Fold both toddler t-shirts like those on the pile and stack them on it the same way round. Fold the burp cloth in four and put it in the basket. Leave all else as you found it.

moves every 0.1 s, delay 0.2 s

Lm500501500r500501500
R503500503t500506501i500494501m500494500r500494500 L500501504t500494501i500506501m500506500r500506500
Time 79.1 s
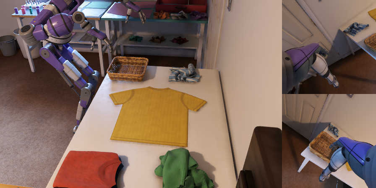C534 R440664616500600500599500488096t515488623i521606624m504606625r487607622e345636605 L489649690500600500401500512096t515512623i521394624m504394625r487393622e473608768

R509500507500499500500t500511501i500489501m500488500r500488500 L500503511500501500500t500489501i500511501m500512500r500512500
R517500514500497500500t500511501i500488501m500488500r500488500 L499506520500503500500t500488501i500512501m500512500r500512500
R524500521500496500500t500512500i500488500m500488500r500488500 L499508529500504500500t500487500i500512500m500512500r500512500
R529499526500495500500t500512500i500489500m500488500r500488500 L499510535500505500500t500488500i500512500m500512500r500512500
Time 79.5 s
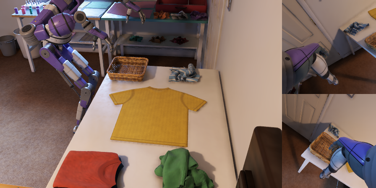C534 R443664619500600500599500489086t515496624i521597626m504598625r487598622e347635604 L489650693500600500401500513086t515504624i521403626m504402625r488402622e472608770

R531499528500494500500t500512500i500489500m500488500r500488500 L500510537500506500500t500488500i500511500m500512500r500512500e488504544
R532500529500494499500t500512500i500489500m500488500r500488500 L499511539500506501500t500487500i500511500m500512500r500512500e485503544
R532500528500495499500t500504500i500499500m500499500r500495500 L499511539500505501500t500496500i500502500m500501500r500505500e482503544
R532499528501495500500t501515498i500493499m500497499r500496500 L499511539500505500500t501485498i500508499m500503499r500504500
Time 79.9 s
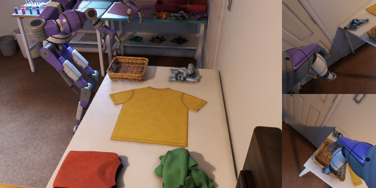C534 R455664630499600500600501497058t515510624i521583626m504583625r488583622e364625594 L489654708501600500402501521057t515489624i521418626m504417625r488417622e469611787

R533499528501495500500t500501500i500496500m500496500r500497500 L499510539500505500500t500499500i500504500m500504500r500503500
R532500528500494500500t500503500m500495500e561445511 L499512539500505500500t500498500m500505500
R531500529500494499500t500499500i500499500m500500501 L499511538500505500500t499500500i500501500m500500501
R529500528501495499500t501514498i500493499m500498499 L499510536500505500500t501486498i500508499m500502500
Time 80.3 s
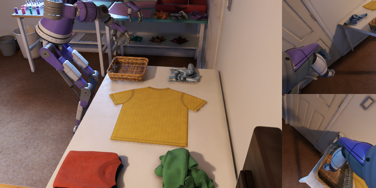C534 R469664642499600499600501505042t515519624i521576625m504578625r488577622e390597590 L488659725500600500404500529041t516480624i521425625m504423625r488423622e459613806

R525500524501496500500t500499500i500499500m500499500 L499508531500505500500t500501500i501500500m500501500
R520500518500496500500t500505500i500496500m500496500 L499506524500504500500i500498500
R515500512500497499500t499493501i500503500m500499500 L500505517
R508499506 L500503509500501501500
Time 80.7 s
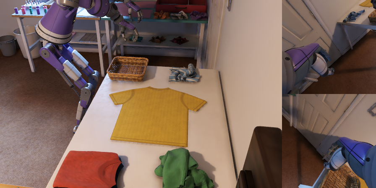C534 R481664653499600500599501512035t516524624i521572625m504576625r488576622e411584597 L488663740500600500407501536035t516476624i521428625m504424625r488424622e446613821

R503500502i500503500m500501500 L500501504
hold
hold
hold
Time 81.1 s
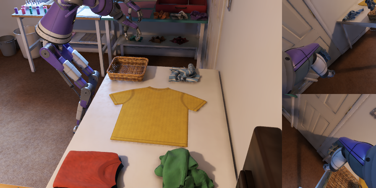C534 R485664655500600500599500514041t515519624i521575625m504575625r488576622e416582600 L488664743500600500407500537042t515481624i521425625m504424625r488424622e441613825

hold
B500498500
B500496500
B501494500
B501492500
B501490500
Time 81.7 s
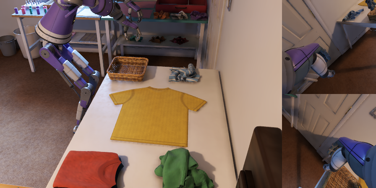C534 R484664654500600500599500514041t515519624i521575625m504575625r488576622e416583599 L487664742500600500407500537042t515481624i521425625m504424625r488424622e441613824

B501488500
B502487500
B502485501
B502483501
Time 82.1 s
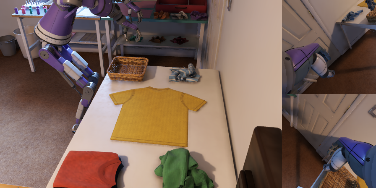C534 R484664650500600500599500514041t515519624i521575625m504575625r488576622e416583595 L487664738500600500407500537042t515481624i521425625m504424625r488424622e441613820

B502481500
B502480500
B503478500
B503477501
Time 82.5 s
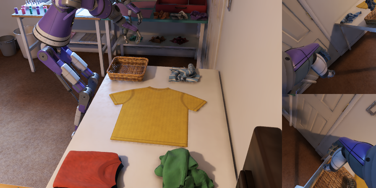C534 R484664642500600500599500514041t515519624i521575625m504575625r488576622e416583588 L487664730500600500407500537042t515481624i521425625m504424625r488424622e441613813

B503475501
B503474500
B503472500
B503471501
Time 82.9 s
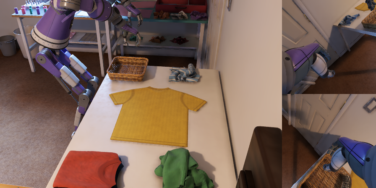C534 R485664632500600500599500514041t515519624i521575625m504575625r488576622e417583578 L487664720500600500407500537042t515481624i521425625m504424625r488424622e441613803

B504469501
B504468500
B504467500
B504466501
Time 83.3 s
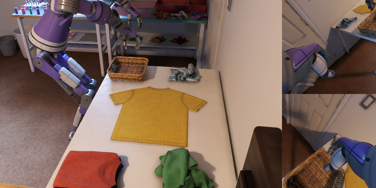C534 R485664621500600500599500514041t515519624i521575625m504575625r488576622e417583565 L487664709500600500407500537042t515481624i521425625m504424625r488424622e441613790

B504465501
B504464501
B504464500
B504463500
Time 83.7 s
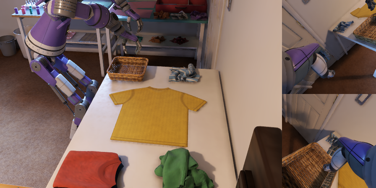C534 R485664604500600500599500514041t515519624i521575625m504575625r488576622e417583550 L487664692500600500407500537042t515481624i521425625m504424625r488424622e441613775

B505462501
B505461501
B505461501
B504461501
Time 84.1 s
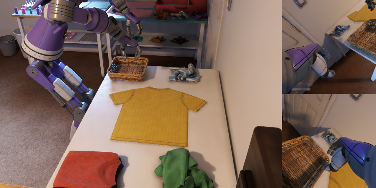C534 R485664587500600500599500515041t515519624i521575625m504575625r488576622e417583533 L487664675500600500407500537042t515481624i521425625m504424625r488424622e440613759

B504459501
B505460500
B505459500
B505459501
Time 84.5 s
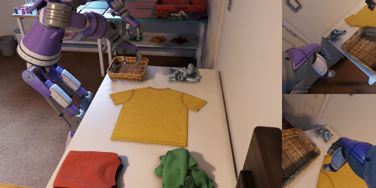C534 R485664570500600500599500515041t515519624i521575625m504575625r488576622e417583516 L487664658500600500407500536042t515481624i521425625m504424625r488424622e440613741

B505459501
B505460501
B504460501
B504460501
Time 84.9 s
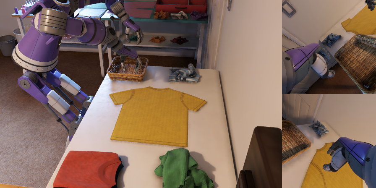C534 R485664552500600500599500515041t515519624i521575625m504575625r488576622e418583498 L487664640500600500407500536042t515481624i521425625m504424625r488424622e440613723

B505461500
B505461500
B505461501
B504463501
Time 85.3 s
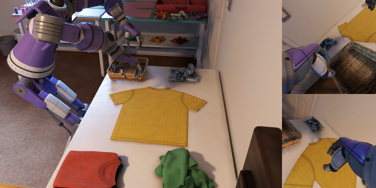C534 R486664535500600500599500515041t515519624i521575625m504575625r488576622e418583481 L487664622500600500407500536042t515481624i521425625m504424625r488424622e440613706

B504464501
B504464500
L500500500 B504464500
B504466501
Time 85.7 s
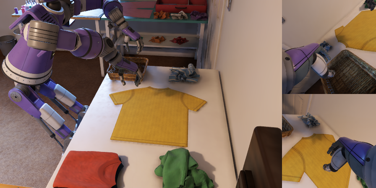C534 R486664519500600500599500515041t515519624i521575625m504575625r488576622e419583464 L487664607500600500407500536042t515481624i521425625m504424625r488424622e440613689

B504466501
B504467501
B504469500
B503471500
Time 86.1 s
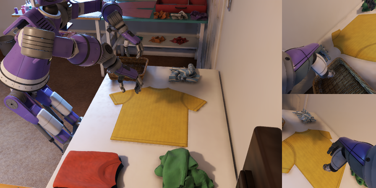C534 R486664503500600500599500516041t515519624i521575625m504575625r488576622e419583449 L488664591500600500407500536042t515481624i521425625m504424625r488424622e440613674

B503472500
B503473501
B503474501
B503476501
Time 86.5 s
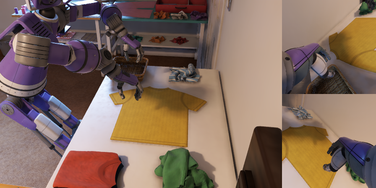C534 R486664491500600500599500516041t515519624i521575625m504575625r488576622e419583436 L488664579500600500407500536042t515481624i521425625m504424625r488424622e440613661

B503478500
B503480500
B502482500
B502482500
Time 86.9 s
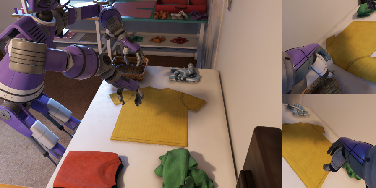C534 R487664480500600500599500516041t515519624i521575625m504575625r488576622e420583425 L488664568500600500406500535042t515481624i521425625m504424625r488424622e440613650

B502484500
B501486501
B501489501
B501490500
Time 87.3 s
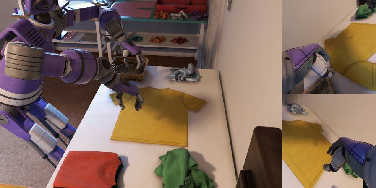C534 R487664473500600500599500516041t515519624i521575625m504575625r488576622e420583417 L488664561500600500406500535042t515481624i521425625m504424625r488424622e440613642

B501492500
B501494500
B501496500
B500497500
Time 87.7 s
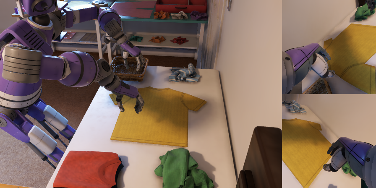C534 R487664469500600500599500516041t515519624i521575625m504575625r488576622e420583413 L488664557500600500406500535042t515481624i521425625m504424625r488424622e440613638

hold
hold
hold
hold
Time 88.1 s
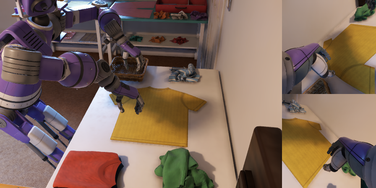C534 R487664468500600500599500516041t515519624i521575625m504575625r488576622e420583411 L488664556500600500406500535042t515481624i521425625m504424625r488424622e440613637

R497504500t500503500i500497500m500496500r500496500 L495504496500499500500t500499500r500501500
R492510499t501507499m500498500 L488510492t500494500i500503500m500502500
R488518499500499500500t500502500i500499500r500498500 L481518488500498500500t500498500i500501500m500501500r500501500
R485524499t500504500i500498500m500499500r500499500 L476524486500496500500t500494500i500503500m500502500
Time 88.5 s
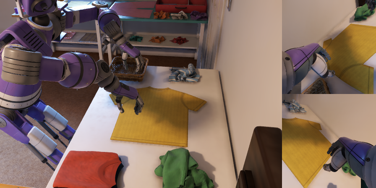C534 R486665468500600500599500516038t515520624i521573625m504573625r488574622e420583411 L487665555500600500406500534041t515481624i521425625m504424625r488424622e440613636

R484529500500499500500t501511498i500493499m500496499 L474530485500496500500t500503500i500499500m500501500
R484532500500499500500t500502500i500499500m500499500 L476532487500496500500
R485534499500499500500t500496500 L477534489500496500500
R487534500501499500500 L479534491500496500500m500499500e505522487
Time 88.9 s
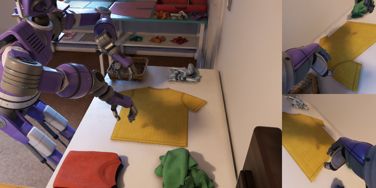C534 R480676468500600500598500518026t516529623i521568625m504571625r488572622e419589409 L476676549500600500404500530036t515478624i521427625m504426625r488425622e443621633

R490532500 L484532494500497500500e502519489
R491530500 L488530496501497500500
R495522500 L492522498
R496516500 L494516499500499500500
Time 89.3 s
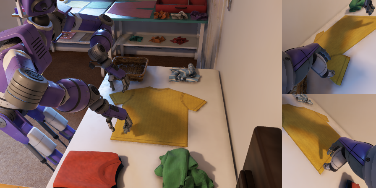C534 R474691468500600500598500519034t515522624i521571625m504572625r488572622e420599408 L468691545500600500403500524040t515481624i521426625m504426625r488425622e445631628

R498508500 L498508499
hold
L500500500
hold
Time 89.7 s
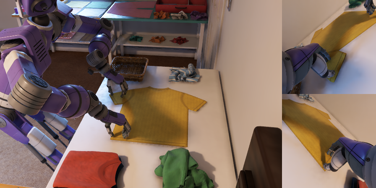C534 R473697468500600500598500519034t515522624i521571625m504572625r488572622e421604408 L466696545500600500403500523040t515481624i521426625m504426625r488425622e444636626

hold
R501503500 L501504500
R503507500 L502507500
R503508500 L502508500
R502507500 L501507500
R501506500t500500501 Lt500499500
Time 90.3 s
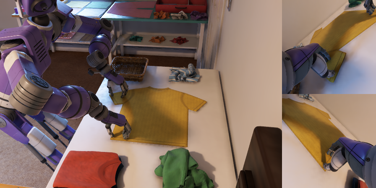C534 R474698468500600500598500519034t515522624i521571625m504572625r488572622e422605408 L467698545500600500403500523040t515481624i521426625m504426625r488425622e444636626

R501505499t500503500i500500501r500495500 L501505500
R501503499t501507499i500498500m500499500r500494500 L501503500t500497500i500501500m500500501r500505500
R500503499t501509499i500497500m500498500 Lt501492499i500503500m500501500r500506500
R500502499t500506499r500497500 L501502500t501491499i500504500m500502500
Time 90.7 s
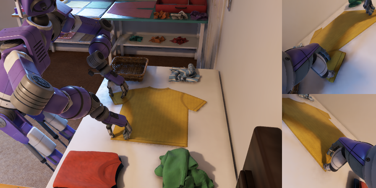C534 R474698468500600500598499519034t515521624i521570625m504571625r488571622e423605409 L467698545500600500403500523040t515482624i521427625m504426625r488425622e444637625

Rt500502500r500498500 Lt501494500r500503500
Rt500499501r500498500 Lt500498500r500502500
R499503499t500498501r500498500 L499502501t500501500m500501500r500503500
R499503499499500501500r500498500 Lt500501500m500501500
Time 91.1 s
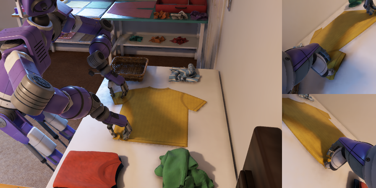C534 R474698468501600500598499519024t516529623i521568625m504569624r488566622e423605409 L467698545500600500403500523031t516474623i521429625m504428625r488431622e444637625

Rm500499500
Rt499498500 Lt500502501
Rr500499500 Lt499503501i500500501
Rm500500501
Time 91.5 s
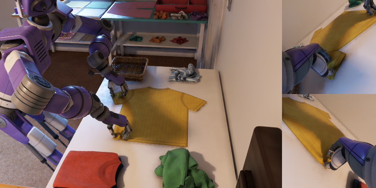C534 R474698468500600500598500519025t516528624i521567625m504568624r488563622e423605409 L467698545500600500403500523030t516474623i521430625m504429625r488434622e444637625

Rt500498501 Li500501500r500501500
Lt500501500m500501500
hold
Lr500501500
Rt500499500m500499500r500499500
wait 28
Rt500505499i500496500m500498500 Lt500494499i500504499m500503500
R500503500t501517496i500490498m500495499 L501503500t501483496i500511498m500506499
Rt503528489i500484495m500492497 Lt503471490i500517495m500509497
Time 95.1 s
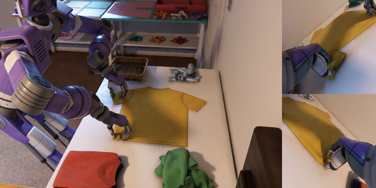C534 R474698468500600500598500519025t515527624i521567625m504567625r488562622e423605409 L467698545500600500403500523031t515476624i521430625m504430625r488436622e444637625

R501502500t503529488i499482494m500490497r500499500 L501502500t503471488i500518494m500509497r500501500
Ri499487495m500492498r500497500 L501501500t502480491i499513495m500508498r500503500
R501502500 L502501500t502486494i499512496r500504500
Rt503519491i500485495m500493498r500497500 L502502500t502486494i499513496m500504500r500504500
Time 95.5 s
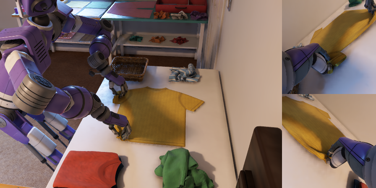C534 R475699468500600500598500519001t516544620i520558623m504560623r488561622e424605409 L468699545500600500403500523000t516455618i521441623m504440622r488436622e444637625

R502502500t503520490i500484494m501492497r500497500 L502502500t503485493i500515495m500504500r500504500
R502503500t503521490r500497500 L502503500t503484493i500516495m500505500r500504500
R502503500i499483493m501492497 L502503500t503482492i499517494m500505499r500504500
Rr500498500 L502503500t502481491m500505499
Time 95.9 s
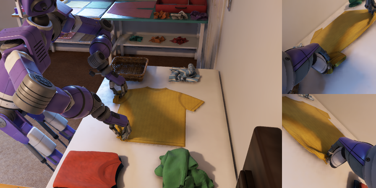C534 R475699468500600500598500519000t517543620i521558624m504559624r488557622e424605410 L468699544500600500403500523000t516454619i521441624m504444622r488441622e444637625

R502503500t502522489m500491497 L502503500t502480490i498518493m501505498r500503500
L502503500t503480490i499519493
R501502499t503523489i500482493r500499500 Lt503479490m501506498r500502500
R501502499 Li501519492
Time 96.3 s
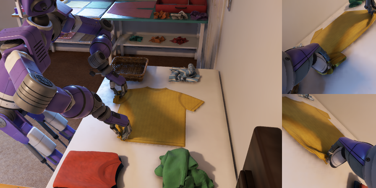C534 R476699468500600500598500519000t516543621i520558624m505558624r488555622e425605410 L469698544500600500403501523000t515454620i519441624m504446623r488445622e444637625

Rm500491496r500499500 L501503501t504478489i501520492r500502500
Rt502524488i498481492m500490496r500499500 Lt504477488m500507497
R500503500r500499500 L501503501
Rr500499500 L501502501i500521491r500501500
Rt502525487i498480492m500490496r500499500 Lr500501500
Rr500499500 L500503501m501507497
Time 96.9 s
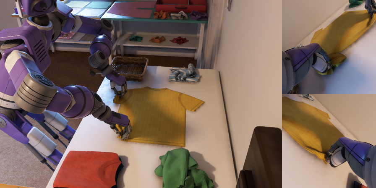C534 R476698468500600500598500519000t517543621i521558625m504558625r488554622e425605410 L469698544500600500403501523000t515455621i519442625m504446624r488448622e444637625

hold
Rt505526487m501490496r500499500
Rr500499500
Ri504479491
Rt505527486m501490495r500499500
hold
R500502498 L501501501
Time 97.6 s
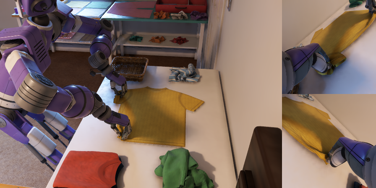C534 R476698468500600500598500519000t514543622i516558625m503556625r488551622e425605410 L469698544500600500403501523000t515455621i517442625m504447624r488449622e444637625

R500500498 L502497500
R500498498 L504491500
R501495499 L506485499t504476487
R502492499501500500500 L508481499
R503491499 L510480498
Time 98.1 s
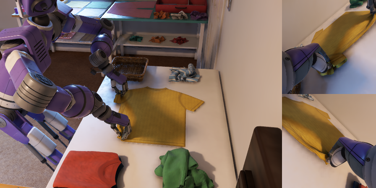C534 R476698468500600500598500519000t514543622i516558625m503556625r488551622e425604410 L470696544500600500403500523000t515455621i517442625m504447624r488449622e445636625

R503492500500500501500 L512481498500499501500
R504493500500500503500 L513482498500499502500
R505493499500501504500 L516482498501500503500e510486497
R506493499500502505500 L518483497501500503500e511485496
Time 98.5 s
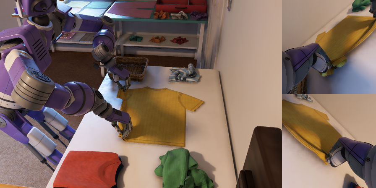C534 R477694468499600500598501519000t514543622i516558625m503556625r488551622e424601409 L475687543499600500402499522000t515455621i517442625m504447624r488449622e447632625

R506493499501501505500 L519484496500500503500
R507493499501501506500 L520485496500500503500
R507495498500501506500 L521488497500500504500
R508496498500501506500 L521493497501500504500
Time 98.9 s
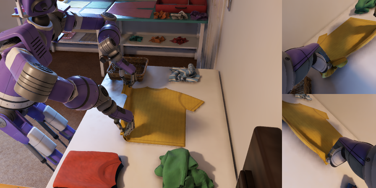C534 R480691467491600501598508517000t514543622i516558625m503556625r488551622e426596411 L482680542494600501403494522000t515455621i517442625m504447624r488449622e451626623

R508498499501502506500 L522497497501500504500
R508498499500502506500 L523498496500500504500
R508498499500501507500 L522499496500500504500
R508498499500501507500e511490512 L522500497501500504500e509495489
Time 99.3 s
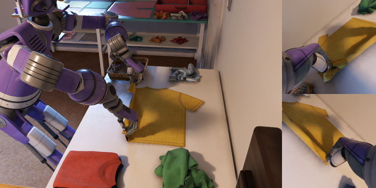C534 R483690467482598503597517515000t514543622i516558625m503556625r488551622e431590416 L492677541488599502403488522000t515455621i517442625m504447624r488449622e455623620

R508499498500501506500e508495509 L523500497501500504500e509494489
R507500498501501505500e507498507 L521500497500500503500
R506500499501501504500e505499505 L517500497500500503500
R504500500500501503500e502502501 L512500498
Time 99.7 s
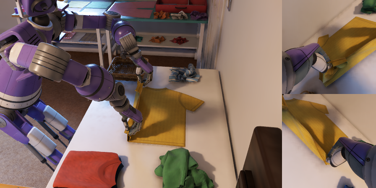C534 R486689466473596503595526514000t514543622i516558625m503556625r488551622e436586421 L501677539482598503404481522000t515455621i517442625m504447624r488449622e459622615

R503500500e501506499 L507500498500500501500
R501499499500500501500
R500500500
hold
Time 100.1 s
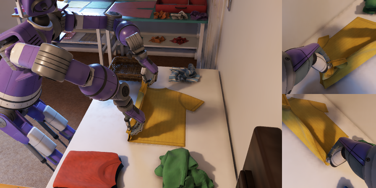C534 R487689466469595504595530513000t514543622i516558625m503556625r488551622e437587422 L506677538479598503405479522000t515455621i517442625m504447624r488449622e461621612

hold
hold
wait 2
R501501500500501501500 L504502500500500501500
R504502499500502502500e502506500 L509505499501499503500
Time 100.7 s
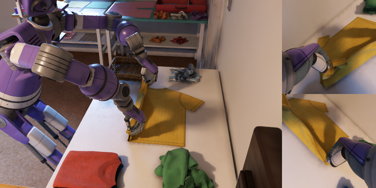C534 R487689466469595504594530513000t514543622i516558625m503556625r488551622e437587422 L506677538479598503405479522000t515455621i517442625m504447624r488449622e461621612

R507504498499502504500e505509502 L515508498501499505500
R509505498499503506500e508509505 L519511497501499506500
R509505499499504507500e509510506 L520513497501498507500
R509505499499504507500e509511506 L519515497502498508500
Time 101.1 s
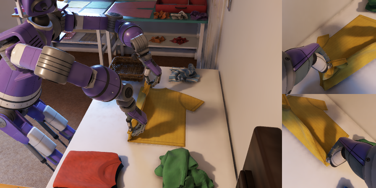C534 R489690465465593504593535510000t514543622i516558625m503556625r488551622e438589422 L510679538473596503406473521000t515455621i517442625m504447624r488449622e462622609

R509506498499504507500e510511507 L518517497502498508500
R509505498499503507500 L517518497502498507500
R508505499499503507500 L514518498502498507500
R507504499499503506500 L511516498501498506500
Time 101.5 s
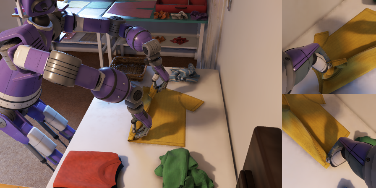C534 R493692465455589505589545504000t514543622i516558625m503556625r488551622e442593425 L518686537462592505409462517000t515455621i517442625m504447624r488449622e466624599

R505504499499502504500 L508513499501499504500
R503502500500501502500 L505508499501499502500
R501501500500501501500 L502504500
L500501500500500500500
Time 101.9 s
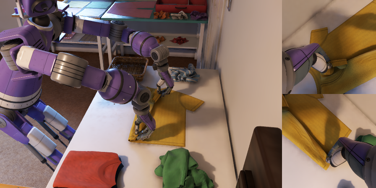C534 R495694465448585506586552501000t514543622i516558625m503556625r488551622e446597429 L522692536454589506412454514000t515455621i517442625m504447624r488449622e469626589

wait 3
Rt505526486 Lt504477488
Rt503516492i504485494m501496497r499504500 Lt503486493i503515494m500501498r499496500
Rt502497500i504500499m501506500r500511500 Lt501506501i503500499m500491501r499489500
Rt500482502i503511500m501513500r500515500 Lt500520503i503490500m500485501r500486500
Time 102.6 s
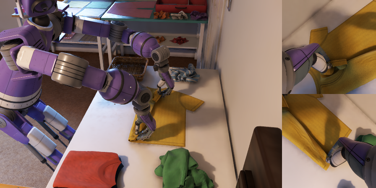C534 R495694465448585507585552500000t514543622i516558625m503556625r488551622e446597429 L522693536454588506413453514000t515455621i517442625m504447624r488449622e469627587

Rt499479503i502513500m501513501r501511499 Lt499523504i501488500m500484502
Rr500510500 Lt499519503i501488501m500491501r501490500
Rt500493501i501504500m500503500 Lt500507501i500495500r500494500
Rt500499500 Li500499500
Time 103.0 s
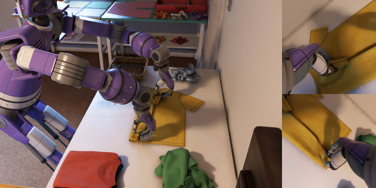C534 R495694465448585507585552500027t515527624i521568625m504569625r488565621e446597429 L522693536454588506413453514027t515473624i521432625m504431625r487435622e469627588

Lt500499500i500501500
hold
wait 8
R499500500500500498500 L500501500500500498500
R498500500499500495500 L500501500500500496500
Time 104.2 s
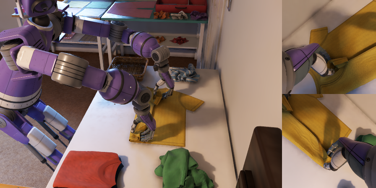C534 R495694465448585507585552500032t515523624i521570625m504570625r487570622e446597429 L522693536454588506413453514032t515477625i521430625m504430625r487430622e469627587

R497500500498500491500e491497490 L499502501499500492500
R497501500498500487500e488500486 L499503500498500489500
R497502500499500485500 L498503500498500488500
R496501501499500485500 L498503500499500487500
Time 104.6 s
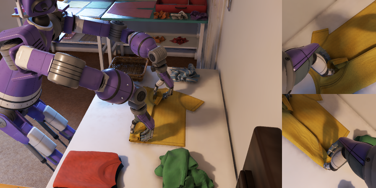C534 R495694465457590505590543499032t515523624i521570625m504570625r487570622e444596427 L523694536462592505409462514032t515476625i521430625m504430625r487430622e468627591

R496501501498500485500 L499503501499500487500
R497502500498500485500 L499503501498500487500
R499503500498501485500 L501502500498500487500e494502512
R502502500498501484500 L505502499498500486500
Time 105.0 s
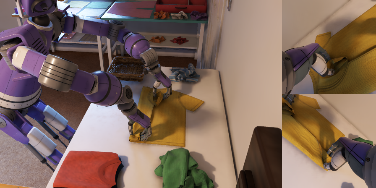C534 R494695465478598502598522499032t515523624i521570625m504570625r487571622e439595422 L523695536481598503403480515032t515476625i521430625m504430625r487430622e465629598

R510502499498502485500 L513502498498501486500
R518502498499503487500 L520503498499501488500
R522501498499503491500 L526501497499500492500
R523501496499502496500 L528501496499499496500
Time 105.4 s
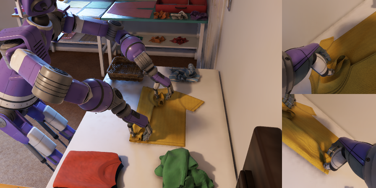C534 R497696464500600500600500496032t515523624i521570625m504570625r487571622e435602417 L527696536501600500401501516032t515477625i521430625m504430625r487430622e463631602

R524500497500501498500 L528500496
R523499497500502498500 L527498497500500498500e508496482
R521496497500502498500 L526495497500500496500e507495484
R519491497500503499500 L524491497499500494500
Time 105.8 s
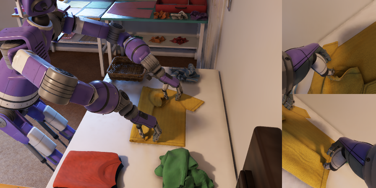C534 R508696463507600499599493493032t515523624i521570625m504570625r487571622e438605420 L540696534506600499401507515032t515477625i521430625m504430625r487430622e464632596

R516484497500503500500 L518485497499500493500
R513479496500504500500 L512479499499500494500
R509476496500504500500 L506476500
R507475496500504500500 L502475500500500498500
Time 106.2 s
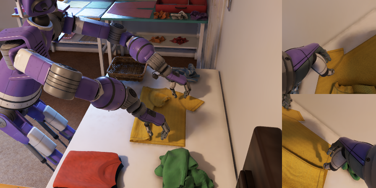C534 R516691462508600499599492488032t515523624i521570625m504570625r487571622e441603423 L549691533515599498402515515032t515477625i521430625m504430625r487430622e467631590

R504477497500504500500 L500477500
R502480498500504500500e496493497 L500479501
R501483499500503500500e496493497 L500484501
R500489499500502500500 L500489500
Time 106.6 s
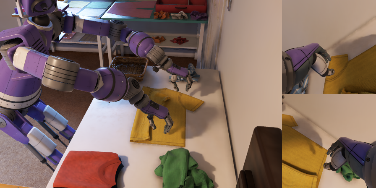C534 R518681460508600499598492482032t515523624i521570625m504570625r487571622e441596423 L550681533517598498403518515032t515477625i521430625m504430625r487430622e467627593

R501494499 L500494500
hold
R500500500
hold
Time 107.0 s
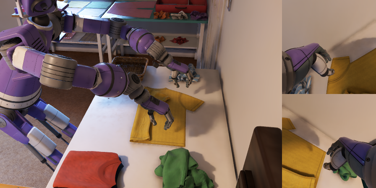C534 R519676460508600499598492479032t515523624i521570625m504570625r487571622e440594422 L550676533517598498403517515032t515477625i521430625m504430625r487430622e468624594

B501500500
B510500500
B524499500
L503503499500500501500 B539498499
L504504499 B546498499
B543499499
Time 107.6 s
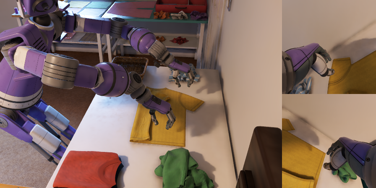C534 R522676459509600498597491479032t515523624i521570625m504570625r487571622e444594422 L554676532518598498403518515032t515477625i521430625m504430625r487430622e472624593

B531499500
B514500500
hold
hold
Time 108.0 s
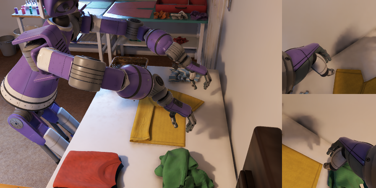C534 R541677456508600499598492479032t515523624i521570625m504570625r487571622e462594419 L573677529516599498403516516032t515477625i521430625m504430625r487430622e490624590

hold
hold
hold
hold
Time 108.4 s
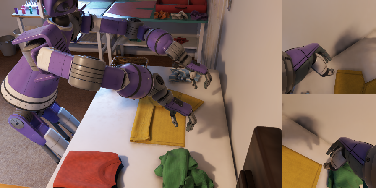C534 R540676457508600498597492479032t515523624i521570625m504570625r487571622e462594419 L572676529517599498403517516032t515477625i521430625m504430625r487430622e490624590

hold
R500506500500500501500 L499506500500503502500t500501500i500498500m500498500r500498500
R499514501500500502500 L499514499501506503500
R498523502501499503500 L498522499502510505500m500499500
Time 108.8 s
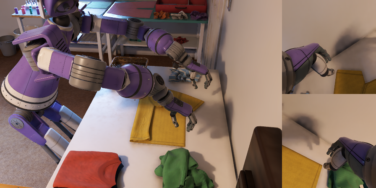C534 R541676457508600498597492479032t515523624i521570625m504570625r487571622e462594419 L572677529517599498403517516032t515477625i521430625m504430625r487430622e490624590

R498528502501499503500 L497528498502514507500t500501500
R498530502501499503500 L497529498502515508500
R499526502500499503500 L497526499502513507500
R499521502500499503500 L498520499501510505500
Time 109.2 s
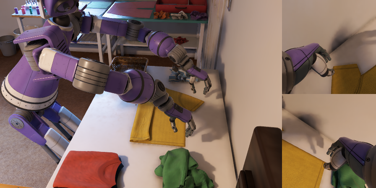C534 R540686457504600499598496480032t515523624i521570625m504570625r487571622e464598421 L571686529509600499405509530034t515477625i521428625m504428626r487428622e490627588

R499514501 L499513499500506503500
R499507500 L499506499500503501500
hold
hold
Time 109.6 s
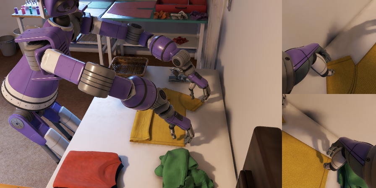C534 R539695458500600500598500481032t515523624i521570625m504570625r487571622e467603424 L570695528501600499410501544034t515478625i521428625m504429626r487428622e490629584

hold
hold
R500502500 L501503500501500501500
R501507501 L502507499
R503510501 L502510498500500500500
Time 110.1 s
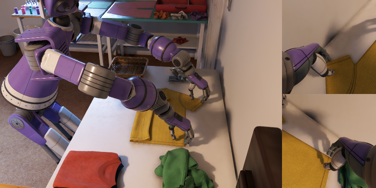C534 R539695458500600500598500481032t515523624i521570625m504570625r487571622e467603424 L570695528501600500411501545034t515478625i521428625m504429626r487428622e490630584

R503509500 L502509499
R502507500 L502507500
R500506500 L500506500
hold
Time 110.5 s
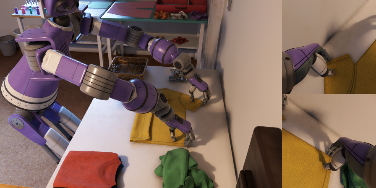C534 R540698458500600500598500481032t515523624i521570625m504570625r487571622e468605425 L571698528500600500411500545034t515478625i521428625m504429625r487428622e490631581

R500504499 L500505500m500498500
hold
R500503499500500500500 L500504501t501499500
Rt501501500 Lm500498501
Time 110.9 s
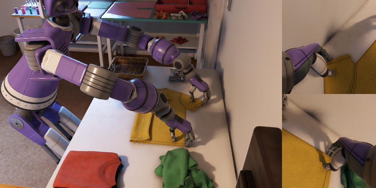C534 R540698458500600500598500481032t514523624i521570625m504570625r487571622e468605425 L571698528500600500411500545035t515479625i521428625m504430625r487428622e490631580

hold
Lt500498499
L500504500m499498501
hold
R499503500t500505500i500496500m500495500r500495500 L499504501t500496500i500505500m500504501r500505500
R498503500 L498504501
R497503500i500496500r500495500 L497504502i500505500m500504500r500505500
R497504500t500505500i500496500m500495500r500494500 L496504502t500497500i500505500m500505500r500505500
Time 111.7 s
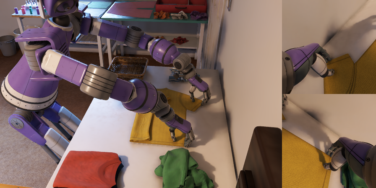C534 R540698458500600500598500481029t515524624i521568625m504568625r487568622e468605425 L571698528501600500411501545031t515476624i521431625m504431625r487430622e490631581

R497503500i500496500 L496504502t500497500i500505500m500505500r500505500
R497503500t501504500i500496500m500495500r500494500 L497504503i500505500r500505500
R497503500t501504500i500496500m500495500r500494500 L496505503t500498501i500505500m500504501r500506500
R496503500t501504500i500496500m500495500r500494500 L496504502t500498501i500505500m500504501r500506500
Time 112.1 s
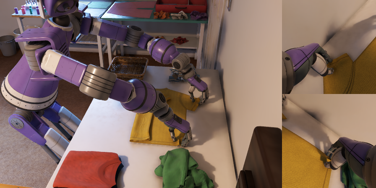C534 R539698458500600500598500481019t514529624i521563625m504562625r487562622e468605424 L570698528501600500411501545020t515472624i521437625m504437625r487436622e490632582

R497503500t500504500i500496500m500495500r500494500 L497505502t500497501i500505500m500504501r500506500
Rt500504500i500495500m500495500r500494500 L498505502t500496500i500506500m500505500r500506500
Rt500504500i500495500m500495500r500494500 Lt500495500i500506500m500505500r500506500
Rt500504500i500495500m500495500r500494500 Lt500495500i500506500m500505500r500506500
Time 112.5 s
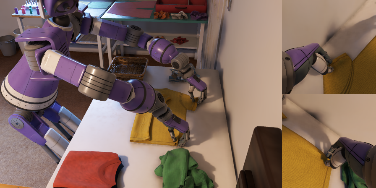C534 R538698459500600500598500481009t515533624i521559625m504556625r487554622e467605424 L569698529501600500411501545011t515468624i521442626m504442625r487444622e490632584

Rt500505500i500495500m500495500 Lt500495500i500507499m500504500r500506500
Rt500506500i500495500m500495500 Lt500493499i500507498m500505500r500505500
R500504499t500506500i500494499m500495500 Lt500494499m500505500
Rt501504499i499496499m500498499 Lt500497499i500503499m500505500
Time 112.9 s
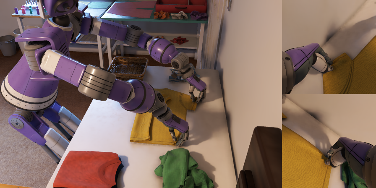C534 R538698459500600500598500481002t515535625i522553626m504551626r487548622e467605424 L569698529501600500411501545003t515466625i521448626m504448625r487451622e490632584

Rt502519494i498490496m501493497 Lt501489497i499506498m500501499
Rt504532486i498482492m501490494 Lt502476491i498514494m500504497
Rt505539480i498478489m501487493 Lt504464484i497521491m501507495
Lt505462481i498523489m501509495
hold
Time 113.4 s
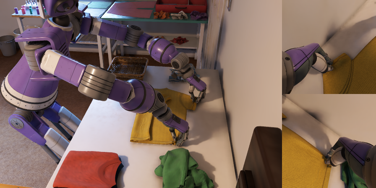C534 R538698459500600500598500481000t515537625i520551626m504549626r487547622e467605424 L569698529500600500411500545000t514464625i521449626m504451625r487453622e490632584

R500504500
hold
hold
hold
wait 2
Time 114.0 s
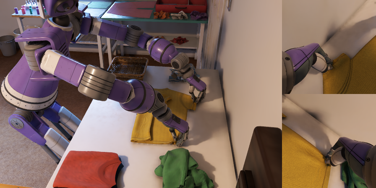C534 R537698458500600500598500481000t515538625i521551626m505549626r487547622e467605424 L569698529500600500411501545000t514462624i521449626m504451625r487453622e490632584

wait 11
R500502500 L498500501
R500500500 L497495502
R499497500 L495488502500499500500
R498493501 L491481502500498500500
R497491501 L489478503500498501500
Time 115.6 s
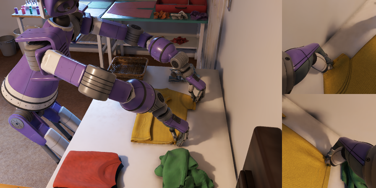C534 R538698459500600500598500481000t515538625i521551626m505549626r487547622e467605424 L568697529500600500411500545000t514461624i521449626m504451625r487453622e489631586

R497491500 L487479502500498501500
R496493500500500498500 L485480502500498498500
R494493501499500495500 L483481503499498496500
R493493501499499493500 L480481504499497495500
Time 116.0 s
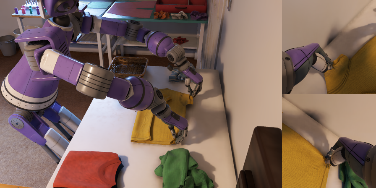C534 R536694459501600500598499481000t515538625i521550626m505549626r487547622e466603422 L562687530500600500409500542000t514461624i521449626m504451625r487453622e489627593

R493494501499499492500 L479482504499497494500e492494522
R492495501499499492500 L478486503499497494500e491495521
R491496502499499493500 L477490504499497495500
R491498502499500492500 L475496504499497494500
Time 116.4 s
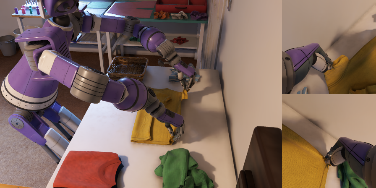C534 R534691459511599498598489482000t515538625i521550626m505549626r487547622e462604419 L554679532509600499408509538000t513460624i521449626m504451625r487453622e485625603

R491499502499500491500e494504494 L475498504498496492500
R491500501499499491500e497501497 L474500504498496492500
R491499501499499491500e498502499 L474499504498496492500
R492500501499499492500e499503500 L477499503498496492500
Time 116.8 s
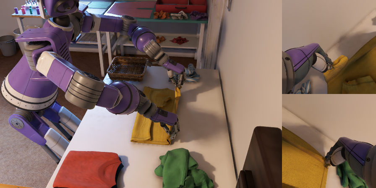C534 R530690460524597497596476483000t515538625i521550626m505549626r487547622e459606415 L544677534520598497408520532000t513460624i521449626m504451625r487453622e480627611

R492501501499499493500e500504501 L479501503498496493500
R494501502499500495500 L485502502499497495500
R497500501499500496500 L490500501499498497500
R498501500 L495500500
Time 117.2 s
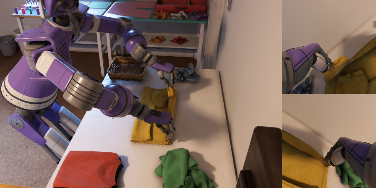C534 R527690460535594496592465485000t515538625i521550626m505549626r487547622e458607415 L534676535531595496409531526000t513460624i521449626m504451625r487453622e475631616

L498501500
hold
hold
hold
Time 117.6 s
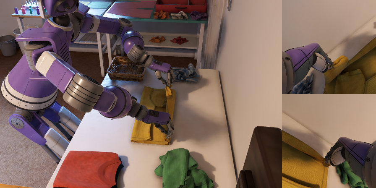C534 R526690461537593495591462485000t515538625i521551626m505548626r487547622e458608415 L532677535533594496409533525000t513460624i521449626m504451625r487453622e474632617

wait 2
R499501500500500498500 L495503501500500497500
R497502500500500495500e502503502 L490507502499499494500
R494503500499500491500e504504503 L483512503498498490500
R492503501498500488500e503510503 L478516503498497487500
R491505502498500487500e504513504 L478519503497496486500
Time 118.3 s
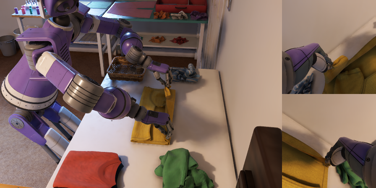C534 R526690460540591495590460485000t515538625i521551626m505548626r487547622e458608415 L531678536537593495410537524000t513460624i521449626m504451625r487453622e472634618

R492505501499500487500e507513508 L479521503496497485500
R493505501499500489500e506513507 L482522503496497487500
R494505501499500491500e507511508 L485519502497497489500
R496505500499500493500e509507510 L489515501498498492500
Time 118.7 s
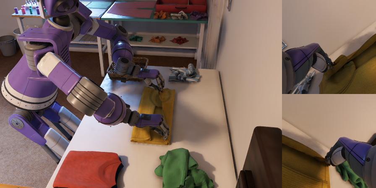C534 R523692461557582493581443486000t515538625i521551626m505548626r487547622e460613417 L522685537556583493419556518000t513460624i521449626m504451625r487453622e465645619

R499502500499500495500e508503509 L494510501498499494500
R499502501499500497500 L498506501
hold
hold
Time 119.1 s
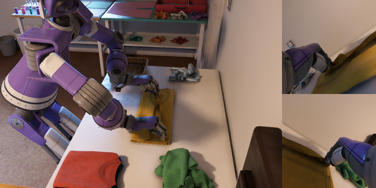C534 R522693461566575492574434487000t515539624i521552626m505549626r487547622e463616421 L517692537566575492427567513000t513460624i521449626m504450625r487453622e460651617

hold
hold
Rt504532484i498479490m500490494r500501500 Lt506470484i498520490m501508495r500499500
Rt502516492i499493496m499500497r500508500 Lt504485493i499507496m500499498r500492500
Rt500495499i500510500m498515501r500515500 Lt502505499i500490500m500488500r499483500
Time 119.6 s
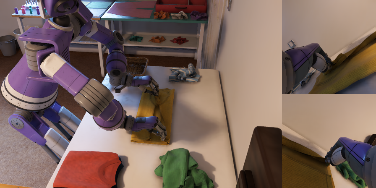C534 R521693461566574492573433488000t515540624i521552626m505549626r487547622e464617421 L517692538567574492427567513000t513460624i521449626m504450625r487453622e460652617

Rt499486500i500515500m498516499r500517500 Lt502514501i500485500m500485500r500482500
R500500500t499483501i500516499m499516499 Lt502517502i500482500m500484501
Rt499488501i500509499m500508499r500507500 Li500490500m500491501r501493500
Rt500496500i500502499m500503500 Lt500504500i500497499m500497500
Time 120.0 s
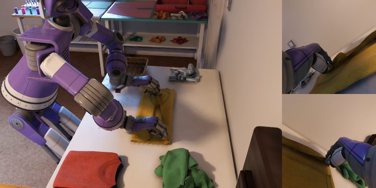C534 R521693461566574492573433488008t515537623i521560626m504560626r487560622e463617421 L517692538567574492427567513007t515463623i521441626m504440625r487439622e460652617

Ri500499500 Li500502500
Rt500501500 Lt500499500m500501500
hold
hold
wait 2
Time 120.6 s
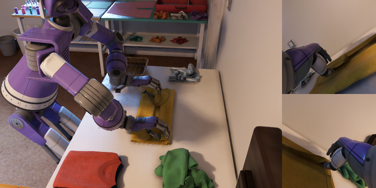C534 R521693461566574492573433488027t515526624i521568625m504568625r487567622e463617421 L517692538567574492427567513026t515474624i521433626m504433625r488432622e460652617

hold
R501500500501500503500 L501500499501500503500
R502500500501500506500 L502500499501500506500
R503499500501500509500 L504499499501500509500
R503499500502500512500 L505500499501500512500e510489500
R503500499502500514500 L504500499502500514500
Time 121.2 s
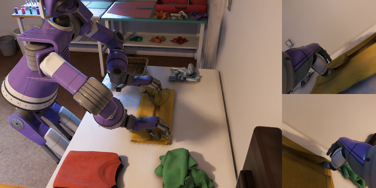C534 R522694461562578492577438487026t515526624i521568625m504568625r487567622e463615420 L518692537562578493423562513026t515474624i521433626m504433625r488432622e460651617

R503501499502500516500 L504500499502500516500
R503501500502500516500e502477501 L504500498502500516500
R503500501502500515500 L503500498502500516500
R502500500501500515500 L502501499502500515500
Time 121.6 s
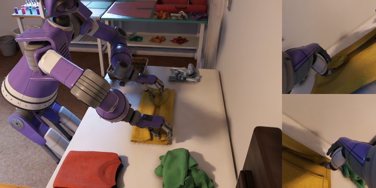C534 R522694461543590495589457485026t515526624i521567625m504568625r487567622e463608419 L519693537543590495411544515026t515474624i521433626m504433625r488432622e465646617

R502501499501500516500e500483501 L502502499502500515500
R502501500502500516500e499487500 L501502499502500516500
R501501500502500515500e499490500 L500502499501500516500
R499502500502500515500e500491501 L499502500502499516500
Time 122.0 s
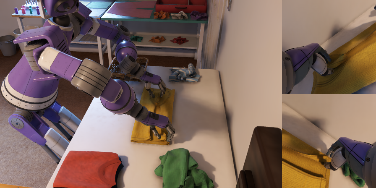C534 R523695461521598497596479484026t515526624i521567625m504568625r487567622e464599420 L519694537522598498404522516026t515474624i521433626m504433625r488432622e469642616

R498502501502500515500e502491503 L498502500502500515500
R494501501501500512500t500503500i500499500m500499500r500496500 L493502501501500512500
R490499501501500508500t501507499i500497500m500498500e498495499 L487500502501500508500e502494501
R483499502501500505500t500499500i500500501m500499500r500501500 L478499503501500504500
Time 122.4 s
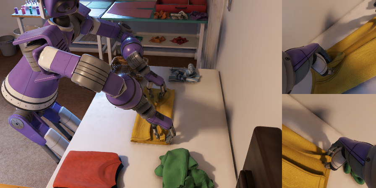C534 R521696461499600501599501484026t515526624i521567625m504568625r487567622e464596421 L517695536499600500401499516026t515474624i521433626m504433625r488432622e473639614

R477501502i500501500 L471500503500500502500
R476500503500500502500m500501500 L470500504500500502500
R477497503 L473498504500502502500
R480489503500500499500 L480491505500507500500
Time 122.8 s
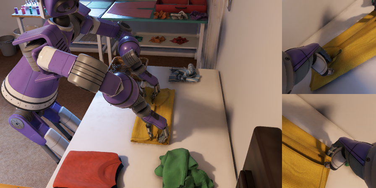C534 R513696462493600501598508484025t515527624i521567625m504567625r487567622e462594419 L507695538493600501402493516026t515474624i521433626m504433625r488432622e472638616

R484481504500500497500 L485483506499512498500
R490476505499499497500 L492478507499513497500e492480519
R496476507499498498500 L499477508499513497500
R499476509500499498500 L504477510499512498500
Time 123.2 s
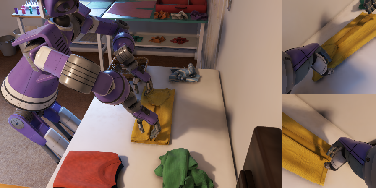C534 R505690464495600501599505485026t515526624i521567625m504567625r487568622e457593415 L499690540494600501404494528026t515474624i521433626m504433625r488432622e468636621

R500477511500499498500 L506477510499512498500
R501479511500498498500 L508479510500510498500
R501482511 L509481510500509498500
R501487509500499499500 L509486507499507499500
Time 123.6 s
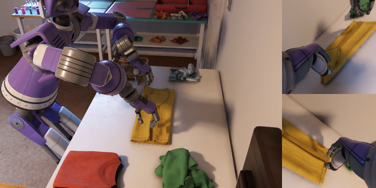C534 R505679468498600501599502487026t515526624i521567625m504567625r487568622e455586415 L501679544499600500411499545026t515474624i521433626m504433625r488432622e464627629

R501491507 L507490505499504500500
R500496503 L503496503500502500500
hold
L501500500
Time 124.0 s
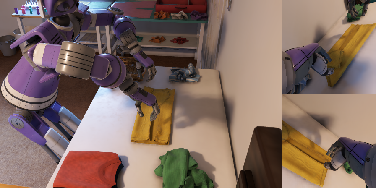C534 R505674471500600501599500488026t515526624i521567625m504567625r487568622e455583417 L504674547500600500415500553026t515474624i521433626m504433625r488432622e461622633

hold
hold
R500500497499500500500
R501499491497501500500
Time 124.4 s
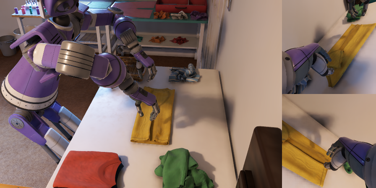C534 R505674471500600501599501488026t515526624i521567625m504567625r487568622e455582417 L504674547500600500415500553026t515474624i521433626m504433625r488432622e461622633

R501496481495501501500
R500494471493501502500
R498493462492501502500
R495492456491502503500e475495486
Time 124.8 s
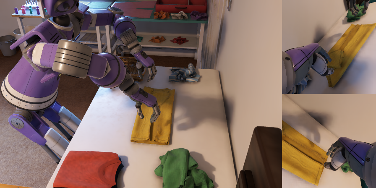C534 R505673465499600495599501487026t515526624i521567625m504567625r487568622e454581416 L504674547500600500415500553026t515474624i521433626m504433625r488432622e461622633

R492490452490502505500e471495485
R488490449490501507500e467497484
R483491448491501509500
R478494451493500510500
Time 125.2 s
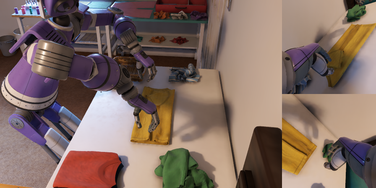C534 R502669445492598482599505485027t515526624i521567625m504567625r487568622e442579410 L504674547500600500415500553026t515474624i521433626m504433625r488432622e461622633

R475497458496498510500
R474500465499495511500e461516485
R475504474502492511500e464522487
R477509485505489510500e468526489
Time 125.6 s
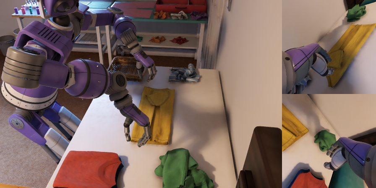C534 R492666424479594474597518485027t515526624i521567625m504567625r487568622e425580403 L504674547500600500415500553026t515474624i521433626m504433625r488432622e461622633

R480513495508486509500e473532491
R486514505510482507500e478534493
R491515514511479504500e486537496 Le500500501
R497514523512476502500e493538498
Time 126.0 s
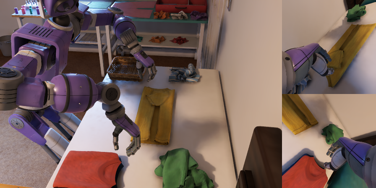C534 R482671420470593479595532506027t515526624i521567625m504567625r487568622e411592397 L504674547500600500415500553026t515474624i521433626m504433625r488432622e461622633

R502513530512474500500e499539500
R506510534512474498500e506538502
R510507538511473496500e511534503
R511503538510473494500e514528504
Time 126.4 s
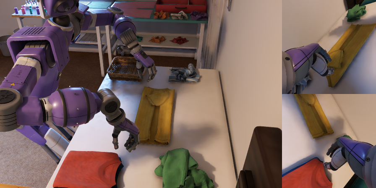C534 R481677431475596486584529545027t515526624i521567625m504567625r487568622e407608396 L504674547500600500415500553026t515474624i521433626m504433625r488432622e461622633

R512501538510474493500e516525505
R511499535508476492500e518520506
R510497532507479492500e517516506
R508496527506483494500e515512505
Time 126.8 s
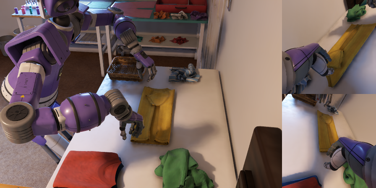C534 R487678448488599493561513578027t515526624i521567625m504567625r487568622e413622398 L504674547500600500415500553026t515474624i521433626m504433625r488432622e461622633

R507496521504487495500e513509504
R505497515503490496500e509506503
R502498509502494497500
R501500503
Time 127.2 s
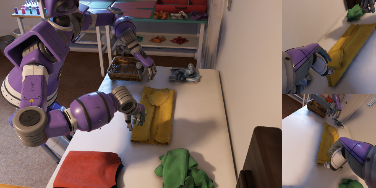C534 R491677459498600499541502591027t515526624i521567625m504567625r487568622e420628400 L504674547500600500415500553026t515474624i521433626m504433625r488432622e461622633

hold
R500500500
hold
Rt500498500i500502500m500502500r500503500 L500500499t500502500i500498500m500498500r500499500
Rt500495500i500506500m500506500r500506500 L502500494500502500500t500506500i500494500m500494500r500495500
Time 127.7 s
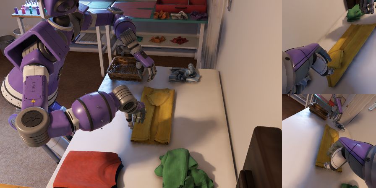C534 R491676461500600500538500593027t515526624i521567625m504567625r487568622e421629401 L504674547500600500415500553026t515474624i521433626m504433625r488432622e461622633

R500500500500499500500i500505500 L506500487500504500500
L511500478500508500500
R500501500500499500500 L514500470500511500500
R500502500 L516501464500513500500e527503473
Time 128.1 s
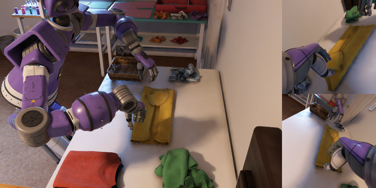C534 R491676461500600500537500593036t515522624i521572625m504573625r487573622e421629401 L506674543500600500418500557036t515479624i521428626m504427625r488427622e464622631

R501502500500499500500 L517501461500513500500e528501470
R501503501 L516501462500513500500
R500503501500499500500 L515501462499514500500
R500504501500498500500 L514501463499514499500
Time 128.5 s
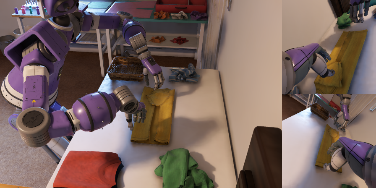C534 R491677461500600500536500593037t515521624i521573625m504573625r487574622e421629401 L513674528500600501430499571038t515479624i521427626m504427625r488427622e475624620

R501504501 L513501464500514499500
R501504502500499500500 L512502464500514500500
R501505502500499500500 L511502464500514500500
R501505501 L509502465499513499500e513498468
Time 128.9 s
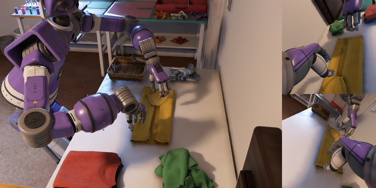C534 R492679461500600500534500594037t515521624i521573625m504573625r487574622e422630402 L519675511500600501447499585038t515479624i521427626m504427625r488427622e484625606

R501505501500499500500 L508503465499514499500
R501506502 L508503466500514500500
R501506502500499500500 L507503466500514500500
R501506502500498500500 L505504467499513500500
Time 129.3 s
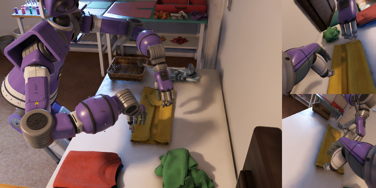C534 R492681462500600500532500595037t515521624i521573625m504573625r487574622e423632402 L523676496500600500467500594038t515479624i521427626m504427625r488427622e490625591

R500507502 L503505467499513500500
R501508502500499500500 L503508468500510499500
R501510503500498500500 L502512469500507499500
R502512503500498500500 L502518470500505499500
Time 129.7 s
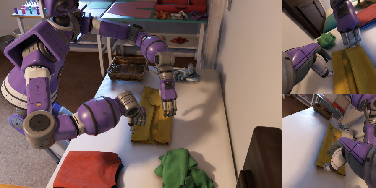C534 R492684463500600500530500595037t515521624i521573625m504573625r487574622e424634403 L525678481499600500486500599038t515479624i521427626m504427625r488427622e492626574

R502513504501498500500 L501523469500505500500
R502513504501498500500 L500524472500504500500
R501512504500498500500 L500522477500503499500
R501510503 L500517483500503499500
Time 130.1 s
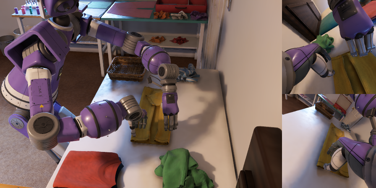C534 R493689464500600500528500596037t515521624i521573625m504573625r487574622e425637405 L525687468499600500494500600038t515479624i521427626m504427625r488427622e490630556

R501507502500499500500 L500512488
R501504501 L500506493
L500502498
hold
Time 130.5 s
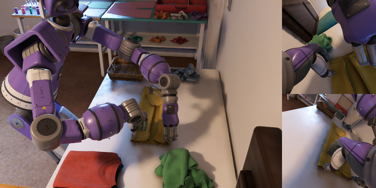C534 R494693466500600500525500597037t515521624i521573625m504573625r487574622e426640407 L525693461500600501498499600038t515479624i521427626m504427625r488427622e486632544

hold
L500501500
R499505501 L500505500
R499510502 L501510499
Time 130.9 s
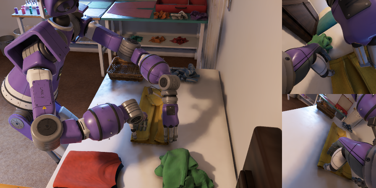C534 R494693466500600500525500597037t515521624i521573625m504573625r487574622e426640407 L525694461500600500498500600038t515479624i521427626m504427625r488427622e485633543

R499512502 L501512499
R499512501 L500512499
R500509501 L500509500
R500506500 L500506500500501500500
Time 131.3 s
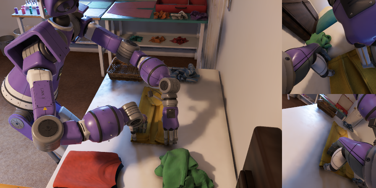C534 R493698466500600500525500597037t515521624i521573625m504573625r487574622e426641407 L526698460500600500498500600038t515479624i521427626m504427625r488427622e484634541

R499505500
R499504500t501500501i500502501 L500505501t500499500
L500504501t500498500
hold
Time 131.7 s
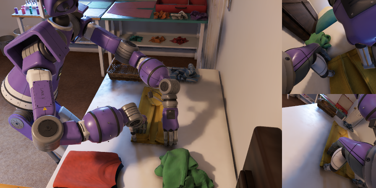C534 R493698466500600500526500597037t514520624i521572625m504572625r487574622e426642408 L526698460500600500498500600039t515481624i521427626m504427625r488427622e483634539

R500504500m500501501
Rt502500500 Li500500499
Ri500503500 Lt500498501
Rm499501501
Rt501502500i500499500m500499501r500497500 Lt500497500m500502500r500503500
R500504501t500505500i500496500m500495500r500494500 L501504502t500493500i500503501m500505500r500506500
R500503502i500495500m500495500 L501504503
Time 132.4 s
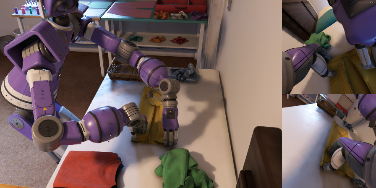C534 R493698466500600500525500597037t515521624i521573625m504572625r487574622e426642408 L526698460500600501498499600038t515480625i521427625m504427625r488427622e483634540

R500503503t500505500i500495500m500495500r500494500 L500503503i500504501m500505500r500506500
R500504503t500505500i500495500m500495500r500494500 L500503503t500494500i500506500m500505500r500506500
R501503503t500505500i500495500m500495500r500494500 L500504504t500493500i500506500m500505500r500506500
R501503503t500506500i500495500m500495500r500494500 L500504504i500507500m500505500r500506500
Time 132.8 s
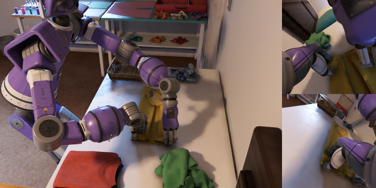C534 R493698468500600500525500597028t515524625i521567625m504567625r487566622e426642408 L526698461500600501498499600029t515476625i521430626m504433625r488434622e484634541

Rt500506500i500495500m500495500r500494499 L500503504t500493499i500506500m500505500r500506500
R500503502t500506500i500495500m500495500r500494499 L500504503t500493499i500507499m500505500r500506499
R500503502t501506500i500495500m500495500r500494500 L500504502t500493500i500507500m500505500r500506499
Rt501507500i500495500m500495500r500495500 Lt500495500i500506500m500505500r500506500
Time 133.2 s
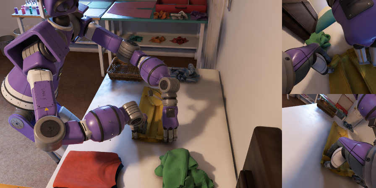C534 R494698469500600500526500597017t514529625i521562625m504562625r487559622e427643409 L526698463500600500498500600016t515470625i521438626m504439625r488442622e484635543

R500504500t501508499i500494500m500495500r500495500 Lt500494500i500506500m500505500
Rt501508499i500494500m500495500r500494500 Lt500498499i500508499m500506500r500505500
Rt500503499i500493500m500494500r500495500 Li500508499m500506500r500505500
R500503499i500492499m500494500r500495500 Li500508498m500506500
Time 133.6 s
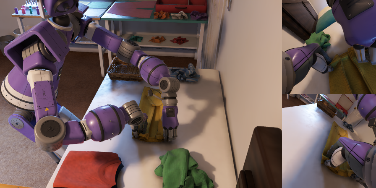C534 R494698469500600500526500597008t515533625i521557626m504556626r487553622e427643409 L526698463500600500498500600007t515467625i521444626m504445626r488448622e484635544

Ri500492498m500494499 Lt501496499
Rt501504499i500495498 Lt502485496i499509497m500503498
Rt502516496i499492497m501496498 Lt503472489i498515493m501506495
Rt504529489i498485494m501493496 Lt505461482i497522489m501510494
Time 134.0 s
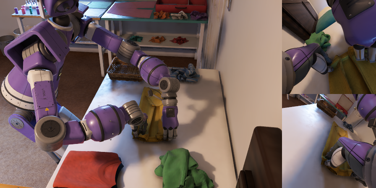C534 R494698469500600501525499597004t514532625i522551626m504551626r487547622e427643409 L526698463500600500498500600004t514468625i522449626m504450626r488453622e484635544

Rt506540481i497479490m501489494 L500503501t505462482
hold
hold
Rt506539481m501488494 Lt506463482i497523489m503511494
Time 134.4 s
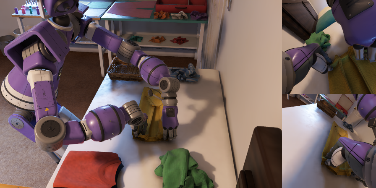C534 R494698469500600501525500597001t514535625i521549625m504551626r487547622e427643409 L525698463500600500498500600001t513465624i521448626m502450626r488453622e484635544

Ri497478489 Li497524489
hold
Lt506462482m503512494
hold
hold
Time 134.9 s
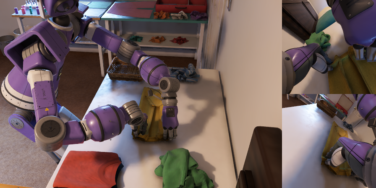C534 R494698469500600501525500597000t514535625i521550626m502551626r487547622e427643409 L526698463500600500498500600001t514465625i522449626m502449626r488453622e485635544

R500499500 L500499501m500513493
R500493501 L500493502
R501484503 L501484504e509489513
R501476506 L501476506e511483517
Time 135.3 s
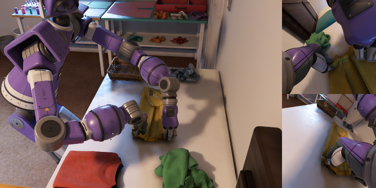C534 R494697469500600500525500597000t514535625i521550625m502551626r487547622e427643409 L526697463500600500498500600001t514465625i522449626m504449626r488453622e485635544

R501472509499500500500 L501472509i496524488
R501472510 L502472511
R502473512 L502473512
R502475514 L502475514
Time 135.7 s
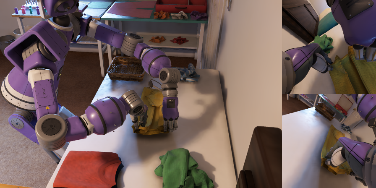C534 R494687472500600499526501597000t514535625i521550625m502551626r487547622e429641408 L526687466500600500498500600001t514465625i522449626m503449626r488453622e489630551

R503476518 L503476517
R503478521 L503477520500500500500
R504479523 L504478523
R504481524 L504481525
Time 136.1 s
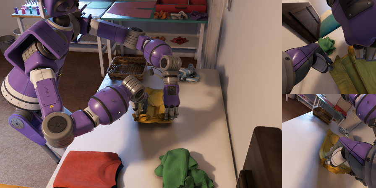C534 R496676479500600499526501597000t514535625i521550625m502551626r487547622e435640410 L527676473500600500498500600001t514465625i522449626m503449626r488453622e492625559

R504483526 L504484526499500500500
R504486527499500500500 L504487526
R504488528 L504488527498500501500
R505489528498500501500 L505489528498500501500
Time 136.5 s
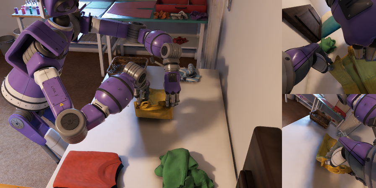C534 R497668490500600499526501597000t514535625i521550625m502551626r487547622e444640415 L529668484501600499498501600001t514465625i522449626m503449626r488453622e494622570

R505491529497500501500 L505491530498500500500
R505492531 L505492530497500500500
R505494531498500500500 L505494530497500500500
R505496530497500501500 L505496530497500500500t506462481
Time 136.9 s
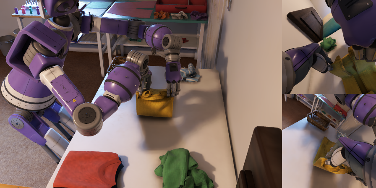C534 R499663502499600495525505597000t514535625i521550625m502551626r487547622e455641424 L531663496501600496498504600001t514465625i522449626m503449626r488453622e493622582

R505499530496500501500 L505500530496500500500
R505502531496500501500 L505503531496500500500e491504525
R505505531495500501500 L505505532495500501500e490505525
R505507531495500501500 L505507531494500501500e488508523
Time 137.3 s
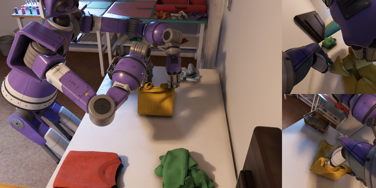C534 R501662516497600490525510596000t514535625i521550625m502551626r487547622e465641435 L533662509501600490498510600001t514465625i522449626m503449626r488453622e490624593

R505509530495500501500 L505509530495500500500
R505510530495500501500 L505510530495500500500
R504512528495500501500 L504513528494500500500
R504513526494500501500 L504513526494500500500
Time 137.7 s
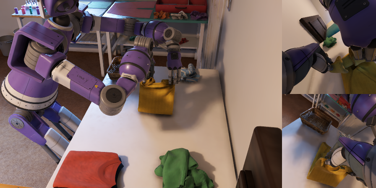C534 R504665529495598482525518595000t514535625i521550625m502551626r487547622e473639449 L535665523501598482498518598000t514464625i522449626m503449626r488453622e485626604

R504516524494500501500 L504516524494500500500
R504519523494500501500 L504520523494500500500
R503520521495500501500 L503521521494500500500
R503519517495500501500 L503519517495500500500
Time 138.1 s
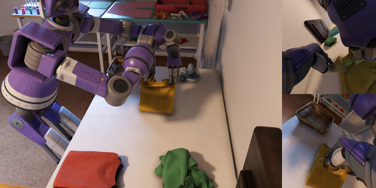C534 R505672540493596474524527593000t514535625i521549625m502551626r487547622e477639463 L537671533501596473498527596000t514464625i522448626m503449626r488453622e479632610

R502516512496500501500 L502516512496500500500
R501511508 L501511508497500499500
R500506504499500500500 L500506504
R500502501 L500501501500500500500
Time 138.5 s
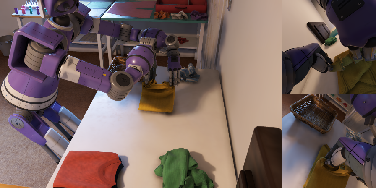C534 R506679546491594467524534591000t514535625i521549625m502551626r487547622e478639473 L538679540501594466498534594000t514464625i522449626m503449626r488453622e476637612

hold
hold
hold
R500505505497500501500e503495507 L501506504497500500500
R501511509494500502500e505490516 L502512509494500500500e497506499
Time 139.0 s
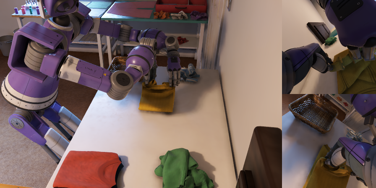C534 R507680547491594466524535591000t514535625i521549625m502551626r487547622e478639474 L538680541501594466498534594000t514464625i522449626m503449626r488453622e475638612

R502517512492500502500e504488523 L502520512493500500500e497509497
R502522512491500502500e503488527 L502523512492500500500
R501520508492501502500e501492522 L501521507493500500500
R501514504495501501500e500495514 L501514504496500500500
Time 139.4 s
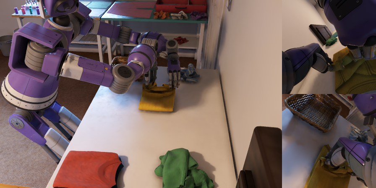C534 R507686550489590458523544587000t514535625i521549625m502550626r487547622e479636480 L539686544501591458498542591000t514464625i522449626m503449626r488453622e474640611

R500507501e500498506 L500507501
hold
L500501500
hold
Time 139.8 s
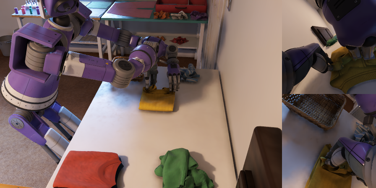C534 R507691552487587452523550584000t514535625i521549625m502550626r487547622e480633487 L539691546501588453498547588000t514464625i522449626m503449626r488453622e473644609

Lt506463482i496524488
Rt504528488i498488494m502495496r500505500 Lt504473488i498514493m502506495r499495500
Rt502508496i500506500m501507499r500510500 Lt502493497i499496500m501492499r500490500
Rt501492499i500515500m501513499r500518500 Lt501508500i499487500m501486500r499479502
Rt502488500i502516500m501513499r500513500 Lt500512500i498486499m500487499r500484501
Rt501486501i501514499m501512500r501509499 Lt500514500i498486498m500489499r500490499
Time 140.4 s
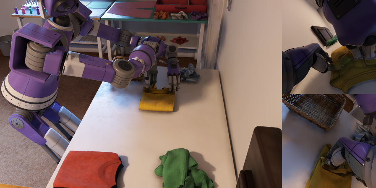C534 R507691552487587452523550584001t513537624i520552626m503553626r487551622e480633487 L539691546501588453498547588002t515463624i524447626m504446626r487448622e473644609

Rt500494501i500506500m501506501r500505500 Lt500506500i499494499m500495499
Ri500501500r500504500 Lt500501500m500499500
Rt500501500 Li500501501
Rm500499500
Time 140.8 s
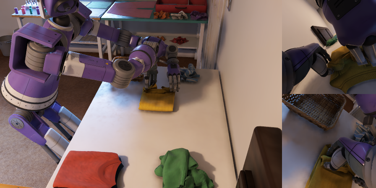C534 R507691552487587452523550584028t515525624i521569625m504568625r488565621e480633487 L539691546501588453498547588029t515475624i521431625m504432625r487433622e473644609

Ri500499500 Lt500498500i500499500r500501500
Lt501494499i500502499m500501500r500504500
Lt501492499i500503499m500502500
hold
Lt500497500r500502500
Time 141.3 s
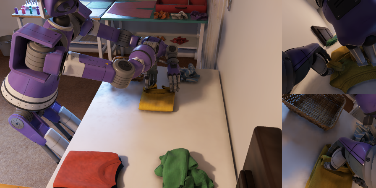C534 R507691552487587452523550584027t515526624i521567625m504567626r487568622e479633487 L539691546501588453498547588025t515472624i521432625m504433625r487434621e473644609

Lt499500500r500502500
Lt499502500r500502500
Lr500502500
hold
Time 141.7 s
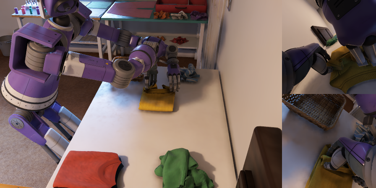C534 R507691552487587452523550584026t515526624i521567625m504567626r487568622e479633487 L539691546501588453498547588018t515468623i521435625m504435625r487438621e473644609

Lt500502501i500499501
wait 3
R500501499502499500500 L500500499502501500500i500501500m500501500r500501500
R500501498506499499500e502500485 L500500498505501500500
R500501496510500498500e503499475 L500500496509501500500
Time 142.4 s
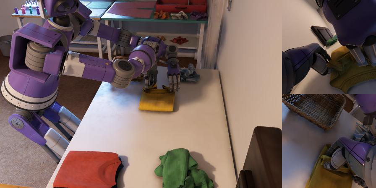C534 R507691552487587452523550584026t515526624i521567625m504567626r487568622e479633487 L539691546501588453498547588021t515470624i521434626m504435625r487439621e473644609

R500501495513500497500e501504469 L500501496512501499500t500499500
R500501495514499496500 L500501496514501499500
R500502496515499496500 L499501497515501500500
R501502496516499496500 L499501497515501500500
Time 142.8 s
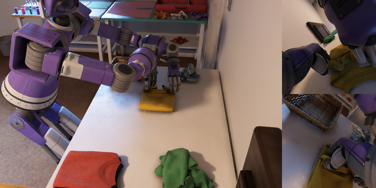C534 R507692551490593464523537590026t515526624i521567625m504567626r487568622e480634478 L539692545500594465500535594020t515470624i521434626m504435625r487440621e475642609

R501502497516499497500 L499502498514501500500r500501500
R502503500516499497500 L499502501515502500500m500501500
R503504504515498497500 L499502505515502500500
R504504510512498497500 L501502511513501499500
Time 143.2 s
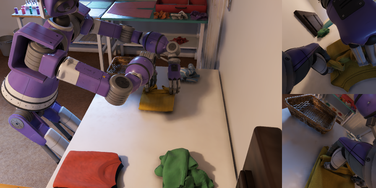C534 R508693550496599487523514596026t515526624i521567625m504567626r487568622e477641465 L538693544500599486501514599019t515469624i521434626m504435625r487440621e478637608

R505503517509498498500 L502502518509501499500i500501500
R506503525 L503502527505501500500
R506502529 L504502531e496494510
R505501528500500499500 L503501530t500499500
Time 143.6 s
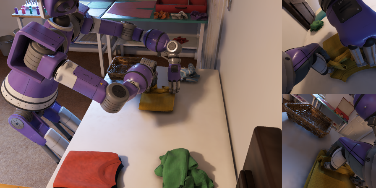C534 R509694555500600505521495598026t515526624i521567625m504567626r487568622e473646463 L539694550501600505503495600019t515469624i521435626m504436625r487441621e480633608

R504498522 L504498525
R502488514499501500500 L504489517499500500500
R501477507498502500500e508485506 L504478510498500500500
R499474501498506500500e508485497 L504475504498500500500m500501500r500501500
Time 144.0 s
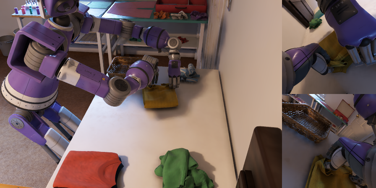C534 R512694567501600506520494598026t515526624i521567625m504567626r487568622e475646474 L540694562501600506504494600018t515469624i521435626m504436625r487441621e478631612

R498476496499510501500 L503477500t500505500i500497500m500496500r500491500
R497478490499511501500 L502479496499500500500
R495479485498510501500 L501479494498500500500i500498500
R493481480498510501500 L501480491498500501500
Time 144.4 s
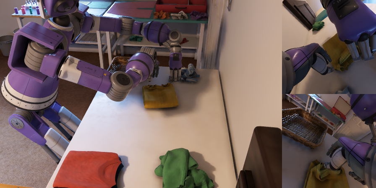C534 R511684567501600504529496596026t515526624i521567625m504567626r487568622e478640474 L542684565501600504504496600019t515469624i521435626m504436625r487440621e478628614

R492483476498511501500 L500482488498500501500
R492486475499510500500 L500486486
R493488476499508500500 L499488486499500500500
R494492480499505501500 L499492488499500500500
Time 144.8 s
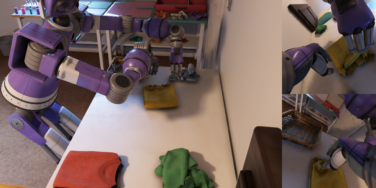C534 R509676559500600501544499590026t515526624i521567625m504567626r487568622e478638465 L542676561500600501504499600026t515473624i521433626m504432625r487432621e480625613

R495495486499503501500 L499495492
R497498493499502501500 L500498496
hold
L500500500
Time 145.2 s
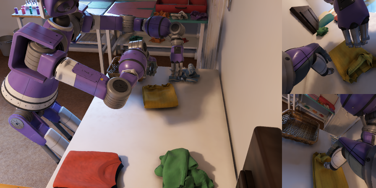C534 R506672550500600500552500585026t515526624i521567625m504567626r487568622e477638458 L542672556500600500504500600026t515473624i521433626m504432625r487432621e481624612

hold
R500500499t500497500i500503500m500503500r500503500 Lt500503500i500497500m500498500r500498500
R501501493501499499500t500495500i500506500m500506500r500506500 L499500500500497500500t500509500i500492500m500492500r500492500
R503501485503497498500 L498500500499494500500t500514500i500487500m500487500r500488500
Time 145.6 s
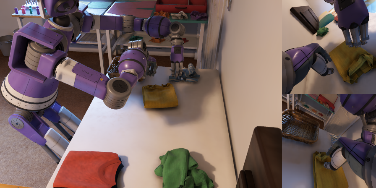C534 R506672550499600500553501585026t515526624i521567625m504567626r487568622e477637457 L542671555500600500504500600026t515473624i521433626m504432625r487432621e481624612

R505502475505495498500e489500469 L497500500499491500500t500513500i500487500m500487500r500487500e493497511
R506502467507494498500 L496501500500488500500i500492500
R506503463507493498500 L495501500500486500500
R506504462508493497500 L494502500500485500500
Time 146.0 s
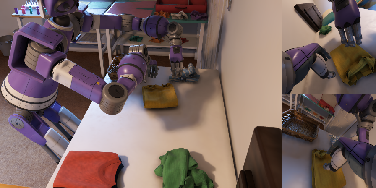C534 R507672542502600505548494588037t515521624i521573625m504573626r487574622e474638450 L541671555500600499493501600053t515487624i521419626m504419625r487419621e479624615

R507504465508493497500 L495501499500485500500
R507505465508492497500 L495501499500485500500
R507505468508492497500 L495502499500485500500
R507505472508492497500 L494502498500485500500
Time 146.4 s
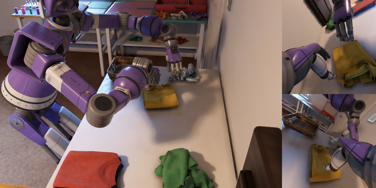C534 R510674526505598518537482591037t515521624i521573625m504573626r487574622e465639433 L538672555500600500471500596057t515489624i521417626m504417625r487417621e474624620

R507505476507492497500 L494502498500485500500
R507506478507493497500 L495502499500485500500
R507506483508493497500 L495502498499485500500
R507506487508492497500 L495503498499485500500
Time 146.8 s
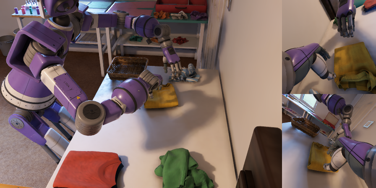C534 R513676515507595530525469592037t515521624i521573625m504573626r487574622e457640425 L536673554501600500450500586057t515489624i521417626m504417625r487417621e470623625

R507506492507493497500 L494503498500485501500e496497505
R506506495507494498500 L494503498500485501500
R506506497507495499500 L494504498500484500500
R507506499506496499500 L494505497500484500500
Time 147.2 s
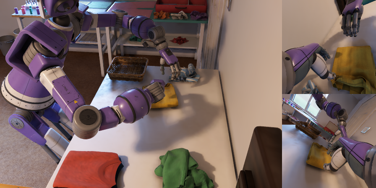C534 R516678510507591542515458589037t515521624i521573625m504573626r487574622e453645425 L534674554500600499431501573057t515489624i521417626m504417625r487417621e468623627

R506508500505496500500 L494506496500485500500
R506508500506496500500 L494507495500485501500
R506508500506497500500 L494508495500485501500
R506508500506497500500 L495509495500485500500
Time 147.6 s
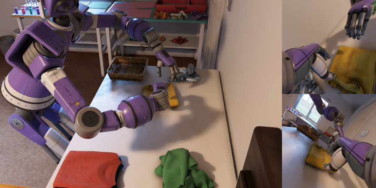C534 R519681510504586550508450586037t515521624i521573625m504573626r487574622e454649429 L531676552500600500417500555057t515489624i521417626m504417625r487417621e467624628

R506508501506496499500 L495509495500485500500
R506509502506496499500e507504513 L494510494500484500500
R505510503505497500500 L494511494500485500500
R505510504505497500500 L493512492500485500500
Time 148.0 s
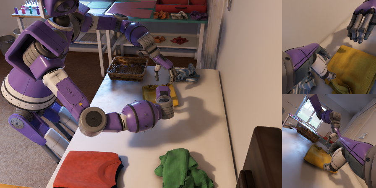C534 R521684511502581559503441581037t515521624i521573625m504573626r487574622e456652435 L529680550500600499406500534057t515489624i521417626m504417625r487417621e468628625

R505509506506496500500 L494511493500485500500e507509488
R505509507506496500500 L494512493500485500500
R505509507505497499500 L494511494500487500500
R503508506504498499500 L495510495500489500500
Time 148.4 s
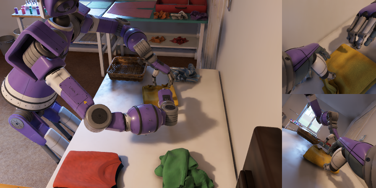C534 R523688513498575566499434575037t515521624i521573625m504573626r487574622e459654442 L526685547500600499401500511057t515489624i521417626m504417625r487417621e470633621

R502506505503498500500 L496507496500492500500
R501504504502499500500 L497505497501495500500
L499503498501497500500
R500501501
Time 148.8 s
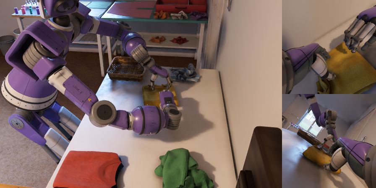C534 R525691516496571570496430571037t515521624i521573625m504573626r487574622e463655449 L524689545500600499400500496057t515489624i521417626m504417625r487417621e472637616

L500500500
hold
L500501500
L500508500
L500516500
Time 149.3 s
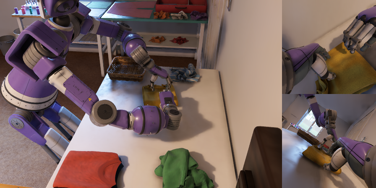C534 R525691516497571570496429571037t515521624i521573625m504573626r487574622e463655450 L524690545500600500400500495057t515489624i521417626m504417625r487417621e472638615

L500517501
L500514501
L500509501
L500505501
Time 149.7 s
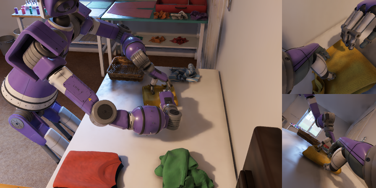C534 R525691516497571570496429571037t515521624i521573625m504573626r487574622e463655450 L524695545500600500400500495057t515489624i521417626m504417625r487417621e471640615

L500503501
L500502501500500501500
L499501501m500500501
hold
Li500499500
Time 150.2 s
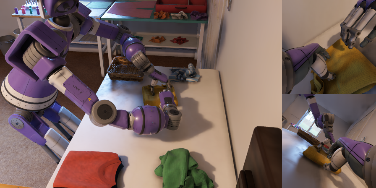C534 R525691516497571570496429571037t515521624i521573625m504573626r487574622e463655450 L524696545501600500400501495057t515490624i521418626m504417625r487417621e471641614

L500502500
hold
Li500499499
hold
Lm500499500
R500502500 Li500499500
R500504500 Lt501499500
R500506501
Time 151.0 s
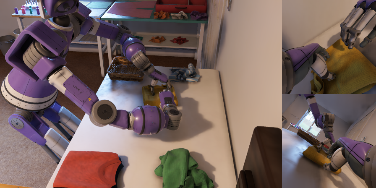C534 R525691516497571570496429571037t515521624i521573625m504573626r487574622e463655450 L524696545500600500400500495058t515490624i521417625m504417626r487417621e471641614

R501506501 Li500500501
R501505501
R500505501
R500506501
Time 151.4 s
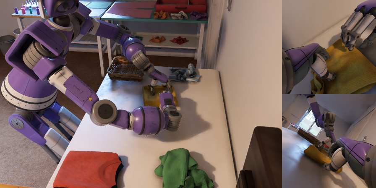C534 R525693516497571571496429571037t515521624i521573625m504573626r487574622e463655451 L524696545500600500400500495058t515489624i521417625m504417625r487417621e471641614

R500506500
R500499500 L500500500500500500500
Rt500496501
hold
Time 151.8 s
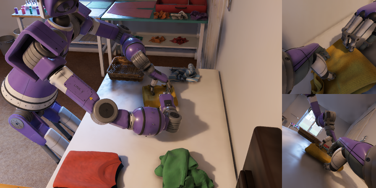C534 R525695517497571571496429571035t515524624i521573625m504573626r487574622e464655453 L524696545500600500400500495057t515489624i521417626m504417625r487417621e471641614

Rt500499500 Li501500500
Rt500499500
R500501500
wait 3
Rt500498501 Lt500500501i500499500
hold
hold
Lm500500499
R500501501t500497500 Li500501500m500501500r500504500
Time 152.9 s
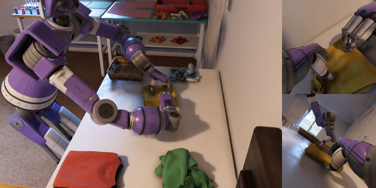C534 R525694517497571570496429571037t515522625i521573625m504573626r487574622e463656452 L524696545501600500400501495057t515489625i521417626m504417625r487417621e471641614

R500501503 Lt500495499i500504500m500502500r500506500
R500501506 Lt501490499i499506500m500503500
R499501509 Li500506500m500503500
R499501511 Li500506499m500505499r500504500
R499501512t501497500 Lt500497499m500505500r500506500
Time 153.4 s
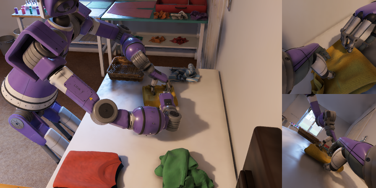C534 R525694518497571570496430571037t515521624i521573625m504573626r487574622e463656453 L524696545501600500400501495049t515484624i521421626m504419625r487422621e471641614

R499500512 Lt500499500i500503500m500504500r500506500
R499500511 Lr500505500
R500501509t500497500 Lm500502500
R500501507 Li500502500r500502500
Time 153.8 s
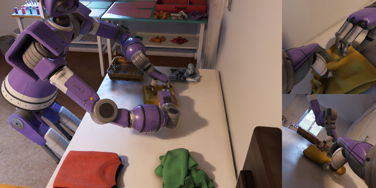C534 R524694523497571570496430571038t515520624i521573625m504573626r487574622e463657454 L524696545501600500400500495042t516481624i521425625m504424625r487428621e471641614

Lm500502500r500502500
R500501502
Lt499500500
hold
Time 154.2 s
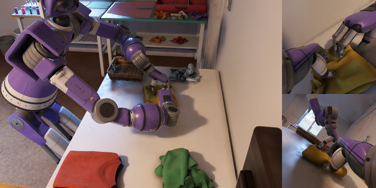C534 R524694525497571570496430571038t516520624i521573625m504573626r487574622e463657456 L524696545501600500400500495040t516481624i521426625m504426625r487431621e471641614

Rt499498501 Lm500501500
Lr500501500
hold
hold
hold
hold
hold
Rt498497500
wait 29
R500501501t499503500i500495500m500495500r500495500
R500501502t500504500
R500501503t500505500i500495500m500494500r500495500
Rt501505500i500495500m500494500r500495500
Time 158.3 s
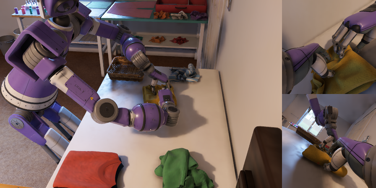C534 R524695526497571570496430571034t514522624i521571626m504571626r487572622e463657456 L524696545501600500400500495040t515481624i521426625m504426625r487432621e471641614

R500499502t500505500i500495500m500494500r500495500
R500499502t500504500i500494500m500494500r500495500
R500500502t500505500i500494500m500494500r500495500
R500500502t500505500i500494500m500494500r500495500
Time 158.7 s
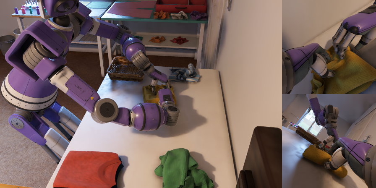C534 R524695527497571570496429571022t515527625i521565626m504563626r487565622e463657456 L524696545500600500400500495040t515481624i521426625m504426625r487432621e471641614

R500500502t500505500i500494500m500494500r500495500
Rt500505500i500494500m500494500r500495500
Rt500506500i500493500m500494500r500495500
Rt500506499i500493499m500494499r500495500
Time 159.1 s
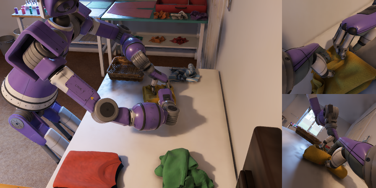C534 R524695527497571570496429571010t515532625i521558626m504556626r487559622e463657457 L524696545500600500400500495040t515481624i521426625m504426625r487432621e471641614

Rt500507499i500492498m500493499r500494500
Rt500508499i499492498m500494499r500494500
Rt502516495i499490496m500496497r500493500
Rt503530488i498482493m500491495
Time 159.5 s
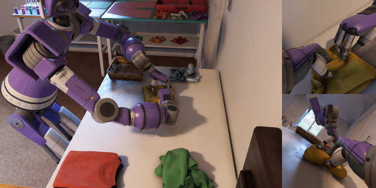C534 R524694527497571570496429571004t515534625i522553626m504551626r487553622e463657457 L524696545500600500400500495040t515481624i521426625m504426625r487432621e471641614

Rt505540480i497476489m501487493
hold
Ri502476489m502488493
hold
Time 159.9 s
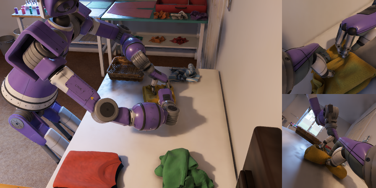C534 R524694527497571570496429571000t514536625i519552626m503550626r487548622e463657457 L524696545501600500400500495040t515481624i521426625m504426625r487432621e471641614

hold
hold
Li500501500
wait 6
L500500500t500501500r500499500
L500499500t500504500i500496500m500495501r500492501
Lt500508500i500491500m500491501r500487500
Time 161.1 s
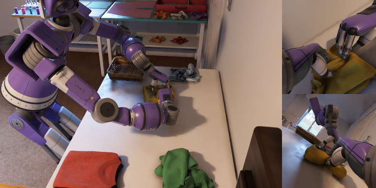C534 R524694527497571570496429571000t515536625i521551626m508550626r487547622e463657457 L524696545500600500400500495040t515481624i521426625m504426625r487432621e471641614

Lt500509500i500490500m500490500r500485500
Lt500508500i500491500m500492500
Lt500506500i500494500m500494500
Lt500504500m500496500
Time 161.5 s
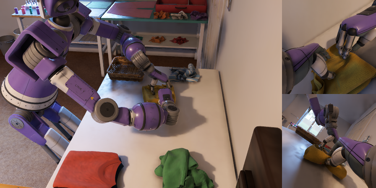C534 R524694527497571570496429571000t515536625i521551626m508550626r487547622e463657457 L524695545500600500400500495056t515488624i521418625m504418625r487418622e471641614

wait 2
Lt501500500r500501500
Lt500494500i500503500m500501500r500504500
Lt501489500i500506500m500503500
Lt500488499i500506500m500504500
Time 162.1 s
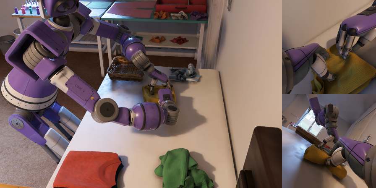C534 R524694527497571570496429571000t515536625i521551626m508550626r487547622e463657457 L524695545500600500400500495063t515492624i521414625m504414625r487416622e471641614

L500500501i500505500m500504500r500503500
L500500504t500496500i500504500m500504500r500505500
L499499507t500499500m500504500r500506500
L498499512i500502500m500504500r500505500
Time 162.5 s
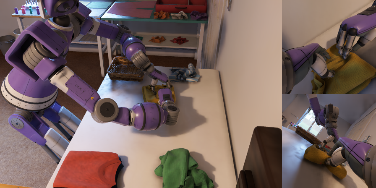C534 R524695527497571570496429571000t515536625i521551626m508550626r487547622e463657457 L524695545500600500400500495047t515481624i521420625m504418625r487420622e471641615

L497499517i500502500r500504500
L498499519m500502500
L498500520r500502500
L498501520m500501500r500502500
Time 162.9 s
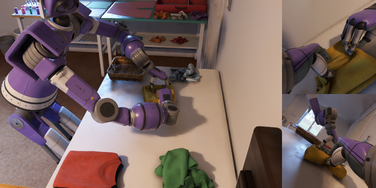C534 R524694527497571571496429571000t515536625i521551626m508550626r487547622e463657457 L523695551500600500400500495043t516480624i521423625m504422625r487426622e468639619

L499501520m500501500
L499501520
L499501521
L499501522i500501500
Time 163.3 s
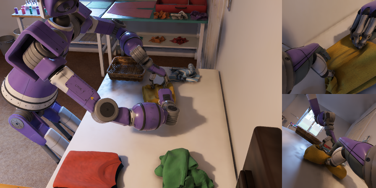C534 R524694527497571570496429571000t515536625i521551626m508550626r487547622e463657457 L522695560500600500400500495042t515480624i521424625m504423625r487429622e463637625

L500501521e490488513
L501500519r500501500
L501498516m500501500
L502492514
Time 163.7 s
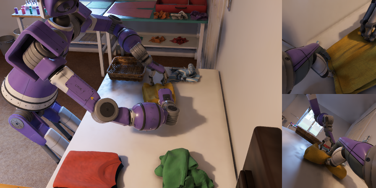C534 R524694527497571570496429571000t515536625i521551626m508550626r487547622e463657457 L522696569501600500400501495041t515480624i521424625m504424625r487429622e458633631

L504485511
L505480507500501500500t500507501i500494500m500495500r500489500
L505481503500503500500t500511501i500491500m500491500r500487500
L503489501r500487500
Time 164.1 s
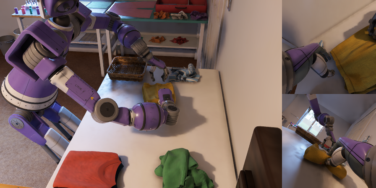C534 R524695527497571570496429571000t515536625i521551626m508550626r487547622e463657457 L523691575501600500400501495041t515480624i521424626m504424625r487429622e456629635

Lt500505500
hold
L500500500
R500496501498500500500 L500496501
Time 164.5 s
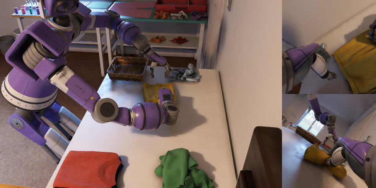C534 R524695527497571570496429571000t515536625i521551626m508550626r487547622e463657457 L524687575500600500400500498060t515490625i521416626m504416625r487415622e455626636

R500490502496500500500 L500491503500501500500
R500482504493500500500 L500484506500502500500
R500476506491500500500 L500479508500503500500
R500471507489500499500 L500477509500503500500
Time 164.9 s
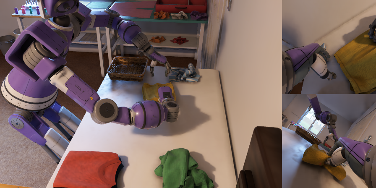C534 R524692528497574567496433574000t515536625i521551626m508550626r487547622e463657455 L524684576500600500400500498060t515490625i521416625m504416625r487415622e455625636

R500471507488500499500 L500478509500503501500
R500471507488500500500 L500481508501503501500
R500470508488499500500e515474493 L500484508501503500500
R499471509488499499500e517472496 L500485508500503500500
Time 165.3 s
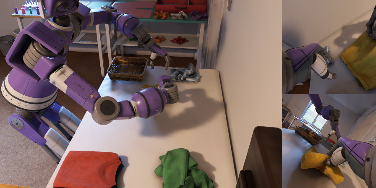C534 R524680530497584554495446584000t515536625i521551626m508550626r487547622e466651449 L524675580500600500400500503060t515490625i521416625m504416625r487415622e452620639

R499471510488499499500 L499487508500503500500
R498471510487499499500 L499488507500503500500
R498472509487498499500 L500489506500503500500
R498475507488498499500 L500490505500503500500
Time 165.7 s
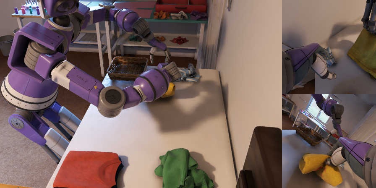C534 R524668534498593537494463593000t515536625i521551626m508550626r487547622e472640447 L524668583500600501400500508060t515490625i521416625m504416625r487415622e449617641

R498477506488499499500 L499491503500503500500
R498478503488497499500 L499492502500502500500
R498478500489494498500 L498493500500502500500
R498480496491492498500 L498494498500502500500
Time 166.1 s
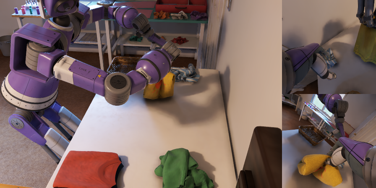C534 R523657536499598519491481598000t515536625i521551626m508550626r487547622e478628451 L524664585500600500401500512060t515490625i521416625m504416625r487415622e447614642

R497480493491491498500 L499494497500502500500
R497481490491492498500e505476504 L499494496500502500500
R497482488491492498500 L498494495500503500500
R496484486491491498500 L498495494500503500500
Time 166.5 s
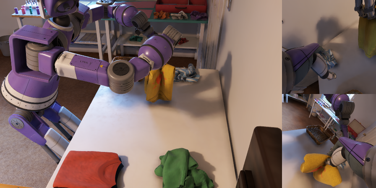C534 R522648533501600504479496598000t516536625i521551626m508550626r487547622e482619455 L523661584500600500401500515060t515490625i521416625m504416625r487415622e446614643

R496487485490491498500 L498496494499502500500
R497489484490491498500 L498497494499502500500
R497492484491491498500 L498498494500503500500
R497495483493490497500 L498500492500503500500
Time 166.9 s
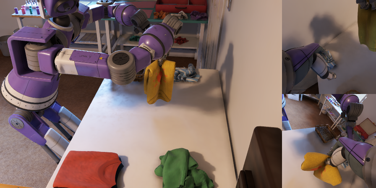C534 R520642526504599490467511594000t516536625i521551626m508550626r487547622e483610456 L522659582500600500402500519060t515490625i521416625m504416625r487415622e447613642

R498496481495489497500 L498500490500503500500
R498497479497489498500 L498500489500503500500
R498497476497488498500 L497500487500503500500
R499498474496488497500 L497500486500504500500
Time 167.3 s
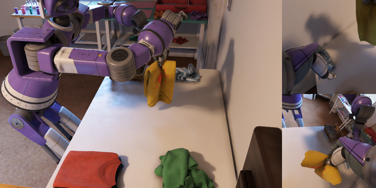C534 R520640518511598482453521586000t516536625i521551626m508550626r487547622e483606455 L521659578500600500403500523060t515490625i521416625m504416625r487415622e448614642

R499497472496488497500 L497500484500504500500
R499498472497488497500e495494485 L497500483500503500500
R500499471497488497500 L497500482500503500500
R500499469496488498500 L497500480500504500500e513500493
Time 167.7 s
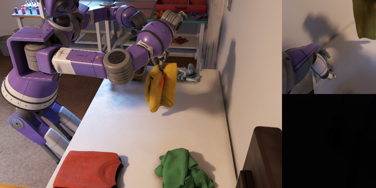C534 R519638506518596480440527575000t516536625i521551626m508550626r487547622e482605449 L520659571500600500404500528060t515490625i521416625m504416625r487415622e451616640

R500499469496488498500e493494484 L497500480500504500500e513502492
R500499470496488497500e491488482 L497499480500503500500e513505491
R500498470497488497500e491486483 L496500479500503500500
R500500470497488498500e490487483 L496501479500504500500
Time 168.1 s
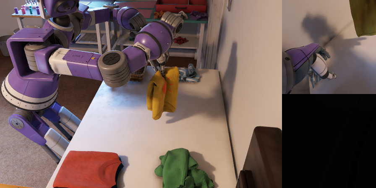C534 R520638493526594480428533561000t516536625i521551626m508550626r487547622e479603442 L519659563500600500406500534060t515490625i521416625m504416625r487415622e457617637

R500500470497489498500e490490484 L497500479500504500500
R500500471498489498500e490496484 L498500478500504500500
R501499471499489498500e489493484 L498500477500504500500
R501500470499490499500e489494485 L497501476500504501500
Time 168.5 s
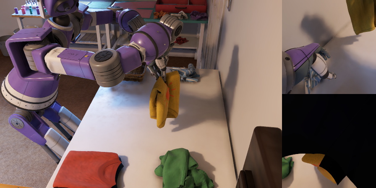C534 R520638480533592481420538546000t516536625i521551626m508550626r487547622e474598434 L517659554500600500408500539060t515490625i521416625m504416625r487415622e463619632

R501499471499490499500e489496486 L497499475500504500500
R501501470499490498500e488497485 L497500474500504500500
R501500471499490498500e488492486 L496500473500504500500
R501499470499489499500e488492488 L496500472500504500500
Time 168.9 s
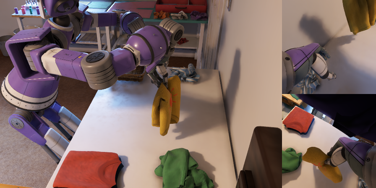C534 R520638467538592486414540533000t516536625i521551626m508550626r487547622e469596427 L516659543500600500410500544060t515490625i521416625m504416625r487415622e470622626

R501500470499489499500e487498487 L497500471500504500500
R502500473499491498500e490500489 L498499474500504500500
R502501476499492499500 L497501477500504500500
R501499482499494499500 L497500482
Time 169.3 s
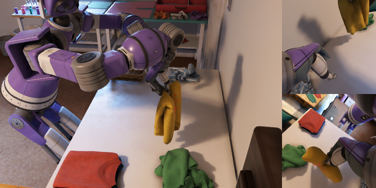C534 R521638456541591491412542520000t516536625i521551626m508550626r487547622e464594421 L515659532500600500413500549060t515490625i521416625m504416625r487415622e477624617

R501499487500496499500 L498500487499501500500
R500500493 L499500493
R500500498 L500500498500501500500
hold
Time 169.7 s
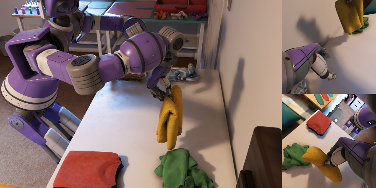C534 R522638447543590495411544511000t516536625i521551626m508550626r487547622e461595418 L514659524500600500415500552060t515490625i521416625m504416625r487415622e481625611

hold
hold
hold
hold
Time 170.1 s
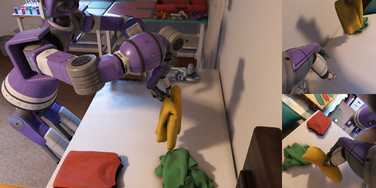C534 R522638447543590495411544511000t516536625i521551626m508550626r487547622e461595418 L514659523500600500415500553060t515490625i521416625m504416625r487415622e482625610

hold
hold
hold
hold
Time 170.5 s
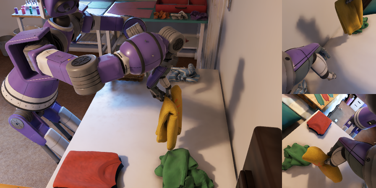C534 R522638447543590495411544511000t516536625i521551626m508550626r487547622e461595418 L514659523500600500415500553060t515490625i521416625m504416625r487415622e482625610

hold
hold
hold
hold
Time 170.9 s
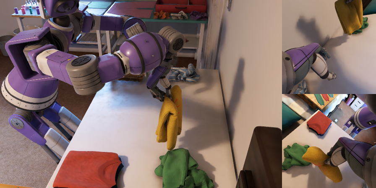C534 R522638447543590495411544511000t516536625i521551626m508550626r487547622e461595418 L514659523500600500415500553060t515490625i521416625m504416625r487415622e482625610

hold
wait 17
B496497500
B488491500
B479484500
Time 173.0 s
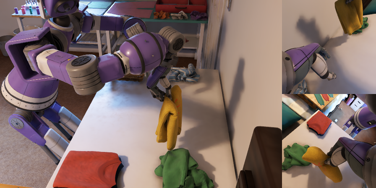C534 R522638447543590495411544511000t516536625i521551626m508550626r487547622e461595418 L514659523500600500415500553060t515490625i521416625m504416625r487415622e482625610

B471478500
B464473500
B460470500
B457467500
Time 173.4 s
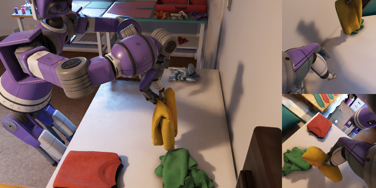C534 R513638442543590495411543511000t516536625i521551626m508550626r487547622e452595413 L505659518500600500415500553060t515490625i521416625m504416625r487415622e473625605

B456467500
B456467501
B459469501
B463471500
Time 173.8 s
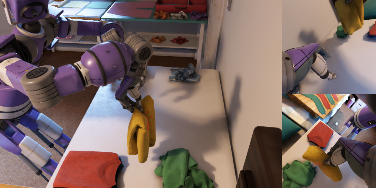C534 R493638429543590495411544511000t516536625i521551626m508550626r487547622e432595401 L485659506500600500415500553060t515490625i521416625m504416625r487415622e453625593

B469476500
B477482500
B485489500
B494496500
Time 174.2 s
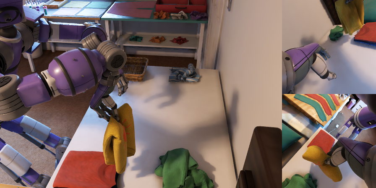C534 R475638418544590495411544511000t516536625i521551626m508550626r487547622e415595390 L467659495500600500415500553060t515490625i521416625m504416625r487415622e435625582

hold
hold
hold
hold
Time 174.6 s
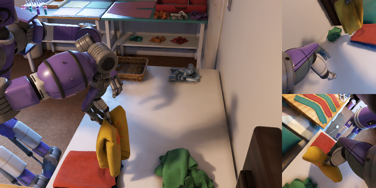C534 R471638416543590495411544511000t516536625i521551626m508550626r487547622e410595387 L463659493500600500415500553060t515490625i521416625m504416625r487415622e431625579

hold
L500500500
hold
hold
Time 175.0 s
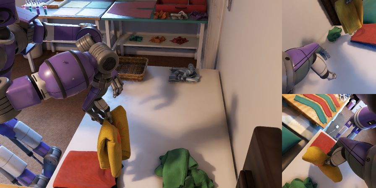C534 R471638416543590495411544511000t516536625i521551626m508550626r487547622e411595388 L463659493500600500415500553060t515490625i521416625m504416625r487415622e431625580

hold
hold
hold
R504503497
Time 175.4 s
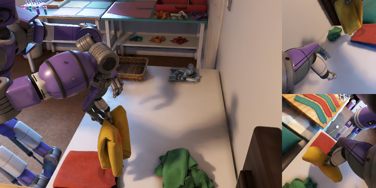C534 R471638416543590495411544511000t516536625i521551626m508550626r487547622e411595387 L463659493500600500415500553060t515490625i521416625m504416625r487415622e431625579

R507506493500500499500
R511509490499500498500
R513510488499500497500
R512508491
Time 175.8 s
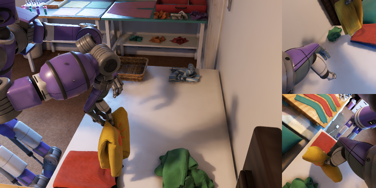C534 R473639415544590495411544511000t516536625i521551626m508550626r487547622e411595388 L463659493500600500415500553060t515490625i521416625m504416625r487415622e431625579

R508505493500499498500
R504503497
R501501499
hold
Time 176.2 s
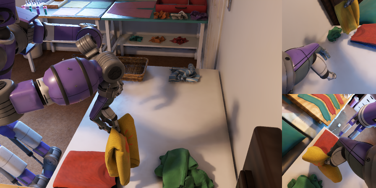C534 R478643411546588495412547511000t516536625i521551626m508550626r487547622e412597388 L463659493500600500415500553060t515490625i521416625m504416625r487415622e431625579

hold
hold
hold
hold
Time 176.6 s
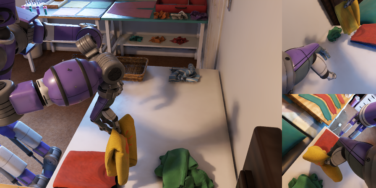C534 R478643411547588495413547510000t516536625i521551626m508550626r487547622e412597388 L463659493500600500415500553060t515490625i521416625m504416625r487415622e431625579

hold
hold
hold
hold
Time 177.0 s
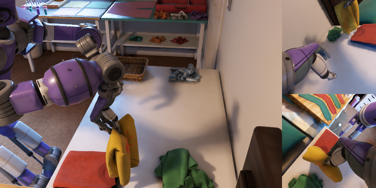C534 R478643411547588495413547510000t516536625i521551626m508550626r487547622e412597388 L463659493500600500415500553060t515490625i521416625m504416625r487415622e431625579

hold
hold
hold
hold
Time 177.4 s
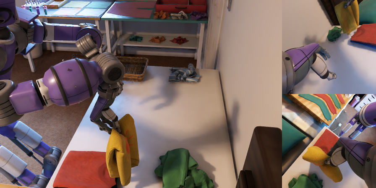C534 R478643411547588495413547510000t516536625i521551626m508550626r487547622e412597388 L463659493500600500415500553060t515490625i521416625m504416625r487415622e431625579

hold
hold
hold
hold
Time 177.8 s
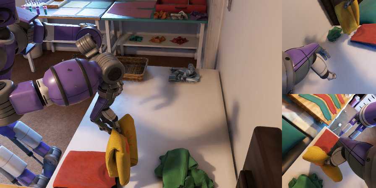C534 R478643411547588495413547510000t516536625i521551626m508550626r487547622e412597388 L463659493500600500415500553060t515490625i521416625m504416625r487415622e431625579

hold
hold
hold
hold
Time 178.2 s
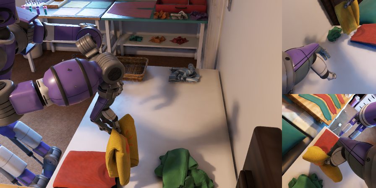C534 R478643411547588495413547510000t516536625i521551626m508550626r487547622e412597388 L463659493500600500415500553060t515490625i521416625m504416625r487415622e431625579

hold
hold
R497502501
R494504502500500498500
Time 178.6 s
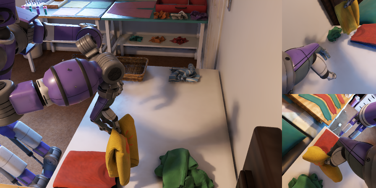C534 R478643411547588495413547510000t516536625i521551626m508550626r487547622e412597388 L463659493500600500415500553060t515490625i521416625m504416625r487415622e431625579

R489508502499501496500
R485510502499501496500
R483511503500500496500
R483511503500499495500
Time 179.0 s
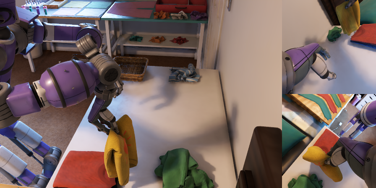C534 R476645411550587494414550511000t516536625i521551626m508550626r487547622e409598386 L463659493500600500415500553060t515490625i521416625m504416625r487415622e431625579

R483510503500500496500
R482510503499500496500
R482510503499500496500e482501488
R481511502500500496500
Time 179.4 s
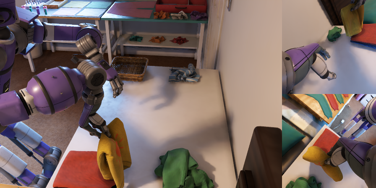C534 R469649412555583493418556510000t516536625i521551626m508550626r487547622e402601380 L463659493500600500415500553060t515490625i521416625m504416625r487415622e431625580

R481510502500500497500
R482511502500500497500
R483512502500500496500
R483512502500500497500
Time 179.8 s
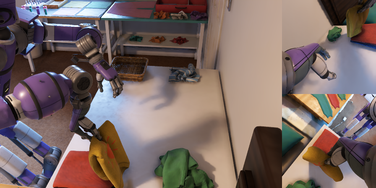C534 R461654414560580492421561510000t516536625i521551626m508550626r487547622e395602375 L463659493500600500415500553060t515490625i521416625m504416625r487415622e431625579

R483512502499499497500
R484512502499499497500
R483514502500500497500
R484514502500500497500
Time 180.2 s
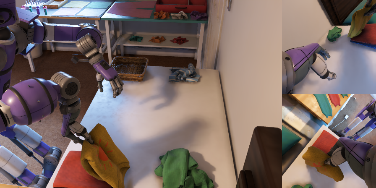C534 R453659414565576492425565509000t516536625i521551626m508550626r487547622e388605372 L463659493500600500415500553060t515490625i521416625m504416625r487415622e431625579

R485514502500500497500
R486514502500500497500
R485515502500500497500
R486515501499500498500
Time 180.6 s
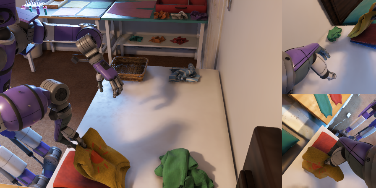C534 R447665415568573492428569509000t516536625i521551626m508550626r487547622e382607369 L463659493500600500415500553060t515490625i521416625m504416625r487415622e431625579

R486516501
R488516502500500498500
R489515502
R491512501500500499500
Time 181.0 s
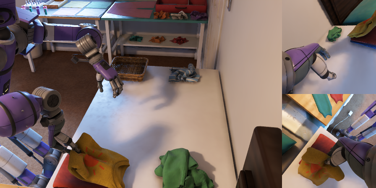C534 R440671416570571491430571508000t516536625i521551626m508550626r487547622e378609368 L463659493500600500415500553060t515490625i521416625m504416625r487415622e431625579

R493509501500500499500
R495506500
hold
R500501500
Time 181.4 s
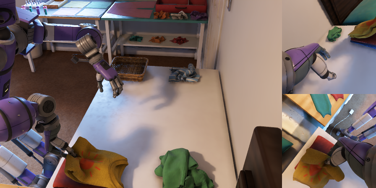C534 R437677417572569491432573509000t516536625i521551626m508550626r487547622e375611368 L463659493500600500415500553060t515490625i521416625m504416625r487415622e431625579

hold
R500500500
hold
hold
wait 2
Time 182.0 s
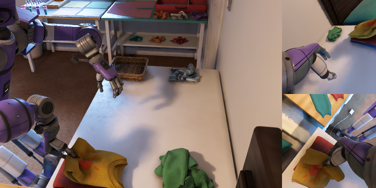C534 R436678417572569491432573509000t516536625i521551626m508550626r487547622e374611367 L463659493500600500415500553060t515490625i521416625m504416625r487415622e431625579

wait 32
R498502500499500499500
R496505500
R494509501
R492512501
R492513500
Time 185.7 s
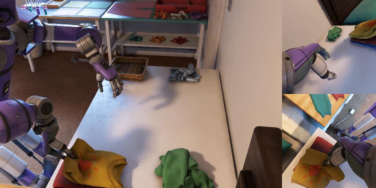C534 R435679417573568490432573508000t516536625i521551626m508550626r487547622e374612367 L463659493500600500415500553060t515490625i521416625m504416625r487415622e431625579

R492514501
R493513501
R494511501500499501500
R496508500e501498500
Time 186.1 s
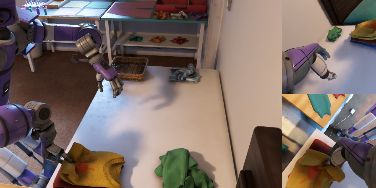C534 R432685417573568490432573508000t516536625i521551626m508550626r487547622e373613367 L463659493500600500415500553060t515490625i521416625m504416625r487415622e431625579

R497506500501500501500
R498504500
R499503500500500501500
hold
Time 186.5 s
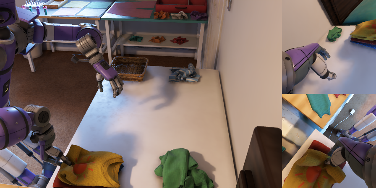C534 R430688417572569491432573508000t516536625i521551626m508549626r487547622e373613367 L463659493500600500415500553060t515490625i521416625m504416625r487415622e431625579

hold
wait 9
R499498500500500501500t503532485i499484493m497493495r500504501
R498495500500500503500t500508496i500504500m496509500r499517502
R497495500501500503500t499481500i502527501m497528501r498533502
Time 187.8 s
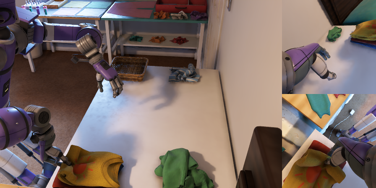C534 R430688417572569491431572508000t516536625i521551626m508550626r487547622e373613367 L463659493500600500415500553060t515490625i521416625m504416625r487415622e431625579

R498496501501500503500t500470500i502531499m499529500r500534500
R497498501500500503500t500468500i502529498m499527500r500522498
R497501500500500503500t500484499i501522498m499519499r501513498
R497501499500500503500t500496499i501518498m498521498r502510498
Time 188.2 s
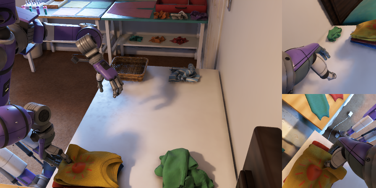C534 R429686417570571492429570509018t515530625i520565627m505561625r486568624e373612367 L463659493500600500415500553060t515490625i521416625m504416625r487415622e431625579

R497501499500500504500t500501500i501517499m499519499r502510498
R497501500i501516499m499516499r501504499
R497500500500501503500m500510500r500499500
R497499500500501503500m501495501r499497501
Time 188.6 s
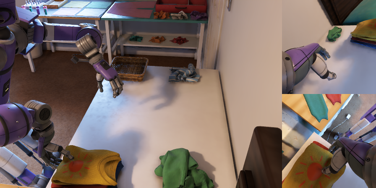C534 R428685417566575492426566509064t515508624i521584624m503588623r488587621e373612367 L463659493500600500415500553060t515490625i521416625m504416625r487415622e431625579

R498497500500500502500i499494501m501490502
R498497500501500502500i499491502m501490502
R498498500501500503500i499491502m500494501r500499500
R498498500500500503500
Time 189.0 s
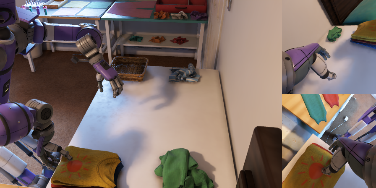C534 R426684418563578492423563509070t515508624i522595624m504592624r488587621e374612367 L463659493500600500415500553060t515490625i521416625m504416625r487415622e431625579

R498497501500500503500
R498497501500500503500
R498498500500500503500
R498498500
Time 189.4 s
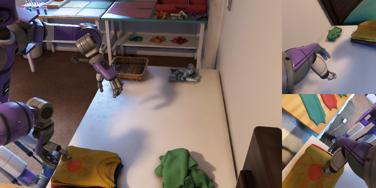C534 R425683418559580493420559510063t515508624i521586626m504586625r487586621e374611367 L463659493500600500415500553060t515490625i521416625m504416625r487415622e431625579

R497497500501500503500
R495494501501502506500
R494491501501504508500
R496486501501506508500
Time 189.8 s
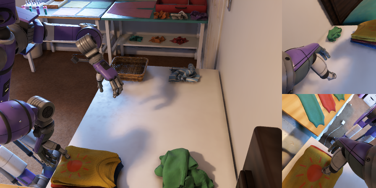C534 R424682418556583493418556510063t515508624i521586626m504586625r487586621e374611368 L463659493500600500415500553060t515490625i521416625m504416625r487415622e431625579

R498483501501508506500
R499488501501505504500
hold
hold
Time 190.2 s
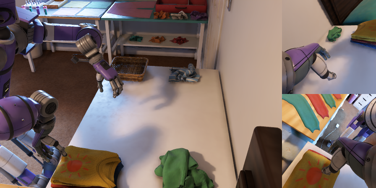C534 R422677418546588490413547518063t515508624i521586626m504586625r487586621e376610368 L463659493500600500415500553060t515490625i521416625m504416625r487415622e431625579

hold
hold
R503497499500503501500t500502500i500498500m500497500r500497500
R506494499501506502500t500504500i500496500m500495500r500495500
R510490499501509502500t500505500m500495500r500495500
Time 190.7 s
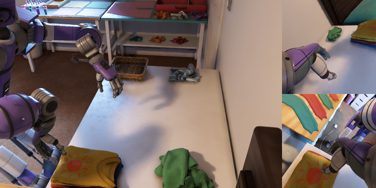C534 R422676418544589490413545520063t515508624i521586626m504586625r487586621e377609368 L463659493500600500415500553060t515490625i521416625m504416625r487415622e431625579

R513486499502511503500t500505500i500496500m500495500r500495500
R516484498502513505500t500504500i500495500m500496500
R517485497502514505500t500503500i500498500m500499500
R517487497502514504500t501512498i500493499m500496499
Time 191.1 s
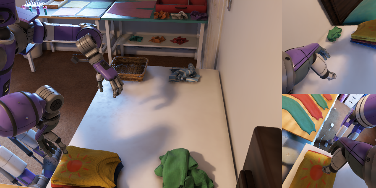C534 R425671418539591487415541532054t515513624i521582626m504580625r488581621e379608369 L463659493500600500415500553060t515490625i521416625m504416625r487415622e431625579

R516488498502514504500t500501500i500498500m500499500
R516491498502514504500t500508499i500494499m500497499
R517493497503514504500t499495501i500502500m500501500e510495504
R518494496503514503500
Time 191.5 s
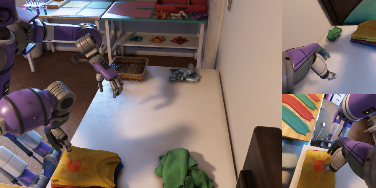C534 R432665416529594482421534551040t516521623i521576625m504577625r488579621e384607370 L463659493500600500415500553060t515490625i521416625m504416625r487415622e431625579

R518495496503514502500m500502501
R518496496503514501500
R519496496503514501500
R520496495503515501500
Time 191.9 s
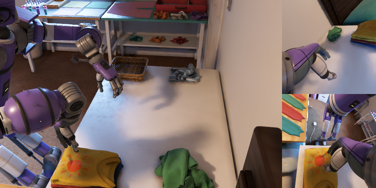C534 R440663415520596481432527568046t515517624i521577625m504577625r488579621e388606372 L463659493500600500415500553060t515490625i521416625m504416625r487415622e431625579

R519496495504514501500
R519496495504514501500
R519497495503515502500
R519497495503515502500
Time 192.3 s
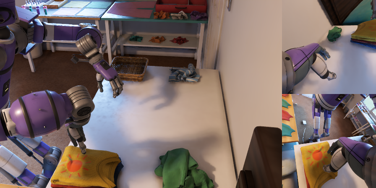C534 R448661413514597483448522583047t515516624i521577625m504578625r488579621e391606373 L463659493500600500415500553060t515490625i521416625m504416625r487415622e431625580

R518497495503514501500
R517498495503514501500
R517499495504514502500e505498503
R516499495504514502500
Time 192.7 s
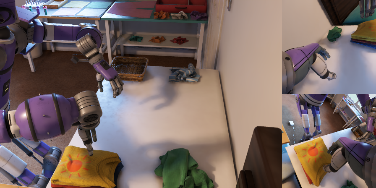C534 R456660411507599485468516593047t515516624i521577625m504578625r488579621e395607375 L463659493500600500415500553060t515490625i521416625m504416625r487415622e431625580

R515498495503515501500
R513499496502515500500
R511500496502514500500
R511500495502514500500
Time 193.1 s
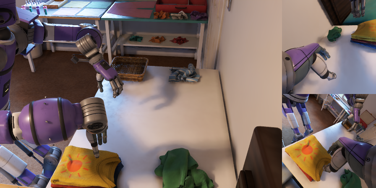C534 R463659409502599490489510599047t515516624i521577625m504578625r488579621e397606376 L463659493500600500415500553060t515490625i521416625m504416625r487415622e431625579

R511500495502515499500
R511501496502515499500
R510501496501515499500
R510500495501515499500
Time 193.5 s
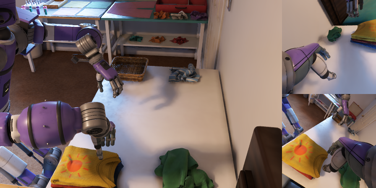C534 R468659407500600493511507599047t515516624i521577625m504578625r488579621e397607376 L463659493500600500415500553060t515490625i521416625m504416625r487415622e431625579

R510500495502515499500
R509501495502515499500e497497498
R509502496501515499500
R508502496501515499500
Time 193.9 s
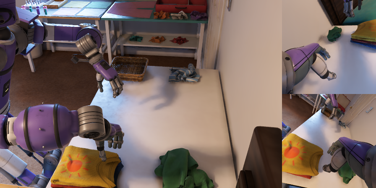C534 R472659405499600495534505594047t515516624i521577625m504578625r488579621e395608375 L463659493500600500415500553060t515490625i521416625m504416625r487415622e431625579

R507503496501515499500
R507502496501514499500
R506502496502515499500
R505502496502513499500
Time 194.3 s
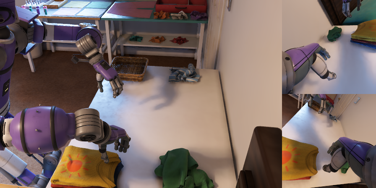C534 R476660403500600497554503584047t515516624i521577625m504578625r488579621e393607374 L463659493500600500415500553060t515490625i521416625m504416625r487415622e431625580

R504502497501511500500
R503502498500508500500
R502501498500506499500
hold
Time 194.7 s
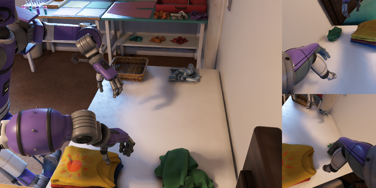C534 R478661402500600499570501572047t515516624i521577625m504578625r488579621e391607373 L463659493500600500415500553060t515490625i521416625m504416625r487415622e431625580

hold
hold
B504500500
B514500500
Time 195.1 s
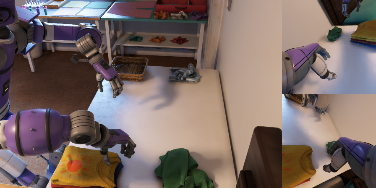C534 R479661401501600499573500568047t515516624i521577625m504578625r488579621e390607373 L463659493500600500415500553060t515490625i521416625m504416625r487415622e431625580

R501501500 B529499500
B543499500
B553499500
B558499500
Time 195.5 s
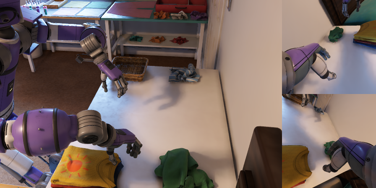C534 R486661400501600499573500568047t515516624i521577625m504578625r488579621e396607372 L471659492500600500415500553060t515490625i521416625m504416625r487415622e437625579

B558499500
B553499500
B544499500
B531499500
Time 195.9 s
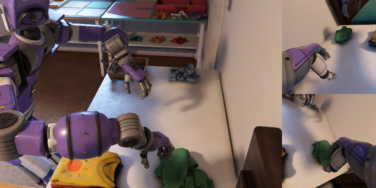C534 R512661397500600499573500568047t515516624i521577625m504578625r488579621e420607369 L497659489500600500415500553060t515490625i521416625m504416625r487415622e461625576

B516500500
hold
hold
hold
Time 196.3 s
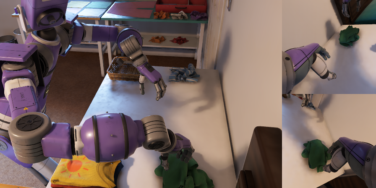C534 R524662396500600499573500568047t515516624i521577625m504578625r488579621e435607367 L509659487499600500415499553060t515490625i521416625m504416625r487415622e476625574

hold
hold
hold
hold
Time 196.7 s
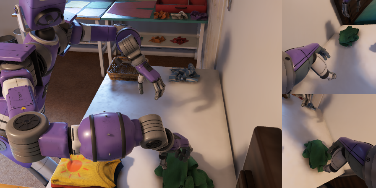C534 R523661396501600499573500568047t515516624i521577625m504578625r488579621e434607368 L508659488500600500415500553060t515490625i521416625m504416625r487415622e475625574

R502501500500503500500t500504500i500498500m500497500r500497500
R505504500500506500500t500506500i500496500m500495500r500495500
R507507500500510500500i500496500m500495500r500495500
R508510500500513500500t501500500i500499500m500499500r500496500
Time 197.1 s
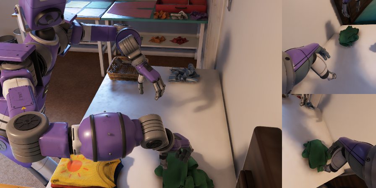C534 R524662396501600499575500566044t515518624i521576625m504577625r488577621e435607368 L508659488500600500415500553060t515490625i521416625m504416625r487415622e476625574

R509513500501515500500t501506499i500497500m500498500
R510516500501516500500t500501500i500498500
R509518500500516500500t500504499
R508518501500516500500t500510498i500495499m500496499
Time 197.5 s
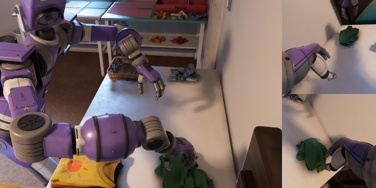C534 R528667396500600500587500549035t515523624i521573625m504573625r488572621e436608368 L508659488500600500415500553060t515490625i521416625m504416625r487415622e476625574

R507520501500517500500t500499500i500499500m500499500
R506521500500517500500i500501500
R504523501500515500500e507503504
R504524501500513499500m500501500e507504504
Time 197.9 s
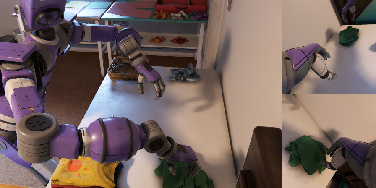C534 R531675396500600500597500526028t515527623i521570625m504570625r488572621e438610369 L508659488500600500415500553060t515490625i521416625m504416625r487415622e476625574

R503524501500511499500
R502523501500509500500
R502517501500507500500
R501512500500505500500
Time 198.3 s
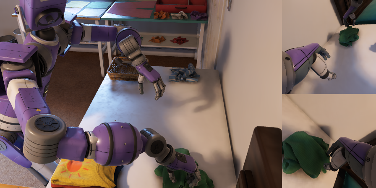C534 R532686397500600500600500508034t515523624i521572625m504571625r488572621e441612371 L508659488500600500415500553060t515490625i521416625m504416625r487415622e476625574

R500506500
hold
hold
hold
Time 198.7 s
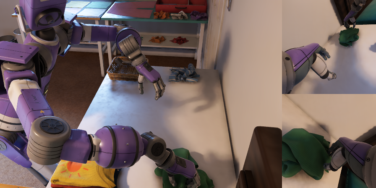C534 R533690397500600500600500502034t515523624i521572625m504571625r488572621e442615372 L508659488500600500415500553060t515490625i521416625m504416625r487415622e476625574

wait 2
R500502501t500504500i500496500m500495500r500495500
R501504503
R501504504t500504500m500495500r500495500
R500504504t500503500i500496500m500495500r500495500
Rt500503500m500495500r500495500
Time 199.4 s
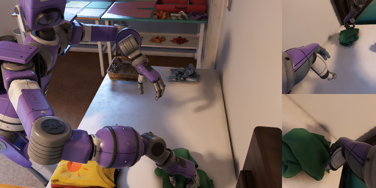C534 R533691398500600500600500502027t515526624i521568625m504567625r488568621e443615373 L508659488500600500415500553060t515490625i521416625m504416625r487415622e476625574

R500501501t500503500i500496500m500495500r500495500
Rt500503500i500496500m500495500r500495500
Rt500503500m500495500r500495500
Rt500504500i500496500m500495500r500495500
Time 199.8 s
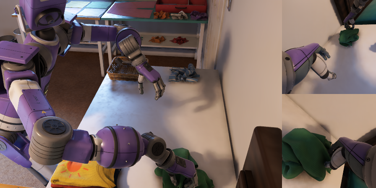C534 R533692398500600500600500502019t515529624i521564625m504561625r488562622e443616373 L508659488500600500415500553060t515490625i521416625m504416625r487415622e476625574

Ri500496500m500495500r500495500
Rt500504500i500496500m500495500r500495500
Rt500504500i500496500m500495500r500495500
Rt499504500i500496500m500494500r500495500
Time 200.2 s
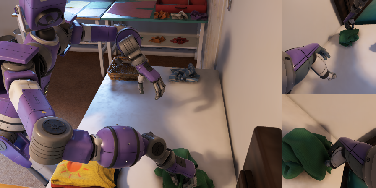C534 R533692398500600500600500502010t516533624i521560625m504555626r488556622e443616373 L508659488500600500415500553060t515490625i521416625m504416625r487415622e476625574

Rt499504500i500496500m500494500r500495500
Rt500505500i500495500m500495499r500495500
Rt500506500i500495500
Rt500508500i500494500
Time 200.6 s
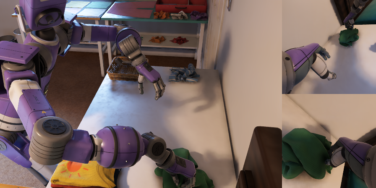C534 R533692398500600500600500502003t515535625i521556625m504550627r487550622e443616373 L508659488500600500415500553060t515490625i521416625m504416625r487415622e476625574

Rt500503499i500494499
Rt500507498
R500496500t502521493i499489496m501492497
R500490500500500499500t503534485i498483492m501489494
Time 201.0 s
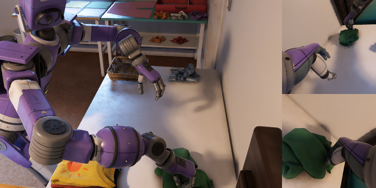C534 R533692398500600500600500502001t515536626i521552626m504550627r488547622e443616373 L508659488500600500415500553060t515490625i521416625m504416625r487415622e476625574

R499481500500499497500t505541479i498478489m501486492
R499473501500499496500
R499467503500499496500i494479490e492486494
R499466504500498496500t504538480i497478489
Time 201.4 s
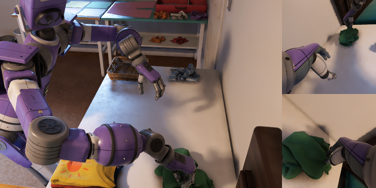C534 R533686398503600500600497503000t516539625i523552626m504549626r488547622e442614372 L508659488500600500415500553060t515490625i521416625m504416625r487415622e476625574

R499466505500498495500i497478489
R498467506501498494500
R498467508501497492500
R498469512501497492500
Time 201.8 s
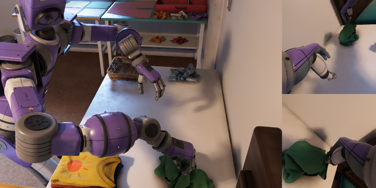C534 R533671401510599500599490505000t516539625i521553626m506550627r488547622e437609369 L508659488500600500415500553060t515490625i521416625m504416625r487415622e476625574

R498469516501497491500
R498470519501497491500
R498472520501497492500
R498478519501497493500e498494499
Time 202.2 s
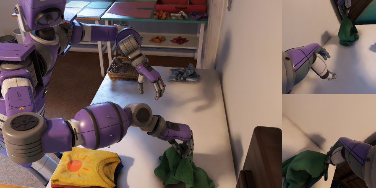C534 R532657406523597502597476509000t516539625i522553626m506550627r488547622e433607367 L508659488500600500415500553060t515490625i521416625m504416625r487415622e476625574

R498483516501498494500
R499488512501499496500
R500493507501499498500
hold
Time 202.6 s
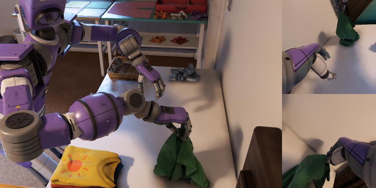C534 R532648414533594504594467512000t516539625i522553626m506550627r488547622e431605366 L508659488500600500415500553060t515490625i521416625m504416625r487415622e476625574

hold
hold
hold
hold
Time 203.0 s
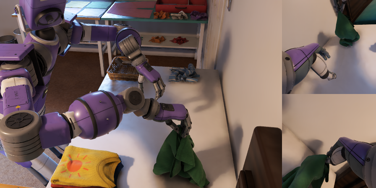C534 R532646415534594505593466513000t516539625i522553626m506550627r488547622e431605366 L508659488500600500415500553060t515490625i521416625m504416625r487415622e476625574

hold
hold
hold
hold
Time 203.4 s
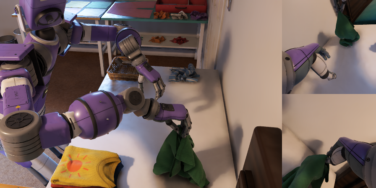C534 R532646415534594505593466513000t516539625i522553626m506550627r488547622e431605366 L508659488500600500415500553060t515490625i521416625m504416625r487415622e476625574

hold
hold
R499494504500500498500 L499499507499501499500
R498487509500499496500 L498499515499501498500
R496479516501498494500 L496498525498502497500
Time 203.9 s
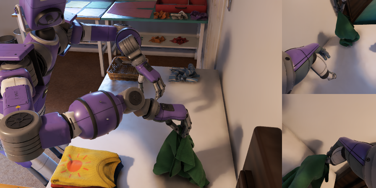C534 R532646415534594505593466513000t516539625i522553626m506550627r488547622e431605366 L508659488500600500415500553060t515490625i521416625m504416625r487415622e476625574

R495473521501497492500 L495497532497503496500
R495469524501497491500 L495497535496503495500
R496468526502497491500 L495497536496503494500
R496469527502496490500 L496497535496503494500
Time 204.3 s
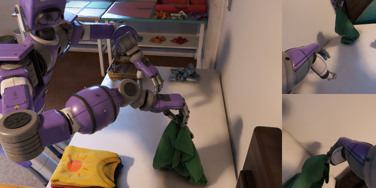C534 R531638422542591507589458515000t516539625i522553626m506550627r488547622e431604366 L507658497504600497417505555060t515490625i521416625m504416625r487415622e467624585

R495470528502496490500e507496503 L497497532496503495500
R495471529502497491500e510494504 L497498530496503495500e461482527
R495472529502497491500e512496506 L498498529495503494500
R496472531502497491500e515496508 L499497529494503493500
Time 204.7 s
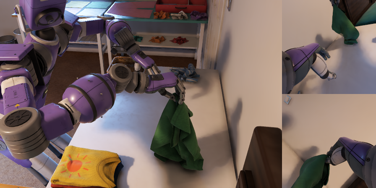C534 R529624434554583512581445518000t516539625i522553626m506550627r488547622e433603367 L505657512513599490421516558060t515490625i521416625m504416625r487415622e450620601

R496474532503497491500e516497508 L498498527494503493500
R496473532503497491500 L499497526494503493500
R496477532502497492500 L499499524495503494500
R496478529502497493500 L500497520495503494500
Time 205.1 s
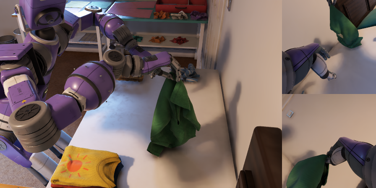C534 R528611447564575517572434519000t516539625i522553626m506550627r488547622e439601370 L505655524522596482426529560060t515490625i521416625m504416625r487415622e433611609

R497482526502497493500 L500498516496502495500
R498488520502498495500 L500499511497501497500
R498492513501499497500 L500500507498501498500
R499496506
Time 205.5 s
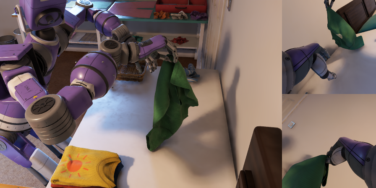C534 R526602460571567522564425520000t516539625i522553626m506550627r488547622e447600375 L505654533530592474431540561060t515490625i521416625m504416625r487415622e422605612

R500499502500500499500
L500500500
hold
hold
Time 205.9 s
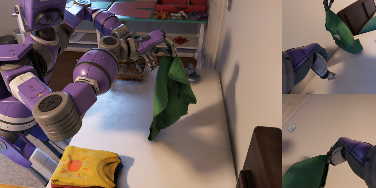C534 R526599464573564523561423520000t516539625i522553626m506550627r488547622e450600377 L505654535531591472432542561060t515490625i521416625m504416625r487415622e421604612

hold
hold
hold
hold
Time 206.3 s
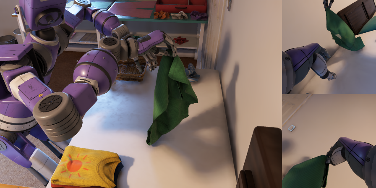C534 R526599464573564523561423520000t516539625i522553626m506550627r488547622e450600377 L505654535531591472432542561060t515491625i521416625m504416625r487415622e421604612

hold
hold
hold
hold
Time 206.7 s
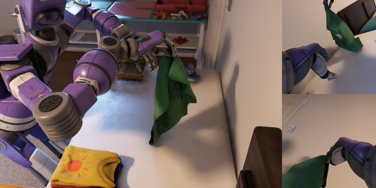C534 R526600464573564523561423520000t516539625i522553626m506550627r488547622e450600377 L505654535531591472432542561060t515491625i521416625m504416625r487415622e421604612

hold
hold
hold
hold
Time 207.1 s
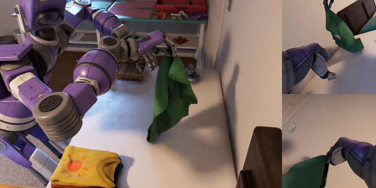C534 R526600464573564523561423520000t516539625i522553626m506550627r488547622e450600377 L505654535531591472432542561060t515490625i521416625m504416625r487415622e421604612

hold
hold
hold
hold
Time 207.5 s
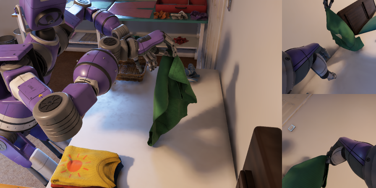C534 R526600464573564523561423520000t516539625i522553626m506550627r488547622e450600377 L505654535531591472432542561060t515491625i521416625m504416625r487415622e421604612

hold
hold
hold
hold
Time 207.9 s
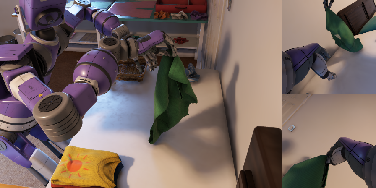C534 R526600464573564523561423520000t516539625i522553626m506550627r488547622e450600377 L505654535531591472432542561060t515491625i521416625m504416625r487415622e421604612

hold
hold
hold
hold
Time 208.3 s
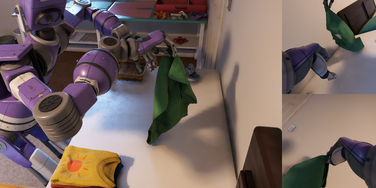C534 R526600464573564523561423520000t516539625i522553626m506550627r488547622e450600377 L505654535531591472432542561060t515490625i521416625m504416625r487415622e421604612

hold
hold
hold
hold
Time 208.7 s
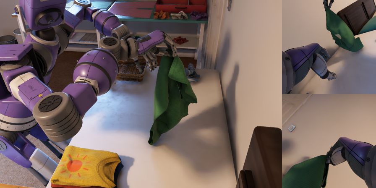C534 R526600464573564523561423520000t516539625i522553626m506550627r488547622e450600377 L505654535531591472432542561060t515491625i521416625m504416625r487415622e421604612

hold
hold
hold
hold
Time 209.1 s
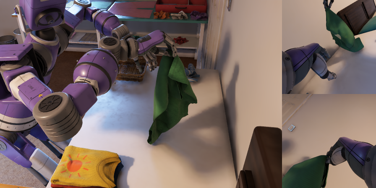C534 R526600464573564523561423520000t516539625i522553626m506550627r488547622e450600377 L505654535531591472432542561060t515490625i521416625m504416625r487415622e421604612

hold
hold
hold
hold
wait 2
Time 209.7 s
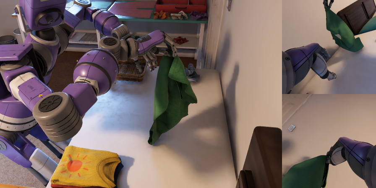C534 R526600464573564523561423520000t516539625i522553626m506550627r488547622e450600377 L505654535531591472432542561060t515490625i521416625m504416625r487415622e421604612

hold
R500503504 L501498506
R501507510500499501500e507500506 L502497513
R501512517499499502500e512500510 L503496522500499501500
R502515522499498502500e516502515 L504495529501498501500
R502518524499498503500 L504494532501498501500
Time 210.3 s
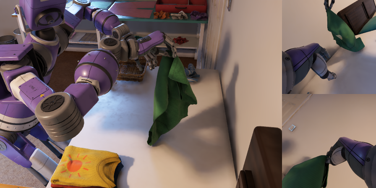C534 R526601466572565524562424520000t516539625i522553626m506550627r488547622e451601378 L505653537531591472432542561060t515491625i521416625m504416625r487415622e419602612

R502519526499498503500 L504493532501498501500
R502520526499498503500 L504494531501499501500
R502520526500498503500 L504495530501499501500
R502520525500498502500e515507519 L503495528501498501500
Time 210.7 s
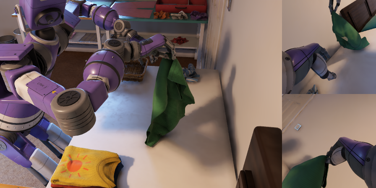C534 R527609476569568524564427523000t516539625i522553626m506550627r488547622e459603385 L507651551530592474430540559060t515491625i521416625m504416625r487415622e413598612

R502520524499498502500 L503496526501498502500
R502520524499498503500 L503497525
R502521524499498503500 L503498525501499501500
R503521524499498502500 L503498524501499501500
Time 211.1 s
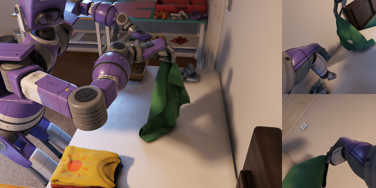C534 R528618487566571526566429526000t516539625i522553626m506550627r488547622e466606394 L508649563529593476428538558060t515491625i521416625m504416625r487415622e410598612

R502522525499497502500e511507521 L503497523501499502500
R502521524499497503500e510506521 L503497522
R502521524499497503500 L503497522502499501500
R502522524499497503500 L503498521502499501500
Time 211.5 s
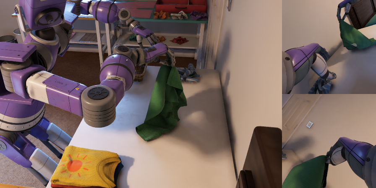C534 R529627498562574527568433529000t516539625i522553626m506550627r488547622e471611403 L510648574528593478426536558060t515491625i521416625m504416625r487415622e409599612

R502522524499498502500 L503499520501499502500
R502522523499498502500 L503499519501499502500
R502523523499497503500e505508521 L503499520
R502523523498497503500e505506521 L503500519501500501500
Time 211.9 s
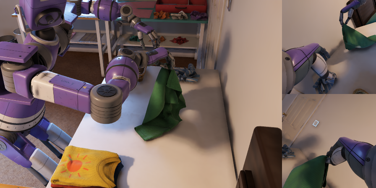C534 R530637509558577528569436533000t516539625i522553626m506550627r488547622e474616412 L511647583526594480425533557060t515491625i521416625m504416625r487415622e409599612

R502522523498497502500e504508521 L503501519501500501500
R502523523498497503500e503510521 L503500519501499501500
R502521522499497503500e502509520 L502500519501499501500
R501523522499496503500e502509520 L502500519501500501500
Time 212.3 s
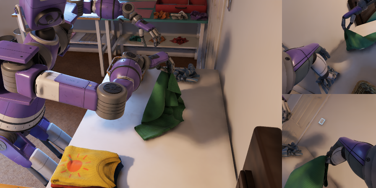C534 R530648519553580528570440538000t516539625i522553626m506550627r488547622e477620421 L512647592524595481424531557060t515491625i521416625m504416625r487415622e411600613

R501523522498496503500e501509520 L502500518501500501500
R501524523498496503500e500509522 L503500518501500501500
R501523523499497503500e499508522 L502500517501500501500
R501524522499497503500 L502500515501500501500
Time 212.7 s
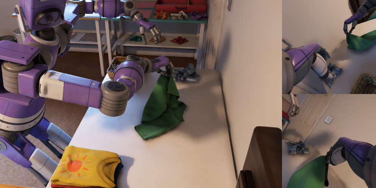C534 R531658529548583528571445543000t516539625i522553626m506550627r488547622e477624430 L513647600523596482423529557060t515491625i521416625m504416625r487415622e413601613

R501524522498496503500e496514523 L502500515501500501500
R502523522498496503500e493521523 L502500513501500501500
R502523522498497503500e491523525 L502500511
R502524522498497503500e492516527 L501500510
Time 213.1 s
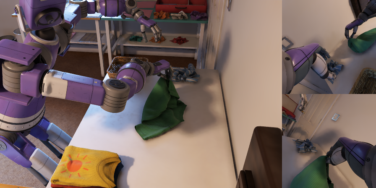C534 R531668539542586529571449548000t516539625i521553626m506550627r488547622e476628440 L514647607522596483423527558060t515491625i521416625m504416625r487415622e416602612

R502522522498497503500e493508527 L501500510
R502520519498498503500e492508526 L501500508
R502518516498499502500e490509523 L501500506
R501513512498499502500e492506518 L501500504
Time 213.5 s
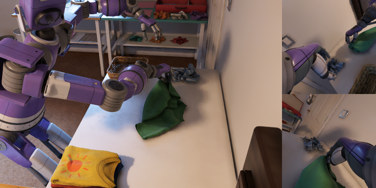C534 R532679549536589528571454553000t516539625i521553626m506550627r488547622e473635452 L514647612521596484423527558060t515491625i521416625m504416625r487415622e419603612

R500508508e495502512
R500504504 L500500501
R500502501
hold
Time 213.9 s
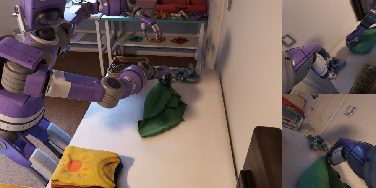C534 R532685554533591526572458556000t516539625i521553626m506550627r488547622e470638460 L515647614521596484423527558060t515491625i521416625m504416625r487415622e420603612

hold
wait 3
Rt504535482i498480490m499488493r500501500
Rt502518492i499494497m499501497r499508501
Rt499492499i500513500m499517499r499518501
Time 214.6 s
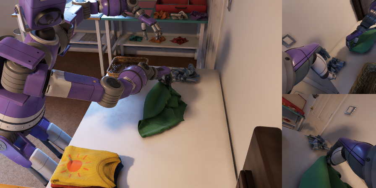C534 R532685555533591526572458555000t516539625i521553626m506550627r488547622e469638461 L515647614521596484423527558060t515491625i521416625m504416625r487415622e420603612

Rt498478500i500520500m498521500r499522500
Rt498475500i500520499m498517499r500521499
Rt499483500m498513499r501512499
Rt500495499i500505499m499506499r501506500
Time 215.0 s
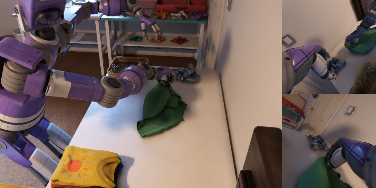C534 R532685555533591526572458556024t515528625i521568626m505567626r486566622e469638461 L515647614521596484423527558060t515491625i521416625m504416625r487415622e420603612

Ri500501500r501502500
Rt500501500
Ri500499500
hold
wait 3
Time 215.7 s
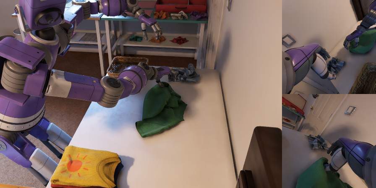C534 R532685555533591526572458556041t515519624i521575625m504575625r488576622e469638461 L515647614521596484423527558060t515491625i521416625m504416625r487415622e420603612

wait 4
R499493497499500501500 L501499499
R498484494499501502500 L501499498501500501500
R497475489498502503500 L503499496
R497470484497502504500 L504500494501500501500
R497473479497503505500e512480480 L506500491501500501500
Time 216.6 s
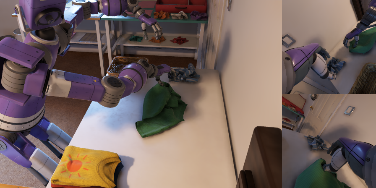C534 R532681553532592524573460555041t515519624i521575625m504575625r488576622e471636459 L515647614520597485423525558060t515491625i521416625m504416625r487415622e420603612

R497480475496504505500 L507500489501499502500
R499486472497505505500 L508502485501498502500
R500488468497505505500 L510505480502498502500
R501490464497505505500 L511507477502498502500
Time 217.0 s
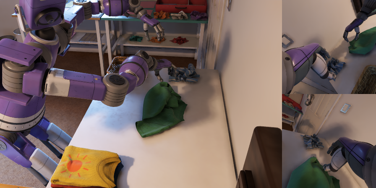C534 R530670543527595518578468553041t515519624i521575625m504575625r488576622e475629450 L518647610518597486422523558060t515491625i521416625m504416625r487415622e422604612

R502491460497505505500e504489469 L512508473501498502500
R503492458497505505500e503488468 L513510470501498502500
R503494458497505505500e500491468 L514511468502498502500
R503495458497505505500e498493469 L513511467502498502500
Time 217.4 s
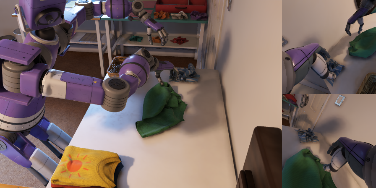C534 R530666526521597513584475548041t515519624i521575625m504575625r488576622e477625438 L523650599515598489419519556060t515490625i521416625m504416625r487415622e424605612

R502496458497505505500e497493470 L513511466501498502500
R502498458498506505500e496493471 L513511466501497502500
R503499461498506504500 L513510468502497502500
R502500461498506504500 L513510466502496503500
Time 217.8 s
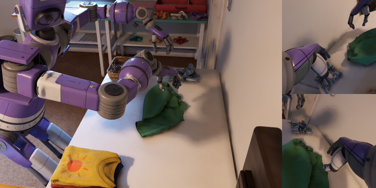C534 R531664507515599507589483542041t515519624i521575625m504575625r488576622e477622424 L528655584512599492417515553060t515491625i521416625m504416625r487415622e430607610

R502501462498507505500 L512510466502495503500
R502503463498508505500 L512510466502495503500
R502505462498509504500e492497479 L512510464502495504500
R502506463499508504500e491497479 L512510463502495504500e527505487
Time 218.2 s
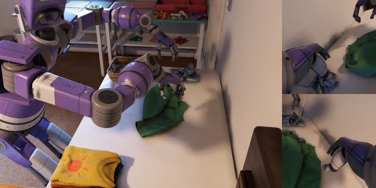C534 R532664490509600504594490532041t515519624i521575625m504575625r488576622e474620412 L534659570508600496413509548060t515491625i521416625m504416625r487415622e438611608

R502506463499508504500e491498480 L512511462502494504500e527504485
R501507467499507504500 L511510466501495503500
R501507472499506504500 L509508471501496502500
R501505480499504503500 L507506478501497502500
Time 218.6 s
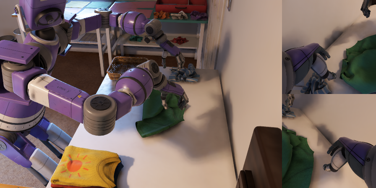C534 R532667474503600501598496521041t515519624i521575625m504575625r488576622e470620403 L539664554502600499409503541060t515490625i521416625m504416625r487415622e450613602

R501503487499503501500 L504504485501498501500
R500501493 L502502493
hold
R500500500
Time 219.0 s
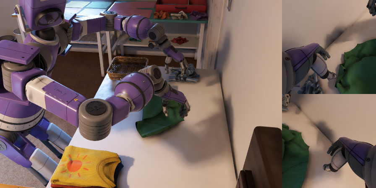C534 R533669466500600500599500515041t515519624i521575625m504575625r488576622e467620398 L541666545500600501407500538060t515491625i521416625m504416625r487415622e457616597

hold
R500500501500501500500t500502500i500498500m500498500r500498500 L500501499t500497500i500502500m500503500r500503500
R500501503500503500500t500503500i500499500m500500501 L502501495500499501500t500491500i500508500m500508500r500508500
R499502507500505500500t501509499i500495500m500498500 L505501490t500488500i500512500m500512500r500512500
R498505511500509500500t500501500i500499500m500500501 L508503485500498500500t500489500i500512500m500511500r500512500
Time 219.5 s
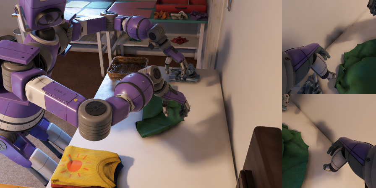C534 R532669466500600500599500513040t515520624i521574625m504574625r488575622e467620398 L542667545500600500407500537057t515489625i521417626m504417625r487416622e457616597

R497507514500513500500t500506499i500496499m500497499 L511506480500497500500t500493499i500504500m500502500r500506500
R497510516500515500500t500496501i500502500m500499500 L511509478500496500500t500500499i500502500m500501500
R497512516500516500500e510506524 L511512477499496500500t500499500i500502500m500501500r500501500
R497514514500516500500e509506524 L511514479499496500500t501488497i500509498m500506499
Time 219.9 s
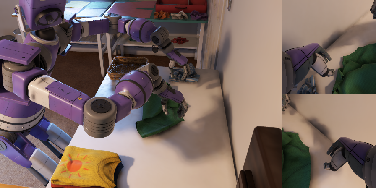C534 R532671471500600500600500498032t515525624i521571625m504573625r488574622e469622403 L545668537499600500406499534035t515477624i521428626m504427625r487428622e462617592

R497515514500516500500t500498500 L510516480500496500500t500499500i500501500m500502500
R498517513500516501500 L509518483500497499500t500496500i500502500m500501500
R498518513499516500500 L508520484500497499500t499505502i500496501
R499520511499515500500 L507522486500496500500i500498500e509508485
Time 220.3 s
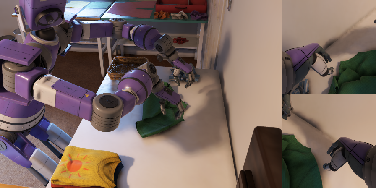C534 R530678477500600500597500474037t515521624i521573625m504573625r488574622e473626413 L550675528499600500404499528026t516472623i521433625m504430625r487429622e469621585

R499522510500515500500 L506525486500496500500e509509484
R499522508500514500500 L505526489500497500500
R499521507500511500500 L504525492500498500500
R500516505500508500500 L503519495500498499500
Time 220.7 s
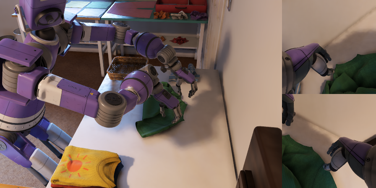C534 R530686482500600500588500452038t515521624i521573625m504573625r488574622e474631425 L553685522499600499403499523031t515476625i521430625m504430625r487429622e473625578

R500510503500505500500 L501513496
R500505501500503500500 L500508498500499500500
hold
hold
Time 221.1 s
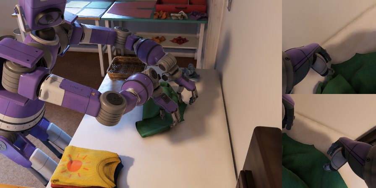C534 R530693484499600500582501443038t515521624i521573625m504573625r488574622e474635431 L554693520499600499402500521031t515476625i521430625m504430625r487429622e474630574

hold
R499504500 L500503500
R498511501 L500510501
R497514501 L500514501
R497513501 L500513501
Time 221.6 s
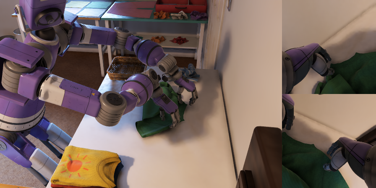C534 R529694484499600500582501442038t515521624i521573625m504573625r488574622e473636432 L554694520499600499402500520031t515476625i521430625m504430625r487429622e474630574

R498511500 L500509500
R499507500 L500506500
R500505500 Lt500500499
L500505501
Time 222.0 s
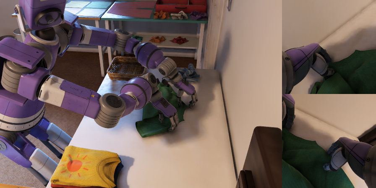C534 R528698484500600500582500443037t515521624i521573625m504573625r488574622e472639433 L554698520500600499402500520031t515476625i521430625m504430625r487429622e474633573

R500504499
R500503499
Rt500498501
hold
Lt501500501
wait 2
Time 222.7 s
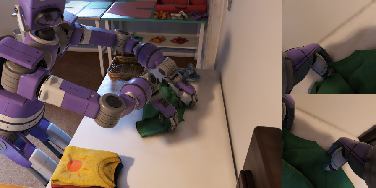C534 R528698484499600500582501443037t515521624i521573625m504573625r488574622e472639433 L554698520499600499402499520031t515476624i521430625m504430625r487429622e474633572

Rt500505500i500496500m500495500r500495500 L499504501t500496500i500504500m500504500r500506500
R499503500 L498503501t500495500
R498503501t500505500i500496500m500495500r500495500 L498503501t500495500i500504500m500505500r500506500
Rt500505500i500496500m500495500r500495500 L498503501t500495500i500505500m500505500r500506500
R499503500t500505500i500496500m500495500r500495500 L498504501t500495500r500506500
R498503500t500505500i500496500m500495500r500495500 L498504501t500495500i500505500m500505500r500506500
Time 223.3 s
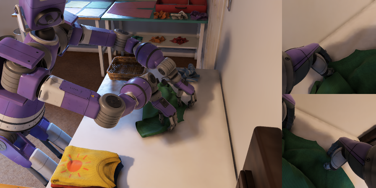C534 R528698485499600501582501443030t515524625i521570625m504568625r488569622e472639433 L553698521499600499402499520024t515473624i521434625m504434625r487435622e474633573

R498503500t500506500i500496500m500495500r500495500 L498503501t500495500i500505500m500505500r500506500
R499503500t500506500i500496500m500495500r500495500 L498503501t500494500i500505500m500505500r500506500
R499503500t500506500i500496500m500495500r500495500 Lt500494500i500505500m500505500r500506500
Rt500507499i500495500m500495500r500495500 L499504501t500494500i500505500m500505500r500506500
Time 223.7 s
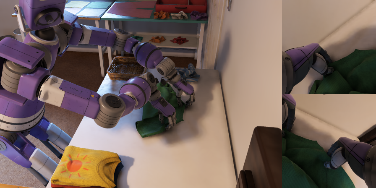C534 R527698485499600501582501443020t515528625i521565625m504562625r488563622e472639433 L552698521499600499402499520015t515469625i521439625m504440625r487442622e473633574

Rt500507499i500495500m500495500r500495500 L500504501t500493499i500505500m500505500r500506500
Rt500507499i500495500m500495500r500495500 Lt501492499i500506500m500505500r500505499
Ri500495500m500495500r500495500 Lt501498499i500506499m500505500
Rt500505500i500495500m500494500r500495500 L500503501i500507499m500505500
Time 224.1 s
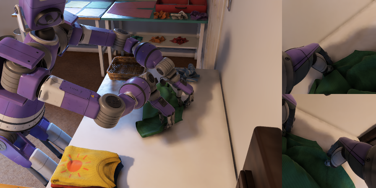C534 R527698486499600500582501443009t515534625i521559625m504556626r488557622e472639433 L552698521499600499402499520005t514465625i521445626m504446625r487450622e473633574

R501504499t501500500i500494500m500494500r500494500 Lt500496499i500503499m500501499
Ri500493499m500494499r500495500 L500503500t502483495i499508497m500503498
Rt501501499i500492499 Lt503470488i498515493m500506495
Rt501509498i499495498m500497498 Lt505463481i497520490m501510494
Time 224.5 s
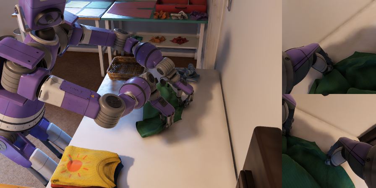C534 R527698485500600500582501443003t514535625i521555626m504551627r488550622e472639433 L552698521499600499402500520000t515464625i522449626m504450626r487453621e473633574

Rt502523492i498489495m501494496
Rt504535485i498483491m501490494
Rt505538481i498481490m501488493
R500502499499499500500 L500500501500501500500
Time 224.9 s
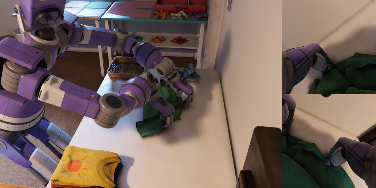C534 R527698485500600500582500442000t514535625i521550625m504549626r488547622e472639433 L552698521499600499402500520000t514460624i521448626m505449625r487453621e473633574

R501497499499497499500t505536482 L500494501500502499500
R503490499499494498500 L500486501500503498500
R504482499499490497500 L499477502499505497500
R504476500499488497500 L497471503499507497500
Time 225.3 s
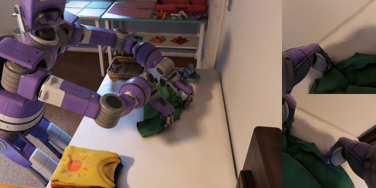C534 R527698485500600500583500444000t516538624i522551626m506549626r488547622e472639433 L552697521500600499402500522000t514460624i522449626m505448625r487453621e472632575

R504473499498487497500 L496468503499508496500
R505473500498486496500e504482485 L496468503499507496500
R504473499498486496500 L496468504499507496500
R503474499499487495500 L495468504498507495500
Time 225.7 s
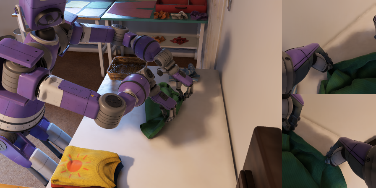C534 R529688485505600498591495459000t516538624i522552626m506550626r488547622e473634427 L551686522505600498405505531000t514460624i522449626m505448625r487453621e470628581

R502474500499487494500 L494469503497506494500
R502473500499487493500 L493468504496506494500e489487516
R502474499500487492500 L493468504496506493500e488486516
R502474499500486492500 L492469504496505493500
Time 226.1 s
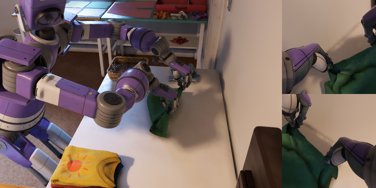C534 R531677485513599497597486479000t516538624i522552626m506550626r488547622e474628420 L549672523513599495409514540000t514460624i522449626m505448625r487453621e466623587

R501475499500487492500e497486482 L491470504496505493500
R501475499500488492500e497486483 L491471505497505494500
R501479500499489494500e497489485 L492475504497504495500
R501483500499491495500e497492488 L493479503497503495500
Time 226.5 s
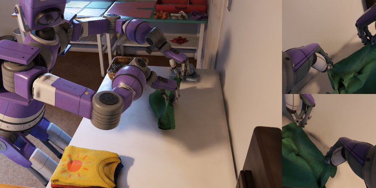C534 R532665485526597501597474498000t516539624i522552626m506550626r488547622e473622412 L546657525523597487415526546000t514460624i522449626m505448625r487453621e460617594

R500487500500493496500 L495485502498503496500
R500493500500496498500 L497491501
hold
R501500499
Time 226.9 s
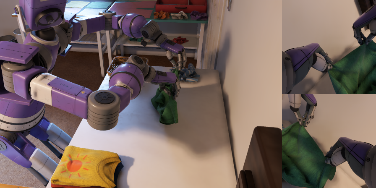C534 R532657485533594504593467512000t516539624i522552626m506550626r488547622e472618407 L543648526529594483420534549000t514460624i522449626m505448625r487453621e456615598

hold
R500500500
hold
hold
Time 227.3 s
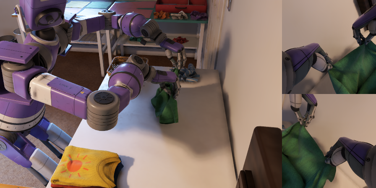C534 R533656485533594504593466513000t516539624i522552626m506550626r488547622e472618406 L543647526529594482420534550000t514460624i522449626m505448625r487453621e455615598

hold
hold
hold
hold
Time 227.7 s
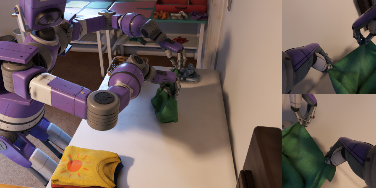C534 R533656485533594504593466513000t516539624i522552626m506550626r488547622e472618406 L543647526529594482420534550000t514460624i522449626m505448625r487453621e455615598

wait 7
R499493498501499498500 L498494499499501498500
R498486496501498495500 L496486497498501496500
R496477493502497493500 L493477495496501494500
R495471491502497491500e492490482 L491471493495501493500
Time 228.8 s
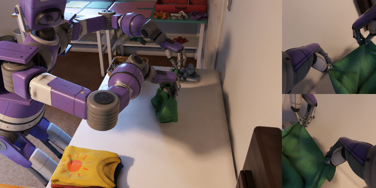C534 R533655484534594505593465513000t516539624i522552626m506550626r488547622e472618405 L543646526530594481421535550000t514460624i522449626m505448625r487453621e455614599

R495466490502497489500e491488481 L490466492494502492500
R495464489502496489500e490488481 L491465492494502491500
R495463489503496489500e489489481 L491464492493502490500
R495465490503496489500 L491464492493502491500
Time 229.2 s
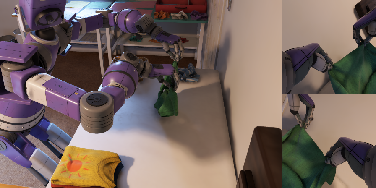C534 R531643481546588509587453516000t516539624i522552626m506550626r488547622e468614399 L540634523539589475426546548000t514460624i522449626m505448625r487453621e452612601

R495464491502496489500 L491464493494502491500
R494463491502496489500 L492464493494502491500
R494464491503497490500e488490485 L492465493494501492500
R495464490503497491500e488488486 L492464493494501492500
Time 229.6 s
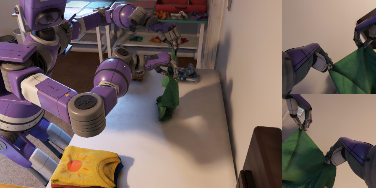C534 R529627477560579516576438519000t516539624i522552626m506550626r488547622e463610391 L536618519550579465435561545000t514460624i522449626m505448625r487453621e449611603

R495463491503497491500e488489486 L492463493494501492500
R494465492503497491500e488492486 L493464493494501492500
R494463492503497490500e488493487 L493463493494501492500
R494465492503496491500e488493489 L494465493494501492500
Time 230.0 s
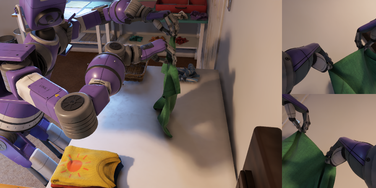C534 R527610473569569522566428520000t516539624i522552626m506550626r488547622e458606385 L533602516559569458444572540000t514459624i522449626m505448625r487453621e448609603

R495468493503497492500e490493491 L494469494495501493500
R495473494503498493500 L495473495496501494500
R497481496502498495500 L497480497497501495500
R498486497501498496500 L498486498497501496500
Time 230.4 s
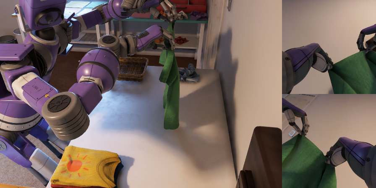C534 R525595470577558528554418519000t516539624i522552626m506550626r488547622e454602380 L530586513565558451453581535000t514459624i522449626m505448625r487453621e450608602

R499493498 L499493499
hold
hold
hold
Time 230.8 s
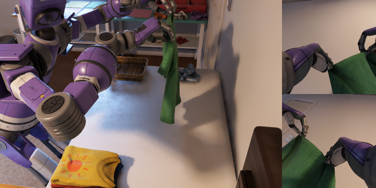C534 R524588469579553531549415519000t516539624i522552626m506550626r488547622e452601378 L529579512568553448458585532000t514459624i522449626m505448625r487453621e451607602

hold
R500500500
hold
hold
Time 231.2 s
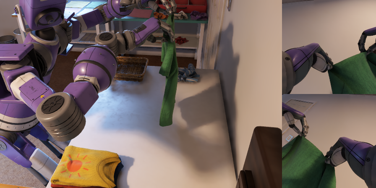C534 R524588469579553531549415519000t516539624i522552626m506550626r488547622e452601378 L529579512568553448458585532000t514459624i522449626m505448625r487453621e451607602

hold
hold
hold
hold
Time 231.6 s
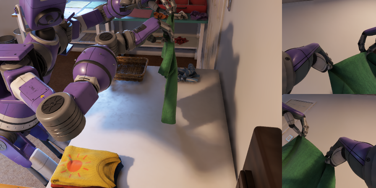C534 R524588469579553531549415519000t516539624i522552626m506550626r488547622e452601378 L529579512568553448458585532000t514459624i522449626m505448625r487453621e451607602

hold
hold
hold
hold
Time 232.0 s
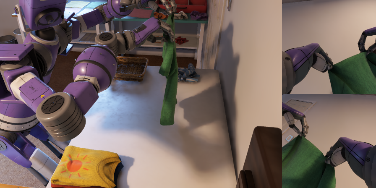C534 R524588469579553531549415519000t516539624i522552626m506550626r488547622e452601378 L529579512568553448458585532000t514459624i522449626m505448625r487453621e451607602

hold
hold
hold
hold
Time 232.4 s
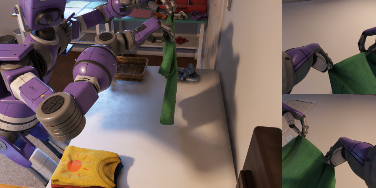C534 R524588469579553531549415519000t516539624i522552626m506550626r488547622e452601378 L529579512568553448458585532000t514459624i522449626m505448625r487453621e451607602

hold
hold
hold
hold
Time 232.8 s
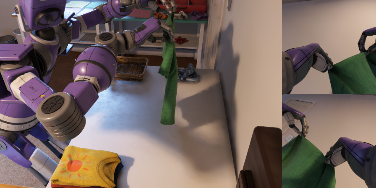C534 R524588469579553531549415519000t516539624i522552626m506550626r488547622e452601378 L529579512568553448458585532000t514459624i522449626m505448625r487453621e451607602

hold
hold
hold
hold
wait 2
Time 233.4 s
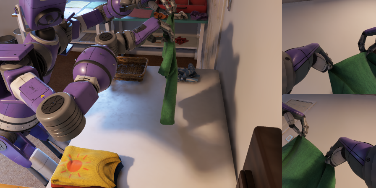C534 R524588469579553531549415519000t516539624i522552626m506550626r488547622e452601378 L529579512568553448458585532000t514459624i522449626m505448625r487453621e451607602

hold
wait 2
B498501500
B490503500
B478507500
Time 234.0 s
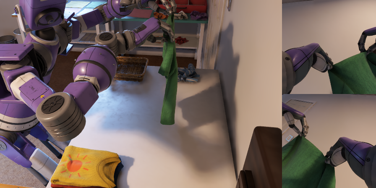C534 R524588469579553531549415519000t516539624i522552626m506550626r488547622e452601378 L529579512568553448458585532000t514459624i522449626m505448625r487453621e451607602

L496498502 B466512500
B455516500
B447518500
B444520500
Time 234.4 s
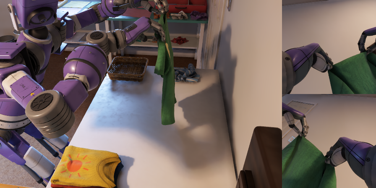C534 R514588473579553531549415519000t516539624i522552626m506550626r488547622e443601382 L519580516568553448458585532000t514459624i522449626m505448625r487453621e443607605

B442520500
B444519499
B448518499
B457515500
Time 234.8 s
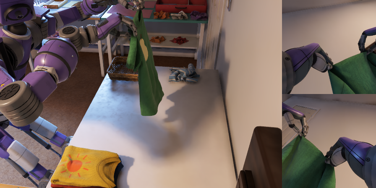C534 R489588485579553531549415519000t516539624i522552626m506550626r488547622e420601393 L495579528568553448458585532000t514459624i522449626m505448625r487453621e419607616

B466512500
B477508500
B490504500
hold
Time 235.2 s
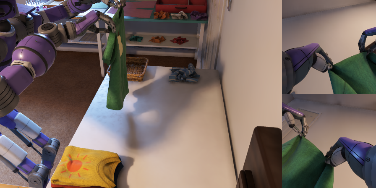C534 R472588493579553531549415519000t516539624i522552626m506550626r488547622e401601402 L477579536568552448458585532000t514459624i522449626m505448625r487453621e400607625

hold
hold
hold
hold
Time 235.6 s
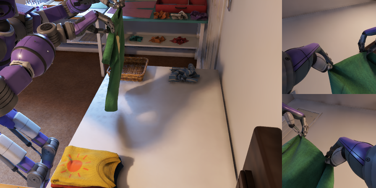C534 R472588493579553531549415519000t516539624i522552626m506550626r488547622e399601403 L477580536567553448458585532000t514459624i522449626m505448625r487453621e398607626

hold
hold
hold
hold
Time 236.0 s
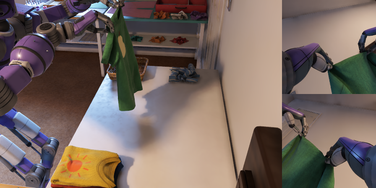C534 R471588493579553531549415519000t516539624i522552626m506550626r488547622e399601403 L477579536568553448458585532000t514459624i522449626m505448625r487453621e398607626

hold
hold
hold
hold
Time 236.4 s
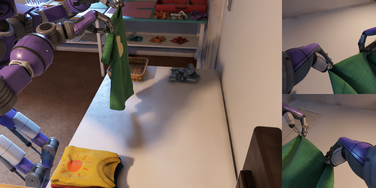C534 R471588493579553531549415519000t516539624i522552626m506550626r488547622e398601403 L476579536568553448458585532000t514459624i522449626m505448625r487453621e398607626

hold
hold
hold
hold
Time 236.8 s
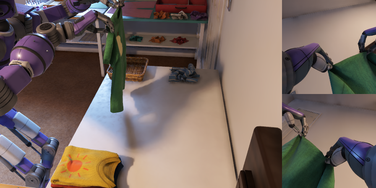C534 R471588493579553531549415519000t516539624i522552626m506550626r488547622e398601403 L476579536568553448458585532000t514459624i522449626m505448625r487453621e398607626

hold
hold
hold
hold
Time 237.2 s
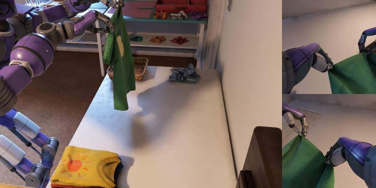C534 R471588493579553531549415519000t516539624i522552626m506550626r488547622e398601403 L476579536568553448458585532000t514459624i522449626m505448625r487453621e398607626

hold
hold
hold
hold
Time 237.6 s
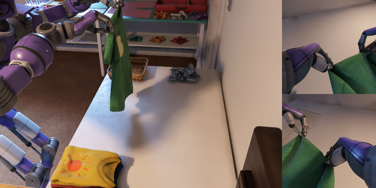C534 R471588493579553531549415519000t516539624i522552626m506550626r488547622e398601403 L476579536568553448458585532000t514459624i522449626m505448625r487453621e398607626

hold
hold
hold
hold
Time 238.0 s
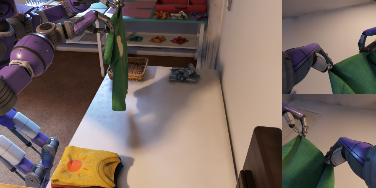C534 R471588493579553531549415519000t516539624i522552626m506550626r488547622e398601403 L476579536568553448458585532000t514459624i522449626m505448625r487453621e398607626

hold
hold
hold
hold
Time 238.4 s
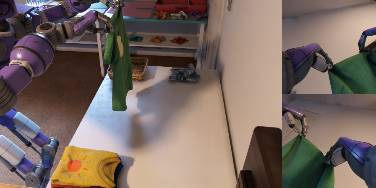C534 R471588493579553531549415519000t516539624i522552626m506550626r488547622e398601403 L476579536568553448458585532000t514459624i522449626m505448625r487453621e398607626

hold
hold
hold
hold
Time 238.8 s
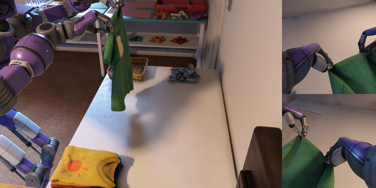C534 R471588493579553531549415519000t516539624i522552626m506550626r488547622e398601403 L476579536568553448458585532000t514459624i522449626m505448625r487453621e398607626

hold
hold
hold
hold
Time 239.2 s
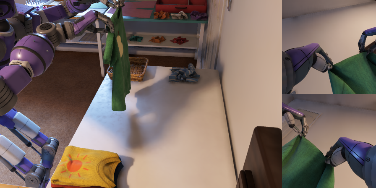C534 R471588493579553531549415519000t516539624i522552626m506550626r488547622e398601403 L476579536568553448458585532000t514459624i522449626m505448625r487453621e398607626

hold
hold
R492500497500498501500 L492500497500501500500
R483500494499496501500 L482500494501502501500
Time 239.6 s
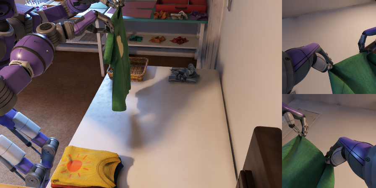C534 R471588493579553531549415519000t516539624i522552626m506550626r488547622e398601403 L476579536568553448458585532000t514459624i522449626m505448625r487453621e398607626

R473501490498493502500 L472501491502503502500
R467503487498490503500 L466503488502503502500
R467506486498488504500 L466506487502504503500
R471509488497488505500 L471509487503505503500
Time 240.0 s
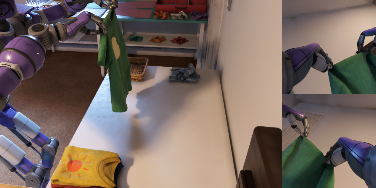C534 R462589490575555536550417524000t516539624i522552626m506550626r488547622e392601398 L468580533565555447458584535000t514459624i522449626m505448625r487453621e396607628

R477511490497488505500 L477510490503505503500
R484512492497488504500 L483511493502505503500
R492512494498491503500 L491513495502504503500
R499514497499494503500 L498516497502502502500
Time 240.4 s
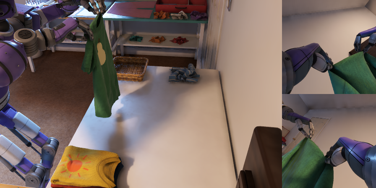C534 R450593485564562546550421536000t516539624i522552626m506550626r488547622e376600390 L455584528559559445457581541000t514459624i522449626m505448625r487453621e393606629

R505520498499498502500 L505521498502501502500
R510525499500501501500 L511525499
R513528499500503500500e507510503 L515529498501500501500
R516529498500503500500e508513503 L517531498501499502500
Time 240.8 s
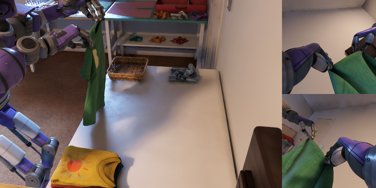C534 R450601484559564549549423541000t516539624i522552626m506550626r488547622e370602388 L455592527556562445456578544000t514459624i522449626m505448625r487453621e392607630

R516528498500503500500e509515504 L518529498501498502500
R516525499499504501500 L517526498502498501500
R516524499499504501500 L517525497
R517523498499503501500 L518525497501498501500
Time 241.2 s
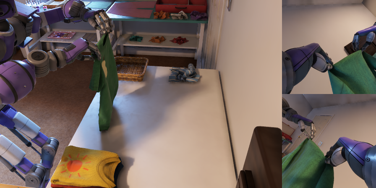C534 R457613483561564546551423539000t516539624i522552626m506550626r488547622e374608389 L463605526555565447453576544000t514459624i522449626m505448625r487453621e394612628

R517522498499503501500 L519524498501497502500
R517521498499504502500 L519523498e509509493
R518521498499504502500 L520522497501498501500
R519521498499503501500 L520521497502497501500
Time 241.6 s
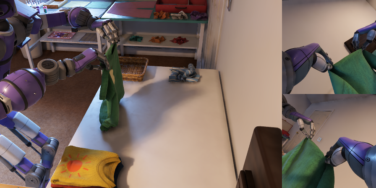C534 R464623482562566542555425537000t516539624i522552626m506550626r488547622e378614391 L471616525555567450450575544000t514459624i522449626m505448625r487453621e397618625

R519520498499503501500 L521522497
R519521498499504501500 L521522497501498501500
R519520498499504501500 L521522498501497502500
R518519498499504501500e511508508 L521521498
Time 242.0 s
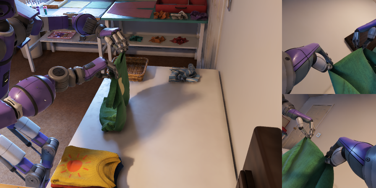C534 R473632481562568538559427535000t516539624i522552626m506550626r488547622e383619394 L480626524556568453448573544000t514459624i522449626m505448625r487453621e402623622

R519520498499504502500 L521522497501498501500
R519519498499504502500 L521522497501497501500
R519519499499504501500 L521521497501497501500
R519519499499505501500 L521520497501497501500
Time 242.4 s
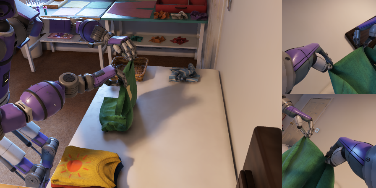C534 R481641480563570533562429533000t516539624i522552626m506550626r488547622e388623398 L489635523556570456445571543000t514459624i522449626m505448625r487453621e406628617

R519520498500505501500 L521521497501497501500
R519519498500504501500 L522520497501497501500
R519518498499504502500 L522520497501496501500
R519518498499505502500 L522520497501497501500
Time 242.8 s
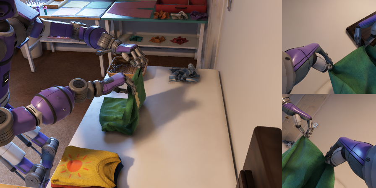C534 R490650480564572529566430529000t516539624i522552626m506550626r488547622e392629402 L499645522556572459442570542000t514459624i522449626m505448625r487453621e410633611

R519518498499505501500 L521520497501497501500
R520517498499505501500 L521520497501497501500
R520518498499504502500e511506514 L522521497501497502500
R519518498500504502500e511505514 L523520497501496502500
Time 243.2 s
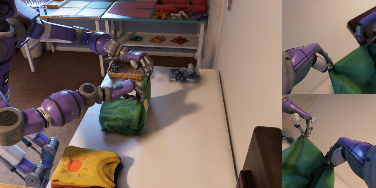C534 R498658478564574523569432525000t516539624i522552626m506550626r488547622e396634408 L508654520557573463439568540000t514459624i522449626m505448625r487453621e414637603

R519517498500504501500 L522520497501496501500
R520518498499504502500 L522520497501496501500
R520516498499504502500 L522519497501496502500
R520517498499504502500 L523520497501497502500
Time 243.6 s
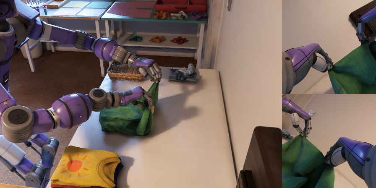C534 R507666478563575519572434521000t516539624i522552626m506550626r488547622e401637414 L518663519557575467435566538000t514459624i522449626m505448625r487453621e418640595

R520517498499504502500 L523520497501496502500
R520516498500503501500 L522519497501496501500
R518514498500503501500 L519517497501497501500
R514512499499503502500 L516514498501497501500
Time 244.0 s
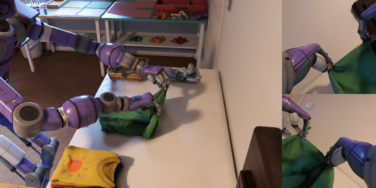C534 R516673477561578515575437518000t516539624i522552626m506550626r488547622e406640422 L528672518556577470431563535000t514459624i522449626m505448625r487453621e423641584

R511508499 L513510498501497501500
R507506499500502500500 L509507499
R504503499 L505503499
hold
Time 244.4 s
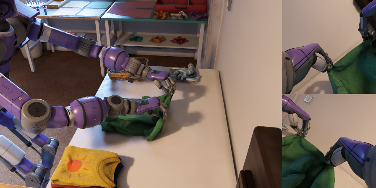C534 R522678476560579512577438516000t516539624i522552626m506550626r488547622e410641429 L535677517556579474429562533000t514459624i522449626m505448625r487453621e426641574

hold
hold
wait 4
B502500500
B511500500
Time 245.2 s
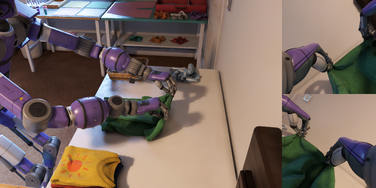C534 R522679476561579512577438515000t516539624i522552626m506550626r488547622e410642431 L535678517556579474429562533000t514459624i522449626m505448625r487453621e427640572

B526499500
R503502500500500501500 B538499500
B540499501
B532500501
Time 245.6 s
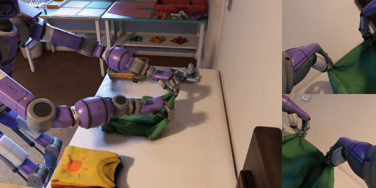C534 R529678475561578512577438515000t516539624i522552626m506550626r488547622e415642430 L542677516556578474429562533000t514459624i522449626m505448625r487453621e432640571

B515500500
hold
hold
hold
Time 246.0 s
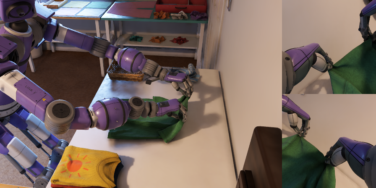C534 R541679474560579512578439515000t516539624i522552626m506550626r488547622e429641429 L554679515556579474428561533000t514459624i522449626m505448625r487453621e446640570

hold
hold
hold
hold
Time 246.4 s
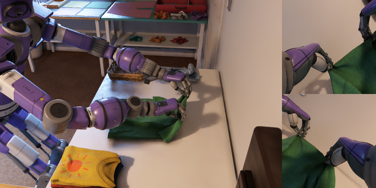C534 R540679474560579512578439515000t516539624i522552626m506550626r488547622e428642429 L553678515556579474429562533000t514459624i522449626m505448625r487453621e445640570

L500500500
hold
hold
R502505500500503500500 L501505500500499499500
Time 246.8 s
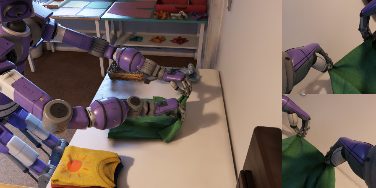C534 R540679474560579512577439515000t516539624i522552626m506550626r488547622e428642429 L553678515556579474429562533000t514459624i522449626m505448625r487453621e445640570

R504511499500506500500 L502511500
R504519500500510500500 L503518501499498498500
R504523500500514500500 L502523501499497497500
R502525501500515501500 L499527501500496499500
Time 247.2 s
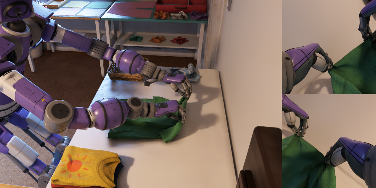C534 R541682473561579508578439510000t516539624i522552626m506550626r488547622e428644431 L554681515557578474429563532000t514459624i522449626m505448625r487453621e444642568

R500521501500513502500 L498522500500497500500
R499515501500510502500 L498517500500498500500
R499510501499507502500 L498512500500498499500
R499506501499504501500 L499507500
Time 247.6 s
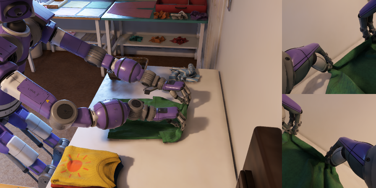C534 R542692473560580496580440494000t516539624i522552626m506550626r488547622e428651443 L554691515559577476429564529000t514459624i522449626m505448625r487453621e442648559

R499502500 L500502500500499500500
hold
hold
Rt504534482m499487493 Lt506467483
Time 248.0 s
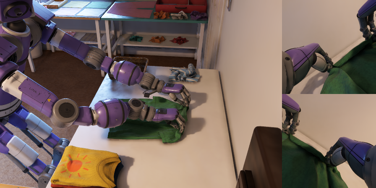C534 R541694473559581492580441490000t516539624i522552626m506550626r488547622e428652447 L553694515560576477429564527000t514459624i522449626m505448625r487453621e441649555

Rt502524489i498488494m498494496r499506500 Lt504478490i498511494m499504497r500495501
Rt500502498i499505499m498511500r499513500 Lt502500498i499494499m499491500r500489501
Rt500486500i499516500m500517500r499521500 Lt501516501i499483500m499485500r500480501
Rt500483501i498517500m501515500r500517500 Lt502520501i499481500m500484500r500485500
Rt500483501i499515499m501513499r501511500 Lt501518501i499485500r501492499
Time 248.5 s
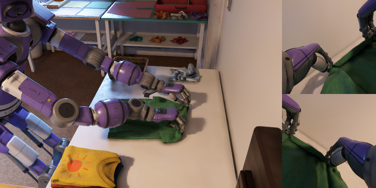C534 R541694473558581493580441491000t515540624i523554626m503552626r487553622e428652447 L553694515560576477428564527000t513458623i522447625m504445625r487448622e441649555

Rt500493500i499506499m500506499 Lt500509500i500495500m500495500r501494499
Ri500501500
Rt500501500 Lt500502501
hold
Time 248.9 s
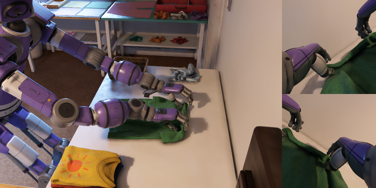C534 R541694473558581492580441491032t515523624i521571625m504569625r487570622e428652447 L553693515560576477429564527032t515477624i521429625m504430625r488433621e441649555

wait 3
Lt500501500
hold
hold
R501491500501499502500 L500491500501500502500t499501500
R501481499501499505500 L500480500502501505500
R499470499501497508500e508480480 L500469500502501507500t499500500
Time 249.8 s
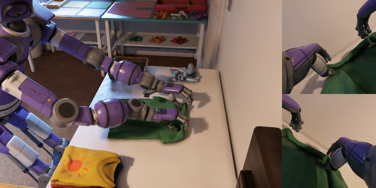C534 R541694473558581493580441491031t515524624i521570625m504570625r488570622e428652447 L553693515560577477428564527032t515477624i521430625m504430625r488429621e441649555

R497465500501496510500e510474477 L497465500503500510500t500499500
R495465499500494513500 L494465501505501513500
R491469498500493515500 L491470504507502515500
R485470496500493516500 L488471510507503516500
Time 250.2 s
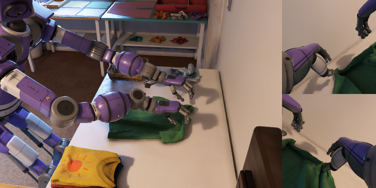C534 R541682473550587496586450493031t515524624i521570625m504570625r488570622e431644439 L553682516552583480423556530033t515477624i521430625m504430625r488429621e444642567

R479472494499492516500 L483472514507503517500
R472474492499491516500 L478474519507503517500
R467477490499492516500 L474476523507504516500
R461481488499492516500 L470479528507504516500
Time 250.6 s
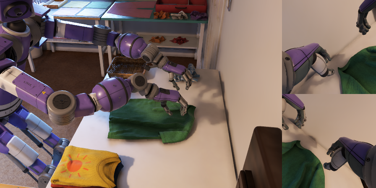C534 R534670472530596499596471503031t515524624i521570625m504570625r488570622e433633430 L547670520531594488413533537032t515477624i521430625m504430625r488429621e449625576

R457484486499492516500 L468482532506503516500
R457488486499493515500e488486475 L468487531506502514500e492484525
R461492487499495513500 L471491529505502513500e491487522
R470497490500496510500 L477496522504502510500e492493516
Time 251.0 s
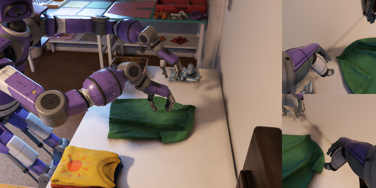C534 R517661467507600499599493516031t515524624i521570625m504570625r488570622e429626419 L533661532507600497410508543032t515477624i521430625m504430625r488429621e447616588

R480499493500497507500 L485498515502501506500e494497511
R490500496 L493499508501500503500e498498505
hold
R500500500
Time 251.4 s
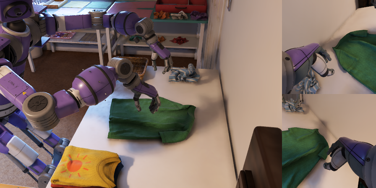C534 R502659462493600498597508523031t515524624i521570625m504570625r488570622e424623411 L522659542493600503411492546032t515477624i521430625m504430625r488429621e443612596

hold
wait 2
B504502500
B516506500
B530512500
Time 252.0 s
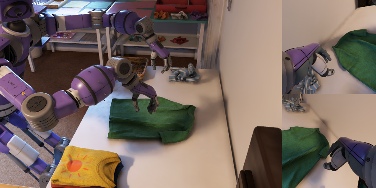C534 R501659462492600498597509523031t515524624i521570625m504570625r488570622e424623411 L521659543492600504411491545032t515477624i521430625m504430625r488429621e443612596

B539515500
B537515500
B527511500
B511504500
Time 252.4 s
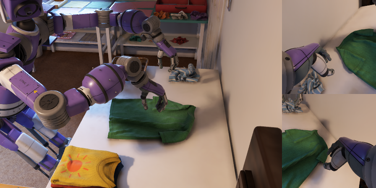C534 R513659465492600498597508523031t515524624i521570625m504570625r488570622e435623414 L533659546492600504411491545032t515477624i521430625m504430625r488429621e455612599

hold
hold
hold
hold
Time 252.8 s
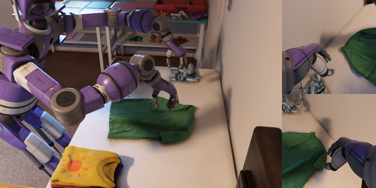C534 R520659467491600498597509523031t515524624i521570625m504570625r488570622e443623416 L540659548492600504411491545032t515477624i521430625m504430625r488429621e462612601

hold
hold
hold
hold
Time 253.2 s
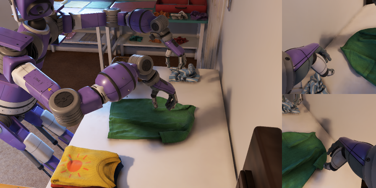C534 R520659467492600498597509523031t515524624i521570625m504570625r488570622e442623416 L540659548492600504411491545032t515477624i521430625m504430625r488429621e462612601

Rr500499500 Lt500501500i500499500m500499500r500499500
R501501499t500502500i500499500 L498501497500503500500t500503500i500497500m500497500r500497500
R501502497t500507499i500496499m500499500 L496502493500506500500
R502505495500500499500t500502500i500499500m500500501 L493505488499509499500
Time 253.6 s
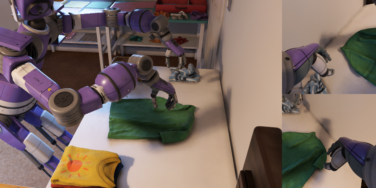C534 R520659467492600498597509523031t515524624i521570625m504570625r488570622e442623416 L540659548492600504411491545032t515477624i521430625m504429625r488429621e462612601

R503507493500499498500t500506499i500496500m500498500 L491507485499512499500
R503508493t500497500i500501500m500499500 L490509484499514499500
R503510493501500499500t500497501 L490509482498516499500
R503511494501500498500i500502500 L490510483498516499500
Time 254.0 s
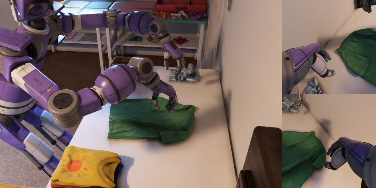C534 R521661465493600498597507523025t515528624i521568625m504569625r488569622e442623415 L537661543494600504418492556038t515479624i521427625m504427625r488427621e462614601

R503511494500499498500 L490511484499515499500
R503512495500499499500 L490513484499515499500
R503513495500499499500 L490513484499515499500
R502514495501499498500 L490513485499515500500
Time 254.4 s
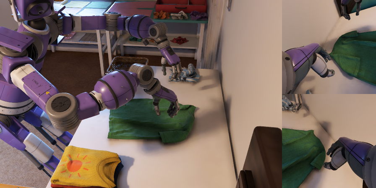C534 R522665462495600499597505524028t515525625i521569625m504568625r488569622e440626414 L533665536496600503433495574038t515479624i521427625m504427625r488427621e462618600

R502515495 L490514485498516500500
R502515496500500498500 L490516485498516499500
R502515497 L491515487499515499500e502507492
R502516497500499499500 L491516487499515499500e503507490
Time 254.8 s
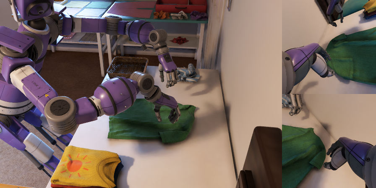C534 R523671460497600500597503525028t515525625i521569625m504568625r488569622e438629414 L528671529498600502453497588038t515479624i521427625m504427625r488427621e463622596

R502516497501499498500 L492516487499515499500
R502517498 L491517488499515500500
R502517498 L491518488499515500500
R501519499 L492519488500515500500
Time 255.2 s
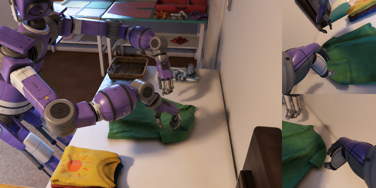C534 R524678459500600500597500526028t515525625i521569625m504568625r488569622e437632414 L524678523500600500474500597038t515479624i521427625m504427625r488427621e463626592

R501521499 L492521489500516500500
R501520499 L493519490500514500500
R501517499 L495517492500511500500
R501513499 L496513495500508500500
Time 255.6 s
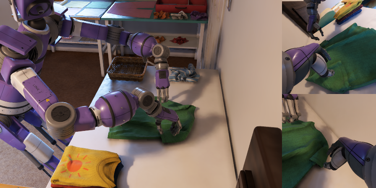C534 R525687458500600500597500526028t515525625i521569625m504568625r488569622e436635415 L521686518500600500498500600038t515479624i521427625m504427625r488427621e465631585

R500509500 L497509497500506500500
hold
R500501500 L499501499
L500500500
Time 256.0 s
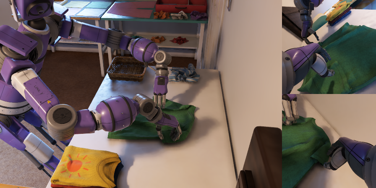C534 R525693458500600500597500526028t515525625i521569625m504568625r488569622e436638416 L519692515500600500511500599038t515479624i521427625m504427625r488427621e465634579

hold
L500501500
R501502500 L500503500
R501505500e502498501 L500506500
R501508501 L500508500
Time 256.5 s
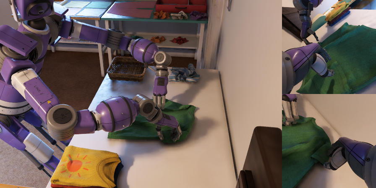C534 R525693458500600500597500526028t515525625i521569625m504568625r488569622e436638417 L518693515500600500512500599038t515479624i521427625m504427625r488427621e465634579

R502508500 L499509500
R502508500 L499508500
R501505500 L500506500
R500502501 L500503500
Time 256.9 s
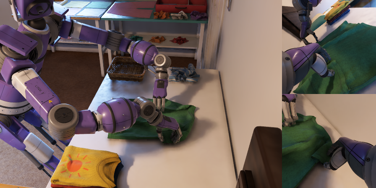C534 R526696458500600500597500526028t515525625i521569625m504568625r488569622e436638417 L518697515499600500512500599038t515479624i521427625m504427625r488427621e465635578

hold
hold
R500501500
R500503500 Lt501500500
R500504500
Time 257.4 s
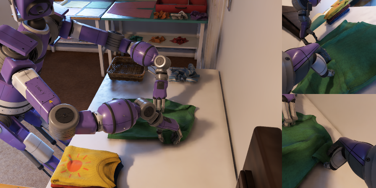C534 R526697458500600500597500526028t515525625i521569625m504568625r488569622e437639418 L518698515500600500512500599038t515479624i521427625m504427625r488427621e464636578

R500505500
R500505500
R500505500
hold
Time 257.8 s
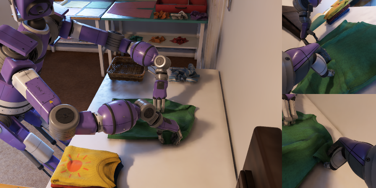C534 R526698458500600500597499526028t515525625i521568625m504568625r488569622e437639418 L518698515500600500512500599038t515479624i521427625m504427625r488427621e464636578

Rt500500499
Ri500501501
hold
Rt500501500
hold
Ri500498500m500498500r500496500
R499504499t500504500i500496500m500496500r500494500
R500504499i500496500m500496500
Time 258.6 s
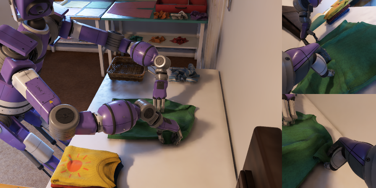C534 R527698458501600501597499526027t515526624i521567625m504568625r488569622e437639419 L518698515500600500512500599038t515479624i521427625m504427625r488427621e464636578

R500504500t500504500i500495500m500495500r500494500
R500503500t500503500i500495500m500495500r500494500
R500503500t500503500i500495500m500495500r500494500
R501504500t500503500i500495500m500495500r500494500
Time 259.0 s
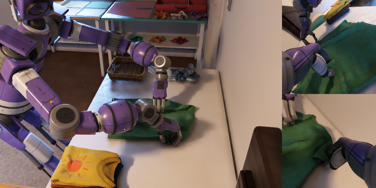C534 R527698459501600501597499526019t515529624i521563625m504563625r488562622e437639419 L518698515500600500512500599038t515479624i521427625m504427625r488427621e464636578

Rt500503500i500495500m500495500r500494500
R500503499t500504500i500495500m500495500r500494500
Ri500494500m500495500r500494499 Lt500500501
Rt499504500i500494500m500495500r500494499
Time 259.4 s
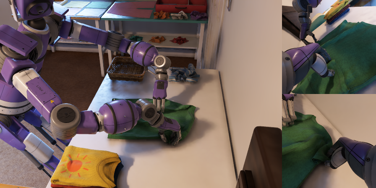C534 R528698459501600501597499526010t515533624i521558626m504557625r488554622e437639419 L518698515500600500512500599038t515479624i521427625m504427625r488427621e464636578

Rt499504500i500494499m500495500
Rt500505500i500493499m500495500r500497500
Rt500505500m500494500
Rt500507499i500496499 Lt500500499
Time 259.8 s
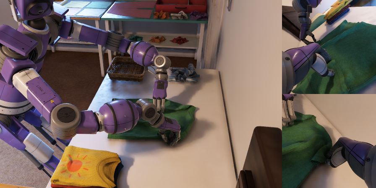C534 R528698459501600501597499526001t515536625i521552626m504552626r488548621e438639420 L518697515500600500512500599038t515479625i521427625m504427625r488427621e464636578

Rt501509497i499495498m500497498
Rt502523491i498486494m501493495
Rt504535483i498479490m501489493 Lt500501500
Rt505538481i498477489m501488493 Lt500498500i500503500m500502500r500502500
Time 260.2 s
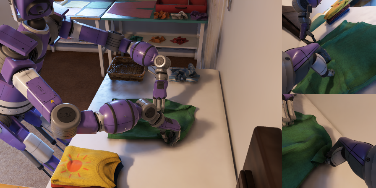C534 R528698459501600500597499526000t515536625i521552626m504549626r488547621e438639420 L518698515500600500512500599037t515479624i521427625m504427625r488427621e464636578

Rt505537481 L500501501t500495500i500505500m500504500r500504500
L501501502i500505500m500504500r500504500
L501500503t500496500i500505500m500504500r500504500
L501500503t500496500i500505500m500504500r500504500
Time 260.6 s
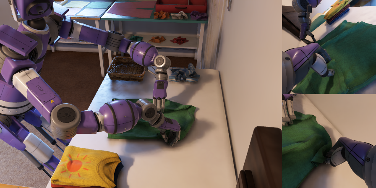C534 R528698458501600500597499526000t516537625i522551626m508550626r488547621e438639420 L518698515500600500512500599032t515477624i521430625m504429625r488429621e464636578

L501501503t500496500i500505500m500504500r500504500
L501501504t500496500i500505500m500504500r500504500
L500500504t500496500i500505500m500504500r500504500
L500500503t500496500i500505500m500504500r500504500
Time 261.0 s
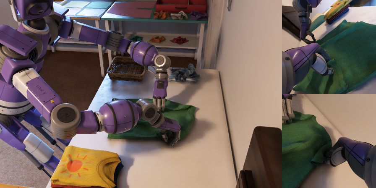C534 R528698458501600500597499526000t516538625i522551626m508550626r488547621e438639420 L518698517500600500512500599022t515472624i521436625m504434625r488434621e464636578

L501501503t500496500i500506500m500505500r500504500
L501501503t500496500i500506500m500505500r500504500
Lt500496500i500506500m500505500r500504500
Lt500497500i500506499m500505500r500504500
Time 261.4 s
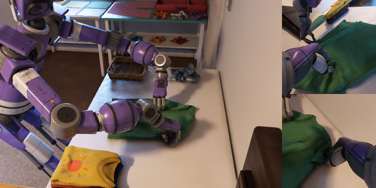C534 R528698458501600500597499526000t516538625i522551626m508550626r488547621e438639420 L519698518500600500512500599011t515467624i521443626m504439625r488439621e464636579

Lt500496500i500506499m500505500r500504500
Lt500496500i500506499m500505500r500504500
Lt500495500m500505500r500504500
Lt500494500m500505500r500504500
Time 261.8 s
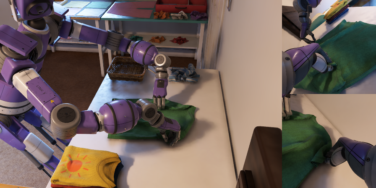C534 R528698458501600500597499526000t516538625i522551626m508550626r488547621e438639420 L519698519500600500512500599002t515464625i522448626m504445625r488444621e464636580

Lt500497499m500506499r500505500
Lt500490497i499506498m500503499r500506500
Lt502476491i498514494m500506496
Lt504464483i497521490m501509494
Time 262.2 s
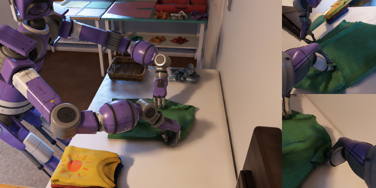C534 R528698458501600500597499526000t516538625i522551626m508550626r488547621e438639420 L519697518500600500512500599000t515464626i522449626m504450626r488449622e464636580

Lt505461480i496523488m501510494
Li495523489
Lt506463481
hold
L501499501i496523488m501511494
R499502499500498501500 L501495501
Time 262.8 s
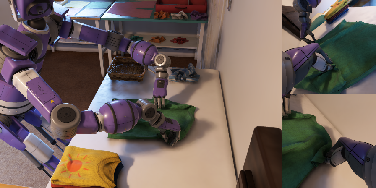C534 R528698458501600500597499526000t516538625i522551626m508550626r488547621e438639420 L519698518500600500512500599000t514461625i522450626m504450625r488453621e464636580

R499499499499497501500 L501490503499501500500
R499496498499495500500 L502485505497501500500t506463481e501492509
R500494497500493500500 L503481507496500500500
R501494495501491499500 L504480510496499500500
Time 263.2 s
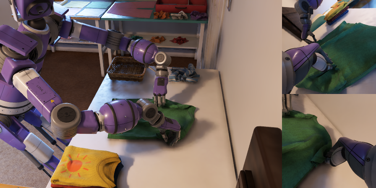C534 R528698458500600500596500529000t516538625i522551626m508550626r488547621e438639419 L519695519500600499513502599000t514461625i522449626m503450625r488453621e464635581

R502495495501490498500 L505482512495499501500
R503496495501489497500 L507483514494499501500
R504496494502488497500 L508484516494498501500
R505497494502490497500 L508487515495498501500
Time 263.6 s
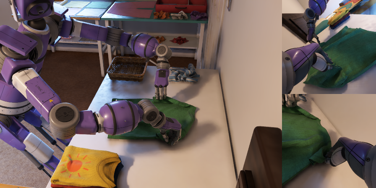C534 R528695456502600501591498542000t516538625i522551626m508550626r488547621e437637418 L521686524499600491511509599000t514461625i522449626m503449625r488453621e464632585

R505498495502491497500 L507491513496499500500
R503500497501493498500 L506494511497500500500
R502501498501496499500 L504497508
L502498503499499500500
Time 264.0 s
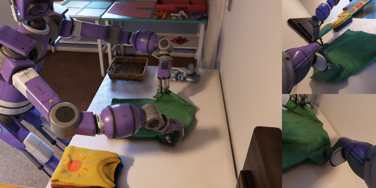C534 R530694454506600504583493555000t516538625i522551626m508550626r488547621e438637418 L524681530499599484509516598000t514461625i522449626m503449625r488453621e463631588

hold
hold
hold
hold
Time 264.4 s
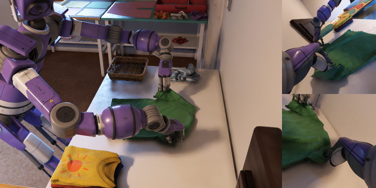C534 R531694454506600505582492557000t516538625i522551626m508550626r488547621e438638419 L525680531499598483509517598000t514461625i522449626m503449625r488453621e463631589

R501500498500499499500 L502501504500499500500
R503500497500497499500 L504501509499498500500
R504501495501496499500 L506503514498496500500
R505500494501495498500 L509505518498494501500
R505501494501493498500 L510506519498493501500
R506501494501493498500 L510507518498493500500
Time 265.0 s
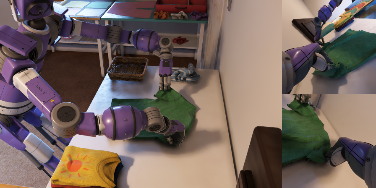C534 R532694453508600506580490560000t516538625i522551626m508550626r488547621e439638420 L526681534500598481505519598000t514461625i522449626m503449625r488453622e463631590

R506501493501494498500 L510509519497493500500
R505501493501495498500 L511510519496493499500
R504502493501495498500 L510512517496493499500
R504502494502496499500 L510514515497493499500
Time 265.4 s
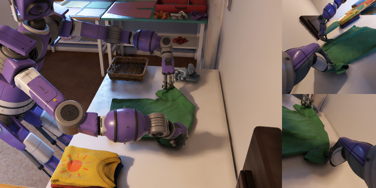C534 R534695450510599508573487567000t516538625i522551626m508550626r488547621e442638424 L531684543501597478495522597000t514461625i522449626m503449625r488453622e462632590

R503501494501496499500 L509515513497494500500
R503500495501497499500 L508513511497495500500
R502501496501498500500 L506510508498496499500
R501501498500498500500 L504507505499497499500
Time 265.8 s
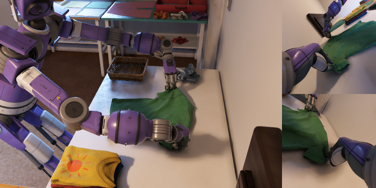C534 R536695447511599511568484572000t516538625i522551626m508550626r488547621e445638427 L535690549504596472486528595000t514460625i522449626m503449625r488453622e463634587

L502504503
hold
hold
hold
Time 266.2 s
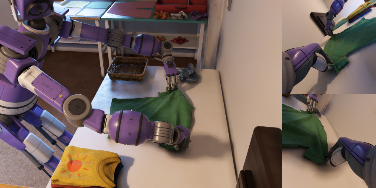C534 R536696446512599512566483573000t516538625i522551626m508550626r488547621e447637430 L537693552506595470482530593000t514460625i522449626m503449625r488452622e464634583

hold
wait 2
Rm497488493
Rt502527487i497486493m497493495r499505501
Rt500505496i499505500m498507499r500511501
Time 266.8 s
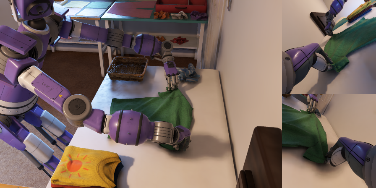C534 R536696446512599512566483573000t516538625i522551626m508550626r488547621e447636430 L537693551506595471482530594000t514460625i522449626m503449625r488452622e464633583

Rt500488500i501516500m500517501r499521501
Rt501484500i503516500m499524502r500516500
Rt500482502i502515499m499515500r501508499
Rt500492500i501507499r501506499
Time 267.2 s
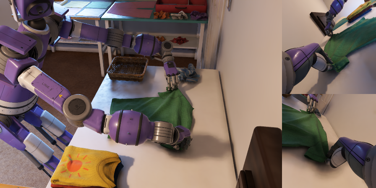C534 R536696446512599512566483573010t515535623i520560626m504560626r487562623e447636430 L537693551506595471482530594000t514460625i522449626m503449625r488452622e464633583

Rt500498500i500502500m500500499
Rm500499500
Ri500499500
hold
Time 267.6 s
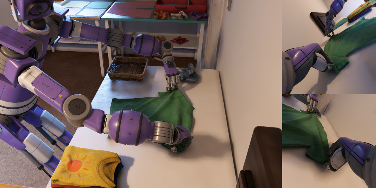C534 R536696446512599512566483573033t515523624i521571625m504571625r488570622e447636430 L537693552506595471482530594000t514460625i522449626m503449625r488452622e464633583

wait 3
R500493499t500499500i500502500m500502500r500501500
R499485498500500501500
R498477497499500502500
R496472498498501502500
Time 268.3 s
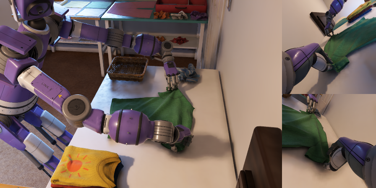C534 R536693446511599512566483573033t515523624i521571625m504571625r488571622e446636429 L537693552506595471482530594000t514460625i522449626m503449625r488452622e464634583

R491472501497501502500e489489477
R484474504497502503500
R476476507498503503500
R469479510498503503500
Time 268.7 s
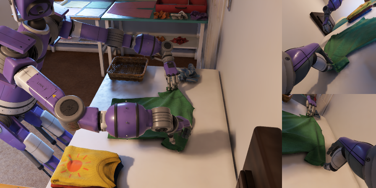C534 R533682446508599508567488573034t515522624i521572625m504572625r488572622e443632422 L537693552506595470482530594000t514460625i522449626m503449625r488452622e464633583

R462481512497502504500
R460483513497502504500
R459485513497502504500
R460489513498502503500e478489481
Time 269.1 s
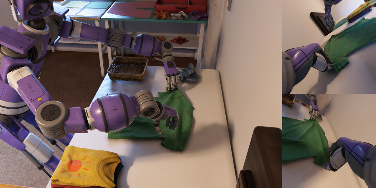C534 R519673450504600503571495570034t515522624i521572625m504572625r488572622e433629409 L537693551506595470482530594000t514460625i522449626m503449625r488452622e464633582

R463493512498502503500
R465494512498501503500
R465496511499500503500
R464496511499499503500
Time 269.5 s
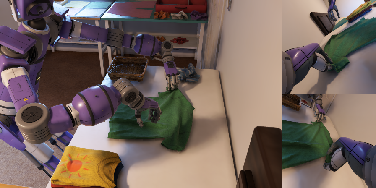C534 R502669455500600499573500568034t515522624i521572625m504572625r488572622e423625400 L537693551506595470482530594000t514460625i522449626m503449625r488452622e464633583

R464497511498499503500
R465497511498500503500
R467498509
R472499508499500502500
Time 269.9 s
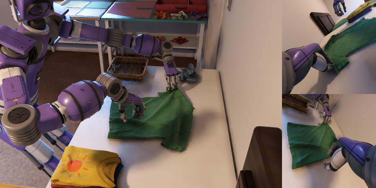C534 R486667459497600496573505568034t515522624i521572625m504572625r488572622e416623396 L537693551506595470482530594000t514460625i522449626m503449625r488452622e464633583

R479500506
R486500504499500502500
R493500502
hold
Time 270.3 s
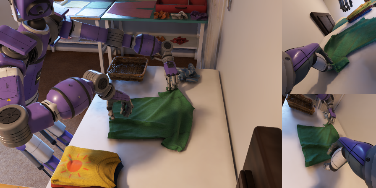C534 R475667462494600495573508568034t515522624i521572625m504572625r488572622e410621394 L537693551506595470482530594000t514460625i522449626m503449625r488452622e464633583

hold
R499502500500497500500
R497504500500493500500
R494509500500489500500
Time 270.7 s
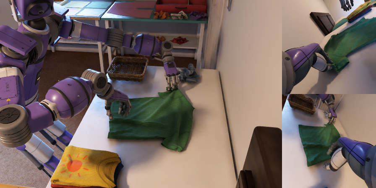C534 R474667463494600494573509568034t515522624i521572625m504572625r488572622e410621394 L537693551506595471482530594000t514460625i522449626m503449625r488452622e464633583

R492513499499486500500
R491517499499484501500
R492520500499484501500e500502500
R492523500499484501500
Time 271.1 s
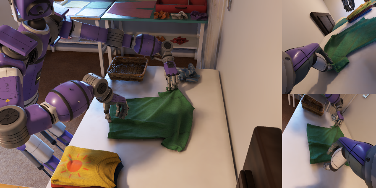C534 R471671462495600492559510580034t515522624i521572625m504572625r488572622e409621393 L537693551506595471482530594000t514460625i522449626m503449625r488452622e464633583

R493524500499483500500
R494527500499483500500 L500500500499500500500
R495528499498484501500
R496527500498486501500
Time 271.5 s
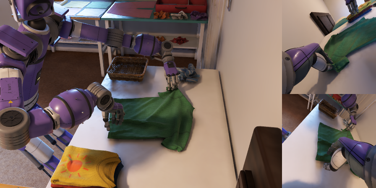C534 R468681462496599490537511592034t515522624i521572625m504572625r488572622e409624394 L537693552506595470482530594000t514460625i522449626m503449625r488452622e464634583

R497526500499489500500
R497522500499492500500
R498515500499494500500
hold
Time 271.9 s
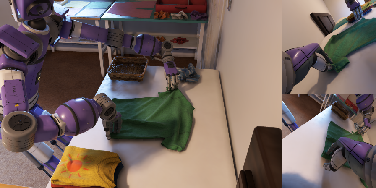C534 R466693462497599487519513597034t515522624i521572625m504572625r488572622e411629396 L537693551506595470482531593000t514460625i522449626m503449625r488452622e465633582

R500502500
hold
R500500500
hold
R500502500
R500505500
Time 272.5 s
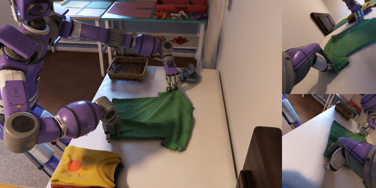C534 R466696462498599486515514598034t515522624i521572625m504572625r488572622e412630397 L537693551506595470482531593000t514460625i522449626m503449625r488452622e465633582

R500505500
R500504500
R500503500
hold
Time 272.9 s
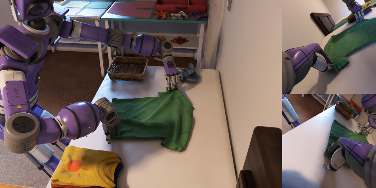C534 R466697462498599486515514598034t515522624i521572625m504572625r488572622e412631397 L537693551506595470482531593000t514460625i522449626m503449625r488452622e465633582

R500502499
hold
R500502499500500500500
hold
Ri499501501
hold
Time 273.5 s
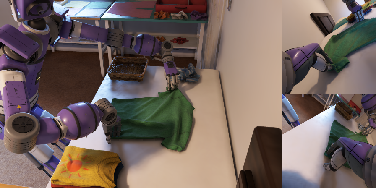C534 R466698462498599487515513598034t515522624i521571625m504571625r488572622e412631397 L537693552506595470482531593000t514460625i522449626m503449625r488452622e465633582

R500502497
R500502494
R499501493
R499501493
R499501494i501500500
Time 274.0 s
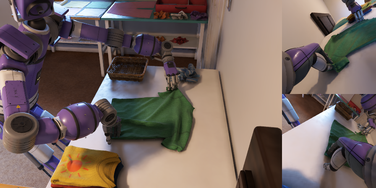C534 R466697461498599487515513598034t515522624i520572626m504572625r488572622e411631397 L537693552506595470482531593000t514460625i522449626m503449625r488452622e465633582

R499501493
R499501493
R499501494
Ri500499500
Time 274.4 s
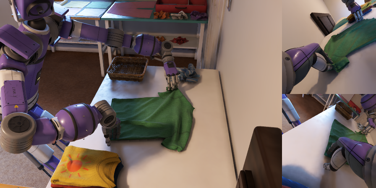C534 R465697458498599487515513598035t515522624i521572626m504572625r488572622e410630396 L537693552506595470482531593000t514460625i522449626m503449625r488452622e465633582

hold
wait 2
R500493499501500500500i500499499
R500484499502500500500
R500475500503500500500
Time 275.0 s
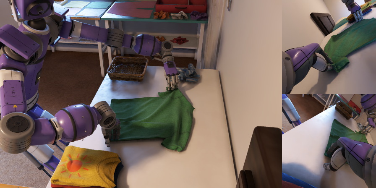C534 R465697457498599487515513598035t515522624i521572626m504572625r488572622e409629396 L537693552506595470482531593000t514460625i522449626m503449625r488452622e465633582

R499471502503500500500
R500472509503500500500
R500476519503501500500
R500480531503500500500
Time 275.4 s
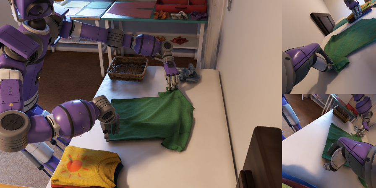C534 R465688458499600491515509598034t515522624i521571625m504572625r488572622e408626394 L537693551506595470482531593000t514460625i522449626m503449625r488452622e465633582

R499482540503500500500
R499485546503500499500e525507513
R499488549503500499500e529508516
R499492548503500500500
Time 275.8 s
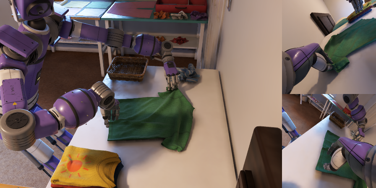C534 R465678470499600495515505599034t515522624i521571625m504572625r488572622e413627396 L537693551506595470482531593000t514460625i522449626m503449625r488452622e465633582

R500495545503500500500
R500499543502499500500
R500502541501498500500
R500503540500498499500
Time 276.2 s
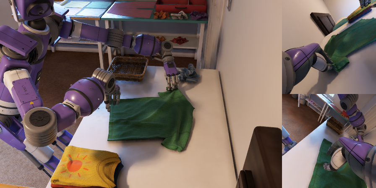C534 R465674491499600499516501599034t515522624i521571625m504572625r488572622e426631405 L537693552506595470482531593000t514460625i522449626m503449625r488452622e464634583

R500505541500498499500
R501507540500498500500
R501509540501497500500
R501510536e516508530
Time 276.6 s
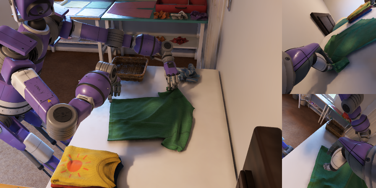C534 R465676509500600499513501599034t515522624i521571625m504572625r488572622e437637417 L537693552506595470482531593000t514460625i522449626m503449625r488452622e464634582

R501511531500499500500e513506526
R501509523500499499500
R500507514
R500503507
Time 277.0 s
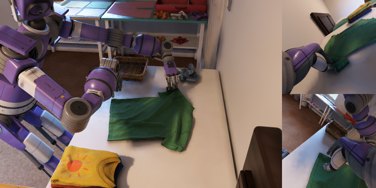C534 R465680525499600499510501600034t515522624i521571625m504572625r488572622e445641431 L537693551506595470482531593000t514460625i522449626m503449625r488452622e465633582

hold
R501500500
hold
R500501500500499500500
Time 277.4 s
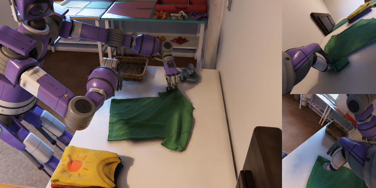C534 R465682529500600499509501600034t515522624i521571625m504572625r488572622e446642434 L537693551506595470482531593000t514460625i522449626m503449625r488452622e465633582

R499507501500498500500
R498514503500496501500
R497522504501495500500
R497526504501494500500
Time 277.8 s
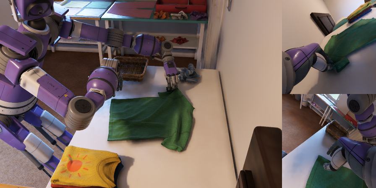C534 R465683529500600499508501600034t515522624i521571625m504572625r488572622e446643435 L537693551506595470482531593000t514460625i522449626m503449625r488452622e465633582

R498522504500494500500
R498515503500496500500
R499508502
hold
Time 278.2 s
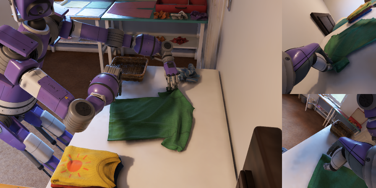C534 R464693531499600500499500600034t515522624i521571625m504572625r488572622e444647437 L537693551506595470482531593000t514460625i522449626m503449625r488452622e465633582

hold
R500501500
R500505500
R500509500
R500510500
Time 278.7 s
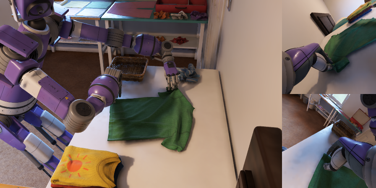C534 R464695532500600500498500600034t515522624i521571625m504572625r488572622e444648437 L537693552506595470482531593000t514460625i522449626m503449625r488452622e465633582

R500509501
R500507501
hold
Rt500503500m500499500r500496500
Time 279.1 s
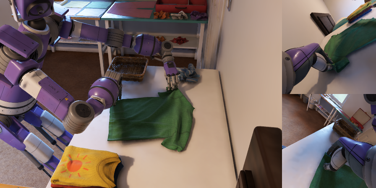C534 R464698532500600500498500600035t516522624i521571625m504572625r488572622e443649438 L537693551506595470482531593000t514460625i522449626m503449625r488452622e465633582

R500504500t500507499i500498500m500498500r500495500
Rt500510499i500496500
Rm500498500
Rm500498500r500498500
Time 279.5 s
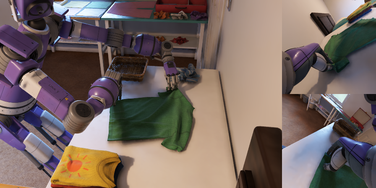C534 R464699532500600500498500600034t516522624i521571625m504571625r488569622e443649438 L537693551506595470482531593000t514460625i522449626m503449625r488452622e465633582

Rt500502500m500498500r500498500
Rt500499500r500497500
R499503499t500500501i500499500m500499500
R499503498t501510498i500494499m500496499
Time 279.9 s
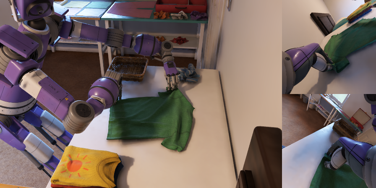C534 R464699532500600500498500600023t515530623i521567625m504568625r488565622e443649438 L537693551506595470482531593000t514460625i522449626m503449625r488452622e465633582

R500503497t502522493i499487497m500493498r500499500
R500503496t503530487i499482494m500490497r500498500
R500502496i499485495m500491498r500497500
R500502496t502517492m501493499r500496500
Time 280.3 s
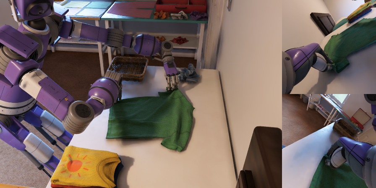C534 R464699531500600500498500600010t516538621i521561624m504564624r488564622e443650438 L537693551506595470482531593000t514460625i522449626m503449625r488452622e465633582

R500502496t502517492i500486495m501494498
R500503496t503518491i500485495m501493498r500497500
R500503496t503519490i500483494r500497500
R499503496m500492498
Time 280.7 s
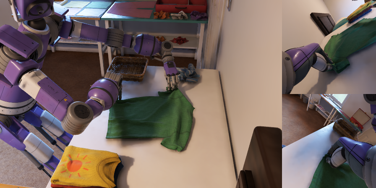C534 R464699530500600501498499600000t517545620i521559624m505559623r488559622e442649436 L537693552506595470482531593000t514460625i522449626m503449625r488452622e465633582

Rt502520490m500492497r500498500
Rt502521490i498483494r500498500
Ri498483493r500498500
Rt502522489i498482493m500492497r500498500
Rm500491497
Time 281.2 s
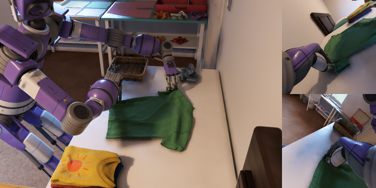C534 R464699529500600501498499600000t517545620i522559624m504557624r488556622e442649435 L537693552506595470482531593000t514460625i522449626m503449625r488452622e465633582

R500503499r500499500
Rt503523488i499481492r500499500
Rm501491496r500499500
hold
Ri502480492
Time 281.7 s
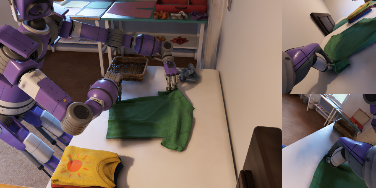C534 R464699529500600501498499600000t516544621i519559625m504556625r488554622e442649435 L537693551506595470482531593000t514460625i522449626m503449625r488452622e465633582

hold
R500502499 L501497499501499500500
R500499499t502524488r500499500 L501492496502498501500
R499495498 L501487491504496501500
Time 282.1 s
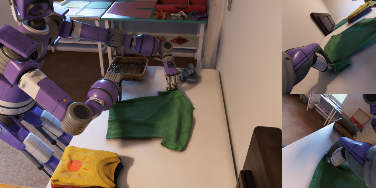C534 R464699529500600501498499600000t518544621i522558625m504555624r488553622e442649435 L537693551506595470481531593000t514460625i522449626m503449625r488452622e465633582

R500492497499500500500 L501483486505494501500e492496525
R501490496t501525487i496479491m500492496r500499500 L500481484505493502500
R501490496 L500482482505493502500
R501491494503500500500 L501483479505492502500
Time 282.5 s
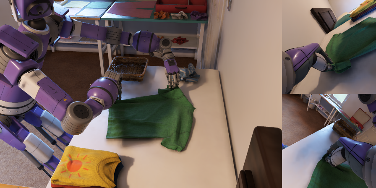C534 R464696528500600500498500600000t519545621i523559625m504554624r488552622e442648435 L538686547506597477475524594000t514460625i522449626m503449625r488453622e461634591

R500491493506500500500t503524487m501493497 L501484477505491502500
R500492492507500500500 L501485475505490502500
R500493492508500500500 L501487475505490502500
R500496492508500500500i504478491r500499500 L501490474505490502500
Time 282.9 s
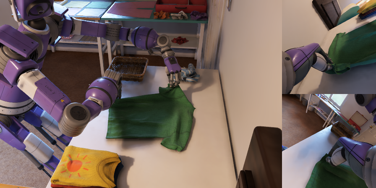C534 R464692526500600505498495600000t516545621i516560625m504553624r488552622e441647431 L538679538505599486462515591000t514460625i522449626m503449625r488453622e461629595

R500498491507500500500 L501493474505490502500e510487489
R501499491508500500500i502477491 L502498474504491503500e510488485
R501500490509500500500t500525487 L502501473504490503500e510492481
R501500489509500500500m500495497 L501504473504490503500
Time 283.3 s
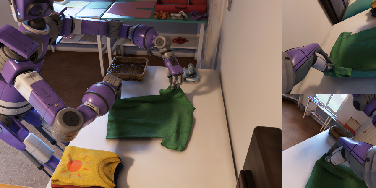C534 R464690523500599515498485599000t519546621i520560626m504552623r488551622e436648425 L538676529504600493450508586000t514460625i522449626m503449625r488453622e464624592

R500500489510500501500m500495498r500499500 L501505473504491503500
R500501490510500501500i489481492 L501506473504491502500
R500502490510500500500t501524486m501493497 L501508475503491502500
R501502491510500500500i491479491r500499500 L501512478503491502500
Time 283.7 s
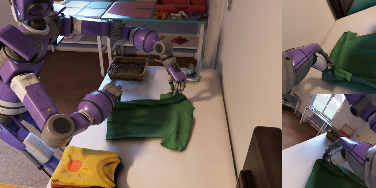C534 R465690518499595531498469595000t519547621i530556625m504551623r488550622e429649419 L539677515499600500437499577000t514460625i522449626m503449625r488453622e468622583

R501503491510500500500i499474489 L501514479502492502500
R500505492509500500500 L501516482501494501500
R499506494508500501500 L501516486501495501500
R500505496506500501500 L501513490501495501500
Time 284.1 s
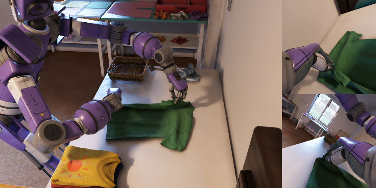C534 R465691515499589545498455589000t519548621i522560627m505550623r488549622e422652416 L539683506496600504428494569000t514460625i522449626m503449625r488453622e470622572

R500503498504500500500 L501510494
R500501499 L500505497500499500500
L500502499
R500500500
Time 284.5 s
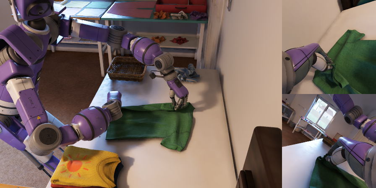C534 R465693513499585552498448585000t519548621i520561627m505550623r488549622e418656416 L540688502494600505424493565000t514460625i522449626m503449625r488453622e470625565

hold
hold
R500500500501500500500 L499502498500499499500
R500500499502500500500 L499504496500497499500
R499501498503500500500 L499506493500496500500
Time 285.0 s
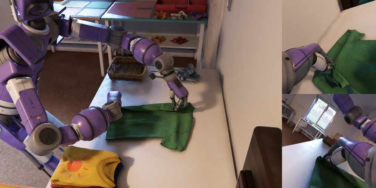C534 R465692513499585552498448585000t519548621i520561627m505550623r488549622e418656416 L540688502494600504424493564000t514460625i522449626m503449625r488453622e470625565

R499502497504500500500 L499508491500496499500e500500491
R500502497504500500500 L499510490500495499500e499501491
R500502498504500500500 L500510491499494499500e499503491
R500503498504500500500 L499511491499495499500
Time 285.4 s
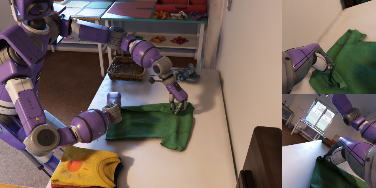C534 R465693513499582557498443582000t519548621i520561627m505550623r488549622e416657416 L539691498496600504420494560000t514460625i522449626m503449625r488453622e470626563

R500502497503500500500 L500507492499496498500
R499502498502500500500 L499506494500497499500
R500501498 L500504497500498499500
L500503499
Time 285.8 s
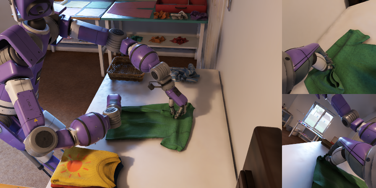C534 R465694512499579561498439579000t519548621i520561627m505550623r488549622e414659417 L539695495497600502416496554000t514460625i522449626m503449625r488453622e469627559

R500501500
L500500500
hold
hold
Rt501523487
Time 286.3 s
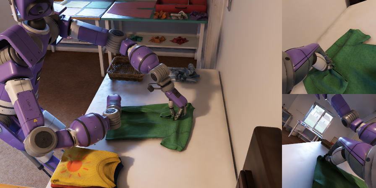C534 R465694512499579561498439579000t519548621i520561627m505550623r488549622e413659417 L539696494498600502415497553000t514460625i522449626m503449625r488453622e469628558

Rt499514493i500482493m500500499r499504500 Lt504475488i497514493m501504496r499495501
Rt497494500i501496497m499510501r499511500 Lt502496497i499495500m501492499r499486501
Rt496480503i501505498m500514501r500515501 Lt502512500i501487500m501488500r500483500
Rt496477504i501507499m500516503r501510500 Lt505515500i504487499m501486500r501488500
Rt497480503i501509500m500513502r501509500 Lt503517501i503486499m500489501r500491499
Rt499492501i500504501m500505501 Lt500507501i501493500m500494501
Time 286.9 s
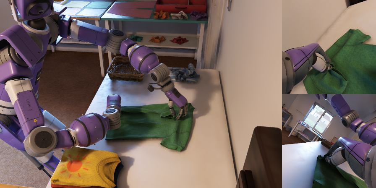C534 R465694512499579561498439579002t517542622i520560625m504558624r487559622e413659417 L539696494498600502415497553002t513460623i519444626m504443625r487441622e469628558

Rt500499500 Li500498500m500499500
Ri500499500 Lt499499500r500499500
Rm500499500 Li499501500
Rt500501500
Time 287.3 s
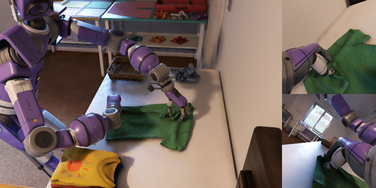C534 R465694512499579561498439579028t515525624i521568626m504568625r488568622e413659417 L539696494498600502415497553028t515475625i521432625m504432625r487432621e469628558

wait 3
R500500501498500500500
R500500502495500500500
R501499503491500500500e513488495 L500500499499500500500
R500499505488500500500
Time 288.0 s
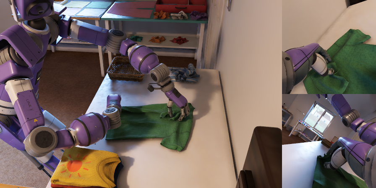C534 R465694512499581559498441580026t515526624i521567625m504567625r488568622e414659417 L539696494498600502415497553027t515474624i521433625m504433625r487432621e469628558

R500500505486500500500 L499501498499500499500
R500500505485500500500
R500500504485500500500 L499501497499500499500
R500500503486500500500 L499500497
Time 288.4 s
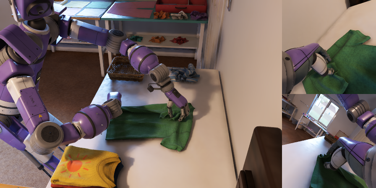C534 R465695513499590543498457590026t515526624i521567625m504567625r488568622e420653415 L539696493498600501415498553027t515474624i521433625m504433625r487432621e469628558

R500501503485500500500 L499500496499500499500
R500501502485500500500 L499500496499500498500
R500502501485500500500 L498500495499500498500
R499502500486500500500e518490510 L499500494499500498500
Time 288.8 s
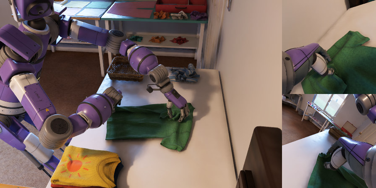C534 R465695514499598522498478598026t515526624i521567625m504567625r488568622e428648417 L539696492500600500415500553027t515474624i521433625m504433625r487432621e469628559

R499502499486500500500 L499500493498500498500
R500501497487500500500 L498500492498500498500
R501500491491500500500 L499500491
R501500483496500500500 L499500490500500499500
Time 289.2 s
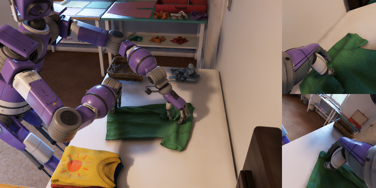C534 R465696512500600500498500600026t515526624i521567625m504567625r488568622e436644421 L538696489503600497415504553027t515474624i521433625m504433625r487432621e469629558

R501500475498500500500 L499499489
R501500470 L499499489
R501500472499500500500 L500499490
R501498476499501500500 L499497491500501500500
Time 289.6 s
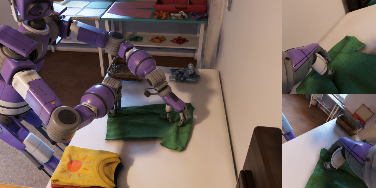C534 R465696504500600493498507600026t515526624i521567625m504567625r488568622e436642419 L538696485504600497415505553027t515474624i521433625m504433625r487432621e468630555

R501489481500502500500 L497489492501502501500
R501480486502504500500 L496481493501504501500
R501478487502505500500 L495479496501504501500
R501480486502504500500 L495481500501503501500
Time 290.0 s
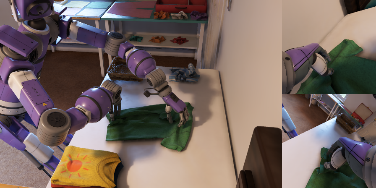C534 R465694495500600493500507600026t515526624i521567625m504567625r488568622e430638412 L537694481504600498416504554027t515474624i521433625m504433625r487432621e468629552

R503482485502504500500 L495482501500503501500e504488509
R504483483501504500500 L495483503500503501500e504488511
R505484482501504500500 L495484504500503501500
R506485482501504500500 L495486506501503501500
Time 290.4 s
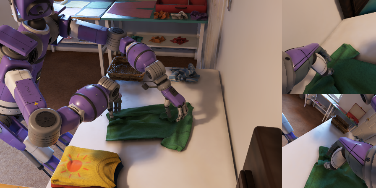C534 R467684488500600497507503600026t515526624i521567625m504567625r488568622e426633406 L534684481502600498419503559027t515474624i521433625m504433625r487432621e470624555

R508485481501504500500e491487490 L495485507501503501500
R509486479501504500500e491487491 L495486510500503501500
R509488479501504501500e491490492 L495487511500503501500
R509489478501504500500 L495488513501503501500
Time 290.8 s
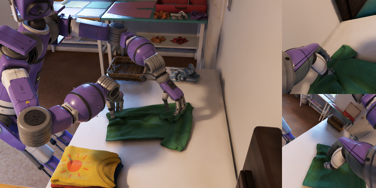C534 R469677480500600498514502599026t515526624i521567625m504567625r488568622e421628401 L532678483501600499422501563027t515474624i521433625m504433625r487432621e471620560

R509491479501503500500 L495491513
R509493483501503500500 L496492512500502501500
R507496487 L497494511
R505497491500501500500 L498497508
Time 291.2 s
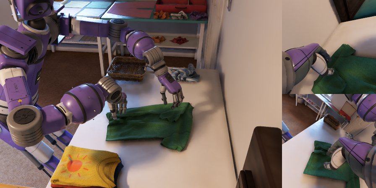C534 R473673470500600500519500598026t515526624i521567625m504567625r488568622e417625398 L530673489500600500424500565027t515474624i521433625m504433625r487432621e471617567

R503498494 L499499504
R501500498
hold
hold
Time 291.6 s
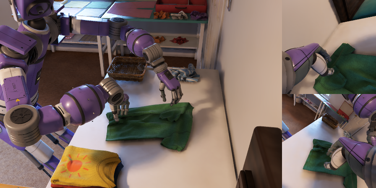C534 R475672467500600501521500598026t515526624i521567625m504567625r488568622e416624397 L529672492500600500425500566027t515474624i521433625m504433625r487432621e471617571

hold
B505495500
B514487500
B523479500
B529474500
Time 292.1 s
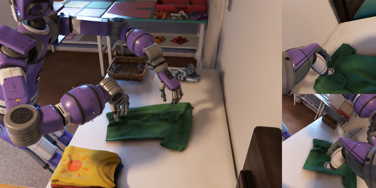C534 R476671466500600500520500598026t515526624i521567625m504567625r488568622e417624396 L530671491500600499425500566027t515474624i521433625m504433625r487432621e472617570

B532472500
B531473500
B525477500
B516485501
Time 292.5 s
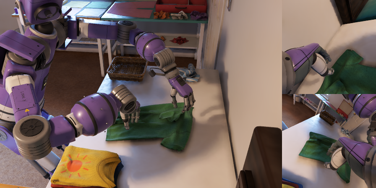C534 R488672453500600500520500598026t515526624i521567625m504567625r488568622e427624384 L542672478500600500425500566027t515474624i521433625m504433625r487432621e482617559

B507494501
hold
hold
hold
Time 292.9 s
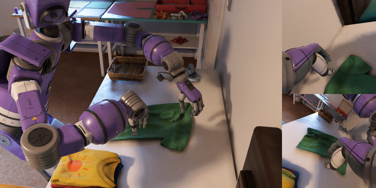C534 R494672447499600501520500598026t515526624i521567625m504567625r488568622e435624376 L548672471499600500425500566027t515474624i521433625m504433625r487432621e490617551

hold
hold
hold
R498500502t500498500i500502500m500502500r500502500 L492500505500502500500m500499500
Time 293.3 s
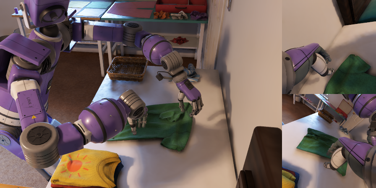C534 R494672447500600500520500598026t515526624i521567625m504567625r488568622e434624377 L547672472500600500425500566027t515474624i521433625m504433625r487432621e489617551

R495500503500499500500 L484500510501504500500
R491501506500498500500t500498500i500502500m500502500 L474501517501506501500
R489502508500497500500r500501500 L465501522501507501500
R487503509500497500500 L460502524501508501500
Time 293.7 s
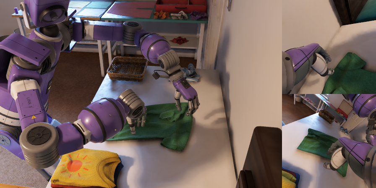C534 R492672448500600500519500598030t515525624i521569625m504569625r488570622e434624377 L543672475500600501428499569027t515474624i521433625m504432625r487432621e489617555

R487504509500497500500 L458503524501509502500e488497536
R486505509500496500500 L457504524502510502500
R486506509500496500500 L458505523502510502500
R486507509500497500500 L458506522502510502500
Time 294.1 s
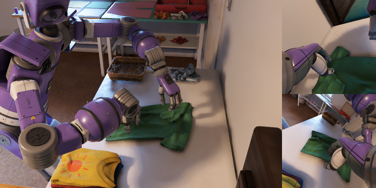C534 R487673452500600500514500599031t515524624i521570625m504570626r488570622e433624376 L525673486499600502437498578027t515474624i521433625m504432625r487432621e484617571

R486508509500497500500 L458506521502510502500
R487508509500497500500 L458507520501510502500e484498524
R486509509500496500500 L458508520501510502500
R485510509500496500500 L458508519502510501500
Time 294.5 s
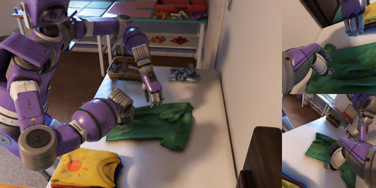C534 R481676455500600500510500599031t515524624i521570625m504570626r488570622e432626376 L509674494498600505448495585027t515474624i521433625m504432625r487432621e477617584

R486511509500497500500 L459509517502509501500
R486512509500497500500 L459510516502508502500
R486513508500496500500 L460512515502508502500
R486517508500496500500 L460518514503508501500e486506513
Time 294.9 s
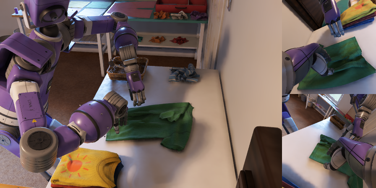C534 R474681460500600500504500600031t515524624i521570625m504570626r488570622e432628377 L488679503498600508462492592027t515474624i521433625m504432625r487432621e469617594

R485521509500497500500 L461522513503507501500e487508511
R487521508500497500500 L465522511502506502500e488509509
R489518506 L471520509502505501500e491509505
R492514504500498500500 L479516506502504501500
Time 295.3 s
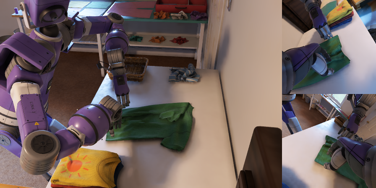C534 R468689464500600500499500600031t515524624i521570625m504570626r488570622e431632378 L471686509497599511472488595027t515474624i521433625m504432625r487432621e463620600

R495509503 L486510504
R497505501 L493505502500501500500
L498502500
R500500500
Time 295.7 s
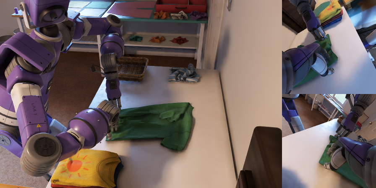C534 R465694465500600500496500600031t515524624i521570625m504570626r488570622e431635379 L463692512497599514477486596027t515474624i521433625m504432625r487432621e460624602

hold
hold
R500503499 L500504496
R500506499 L500509492
R500507499 L500510492
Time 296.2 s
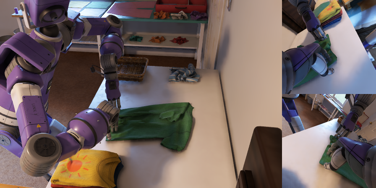C534 R464694465500600500497500600031t515524624i521570625m504570626r488570622e431635379 L463693512497599513477486596027t515474624i521433625m504432625r487432621e459624602

R500505499 L501508494
R500504500 L500506497
R500503500
L500502500i500499500
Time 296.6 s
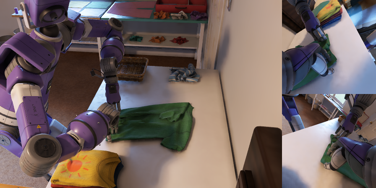C534 R465697465500600500497500600031t515524624i521570625m504570626r488570622e430636379 L463696509497599513477486596027t515474624i521433625m504432625r487432621e462628599

R500501500
R500502500
R500502500 Li501498501m499499501
Li501497501
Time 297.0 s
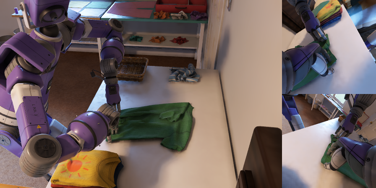C534 R465698465500600500497500600031t515524624i521570625m504570626r488570622e430636379 L463697508497599513477487596026t515474624i521434625m504433625r487432621e462628598

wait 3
R500501500t500505500i500496500m500495500r500494500 Li500496501
R500502502 Lm500498501
R500502503t500505500i500495500m500495500r500494500
R500502502t500505500i500495500m500495500r500494500
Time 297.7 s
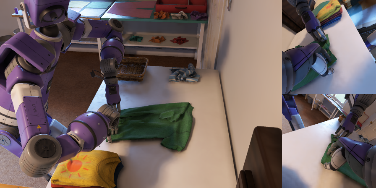C534 R465698465500600500497500600029t515525624i521569625m504569625r488569622e430636380 L463697508497599513477487597026t515474624i521433625m504433625r487432621e462628598

R500502502t500504500i500496500m500495500r500494500
R500502503t500504500i500495500m500495500r500494500 Li501496501
R500503503t500505500i500495500m500495500r500494500
R500503502t500505500i500496500m500495500r500494500 Lm501498501
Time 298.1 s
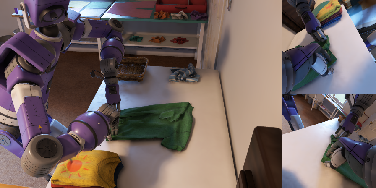C534 R464698466500600500496500600016t515531624i521563625m504562625r488561622e431637380 L463697508497599513477487597026t515474624i521433625m504433625r487432621e462628598

R500502501t500505500i500496500m500496500r500494499 Li500496501
Rt500505500i500496500m500496500r500494499
Rt500506499i500496500m500496500r500495500 Li500495501
R500503499t500506499i500495500m500496500r500496500
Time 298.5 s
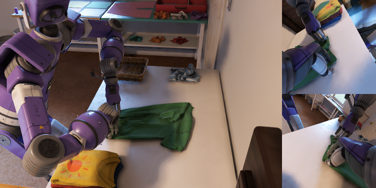C534 R464698468500600500497500600006t515536625i521557625m504556625r488553622e432638381 L463697508497599513477487597027t515474624i521433625m504432626r487432621e462628598

Rt500507500i500495500m500495500r500497500
R500503499i500498500m500495500 Lm499498500
R500503499t500503499i500500499m500494500
Rt501516494i499491497m500495498
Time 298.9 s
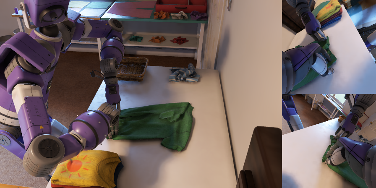C534 R464698468500600500497500600001t515538625i521554626m504553626r488548622e432638381 L463697508497599513477487597027t515474624i521432626m505432626r487432621e462628598

Rt503529487i498483493m501492495
Rt505541479i498477490m501490493
hold
hold
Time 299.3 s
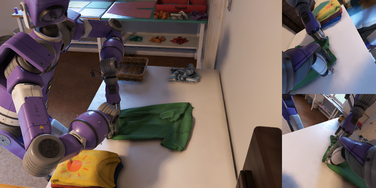C534 R464698468500600500496500600000t514538626i520552626m504551626r488547622e432638381 L463697508497599513477487597027t515474624i521432626m504432625r487432621e462628598

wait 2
Ri498478489 L500502503501501500500
L500501506501503500500i501496500
L501501510501504501500
L501501515501506501500i500499500m500501500
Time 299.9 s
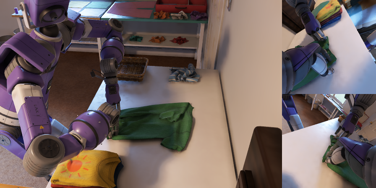C534 R465698468500600500497500600000t515540625i521552626m504550625r488547622e432638381 L463697509497599513478487597028t515474624i521431626m504431625r487432621e462628599

L501500517501507500500
L501500518501507500500i500501500
L500500517501507500500i500502500m501501500
L500500514500506500500i500503500
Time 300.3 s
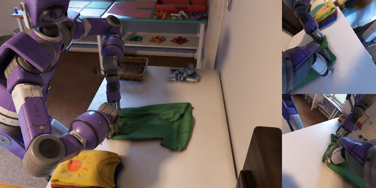C534 R465698468500600500497500600000t515540625i522552626m504550625r488547622e432638381 L463697514498599514486486598029t515474624i521428626m504431625r487432621e459624602

L500500510500504501500m500501500
L501500507500503501500i500502499
L501500504i500502499
hold
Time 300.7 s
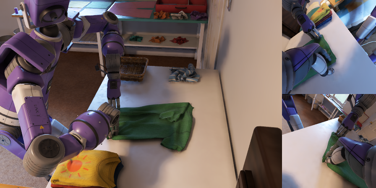C534 R465698468500600500497500600000t515540625i522552626m504550625r488547622e432638381 L463697520499599514495486599028t515474624i521431626m504432625r487432621e454620606

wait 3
L500499500t500501500i500499500m500499500r500498500
L500492501t500502500i500498500m500498500r500497500
L501483502499499499500
L503476502497499499500r500499500
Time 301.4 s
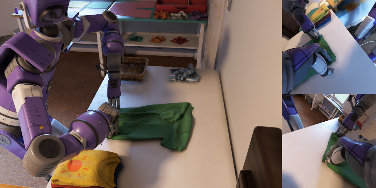C534 R465698468500600500497500600000t515540625i522552626m504550625r488547622e432638381 L463696521499599514496486599027t515474624i521432625m504432625r487432621e454620607

L507472501497498499500t500501500
L515474498497497499500
L524481495497496500500
L534484491497496500500
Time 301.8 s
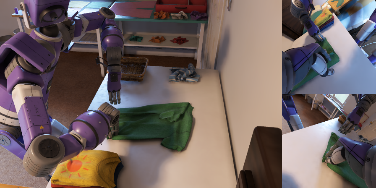C534 R465698468500600500497500600000t515540625i522552626m504550625r488547622e432638381 L465687522500599511494489599031t515476624i521430625m504430625r487429621e450615610

L542485488497496500500e520493489
L547487486497496500500e523494486
L548490485497496499500e523497484
L547493483497495499500e523500482
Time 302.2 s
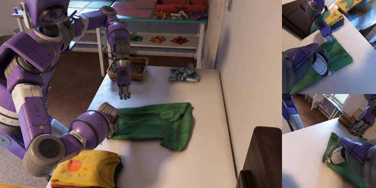C534 R465698468500600500497500600000t515540625i522552626m504550625r488547622e432638381 L479679518500600506489494599031t515476624i521430625m504430625r487429621e455612607

L544495483497496499500e522501481
L537498482498498499500e522502479
L533500479498499499500e522503477
L530501474499500500500
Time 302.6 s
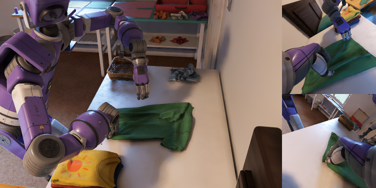C534 R465698468500600500497500600000t515540625i522552626m504550625r488547622e432638381 L499675511500600502482498598031t515476624i521430625m504430625r487429621e465612599

L529502470500501500500
L527503466
L526504462500501499500
L524505459e521503459
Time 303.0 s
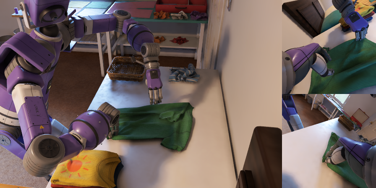C534 R465698468500600500497500600000t515540625i522552626m504550625r488547622e432638381 L512676500499600501483499598031t515476624i521430625m504430625r487429621e476614587

L522506458500501499500
L521506458500501499500
L518508460
L517508461500501499500
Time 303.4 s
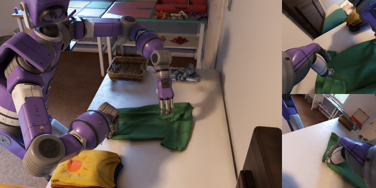C534 R465698468500600500497500600000t515540625i522552626m504550625r488547622e432638381 L523678482500600501484499599031t515476624i521430625m504430625r487429621e485616569

L515509463
L513514467
L511519469e499511459
L508524474e496512462
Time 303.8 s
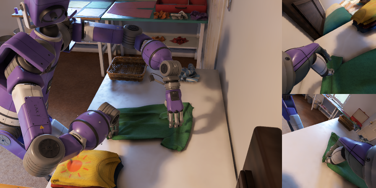C534 R465698468500600500497500600000t515540625i522552626m504550625r488547622e432638381 L531681465500600501486499599031t515476624i521430625m504430625r487429621e489620549

L506524479e494514467
L504520484499501500500e493513473
L503514490
L502507495500500499500
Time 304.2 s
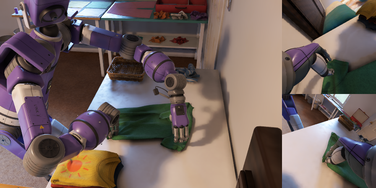C534 R465698468500600500497500600000t515540625i522552626m504550625r488547622e432638381 L534690454500600501486499599031t515476624i521430625m504430625r487429621e487626532

hold
hold
hold
L500502500
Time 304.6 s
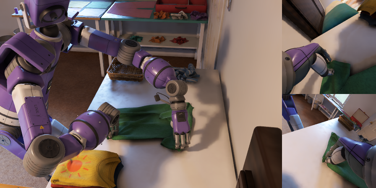C534 R465698468500600500497500600000t515540625i522552626m504550625r488547622e432638381 L535694451500600501486499599031t515476624i521430625m504430625r487429621e486628527

L499507499
L498510499
L498509499
L499506499
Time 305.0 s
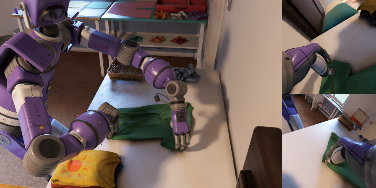C534 R465698468500600500497500600000t515540625i522552626m504550625r488547622e432638381 L535695451500600501486499599031t515476624i521430625m504430625r487429621e485629526

L499505499
L500504500
hold
L499504500
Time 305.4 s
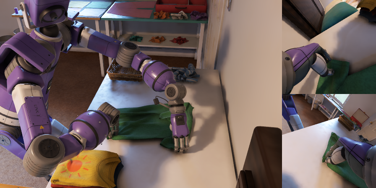C534 R465698468500600500497500600000t515540625i522552626m504550625r488547622e432638381 L534698450501600500486500599031t515477624i521430625m504431625r487429621e485630526

Lm500498500
Lm500498501
hold
Rt505538480 Lm500498501
hold
Lt501499500
L499503501t501495501i500503501m500503501r500505500
L499503503t500495500
L499503504t500495500i500504500m500504500r500505500
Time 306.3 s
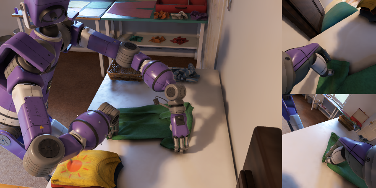C534 R465698468500600500497500600000t515540625i522552626m504550625r488547622e432638381 L534698450501600501486500599031t515477624i521431625m504431625r487430621e485631525

L499504504t500494500i500507500m500505500r500505500
L500504504m500505500r500505500
L499503504t501495500i500506500m500504500r500505500
L499503504t500494499i500507499m500505500r500505500
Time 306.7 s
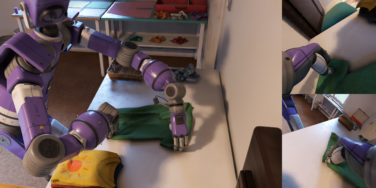C534 R465698468500600500497500600000t515540625i522552626m504550625r488547622e432638381 L534698451501600500486500599020t515472625i521436626m504436625r487436622e485631527

L499504504t500494499i500507499m500505500r500505500
Li500506500r500505500
L500503502t501496500i500504500m500504500r500505500
Lt501496500i500505500m500504500r500505500
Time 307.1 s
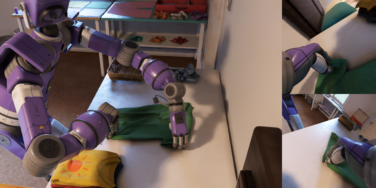C534 R465698468500600500497500600000t515540625i522552626m504550625r488547622e432638381 L534698453501600500486500599008t514466624i521444625m504443625r487443622e485631529

Lt501496500i500506499m500504500r500505500
Lt500495500i499506499m500504501r500505500
L500504501t500498500i499506499m500504501r500505500
Lm500505500
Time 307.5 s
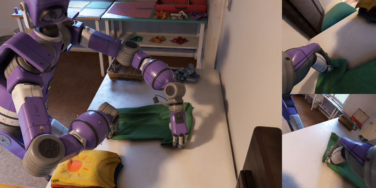C534 R465698468500600500497500600000t515540625i522552626m504550625r488547622e432638381 L534698453501600500486500599002t515464625i522448626m504447625r487449622e485631529

Lt501495499i500503499m500501499
Lt502482494i499510496m500503497
Lt504469488i498517493m501507496
Lt505462481i497523489m501510495
hold
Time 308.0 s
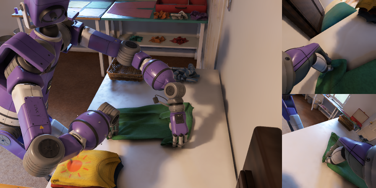C534 R465698468500600500497500600000t515540625i522552626m504550625r488547622e432638381 L534698453501600500486500599001t514465625i522449626m504449625r487453622e485631529

Lt505462481
Lm501510495
L500503501
R499501500499500500500 L500499502
R499499501498500500500 L499493504499500500500
R500495502497500500500 L499484507497500500500
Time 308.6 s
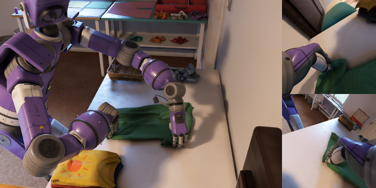C534 R465698468500600500497500600000t515540625i522552626m504550625r488547622e432638381 L534698453501600500486500599000t514463625i521449626m504450625r487453622e485631529

R500492504496499500500 L500477509496500500500
R500491505495500501500 L500475512496500500500
R500492505494500501500 L499478514495500500500
R500492507494500500500 L500479517494500500500
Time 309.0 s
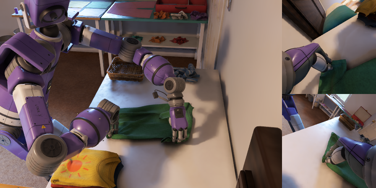C534 R464696469500600496496504600000t515541625i522553626m504550625r488547622e434638382 L534692455501600497486503599000t514463625i521449626m504450625r487453622e487628536

R500493508494500499500 L500480520494501500500e500494530
R499494508494500500500 L499482524494501500500e498494532
R499494509494500500500 L499484526494500500500
R499495510494500500500 L499486528494500499500
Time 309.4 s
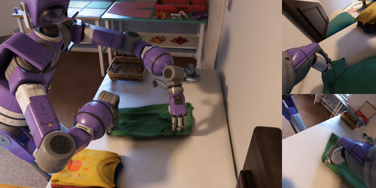C534 R464693471500599487496513599000t515541625i522553626m504550625r488547622e440639385 L534682462502599489486511598000t514463625i521449626m504450625r487453622e488626549

R500497510494500500500 L498489528494501499500
R500498510493500500500 L499493528494501500500
R500499510493500500500 L499498528494501500500
R499500510493500500500 L499503529493501500500
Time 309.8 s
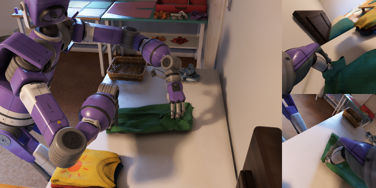C534 R464691475500598478496522597000t515541625i522553626m504550625r488547622e447640391 L533676474503598480487521597000t514463625i521449626m504450625r487453622e485625564

R499501510492500499500 L498507528493501500500
R500503511492499499500 L499511528493501499500e485513521
R500503511492499500500 L499512528493501499500e485513518
R499503511493500500500 L499514527493501500500e485515514
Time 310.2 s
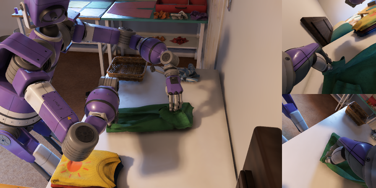C534 R464690479501594467497533594000t515541625i522553626m504550625r488547622e454642399 L533676486503595470489530595000t514463625i521449626m504449625r487453622e479631575

R499504510493500499500 L499515526493501499500e485515512
R500505509493500499500 L499518524493501499500
R500504508494500500500 L499518521494501500500
R500504507495500500500 L499518518495500500500
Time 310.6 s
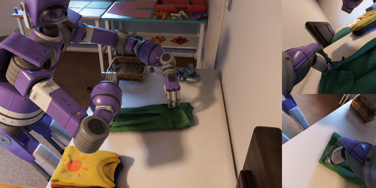C534 R464692483502590456496544590000t515541625i522553626m504550625r488547622e461643409 L532682498504591460491541591000t514463625i521449626m504449625r487453622e472637581

R500504506495500500500 L499517515496500500500
R499504505496500500500 L499514510497501500500
R499503503 L500509506498501500500
L500505503
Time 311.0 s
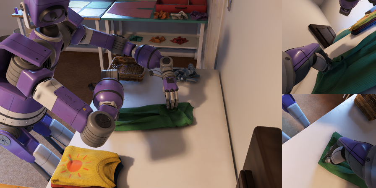C534 R464694486502586449496551586000t515541625i522553626m504550625r488547622e464644416 L532689506504588452491548587000t514462625i521449626m504449625r487453622e468643583

R500500500500500500500
hold
hold
hold
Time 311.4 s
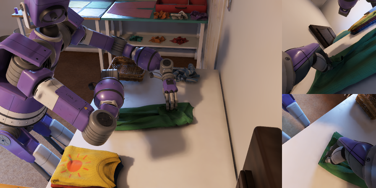C534 R464694486502585447496553585000t515541625i522553626m504550625r488547622e465645418 L532692507504587451492550586000t514462625i521449626m504449625r487453622e467645582

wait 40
Rt504536481i497478490 Lt505464481
Rt503524488i498488494m501498497r499506501 Lt504476489i498513494m500503497r500494500
R500500501t501501497i499504499m500509500r500511500 L500501500t502497497i499496499m500491499r500487500
Rt500486500i499513500m500512500r499522502 L501501500499500499500t501511499i500486499m500485500r500485500
R501501501t500483500i499514499m500515501r500516500 Lt502514500i501485499m500486500r500484500
R501501501500500499500t500483501i500512500m500512501r500508499 L500501500t501514501i501486499m500490500r500491500
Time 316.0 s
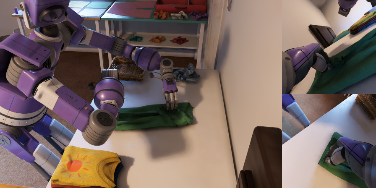C534 R464694487502585447496553585000t515542624i521556626m504555624r487555622e465645418 L532692507504587451492550586002t514461623i520445626m504444624r487444622e467645582

R500500501t500494500i500505500m500506501r501502499 Lt500506501i500495500m500496500r500495500
Ri500501500 Lt500501500
Ri500499500r500501500
Rt500501500 Lt500499500i500501500
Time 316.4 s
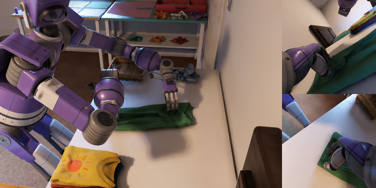C534 R464694487502585447497553585028t515525624i521569626m504568626r488567622e465645419 L532693507505586450492550586029t515475624i521431625m504432625r487433622e467645582

Lm500501500
hold
R500500501 L500500501
R500500502503501500500 L500500503502500500500
R500499504506501500500 L500501506505500500500
R500499507511500501500 L500500509507500501500
R500499512514500501500 L500500514510499501500
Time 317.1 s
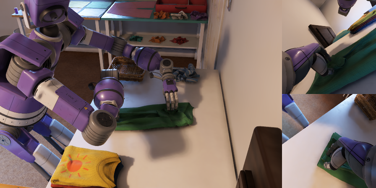C534 R464694488502586450498550586027t515526624i521568625m504568626r487568622e464645418 L532693508505588452493548587027t515474624i521432625m504433625r487432622e467645582

R500496517516501500500 L498496520513498501500e501479516
R499492520516503500500 L497490523514497502500
R499486514515505500500 L494484518513496502500
R501482506514507499500 L491480511512494502500
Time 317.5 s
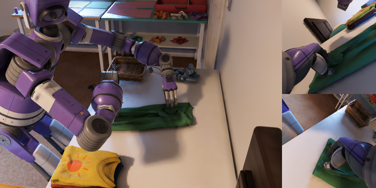C534 R464693494501595469498531595027t515526624i521568625m504568626r487568622e461647414 L531692516504594467490533594027t515474624i521432625m504433625r487432622e467639586

R503477498512509499500 L489477506510492502500
R504474493511510499500 L488475503508491502500
R504475490509509499500 L489477502506492502500
R505476488507508500500 L490479501505493502500
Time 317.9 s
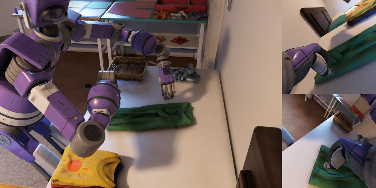C534 R464684497500599488510512599027t515526624i521568625m504568626r487568622e456648408 L527683521504599484479517596027t515474624i521432625m504433625r487432622e466628595

R505481488505506500500e493488481 L492484501504494501500
R503487490504503500500 L494489500503496501500
R502493495 L497494500
R501498499500501500500
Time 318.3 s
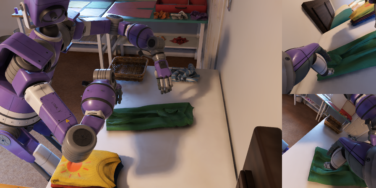C534 R466676493500600498520502598027t515526624i521568625m504568626r487568622e452644399 L524675522503600491470510595027t515474624i521432625m504433625r487432622e463621599

hold
hold
B499501500
B491504500
B477509500
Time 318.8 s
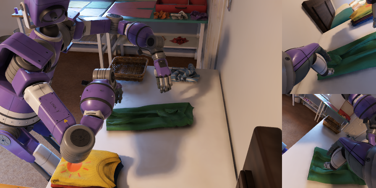C534 R467674492500600500521501598027t515526624i521568625m504568626r487568622e451643397 L523674522503600492469508595027t515474624i521432625m504433625r487432622e463621600

R497499501 B464515500
B458517500
B461516500
B473511500
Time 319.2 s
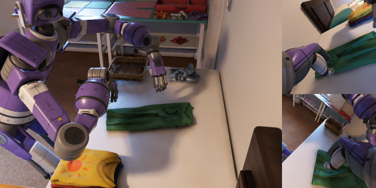C534 R459674496499600500521500598027t515526624i521568625m504568626r487568622e443643402 L515674526502600492469508595027t515474624i521432625m504433625r487432622e455621604

B489505500
hold
hold
hold
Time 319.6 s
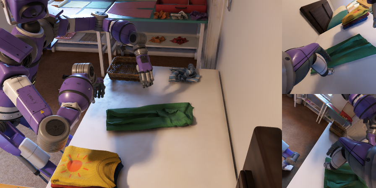C534 R446674503500600499521501598027t515526624i521568625m504568626r487568622e431643408 L502673533503600492469509595027t515474624i521432625m504433625r487432622e443621610

hold
hold
hold
R503500496500502500500t500497500i500502500m500502500r500503500 L496500499500497500500t500503500i500496500m500496500r500496500
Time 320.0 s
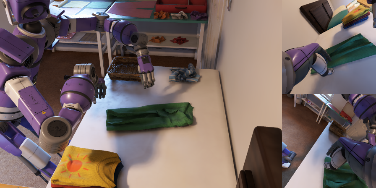C534 R447674502500600499521501598027t515526624i521568625m504568626r487568622e432643408 L503674532503600492469508595027t515474624i521432625m504433625r487432622e444621610

R505500491500505500500t500494500i500505500m500505500r500506500 L490500497501494501500t500505500i500495500m500494500r500494500
R507501486500509500500t500495500i500505500r500505500 L483501495502491501500
R510502481500512500500 L479502493502487501500
R512503480500513500500 L476503491501485501500
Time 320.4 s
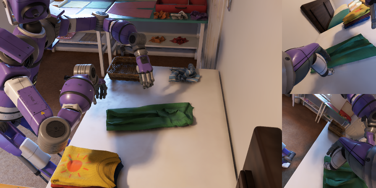C534 R448674501500600500525501597031t515524624i521570625m504570626r487571622e430642406 L501674532502600493465508593032t515477624i521429625m504430625r487429622e443620611

R512504481500513500500 L474504490501484501500
R512505483500513500500 L474505489502484502500
R511506485500514500500 L475506488502484502500
R511507486500514499500 L475507487501484501500
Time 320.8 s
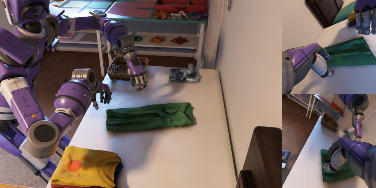C534 R453675492499600500543501590037t515521624i521573625m504573626r487573622e424641400 L491675528502600496445505584037t515479624i521427625m504427625r487426622e439620614

R511508488500514499500 L475508487501484501500
R511508492500513500500 L475508486502485501500
R510510494500513500500 L475510486502485501500e511516485
R510515495500512500500 L476515485501487501500
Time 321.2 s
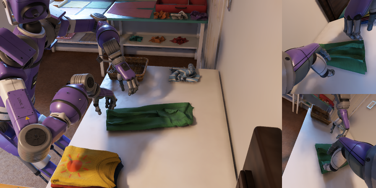C534 R458678486500600500561500579037t515521624i521573625m504573626r487573622e419641397 L480678523501600498427502568037t515479624i521427625m504427625r487426622e439624612

R509520496500511500500 L476520484500490501500
R507522498500509500500 L478522485500493500500
R506522499500508499500 L482522487500494500500
R504517499500506499500 L487517490500495500500
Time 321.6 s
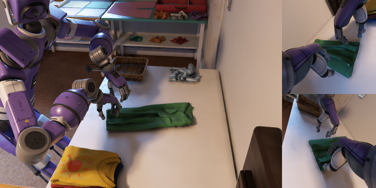C534 R462685484499600500574500567037t515521624i521573625m504573626r487573622e416645398 L469685516500600500415500553037t515479624i521427625m504427625r487426622e443633605

R503512499499504500500 L491512493500497500500
R501507500 L495507496
hold
hold
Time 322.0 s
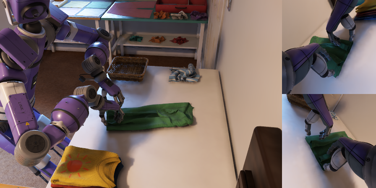C534 R464692483500600500580500560037t515521624i521573625m504573626r487573622e414650400 L463692512500600500412500547037t515479624i521427625m504427625r487426622e443642600

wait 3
R501499500
hold
R501500500
hold
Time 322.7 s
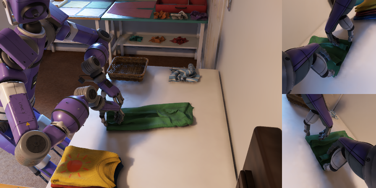C534 R464693484500600500580500559037t515521624i521573625m504573626r487573622e414650400 L462693511500600500412500547037t515479624i521427625m504427625r487426622e443643599

hold
R500501500 L500501500
R499506500 L498506500
R497512500 L497512499
R497513500 L497513498
R497511500 L497511499
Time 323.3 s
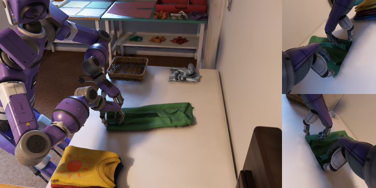C534 R464694484500600499581501559037t515521624i521573625m504573626r487573622e414650400 L462694511500600500412500547037t515479624i521427625m504427625r487426622e443643599

R498508501 L498508500
R499506500m500501500 L499505500
L499505500i500499501m500500501
R499504499 L499504500
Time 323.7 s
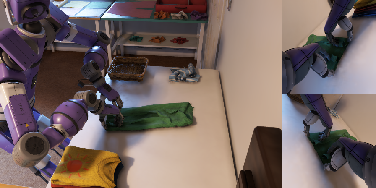C534 R464698484501600500580500559036t515521624i521573625m504572625r487573622e412652401 L461698511501600500412501547037t515479624i521428625m504427625r487426622e442645599

Rm500502501 Li501498501
hold
R499503500t500499500
Rm500502502 L499504500m500499501
Rm500503502 Lt500501501
hold
R499504499500500501500m501503502 Li501497500
Rt500501500i500498500m501501501r500498500 Lt500497500i501500500m500501500r500502500
R500503500t500505500i500495500m500496501r500495500 L500504500t500493499i500505500m500505500r500505500
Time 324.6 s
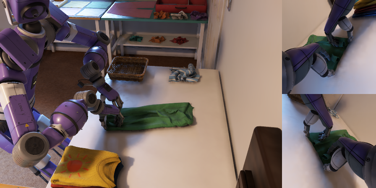C534 R464698484501600500580499559037t515520624i521573625m504572625r487573622e412652401 L461698511501600500411501546037t515480625i521428625m504427625r487426622e441646599

R501504501r500495500 L501503499i500504500r500505500
R502504502t500505500i500494500m500496500r500495500 L502503499t500494499i500504500m500505500r500505500
R501503501t500504500i500494500m500496500r500495500 L502503499t500496500i500505500m500505500r500505500
R501503501t500504500i500494500m500496501r500495500 L502503499m500505500r500505500
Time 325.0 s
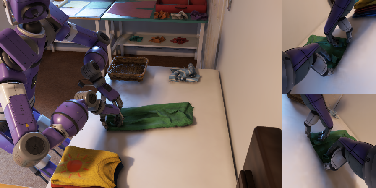C534 R464698484501600500580499559030t515524624i521569626m504569625r487569622e412652401 L462698511501600500412501547028t515474624i521431625m504431625r487431622e442646599

R502504502t500504500i500494500r500495500 L502503499t500497500i500504500m500505500r500505500
R502504502t500504500i500494500m500497501r500495500 L502503499t500496500i500504500m500505500r500505500
R501503501t500505500i500494500m500497501r500495500 L502503499i500504500m500505500r500505500
Rt500505500i500493500m500497501r500495500 Lt500496500i500504500m500505500r500506500
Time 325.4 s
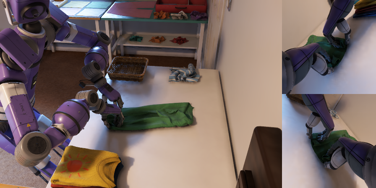C534 R465698485501600500580499559021t515528624i521563626m504564624r487563622e413653402 L463698510501600500412501547021t515471624i521436625m504436625r487436622e442646598

R500504500t500505500i500493499m500497501r500495500 Lt500496500i500504500m500505500r500506500
Rt500505500i500492499m500496501r500494500 Lt500495500i500504500m500505500r500506500
Rt500506500i500492499m500496501r500494500 Lt500495500i500504500m500505500r500506500
R499503499t500506500m500496501r500494500 L499504500t500495500i500504500m500505500r500506500
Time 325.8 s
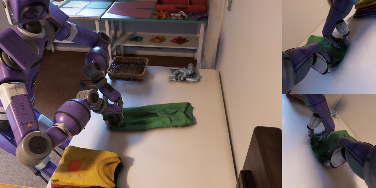C534 R466698486501600500580499559009t515533625i521556626m504558625r487557622e414653403 L464698510501600499412501547011t515467625i521441625m504441625r487444622e443646598

Rt500507499i500493498m500496500r500494500 Lt499494500i500504500m500505500r500506500
Rt500509499m500501500r500495500 L499504501t499493499i500505500m500505500
Rt501515496i499491497m500497499 Lt500491499i500505500m500501500
Rt502528489i498484493m501494497 Lt500497498i500506499
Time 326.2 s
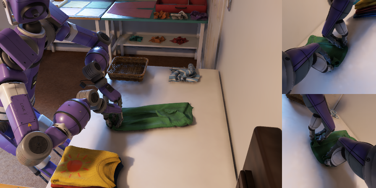C534 R466698486501600500580499559004t515534626i522552626m504555625r487549622e414653403 L464698509501600499412501547005t515464626i521444626m504445626r487451622e443646597

Rt504538480i496476488m501489495 Lt500491498i500504499m500503499
Rt504538480i496475488 Lt501478492i499511495m501508497
Ri495476488 Lt503465485i499518492m501511495
Lt505460480i498521490m501512494
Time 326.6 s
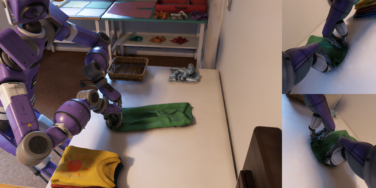C534 R466698485501600500580500559001t516537625i523552626m504554624r487548622e414653403 L464698509501600499412501547003t515464626i521447626m504446626r487453622e443646597

Ri496475488m500490496 Lt505461480i500522490
hold
hold
hold
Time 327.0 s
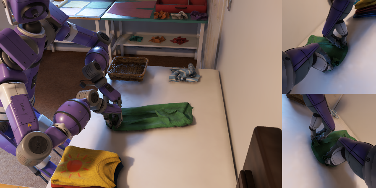C534 R466698486501600500580500559000t515537625i522552626m504554624r487548622e414653403 L464698510501600500412501547000t516462626i521446626m504448625r487453622e443646597

Rt505538480 Lt504461480
Rm501490495
Lm501511495
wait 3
Lt504460479
hold
R500498499 L500499501
R501492498 L501493502
R504483497 L504484503501500501500
R506475498500501501500 L507476503
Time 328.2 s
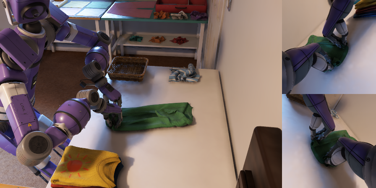C534 R466697485500600500580500559000t515537625i523552626m503553624r487548622e414653403 L464697510500600500412500547000t516462626i522446626m503449625r487453622e443645598

R510471499 L510472502500500501500
R513471500500500502500 L513471502500500502500
R516472501 L517472502500500502500e512478500
R520473502500500502500 L520473501500500502500e512479500
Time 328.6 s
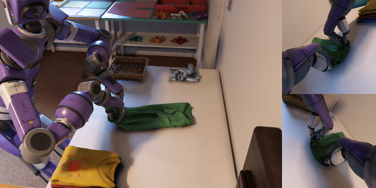C534 R469686484499600500581501559000t515537625i523552626m503553624r487548622e418649402 L467687511499600500412499547000t517462626i522446626m503449626r487453622e445641598

R522477502500500503500 L522476501500500503500e509483499
R524477502500500503500 L524478502500500503500e507486499
R525479501500500502500 L525479502500500502500e507485499
R525482501500500502500 L525482502500500502500
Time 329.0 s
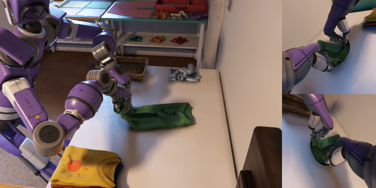C534 R478675485495600500581504559000t515537625i523552626m503553624r487547622e427645405 L476675512495600500412495546000t517462626i522446626m503449625r487453622e450633599

R524484502500500502500 L524484501500500502500
R522487502500500502500 L522487501500500502500
R517491501 L517491501
R512494501 L512495501499500501500
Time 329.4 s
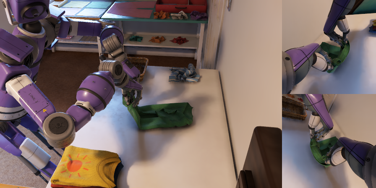C534 R488667486492600500580507559000t515537625i523552626m503553624r487547622e435640409 L486667512492600500412493546000t517462626i522446626m503449625r487453622e453627598

R506498500500500500500 L506497501
R502499500
hold
hold
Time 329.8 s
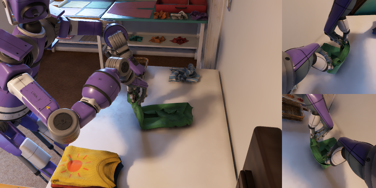C534 R493665486491600500580508559000t515537625i523552626m503553624r487547622e439638412 L491665513490600499412492547000t517462626i522446626m503449625r487453622e454625597

L500501500
hold
R500501500
L500501500
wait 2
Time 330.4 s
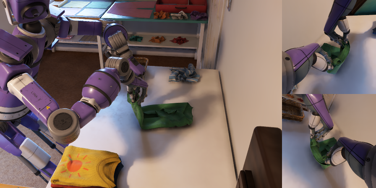C534 R493665486491600500580507559000t515537625i523552626m503553624r487547622e439638412 L491665513491600499412492547000t517462626i522446626m503449625r487453622e454625597

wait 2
B504500500
B515502500
R501501500500500501500 L502501499 B530505500
B544508500
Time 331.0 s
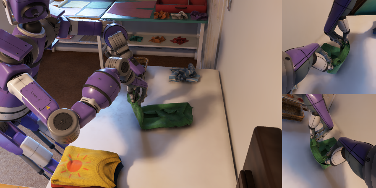C534 R493665486491600500580507559000t515537625i523552626m503553624r487547622e439638412 L491665513491600499412492547000t517462626i522446626m503449625r487453622e454625597

B550509500
R502501500 B547508500
Li497523489 B538507500
L497498500501500500500 B523504500
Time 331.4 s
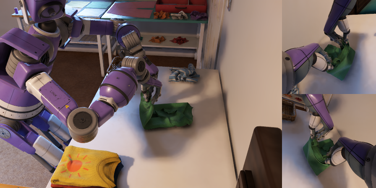C534 R511665488490600500580508559000t515537625i523552626m503553624r487547622e456638413 L509666514490600499412492547000t517462626i522446626m503449625r487453622e472625598

hold
hold
hold
L500500500
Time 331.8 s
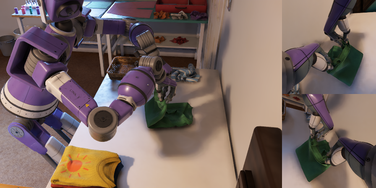C534 R523666488490599500580508559000t515537625i523552626m503553624r487547622e468638414 L521666515490599500412491546000t516462625i521446626m503449625r487453622e483625599

hold
hold
hold
hold
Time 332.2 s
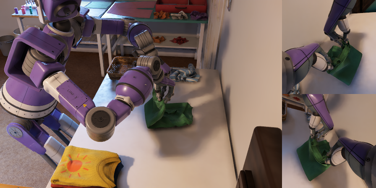C534 R521665488490600500580508559000t515537625i523552626m503553624r487547622e467638414 L520666515490600500412491546000t516462625i521446626m503449625r487453622e483625599

hold
hold
R505501500500500501500 L505501501500500501500
R512503501500500503500 L511502501499500503500
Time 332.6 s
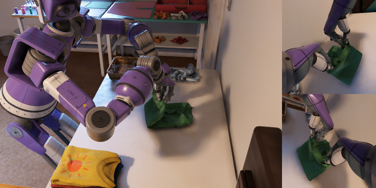C534 R521665488490600500580508559000t515537625i523552626m503553624r487547622e467638414 L520666515490600500412491546000t516462625i521446626m503449625r487453622e483625599

R520506502499500505500 L519505502499500505500
R525509502499500506500 L525509503499500506500
R528512503499500507500 L528512503499500506500
R528515503499500507500 L527514503499500507500
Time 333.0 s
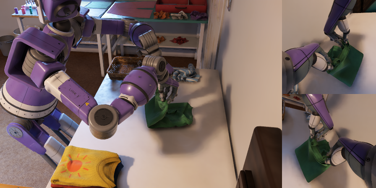C534 R526667489486599499580512559000t515537625i523552626m503553624r487547622e470638417 L524667515486599499412488547000t516462625i521446626m503449625r487453622e483625598

R527517502499500507500 L526516502499500508500
R525519501500500507500 L525519502499500508500
R524522502500500508500 L524521502500500507500
R523523502499500508500 L523523502500500507500
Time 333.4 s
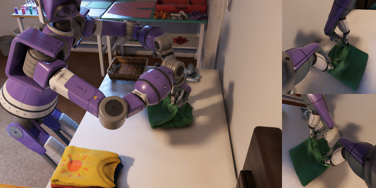C534 R538673490475597498578521559000t515537625i523552626m503553624r487547622e477636428 L535673516475597498414478547000t516462625i521446626m503449625r487453622e486627592

R519522501499500506500 L518522501499500507500
R515520500499500505500 L514520501499500506500
R510515500499500504500 L510515501500500503500
R506510500 L506510500500499502500
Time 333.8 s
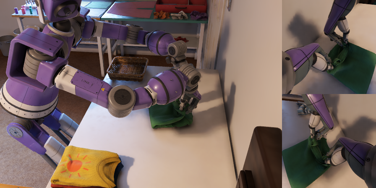C534 R547682491464593497575531559000t515537625i523552626m503553624r487547622e482634441 L545682517463593497418469547000t516462625i521446626m503449625r487453622e490630583

R503505500500500501500 L503505500
R501501500500501500500
R500500500
hold
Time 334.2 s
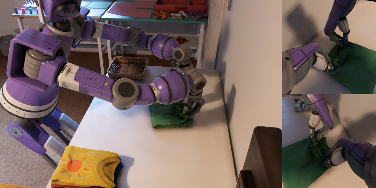C534 R550687490459591497573535559000t515537625i523552626m503553624r487547622e485632448 L547687517459591496419466547000t516462625i521446626m503449625r487453622e491632579

hold
hold
L500499501
hold
L500499500
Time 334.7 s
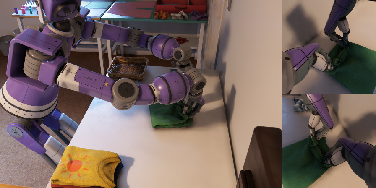C534 R550687491460592497574534558000t515537625i523552626m503553624r487547622e484633448 L548687517460591496419466547000t516462625i521446626m503449625r487453622e491632579

hold
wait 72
R501504500500499499500 L501504501501501499500
R502508499 L502508501501501498500
R502509499500500498500 L502510501500500498500
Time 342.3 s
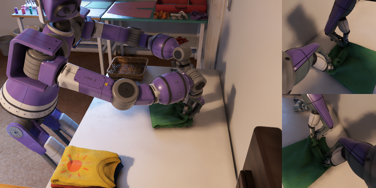C534 R550687490460592497574534558000t515537625i523552626m503553624r487547622e484633448 L548687517460592497419466547000t516462625i521446626m503449625r487453622e491631579

R502507499 L501508501500500498500e500501501
R501505499500500499500 L501505501e500499501
hold
hold
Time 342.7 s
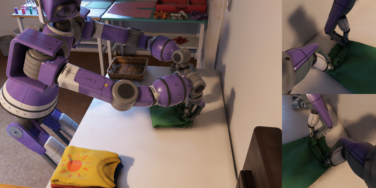C534 R551691490462592497574532559000t515537625i523552626m503553624r487547622e484634448 L548690518463593498418468547000t516462625i521446626m503449625r487453622e490633579

hold
hold
hold
R499499500
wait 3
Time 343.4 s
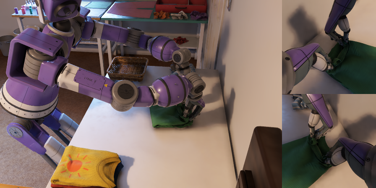C534 R550691490462593497574532559000t515537625i523552626m503553624r487547622e484634448 L548691518463593498418468547000t516462625i521446626m503449625r487453622e490632579

hold
R500501500500500498500t504534483i496479490m501493496r500503500 L499500500500500498500t503465483i499519491m501507495r500498500
R499501500500500495500t501514494i498499499m501505500r499511501 L499501499500500496500t501486493i500502497m501494499r500492500
R499501500501500493500t500489499i500517500m501516501r499521501 L498501499501500493500t500511499i501485500m500478501r498476501
R498501501501500491500t500479500i500522499m501521501r500522500 L498501500501500491500t500522500i502480500m501476501r499474500
R498501501501500489500t500474500i499521499m500519500r501514499 L498501500501500489500t499527500i501479499m500481500r501481500
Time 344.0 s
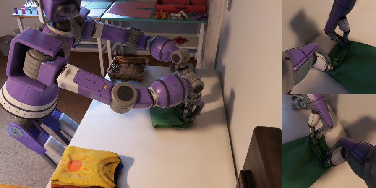C534 R550691490466594497575529559001t515538625i522553626m503554624r487551622e483636445 L548691517466594498417471547000t515461625i519445626m503447625r487450622e490633581

R498501500501500488500t500485500i499513499m500510500r501509499 L498501499501500488500t499516500i500489499m500492499r502491499
R498502500501500489500t500496500i499504500m500503500r501506499e488508480 L498502499501500489500t500505500i500497500
R497502500501500489500 L498502499500500489500t500499500
R498501500501500490500i500499500r500503500 L498501499500500490500i500501500
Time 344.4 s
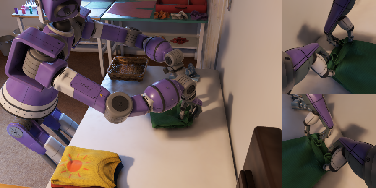C534 R550691490481598498579516559045t515516624i521576626m504577625r487572622e478641437 L548691517481598499413483547045t515483624i521423625m504423625r487425622e487634586

R498502501501500491500 L498502500501500491500
R499501501501500493500 L499501499500500493500
R499501500501500496500 L499500499500500496500
hold
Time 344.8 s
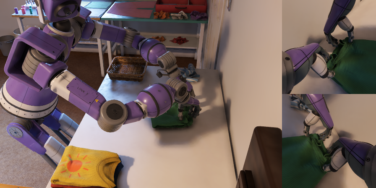C534 R550692491496600500580503559044t515517625i521576626m504576625r488577622e474644431 L548692517496600500412496547044t515483624i521424625m504423625r488424622e484636589

R500500500500500499500
hold
hold
R504501501 L504501500
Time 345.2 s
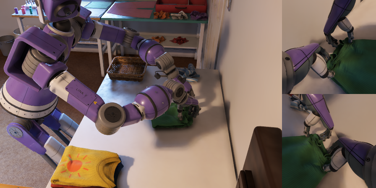C534 R550692491500600500581500559044t515517625i521576625m504576625r488577622e472645429 L548692517500600500412500547044t515483624i521424625m504423625r488424622e484637590

R508502501 L508501500
R514501502500500501500 L514501500
R519501503 L519501500500499499500e507496491
R522501503 L523501501
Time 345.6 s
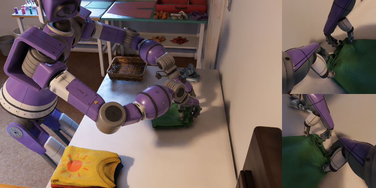C534 R551693491500600500581500559044t515517625i521576625m504576625r488577622e473645431 L550692517499600500412499547044t515483624i521424625m504423625r488424622e484637589

R523502502 L523501502
R523500502 L522500502
R522498501t500501500 L521497501
R517490501 L517490501
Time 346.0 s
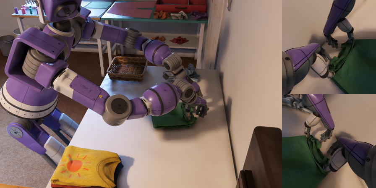C534 R560693492499600500581500559044t515517625i521576625m504576625r487577622e478642439 L559693517500600500411500546044t515483624i521424625m504423625r488424622e487635584

R512483501 L512483501
R503479500499500500500 L503479501
R496476500 L496477499
R491477499 L491477499
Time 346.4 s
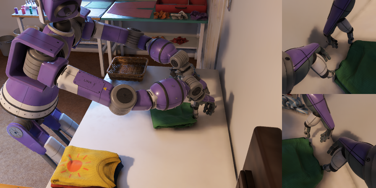C534 R568689493499600500581500559044t515518625i521576625m504576625r487577622e483637447 L566689518500600500411500546044t515483624i521424625m504423625r488424622e490633580

R489479499 L488479499500501500500
R487483499501501499500 L487484500500503500500e498491511
R486489497502502498500 L488489501500506501500
R484493495502503497500e490505476 L489492500500508501500
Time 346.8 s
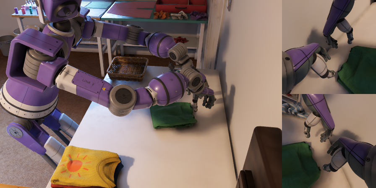C534 R565680492499600500581501559044t515518625i521576625m504576625r487577622e482635441 L563679517501600500411500547044t515483624i521424625m504423625r488424622e490630584

R483494494502504497500 L488494501500508500500
R481494493502504497500 L486494501500509500500
R480495492502504498500 L486495501500509500500
R478496490502504497500 L485496501500509500500
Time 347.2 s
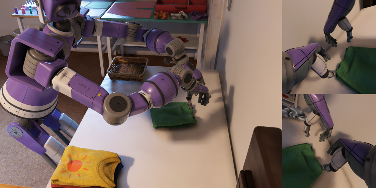C534 R558675491504600502583495555044t515518625i521576625m504576625r487577622e478637431 L558675518501600500417500556044t515483624i521424625m504423625r488424622e488627588

R477497490502503497500 L485497502500509501500
R477497490502503498500 L486497502500509501500
R481498491502503498500 L488498501500507500500
R485500492501502499500 L491499501500505500500
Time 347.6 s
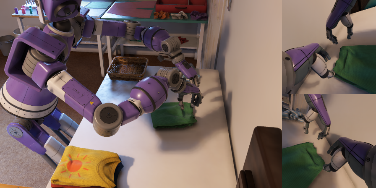C534 R549673487509599505586490550044t515518625i521576625m504576625r487577622e471641421 L551673518500600500425500567044t515483624i521424625m504423625r488424622e486627593

R490500495500501500500 L494500501500503501500
R495500498500501500500
hold
L500500500
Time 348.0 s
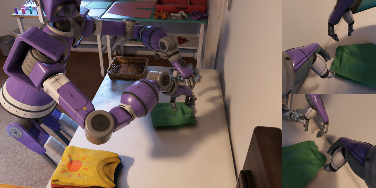C534 R542673484512599506587487547044t515518625i521576625m504576625r487577622e465643415 L547673519500600500431500573044t515483624i521424625m504423625r488424622e485626595

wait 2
R500501500 L500501500
Re498495499 Le499495500
R500501499e497492500 L500502500e498492499
R500501499e495490501 Le497491498
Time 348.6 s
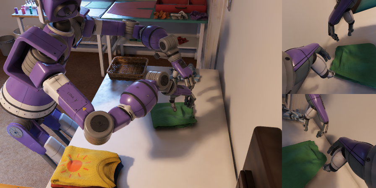C534 R542673483512599506587487547044t515518625i521576625m504576625r487577622e465643415 L547673519500600500431500573044t515483624i521424625m504423625r488424622e485626595

Re494490503 Le496491497
R500502501e494487504 L500501500e496488497
Re493485504 Le495487496
Re493484505 Le494486494
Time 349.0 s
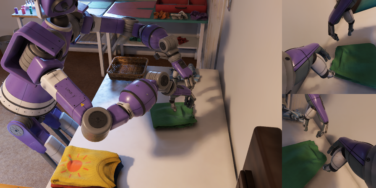C534 R542673483512599506587487547044t515518625i521576625m504576625r487577622e463639416 L547673519500600500431500573044t515483624i521424625m504423625r488424622e484622594

Re492483506 Le494486493
Re492482507 Le494485492
R500501500e493482508 Le493484491
Re493483508 Le494486491
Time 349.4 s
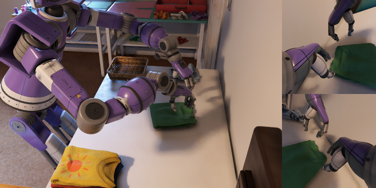C534 R542673483512599506587487547044t515518625i521576625m504576625r487577622e460632418 L547673519500600500431500573044t515483624i521424625m504423625r488424622e481616592

R500500500e494485508 L500500500e494487491
R500499500e495487507 L499500500e494490492
Re496489505 L500498500e495492494
R500499500 L500499500e497494496
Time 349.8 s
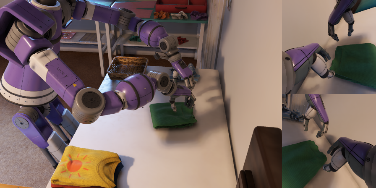C534 R542673483511599506587487547044t515518625i521576625m504576625r487577622e458624421 L547673519500600500431499573044t515483624i521424625m504423625r488424622e479610588

Le499497499
R500498500
hold
hold
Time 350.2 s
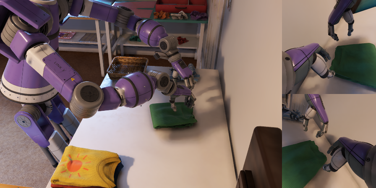C534 R542673483511599506587487547044t515518625i521576625m504576625r487577622e457621423 L547673519500600500431499573044t515483624i521424625m504423625r488424622e478607585

hold
R494499502501502497500t500502500i500499500m500499500r500499500 L500499499500503499500t500502500i500498500m500499500r500498500
R486500504502504495500t500503500i500498500r500497500 L499500497499507499500t500507500i500493500m500494500r500493500
R476502507503506492500t500509498i500495499m500497499 L497501494499511500500
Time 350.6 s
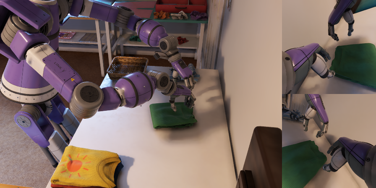C534 R542673483511599506587487547044t515518625i521576625m504576625r487577622e456621423 L546673519500600500431499573044t515483624i521424625m504423625r488424622e478607586

R470502510504508489500t500502500i500499500m500499500 L497503491500514500500
R467504513505509487500t500507499i500496500m500498500 L496506490500517500500
R467505513506510486500t500497501i500501501 L495508490500518500500
R468506514506511485500 L494510489500517499500
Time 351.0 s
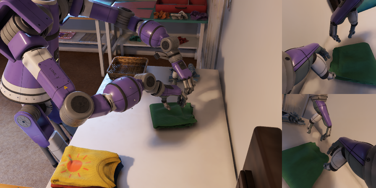C534 R533674486524597509589475538035t515524624i521572625m504574625r488574622e446629420 L546674516500600500443500582056t515489624i521417625m504418625r488417622e478608583

R469507515505511485500i500501500 L494511488500516499500
R472511516503510485500 L493515487500514500500
R473515516502510485500e449526537 L493518486500513500500
R478517514502509487500 L493519488500512500500
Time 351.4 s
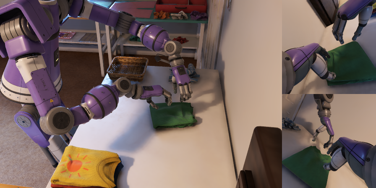C534 R520676492545589511586454522037t515521625i521573626m504573625r488574622e426645426 L543678512501600500466501594057t515489624i521417625m504417625r488417622e479612576

R482516513502508489500 L494517489500510500500
R487513510501506492500 L495516491501507500500
R491509508500504494500 L497510494501505500500
R496504504500502496500 L499505497
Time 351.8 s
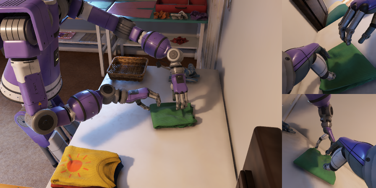C534 R512681498561579508578439510037t515521625i521573625m504573625r488574622e406654442 L540685507500600499482501598057t515489624i521417625m504417625r488417622e479615566

hold
hold
hold
R500504499 L500501500
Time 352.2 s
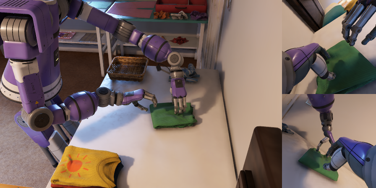C534 R508684500567574505574433505037t515521625i521573625m504573625r488574622e402655447 L539689504500600500488500599057t515489624i521417625m504417625r488417622e479616562

R501509499500500499500 L500503500
R501515500500500498500 L500506500
R500516500500500497500 L500507500
R500514500 L500506500
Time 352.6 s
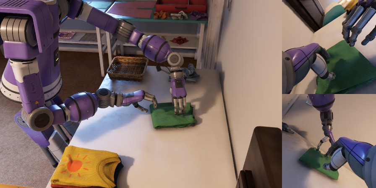C534 R509686500568574505573432505037t515521625i521573625m504573625r488574622e402655447 L539690504500600500488500599057t515489624i521417625m504417625r488417622e479617562

R500510500500499498500 L500504500
R500505499 L500502500
R500502499
hold
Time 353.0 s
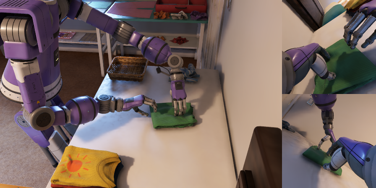C534 R509692500570571506571430506037t515521625i521573625m504573625r488574622e403655448 L539692504500600500488500599057t515489624i521417625m504417625r488417622e479617560

hold
L500502500
L501506500
L500508500
L500508500
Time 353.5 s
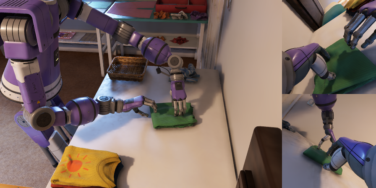C534 R509692500570571506571429506037t515521625i521573625m504573625r488574622e403655448 L539693505500600500488500599057t515489624i521417625m504417625r488417622e479618559

L500506500
L500503500
L501502500
hold
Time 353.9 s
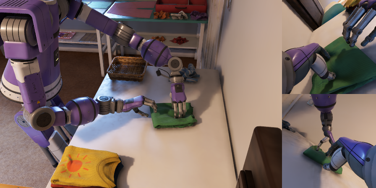C534 R509692500570571506571429506037t515521625i521573625m504573625r488574622e403655448 L539696504500600500488500599057t515489624i521417625m504417625r488417622e478618556

hold
Lm500499501
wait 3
R501501500 Li500500501
R501503500 Lt500499501
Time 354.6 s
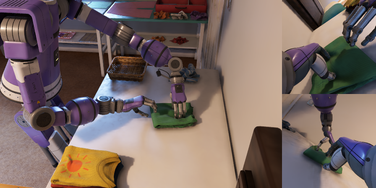C534 R509692500570571506571429506037t515521625i521573625m504573625r488574622e403655448 L539696504500600500488500599058t515490624i521417625m504417626r488417622e478618555

R501504500
R501505500
R501506500 Lt499500500
R501506500 Lt499501500i500498500
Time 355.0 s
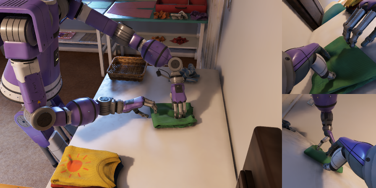C534 R509694500570571506570429506037t515521625i521573625m504573625r488574622e404655448 L539696504500600500488500599057t515489625i521417626m504417626r488417622e478618555

R500500500 L500500500t500497499i500501499m500502499r500505500
Lt500492499i500503499m500503499
Rt499497500 Lt500490499i500505499m500504499r500505500
Lt500491499i500506500m500505500r500504500
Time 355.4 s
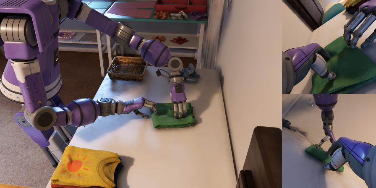C534 R509695500570571506571429506036t515522625i521573625m504573625r488574622e404655448 L539696504500600500488500599055t515488625i521418626m504418625r488419622e478618555

Lt500492499i500506500m500505500r500505500
Lt500493499i500506500m500505500r500505500
Lm500505500r500505500
Lt500498500r500505500
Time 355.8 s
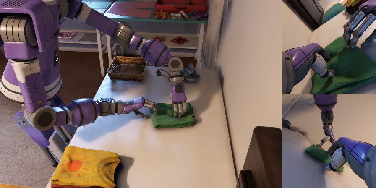C534 R509694500570571506571429506037t515521624i521573625m504573625r488574622e404655448 L539696504500600500488500599040t515478624i521424625m504424625r488425622e478618555

Lt500501501m500503500r500504500
Lm500502500r500504500
Rt500498500 Lm500502500
Li500501500r500502500
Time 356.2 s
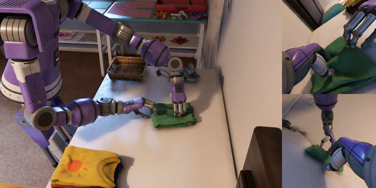C534 R509694500570571506571429506037t515521624i521573625m504573625r488574622e404655448 L539696504500600500488500599035t515477624i521427625m504428625r488431622e478618555

Lr500502500
Lt500501500m500501500
Li500501500
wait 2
R502500500
R504500500t499498500
R507500501 Lt500501500
R510500501
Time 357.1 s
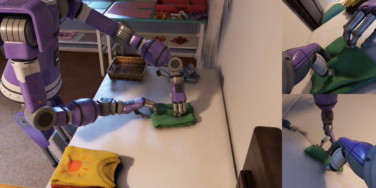C534 R509694500570571506571429506037t515521624i521573625m504573625r488574622e404655448 L539696504500600500488500599034t515477624i521427625m504429625r488433622e478618555

R512501501
R512501501
R511500501t500498501
R509500500t501498501
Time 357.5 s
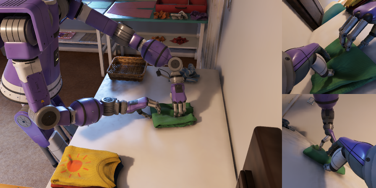C534 R514694501570571506571429506037t514520624i521573625m504573625r488574622e407655450 L539696504500600500488500599035t515478624i521427625m504429625r488433622e478618555

R507501500500501500500
R505501500
hold
hold
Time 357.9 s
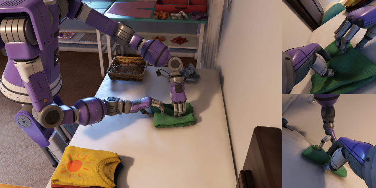C534 R517694501570571505571429505037t515521625i521573625m504573625r488574622e410655451 L539696504500600500488500599035t515478624i521427625m504429625r488433622e478618555

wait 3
R502501500t500505500i500495500m500496500r500495500 Lt500502500i500499500m500499500r500499500
R504501501 L500500500t500507501i500494501m500493501r500491500
R505500501t500505500i500495500m500496500r500495500 Lt500512500i500489500m500487500r500488500
R505499501t500505500i500494500m500496500r500495500 Lt500512500i500489500m500487500r500484500
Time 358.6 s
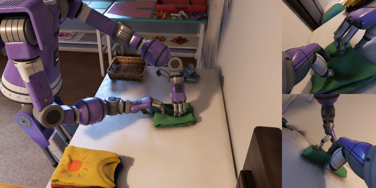C534 R518695501570571505571430505033t515523625i521570626m504571625r488571622e411655452 L539696504500600500488500599036t515479624i521427625m504429625r488433622e478618555

R505500500t500505500m500496500r500495500 L500500500t500510500i500491500m500489500r500488500
R504500500t500505500i500494500m500496500r500495500 Lt500508500i500494500m500493500
Rt500505500i500494500m500496500r500495500 Li500496499m500495500
R501500500t500505500i500494500m500496501r500495500 Li500497499
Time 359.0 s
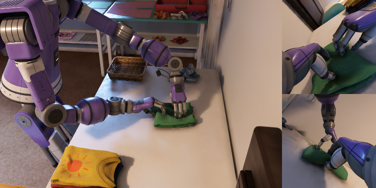C534 R520695501570571505571429505022t515529625i521564626m504566625r488565622e413655452 L539696504500600500488500599062t515491624i521415626m504415625r488416622e478618556

Rt500506499i500494499m500496500r500495500
Rt500506500i500494500m500495500r500494500 Lt500496500i500502500m500501500r500504500
Rt500506500i500494500m500494500r500494500 Lt501490500i500506501m500503500
Rt500505500i500494500m500495500r500494500 Lt501485499i500508500m500505500
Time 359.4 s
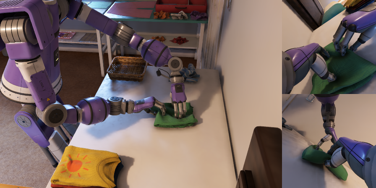C534 R521694501570571505571429505011t515534625i521557625m504561625r487559622e414655452 L539696504500600500488500599068t515495624i521412625m504411625r488414622e478618556

Rt500507499i500492498m500495499r500494500 Lt501487499i500508500m500505500r500502500
Rt500509499i500492498m500494500r500494499 Lt500493500m500505500r500504500
Rt500506499r500494499 Li500504500m500505500r500506500
Rt500505499i499496499m500494500 Lm500504500r500507500
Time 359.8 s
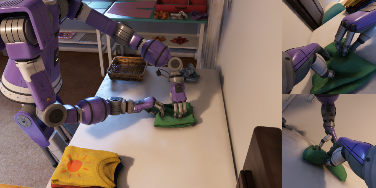C534 R521694501570571505571429505004t515535626i522554626m504556625r487552622e414655452 L539696504500600500488500599047t516481624i521421625m504416625r488419622e478618556

Ri499497499m500493499 Li500502500m500503500
Rt501514496i499492497m500496498 Lt499500500i500502500m500503500r500504500
Rt502528490i498484494m501494496
Rt504540482i497478490m501490494 Lr500502500
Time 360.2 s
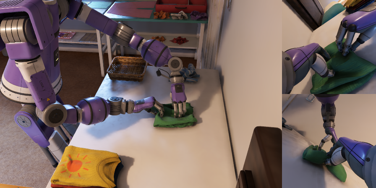C534 R521694501570571505571429505002t515534626i521552626m504551627r487548622e414655452 L539696504500600500488500599043t516480624i521423625m504421625r488426622e478618556

Rt505543479i497477489m501489494 Lm500501500r500502500
hold
Lm500501500
hold
Lt500501500
L500499500t500504500i500497500m500497500r500496500
L500498500t500511501i500490501m500491501r500487500
Lt500516500i500485500m500486500r500482500
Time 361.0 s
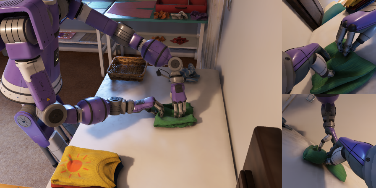C534 R521694501570571505571429505000t515536626i522551626m505552626r487548622e413655452 L539696504500600500488500599042t515481624i521424625m504423625r488429622e478618556

L500499500t500514500i500487500r500484499
L500499500
L500498500i500496500
hold
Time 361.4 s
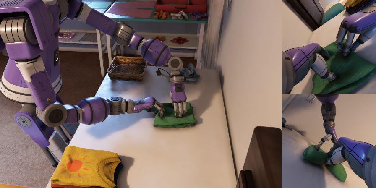C534 R521694501570571505571429505000t515536626i522551626m505552626r487548622e413655452 L539695504500600500488500599069t515495625i521411626m504411625r488412622e478618556

hold
hold
hold
R499500500 L506499500498498500500i500499499
R498500500m500488493 L511498501496496499500
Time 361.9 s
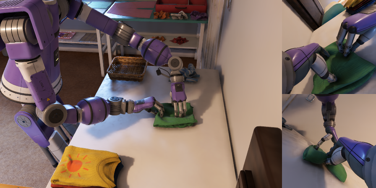C534 R521694501570571505571429505000t515536626i522551626m505552626r487548622e414655452 L539695504500600500488500599075t515498625i521408626m504409625r488408621e478618557

R496500500 L515493504494493499500
R496500500 L516488506492490499500i500501500
R496500500 L514483508493489498500
R497500500m503489494 L509480511495489499500
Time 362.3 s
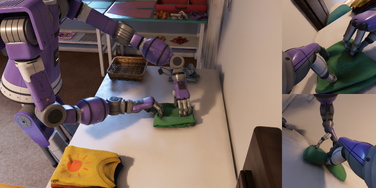C534 R519694501570571505571429505000t514536626i522551626m502551626r487548621e413655452 L544692505501600493480507598076t515498625i521407625m504409625r488408621e479617555

L505479513498490500500
R499500500 L502481515500491500500
L500483516501492500500
L498484519501491501500
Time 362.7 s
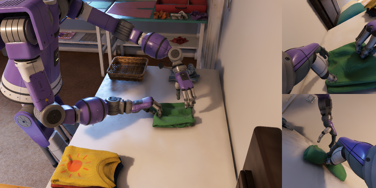C534 R519694501570571505571429505000t515537626i522551626m504552626r487548621e412655452 L548684510504599488465513593075t515498625i521408625m504409625r488408621e478618568

R499499500 L497485522501491501500e495489531
L496486524501491501500e494488532
L493487526501492501500e491489532
L490490529501492501500e488490533
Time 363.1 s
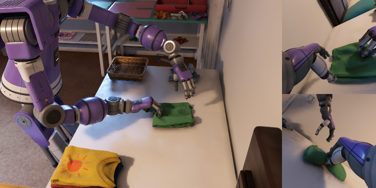C534 R518694501570571505571429505000t515537626i522551626m505552626r487548621e411655452 L547677519505599490452511587075t515498625i521408625m504409625r488408621e476614582

R500498500 L489490528501492500500e486490530
L488494525501493501500e486492525
L491496520500495501500
L493499513500497501500
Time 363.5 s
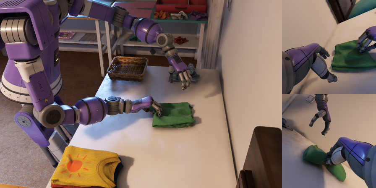C534 R518694501570571505571429505000t515537626i522551626m505552626r487548621e411655452 L543672531506600493442509581075t515498625i521408625m504409625r488408621e471609596

L496499507
hold
L500500500
hold
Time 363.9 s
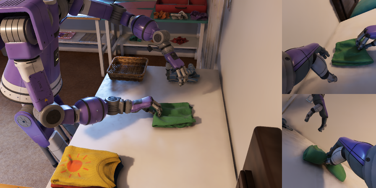C534 R518694501570571505571429505000t515537626i522551626m505552626r487548621e411655452 L540672536505600493439509578075t515498625i521408625m504409625r488408621e467608602

hold
R501494500500500502500e500500498 L500499504
R503488500500500505500e501500496 L499497508500499500500
R505481500499500508500e505499493 L498495513500498500500
R506475500499500510500e510498491 L498494516500497500500
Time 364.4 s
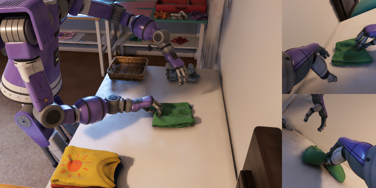C534 R518692501569572505572431505000t515537626i522551626m505552626r487548621e411655451 L540671537505600493438509578075t515498625i521408625m504409625r488408621e467608602

R507471501499499512500 L498493518500497500500
R508470502499499513500 L497493517500497500500
R509470502499499514500 L498492515501497500500
R510470501499498514500 L498492514501497500500
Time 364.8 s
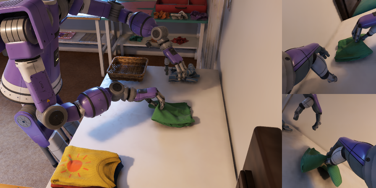C534 R520683501559581504581441506000t515537626i522551626m505552626r487547621e415654448 L540669543505600493436509576075t515498625i521408625m504409625r488408621e464606607

R511469501498498514500 L498491513501498501500
R511470501498498515500 L498492512501498501500
R511468502499498515500e541481499 L499491511501497501500
R510471502499498514500e543476494 L498493508501497501500
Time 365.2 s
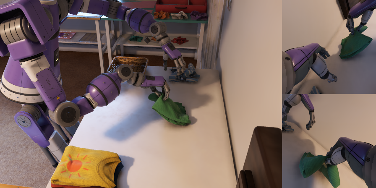C534 R525669501538592503592462509000t515537626i522551626m505552626r487547621e428650445 L538665550505600495432507573075t515498625i521408625m504409625r488408621e461603611

R508473500498496513500e538475495 L498493504501498501500
R506474500498494513500e534475495 L498494503501498501500
R505474500498492511500e532473492 L499493501501497501500
R504475499497490510500e527474492 L498495500501497502500
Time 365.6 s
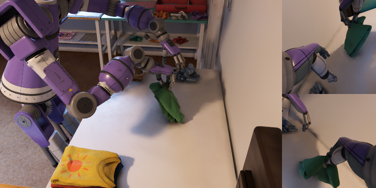C534 R528657502519598502597481515000t515537626i522551626m505552626r487547621e446641444 L538661553504600496429505571075t515498625i521408625m504409625r488408621e459601613

R504476499497488509500 L499495500501497502500
R504477498498488509500 L499495500501497501500
R502480498498488509500 L499496500501498501500
R502482498498488508500 L499496500501498501500
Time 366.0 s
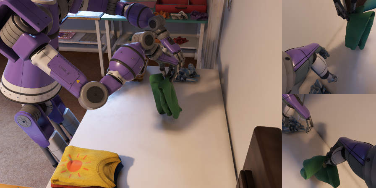C534 R529646501504600499595497530000t515537626i522551626m505551626r487547621e458630442 L537659553502600498426503567075t515498625i521408625m504409625r488408621e459599613

R502487499497488507500 L499497500501497501500
R502491498497487506500 L499499499501497501500
R501493497498486504500 L499499499
R500495495498486503500 L499499498
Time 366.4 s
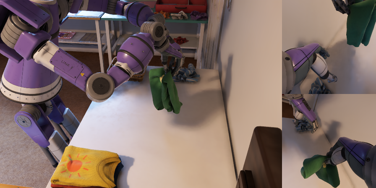C534 R529639500492600495588509547000t515537626i522551626m505551626r487547621e464622442 L536658553500600500423501564075t515498625i521408625m504409625r488408621e460598614

R500496494498486502500 L499499498500499500500
R499496493498486501500 L498499497
R499496492498486501500 L498499497
R499497492498485502500 L499499496500499500500
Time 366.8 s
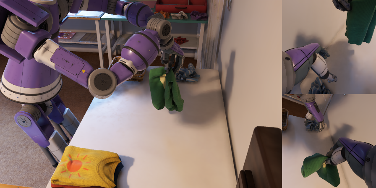C534 R529637498490599490575514565000t515537626i522551626m505551626r487547621e467617442 L536657553500600500422500563075t515498625i521408625m504409625r488408621e460598614

R499497491498485502500 L499499495
R500497490498485501500 L499499495500499500500
R499498489498486501500 L499500495
R498498489498486502500 L498500494500499500500
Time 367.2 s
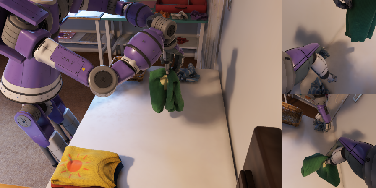C534 R529635494491598485558518579000t515537626i522551626m505551626r487547621e468614440 L535657551500600500422500562075t515498625i521408625m504409625r488408621e460598613

R499498489498485502500 L498500494
R499498490499486502500 L499499495
R499499494499492501500
R500499498 L500500499
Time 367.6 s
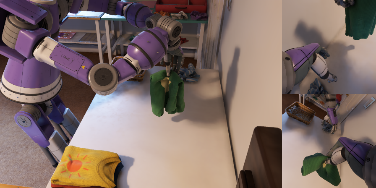C534 R528635489493598480539521590000t515537626i522551626m505551626r487547621e469611438 L535657548500600500421500561075t515498625i521408625m504409625r488408621e461599613

hold
R500500500500500500500
hold
hold
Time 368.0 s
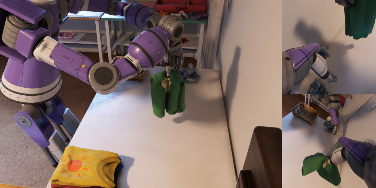C534 R528634488493598479535522591000t515537626i522551626m505551626r487547621e470610438 L535657548500600500421500561075t515498625i521408625m504409625r488408621e461599612

R499500495499494501500 L499500498500499500500
R498499490498488501500 L498499496500498500500
R498498488498485501500 L498499494
R499498488498485500500 L498499494500499500500
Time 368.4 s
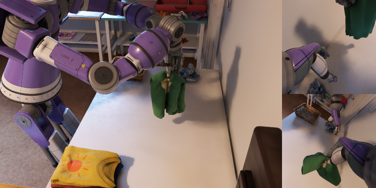C534 R528634486494597478529523593000t515537626i522551626m505551626r487547621e470610437 L534657547500600500420500560075t515498625i521408625m504409625r488408621e461599612

R499498488498485500500 L498500493
R498499488498485500500 L499500493500499500500
R499499488498485500500 L499499493
R499498487498485500500 L498499493500499500500
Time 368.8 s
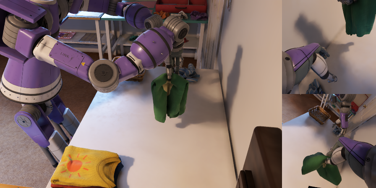C534 R528634481499597474507526596000t515537626i522551626m505551626r487547621e471607436 L534656544500600500419500559075t515498625i521408625m504409625r488408621e461600612

R499498486498485500500 L499499493e504498498
R499499486498486499500e501490492 L499500493
R499498486498485499500e501487489 L498499492500499500500
R500497485498485499500e501488492 L498498492
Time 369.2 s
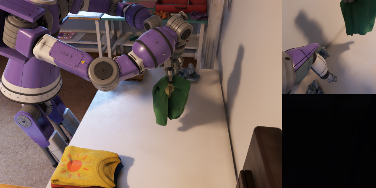C534 R527633476505596472488528595000t515537626i522551626m505552626r487547621e471604434 L533656542500600500419500558075t515498625i521408625m504409625r488408621e463600610

R500500484498486500500e500490493 L498500492
R500498485498485500500e500487491 L499499492500499500500
R500499484498485500500e500486490 L498500491
R500500484498486500500e499487491 L498500491
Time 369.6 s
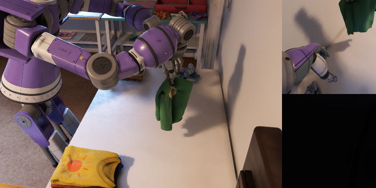C534 R528632468513595471465531588000t515537626i522551626m505552626r487547621e471599430 L532656538500600500418500557075t515498625i521408625m504409625r488408621e464600609

R500498484498486499500e499489493 L499498491500499500500
R500499484498485499500e499490493 L498499491
R500499483498485500500e499489493 L498500491
R500498482498485500500e498490493 L498499491500499500500
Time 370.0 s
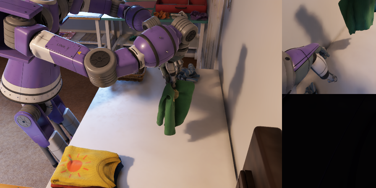C534 R528632461520594473447534577000t515537626i522551626m505552626r487547621e471594427 L532655534500600500417500556075t515498625i521408625m504409625r488408621e466601607

R501498483498486499500e498490493 L498499490
R501499482499485498500e497490491 L498500490
R502499482499485498500e496492492 L498499491500499500500
R502499482499486498500 L498499490
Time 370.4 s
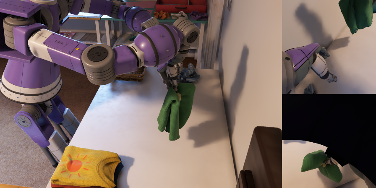C534 R528631454527593476431537563000t515538626i522551626m505552626r487547621e471589423 L531655530500600500417500555075t515498625i521408625m504409625r488408621e467602605

R502499482499486499500 L498500489
R503499481499485499500e497492493 L498499490500499500500
R504499480498485498500e497489492 L497499489
R504499480498485498500e497492493 L497499489
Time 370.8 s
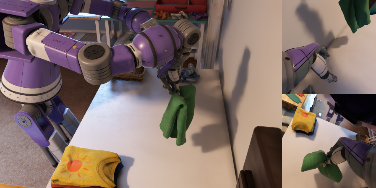C534 R530631446534592482420539545000t515538626i522551626m505552626r487547621e469587420 L530655525500600500416500554075t515498625i521408625m504409625r488408621e469603602

R505499480499486498500e497495495 L498499489
R505499480499486498500 L498499489500499500500
R504499482499487498500 L498499490
R503500484499489499500 L498500491
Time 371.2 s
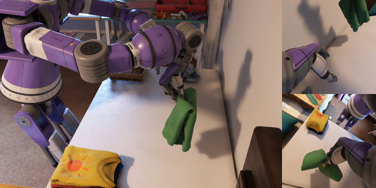C534 R532631437541591489413542526000t515538626i522551626m505552626r487547621e468584417 L529654520500600500416500554075t515498625i521408625m504409625r488408621e471604600

R503499488499492499500 L498499493
R503500492500495499500 L499499496
R501500496500497500500 L500500498
hold
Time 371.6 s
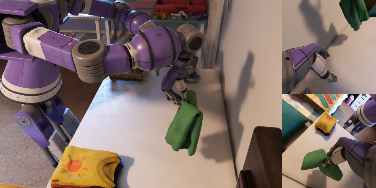C534 R533630431543590494411544512000t515538626i522551626m505552626r487547621e467583415 L528654517500600500415500553075t515498625i521408625m504409625r488408621e472604597

hold
hold
hold
hold
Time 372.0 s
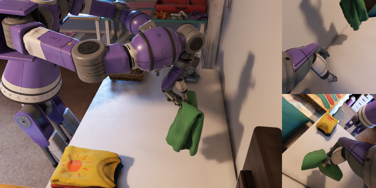C534 R533630430543590495411544511000t515538626i522551626m505552626r487547621e467582415 L528654517500600500415500553075t515498625i521408625m504409625r488408621e473605597

hold
hold
hold
hold
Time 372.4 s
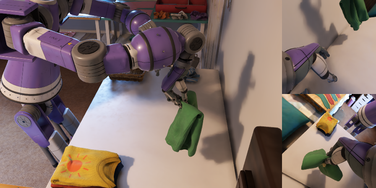C534 R534630430543590495411544511000t515538626i522551626m505552626r487547621e467582415 L528654517500600500415500553075t515498625i521408625m504409625r488408621e473605597

hold
hold
hold
hold
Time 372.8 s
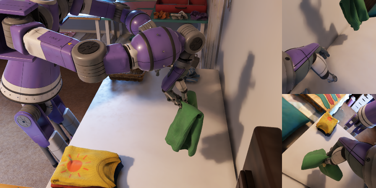C534 R534630430543590495411544511000t515538626i522551626m505552626r487547621e467582415 L528654517500600500415500553075t515498625i521408625m504409625r488408621e473605597

hold
hold
hold
hold
hold
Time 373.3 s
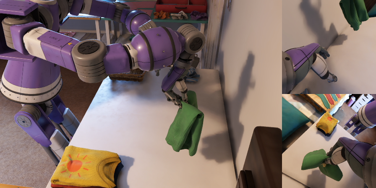C534 R534630430543590495411544511000t515538626i522551626m505552626r487547621e467582415 L528654517500600500415500553075t515498625i521408625m504409625r488408621e473605597

hold
B497499500
B488496500
R499499500 B476491500
L496498499 B464486500
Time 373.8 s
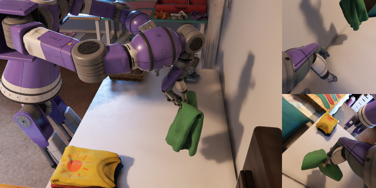C534 R533631430543590495411543511000t515538626i522551626m505552626r487547621e466582415 L528654517500600500415500553075t515498625i521408625m504409625r488408621e472604597

B454482500
B446480500
B444479500
B444479500
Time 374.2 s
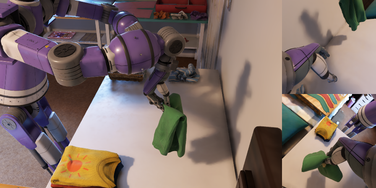C534 R515631425543590495411543511000t515538626i522551626m505552626r487547621e451582411 L510654512500600500415500553075t515498625i521408625m504409625r488408621e457605592

B446479500
B450481500
B459484500
B470489500
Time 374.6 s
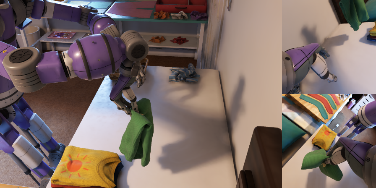C534 R490630418543590495411544511000t515538626i522551626m505552626r487547621e426582404 L484654505500600500415500553075t515498625i521408625m504409625r488408621e432605586

B483494500
hold
hold
hold
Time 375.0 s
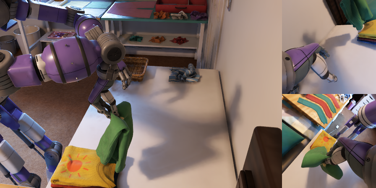C534 R477630415544590495411544511000t515538626i522551626m505552626r487547621e411582400 L472654501500600500415500553075t515498625i521408625m504409625r488408621e417605582

R500500500
hold
hold
hold
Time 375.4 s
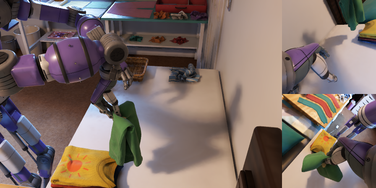C534 R479630416543590495411544511000t515538626i522551626m505552626r487547621e412582401 L473654502500600500415500553075t515498625i521408625m504409625r488408621e418605582

hold
hold
hold
R500504496500500498500
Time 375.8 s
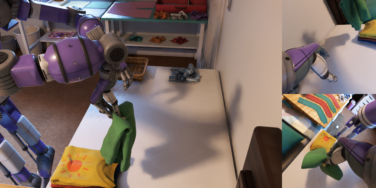C534 R479630415543590495411544511000t515538626i522551626m505552626r487547621e412582401 L473654502500600500415500553075t515498625i521408625m504409625r488408621e418605582

R501508492500500497500
R501509491499500496500
R501507492499500496500
R500504496
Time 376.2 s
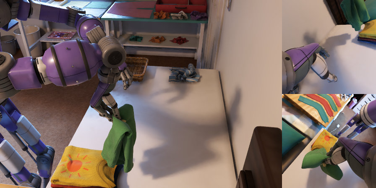C534 R479633413546589495412546511000t515538626i522551626m505552626r487547621e411583399 L473654502500600500415500553075t515498625i521408625m504409625r488408621e417605582

hold
hold
hold
hold
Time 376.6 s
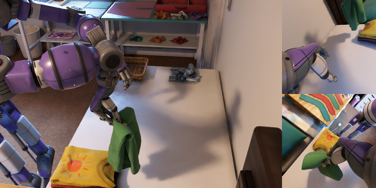C534 R479634412548587494413549510000t515538626i522551626m505552626r487547621e409584397 L473654502500600500415500553075t515498625i521408625m504409625r488408621e417605582

hold
hold
hold
hold
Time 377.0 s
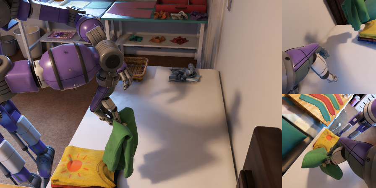C534 R479634412548587494413549510000t515538626i522551626m505552626r487547621e409584397 L473654502500600500415500553075t515498625i521408625m504409625r488408621e417605582

hold
hold
hold
hold
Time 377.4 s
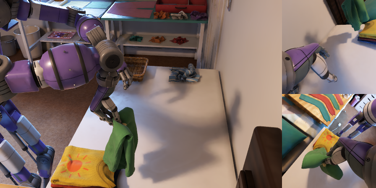C534 R479634412548587494413549510000t515538626i522551626m505552626r487547621e409584397 L473654502500600500415500553075t515498625i521408625m504409625r488408621e417605582

hold
hold
hold
hold
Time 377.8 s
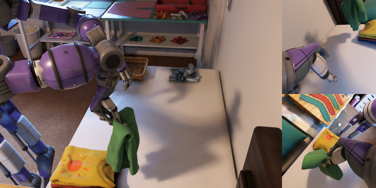C534 R479634412548587494413549510000t515538626i522551626m505552626r487547621e409584397 L473654502500600500415500553075t515498625i521408625m504409625r488408621e417605582

hold
hold
hold
hold
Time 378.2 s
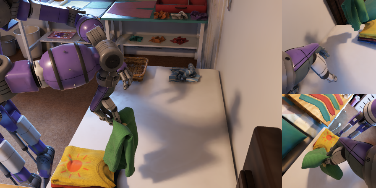C534 R479634412548587494413549510000t515538626i522551626m505552626r487547621e409584397 L473654502500600500415500553075t515498625i521408625m504409625r488408621e417605582

hold
hold
hold
hold
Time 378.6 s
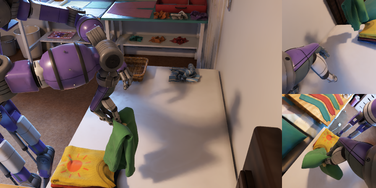C534 R479634412548587494413549510000t515538626i522551626m505552626r487547621e409584397 L473654502500600500415500553075t515498625i521408625m504409625r488408621e417605582

hold
hold
hold
hold
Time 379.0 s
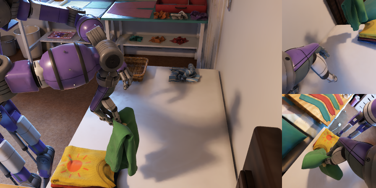C534 R479634412548587494413549510000t515538626i522551626m505552626r487547621e409584397 L473654502500600500415500553075t515498625i521408625m504409625r488408621e417605582

hold
hold
hold
hold
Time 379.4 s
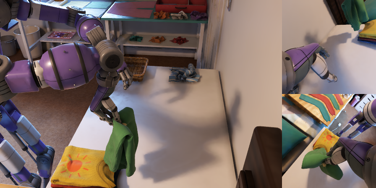C534 R479634412548587494413549510000t515538626i522551626m505552626r487547621e409584397 L473654502500600500415500553075t515498625i521408625m504409625r488408621e417605582

hold
R499503499
R497507498500501499500
R494511498500502497500
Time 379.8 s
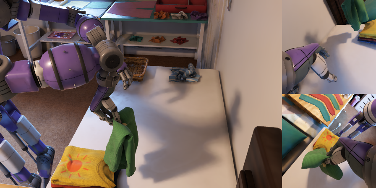C534 R479634412548587494413549510000t515538626i522551626m505552626r487547621e409584397 L473654502500600500415500553075t515498625i521408625m504409625r488408621e417605582

R491513499500502496500
R486513500499501496500
R483511501499501496500
R481510502500501496500
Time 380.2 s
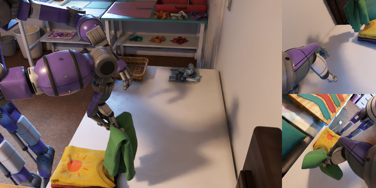C534 R476639411552585492416552512000t515538626i522551626m505552626r487547621e406587394 L473654502500600500415500553075t515498625i521408625m504409625r488408621e417605582

R481509502500501496500
R481509502500501496500
R481509503500501496500
R481509503499501496500
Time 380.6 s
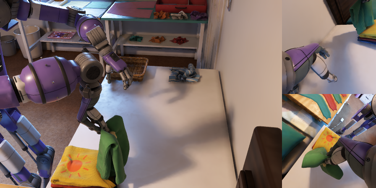C534 R468643412557582491419558513000t515538626i522551626m505552626r487547621e398590386 L473654502500600500415500553075t515498625i521408625m504409625r488408621e417605582

R482510502499500497500
R482510502500500497500
R482511502500500497500
R482511502500500497500
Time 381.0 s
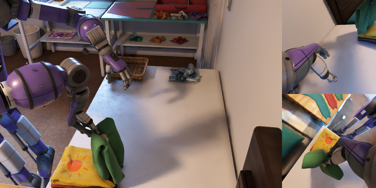C534 R460648413561578489423562513000t515538626i522551626m505552626r487547621e390592381 L473654502500600500415500553075t515498625i521408625m504409625r488408621e417605582

R482512502499500497500
R483513503499500497500e487499493
R484513503500500497500
R484512502500500497500
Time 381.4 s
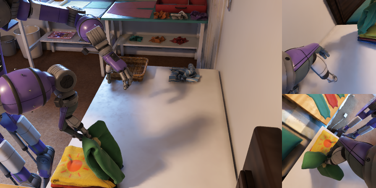C534 R452653414565575488426566513000t515538626i522551626m505552626r487547621e383593377 L473654502500600500415500553075t515498625i521408625m504409625r488408621e417605582

R484513502500500498500
R485514502500500498500
R486515502499500498500
R486516502499500498500
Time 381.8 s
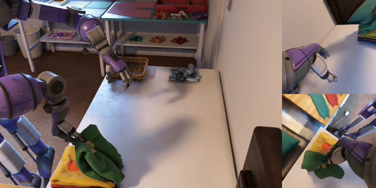C534 R446658415568572488429569513000t515538626i522551626m505552626r487547621e378594375 L473654502500600500415500553075t515498625i521408625m504409625r488408621e417604582

R487515502500500498500
R489514502500500498500
R491513502
R493510501500500499500
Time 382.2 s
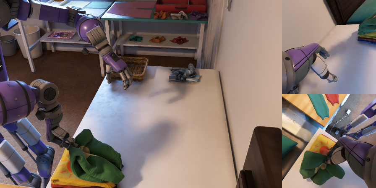C534 R440665416571570488431572512000t515538626i522551626m505552626r487547621e374596373 L473654502500600500415500553075t515498625i521408625m504409625r488408621e417604582

R495506501
R498503500
hold
R500500500
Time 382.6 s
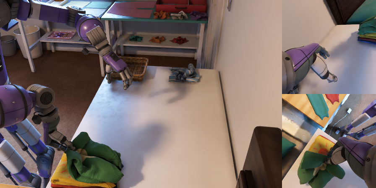C534 R437668416572569487432573512000t515538626i522551626m505552626r487547621e372597373 L473654502500600500415500553075t515498625i521408625m504409625r488408621e417604582

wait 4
R501500500
hold
hold
hold
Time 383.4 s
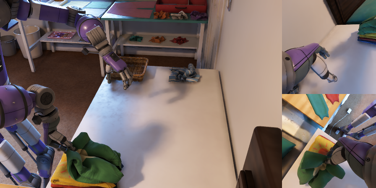C534 R437669416571569487432573512000t515538626i522551626m505552626r487547621e372597373 L473654502500600500415500553075t515498625i521408625m504409625r488408621e417604582

R500500500499500499500
hold
hold
hold
hold
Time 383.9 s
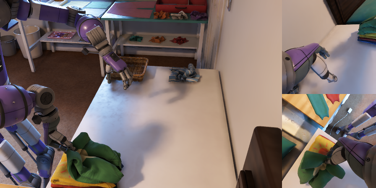C534 R438669416572568487433573512000t515538626i522551626m505552626r487547621e372597373 L473654502500600500415500553075t515498625i521408625m504409625r488408621e417604582

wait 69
R498502500
R496504501
R494507501
R493509501500499500500
R492510501
R491511501
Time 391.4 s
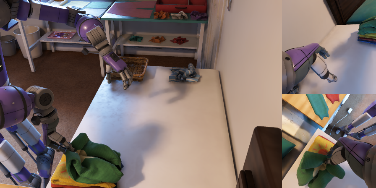C534 R436670416572568487433573512000t515538626i522551626m505552626r487547621e371598373 L473654502500600500415500553075t515498625i521408625m504409625r488408621e417604582

R491512502
R492512501
R493510501
R494508501500500501500
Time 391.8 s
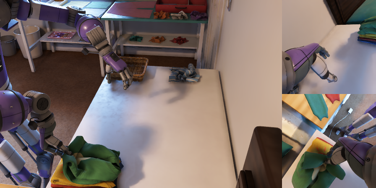C534 R432675417572568487433573511000t515538626i522551626m505552626r487547621e370599373 L473654502500600500415500553075t515498625i521408625m504409625r488408621e417604582

R496506500
R497505500
hold
hold
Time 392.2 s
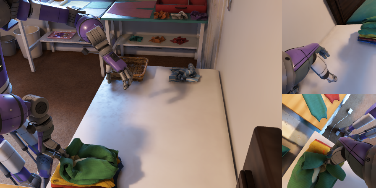C534 R430679417572569487432573511000t515538626i522551626m505552626r487547621e369600373 L473654502500600500415500553075t515498625i521408625m504409625r488408621e417604582

hold
hold
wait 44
R498497500501500502500
R497495500502500504500t503528488i498488495m500498497r499508502
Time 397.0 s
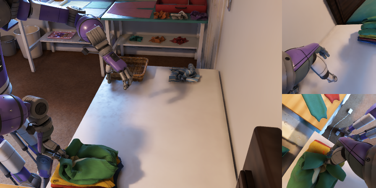C534 R430680417572569487432573511000t515538626i522551626m505552626r487547621e369601373 L473654502500600500415500553075t515498625i521408625m504409625r488408621e417604582

R497495500501500504500t501498498i499512501m499512500r498524503
R497497500500501503500t500475499i500529500m499530500r499534501
R497497501500500502500t501466499i499530499m500526499r501529499
R497497501501500503500i499521498m500517499r502516498
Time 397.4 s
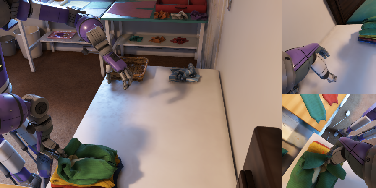C534 R428678417568572488429569512000t514540625i522554627m504556626r486556623e369599373 L473654502500600500415500553075t515498625i521408625m504409625r488408621e417604582

R497497500501500503500t500487499i499511498m500509499r501507498
R497498500500500503500t500497500i500504500
R497498501500500502500t500501500
R497498501501500502500
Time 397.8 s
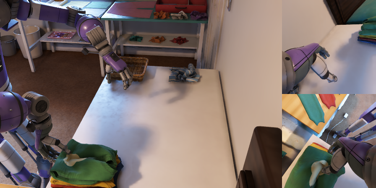C534 R427677418565575489426566513060t515507624i521583625m504582625r487584622e369599373 L473654502500600500415500553075t515498625i521408625m504409625r488408621e417604582

R496497500501500503500
R497497500500500503500
R497498500500500503500
R497498501500500503500
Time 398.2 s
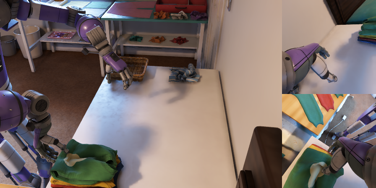C534 R425676418563577489424563514062t515508624i521585626m504585625r487586621e369598373 L473654502500600500415500553075t515498625i521408625m504409625r488408621e417604582

R497498500501500503500
R498497500501500502500
R499497500500500502500
R500498500500500503500
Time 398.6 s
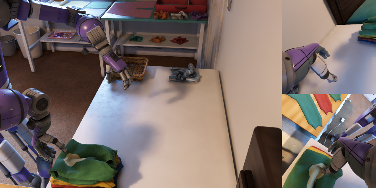C534 R424675418559580490421560514062t515508624i521585626m504585625r487586621e370598373 L473654502500600500415500553075t515498625i521408625m504409625r488408621e417604582

R500498500501500503500
R499496500501500503500
R497493501501502505500
R495488501501504508500
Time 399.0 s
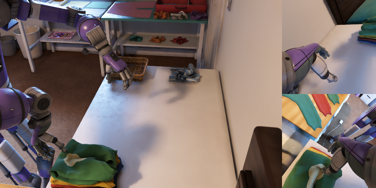C534 R423674418556582491419557514062t515508624i521585626m504585625r487586621e370597373 L473654502500600500415500553075t515498625i521408625m504409625r488408621e417604582

R495482501501507508500
R498480501502508507500
R499487500501505504500
hold
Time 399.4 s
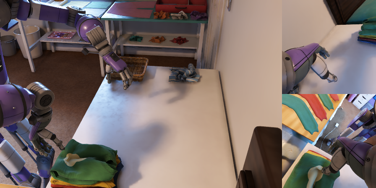C534 R421669418547588489415548520062t515508624i521585626m504585625r487586621e371596373 L473654502500600500415500553075t515498625i521408625m504409625r488408621e417604582

hold
R500500500
R501499500t500504500i500499499m500497500r500497500
R503498500501503501500t500509500i500493499m500492500r500491500
R506496500502507502500t500513500i500488500m500488500r500488500
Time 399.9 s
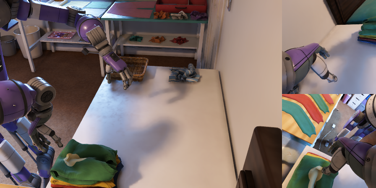C534 R421666418543589488414545524062t515508624i521585626m504585625r487586621e372595373 L473654502500600500415500553075t515498625i521408625m504409625r488408621e417604582

R510493499502511504500t500512500i500487500m500488500r500488500
R513491499503514506500t500510500i500488500m500488500r500488500
R516491499504516506500t500509500i500488500m500488500r500488500
R517491498504517506500t500509500i500489500m500488500r500488500e512497504
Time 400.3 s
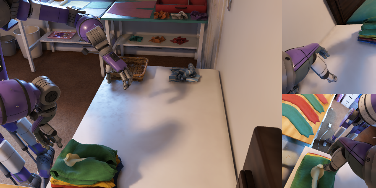C534 R423664418539591486416542534039t515520624i521574625m504574625r487574621e374595373 L473654502500600500415500553075t515498625i521408625m504409625r488408621e417604582

R518492498503517506500t500509500i500490500m500493500r500495500
R518493497503517506500t500509500i500495500m500495500r500495500
R518496498504517505500t500503500i500496500m500497500r500497500
R519498497504517505500t500503500
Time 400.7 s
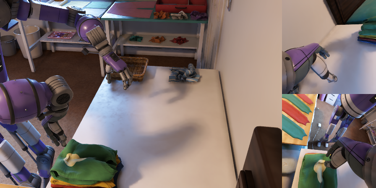C534 R431660417524595482425530559013t515532624i521559625m504560625r487561622e379595375 L473654502500600500415500553075t515498625i521408625m504409625r488408621e417605582

R519500497505518504500t500504498i500496499m500498499
R519500497505518502500t500501500i500499500m500499500
R519501497505518501500t500503499i500498499
R520502497504518501500t500506499i499497499m500498500
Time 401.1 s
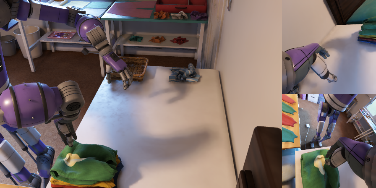C534 R438659416514598484439521576006t515536624i521556625m504557625r487558622e384596378 L473654502500600500415500553075t515498625i521408625m504409625r488408621e417605582

R521503497505518501500t500500501i500501500m501500500
R521503496505518501500m500501500
R520504496505518501500
R521504496505518501500
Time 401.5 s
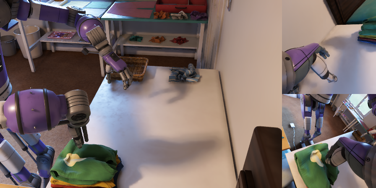C534 R447660415507599489466513593001t515539624i521555625m504556625r487558622e386598380 L473654502500600500415500553075t515498625i521408625m504409625r488408621e417605582

R522506496505518502500
R522507497504518501500e510503507
R520507497504515501500e508502507
R518506497504513501500
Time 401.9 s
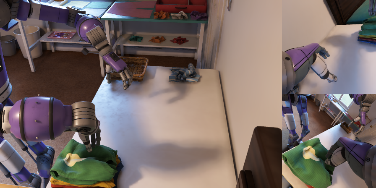C534 R456662413501600495492505600005t515537625i521556625m504557625r487558622e390600383 L473654502500600500415500553075t515498625i521408625m504409625r488408621e417605582

R512506498502510500500
R508504498501507500500
R504502499
hold
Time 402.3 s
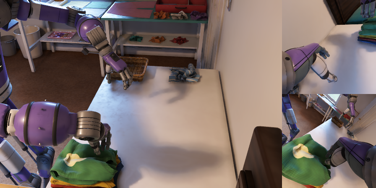C534 R463665412500600499510501599005t515537625i521556625m504557625r487558622e393602386 L473654502500600500415500553075t515498625i521408625m504409625r488408621e417605582

hold
R500504500
R499510500
R499516501
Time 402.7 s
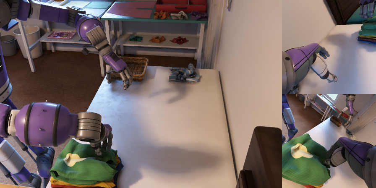C534 R464665412500600500512500599005t515537625i521556625m504557625r487558622e394602387 L473654502500600500415500553075t515498625i521408625m504409625r488408621e417605582

R498520501
R498521501500501499500
R499518501
R498514501500500500500
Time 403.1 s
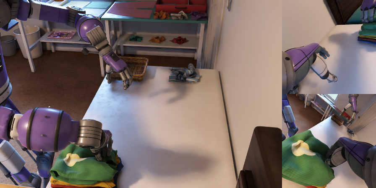C534 R463673413500600500512500599005t515537625i521556625m504557625r487558622e394605388 L473654502500600500415500553075t515498625i521408625m504409625r488408621e417605582

R499510501
hold
hold
hold
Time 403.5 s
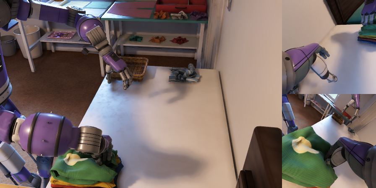C534 R463678413500600500512500599005t515537625i521556625m504557625r487558622e394608390 L473654502500600500415500553075t515498625i521408625m504409625r488408621e417605582

hold
Rt500494499i500505500m500504500r500504500
R500501500t500487499i500511500m500510500r500509500
Rt500480498i500516500m500514500r501512500
Rt500475498i500518500m500514500r501515500
Rt500472497i500518500m500516500r500518500
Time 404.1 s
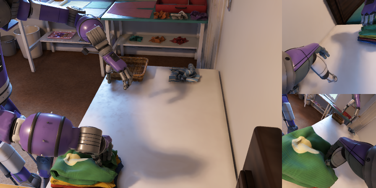C534 R463678413500600500512500599013t515532624i521561625m504561625r487562621e394608390 L473654502500600500415500553075t515498625i521408625m504409625r488408621e417605582

Rt500471497i500520500m500518500r500515501
Rt501472496i500522499m500519500r500520500
Rt501480497i500520499m500515500r500515500
Rt500496501i500514499
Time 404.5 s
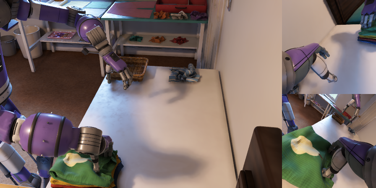C534 R463679413500600500512500599066t515501622i521583625m504581625r488582622e394608390 L473654502500600500415500553075t515498625i521408625m504409625r488408621e417605582

Rt499509504
Rt499512505i500502500
Rt500510503r500499500
Rt500511502i500494502m500498500r500495500
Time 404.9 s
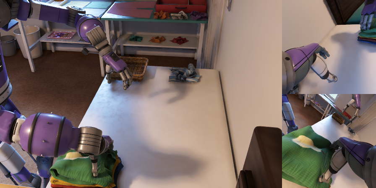C534 R463679413500600500512500599096t515488621i521603624m504596625r488596622e394608390 L473654502500600500415500553075t515498625i521408625m504409625r488408621e417605582

Rt500513501i500490502m500497500
Rt500515501i500489502m500496500
Rt500509501m500497500r500498500
R500501500t500504500i500496500m500497500r500497500
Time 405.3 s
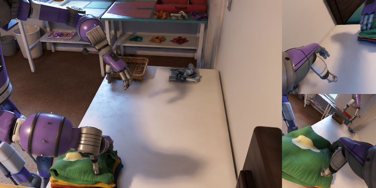C534 R463679413500600500512500599080t515501625i521598626m504594625r488593622e394608390 L473654502500600500415500553075t515498625i521408625m504409625r488408621e417605582

Rt500499499i500499499r500496500
Rt500497499i500501499
Ri500500499m500498500r500497500
Rt500499500m500497500r500497500
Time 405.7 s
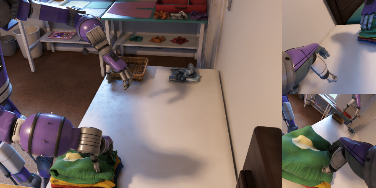C534 R463679413500600500512500599066t515509625i521591627m504591625r488590622e394608390 L473654502500600500415500553075t515498625i521408625m504409625r488408621e417605582

hold
R500501500i500499500r500497500
hold
hold
hold
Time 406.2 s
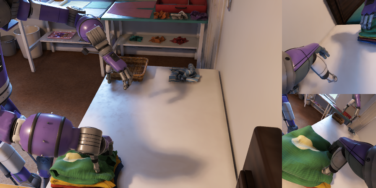C534 R463679413500600500512500599067t515507625i521591625m504588625r488585622e394609390 L473654502500600500415500553075t515498625i521408625m504409625r488408621e417605582

hold
Rt500499500
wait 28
R500502500t500499500i500501500m500501500r500501500
R500503500t500493500i500506500m500507500r500508501
R500504500t500486499i500511500m500515500r500515500
R500503500t501483498i500511499m500517500r500518499
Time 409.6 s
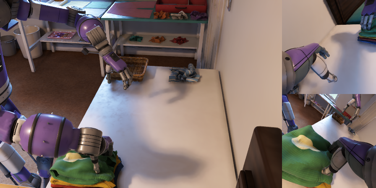C534 R463680413500600500512500599069t515506625i521591625m504588625r488584622e394609391 L473654502500600500415500553075t515498625i521408625m504409625r488408621e417605582

R500502500t501486498r500512499
Rt501490498i500506499r500508499
Rr500505500
hold
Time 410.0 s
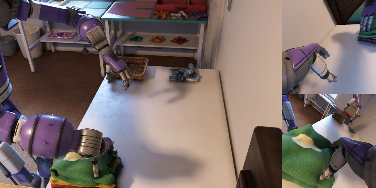C534 R463680413500600500512500599096t515489623i521602625m504605625r488602622e394609391 L473654502500600500415500553075t515498625i521408625m504409625r488408621e417605582

Rt500501500
Rt500502501
Rt500503501
hold
hold
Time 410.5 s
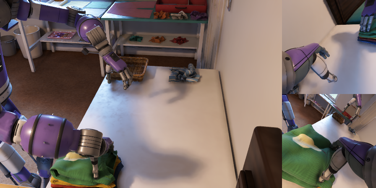C534 R463681413500600500512500599096t515486622i521606624m504606625r488607622e394609391 L473654502500600500415500553075t515498625i521408625m504409625r488408621e417605582

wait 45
R500495500
R500489500
R501481500
R502475500500501500500e497486490
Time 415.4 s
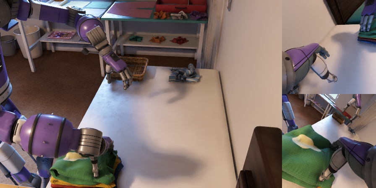C534 R463679413500600500512500599096t515488623i521606624m504606625r488607622e394609391 L473654502500600500415500553075t515498625i521408625m504409625r488408621e417605582

R504472502500503500500e498485491
R506472503500504500500
R509474504500504500500
R509480505501504501500
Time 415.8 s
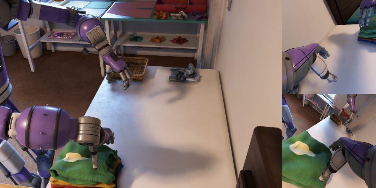C534 R464668414500600500515500599096t515488623i521606624m504606625r488607622e393604387 L473654502500600500415500553075t515498625i521408625m504409625r488408621e418605582

R508484505501503500500
R505490503
R503495501500501500500
hold
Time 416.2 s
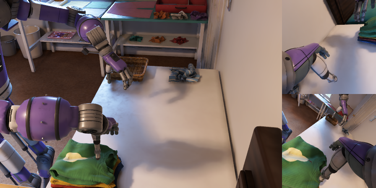C534 R467660415500600500520500598096t515488623i521606624m504606625r488607622e394601387 L473654502500600500415500553075t515498625i521408625m504409625r488408621e417605582

hold
hold
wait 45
R496500500t500510502i500490502m500495500r500495500
R492500500500499500500t500516502i500485502m500489500r500489500
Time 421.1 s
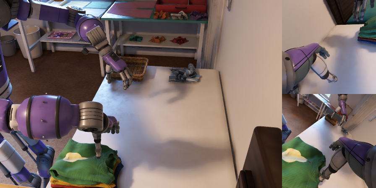C534 R468659416500600500521500598096t515488623i521606624m504606625r488607622e395600387 L473654502500600500415500553075t515498625i521408625m504409625r488408621e417604582

R487501499t500516501i500485501m500488500r500488500
R484502499500498500500t500511500i500490500m500488500r500489500
R482504498t499503499i500497499m500494500r500490500
R482505499500498500500t499502500i500497500m500495500r500495500
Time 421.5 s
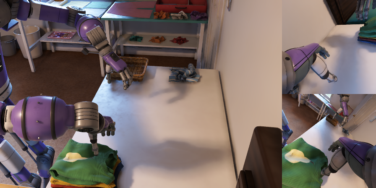C534 R464659415500600500520500598074t516504625i521591626m504595625r488596622e392600384 L473654502500600500415500553075t515498625i521408625m504409625r488408621e417604582

R481506499500498500500t500503500i499500500m500499500r500496500
R482506500500498500500t500508500i500497500m500499500
R483507500500498500500t500501500i500499500e488497492
R483508500500498500500t500504500i500497500m500497500
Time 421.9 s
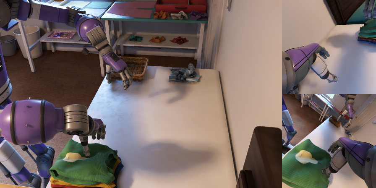C534 R456662415500600500517500599066t515508624i521588626m504589625r488588622e385601380 L473654502500600500415500553075t515498625i521408625m504409625r488408621e417605582

R483510500500498500500t500496500i500501500
R483512500i500501500
R486514500500498501500i500501500
R489515501
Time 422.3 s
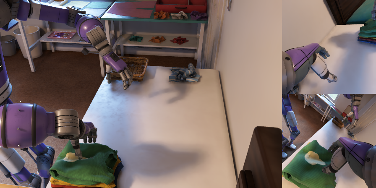C534 R448666415501600500514500599062t515510624i521586625m504587625r488587622e379600377 L473654502500600500415500553075t515498625i521408625m504409625r488408621e417605582

R494516501
R497517500
R498516500
R499515500
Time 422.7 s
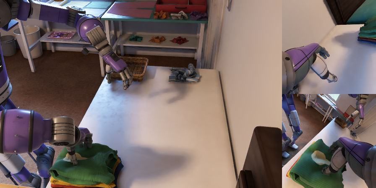C534 R444672415500600500512500599064t515507624i521587625m504587625r488587622e377602376 L473654502500600500415500553075t515498625i521408625m504409625r488408621e417605582

R500511500
R500508500
hold
hold
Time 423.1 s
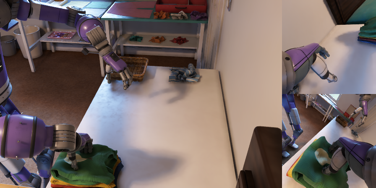C534 R444678415500600500512500599064t515507624i521587625m504587625r488587622e377605378 L473654502500600500415500553075t515498625i521408625m504409625r488408621e417605582

R500500500
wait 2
R500502500t500498500i500502500m500502500r500502500
R500504500t500492500i500508500m500508500r500508500
R500505500t500487500i500513500m500513500r500512500
R500505500t501481498i500512500m500517500r500513500
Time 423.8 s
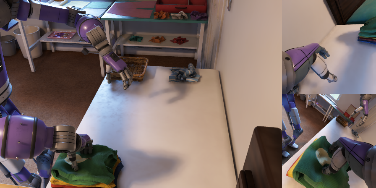C534 R444679415500600500512500599065t515507624i521587625m504587625r488587622e377605378 L473654502500600500415500553075t515498625i521408625m504409625r488408621e417605582

R500505500t501482496i500509499r500512500
R500505500t501486495i500508498
R500505500i500507497m500504499
R500504500i500506498
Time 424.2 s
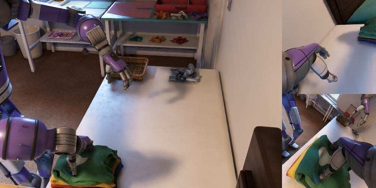C534 R444681415500600500512500599096t515488623i521601625m504603626r488602622e378606379 L473654502500600500415500553075t515498625i521408625m504409625r488408621e418605582

R500503500t500500499r500501499
Rt502503501
Rt502505502i501500500
Rt502506503i501499500
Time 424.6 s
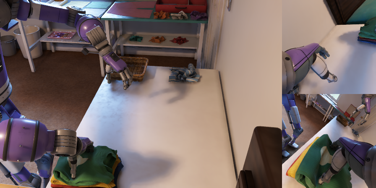C534 R444682415500600500512500599096t516482620i521609623m504606625r488606622e378607379 L473654502500600500415500553075t515498625i521408625m504409625r488408621e417605582

Rt502506502
Rt502506502i500498500m501501501
Rt500506501
Rt500505501i500497501
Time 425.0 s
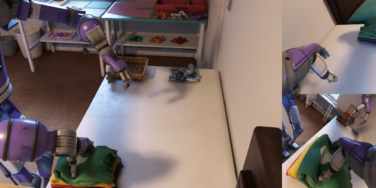C534 R444682415500600500512500599096t518487622i521608623m504606625r488607621e378607379 L473654502500600500415500553075t515498625i521408625m504409625r488408621e417605582

Ri500495502
Rt500501500i500494502
Ri500493502
Ri500493502
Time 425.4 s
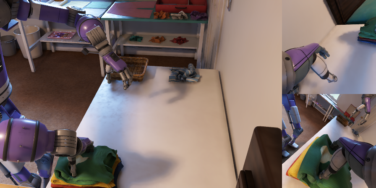C534 R444682415500600500512500599096t518492623i521606624m504606626r488607621e378607379 L473654502500600500415500553075t515498625i521408625m504409625r488408621e417605582

Ri500494502
Ri500494501m500502499
Ri500495501
hold
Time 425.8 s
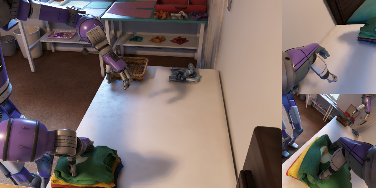C534 R444682415500600500512500599096t518491623i521599626m504606626r488607621e378607379 L473654502500600500415500553075t515498625i521408625m504409625r488408621e417605582

Ri500497501
Rt499501501i500498501m499501500r500500501
Rt499501500
Rm499500500
Ri500499500
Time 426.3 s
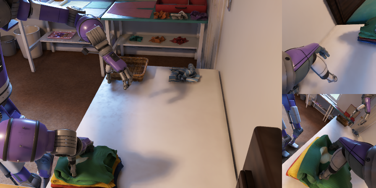C534 R444682415500600500512500599096t517491623i521596627m504607625r488607622e378607379 L473654502500600500415500553075t515498625i521408625m504409625r488408621e417605582

Ri500501499
Ri500502499r499500500
Ri500502499
Rm501500500
Rr500500499
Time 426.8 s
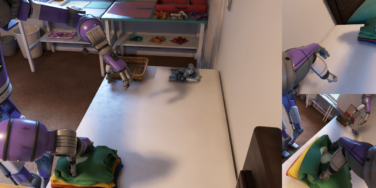C534 R444682415500600500512500599096t517492623i521597626m503607625r487607622e378607379 L473654502500600500415500553075t515498625i521408625m504409625r488408621e417605582

Ri500499500m501499500
Ri500498501
hold
Ri500498501
Rt499501500i500499500
hold
Ri500501500m500499501
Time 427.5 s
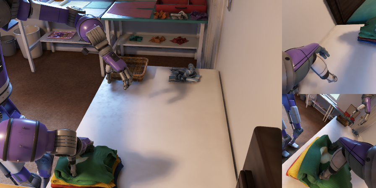C534 R444682415500600500512500599094t517492623i521596627m504607625r487607621e378607379 L473654502500600500415500553075t515498625i521408625m504409625r488408621e417605582

Rr500500501
hold
hold
Ri500501499
Ri500502499
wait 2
Rm500499500r500500499
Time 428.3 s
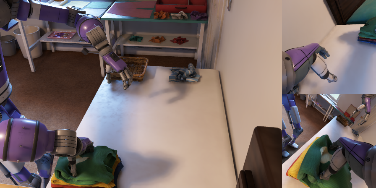C534 R444682415500600500512500599095t516492623i521597626m504606626r487607622e378607379 L473654502500600500415500553075t515498625i521408625m504409625r488408621e417605582

hold
Ri499500500
hold
Ri500499500m500500499
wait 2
Ri500498501m501500500
hold
Ri500497501
Ri500498500
Ri500499500m500500501r500500501
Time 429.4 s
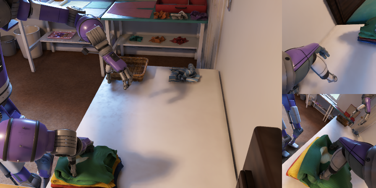C534 R444682415500600500512500599094t516492623i520596626m504606625r487607621e378607379 L473654502500600500415500553075t515498625i521408625m504409625r488408621e417605582

hold
Ri501500500
Ri500499500
hold
R500498500i500499500r500501500
R500492500
R501484500i500499501
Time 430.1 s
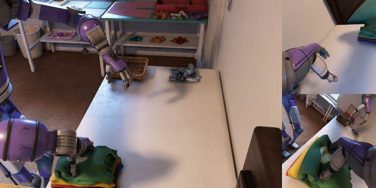C534 R444682415500600500512500599094t516492623i521596626m504606626r488607622e378607379 L473654502500600500415500553075t515498625i521408625m504409625r488408621e417605582

R502477500t499499501i500498501e499487494
R504472501500501500500t499497501i500507499r500499500
R507470502501503500500i500510498
R512470503501504500500t500497500
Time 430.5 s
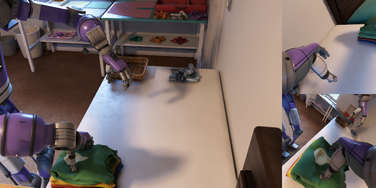C534 R444675415500600500512500599094t516491623i521595627m504606626r488608622e377604377 L473654502500600500415500553075t515498625i521408625m504409625r488408621e418605582

R516474503500504500500i500505499
R519478504500506500500
R521482506500509500500
R522485507500510500500
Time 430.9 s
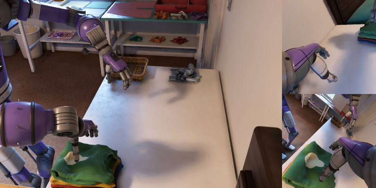C534 R450662416500600500519500598096t515488623i521606624m504606626r488606622e379600376 L473654502500600500415500553075t515498625i521408625m504409625r488408621e418605582

R526486509500510500500
R526490510500509500500
R525493510500509500500
R520496508500507499500e513497508
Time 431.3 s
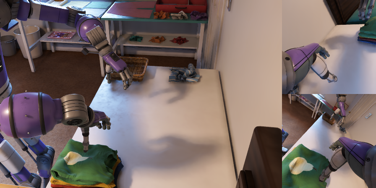C534 R460656420500600500533500594096t515488623i521605625m504606626r488606622e384599379 L473654502500600500415500553075t515498625i521408625m504409625r488408621e418605582

R515498506500505499500
R509499503
hold
R500500500500500500500
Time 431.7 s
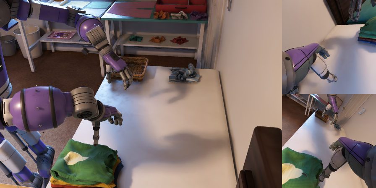C534 R468654423500600500542500591096t515488623i521605625m504606626r488606622e390598383 L473654502500600500415500553075t515498625i521408625m504409625r488408621e417604582

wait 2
B501501500
B502504500
B504508500
B507512500
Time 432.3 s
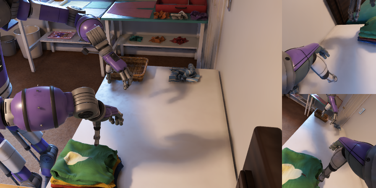C534 R469654423500600500542500591096t515488623i521605625m504606626r488606622e391598383 L473654502500600500415500553075t515498625i521408625m504409625r488408621e418604582

B509516500
B510519500
B512523500
B514526500
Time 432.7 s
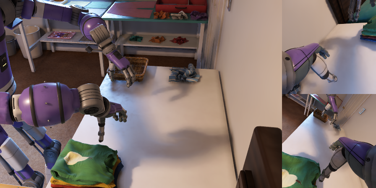C534 R472654428500600500542500591096t515488623i521605625m504606626r488606622e394598388 L476654506500600500415500553075t515498625i521408625m504409625r488408621e421604586

B515529499
B516531499
B518533500
B518534500
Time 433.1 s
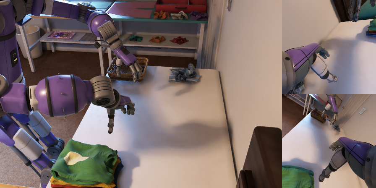C534 R480654440500600500542500591096t515488623i521605625m504606626r488606622e401598398 L484654518500600500415500553075t515498625i521408625m504409625r488408621e428604597

B519537500
B520538500
B520537500
B520537500
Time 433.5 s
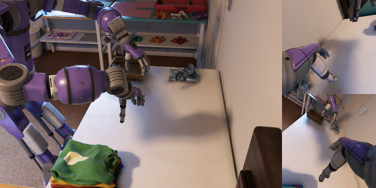C534 R489654454500600500542500591096t515488623i521605625m504606626r488606622e410598413 L494654533500600500415500553075t515498625i521408625m504409625r488408621e437604611

B520537499
R500500500 B520537499
B519537500
B518535500
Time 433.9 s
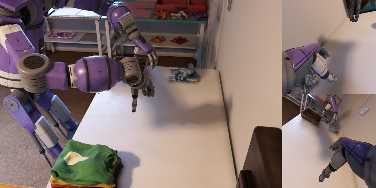C534 R500654470500600500542500591096t515488623i521605625m504606626r488606622e420598428 L504654548500600500415500553075t515498625i521408625m504409625r488408621e448604627

B517533500
B516530500
B515528500
B513525500
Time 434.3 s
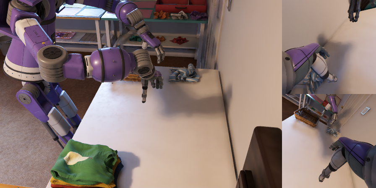C534 R509654484500600500542500591096t515488623i521605625m504606626r488606622e430598443 L514654563500600500415500553075t515498625i521408625m504409625r488408621e457604641

B511521500
B510518500
B508514500
B506511500
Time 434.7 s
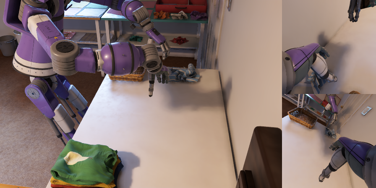C534 R516654494500600500542500591096t515488623i521605625m504606626r488606622e437598453 L520654573500600500415500553075t515498625i521408625m504409625r488408621e464604652

B503507500
hold
hold
hold
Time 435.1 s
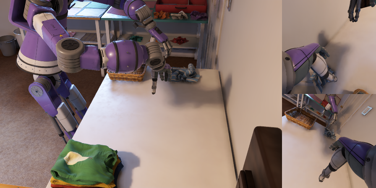C534 R519654498500600500542500591096t515488623i521605625m504606626r488606622e440598458 L523654576500600500415500553075t515498625i521408625m504409625r488408621e467604656

hold
hold
hold
hold
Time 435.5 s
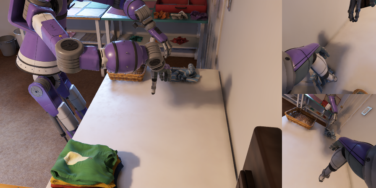C534 R518654498500600500542500591096t515488623i521605625m504606626r488606622e440598458 L523654576500600500415500553075t515498625i521408625m504409625r488408621e467604656

hold
R500503500e500506500 L500503500e499506499
R499512500500500501500e500520501 L499512500500500501500e498521498
R498522501500500502500e500535500 L498521500500500502500e499537498
R499527500e500543499 L499527500e499546498
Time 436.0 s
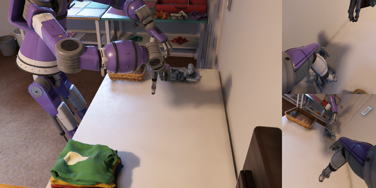C534 R518655498500600500542500591096t515488623i521605625m504606626r488606622e440599458 L523654576500600500415500553075t515498625i521408625m504409625r488408621e467605656

R500526500e499543500 L500527500e498547497
R501520500e500535499 L501520500e499538498
R500519500e500531499 L500519501e501534498
R501516499e501529498 L500517500e501532498
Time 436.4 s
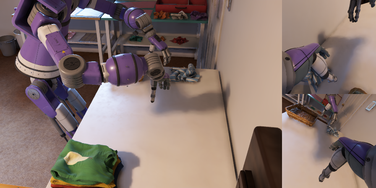C534 R517665498498600500542501591096t515488623i521604625m504606626r488606622e440616458 L522665576498600500415498553075t515498625i521408625m504409625r488408621e466624655

R501518500e500531500 L500518499e500534497
R501516500500500499500e500529500 L501515500500500499500e500532496
R500516500e500529501 L501516500e499532496
R501512500500500499500e501528501 L501513500500500499500e500531494
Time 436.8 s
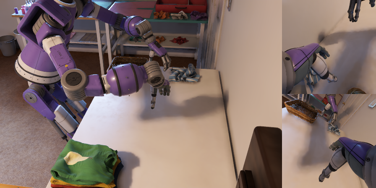C534 R518674498499600500542500591096t515488623i521604625m504606626r488606622e440630458 L522674576498600500415498553075t515498625i521408625m504409625r488408621e466639654

Re502523502 L501507500e500526494
R501500500 L501500500500500499500e500514495
hold
hold
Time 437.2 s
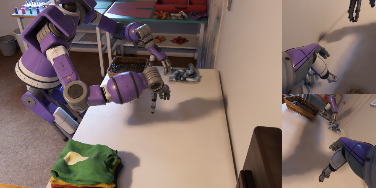C534 R518680498500600500542500591096t515488623i521604625m504606626r488606622e440642458 L522679576499600500415499553075t515498625i521408625m504409625r488408621e466652652

R500502500500500500500
hold
R500500504500501500500t500507502i500494501m500495500r500495500 L501500502t500495500i500507501m500506501r500506500
R501498512500502500500t500513502i500489501m500489500r500489500 L502497507500501500500t500490500i500513501m500511501r500512500
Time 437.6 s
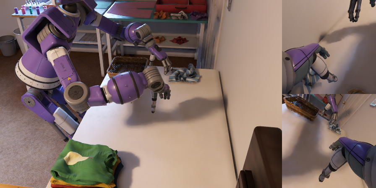C534 R518679498500600500542500591096t515488623i521604625m504606626r488606622e441642459 L523679576500600500415500553075t515498625i521408625m504409625r488408621e466653652

R503496523500504500500t500514501i500490500m500489500r500490499 L505493514t500489500i500513500m500512500r500513500
R505494535500507500500t500510500i500494499m500489500r500490499 L508491521500502500500t500489500i500510500m500512500r500512500
R507493543500509500500t499508499i500493499m500489500r500489500 L510490526500503500500t500490500i500510500m500512500r500511500
R508494546500509500500t500510500i500489500m500489500r500488500 L512491528500503500500t500490500i500505500m500506500r500505500
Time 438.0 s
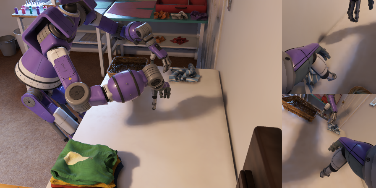C534 R519678503500600500545500589080t516500625i521593626m504597626r488597622e442643460 L524677579500600500416500554056t515490625i521420626m504418626r488419621e466651654

R509495547500510500500t500511500i500489500m500488500r500488500 L512492529500502501500t500496500r500504500
R509495548500510500500t500511500i500489500m500488500r500488500 L513493529500502500500t500493499i500507499m500504499
R509496548500510499500t500509500i500488500m500488500r500488500 L513496529500503500500t500499500i500503500m500502500
R510498546500510499500t500509500i500495500m500494500r500495500 L513498529500503500500t500495499i500503499m500502499
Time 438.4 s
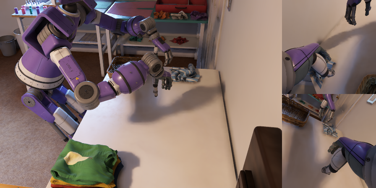C534 R522675522500600500557500582057t515511625i521583626m504583626r488583621e449646467 L529673591500600500418500557037t515479625i521428626m504428626r488428621e464646661

R511500547501510500500t500502500i500494500m500495500r500495500 L514499529500503500500t500499500i500498500m500499500
R512501547501510500500t500503500 L515501529500503500500
R512501546500510500500t500502499m500498499 L514504528500503500500t500501500
R513501546500510500500t500509498i500494499m500496499 L515504529500503500500
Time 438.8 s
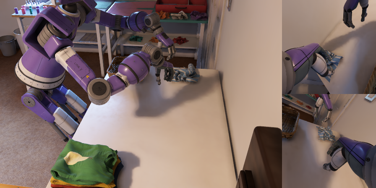C534 R527674543500600500569500572037t515521625i521573626m504573626r488573622e458649479 L535672604500600500421500561030t515475624i521431625m504430625r488429621e462642666

R514501543500509499500t500502500i500499500m500499500 L514505527500503500500
R513503538500508499500i500501500 L514506524500503500500
R510502530500507500500 L511506519501502500500
R507502521500505500500 L508505513501501500500
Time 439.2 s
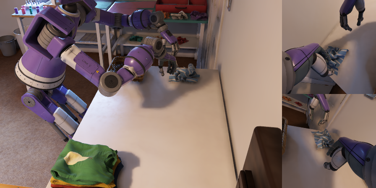C534 R533675563500600500579500561027t515526624i521567625m504569625r488571622e466650496 L541673616500600500424500565032t515476624i521430625m504430625r488429621e461640669

R504501512 L504503508500501500500
R502501505500501499500 L502501503
hold
hold
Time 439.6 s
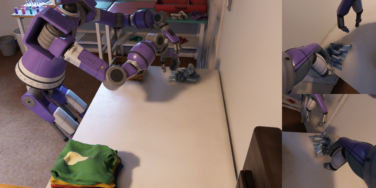C534 R536675573500600500584500555031t515524625i521570626m504569625r488571622e470649505 L545675623499600500426500567032t515476624i521430625m504430625r488429621e461639668

hold
hold
hold
R499500499
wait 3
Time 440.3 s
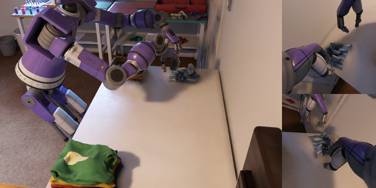C534 R536676573501600500584500555031t515524625i521570626m504569625r488571622e470650506 L545675623499600500426500567032t515476624i521430625m504430625r488429621e462639668

R502505504500499500500 L500506498500498500500
R504511508500497501500 L501513496500496500500
R506518513501495501500 L502523494500494499500
R508522515501494500500 L503528493500493499500
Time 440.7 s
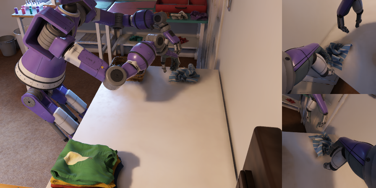C534 R537677574500600500583500556031t515524625i521570626m504569625r488571622e470650506 L545677622499600500424499565032t515476624i521430625m504430625r488429621e461640668

R507523516500494500500 L503528492500492500500
R506521515500494500500 L503526493500492500500
R505515511500495500500 L502520495500495499500
R504510507 L501513497500497499500
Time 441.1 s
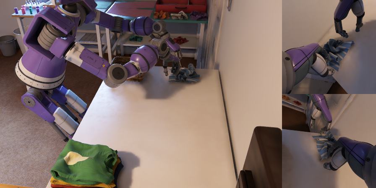C534 R539685580499600500579500562031t515524625i521570626m504569625r488571622e470650512 L546687620500600500418500558032t515476624i521430625m504430625r488429621e460645666

R502505503500499499500 L501506498500498500500
hold
R500500500 L500500500
hold
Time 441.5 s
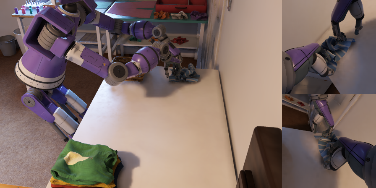C534 R541690584500600500575500566031t515524625i521570626m504569625r488571622e470650516 L547694618500600500415500553032t515476624i521430625m504430625r488429621e460648664

Lt500498500i500502500m500503500r500502500
R500503500 L501501500t500497500i500501500m500501500
R501507501 L502503499t501490498i500505499m500503499
R501511501 L503504498t500499500i500501500m500501500
R502512501 L503505498t500494499i500504500m500503500
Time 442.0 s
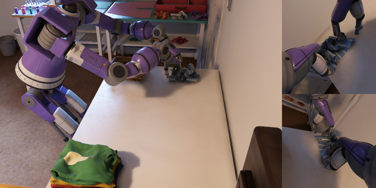C534 R541691584500600500575500566031t515524625i521570626m504569625r488571622e470650516 L547694618500600500415500553028t515474624i521431625m504431625r488431621e460648663

R502510501 L502504498t499504502i500499501m500500501
R501507501 L502503498t500503501
R500504500
Lt500502500
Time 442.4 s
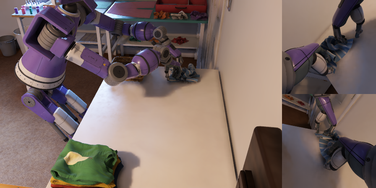C534 R542695584500600500575500566031t515524625i521570626m504570625r488571622e470651517 L548696617500600500415500553023t515471624i521434625m504433625r488431621e461648662

hold
hold
R500502500 L500502500
R500505500 L500506500
R500507500 L500508500
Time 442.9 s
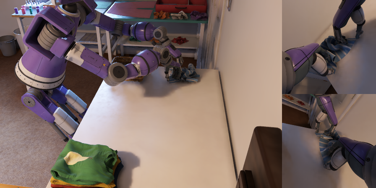C534 R542696584500600500575500566031t515524625i521570626m504569625r488571622e469652517 L548696617500600500415500553027t515474624i521433626m504432626r488431621e461649662

R500508500 L500508500
R500506500 L500506500
R500505500 L499505500m500499500
R500505500500500501500i501500500m499501500 Li500499500
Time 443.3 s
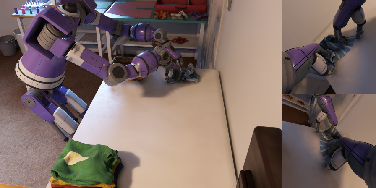C534 R542699584500600500575500566031t515524625i521570625m504569625r488571622e469652518 L548698617500600500415500553027t515474624i521433625m504433625r488431621e461649661

hold
L500504500i500499500
hold
Li500499500
Ri500501500m500501500
Lm500499500
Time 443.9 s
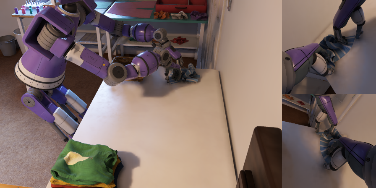C534 R542699584500600500575500566031t515523624i521570625m504570625r488571622e469652518 L548698617500600500415500553027t515474624i521432625m504432625r488431621e461649661

R500504500t500505500i500496500m500496500r500495500 Lt500495500i500504500m500504500r500504500
R501504501
R502504501t500506500i500496500m500496500r500495500 L501504500i500504500m500504500r500504500
R502503501t500507499i500495500m500495500r500495500 Lt500495500i500505500m500505500r500504500
R502503501t500507499r500495500 L501503499r500504500
R503503502t500507499i500495500m500495500r500495500 Lt500495500i500505500m500505500r500504500
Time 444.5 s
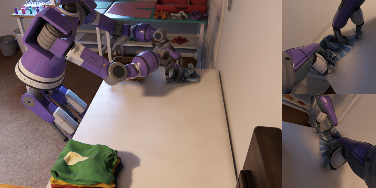C534 R542699585499600500575500566026t515525625i521566625m504566625r488565622e469652519 L548698617500600500415500553019t515471624i521436625m504436625r488435621e461649661

Rt500504500i500495500m500495500r500495500 L501504499t501495500i500505500m500505500r500504500
R501503501t500503500i500496500m500496500r500495500 Lt501495500i500505500m500505500r500504500
R501504501t500503500i500496500m500495500r500495500 Lt501494500i500505500m500505500r500504500
R501504500t500504500i500496500m500495500r500495500 Lt501494500i500506500m500505500r500504500
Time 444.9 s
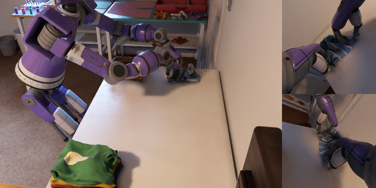C534 R543699585500600500575500566012t515532624i521560625m504559625r488559622e470651520 L549698617500600500415500553009t514466625i521442626m504443625r488440621e461650660

Rt500505500i500496500m500495500r500495500 L500503500t500494500i500506500m500505500r500504500
Rt500506500i500495500m500495500r500495500 L500504500t500493499i500506499m500505500r500504500
Rt500507500i500495500m500495500r500495500 Lt500492499i500506498m500505500r500504500
R500503500t500508499i500495500m500495500r500495500 Lm500505499r500504500
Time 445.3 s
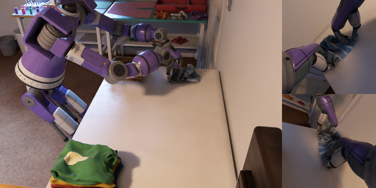C534 R543699585500600500575500566006t515533625i521555625m504554625r488553622e470651520 L549698616500600500415500553000t515461625i521448626m504448626r488445621e461649660

Rt500509499i500495499m500495500 Lt501491497m500503498r500506500
Rt500509499i500495499 Lt502478491i499511496m501507496
Rt500509499 Lt504466483i498518492m501510494
Rt500507499i500499500m501498499 Lt505463480i497521490m501512494
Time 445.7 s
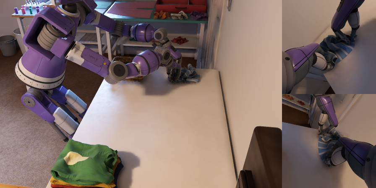C534 R543698586500600500575500566000t515537626i521550625m503549626r488547622e470651520 L549698616501600500415501553000t515460625i521450625m504449626r488451622e461650660

Rt502519493i499492497m501494497
Rt503532486i498485493m502490495
Rt505539479i497480490m502487493
hold
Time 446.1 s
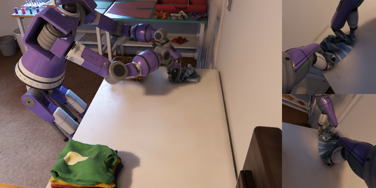C534 R543698586500600500575500566000t515541625i522548625m504549626r488547622e470651520 L549698616501600500415500553000t513457624i521452625m502451625r488453621e461650660

hold
R500499498t506535481 L500499500
R500493497 L500493500
R501483496 L501483500
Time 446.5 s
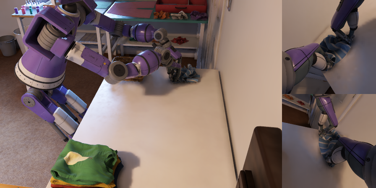C534 R543698586500600500575500566000t513544624i521547625m502548626r488547622e470651520 L549698616500600500415500553000t513457624i521452625m502451625r488453621e461650660

R500475494 L501474499
R500471492 L501471497t507467482
R501470490500501500500 L502470496500500501500
R502470488500502500500 L502470496
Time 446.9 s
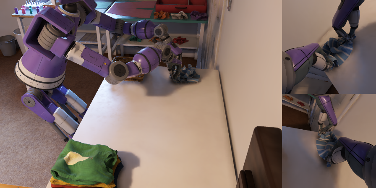C534 R543690583500600500575500566000t512546624i521547625m502548626r488547622e471650518 L549690616500600500415500553000t513455624i521452625m502451625r488453621e462647661

R502470487 L502469494t507467482
R502471486500501500500 L501471493
R502471485500501500500 L501471492
R502471484500502500500 L502471491
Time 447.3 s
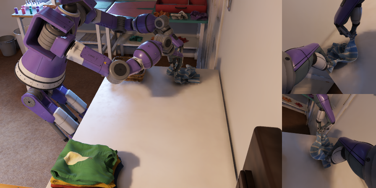C534 R544677578500600500577500564000t512546624i521547625m502548626r488547622e473646513 L550677614500600500415500553000t512455624i521452625m502451625r488453621e466643662

R502471483 L502471490
R502472483500501500500 L501472490
R501473483500502500500 L501473490500500499500
R501473483501502500500 L501472489
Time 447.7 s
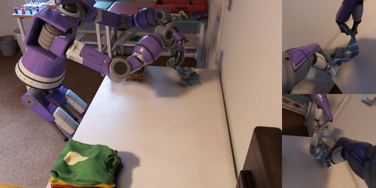C534 R545666572500600501578499563000t512546624i521547625m502548626r488547622e475642508 L550666610499600500415499553000t512455624i521452625m502451625r488453621e470639660

R501473482501502499500e503487486 L500473488499500499500
R500473481501502498500 L500474487498500498500
R500474480501502498500 L501473485
R500475481501502499500 L500475485499500498500
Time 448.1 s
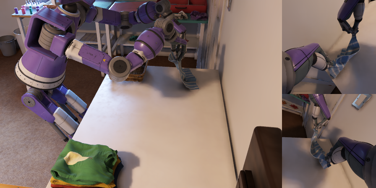C534 R545652563502600502580497560000t512546624i521547625m502548626r488547622e476637503 L551652605501600499415502553000t512455623i521452625m502451625r488453621e474635658

R501474480501502499500 L500475484499500498500
R500475479501502499500 L500475483499500498500
R500476478501502498500 L500475482499500498500
R499479480501502499500 L500478483
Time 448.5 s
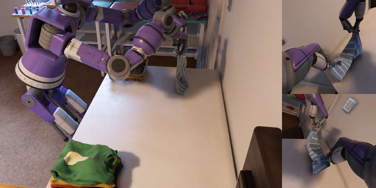C534 R545641555504600503582495557000t512546624i521547625m502548626r488547622e476633497 L551641598504600497415505553000t512454623i521452625m502451625r488453621e478632654

R500481482501502499500 L499481485499500499500
R500486486 L499487489
R500490490500501499500 L500490492499500499500
R500495496 L500495495
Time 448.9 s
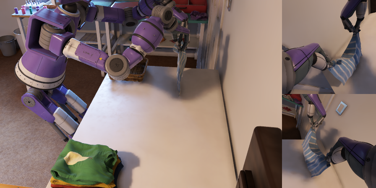C534 R545632546507600505583492555000t512546624i521547625m502548626r488547622e476629492 L551632591506600496415508553000t512454623i521452625m502451625r488453621e483627649

hold
R500500500
hold
hold
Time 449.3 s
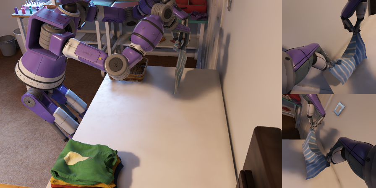C534 R545630544507600505583491554000t512546624i521547625m502548627r488547622e476628491 L551630589507600495415508552000t512454623i521452625m502451625r488453621e484626647

hold
hold
hold
hold
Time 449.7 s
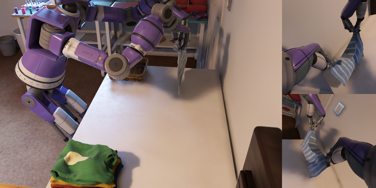C534 R545630544507600504583491554000t512546624i521547625m502548627r488547622e476628491 L551630589507600495415508553000t512454623i521452625m502451625r488453621e484626647

hold
hold
hold
hold
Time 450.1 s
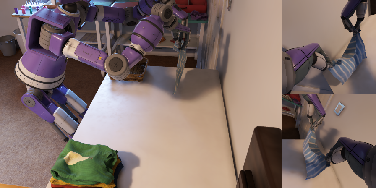C534 R545630544507600504583491554000t512546624i521547625m502548627r488547622e476628491 L551630589507600495415508553000t512454623i521452625m502451625r488453621e484626647

hold
hold
hold
hold
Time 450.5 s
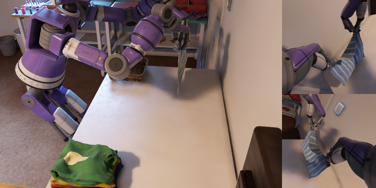C534 R545630544507600504583491554000t512546624i521547625m502548627r488547622e476628491 L551630589507600495415508552000t512454623i521452625m502451625r488453621e484626647

hold
hold
hold
hold
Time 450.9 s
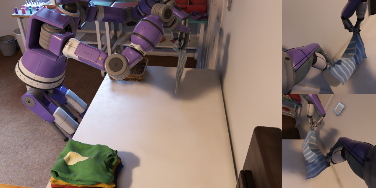C534 R545630544507600504583491554000t512546623i521547625m502548627r488547622e476628491 L551630589507600495415508552000t512454623i521452625m502451625r488453621e484626647

hold
hold
hold
hold
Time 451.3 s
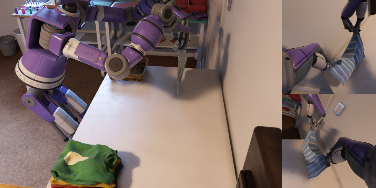C534 R545630544507600504583491554000t512546623i521547625m502548627r488547622e476628491 L551630589507600495415508552000t512454623i521452625m502451625r488453621e484626647

hold
hold
hold
R499499492 L500499493500500499500
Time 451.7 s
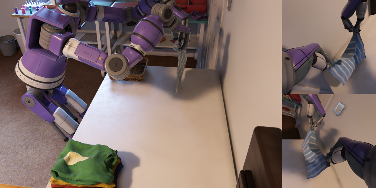C534 R545630544507600504583491554000t512546623i521547625m502548627r488547622e476628491 L551630589507600495415508553000t512454623i521452625m502451625r488453621e484626647

R499499482500500499500 L500499485
R499498471500500498500 L499498474501500498500e507496488
R499498463499500498500 L499497467501500497500
R498498461499500498500 L499497466500500497500
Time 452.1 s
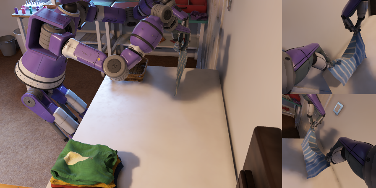C534 R545630539508600504583491555000t512546623i521547625m502548627r488547622e475628488 L551630585508600495415509552000t512454623i521452625m502451625r488453621e485626646

R499497462499499497500 L500498467500500497500
R500498464498499497500 L500499469500500497500
R500499465498500497500 L501498471500500497500
R500499469499500497500 L502499474500500497500
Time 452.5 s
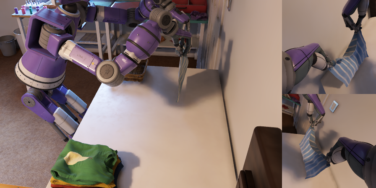C534 R545628523513599503582488555000t512546623i521547625m502548627r488547622e470629479 L551629570513599496416513553000t512454623i521452625m502451625r488453621e488625637

R501499472499500497500 L502499477500500497500
R502499475498500497500 L502500480500500497500
R503500477498499498500 L503500483500500497500
R503500481499499498500 L503499486500500497500
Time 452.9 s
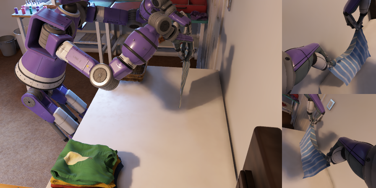C534 R545628509517599501582485556000t512547623i521547625m502549627r488547622e465629472 L552628559517599497416516553000t512454623i521452625m502451625r488453621e491624629

R503500484499500497500 L503499488500500497500
R503500487498500497500 L504500491501500496500
R504501490498500497500 L505501494501500496500
R505506492499500496500 L506506497500500496500
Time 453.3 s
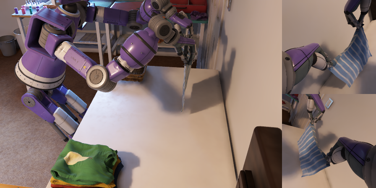C534 R547628501521598499581483557000t512547623i521547625m502549627r488547622e462629469 L553628553521598497417520552000t512454623i521452625m502451625r488453621e491624624

R505513494499500496500 L505514500499500497500
R501520497 L501520502500500498500
R495523500 L496523502
R488523501500500501500 L489523503500500501500
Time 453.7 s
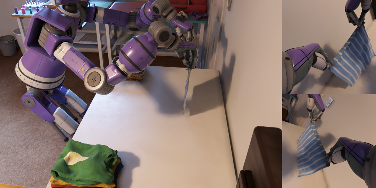C534 R549632498526597497580480557000t512547623i521547625m502548627r488547622e460631468 L556632552526596497418524552000t512454623i521452625m502451625r488453621e491626624

R482523502500500502500 L482523503500500502500
R481520503501500502500 L480521503500500502500
R481519502501500502500e482508490 L481519502500500503500e493510510
R480518502500500503500 L481518502
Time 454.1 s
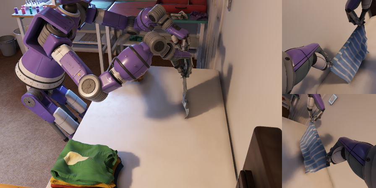C534 R543642498525597497580481557000t512547623i521547625m502549627r488547622e454637465 L550642553525597497418523553000t512454623i521452625m502451625r488453621e488633627

R479518502500500503500 L479518503501500503500
R479517503501500503500 L479517503501500503500
R479517503 L479517503
R478517503500499502500 L479517503500500502500
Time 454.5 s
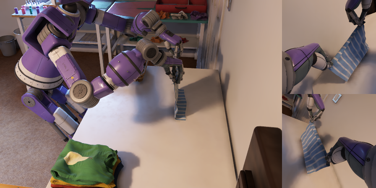C534 R534650499521598498581484557000t512547623i521547625m502549627r488547622e446641461 L541650555521598498417519553000t512454623i521452625m502450626r488453621e485638632

R478517503500499503500 L478517503500500503500
R479516502500500503500 L478516502500500503500
R479517503501500503500 L478517503501500503500
R479517503 L479516503
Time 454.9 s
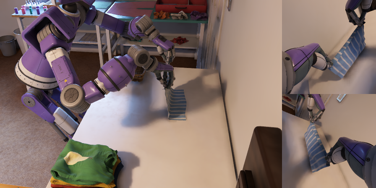C534 R524657501518598498581486558000t512547623i521547625m502549627r488547622e438644458 L531657556518598498417517553000t512454623i521452625m502450626r488453621e481644635

R479517503500500502500 L479517502500500502500
R479517502500500503500 L479517502500500503500
R479517502 L479517503
R479517503500500502500 L479517503501500502500e491507508
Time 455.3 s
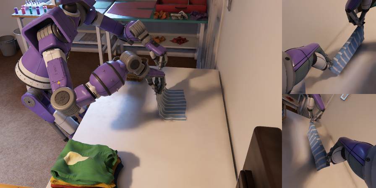C534 R515664502515599499581489557000t512547623i521547625m502549627r488547622e429645455 L522664557515599498416514553000t512454623i521452625m502450626r488453621e477649638

R479516503500500502500 L479517502501501503500
R481515502500500502500 L482515502
R485512501500500502500 L485512502500500501500
R488509501 L488510502
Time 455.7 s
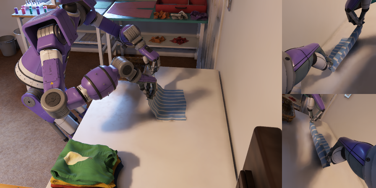C534 R506672503512599499581491557000t512547623i521547625m502549627r488547622e420645453 L513672558512599499416510553000t512454623i521452625m502450626r488453621e472652641

R492506501501500501500 L492506501500500501500
R496504501 L496503500
hold
hold
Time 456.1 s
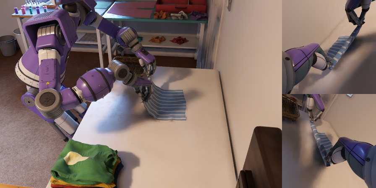C534 R501675503510599500582492557000t512547623i521547625m502549627r488547622e415645452 L508675559511599499416510553000t512454623i521452625m502450626r488453621e469655642

hold
hold
R504498499500500501500 L504498500500500501500
R508497499500500502500 L508497500500500502500
R514496498500500504500 L513495499500500504500
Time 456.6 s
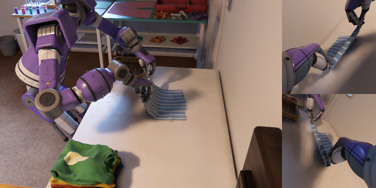C534 R501675504510599500582492557000t512547623i521547625m502549627r488547622e415645452 L508675559510599499416509553000t512454623i521452625m502450626r488453621e469655642

R518494498500500505500 L517494498501500505500
R521494498500500505500 L519495497501500505500
R522495498500500506500 L520496498501500506500
R522497498500500506500 L520497498500500506500
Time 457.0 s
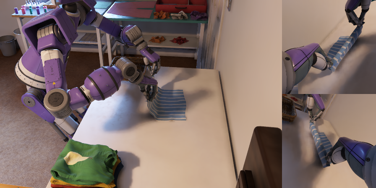C534 R507673503504600500582497557000t512547623i521547625m502549627r488547622e423646454 L514673558504600500415504553000t512454623i521452625m502450626r488453621e472653640

R522499498500500506500 L521498498500499506500
R522501497501500506500 L521501498501500506500
R522502497501500506500 L521502498501500506500
R522504498500500505500 L521505498500500505500
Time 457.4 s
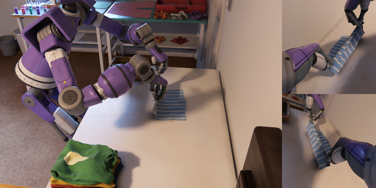C534 R517672502495600500582504557000t512547623i521547625m502549627r488547622e435646459 L523672557495600501415495553000t512453623i521452625m502450626r488453621e477649636

R522506498500500505500 L521506499500500505500
R522507498501500506500 L520507499501500506500
R521507498501500506500 L519507498501500506500
R520509498500500506500 L519509498501500506500
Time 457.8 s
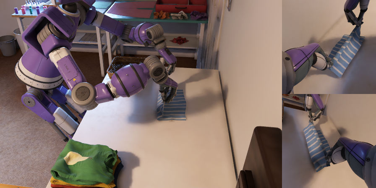C534 R526675501486599501581511558000t512547623i521547625m502549627r488547622e446645465 L532674557486599502416487553000t512453623i521452625m502450626r488453621e480646631

R519510499500500505500 L518510499501500505500
R518512499501501505500 L516512499500500505500
R517513498501501506500 L515513499500499505500
R517516498500500506500 L515516499501499506500t507469483
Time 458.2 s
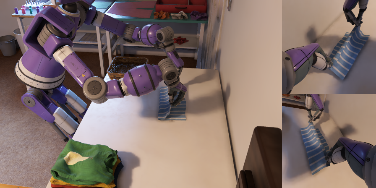C534 R534679500477597502580518558000t512547623i521547625m502549627r488547622e456643471 L539678556476597503418478553000t512453623i521452625m501450626r488453621e484643624

R516517499500500505500 L515517498501500506500
R514517499500500505500 L513518499501500505500
R513517499500500504500 L511517499500500504500
R511516499500500503500 L510516499500500502500
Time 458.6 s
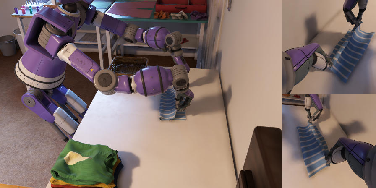C534 R541685500468595504578524558000t512547623i521547625m502549627r488547622e465639480 L545686555467594504420470552000t512453623i521452625m501450626r488453621e486640616

R508514499500500502500 L508514500501500502500
R506511499500500501500 L505510500
R504508499 L503507499
hold
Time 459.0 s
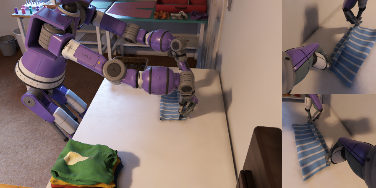C534 R545692499463593504576528558000t512547623i521547625m501549627r488547622e473633490 L549692555463593505422466552000t512453623i521452625m501450626r488453621e487638608

hold
L500500500
hold
hold
R500501500500500501500
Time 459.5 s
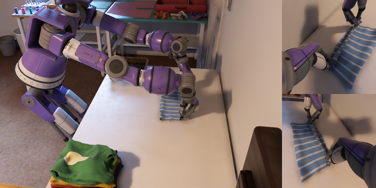C534 R546693499463593504577528558000t512547623i521547625m501549627r488547622e476631493 L550693555463593505422466552000t512453623i521452625m501450626r488453621e487637607

hold
R501502500500500498500 L501502500499500498500
R500504500500500496500 L501505500499500497500
R500505500500500496500 L501505500499500496500
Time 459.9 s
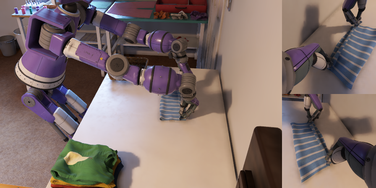C534 R546694499463593504576528558000t512547623i521547625m501549627r488547622e476629494 L550694555464593505421467552000t512453623i521452625m501450626r488453621e487637607

R500505500500500496500 L501504500499500496500
hold
hold
hold
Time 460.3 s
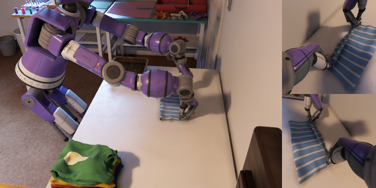C534 R546696499469595504578524558000t512547623i521547625m501549627r488547622e472635490 L550696555469595503420472552000t512453623i521452625m501450626r488453621e486640609

hold
R500500500500500498500t506526486i498485493m503490494r500502500 L500500500500500498500t507474486i498516492m503509495r499497501
R500500500499500496500t504506496i500500499m502503498r499509501 L500500500500500496500t505494496i499501498m502498498r498486503
R500501500499501494500t503483501i500519502m502517499r498521501 L500501500500500494500t503518502i500482501m501484500r499482501
R500500500499500492500t503475501i500522501m501522500r499522501 L500501500499500492500t503523502i500480501m502479500r500478499e496508515
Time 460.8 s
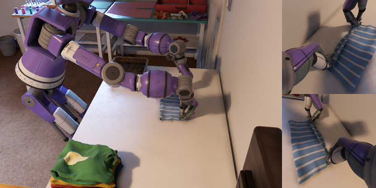C534 R546696499470595504578522558000t512547623i521547625m501549627r488547622e471637488 L550696555470595503419473552000t512453623i521452625m502450626r488453622e485641610

R499500500499500492500t503477502i501521501m501515500r501517499 L499500500499500491500t502528502m502481500r501486498
R499500501499500491500t500485501i500513499m501510499 L499500500499500491500t500516500i500489499r501491499
R499500500499500490500t500494500r501504499 L498501500499500491500t499507500i500495499
R499500500499500490500 L499500500499500491500m500499500
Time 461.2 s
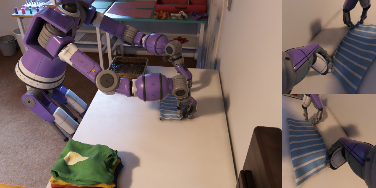C534 R547696499480598502580515557027t515527624i521568626m503569626r487570623e465643483 L551696555481598502417482552027t516473625i521432626m504430626r487430622e484644616

R499501500500500492500 L500501500499500491500
R499501500500500493500 L500501500499500493500t500499500
R500500500499500495500 L500501501499500495500
R500500500499500497500 L499500500499500496500
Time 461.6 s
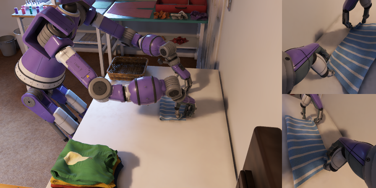C534 R547696499494600501582504557037t515521624i521573626m504573625r488574622e458648479 L551696555495600501415495553039t515480625i521427625m504426625r488427622e481648621

R500500500500500498500 L499500500500500498500
R500500500 L500500500
hold
hold
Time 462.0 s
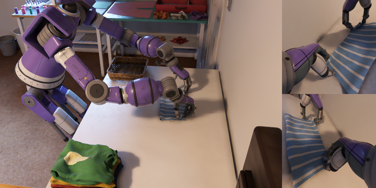C534 R547696499500600500582500557037t515521624i521573626m504573625r488574622e455650477 L551696555500600500415500553038t515479625i521427625m504426625r488427622e479650623

hold
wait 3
R503501502 L503499499
R508501504 L507498498
R513501505 L511497497
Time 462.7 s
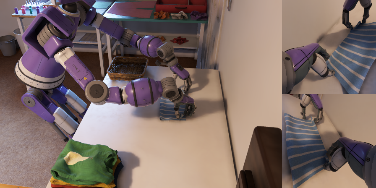C534 R547696499500600500582500557037t515521624i521573626m504573625r488574622e455650477 L551696555500600500415500553038t515479625i521427625m504426625r488427622e479650623

R517501504500500499500 L514496496
R522501502500500497500 L515493497
R524500499499500496500 L513492498
R519498498499500496500 L511490499
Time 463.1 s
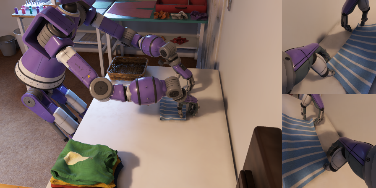C534 R552697501501600500582499557037t515521624i521573626m504573625r488574622e460648482 L555695554500600500415500553038t515479625i521427625m504426625r488427622e482648619

R513495498499500496500 L509488500
R507487498 L506485501
R504478498 L504482503500501500500
R500477498500498501500 L502483505500504500500
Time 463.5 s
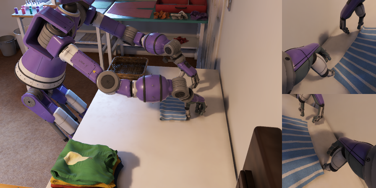C534 R561696501506600499582495558037t515521624i521573626m504573625r488574622e466644487 L560691553500600500415500553038t515479625i521427625m504426625r488427622e484644616

R497480497500495502500 L500485506500508500500
R494482497500493502500 L497487506500511500500
R490483497500492502500 L494488507500511500500
R485484496500492503500 L491489509500512500500
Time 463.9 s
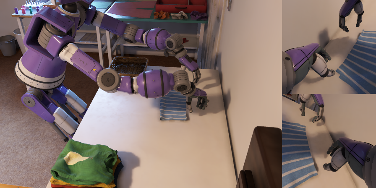C534 R561687500505600499580496560037t515521624i521573626m504573625r488574622e468640485 L561684555500600500419500558038t515479625i521427625m504426625r488427622e486641618

R482486496500493503500 L490490509500512500500
R482489496500493502500 L489492508500510501500
R482491496501494502500 L489494508500509501500e499498515
R486493497501496502500e493499488 L491496506499507501500
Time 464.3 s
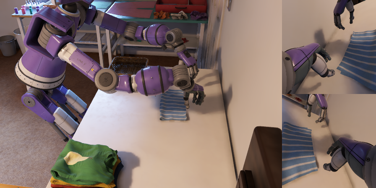C534 R555680498502600499572499569037t515521624i521573626m504573625r488574622e466639481 L558679558501600500430500572038t515479625i521427625m504426625r488427622e485640624

R490496498500497501500 L494498505500504501500
R495498499 L497499503500502500500
hold
hold
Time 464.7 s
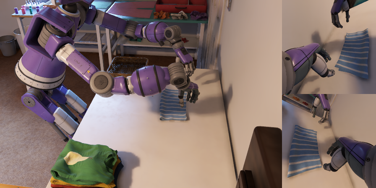C534 R549677497500600500567500574037t515521624i521573626m504573625r488574622e462639476 L554677561500600500438500578038t515479625i521427625m504426625r488427622e485640628

hold
R498500500500497501500t500501500i500499500r500497500 L499499502500501500500t500498500r500503500
R494500500500494501500t500507499i500496499m500498500 L497498506500502500500t501493499i500503500m500502500
R491502502500490500500t500502500i500497500r500498500 L495496512500503501500t500497500i500502500r500502500
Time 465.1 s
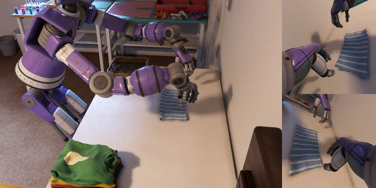C534 R548677497500600500567500574037t515521624i521573626m504573625r488574622e462639475 L554677562500600500438500579038t515479625i521427625m504426625r488427622e485640629

R488505502500487500500t500505500i500497500r500499500 L493495516500504501500t500496499i500502499
R487507502501486500500t501511498i499494499m500497499 L492495519500504500500t500490498i500506499m500503499
R487509502501485500500t500501500i500499500m500499500 L491496522500504500500t500501500i500501500m500502500
R488511503500484500500t500496500i500501500 L490496522500505500500
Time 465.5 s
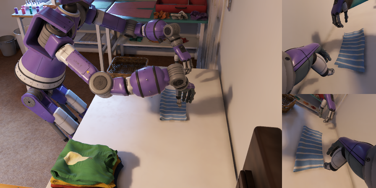C534 R545678497500600500556500583031t515525624i521570625m504571625r488571622e462639475 L552675566500600500442500581031t515475624i521429625m504428625r488429622e484640633

R488513504500484500500i500503501 L489495524500505500500
R488515503500485501500t500496501 L488496526500506501500
R489518503500485501500 L488497528500506501500
R491519503500487500500 L489498526500506500500
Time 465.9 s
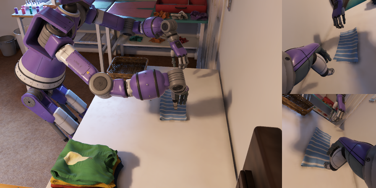C534 R539682498500600501535499594030t515525624i521569625m504570625r488571622e462641476 L547673576500600500448500585030t515475624i521431625m504430625r488429622e480640642

R493519504500489500500 L490499523500505500500
R495516503500492500500 L492498518500504501500
R497511502500495500500 L495499512500503501500
R498505501500497500500 L497500505
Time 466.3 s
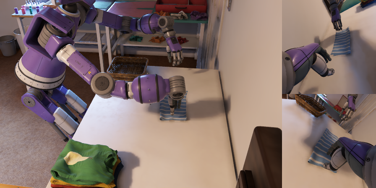C534 R535690500499600501515499599031t515524624i521570626m504570625r488571622e463642479 L542672587500600500455500589031t515476624i521431625m504430625r488429622e476640652

L499500502
R500500499
hold
R501501500
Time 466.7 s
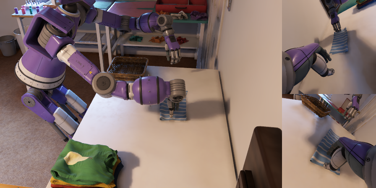C534 R534693500500600501510499599031t515524624i521570626m504570625r488571622e463642480 L541672590500600500458500591031t515476624i521431625m504430625r488429622e474640654

R501506501
R501512502
R501513502
R500512502
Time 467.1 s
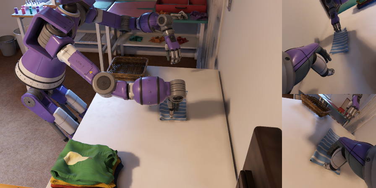C534 R534694500499600501510499599031t515524624i521570626m504570625r488571622e464642480 L541671591499600500458500591031t515476624i521431625m504430625r488429622e474640654

R500508502
R500506501
hold
R500505500i500502500
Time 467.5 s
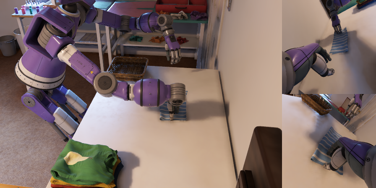C534 R534698501500600501510499599031t515523624i521569625m504570625r488571622e464643482 L541671591499600500458500591031t515476624i521431625m504430625r488429622e474640654

R500504500
hold
Rt499502500
Rm500500501
hold
Ri501502500
R499504500
Rt500503500i500499500m500498500r500498500
Rt500505500i500496500m500495500r500495500
R500503502t500505500r500495500
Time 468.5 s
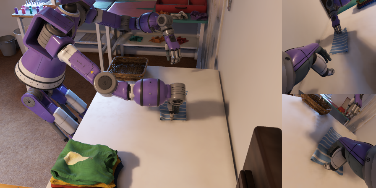C534 R535698501500600501510499599031t515524624i521570625m504569625r488571622e464643482 L541671591499600500458500591031t515476624i521431625m504430625r488429622e474640654

R500503503t500505500i500496500m500495500r500495500
R500504503t500505500i500496500m500495500r500495500
R499504503t500505500i500496500m500495500r500495500
R499504503t500505500i500496500m500495500r500495500
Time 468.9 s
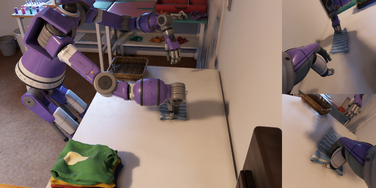C534 R535698502500600501510499599023t515527625i521566625m504564625r488565622e464643482 L541671591499600500458500591031t515476624i521431625m504430625r488429622e474640654

R500504502t500505500i500496500m500495500r500495500
R500504503t501505500i500496500m500495500r500495500
Rt500506500i500496500m500495500r500495500
Rt500506500i500496501m500495500r500495500
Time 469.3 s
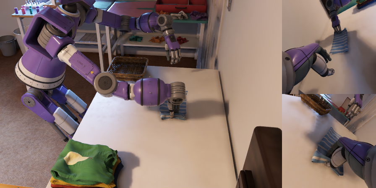C534 R535698503500600501510499599013t515532625i521561625m504559625r488559622e464644483 L541671591499600500458500591031t515476624i521431625m504430625r488429622e474640654

Rt500506500i500496501m500495500r500495500
R499504500t500502500i500495500m500494500r500495500
Rt500502499i500493499m500494499r500495500
R499504499i500493499m500493499r500495500
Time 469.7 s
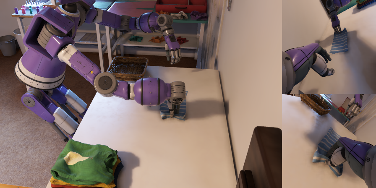C534 R535698504500600501510499599005t515536625i521556626m504554626r488553622e464644483 L541671591499600500458500591031t515476624i521431625m504430625r488429622e474640654

Ri500493499m500498499
Rt501511497i499496498m500497498
Rt503526491i498489495m501494496
Rt505537484i498484492m501490495
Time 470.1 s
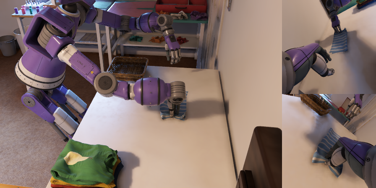C534 R535698504500600501510499599002t514533625i522551626m504550626r487547622e464644483 L541671591499600500458500591031t515476624i521431625m504430625r488429622e474640654

Rt506541480i498482490m501488494
Ri499481490
hold
hold
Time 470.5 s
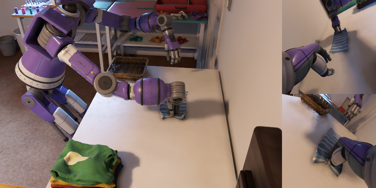C534 R535698504500600501510499599000t514536625i520551626m503551626r488547622e464644483 L541671591499600500458500591031t515476624i521431625m504430625r488429622e474640654

hold
R500500500499500500500
R500495502498500500500
R500489504498500501500i498479489m504487493
R500483506498500501500t506539481i498478490
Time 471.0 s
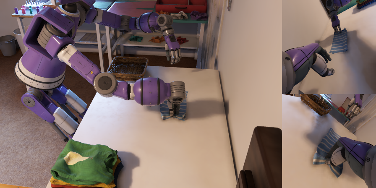C534 R535698504500600500510500599000t513537625i520551625m501551626r488547622e464644482 L541671591499600500458500591031t515476624i521431625m504430625r488429622e474640654

R501480508497500500500
R501480510496500500500
R502480513497500500500t507538480i497479489m504486493
R502481515497500501500t507539480
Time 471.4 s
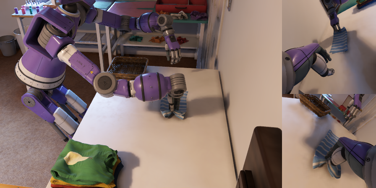C534 R535691506499600496510504599000t512539625i522550625m501550626r488546622e464643481 L541671591499600500458500591031t515476624i521431625m504430625r488429622e474640654

R501483517497500501500
R501486518497500500500i497478489
R502488519496500500500
R503490521495500501500
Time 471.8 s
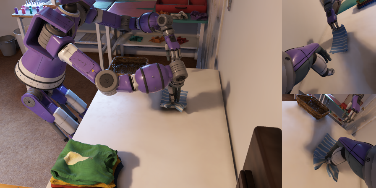C534 R536683512499600491510509599000t513540625i521551626m502551627r488546622e466641483 L541671591499600500458500591031t515476624i521431625m504430625r488429622e474640654

R503492522495500501500
R502493523495500501500
R502495524495500500500
R502498524495500500500
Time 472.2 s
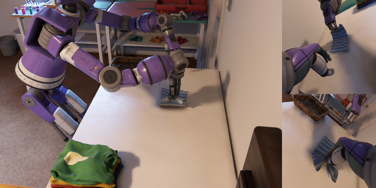C534 R537679521498599484510516598000t513540625i522550626m503551627r488546622e469639487 L541671591499600500458500591031t515476624i521431625m504430625r488429622e474640654

R503502523495500501500
R503505523495500501500
R502507523495500500500
R502508523494500500500
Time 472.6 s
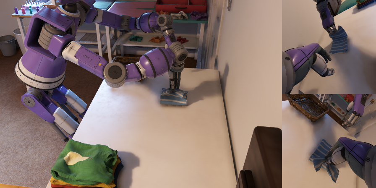C534 R538678531497597476510524597000t513540625i522550626m503551627r488546622e473638494 L541671590499600500458500591031t515476624i521431625m504430625r488429622e474640654

R502510521494500500500
R502511520495500500500
R502514518495500501500
R502515517494500501500
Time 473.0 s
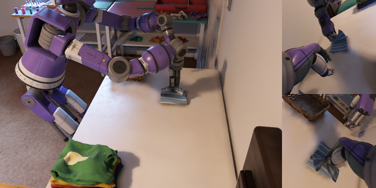C534 R538681541496595468510532594000t513540625i522551626m503551627r488546622e476637502 L541671591499600500458500591031t515476624i521431625m504430625r488429622e474640654

R501515515495500500500
R501514512496500500500
R500512508497500500500
R501507505498500500500
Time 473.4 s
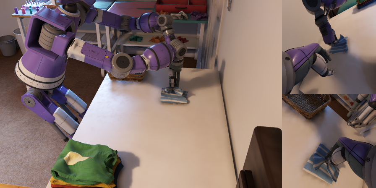C534 R539687548495592460510540591000t513540625i522551626m503551627r488546622e478637511 L541671591499600500458500591031t515476624i521431625m504430625r488429622e474640654

R500504502
R500501501
hold
hold
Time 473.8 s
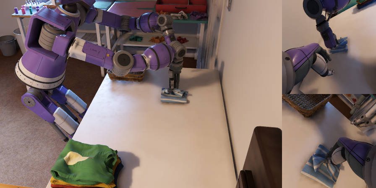C534 R539691550495590457510543590000t513540625i522551626m503551627r488546622e478636515 L541671591499600500458500591031t515476624i521431625m504430625r488429622e474640654

hold
R500501501498500500500 L498500503
R500502502495499500500 L494499507
R500502504492499501500 L490498512500501500500
R500503505491500501500e505488517 L488498515501502500500
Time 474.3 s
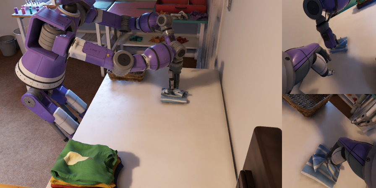C534 R539691550495589455509545589000t513540625i522551626m503551627r488546622e478636516 L540671591499600500458500591031t515476624i521431625m504430625r488429622e474640654

R501504505491500501500e503486518 L488499516501502500500
R501504503491500500500e504489520 L489498514
R500503502493500500500e502493516 L492498510500501500500
R500502502495500500500 L495499507
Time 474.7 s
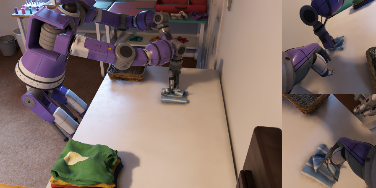C534 R539692551494583444508557582000t513540625i522551626m503551627r488546622e480632523 L535671598500600501460499592031t515476624i521431625m504430625r488429622e470639660

L497500504500501500500
hold
hold
hold
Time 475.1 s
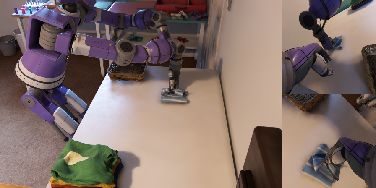C534 R539693552494579439508562578000t513540625i522551626m503551627r488546622e480630528 L533670600500600501461499592031t515476624i521431625m504430625r488429622e467639663

R500500501502500500500t506533484i497482491m502489494r500503500
R500501501503500500500t504510495i499500499m501506499r499514502e501498494
R500501501505500500500t502482500i500522501m501518499r499532502e502499489
R500500500507500500500t502474500i499526500m501525500r500529500e501502485
R500501500508500499500t502469500i499523499m502519499r501520498
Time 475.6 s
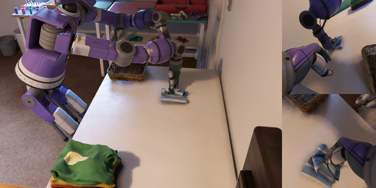C534 R539693552494580441508560580000t513541625i522551626m502552627r487551622e480629527 L533670600500600501461499592031t515476624i521431625m504430625r488429622e467638663

R500501500508500499500t500484499i499514498m501514499
R500501499508500499500i500506499
R500500499509500499500t500500501
R500500499508500500500
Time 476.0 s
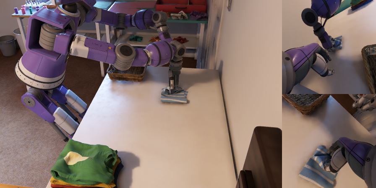C534 R540694553495586450509550586049t515513624i521578625m504576625r487580622e480631520 L533670600500600501461499592031t515476624i521431625m504430625r488429622e467639663

R500500499506500500500
R500499500504500499500
R500500499503500499500
hold
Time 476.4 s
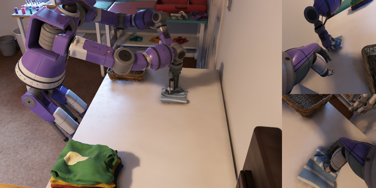C534 R540694553496592460509540591052t515513625i521580625m504580625r488581622e479634515 L533670600500600501461499592031t515476624i521431625m504430625r488429622e467639663

hold
hold
R500499500501500500500t500495499i500505500m500505500r500505500
R500499499503500500500t500489499i500511500m500511500r500511500
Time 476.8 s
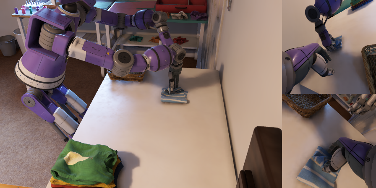C534 R540694553497593463509537592052t515513625i521580625m504580625r488581622e479635513 L533670600500600501461499592031t515476624i521431625m504430625r488429622e467639663

R500498497505500500500t500485499i500514500m500515500r500515500
R501497496505501500500t500489500
R501497496506501500500
R501498497507500499500
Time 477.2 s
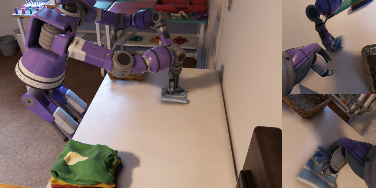C534 R540693552496595468510533594076t515502624i521593625m504593625r487593622e478635511 L533670600500600501461499592031t515476624i521431625m504430625r488429622e467639663

R501498497507500499500
R500498497507500500500
R500499497507500500500
R500499497507500499500
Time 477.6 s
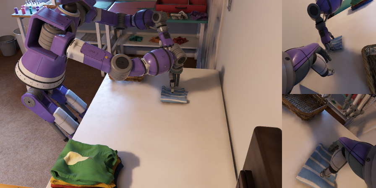C534 R540692551497597477510523597083t515498624i521595625m504596625r487596622e477637507 L533670600500600501461499592031t515476624i521431625m504430625r488429622e467639663

R499500498507500499500
R500500498506500499500
R500500498506500499500
R499501498507500499500
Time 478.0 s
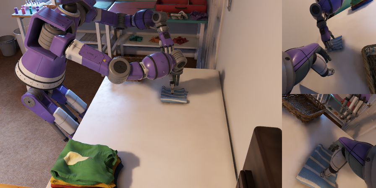C534 R540692550498599488510513599083t515498624i521595625m504596625r487596622e475639503 L533670600500600501461499592031t515476624i521431625m504430625r488429622e467639663

R498501498507500500500
R499500498507500500500
R499502499507500499500
R498502499507500499500
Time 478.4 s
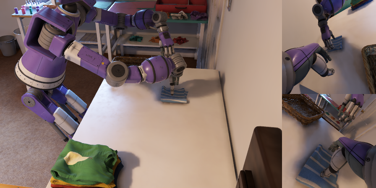C534 R540692550499600498510502599083t515498624i521595625m504596625r487596622e473642501 L533670600500600501461499592031t515476624i521431625m504430625r488429622e467639663

R498502498506500499500
R499502498505500500500
R499501500504500500500
R499501501
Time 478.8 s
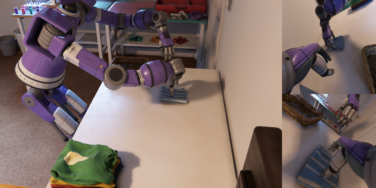C534 R539693550501600507510493599083t515498624i521595625m504596625r487596622e471644498 L533670600500600501461499592031t515476624i521431625m504430625r488429622e467639663

hold
hold
R500494499502501500500t500503500i500496500m500497500r500498500 L501500498500497500500t500498500i500502500m500503500r500503500
R500487497504502499500t500509500i500490500m500491500r500493500 L503501495499494500500t500492500i500508500m500508500r500508500
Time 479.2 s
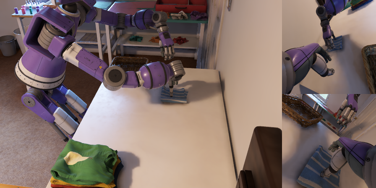C534 R539693550501599510510490599083t515498624i521595625m504596625r487596622e470645498 L533670600500600501461499592031t515476624i521431625m504430625r488429622e467639663

R500481495506503499500t500512500i500486500m500488500r500489500 L504503492499490500500t500489500i500511500m500512500r500512500
R500478492508504499500t500512500i500487500m500488500r500489500 L505504489500487500500t500494500i500506500m500505500r500506500
R500482489510503498500t500512500i500487500m500488500r500489500e492502483 L507504486500485500500t501492498i499504499m500503499r500506500
R500489486511503498500t500511500i500495500m500488500r500488500 L508504484500484500500t499500500i500502500m500502500r500502500e505503493
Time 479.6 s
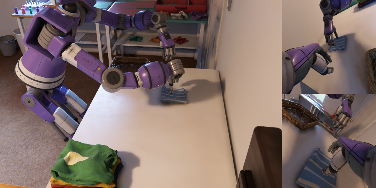C534 R539687549502598517514483598062t515508624i521584625m504586625r487588622e469646495 L535671598500600500450500587014t515468624i521439625m504439626r487439622e467639663

R499493482511503498500i500495500m500495500r500494500 L508504481500484499500t500498500i500503500m500504500r500503500
R499494479512503498500t500502500m500496500r500495500 L508504480500483499500
R499496478512502498500t500498500i499500500m500499500r500497500 L508505479500483500500t501492498i500504499m500502499
R500498478512502498500t500505499i500497500m500497500 L507505478500484500500t502481493i499510496m500505497
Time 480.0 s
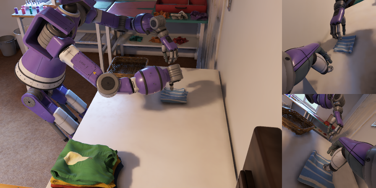C534 R539682543507594533517466593040t515519624i521575625m504575625r488576622e465648488 L538673590500600500431500572008t515465624i521442625m504442625r488442622e469641659

R499500479512502498500t500501500i500499500m500499500 L506505476500483500500t499500500i499500500m500501500
R498502481511502498500t500505500i500497500m500499500 L505506476500483500500t500497499i500502499m500502500
R498504484510502497500t500499500i500501500 L504507475500484500500t500505502i500499501m500498502
R498507486510502497500 L504507473500484500500t500504502i501498501
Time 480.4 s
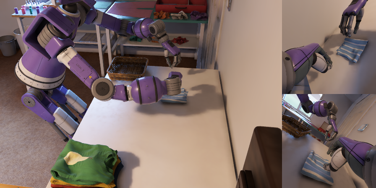C534 R539681534511586549519450584037t515521624i521572625m504573625r488574622e460651484 L541675580500600500415500553000t515458622i520445624m504445624r488443622e473645650

R498509486509502498500m500501500 L503508472500483499500t500505502m500498501
R498512487509501498500 L502508472500484499500
R499512489508501498500 L501508474500486500500
R499512492507501499500 L501506478500488500500
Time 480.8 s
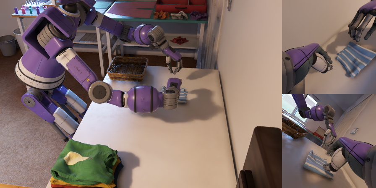C534 R538683528516578561519437575038t515520624i521573625m504573625r488574622e457654484 L542678569500600499405500530003t515462624i521444625m504444625r488443622e477649638

R499509495505500499500 L500505483501491500500
R499506497503500499500 L499504489501494500500
R500503498 L500502494500497500500
L500501498
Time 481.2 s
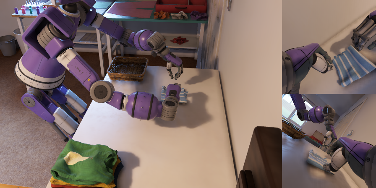C534 R537687525518571568518430569038t515520624i521573625m504573625r488574622e459654487 L543681561500600500401500515004t515463624i521443625m504444626r488443622e479651626

R500500500500500500500
hold
L500501500
R500501501 L500504498
R500503501 L499509496
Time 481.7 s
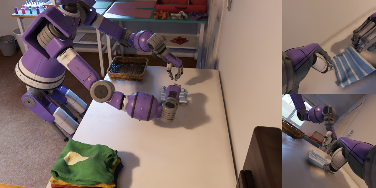C534 R537688524518570569518429568038t515520624i521573625m504574625r488574622e459654487 L543681559500600500401500512004t515463624i521443625m504444626r488443622e479651624

R500506502 L499516494
R501507503 L499521492e496505495
R500507503 L499521492e496504495
R500506502 L499518492e496505495
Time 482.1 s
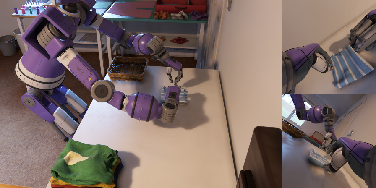C534 R537689525518570569518429568038t515520624i521573625m504574625r488574622e459654488 L542685557500600500401500512004t515463624i521443625m504444626r488443622e478653623

R500505501 L498515494e497505495
R500503501 L499509497
L500504498
hold
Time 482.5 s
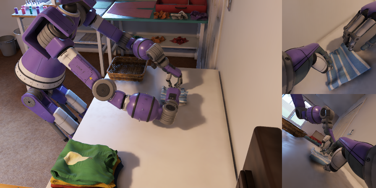C534 R537692526518570569518429568038t515520624i521573625m504574625r488574622e461653489 L542694554500600500401500512004t515463624i521443625m504444626r488443622e476655620

hold
L500501500
L500504500
L500507500
L500507500
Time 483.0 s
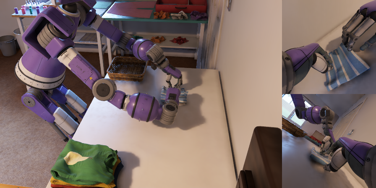C534 R537692526518571569518429568038t515520624i521573625m504574625r488574622e461653490 L542695554500600500401500512004t515463624i521443625m504444626r488443622e476655620

L500506500
hold
L500502500
hold
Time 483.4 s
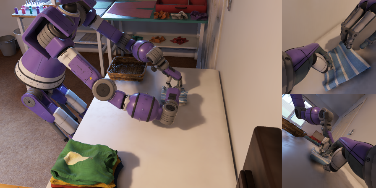C534 R537692526518571569518429568038t515520624i521573625m504574625r488574622e461653489 L542698554500600500401500512004t515463624i521443625m504444625r488443622e475656620

L499502500m499499500
Lt500501500
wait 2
R500501500
R501504500 Lt500501501
R501505501 Lm500499501
R500505501
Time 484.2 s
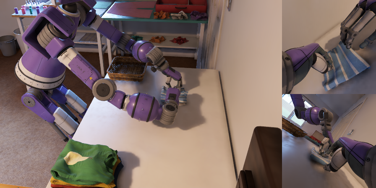C534 R537693526518571569518429568038t515520624i521573625m504574625r488574622e461653490 L542698553500600500401500512005t515463624i521443625m504443625r488443622e475656620

R500505500 Li499500501m501499501
R500505500
R500505500t500499501
R500499500 L500500500t500502500i500500499
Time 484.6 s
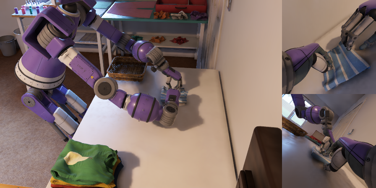C534 R538695526518570569518429568037t515521624i521573625m504574625r488574622e462652491 L542698553500600500401500512005t515463625i521443625m504443625r488443622e475656620

Rt499496501
Rt499496501 Li501499499
hold
Lm499499500
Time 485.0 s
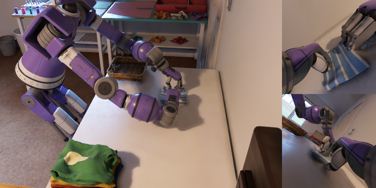C534 R538695526518571568518429568036t515522624i521573625m504574625r488574622e462652491 L542698553500600500401500512005t515464625i520444625m505443625r488443622e475656620

Rt499496500
R500501501
R501501503
R501501506 Lt501500500
R502501509t499496500
R502501511 Lt500499500
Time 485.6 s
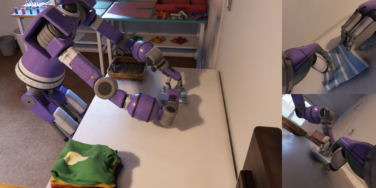C534 R538694527518571569518429568037t515521624i521573625m504574625r488574622e462652491 L542697553500600500401500512007t515464624i521443625m504443625r488443622e475656619

R502501513
R502501513
R502501511
R502501509t500497501 Lm501500500
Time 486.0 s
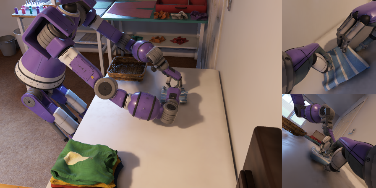C534 R538694531518571568518429568038t514520624i521573625m504574625r488574622e462654493 L542698553500600500401500512006t515464624i521443625m504443625r488443622e475656619

R502501507
R501501505
hold
Rt501497500
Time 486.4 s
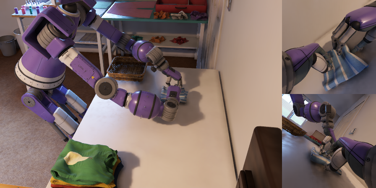C534 R539694534518571568518429568038t514520624i521573625m504574625r488574622e462654494 L542698553500600500401500512006t515463625i521443625m504443625r488443622e475656619

hold
Lm499500501
Rt501504500i500496500m500495500r500494500
R500501502
R500501503t500504500i500496500m500495500r500494500
R501500503t500504500i500496500m500495500r500494500 Lm500499500
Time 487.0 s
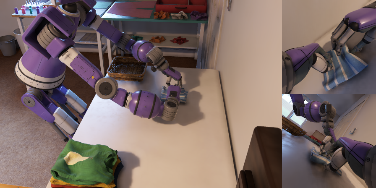C534 R539695535518571568518429568035t515522624i521571625m504571625r488571622e462654494 L542697553500600500401500512006t515463625i521443625m504443626r488443622e475656620

R501500503t500504500i500496500m500495500r500494500
Rt500504500i500496500m500495500r500494500
R500500502t500504500i500496500m500495500r500494500
Rt500504500i500496500m500495500r500494500
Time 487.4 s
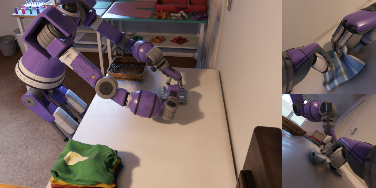C534 R540695536518571569518429568024t515527624i521566625m504565625r488563622e462654495 L542697553500600500401500512006t515463625i521443625m504443625r488443622e475656619

R500501500t500504500i500496500m500495500r500494499
R500502500t500505500i500496500m500495500r500494499
R500502500t500505500i500496500m500495500r500494500
Rt500505500i500495500m500495500
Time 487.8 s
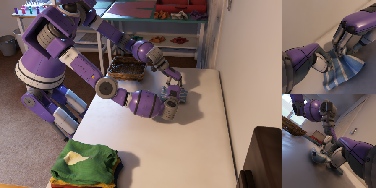C534 R539695536518571569518429568014t515531624i521562625m504559625r488556622e462655495 L542698553500600500401500512006t515463625i521443625m504443625r488443622e475656619

R501501500t500505500i500495500m500495500r500495500
Rt500505500i500495500m500495500r500495500
Rt500506500i500494500m500494500 Lm501500500
Rt500508499i500493499m500494499
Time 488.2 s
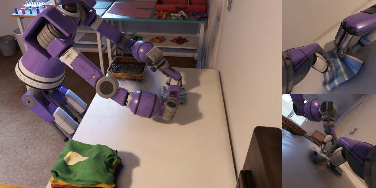C534 R540696536518570569518429568006t515535625i521557626m504554626r487550622e463654496 L542697553500600500401500512006t515463624i521443625m504443625r488443622e475656619

Rt501509499i500492499m500494499
Ri500493498
Rt502516495i499492497m501494497
Rt503530487i498485493m501490494 Lm499499500
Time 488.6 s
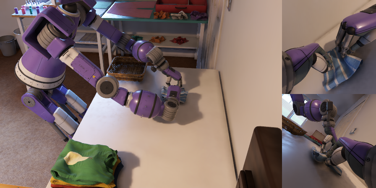C534 R540696536518570569518429568000t515537626i522552626m504551627r487547622e463654496 L542698553500600500401500512006t515463624i521443625m505443625r488443622e475656620

Rt505541479i497478489m501486492
hold
hold
hold
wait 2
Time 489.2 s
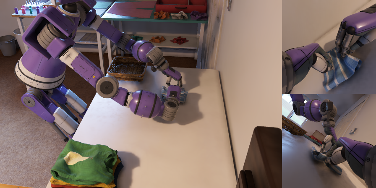C534 R540695536518571568518429568000t515539625i522552626m506551627r487547622e463654496 L542698553500600500401500512006t515463624i521443625m504443625r488443622e475656619

R499500499 L501495500t500503500i500497501m500496501r500496500
L501488501t500510499i500491500m500490500r500491500
R500500498 L500480503t500513500i500488500m500487500r500488500
R500499498 L500475506m500491500
R500497499 L502474509500502500500r500495500
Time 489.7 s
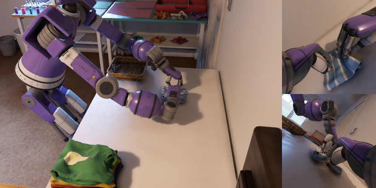C534 R539695536518571569518429568000t515539625i522551626m506551627r487547622e463654495 L542695554500600500401500512012t515466624i521439625m504439626r487439622e476655620

R500496500499500500500 L502477513500505500500
R500492501498500500500 L502478519500507500500
R500488501498500501500 L503480524500507500500
R500485502498500501500 L503481528500507500500
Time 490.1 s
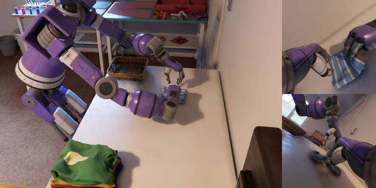C534 R540694535518571568518429569000t515539625i522551626m506551627r487547622e462655495 L542685557500600500401500516031t515476624i521430625m504430625r487430622e478652624

R500484503 L503483529500507500500e500489529
R500485503499500500500 L503484530500507500500
R501485503498500500500 L503484531500507501500
R501485502498500500500 L502485529500507501500
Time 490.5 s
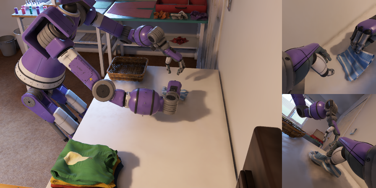C534 R540689536517573566519432571000t515539625i522551626m506551627r487547622e459656492 L544676569501600500403501526032t515477624i521430625m504430625r487430622e478648635

R500485502498500501500 L502485527500507500500
R500485503498500501500 L501486528500507500500
R500485504498500501500 L500486529500507500500
R500485504498500500500e500495493 L499486529500507500500
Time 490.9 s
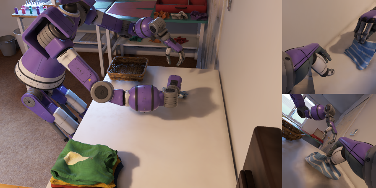C534 R540683537517575564519434572000t515539625i522551626m506551627r487547622e458656489 L544670580500600500406500535032t515477624i521430625m504430625r487430622e476644646

R501485504498500500500 L499487529500507500500
R500486505498500501500 L498489529500507500500
R500486505498500501500 L498489530500507501500
R500485506498500500500 L497488530500508501500
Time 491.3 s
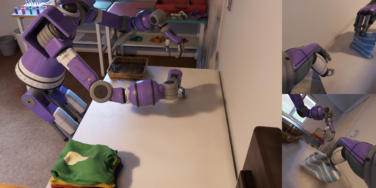C534 R540675539516578561520437575000t515539625i522551626m506551627r487547622e458654487 L544663594501600500411501547032t515477624i521430625m504430625r487430622e473640656

R500485506498500500500 L497489530500508500500
R500486507497500501500 L497491530500507500500
R500486507 L496491530500507500500
R498485508498500501500 L495491530500508500500
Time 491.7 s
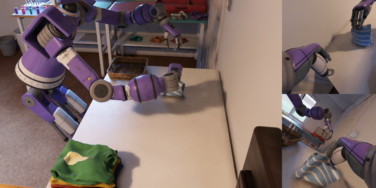C534 R540669541516580558520439577000t515539625i522551626m506551627r487547622e459653486 L543658607500600500418500557032t515477624i521430625m504430625r487430622e468636664

R496485510 L495492532500509500500
R493485513498500500500 L493492533500509501500
R490485514 L492493534500509501500
R489485514499500500500 L492493533500509500500
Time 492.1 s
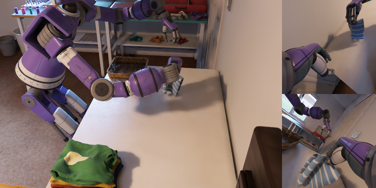C534 R539664544515582556521442579000t515539625i522551626m506551627r487547622e460651485 L541655619501600500424501565032t515477624i521430625m504430625r487430622e463632671

R487486516499500501500 L492493533500509500500
R486488517498500501500 L491494530501509500500
R486490518 L492495528501508500500
R486491518499499500500 L492495526500508500500
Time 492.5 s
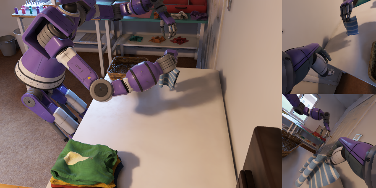C534 R534657551514583554522445580000t515539625i522552626m506551627r487547622e459652484 L537651636500600499435501576032t515477624i521430625m504430625r487430622e458628676

R486494518499499500500 L493496522500508500500
R485496520499500501500 L493497520500506501500
R484497520e499501499 L493498518500505501500
R483497522499500500500 L494497517501504500500e495493505
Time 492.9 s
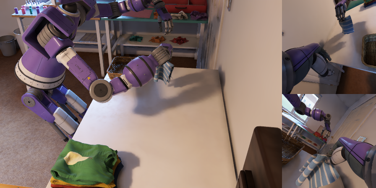C534 R528653559514584552521446582000t515539625i522552626m506551627r487547622e458652484 L534649647501600500445501584032t515477624i521430625m504430625r487430622e455626679

R481497523 L494497517501504500500
R480497524 L494498516500504500500
R479498525500501501500 L494498515500504500500
R478498526 L494498514500505500500
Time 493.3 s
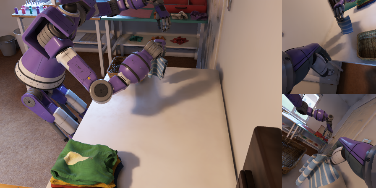C534 R520652569514585550522448582000t515539625i522552626m506551627r487547622e457653484 L531648655500600500451500587032t515477624i521430625m504430625r487430622e453623681

R478498526499500500500 L494498513500505500500
R478498526 L495499512500504500500
R477499526499500500500 L495499511500504500500
R477500526 L495499509500504500500
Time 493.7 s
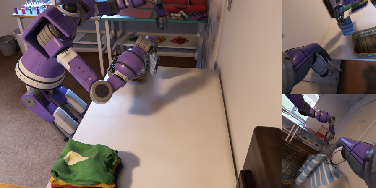C534 R511651580514586549523449583000t515539625i522552626m506551627r487547622e457656487 L528647661501600500457501590032t515477624i521430625m504430625r487430622e452622682

R479499524 L496499507500504501500
R479500523 L497500506500503500500
R479501523500501500500 L497501505501503500500
R478503522 L496500505
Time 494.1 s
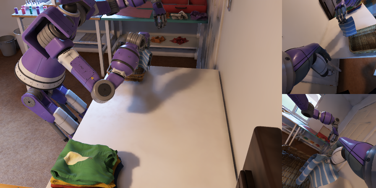C534 R501650591514586549523449583000t515539625i522552626m506551627r487547622e458658492 L526647665500600499463501593032t515477624i521430625m504430625r487430622e452621682

R478505522 L497500504500502500500
R478506522 L497500504
R479507521 L498500503500502500500
R480506519500501500500 L498500502
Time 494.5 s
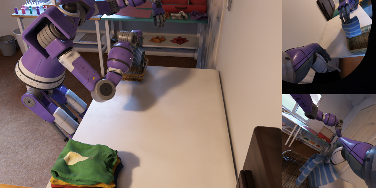C534 R492652601514586548524449583000t515539625i522552626m506551627r487547622e456662500 L525647667501600500466500594032t515477624i521430625m504430625r487430622e451621683

R483506516 L499500501500501500500
R487505512 L499500501
R492503508 L500500500500501500500
R496501504
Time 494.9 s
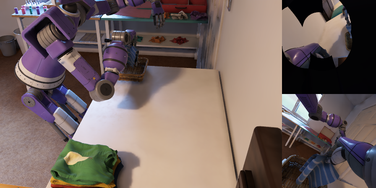C534 R483655609515586548525450583000t515539625i522552626m506551627r487547622e454666507 L524647668501600500468500595032t515477624i521430625m504430625r487430622e451621683

hold
hold
R500500500
hold
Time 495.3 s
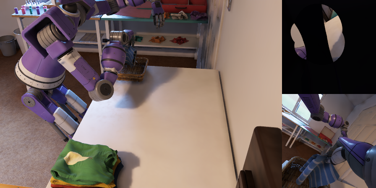C534 R481655611515586548525450583000t515539625i522552626m506551627r487547622e453667509 L524647668501600500469500595032t515477624i521430625m504430625r487430622e451621683

hold
hold
hold
hold
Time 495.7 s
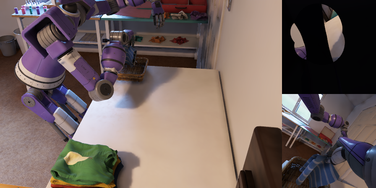C534 R481655611515586548525450583000t515539625i522552626m506551627r487547622e453667509 L524647668501600500469500595032t515477624i521430625m504430625r487430622e451621683

hold
R500500499498500501500 L500502498499499500500
R500501498495500502500 L501503496
R500501498493500502500 L502505493498498499500
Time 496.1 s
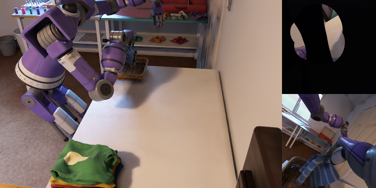C534 R481655611515586548525450583000t515539625i522552626m506551627r487547622e453667509 L524647668501600500469500595032t515477624i521430625m504430625r487430622e451621683

R500501497491500503500 L502507490497497499500
R500501496490500503500 L502508489497497499500
R499501496489500503500 L503508488497497499500
R499501496489500503500 L503508487497497498500
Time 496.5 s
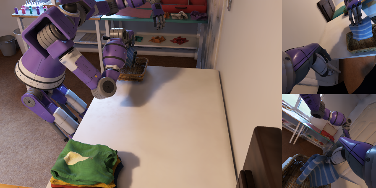C534 R481656610512591539527459587000t516539625i522552626m506551627r487547622e457665510 L525649665501600497466503594032t515477624i521430625m504430625r487430622e450622683

R500501496489500503500 L503509488497497498500
R500502496489500504500 L503509488497497499500
R500502496489500504500 L503508488497497499500
R500501497489500503500 L503508488496497499500
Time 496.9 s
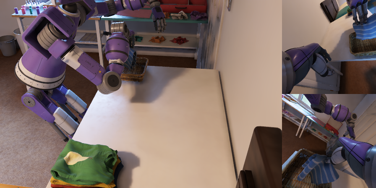C534 R480657608508596526528473592000t516540625i522552626m506551627r487547622e463659513 L526652660504600494463507592032t515477624i521430625m504430625r487430622e448624684

R500501496489500503500 L503508488496497498500
R499502496489500504500 L503509488497497498500e494502502
R499502496489500503500e512483506 L503509488497497499500
R500502497489500503500e515477502 L503508488497496499500
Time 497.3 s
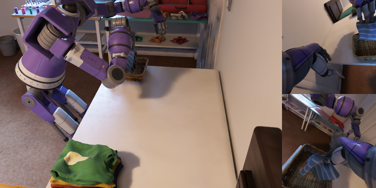C534 R480658605502600508529492595000t516540625i522552626m506551627r487547622e468654518 L527656654506599488458513590032t515477624i521430625m504430625r487430622e446626684

R500502497489500504500e516475501 L503509488497496498500
R500502496489500504500e516475502 L503509488497497498500
R500502496490500503500e513476502 L503508488497497499500
R500502497491500503500e510479503 L502507489497497499500
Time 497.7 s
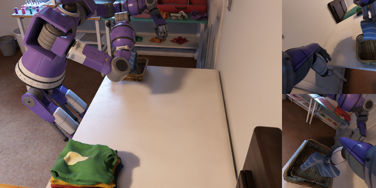C534 R480659603497600491529510595000t516540625i522552626m506551627r487547622e474645519 L529660648509598484453518587032t515477624i521430625m504430625r487430622e444628684

R500501497492500502500 L502506491497498499500
R500501498494500502500e506487503 L501505493498499499500
R500501499496500502500 L501503496499499499500
R500500499
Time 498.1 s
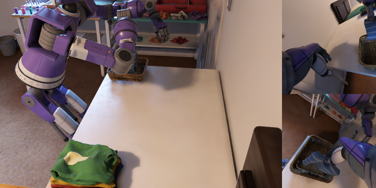C534 R480659601493597477529524593000t516540625i522552626m507551627r487547622e478636521 L530663644511597480450523584032t515477624i521430625m504430625r487430622e443630684

Re501496499 L500500499
hold
hold
hold
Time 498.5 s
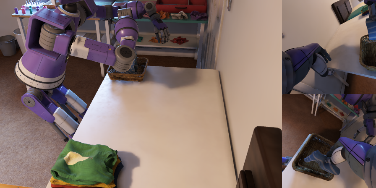C534 R479660600491596473528528592000t516540625i522552626m507551627r487547622e479633521 L530664642512597479450524583032t515477624i521430625m504430625r487430622e443630684

hold
hold
hold
hold
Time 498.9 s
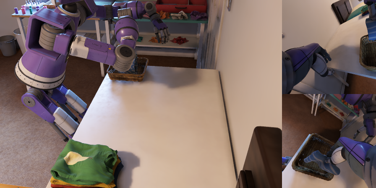C534 R479660600491596473528528592000t516540625i522552626m507551627r487547622e479633521 L530664642512597479450524583032t515477624i521430625m504430625r487430622e443630683

hold
hold
R500503500499499500500
R500506500498499500500e502494499
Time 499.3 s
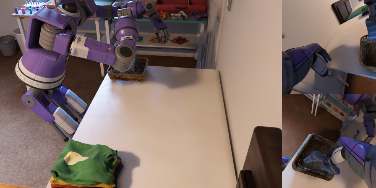C534 R479660600491596474528528592000t516540625i522552626m507551627r487547622e479633521 L530664642512597479450524583032t515477624i521430625m504430625r487430622e443630683

R499510501498499500500e504490498
R499513501497499501500e504489498
R499515502497499501500e504488500
R499515502497499501500e504488502
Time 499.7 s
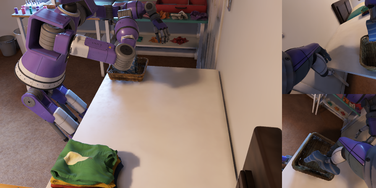C534 R479662600492595471527530592000t516540625i522552626m507551627r487547622e480631521 L530664642512597479450524583032t515477624i521430625m504430625r487430622e443630683

R499514503496499501500e501495506
R500514505496499501500e499500510
R501514508496499501500
R501514510496499501500
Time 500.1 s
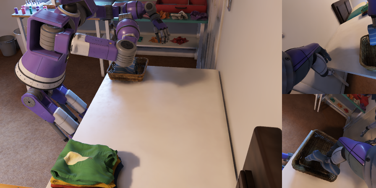C534 R479668601491594466525535590000t516540625i522552626m507551627r487547622e482627522 L530664642512597479450524583032t515477624i521430625m504430625r487430622e443630684

R501512511497499501500
R501511511498499501500
R501512511498500500500
R501512511
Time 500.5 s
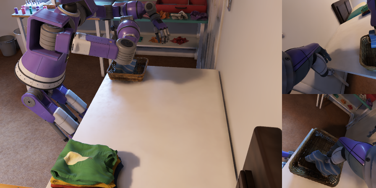C534 R479674605490591460523541588000t516540625i522552626m507551627r487547622e481628528 L530664642512597479450524583032t515477624i521430625m504430625r487430622e443630683

R501511511499500500500
R501511511
R501511511499500500500
R502511510
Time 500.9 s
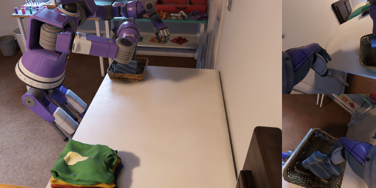C534 R480679610489590458523543587000t516540625i522552626m507551627r487547622e479629534 L530664642512597480450524583032t515477624i521430625m504430625r487430622e443630683

R501510509
R501509507
R501507506
R500504504
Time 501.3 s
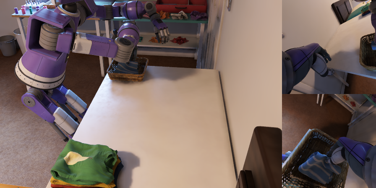C534 R480684614489590457523544587000t516540625i522552626m507551627r487547622e477631539 L530664642512597480450524583032t515477624i521430625m504430625r487430622e443630683

R500502502
hold
hold
hold
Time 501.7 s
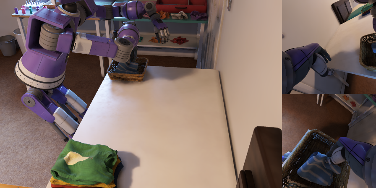C534 R480686616489590457523544587000t516540625i522552626m507551627r487547622e476632541 L530664642512597479450524583032t515477624i521430625m504430625r487430622e443630683

R500501500501500500500
R500503501504500500500
R500504502505500499500
R500504502505500499500
R499504502505500499500
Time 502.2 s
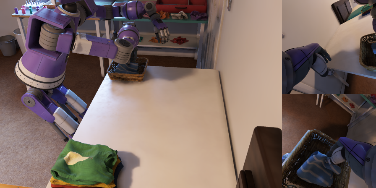C534 R480687616489591461523541588000t516540625i522552626m507551627r487547622e476633540 L530664642512597479450524583032t515477624i521430625m504430625r487430622e443630683

R500504503506500499500
R500504503506500498500
R500505502505501498500
R499504502505500499500
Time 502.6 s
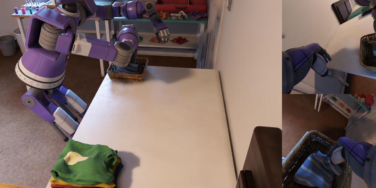C534 R481689618491594468524533591000t516540625i522552626m507551627r487547622e476635537 L530664642512597479450524583032t515477624i521430625m504430625r487430622e443630683

R500502501
hold
hold
hold
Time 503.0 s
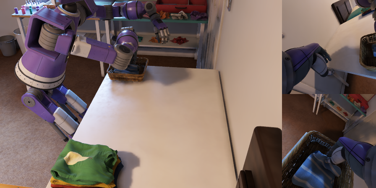C534 R480690619493596474524527593000t516540625i522552626m506551627r487547622e476637534 L530664642512597479450524583032t515477624i521430625m504430625r487430622e443630683

R500500500501501500500t503532484i498482492m498489493r500503500
R500499500502501499500t501513493i499499498m498501497r499511501
R500499501502500499500t500490499i500509499m499515499r500520500
R500499501502500499500t501483500i502516501m501515500r500520500
R500499501503500499500t501480500i501517499m501515499
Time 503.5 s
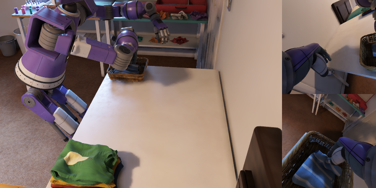C534 R480690619494597475525525593000t514541624i520554626m503552625r487553622e476638533 L530664642512597479450524583032t515477624i521430625m504430625r487430622e443630683

R500499500503500500500t500488500i500511499m500509499
R500499500503500500500t500497500i500503499m500505500
R500498501503500499500
R501496503503500499500
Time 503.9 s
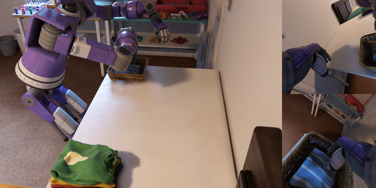C534 R480690619494598479525522594033t515522624i521571625m504569625r487570622e476639532 L530664642512597479450524583032t515477624i521430625m504430625r487430622e443630683

R501494505504500499500e502497498
R500492507505500499500
R500490507505500499500
R501489507504500499500
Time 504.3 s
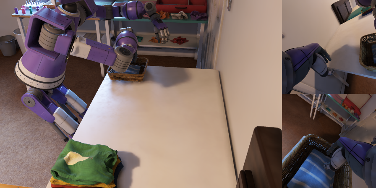C534 R481688621496599485526516595032t515523624i521570625m504570625r487570622e476639530 L530664642512597479450524583032t515477624i521430625m504430625r487430622e443630683

R501488507504500498500
R501485506505500498500
R501482504505500499500
R500478501505500499500e507487493
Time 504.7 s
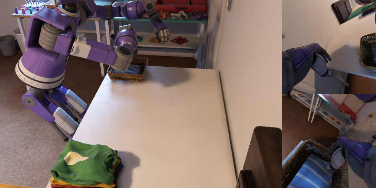C534 R481683624498600492526509596032t515523624i521570625m504570625r487570622e476638530 L530664642512597479450524583032t515477624i521430625m504430625r487430622e443630683

R500474498505500498500e511478489
R501470493504501499500e513468487
R501469488501502500500e511468487
R501474487500502500500e508472488
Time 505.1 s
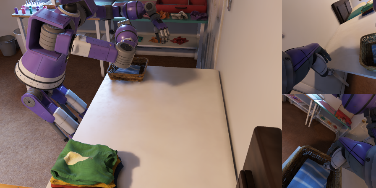C534 R481674625500600499526501597032t515523624i521570625m504570625r487570622e479632528 L530664642512597479450524583032t515477624i521430625m504430625r487430622e443631684

R501480489500502500500e506475489
R500490494e503485494
Re501495498
hold
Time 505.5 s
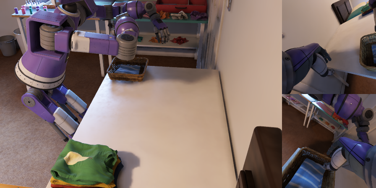C534 R482662620501600500529500596032t515523624i521570625m504570625r487570622e483619522 L530664642512597479450524583032t515477624i521430625m504430625r487430622e443630683

hold
R500497494500501500500t500498500i500503500m500502500r500503500 L500497500t500502500i500497500m500497500r500497500
R501493487501502500500t500492500i500508500m500508500r500509499 L499494501500499500500t500508500i500492500m500492500r500491500
R501488479501502500500t500487500i500513500m500513500r500512500 L497491500500498500500t500513500i500487500m500487500r500488500
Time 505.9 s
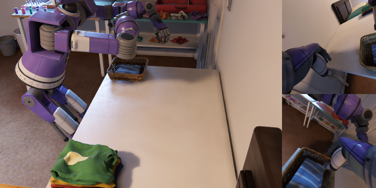C534 R482662619500600500529500596032t515523624i521570625m504570625r487570622e483618522 L530664642512597479450524583032t515477624i521430625m504430625r487430622e443630683

R501484472501503500500t500483500i500516500m500516500r500517500 L496489500500498500500t500517500i500484500m500484500r500486500
R501483468502504500500t500482500i500517500m500517500r500517500 L496487501500498500500t500518500i500482500m500483500r500483500
R502482465502504500500t500482500i500518500m500518500r500516499 L496486501500498500500t500518500i499484501m500482500r500481500
R502483465501504499500t500482499i500517499m500518500r500514500e495490464 L495487500500498500500t501518498i500483499m500482499r500482500
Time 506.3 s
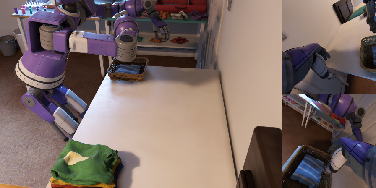C534 R482656609501600502533498594062t515509625i521586625m504586626r487586622e484617513 L529660643513597480448524582062t515492625i521414625m504414626r487415622e442628685

R502485464501504499500t500488498e492490463 L495487500500498500500
R501488465502504500500r500507500e490494463 L495488501500498500500r500494499
R502490464502504500500r500505500 L495489501
R502493463501504499500 L494491500499498500500
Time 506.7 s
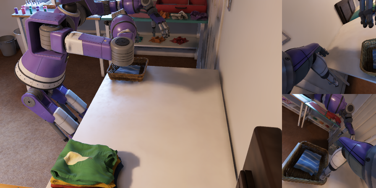C534 R483649594502600505539494592096t515489623i521605624m504605626r487603622e481613497 L527654643514597480445524580096t515511623i521395624m504394625r487395622e439624687

R501494464501504499500 L495490501r500499500
R501496465501505500500 L494492501500499500500
R502496464501505499500 L495492500500498500500
R502496464501505499500 L494492499
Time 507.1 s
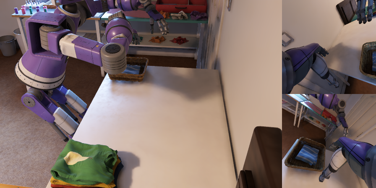C534 R484645578504600508545491589096t515488623i521605624m504606626r487607622e474613480 L525650643514597480443525579096t515512623i521394624m504394625r487393621e436619689

R502497463501505499500e470496464 L493491499499499499500
R502497462502506499500 L493491499499499499500
R501497462502505499500 L494493498500499500500e493463503
R501497462501505499500 L494493498500498500500
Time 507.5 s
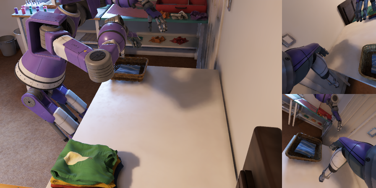C534 R485644562506599510552488585096t515488623i521605624m504606626r487607622e463612465 L522646643516597480442526577096t515512623i521394624m504394625r487393621e432611691

R502497462501505499500 L494493498e493469499
R502498462501505499500 L493493499499498500500
R502498462501506499500 L492494498499498500500
R501498461502506499500 L492494498
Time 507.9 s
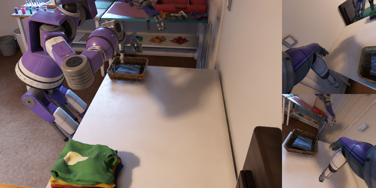C534 R485643545509599512558485580096t515488623i521605624m504606626r487607622e446611451 L519643642516597480440526576096t516512623i521394624m504394625r487393621e429596691

R501499461502505499500 L493495497500499500500
R502499461501505499500 L493495497499498500500
R502499462501505499500 L492496497
R502499466501504499500 L493497498500499500500
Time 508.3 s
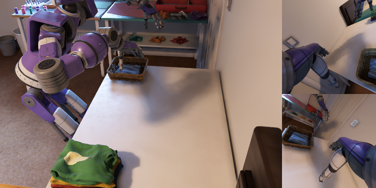C534 R486642528512598514564482575096t515488623i521605624m504606626r487607622e426609443 L516640641517596480438527574096t516512623i521394624m504394625r487393621e426589691

R502499471501504499500 L494498498500499500500
R501500477501503500500 L496498498
R500500485500502500500 L497499499
R501500493500501500500 L498500500500500500500
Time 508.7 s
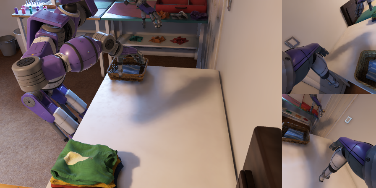C534 R487641515514598514568480570096t515488623i521605624m504606626r487607622e410606440 L514639640518596479437527573096t516512623i521394624m504394625r487393621e423585690

L500500500
hold
hold
hold
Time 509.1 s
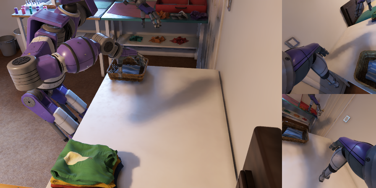C534 R487641511514598515569479569096t515488623i521605624m504606626r487607622e407605440 L513639640518596479437527573096t516512623i521394624m504394625r487393621e422585690

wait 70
R499501494500503500500
R497501487500507500500
R495502479500511501500
R493503472499514501500
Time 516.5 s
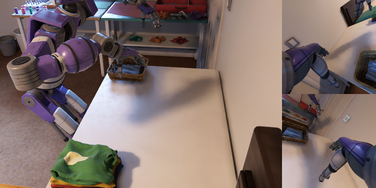C534 R487642510515598514570479568096t515488623i521605624m504606626r487607622e406604440 L513639640518596479437527573096t516512623i521394624m504394625r487393621e422585690

R492503469499516501500
R492503468500516502500e470494505
R492503467500517502500
R492503469499517501500
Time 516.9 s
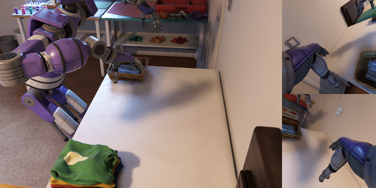C534 R484643499516598511583481553096t515488623i521605624m504606626r487607622e394601441 L513639640518596479437527573096t516512623i521394624m504394625r487393621e422585690

R491504470499517501500
R491503471499517501500
R491503471499517501500
R490503472499517502500
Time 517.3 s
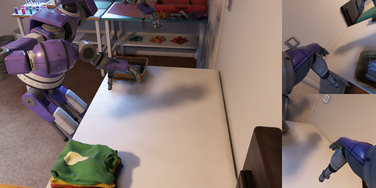C534 R480644485516598506594483530096t515488623i521605624m504606626r487607622e382598445 L513639640518596479437527573096t516512623i521394624m504394625r487393621e422585690

R490504473499517502500e485499507
R491504473499518501500
R491503475500517501500
R491503476500517502500
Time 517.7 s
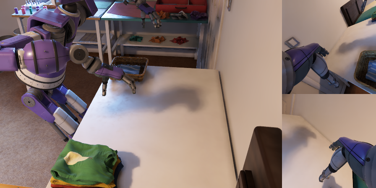C534 R476646472515599501599485504096t515488623i521605624m504606626r487607622e374596448 L513639640518596479437527573096t516512623i521394624m504394625r487393621e422585690

R490504476500517502500
R490504477501517502500
R489503478501517502500
R488503478501518502500e493502503
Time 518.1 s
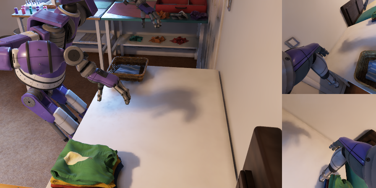C534 R472647461513599498597487478096t515488623i521605624m504606626r487607622e369595451 L513639640518596479437527573096t516512623i521394624m504394625r487393621e422585690

R488504479501517501500e494504503
R488504480501517501500
R488504480501517502500
R488504481501517502500
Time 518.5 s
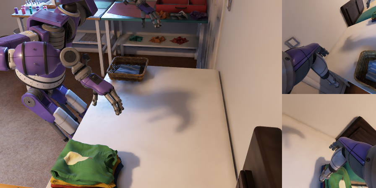C534 R467649452510599497588490453096t515488623i521605624m504606626r487607622e366595452 L513639640518596479437527573096t516512623i521394624m504394625r487393621e422584690

R487504481501517502500
R486504481501517502500
R486504482501517502500
R486505482502517502500
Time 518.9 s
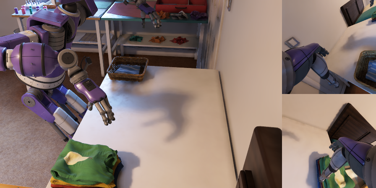C534 R461651443506600497573493432096t515488623i521605624m504606626r487607622e365594453 L513639640518596479437527573096t516512623i521394624m504394625r487393621e422584690

R487505482502517502500
R487506483501517502500e502503498
R486506482501517502500
R486506482501517502500
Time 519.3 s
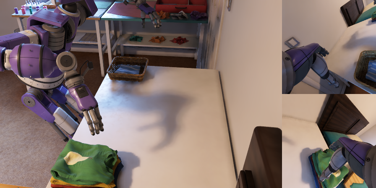C534 R455653435503600499553497415096t515488623i521605624m504606626r487607622e365594453 L513639640518596479437527573096t516512623i521394624m504394625r487393621e422584690

R486507482501517501500
R486508481500517501500
R485510480500517501500
R485512480500518500500
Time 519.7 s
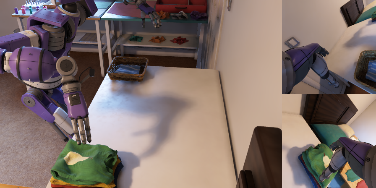C534 R448655427501600500529500404096t515488623i521605624m504606626r487607622e366594452 L513639640518596479437527573096t516512623i521394624m504394625r487393621e422584690

R485513483500517500500
R484516486499517500500e505505497
R487517492499513500500e503505498
R490518497500509500500e503503498
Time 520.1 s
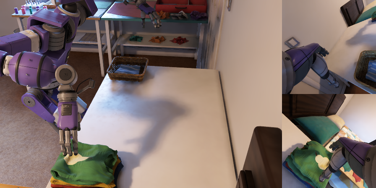C534 R442661419500600500503500400096t515488623i521605624m504606626r487607622e367594451 L513639640518596479437527573096t516512623i521394624m504394625r487393621e422584690

R492517499
R495514500500501500500
R497508500
hold
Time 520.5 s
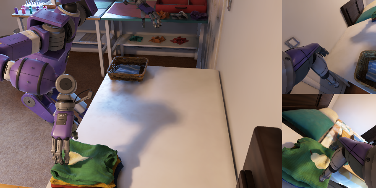C534 R437668417500600500488500401096t515488623i521605624m504606626r487607622e368596451 L513639640518596479437527573096t516512623i521394624m504394625r487393621e422584690

hold
R500500501
hold
R499502500
R499504500
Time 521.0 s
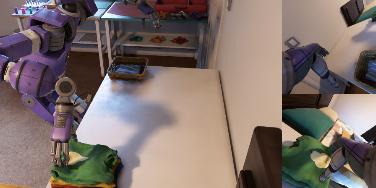C534 R436670417500600500488500401096t515488623i521605624m504606626r487607622e368596451 L513639640518596479437527573096t516512623i521394624m504394625r487393621e422584690

R498504500
R498504500
R498505501
R498505501
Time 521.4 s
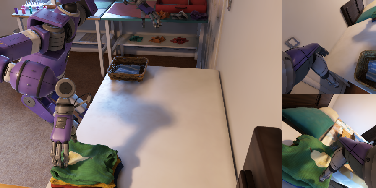C534 R436671417500600500488500401096t515488623i521605624m504606626r487607622e368596451 L513639640518596479437527573096t516512623i521394624m504394625r487393621e422584690

R498506501
R498505500
R498505500
R498505500500501501500
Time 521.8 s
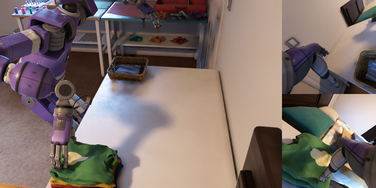C534 R435674417500600500488500401096t515488623i521605624m504606626r487607622e368596451 L513639640518596479437527573096t516512623i521394624m504394625r487393621e422584690

R498505500
R497505501
R497505501
R498505500
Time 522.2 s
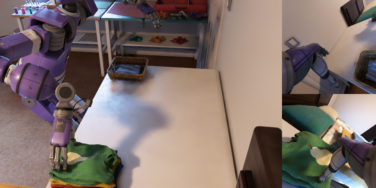C534 R434676417499600500487500401096t515488623i521605624m504606626r487607622e369596450 L513639640518596479437527573096t516512623i521394624m504394625r487393621e422584690

R498506500
R497506500
R497505500
R497505500
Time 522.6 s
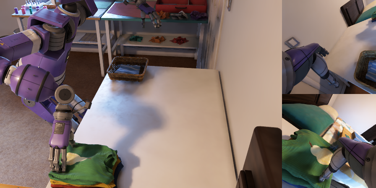C534 R433678417499600500487500401096t515488623i521605624m504606626r487607622e369596450 L513639640518596479437527573096t516512623i521394624m504394625r487393621e422584690

R498505501
R498505501m500500499
R499504500
hold
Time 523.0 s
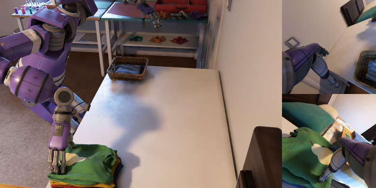C534 R432680417499600500487500401096t515487623i521605624m504606626r487607622e369596450 L513639640518596479437527573096t516512623i521394624m504394625r487393621e422584690

hold
Rt500501500
Rm500500501r501499499
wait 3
Rr500500501
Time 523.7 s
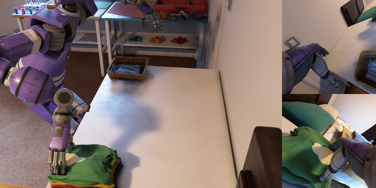C534 R431681417499600500487500401096t515488623i521606624m504606625r488607621e369596450 L513639640518596479437527573096t516512623i521394624m504394625r487393621e422584690

hold
hold
hold
Rt500501500
Rt500502500m499500500
hold
Rt500503500
hold
hold
hold
Rm500499500
hold
hold
hold
hold
hold
hold
hold
hold
Rm500500499
hold
hold
hold
Rm500500501r499500500
hold
Rm500500501
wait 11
R499494500
R500487500e490499505
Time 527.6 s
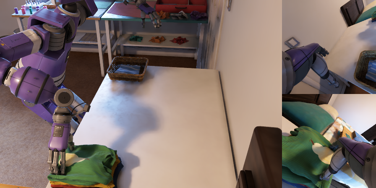C534 R431681417499600500487500401096t515491623i521606624m504607625r487607622e369596450 L513639640518596479437527573096t516512623i521394624m504394625r487393621e422584690

R501479500501499499500t500499501
R502472499t500497501
R508468499t500497500
R517470500
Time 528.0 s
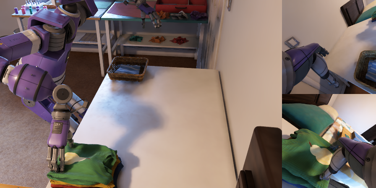C534 R432676417500600500488500401096t515491623i521606624m504607625r487607622e367595452 L513639640518596479437527573096t516512623i521394624m504394625r487393621e422585690

R524475500500499500500
R526482500
R526488501500498500500
R525493501500498500500
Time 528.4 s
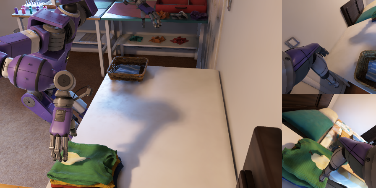C534 R438663417500600501489501401096t515488623i521606624m504607625r487607622e368594451 L513639640518596479437527573096t516512623i521394624m504394625r487393621e422585690

R521496501
R514498501500499500500
R507500500
R502500500
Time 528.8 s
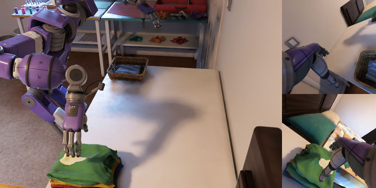C534 R449659418500600501491501400096t515488623i521606624m504607625r487607622e376596447 L513639640518596479437527573096t516512623i521394624m504394625r487393621e422585690

hold
hold
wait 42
R503500499t500509502i500495501m500494500r500494500
R506500498t500515502i500489501m500489500r500489500
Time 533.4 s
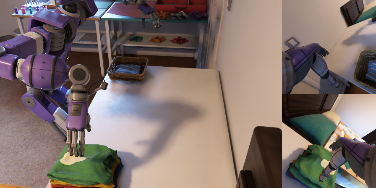C534 R450659418500600501492501400096t515488623i521606624m504607625r487607622e378597446 L513639640518596479437527573096t516512623i521394624m504394625r487393621e422585690

R509501497i500488501m500488500r500489500
R511502496500501500500i500489500m500488500r500489500
R512503496i500489500m500488500r500489500
R513504496499501500500i500491500m500490500r500489500
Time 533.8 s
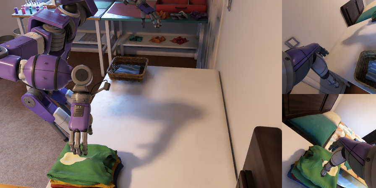C534 R453659417500600501491501400078t515501625i521594626m504595625r487596622e380597445 L513639640518596479437527573096t516512623i521394624m504394625r487393621e422585690

R512505496499501500500t499501498i500496500m500495500r500496500
R511506496500501500500t499506499i500498500m500497500r500497500
R510506497500501500500t500501500i500497500
R509506497t501513500i500490499m500494499
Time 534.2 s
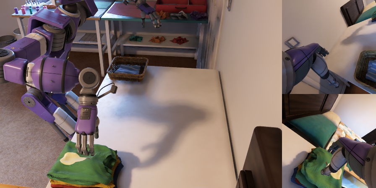C534 R459661415500600500490500401065t515505625i521584626m504584625r487585622e386599443 L513639640518596479437527573096t516512623i521394624m504394625r487393621e422585690

R508506497t500502500i500499500m500499500
R507507497500501500500t500507500i500498500m500498500
R507508498t499498499i500505500m500503500
R507510498m500502500
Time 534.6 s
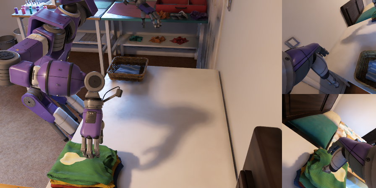C534 R463664414500600500489500401052t515512625i521579625m504581625r487584622e390601442 L513639640518596479437527573096t516512623i521394624m504394625r487393621e422585690

R506511499
R505511498
R504511498
R503510499
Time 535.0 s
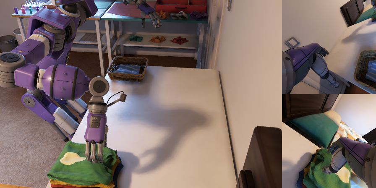C534 R465668413500600500488500401056t515511624i521582625m504583625r487584622e394602441 L513639640518596479437527573096t516512623i521394624m504394625r487393621e422585690

R502508500
R501505500
hold
R500501500
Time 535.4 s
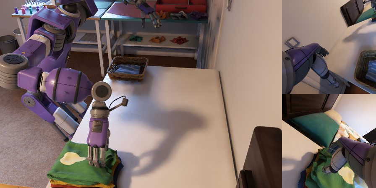C534 R466672412500600500488500401057t515511624i521583625m504583625r487584622e396603441 L513639640518596479437527573096t516512623i521394624m504394625r487393621e422585690

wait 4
R500501500
R500504500
R500506500
R500506500
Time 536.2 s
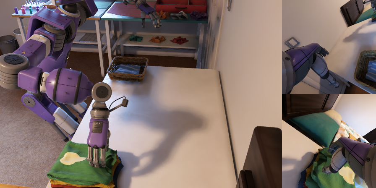C534 R466673412500600500488500401057t515511624i521583625m504583625r487584622e397603441 L513639640518596479437527573096t516512623i521394624m504394625r487393621e422585690

R500506500
R500505500
R500505500
R500506500
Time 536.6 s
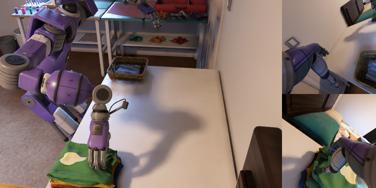C534 R467675412500600500488500401057t515511624i521583625m504583625r487584622e397604441 L513639640518596479437527573096t516512623i521394624m504394625r487393621e422585690

R500506500
R500506500
R500506500
R500506500
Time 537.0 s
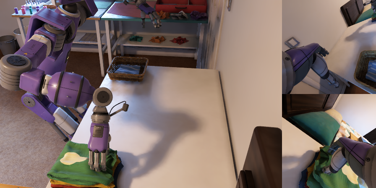C534 R467678412500600500488500401057t515511624i521583625m504583625r487584622e398604441 L513639640518596479437527573096t516512623i521394624m504394625r487393621e422585690

R500505500
R500506501
R501506501
R501505500
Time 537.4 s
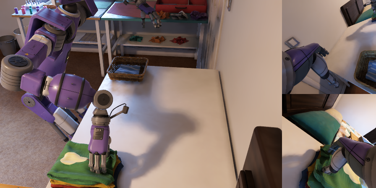C534 R466680412500600500488500401057t515511624i521583625m504583625r487584622e399605441 L513639640518596479437527573096t516512623i521394624m504394625r487393621e422585690

R500503499
Rr501499499
R500501500t501499500
hold
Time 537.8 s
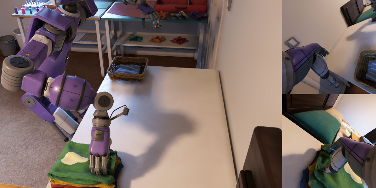C534 R467682412500600500488500401057t514511624i521583625m504583625r487584622e400605441 L513639640518596479437527573096t516512623i521394624m504394625r487393621e422585690

Rt501499501
Rt501498501i500502500m500502500r500502501
Rt500492500i500508500m500509500r500509501
Rt500485499i500513500m499516500r500516500
Rt500478498i500516500m499523499r500519499
Rt501475495i500513500m500526498r500521498
Rt501479494m500521497r499519497
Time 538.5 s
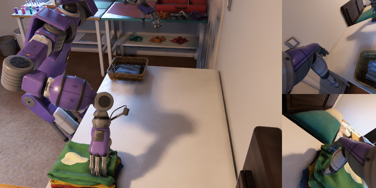C534 R467682413500600500488500401071t515504625i521590625m504590625r488591622e400605441 L513639640518596479437527573096t516512623i521394624m504394625r487393621e422585690

Rt501487494i500505499m500510498r499515497
Rt500495497m500502499
Rt500503501m500495501r500503499
Rt499508504m500491502r500499500
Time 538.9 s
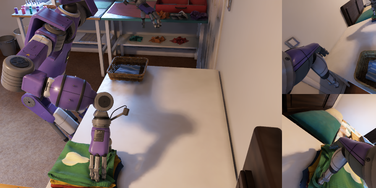C534 R467682413500600500488500401096t516479620i521604625m504616623r488615619e400605441 L513639640518596479437527573096t516512623i521394624m504394625r487393621e422585690

Rt499508504m500492502r500496502
Rm500494502r500495502
Rt500504501r500492502
Rm500497501r500493502
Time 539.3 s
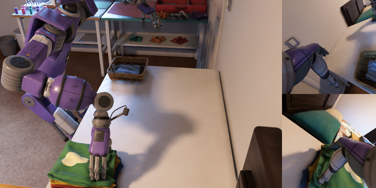C534 R467682413500600500488500401096t515484622i521606624m504609624r488616619e400605441 L513639640518596479437527573096t516512623i521394624m504394625r487393621e422585690

Rr500495501
Rm501498500r500496501
hold
hold
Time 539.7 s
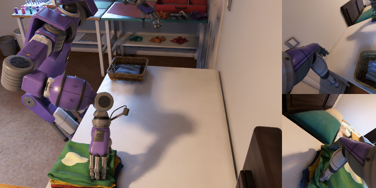C534 R467682412500600500488500401096t515488623i521606624m504606626r488608621e400605441 L513639640518596479437527573096t516512623i521394624m504394625r487393621e422585690

hold
Rm500501500r499499500
hold
hold
hold
Rm499500500
hold
Rr500500501
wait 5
Rr501500499
hold
hold
hold
Rm501500500
hold
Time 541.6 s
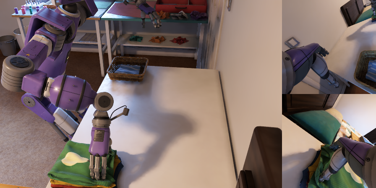C534 R467682413500600500488500401096t515488623i521606624m504606625r488607621e400605441 L513639640518596479437527573096t516512623i521394624m504394625r487393621e422585690

Rr499500500
hold
hold
Rm499500500r500500501
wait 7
Rr500499499
hold
hold
hold
hold
Rm501500500
Rr500500501
hold
hold
hold
hold
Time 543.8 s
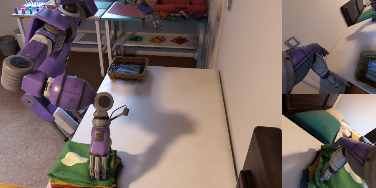C534 R467682413500600500488500401096t515488623i521606624m504606625r488606621e400605441 L513639640518596479437527573096t516512623i521394624m504394625r487393621e422585690

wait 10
Rr500499499
hold
hold
hold
Rm499500500
Rr499500501
R499496500
R499490500
R500482500
R501474500r501500500
R501467502499499500500
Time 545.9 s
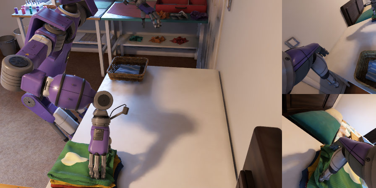C534 R466680412500600500488500401096t515488623i521606624m504606625r487607622e399605441 L513639640518596479437527573096t516512623i521394624m504394625r487393621e422585690

R502465504499498500500
R504465507500497500500e493499500
R505465510501496500500e496500501
R506470512499495500500e498500500
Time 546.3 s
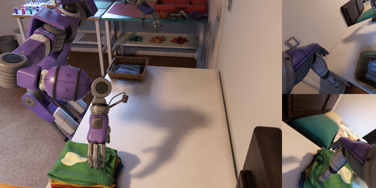C534 R467667413500600499489499401096t515488623i521606624m503606625r488607622e396602441 L513639640518596479437527573096t516512623i521394624m504394625r487393621e422585690

R506475515498494500500
R507477518496491500500
R507480520494489499500
R508481524493488499500
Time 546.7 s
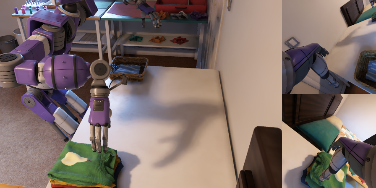C534 R469654419501600498497498400096t515488623i521606624m503606625r488607622e394602441 L513639640518596479437527573096t516512623i521394624m504394625r487393621e422585690

R509483527493488499500
R510484531493488499500
R511486534494488499500
R510489534494489499500
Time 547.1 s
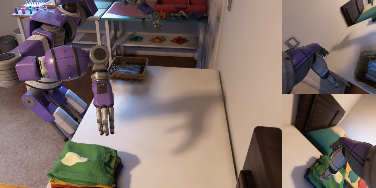C534 R473645429503599488514487402096t515488623i521606624m503606625r488607622e394602441 L513639640518596479437527573096t516512623i521394624m504394625r487393621e422585690

R509493530495491499500
R507496523496493500500
R506498517497494500500
R503499510
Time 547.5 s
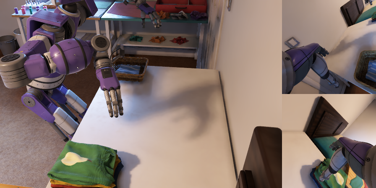C534 R477640442508598479530478407096t515488623i521606624m503606625r488607622e399603441 L513639640518596479437527573096t516512623i521394624m504394625r487393621e422585690

hold
hold
hold
hold
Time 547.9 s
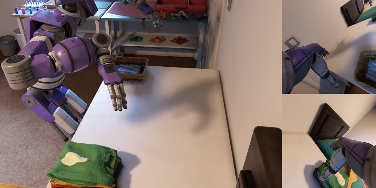C534 R479639447509597477535475409096t515488623i521606624m503606625r488607622e402603440 L513639640518596479437527573096t516512623i521394624m504394625r487393621e422585690

hold
hold
hold
hold
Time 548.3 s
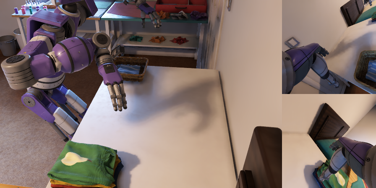C534 R479639447509597477535476409096t515488623i521606624m503606625r488607622e402603440 L513639640518596479437527573096t516512623i521394624m504394625r487393621e422585690

hold
hold
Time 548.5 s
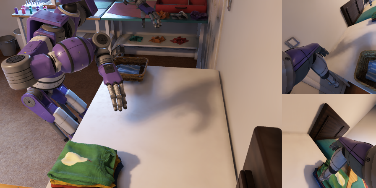C534 R479639447509597477535476409096t515488623i521606624m503606625r488607622e402603440 L513639640518596479437527573096t516512623i521394624m504394625r487393621e422585690

hold
hold
hold
hold
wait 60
done
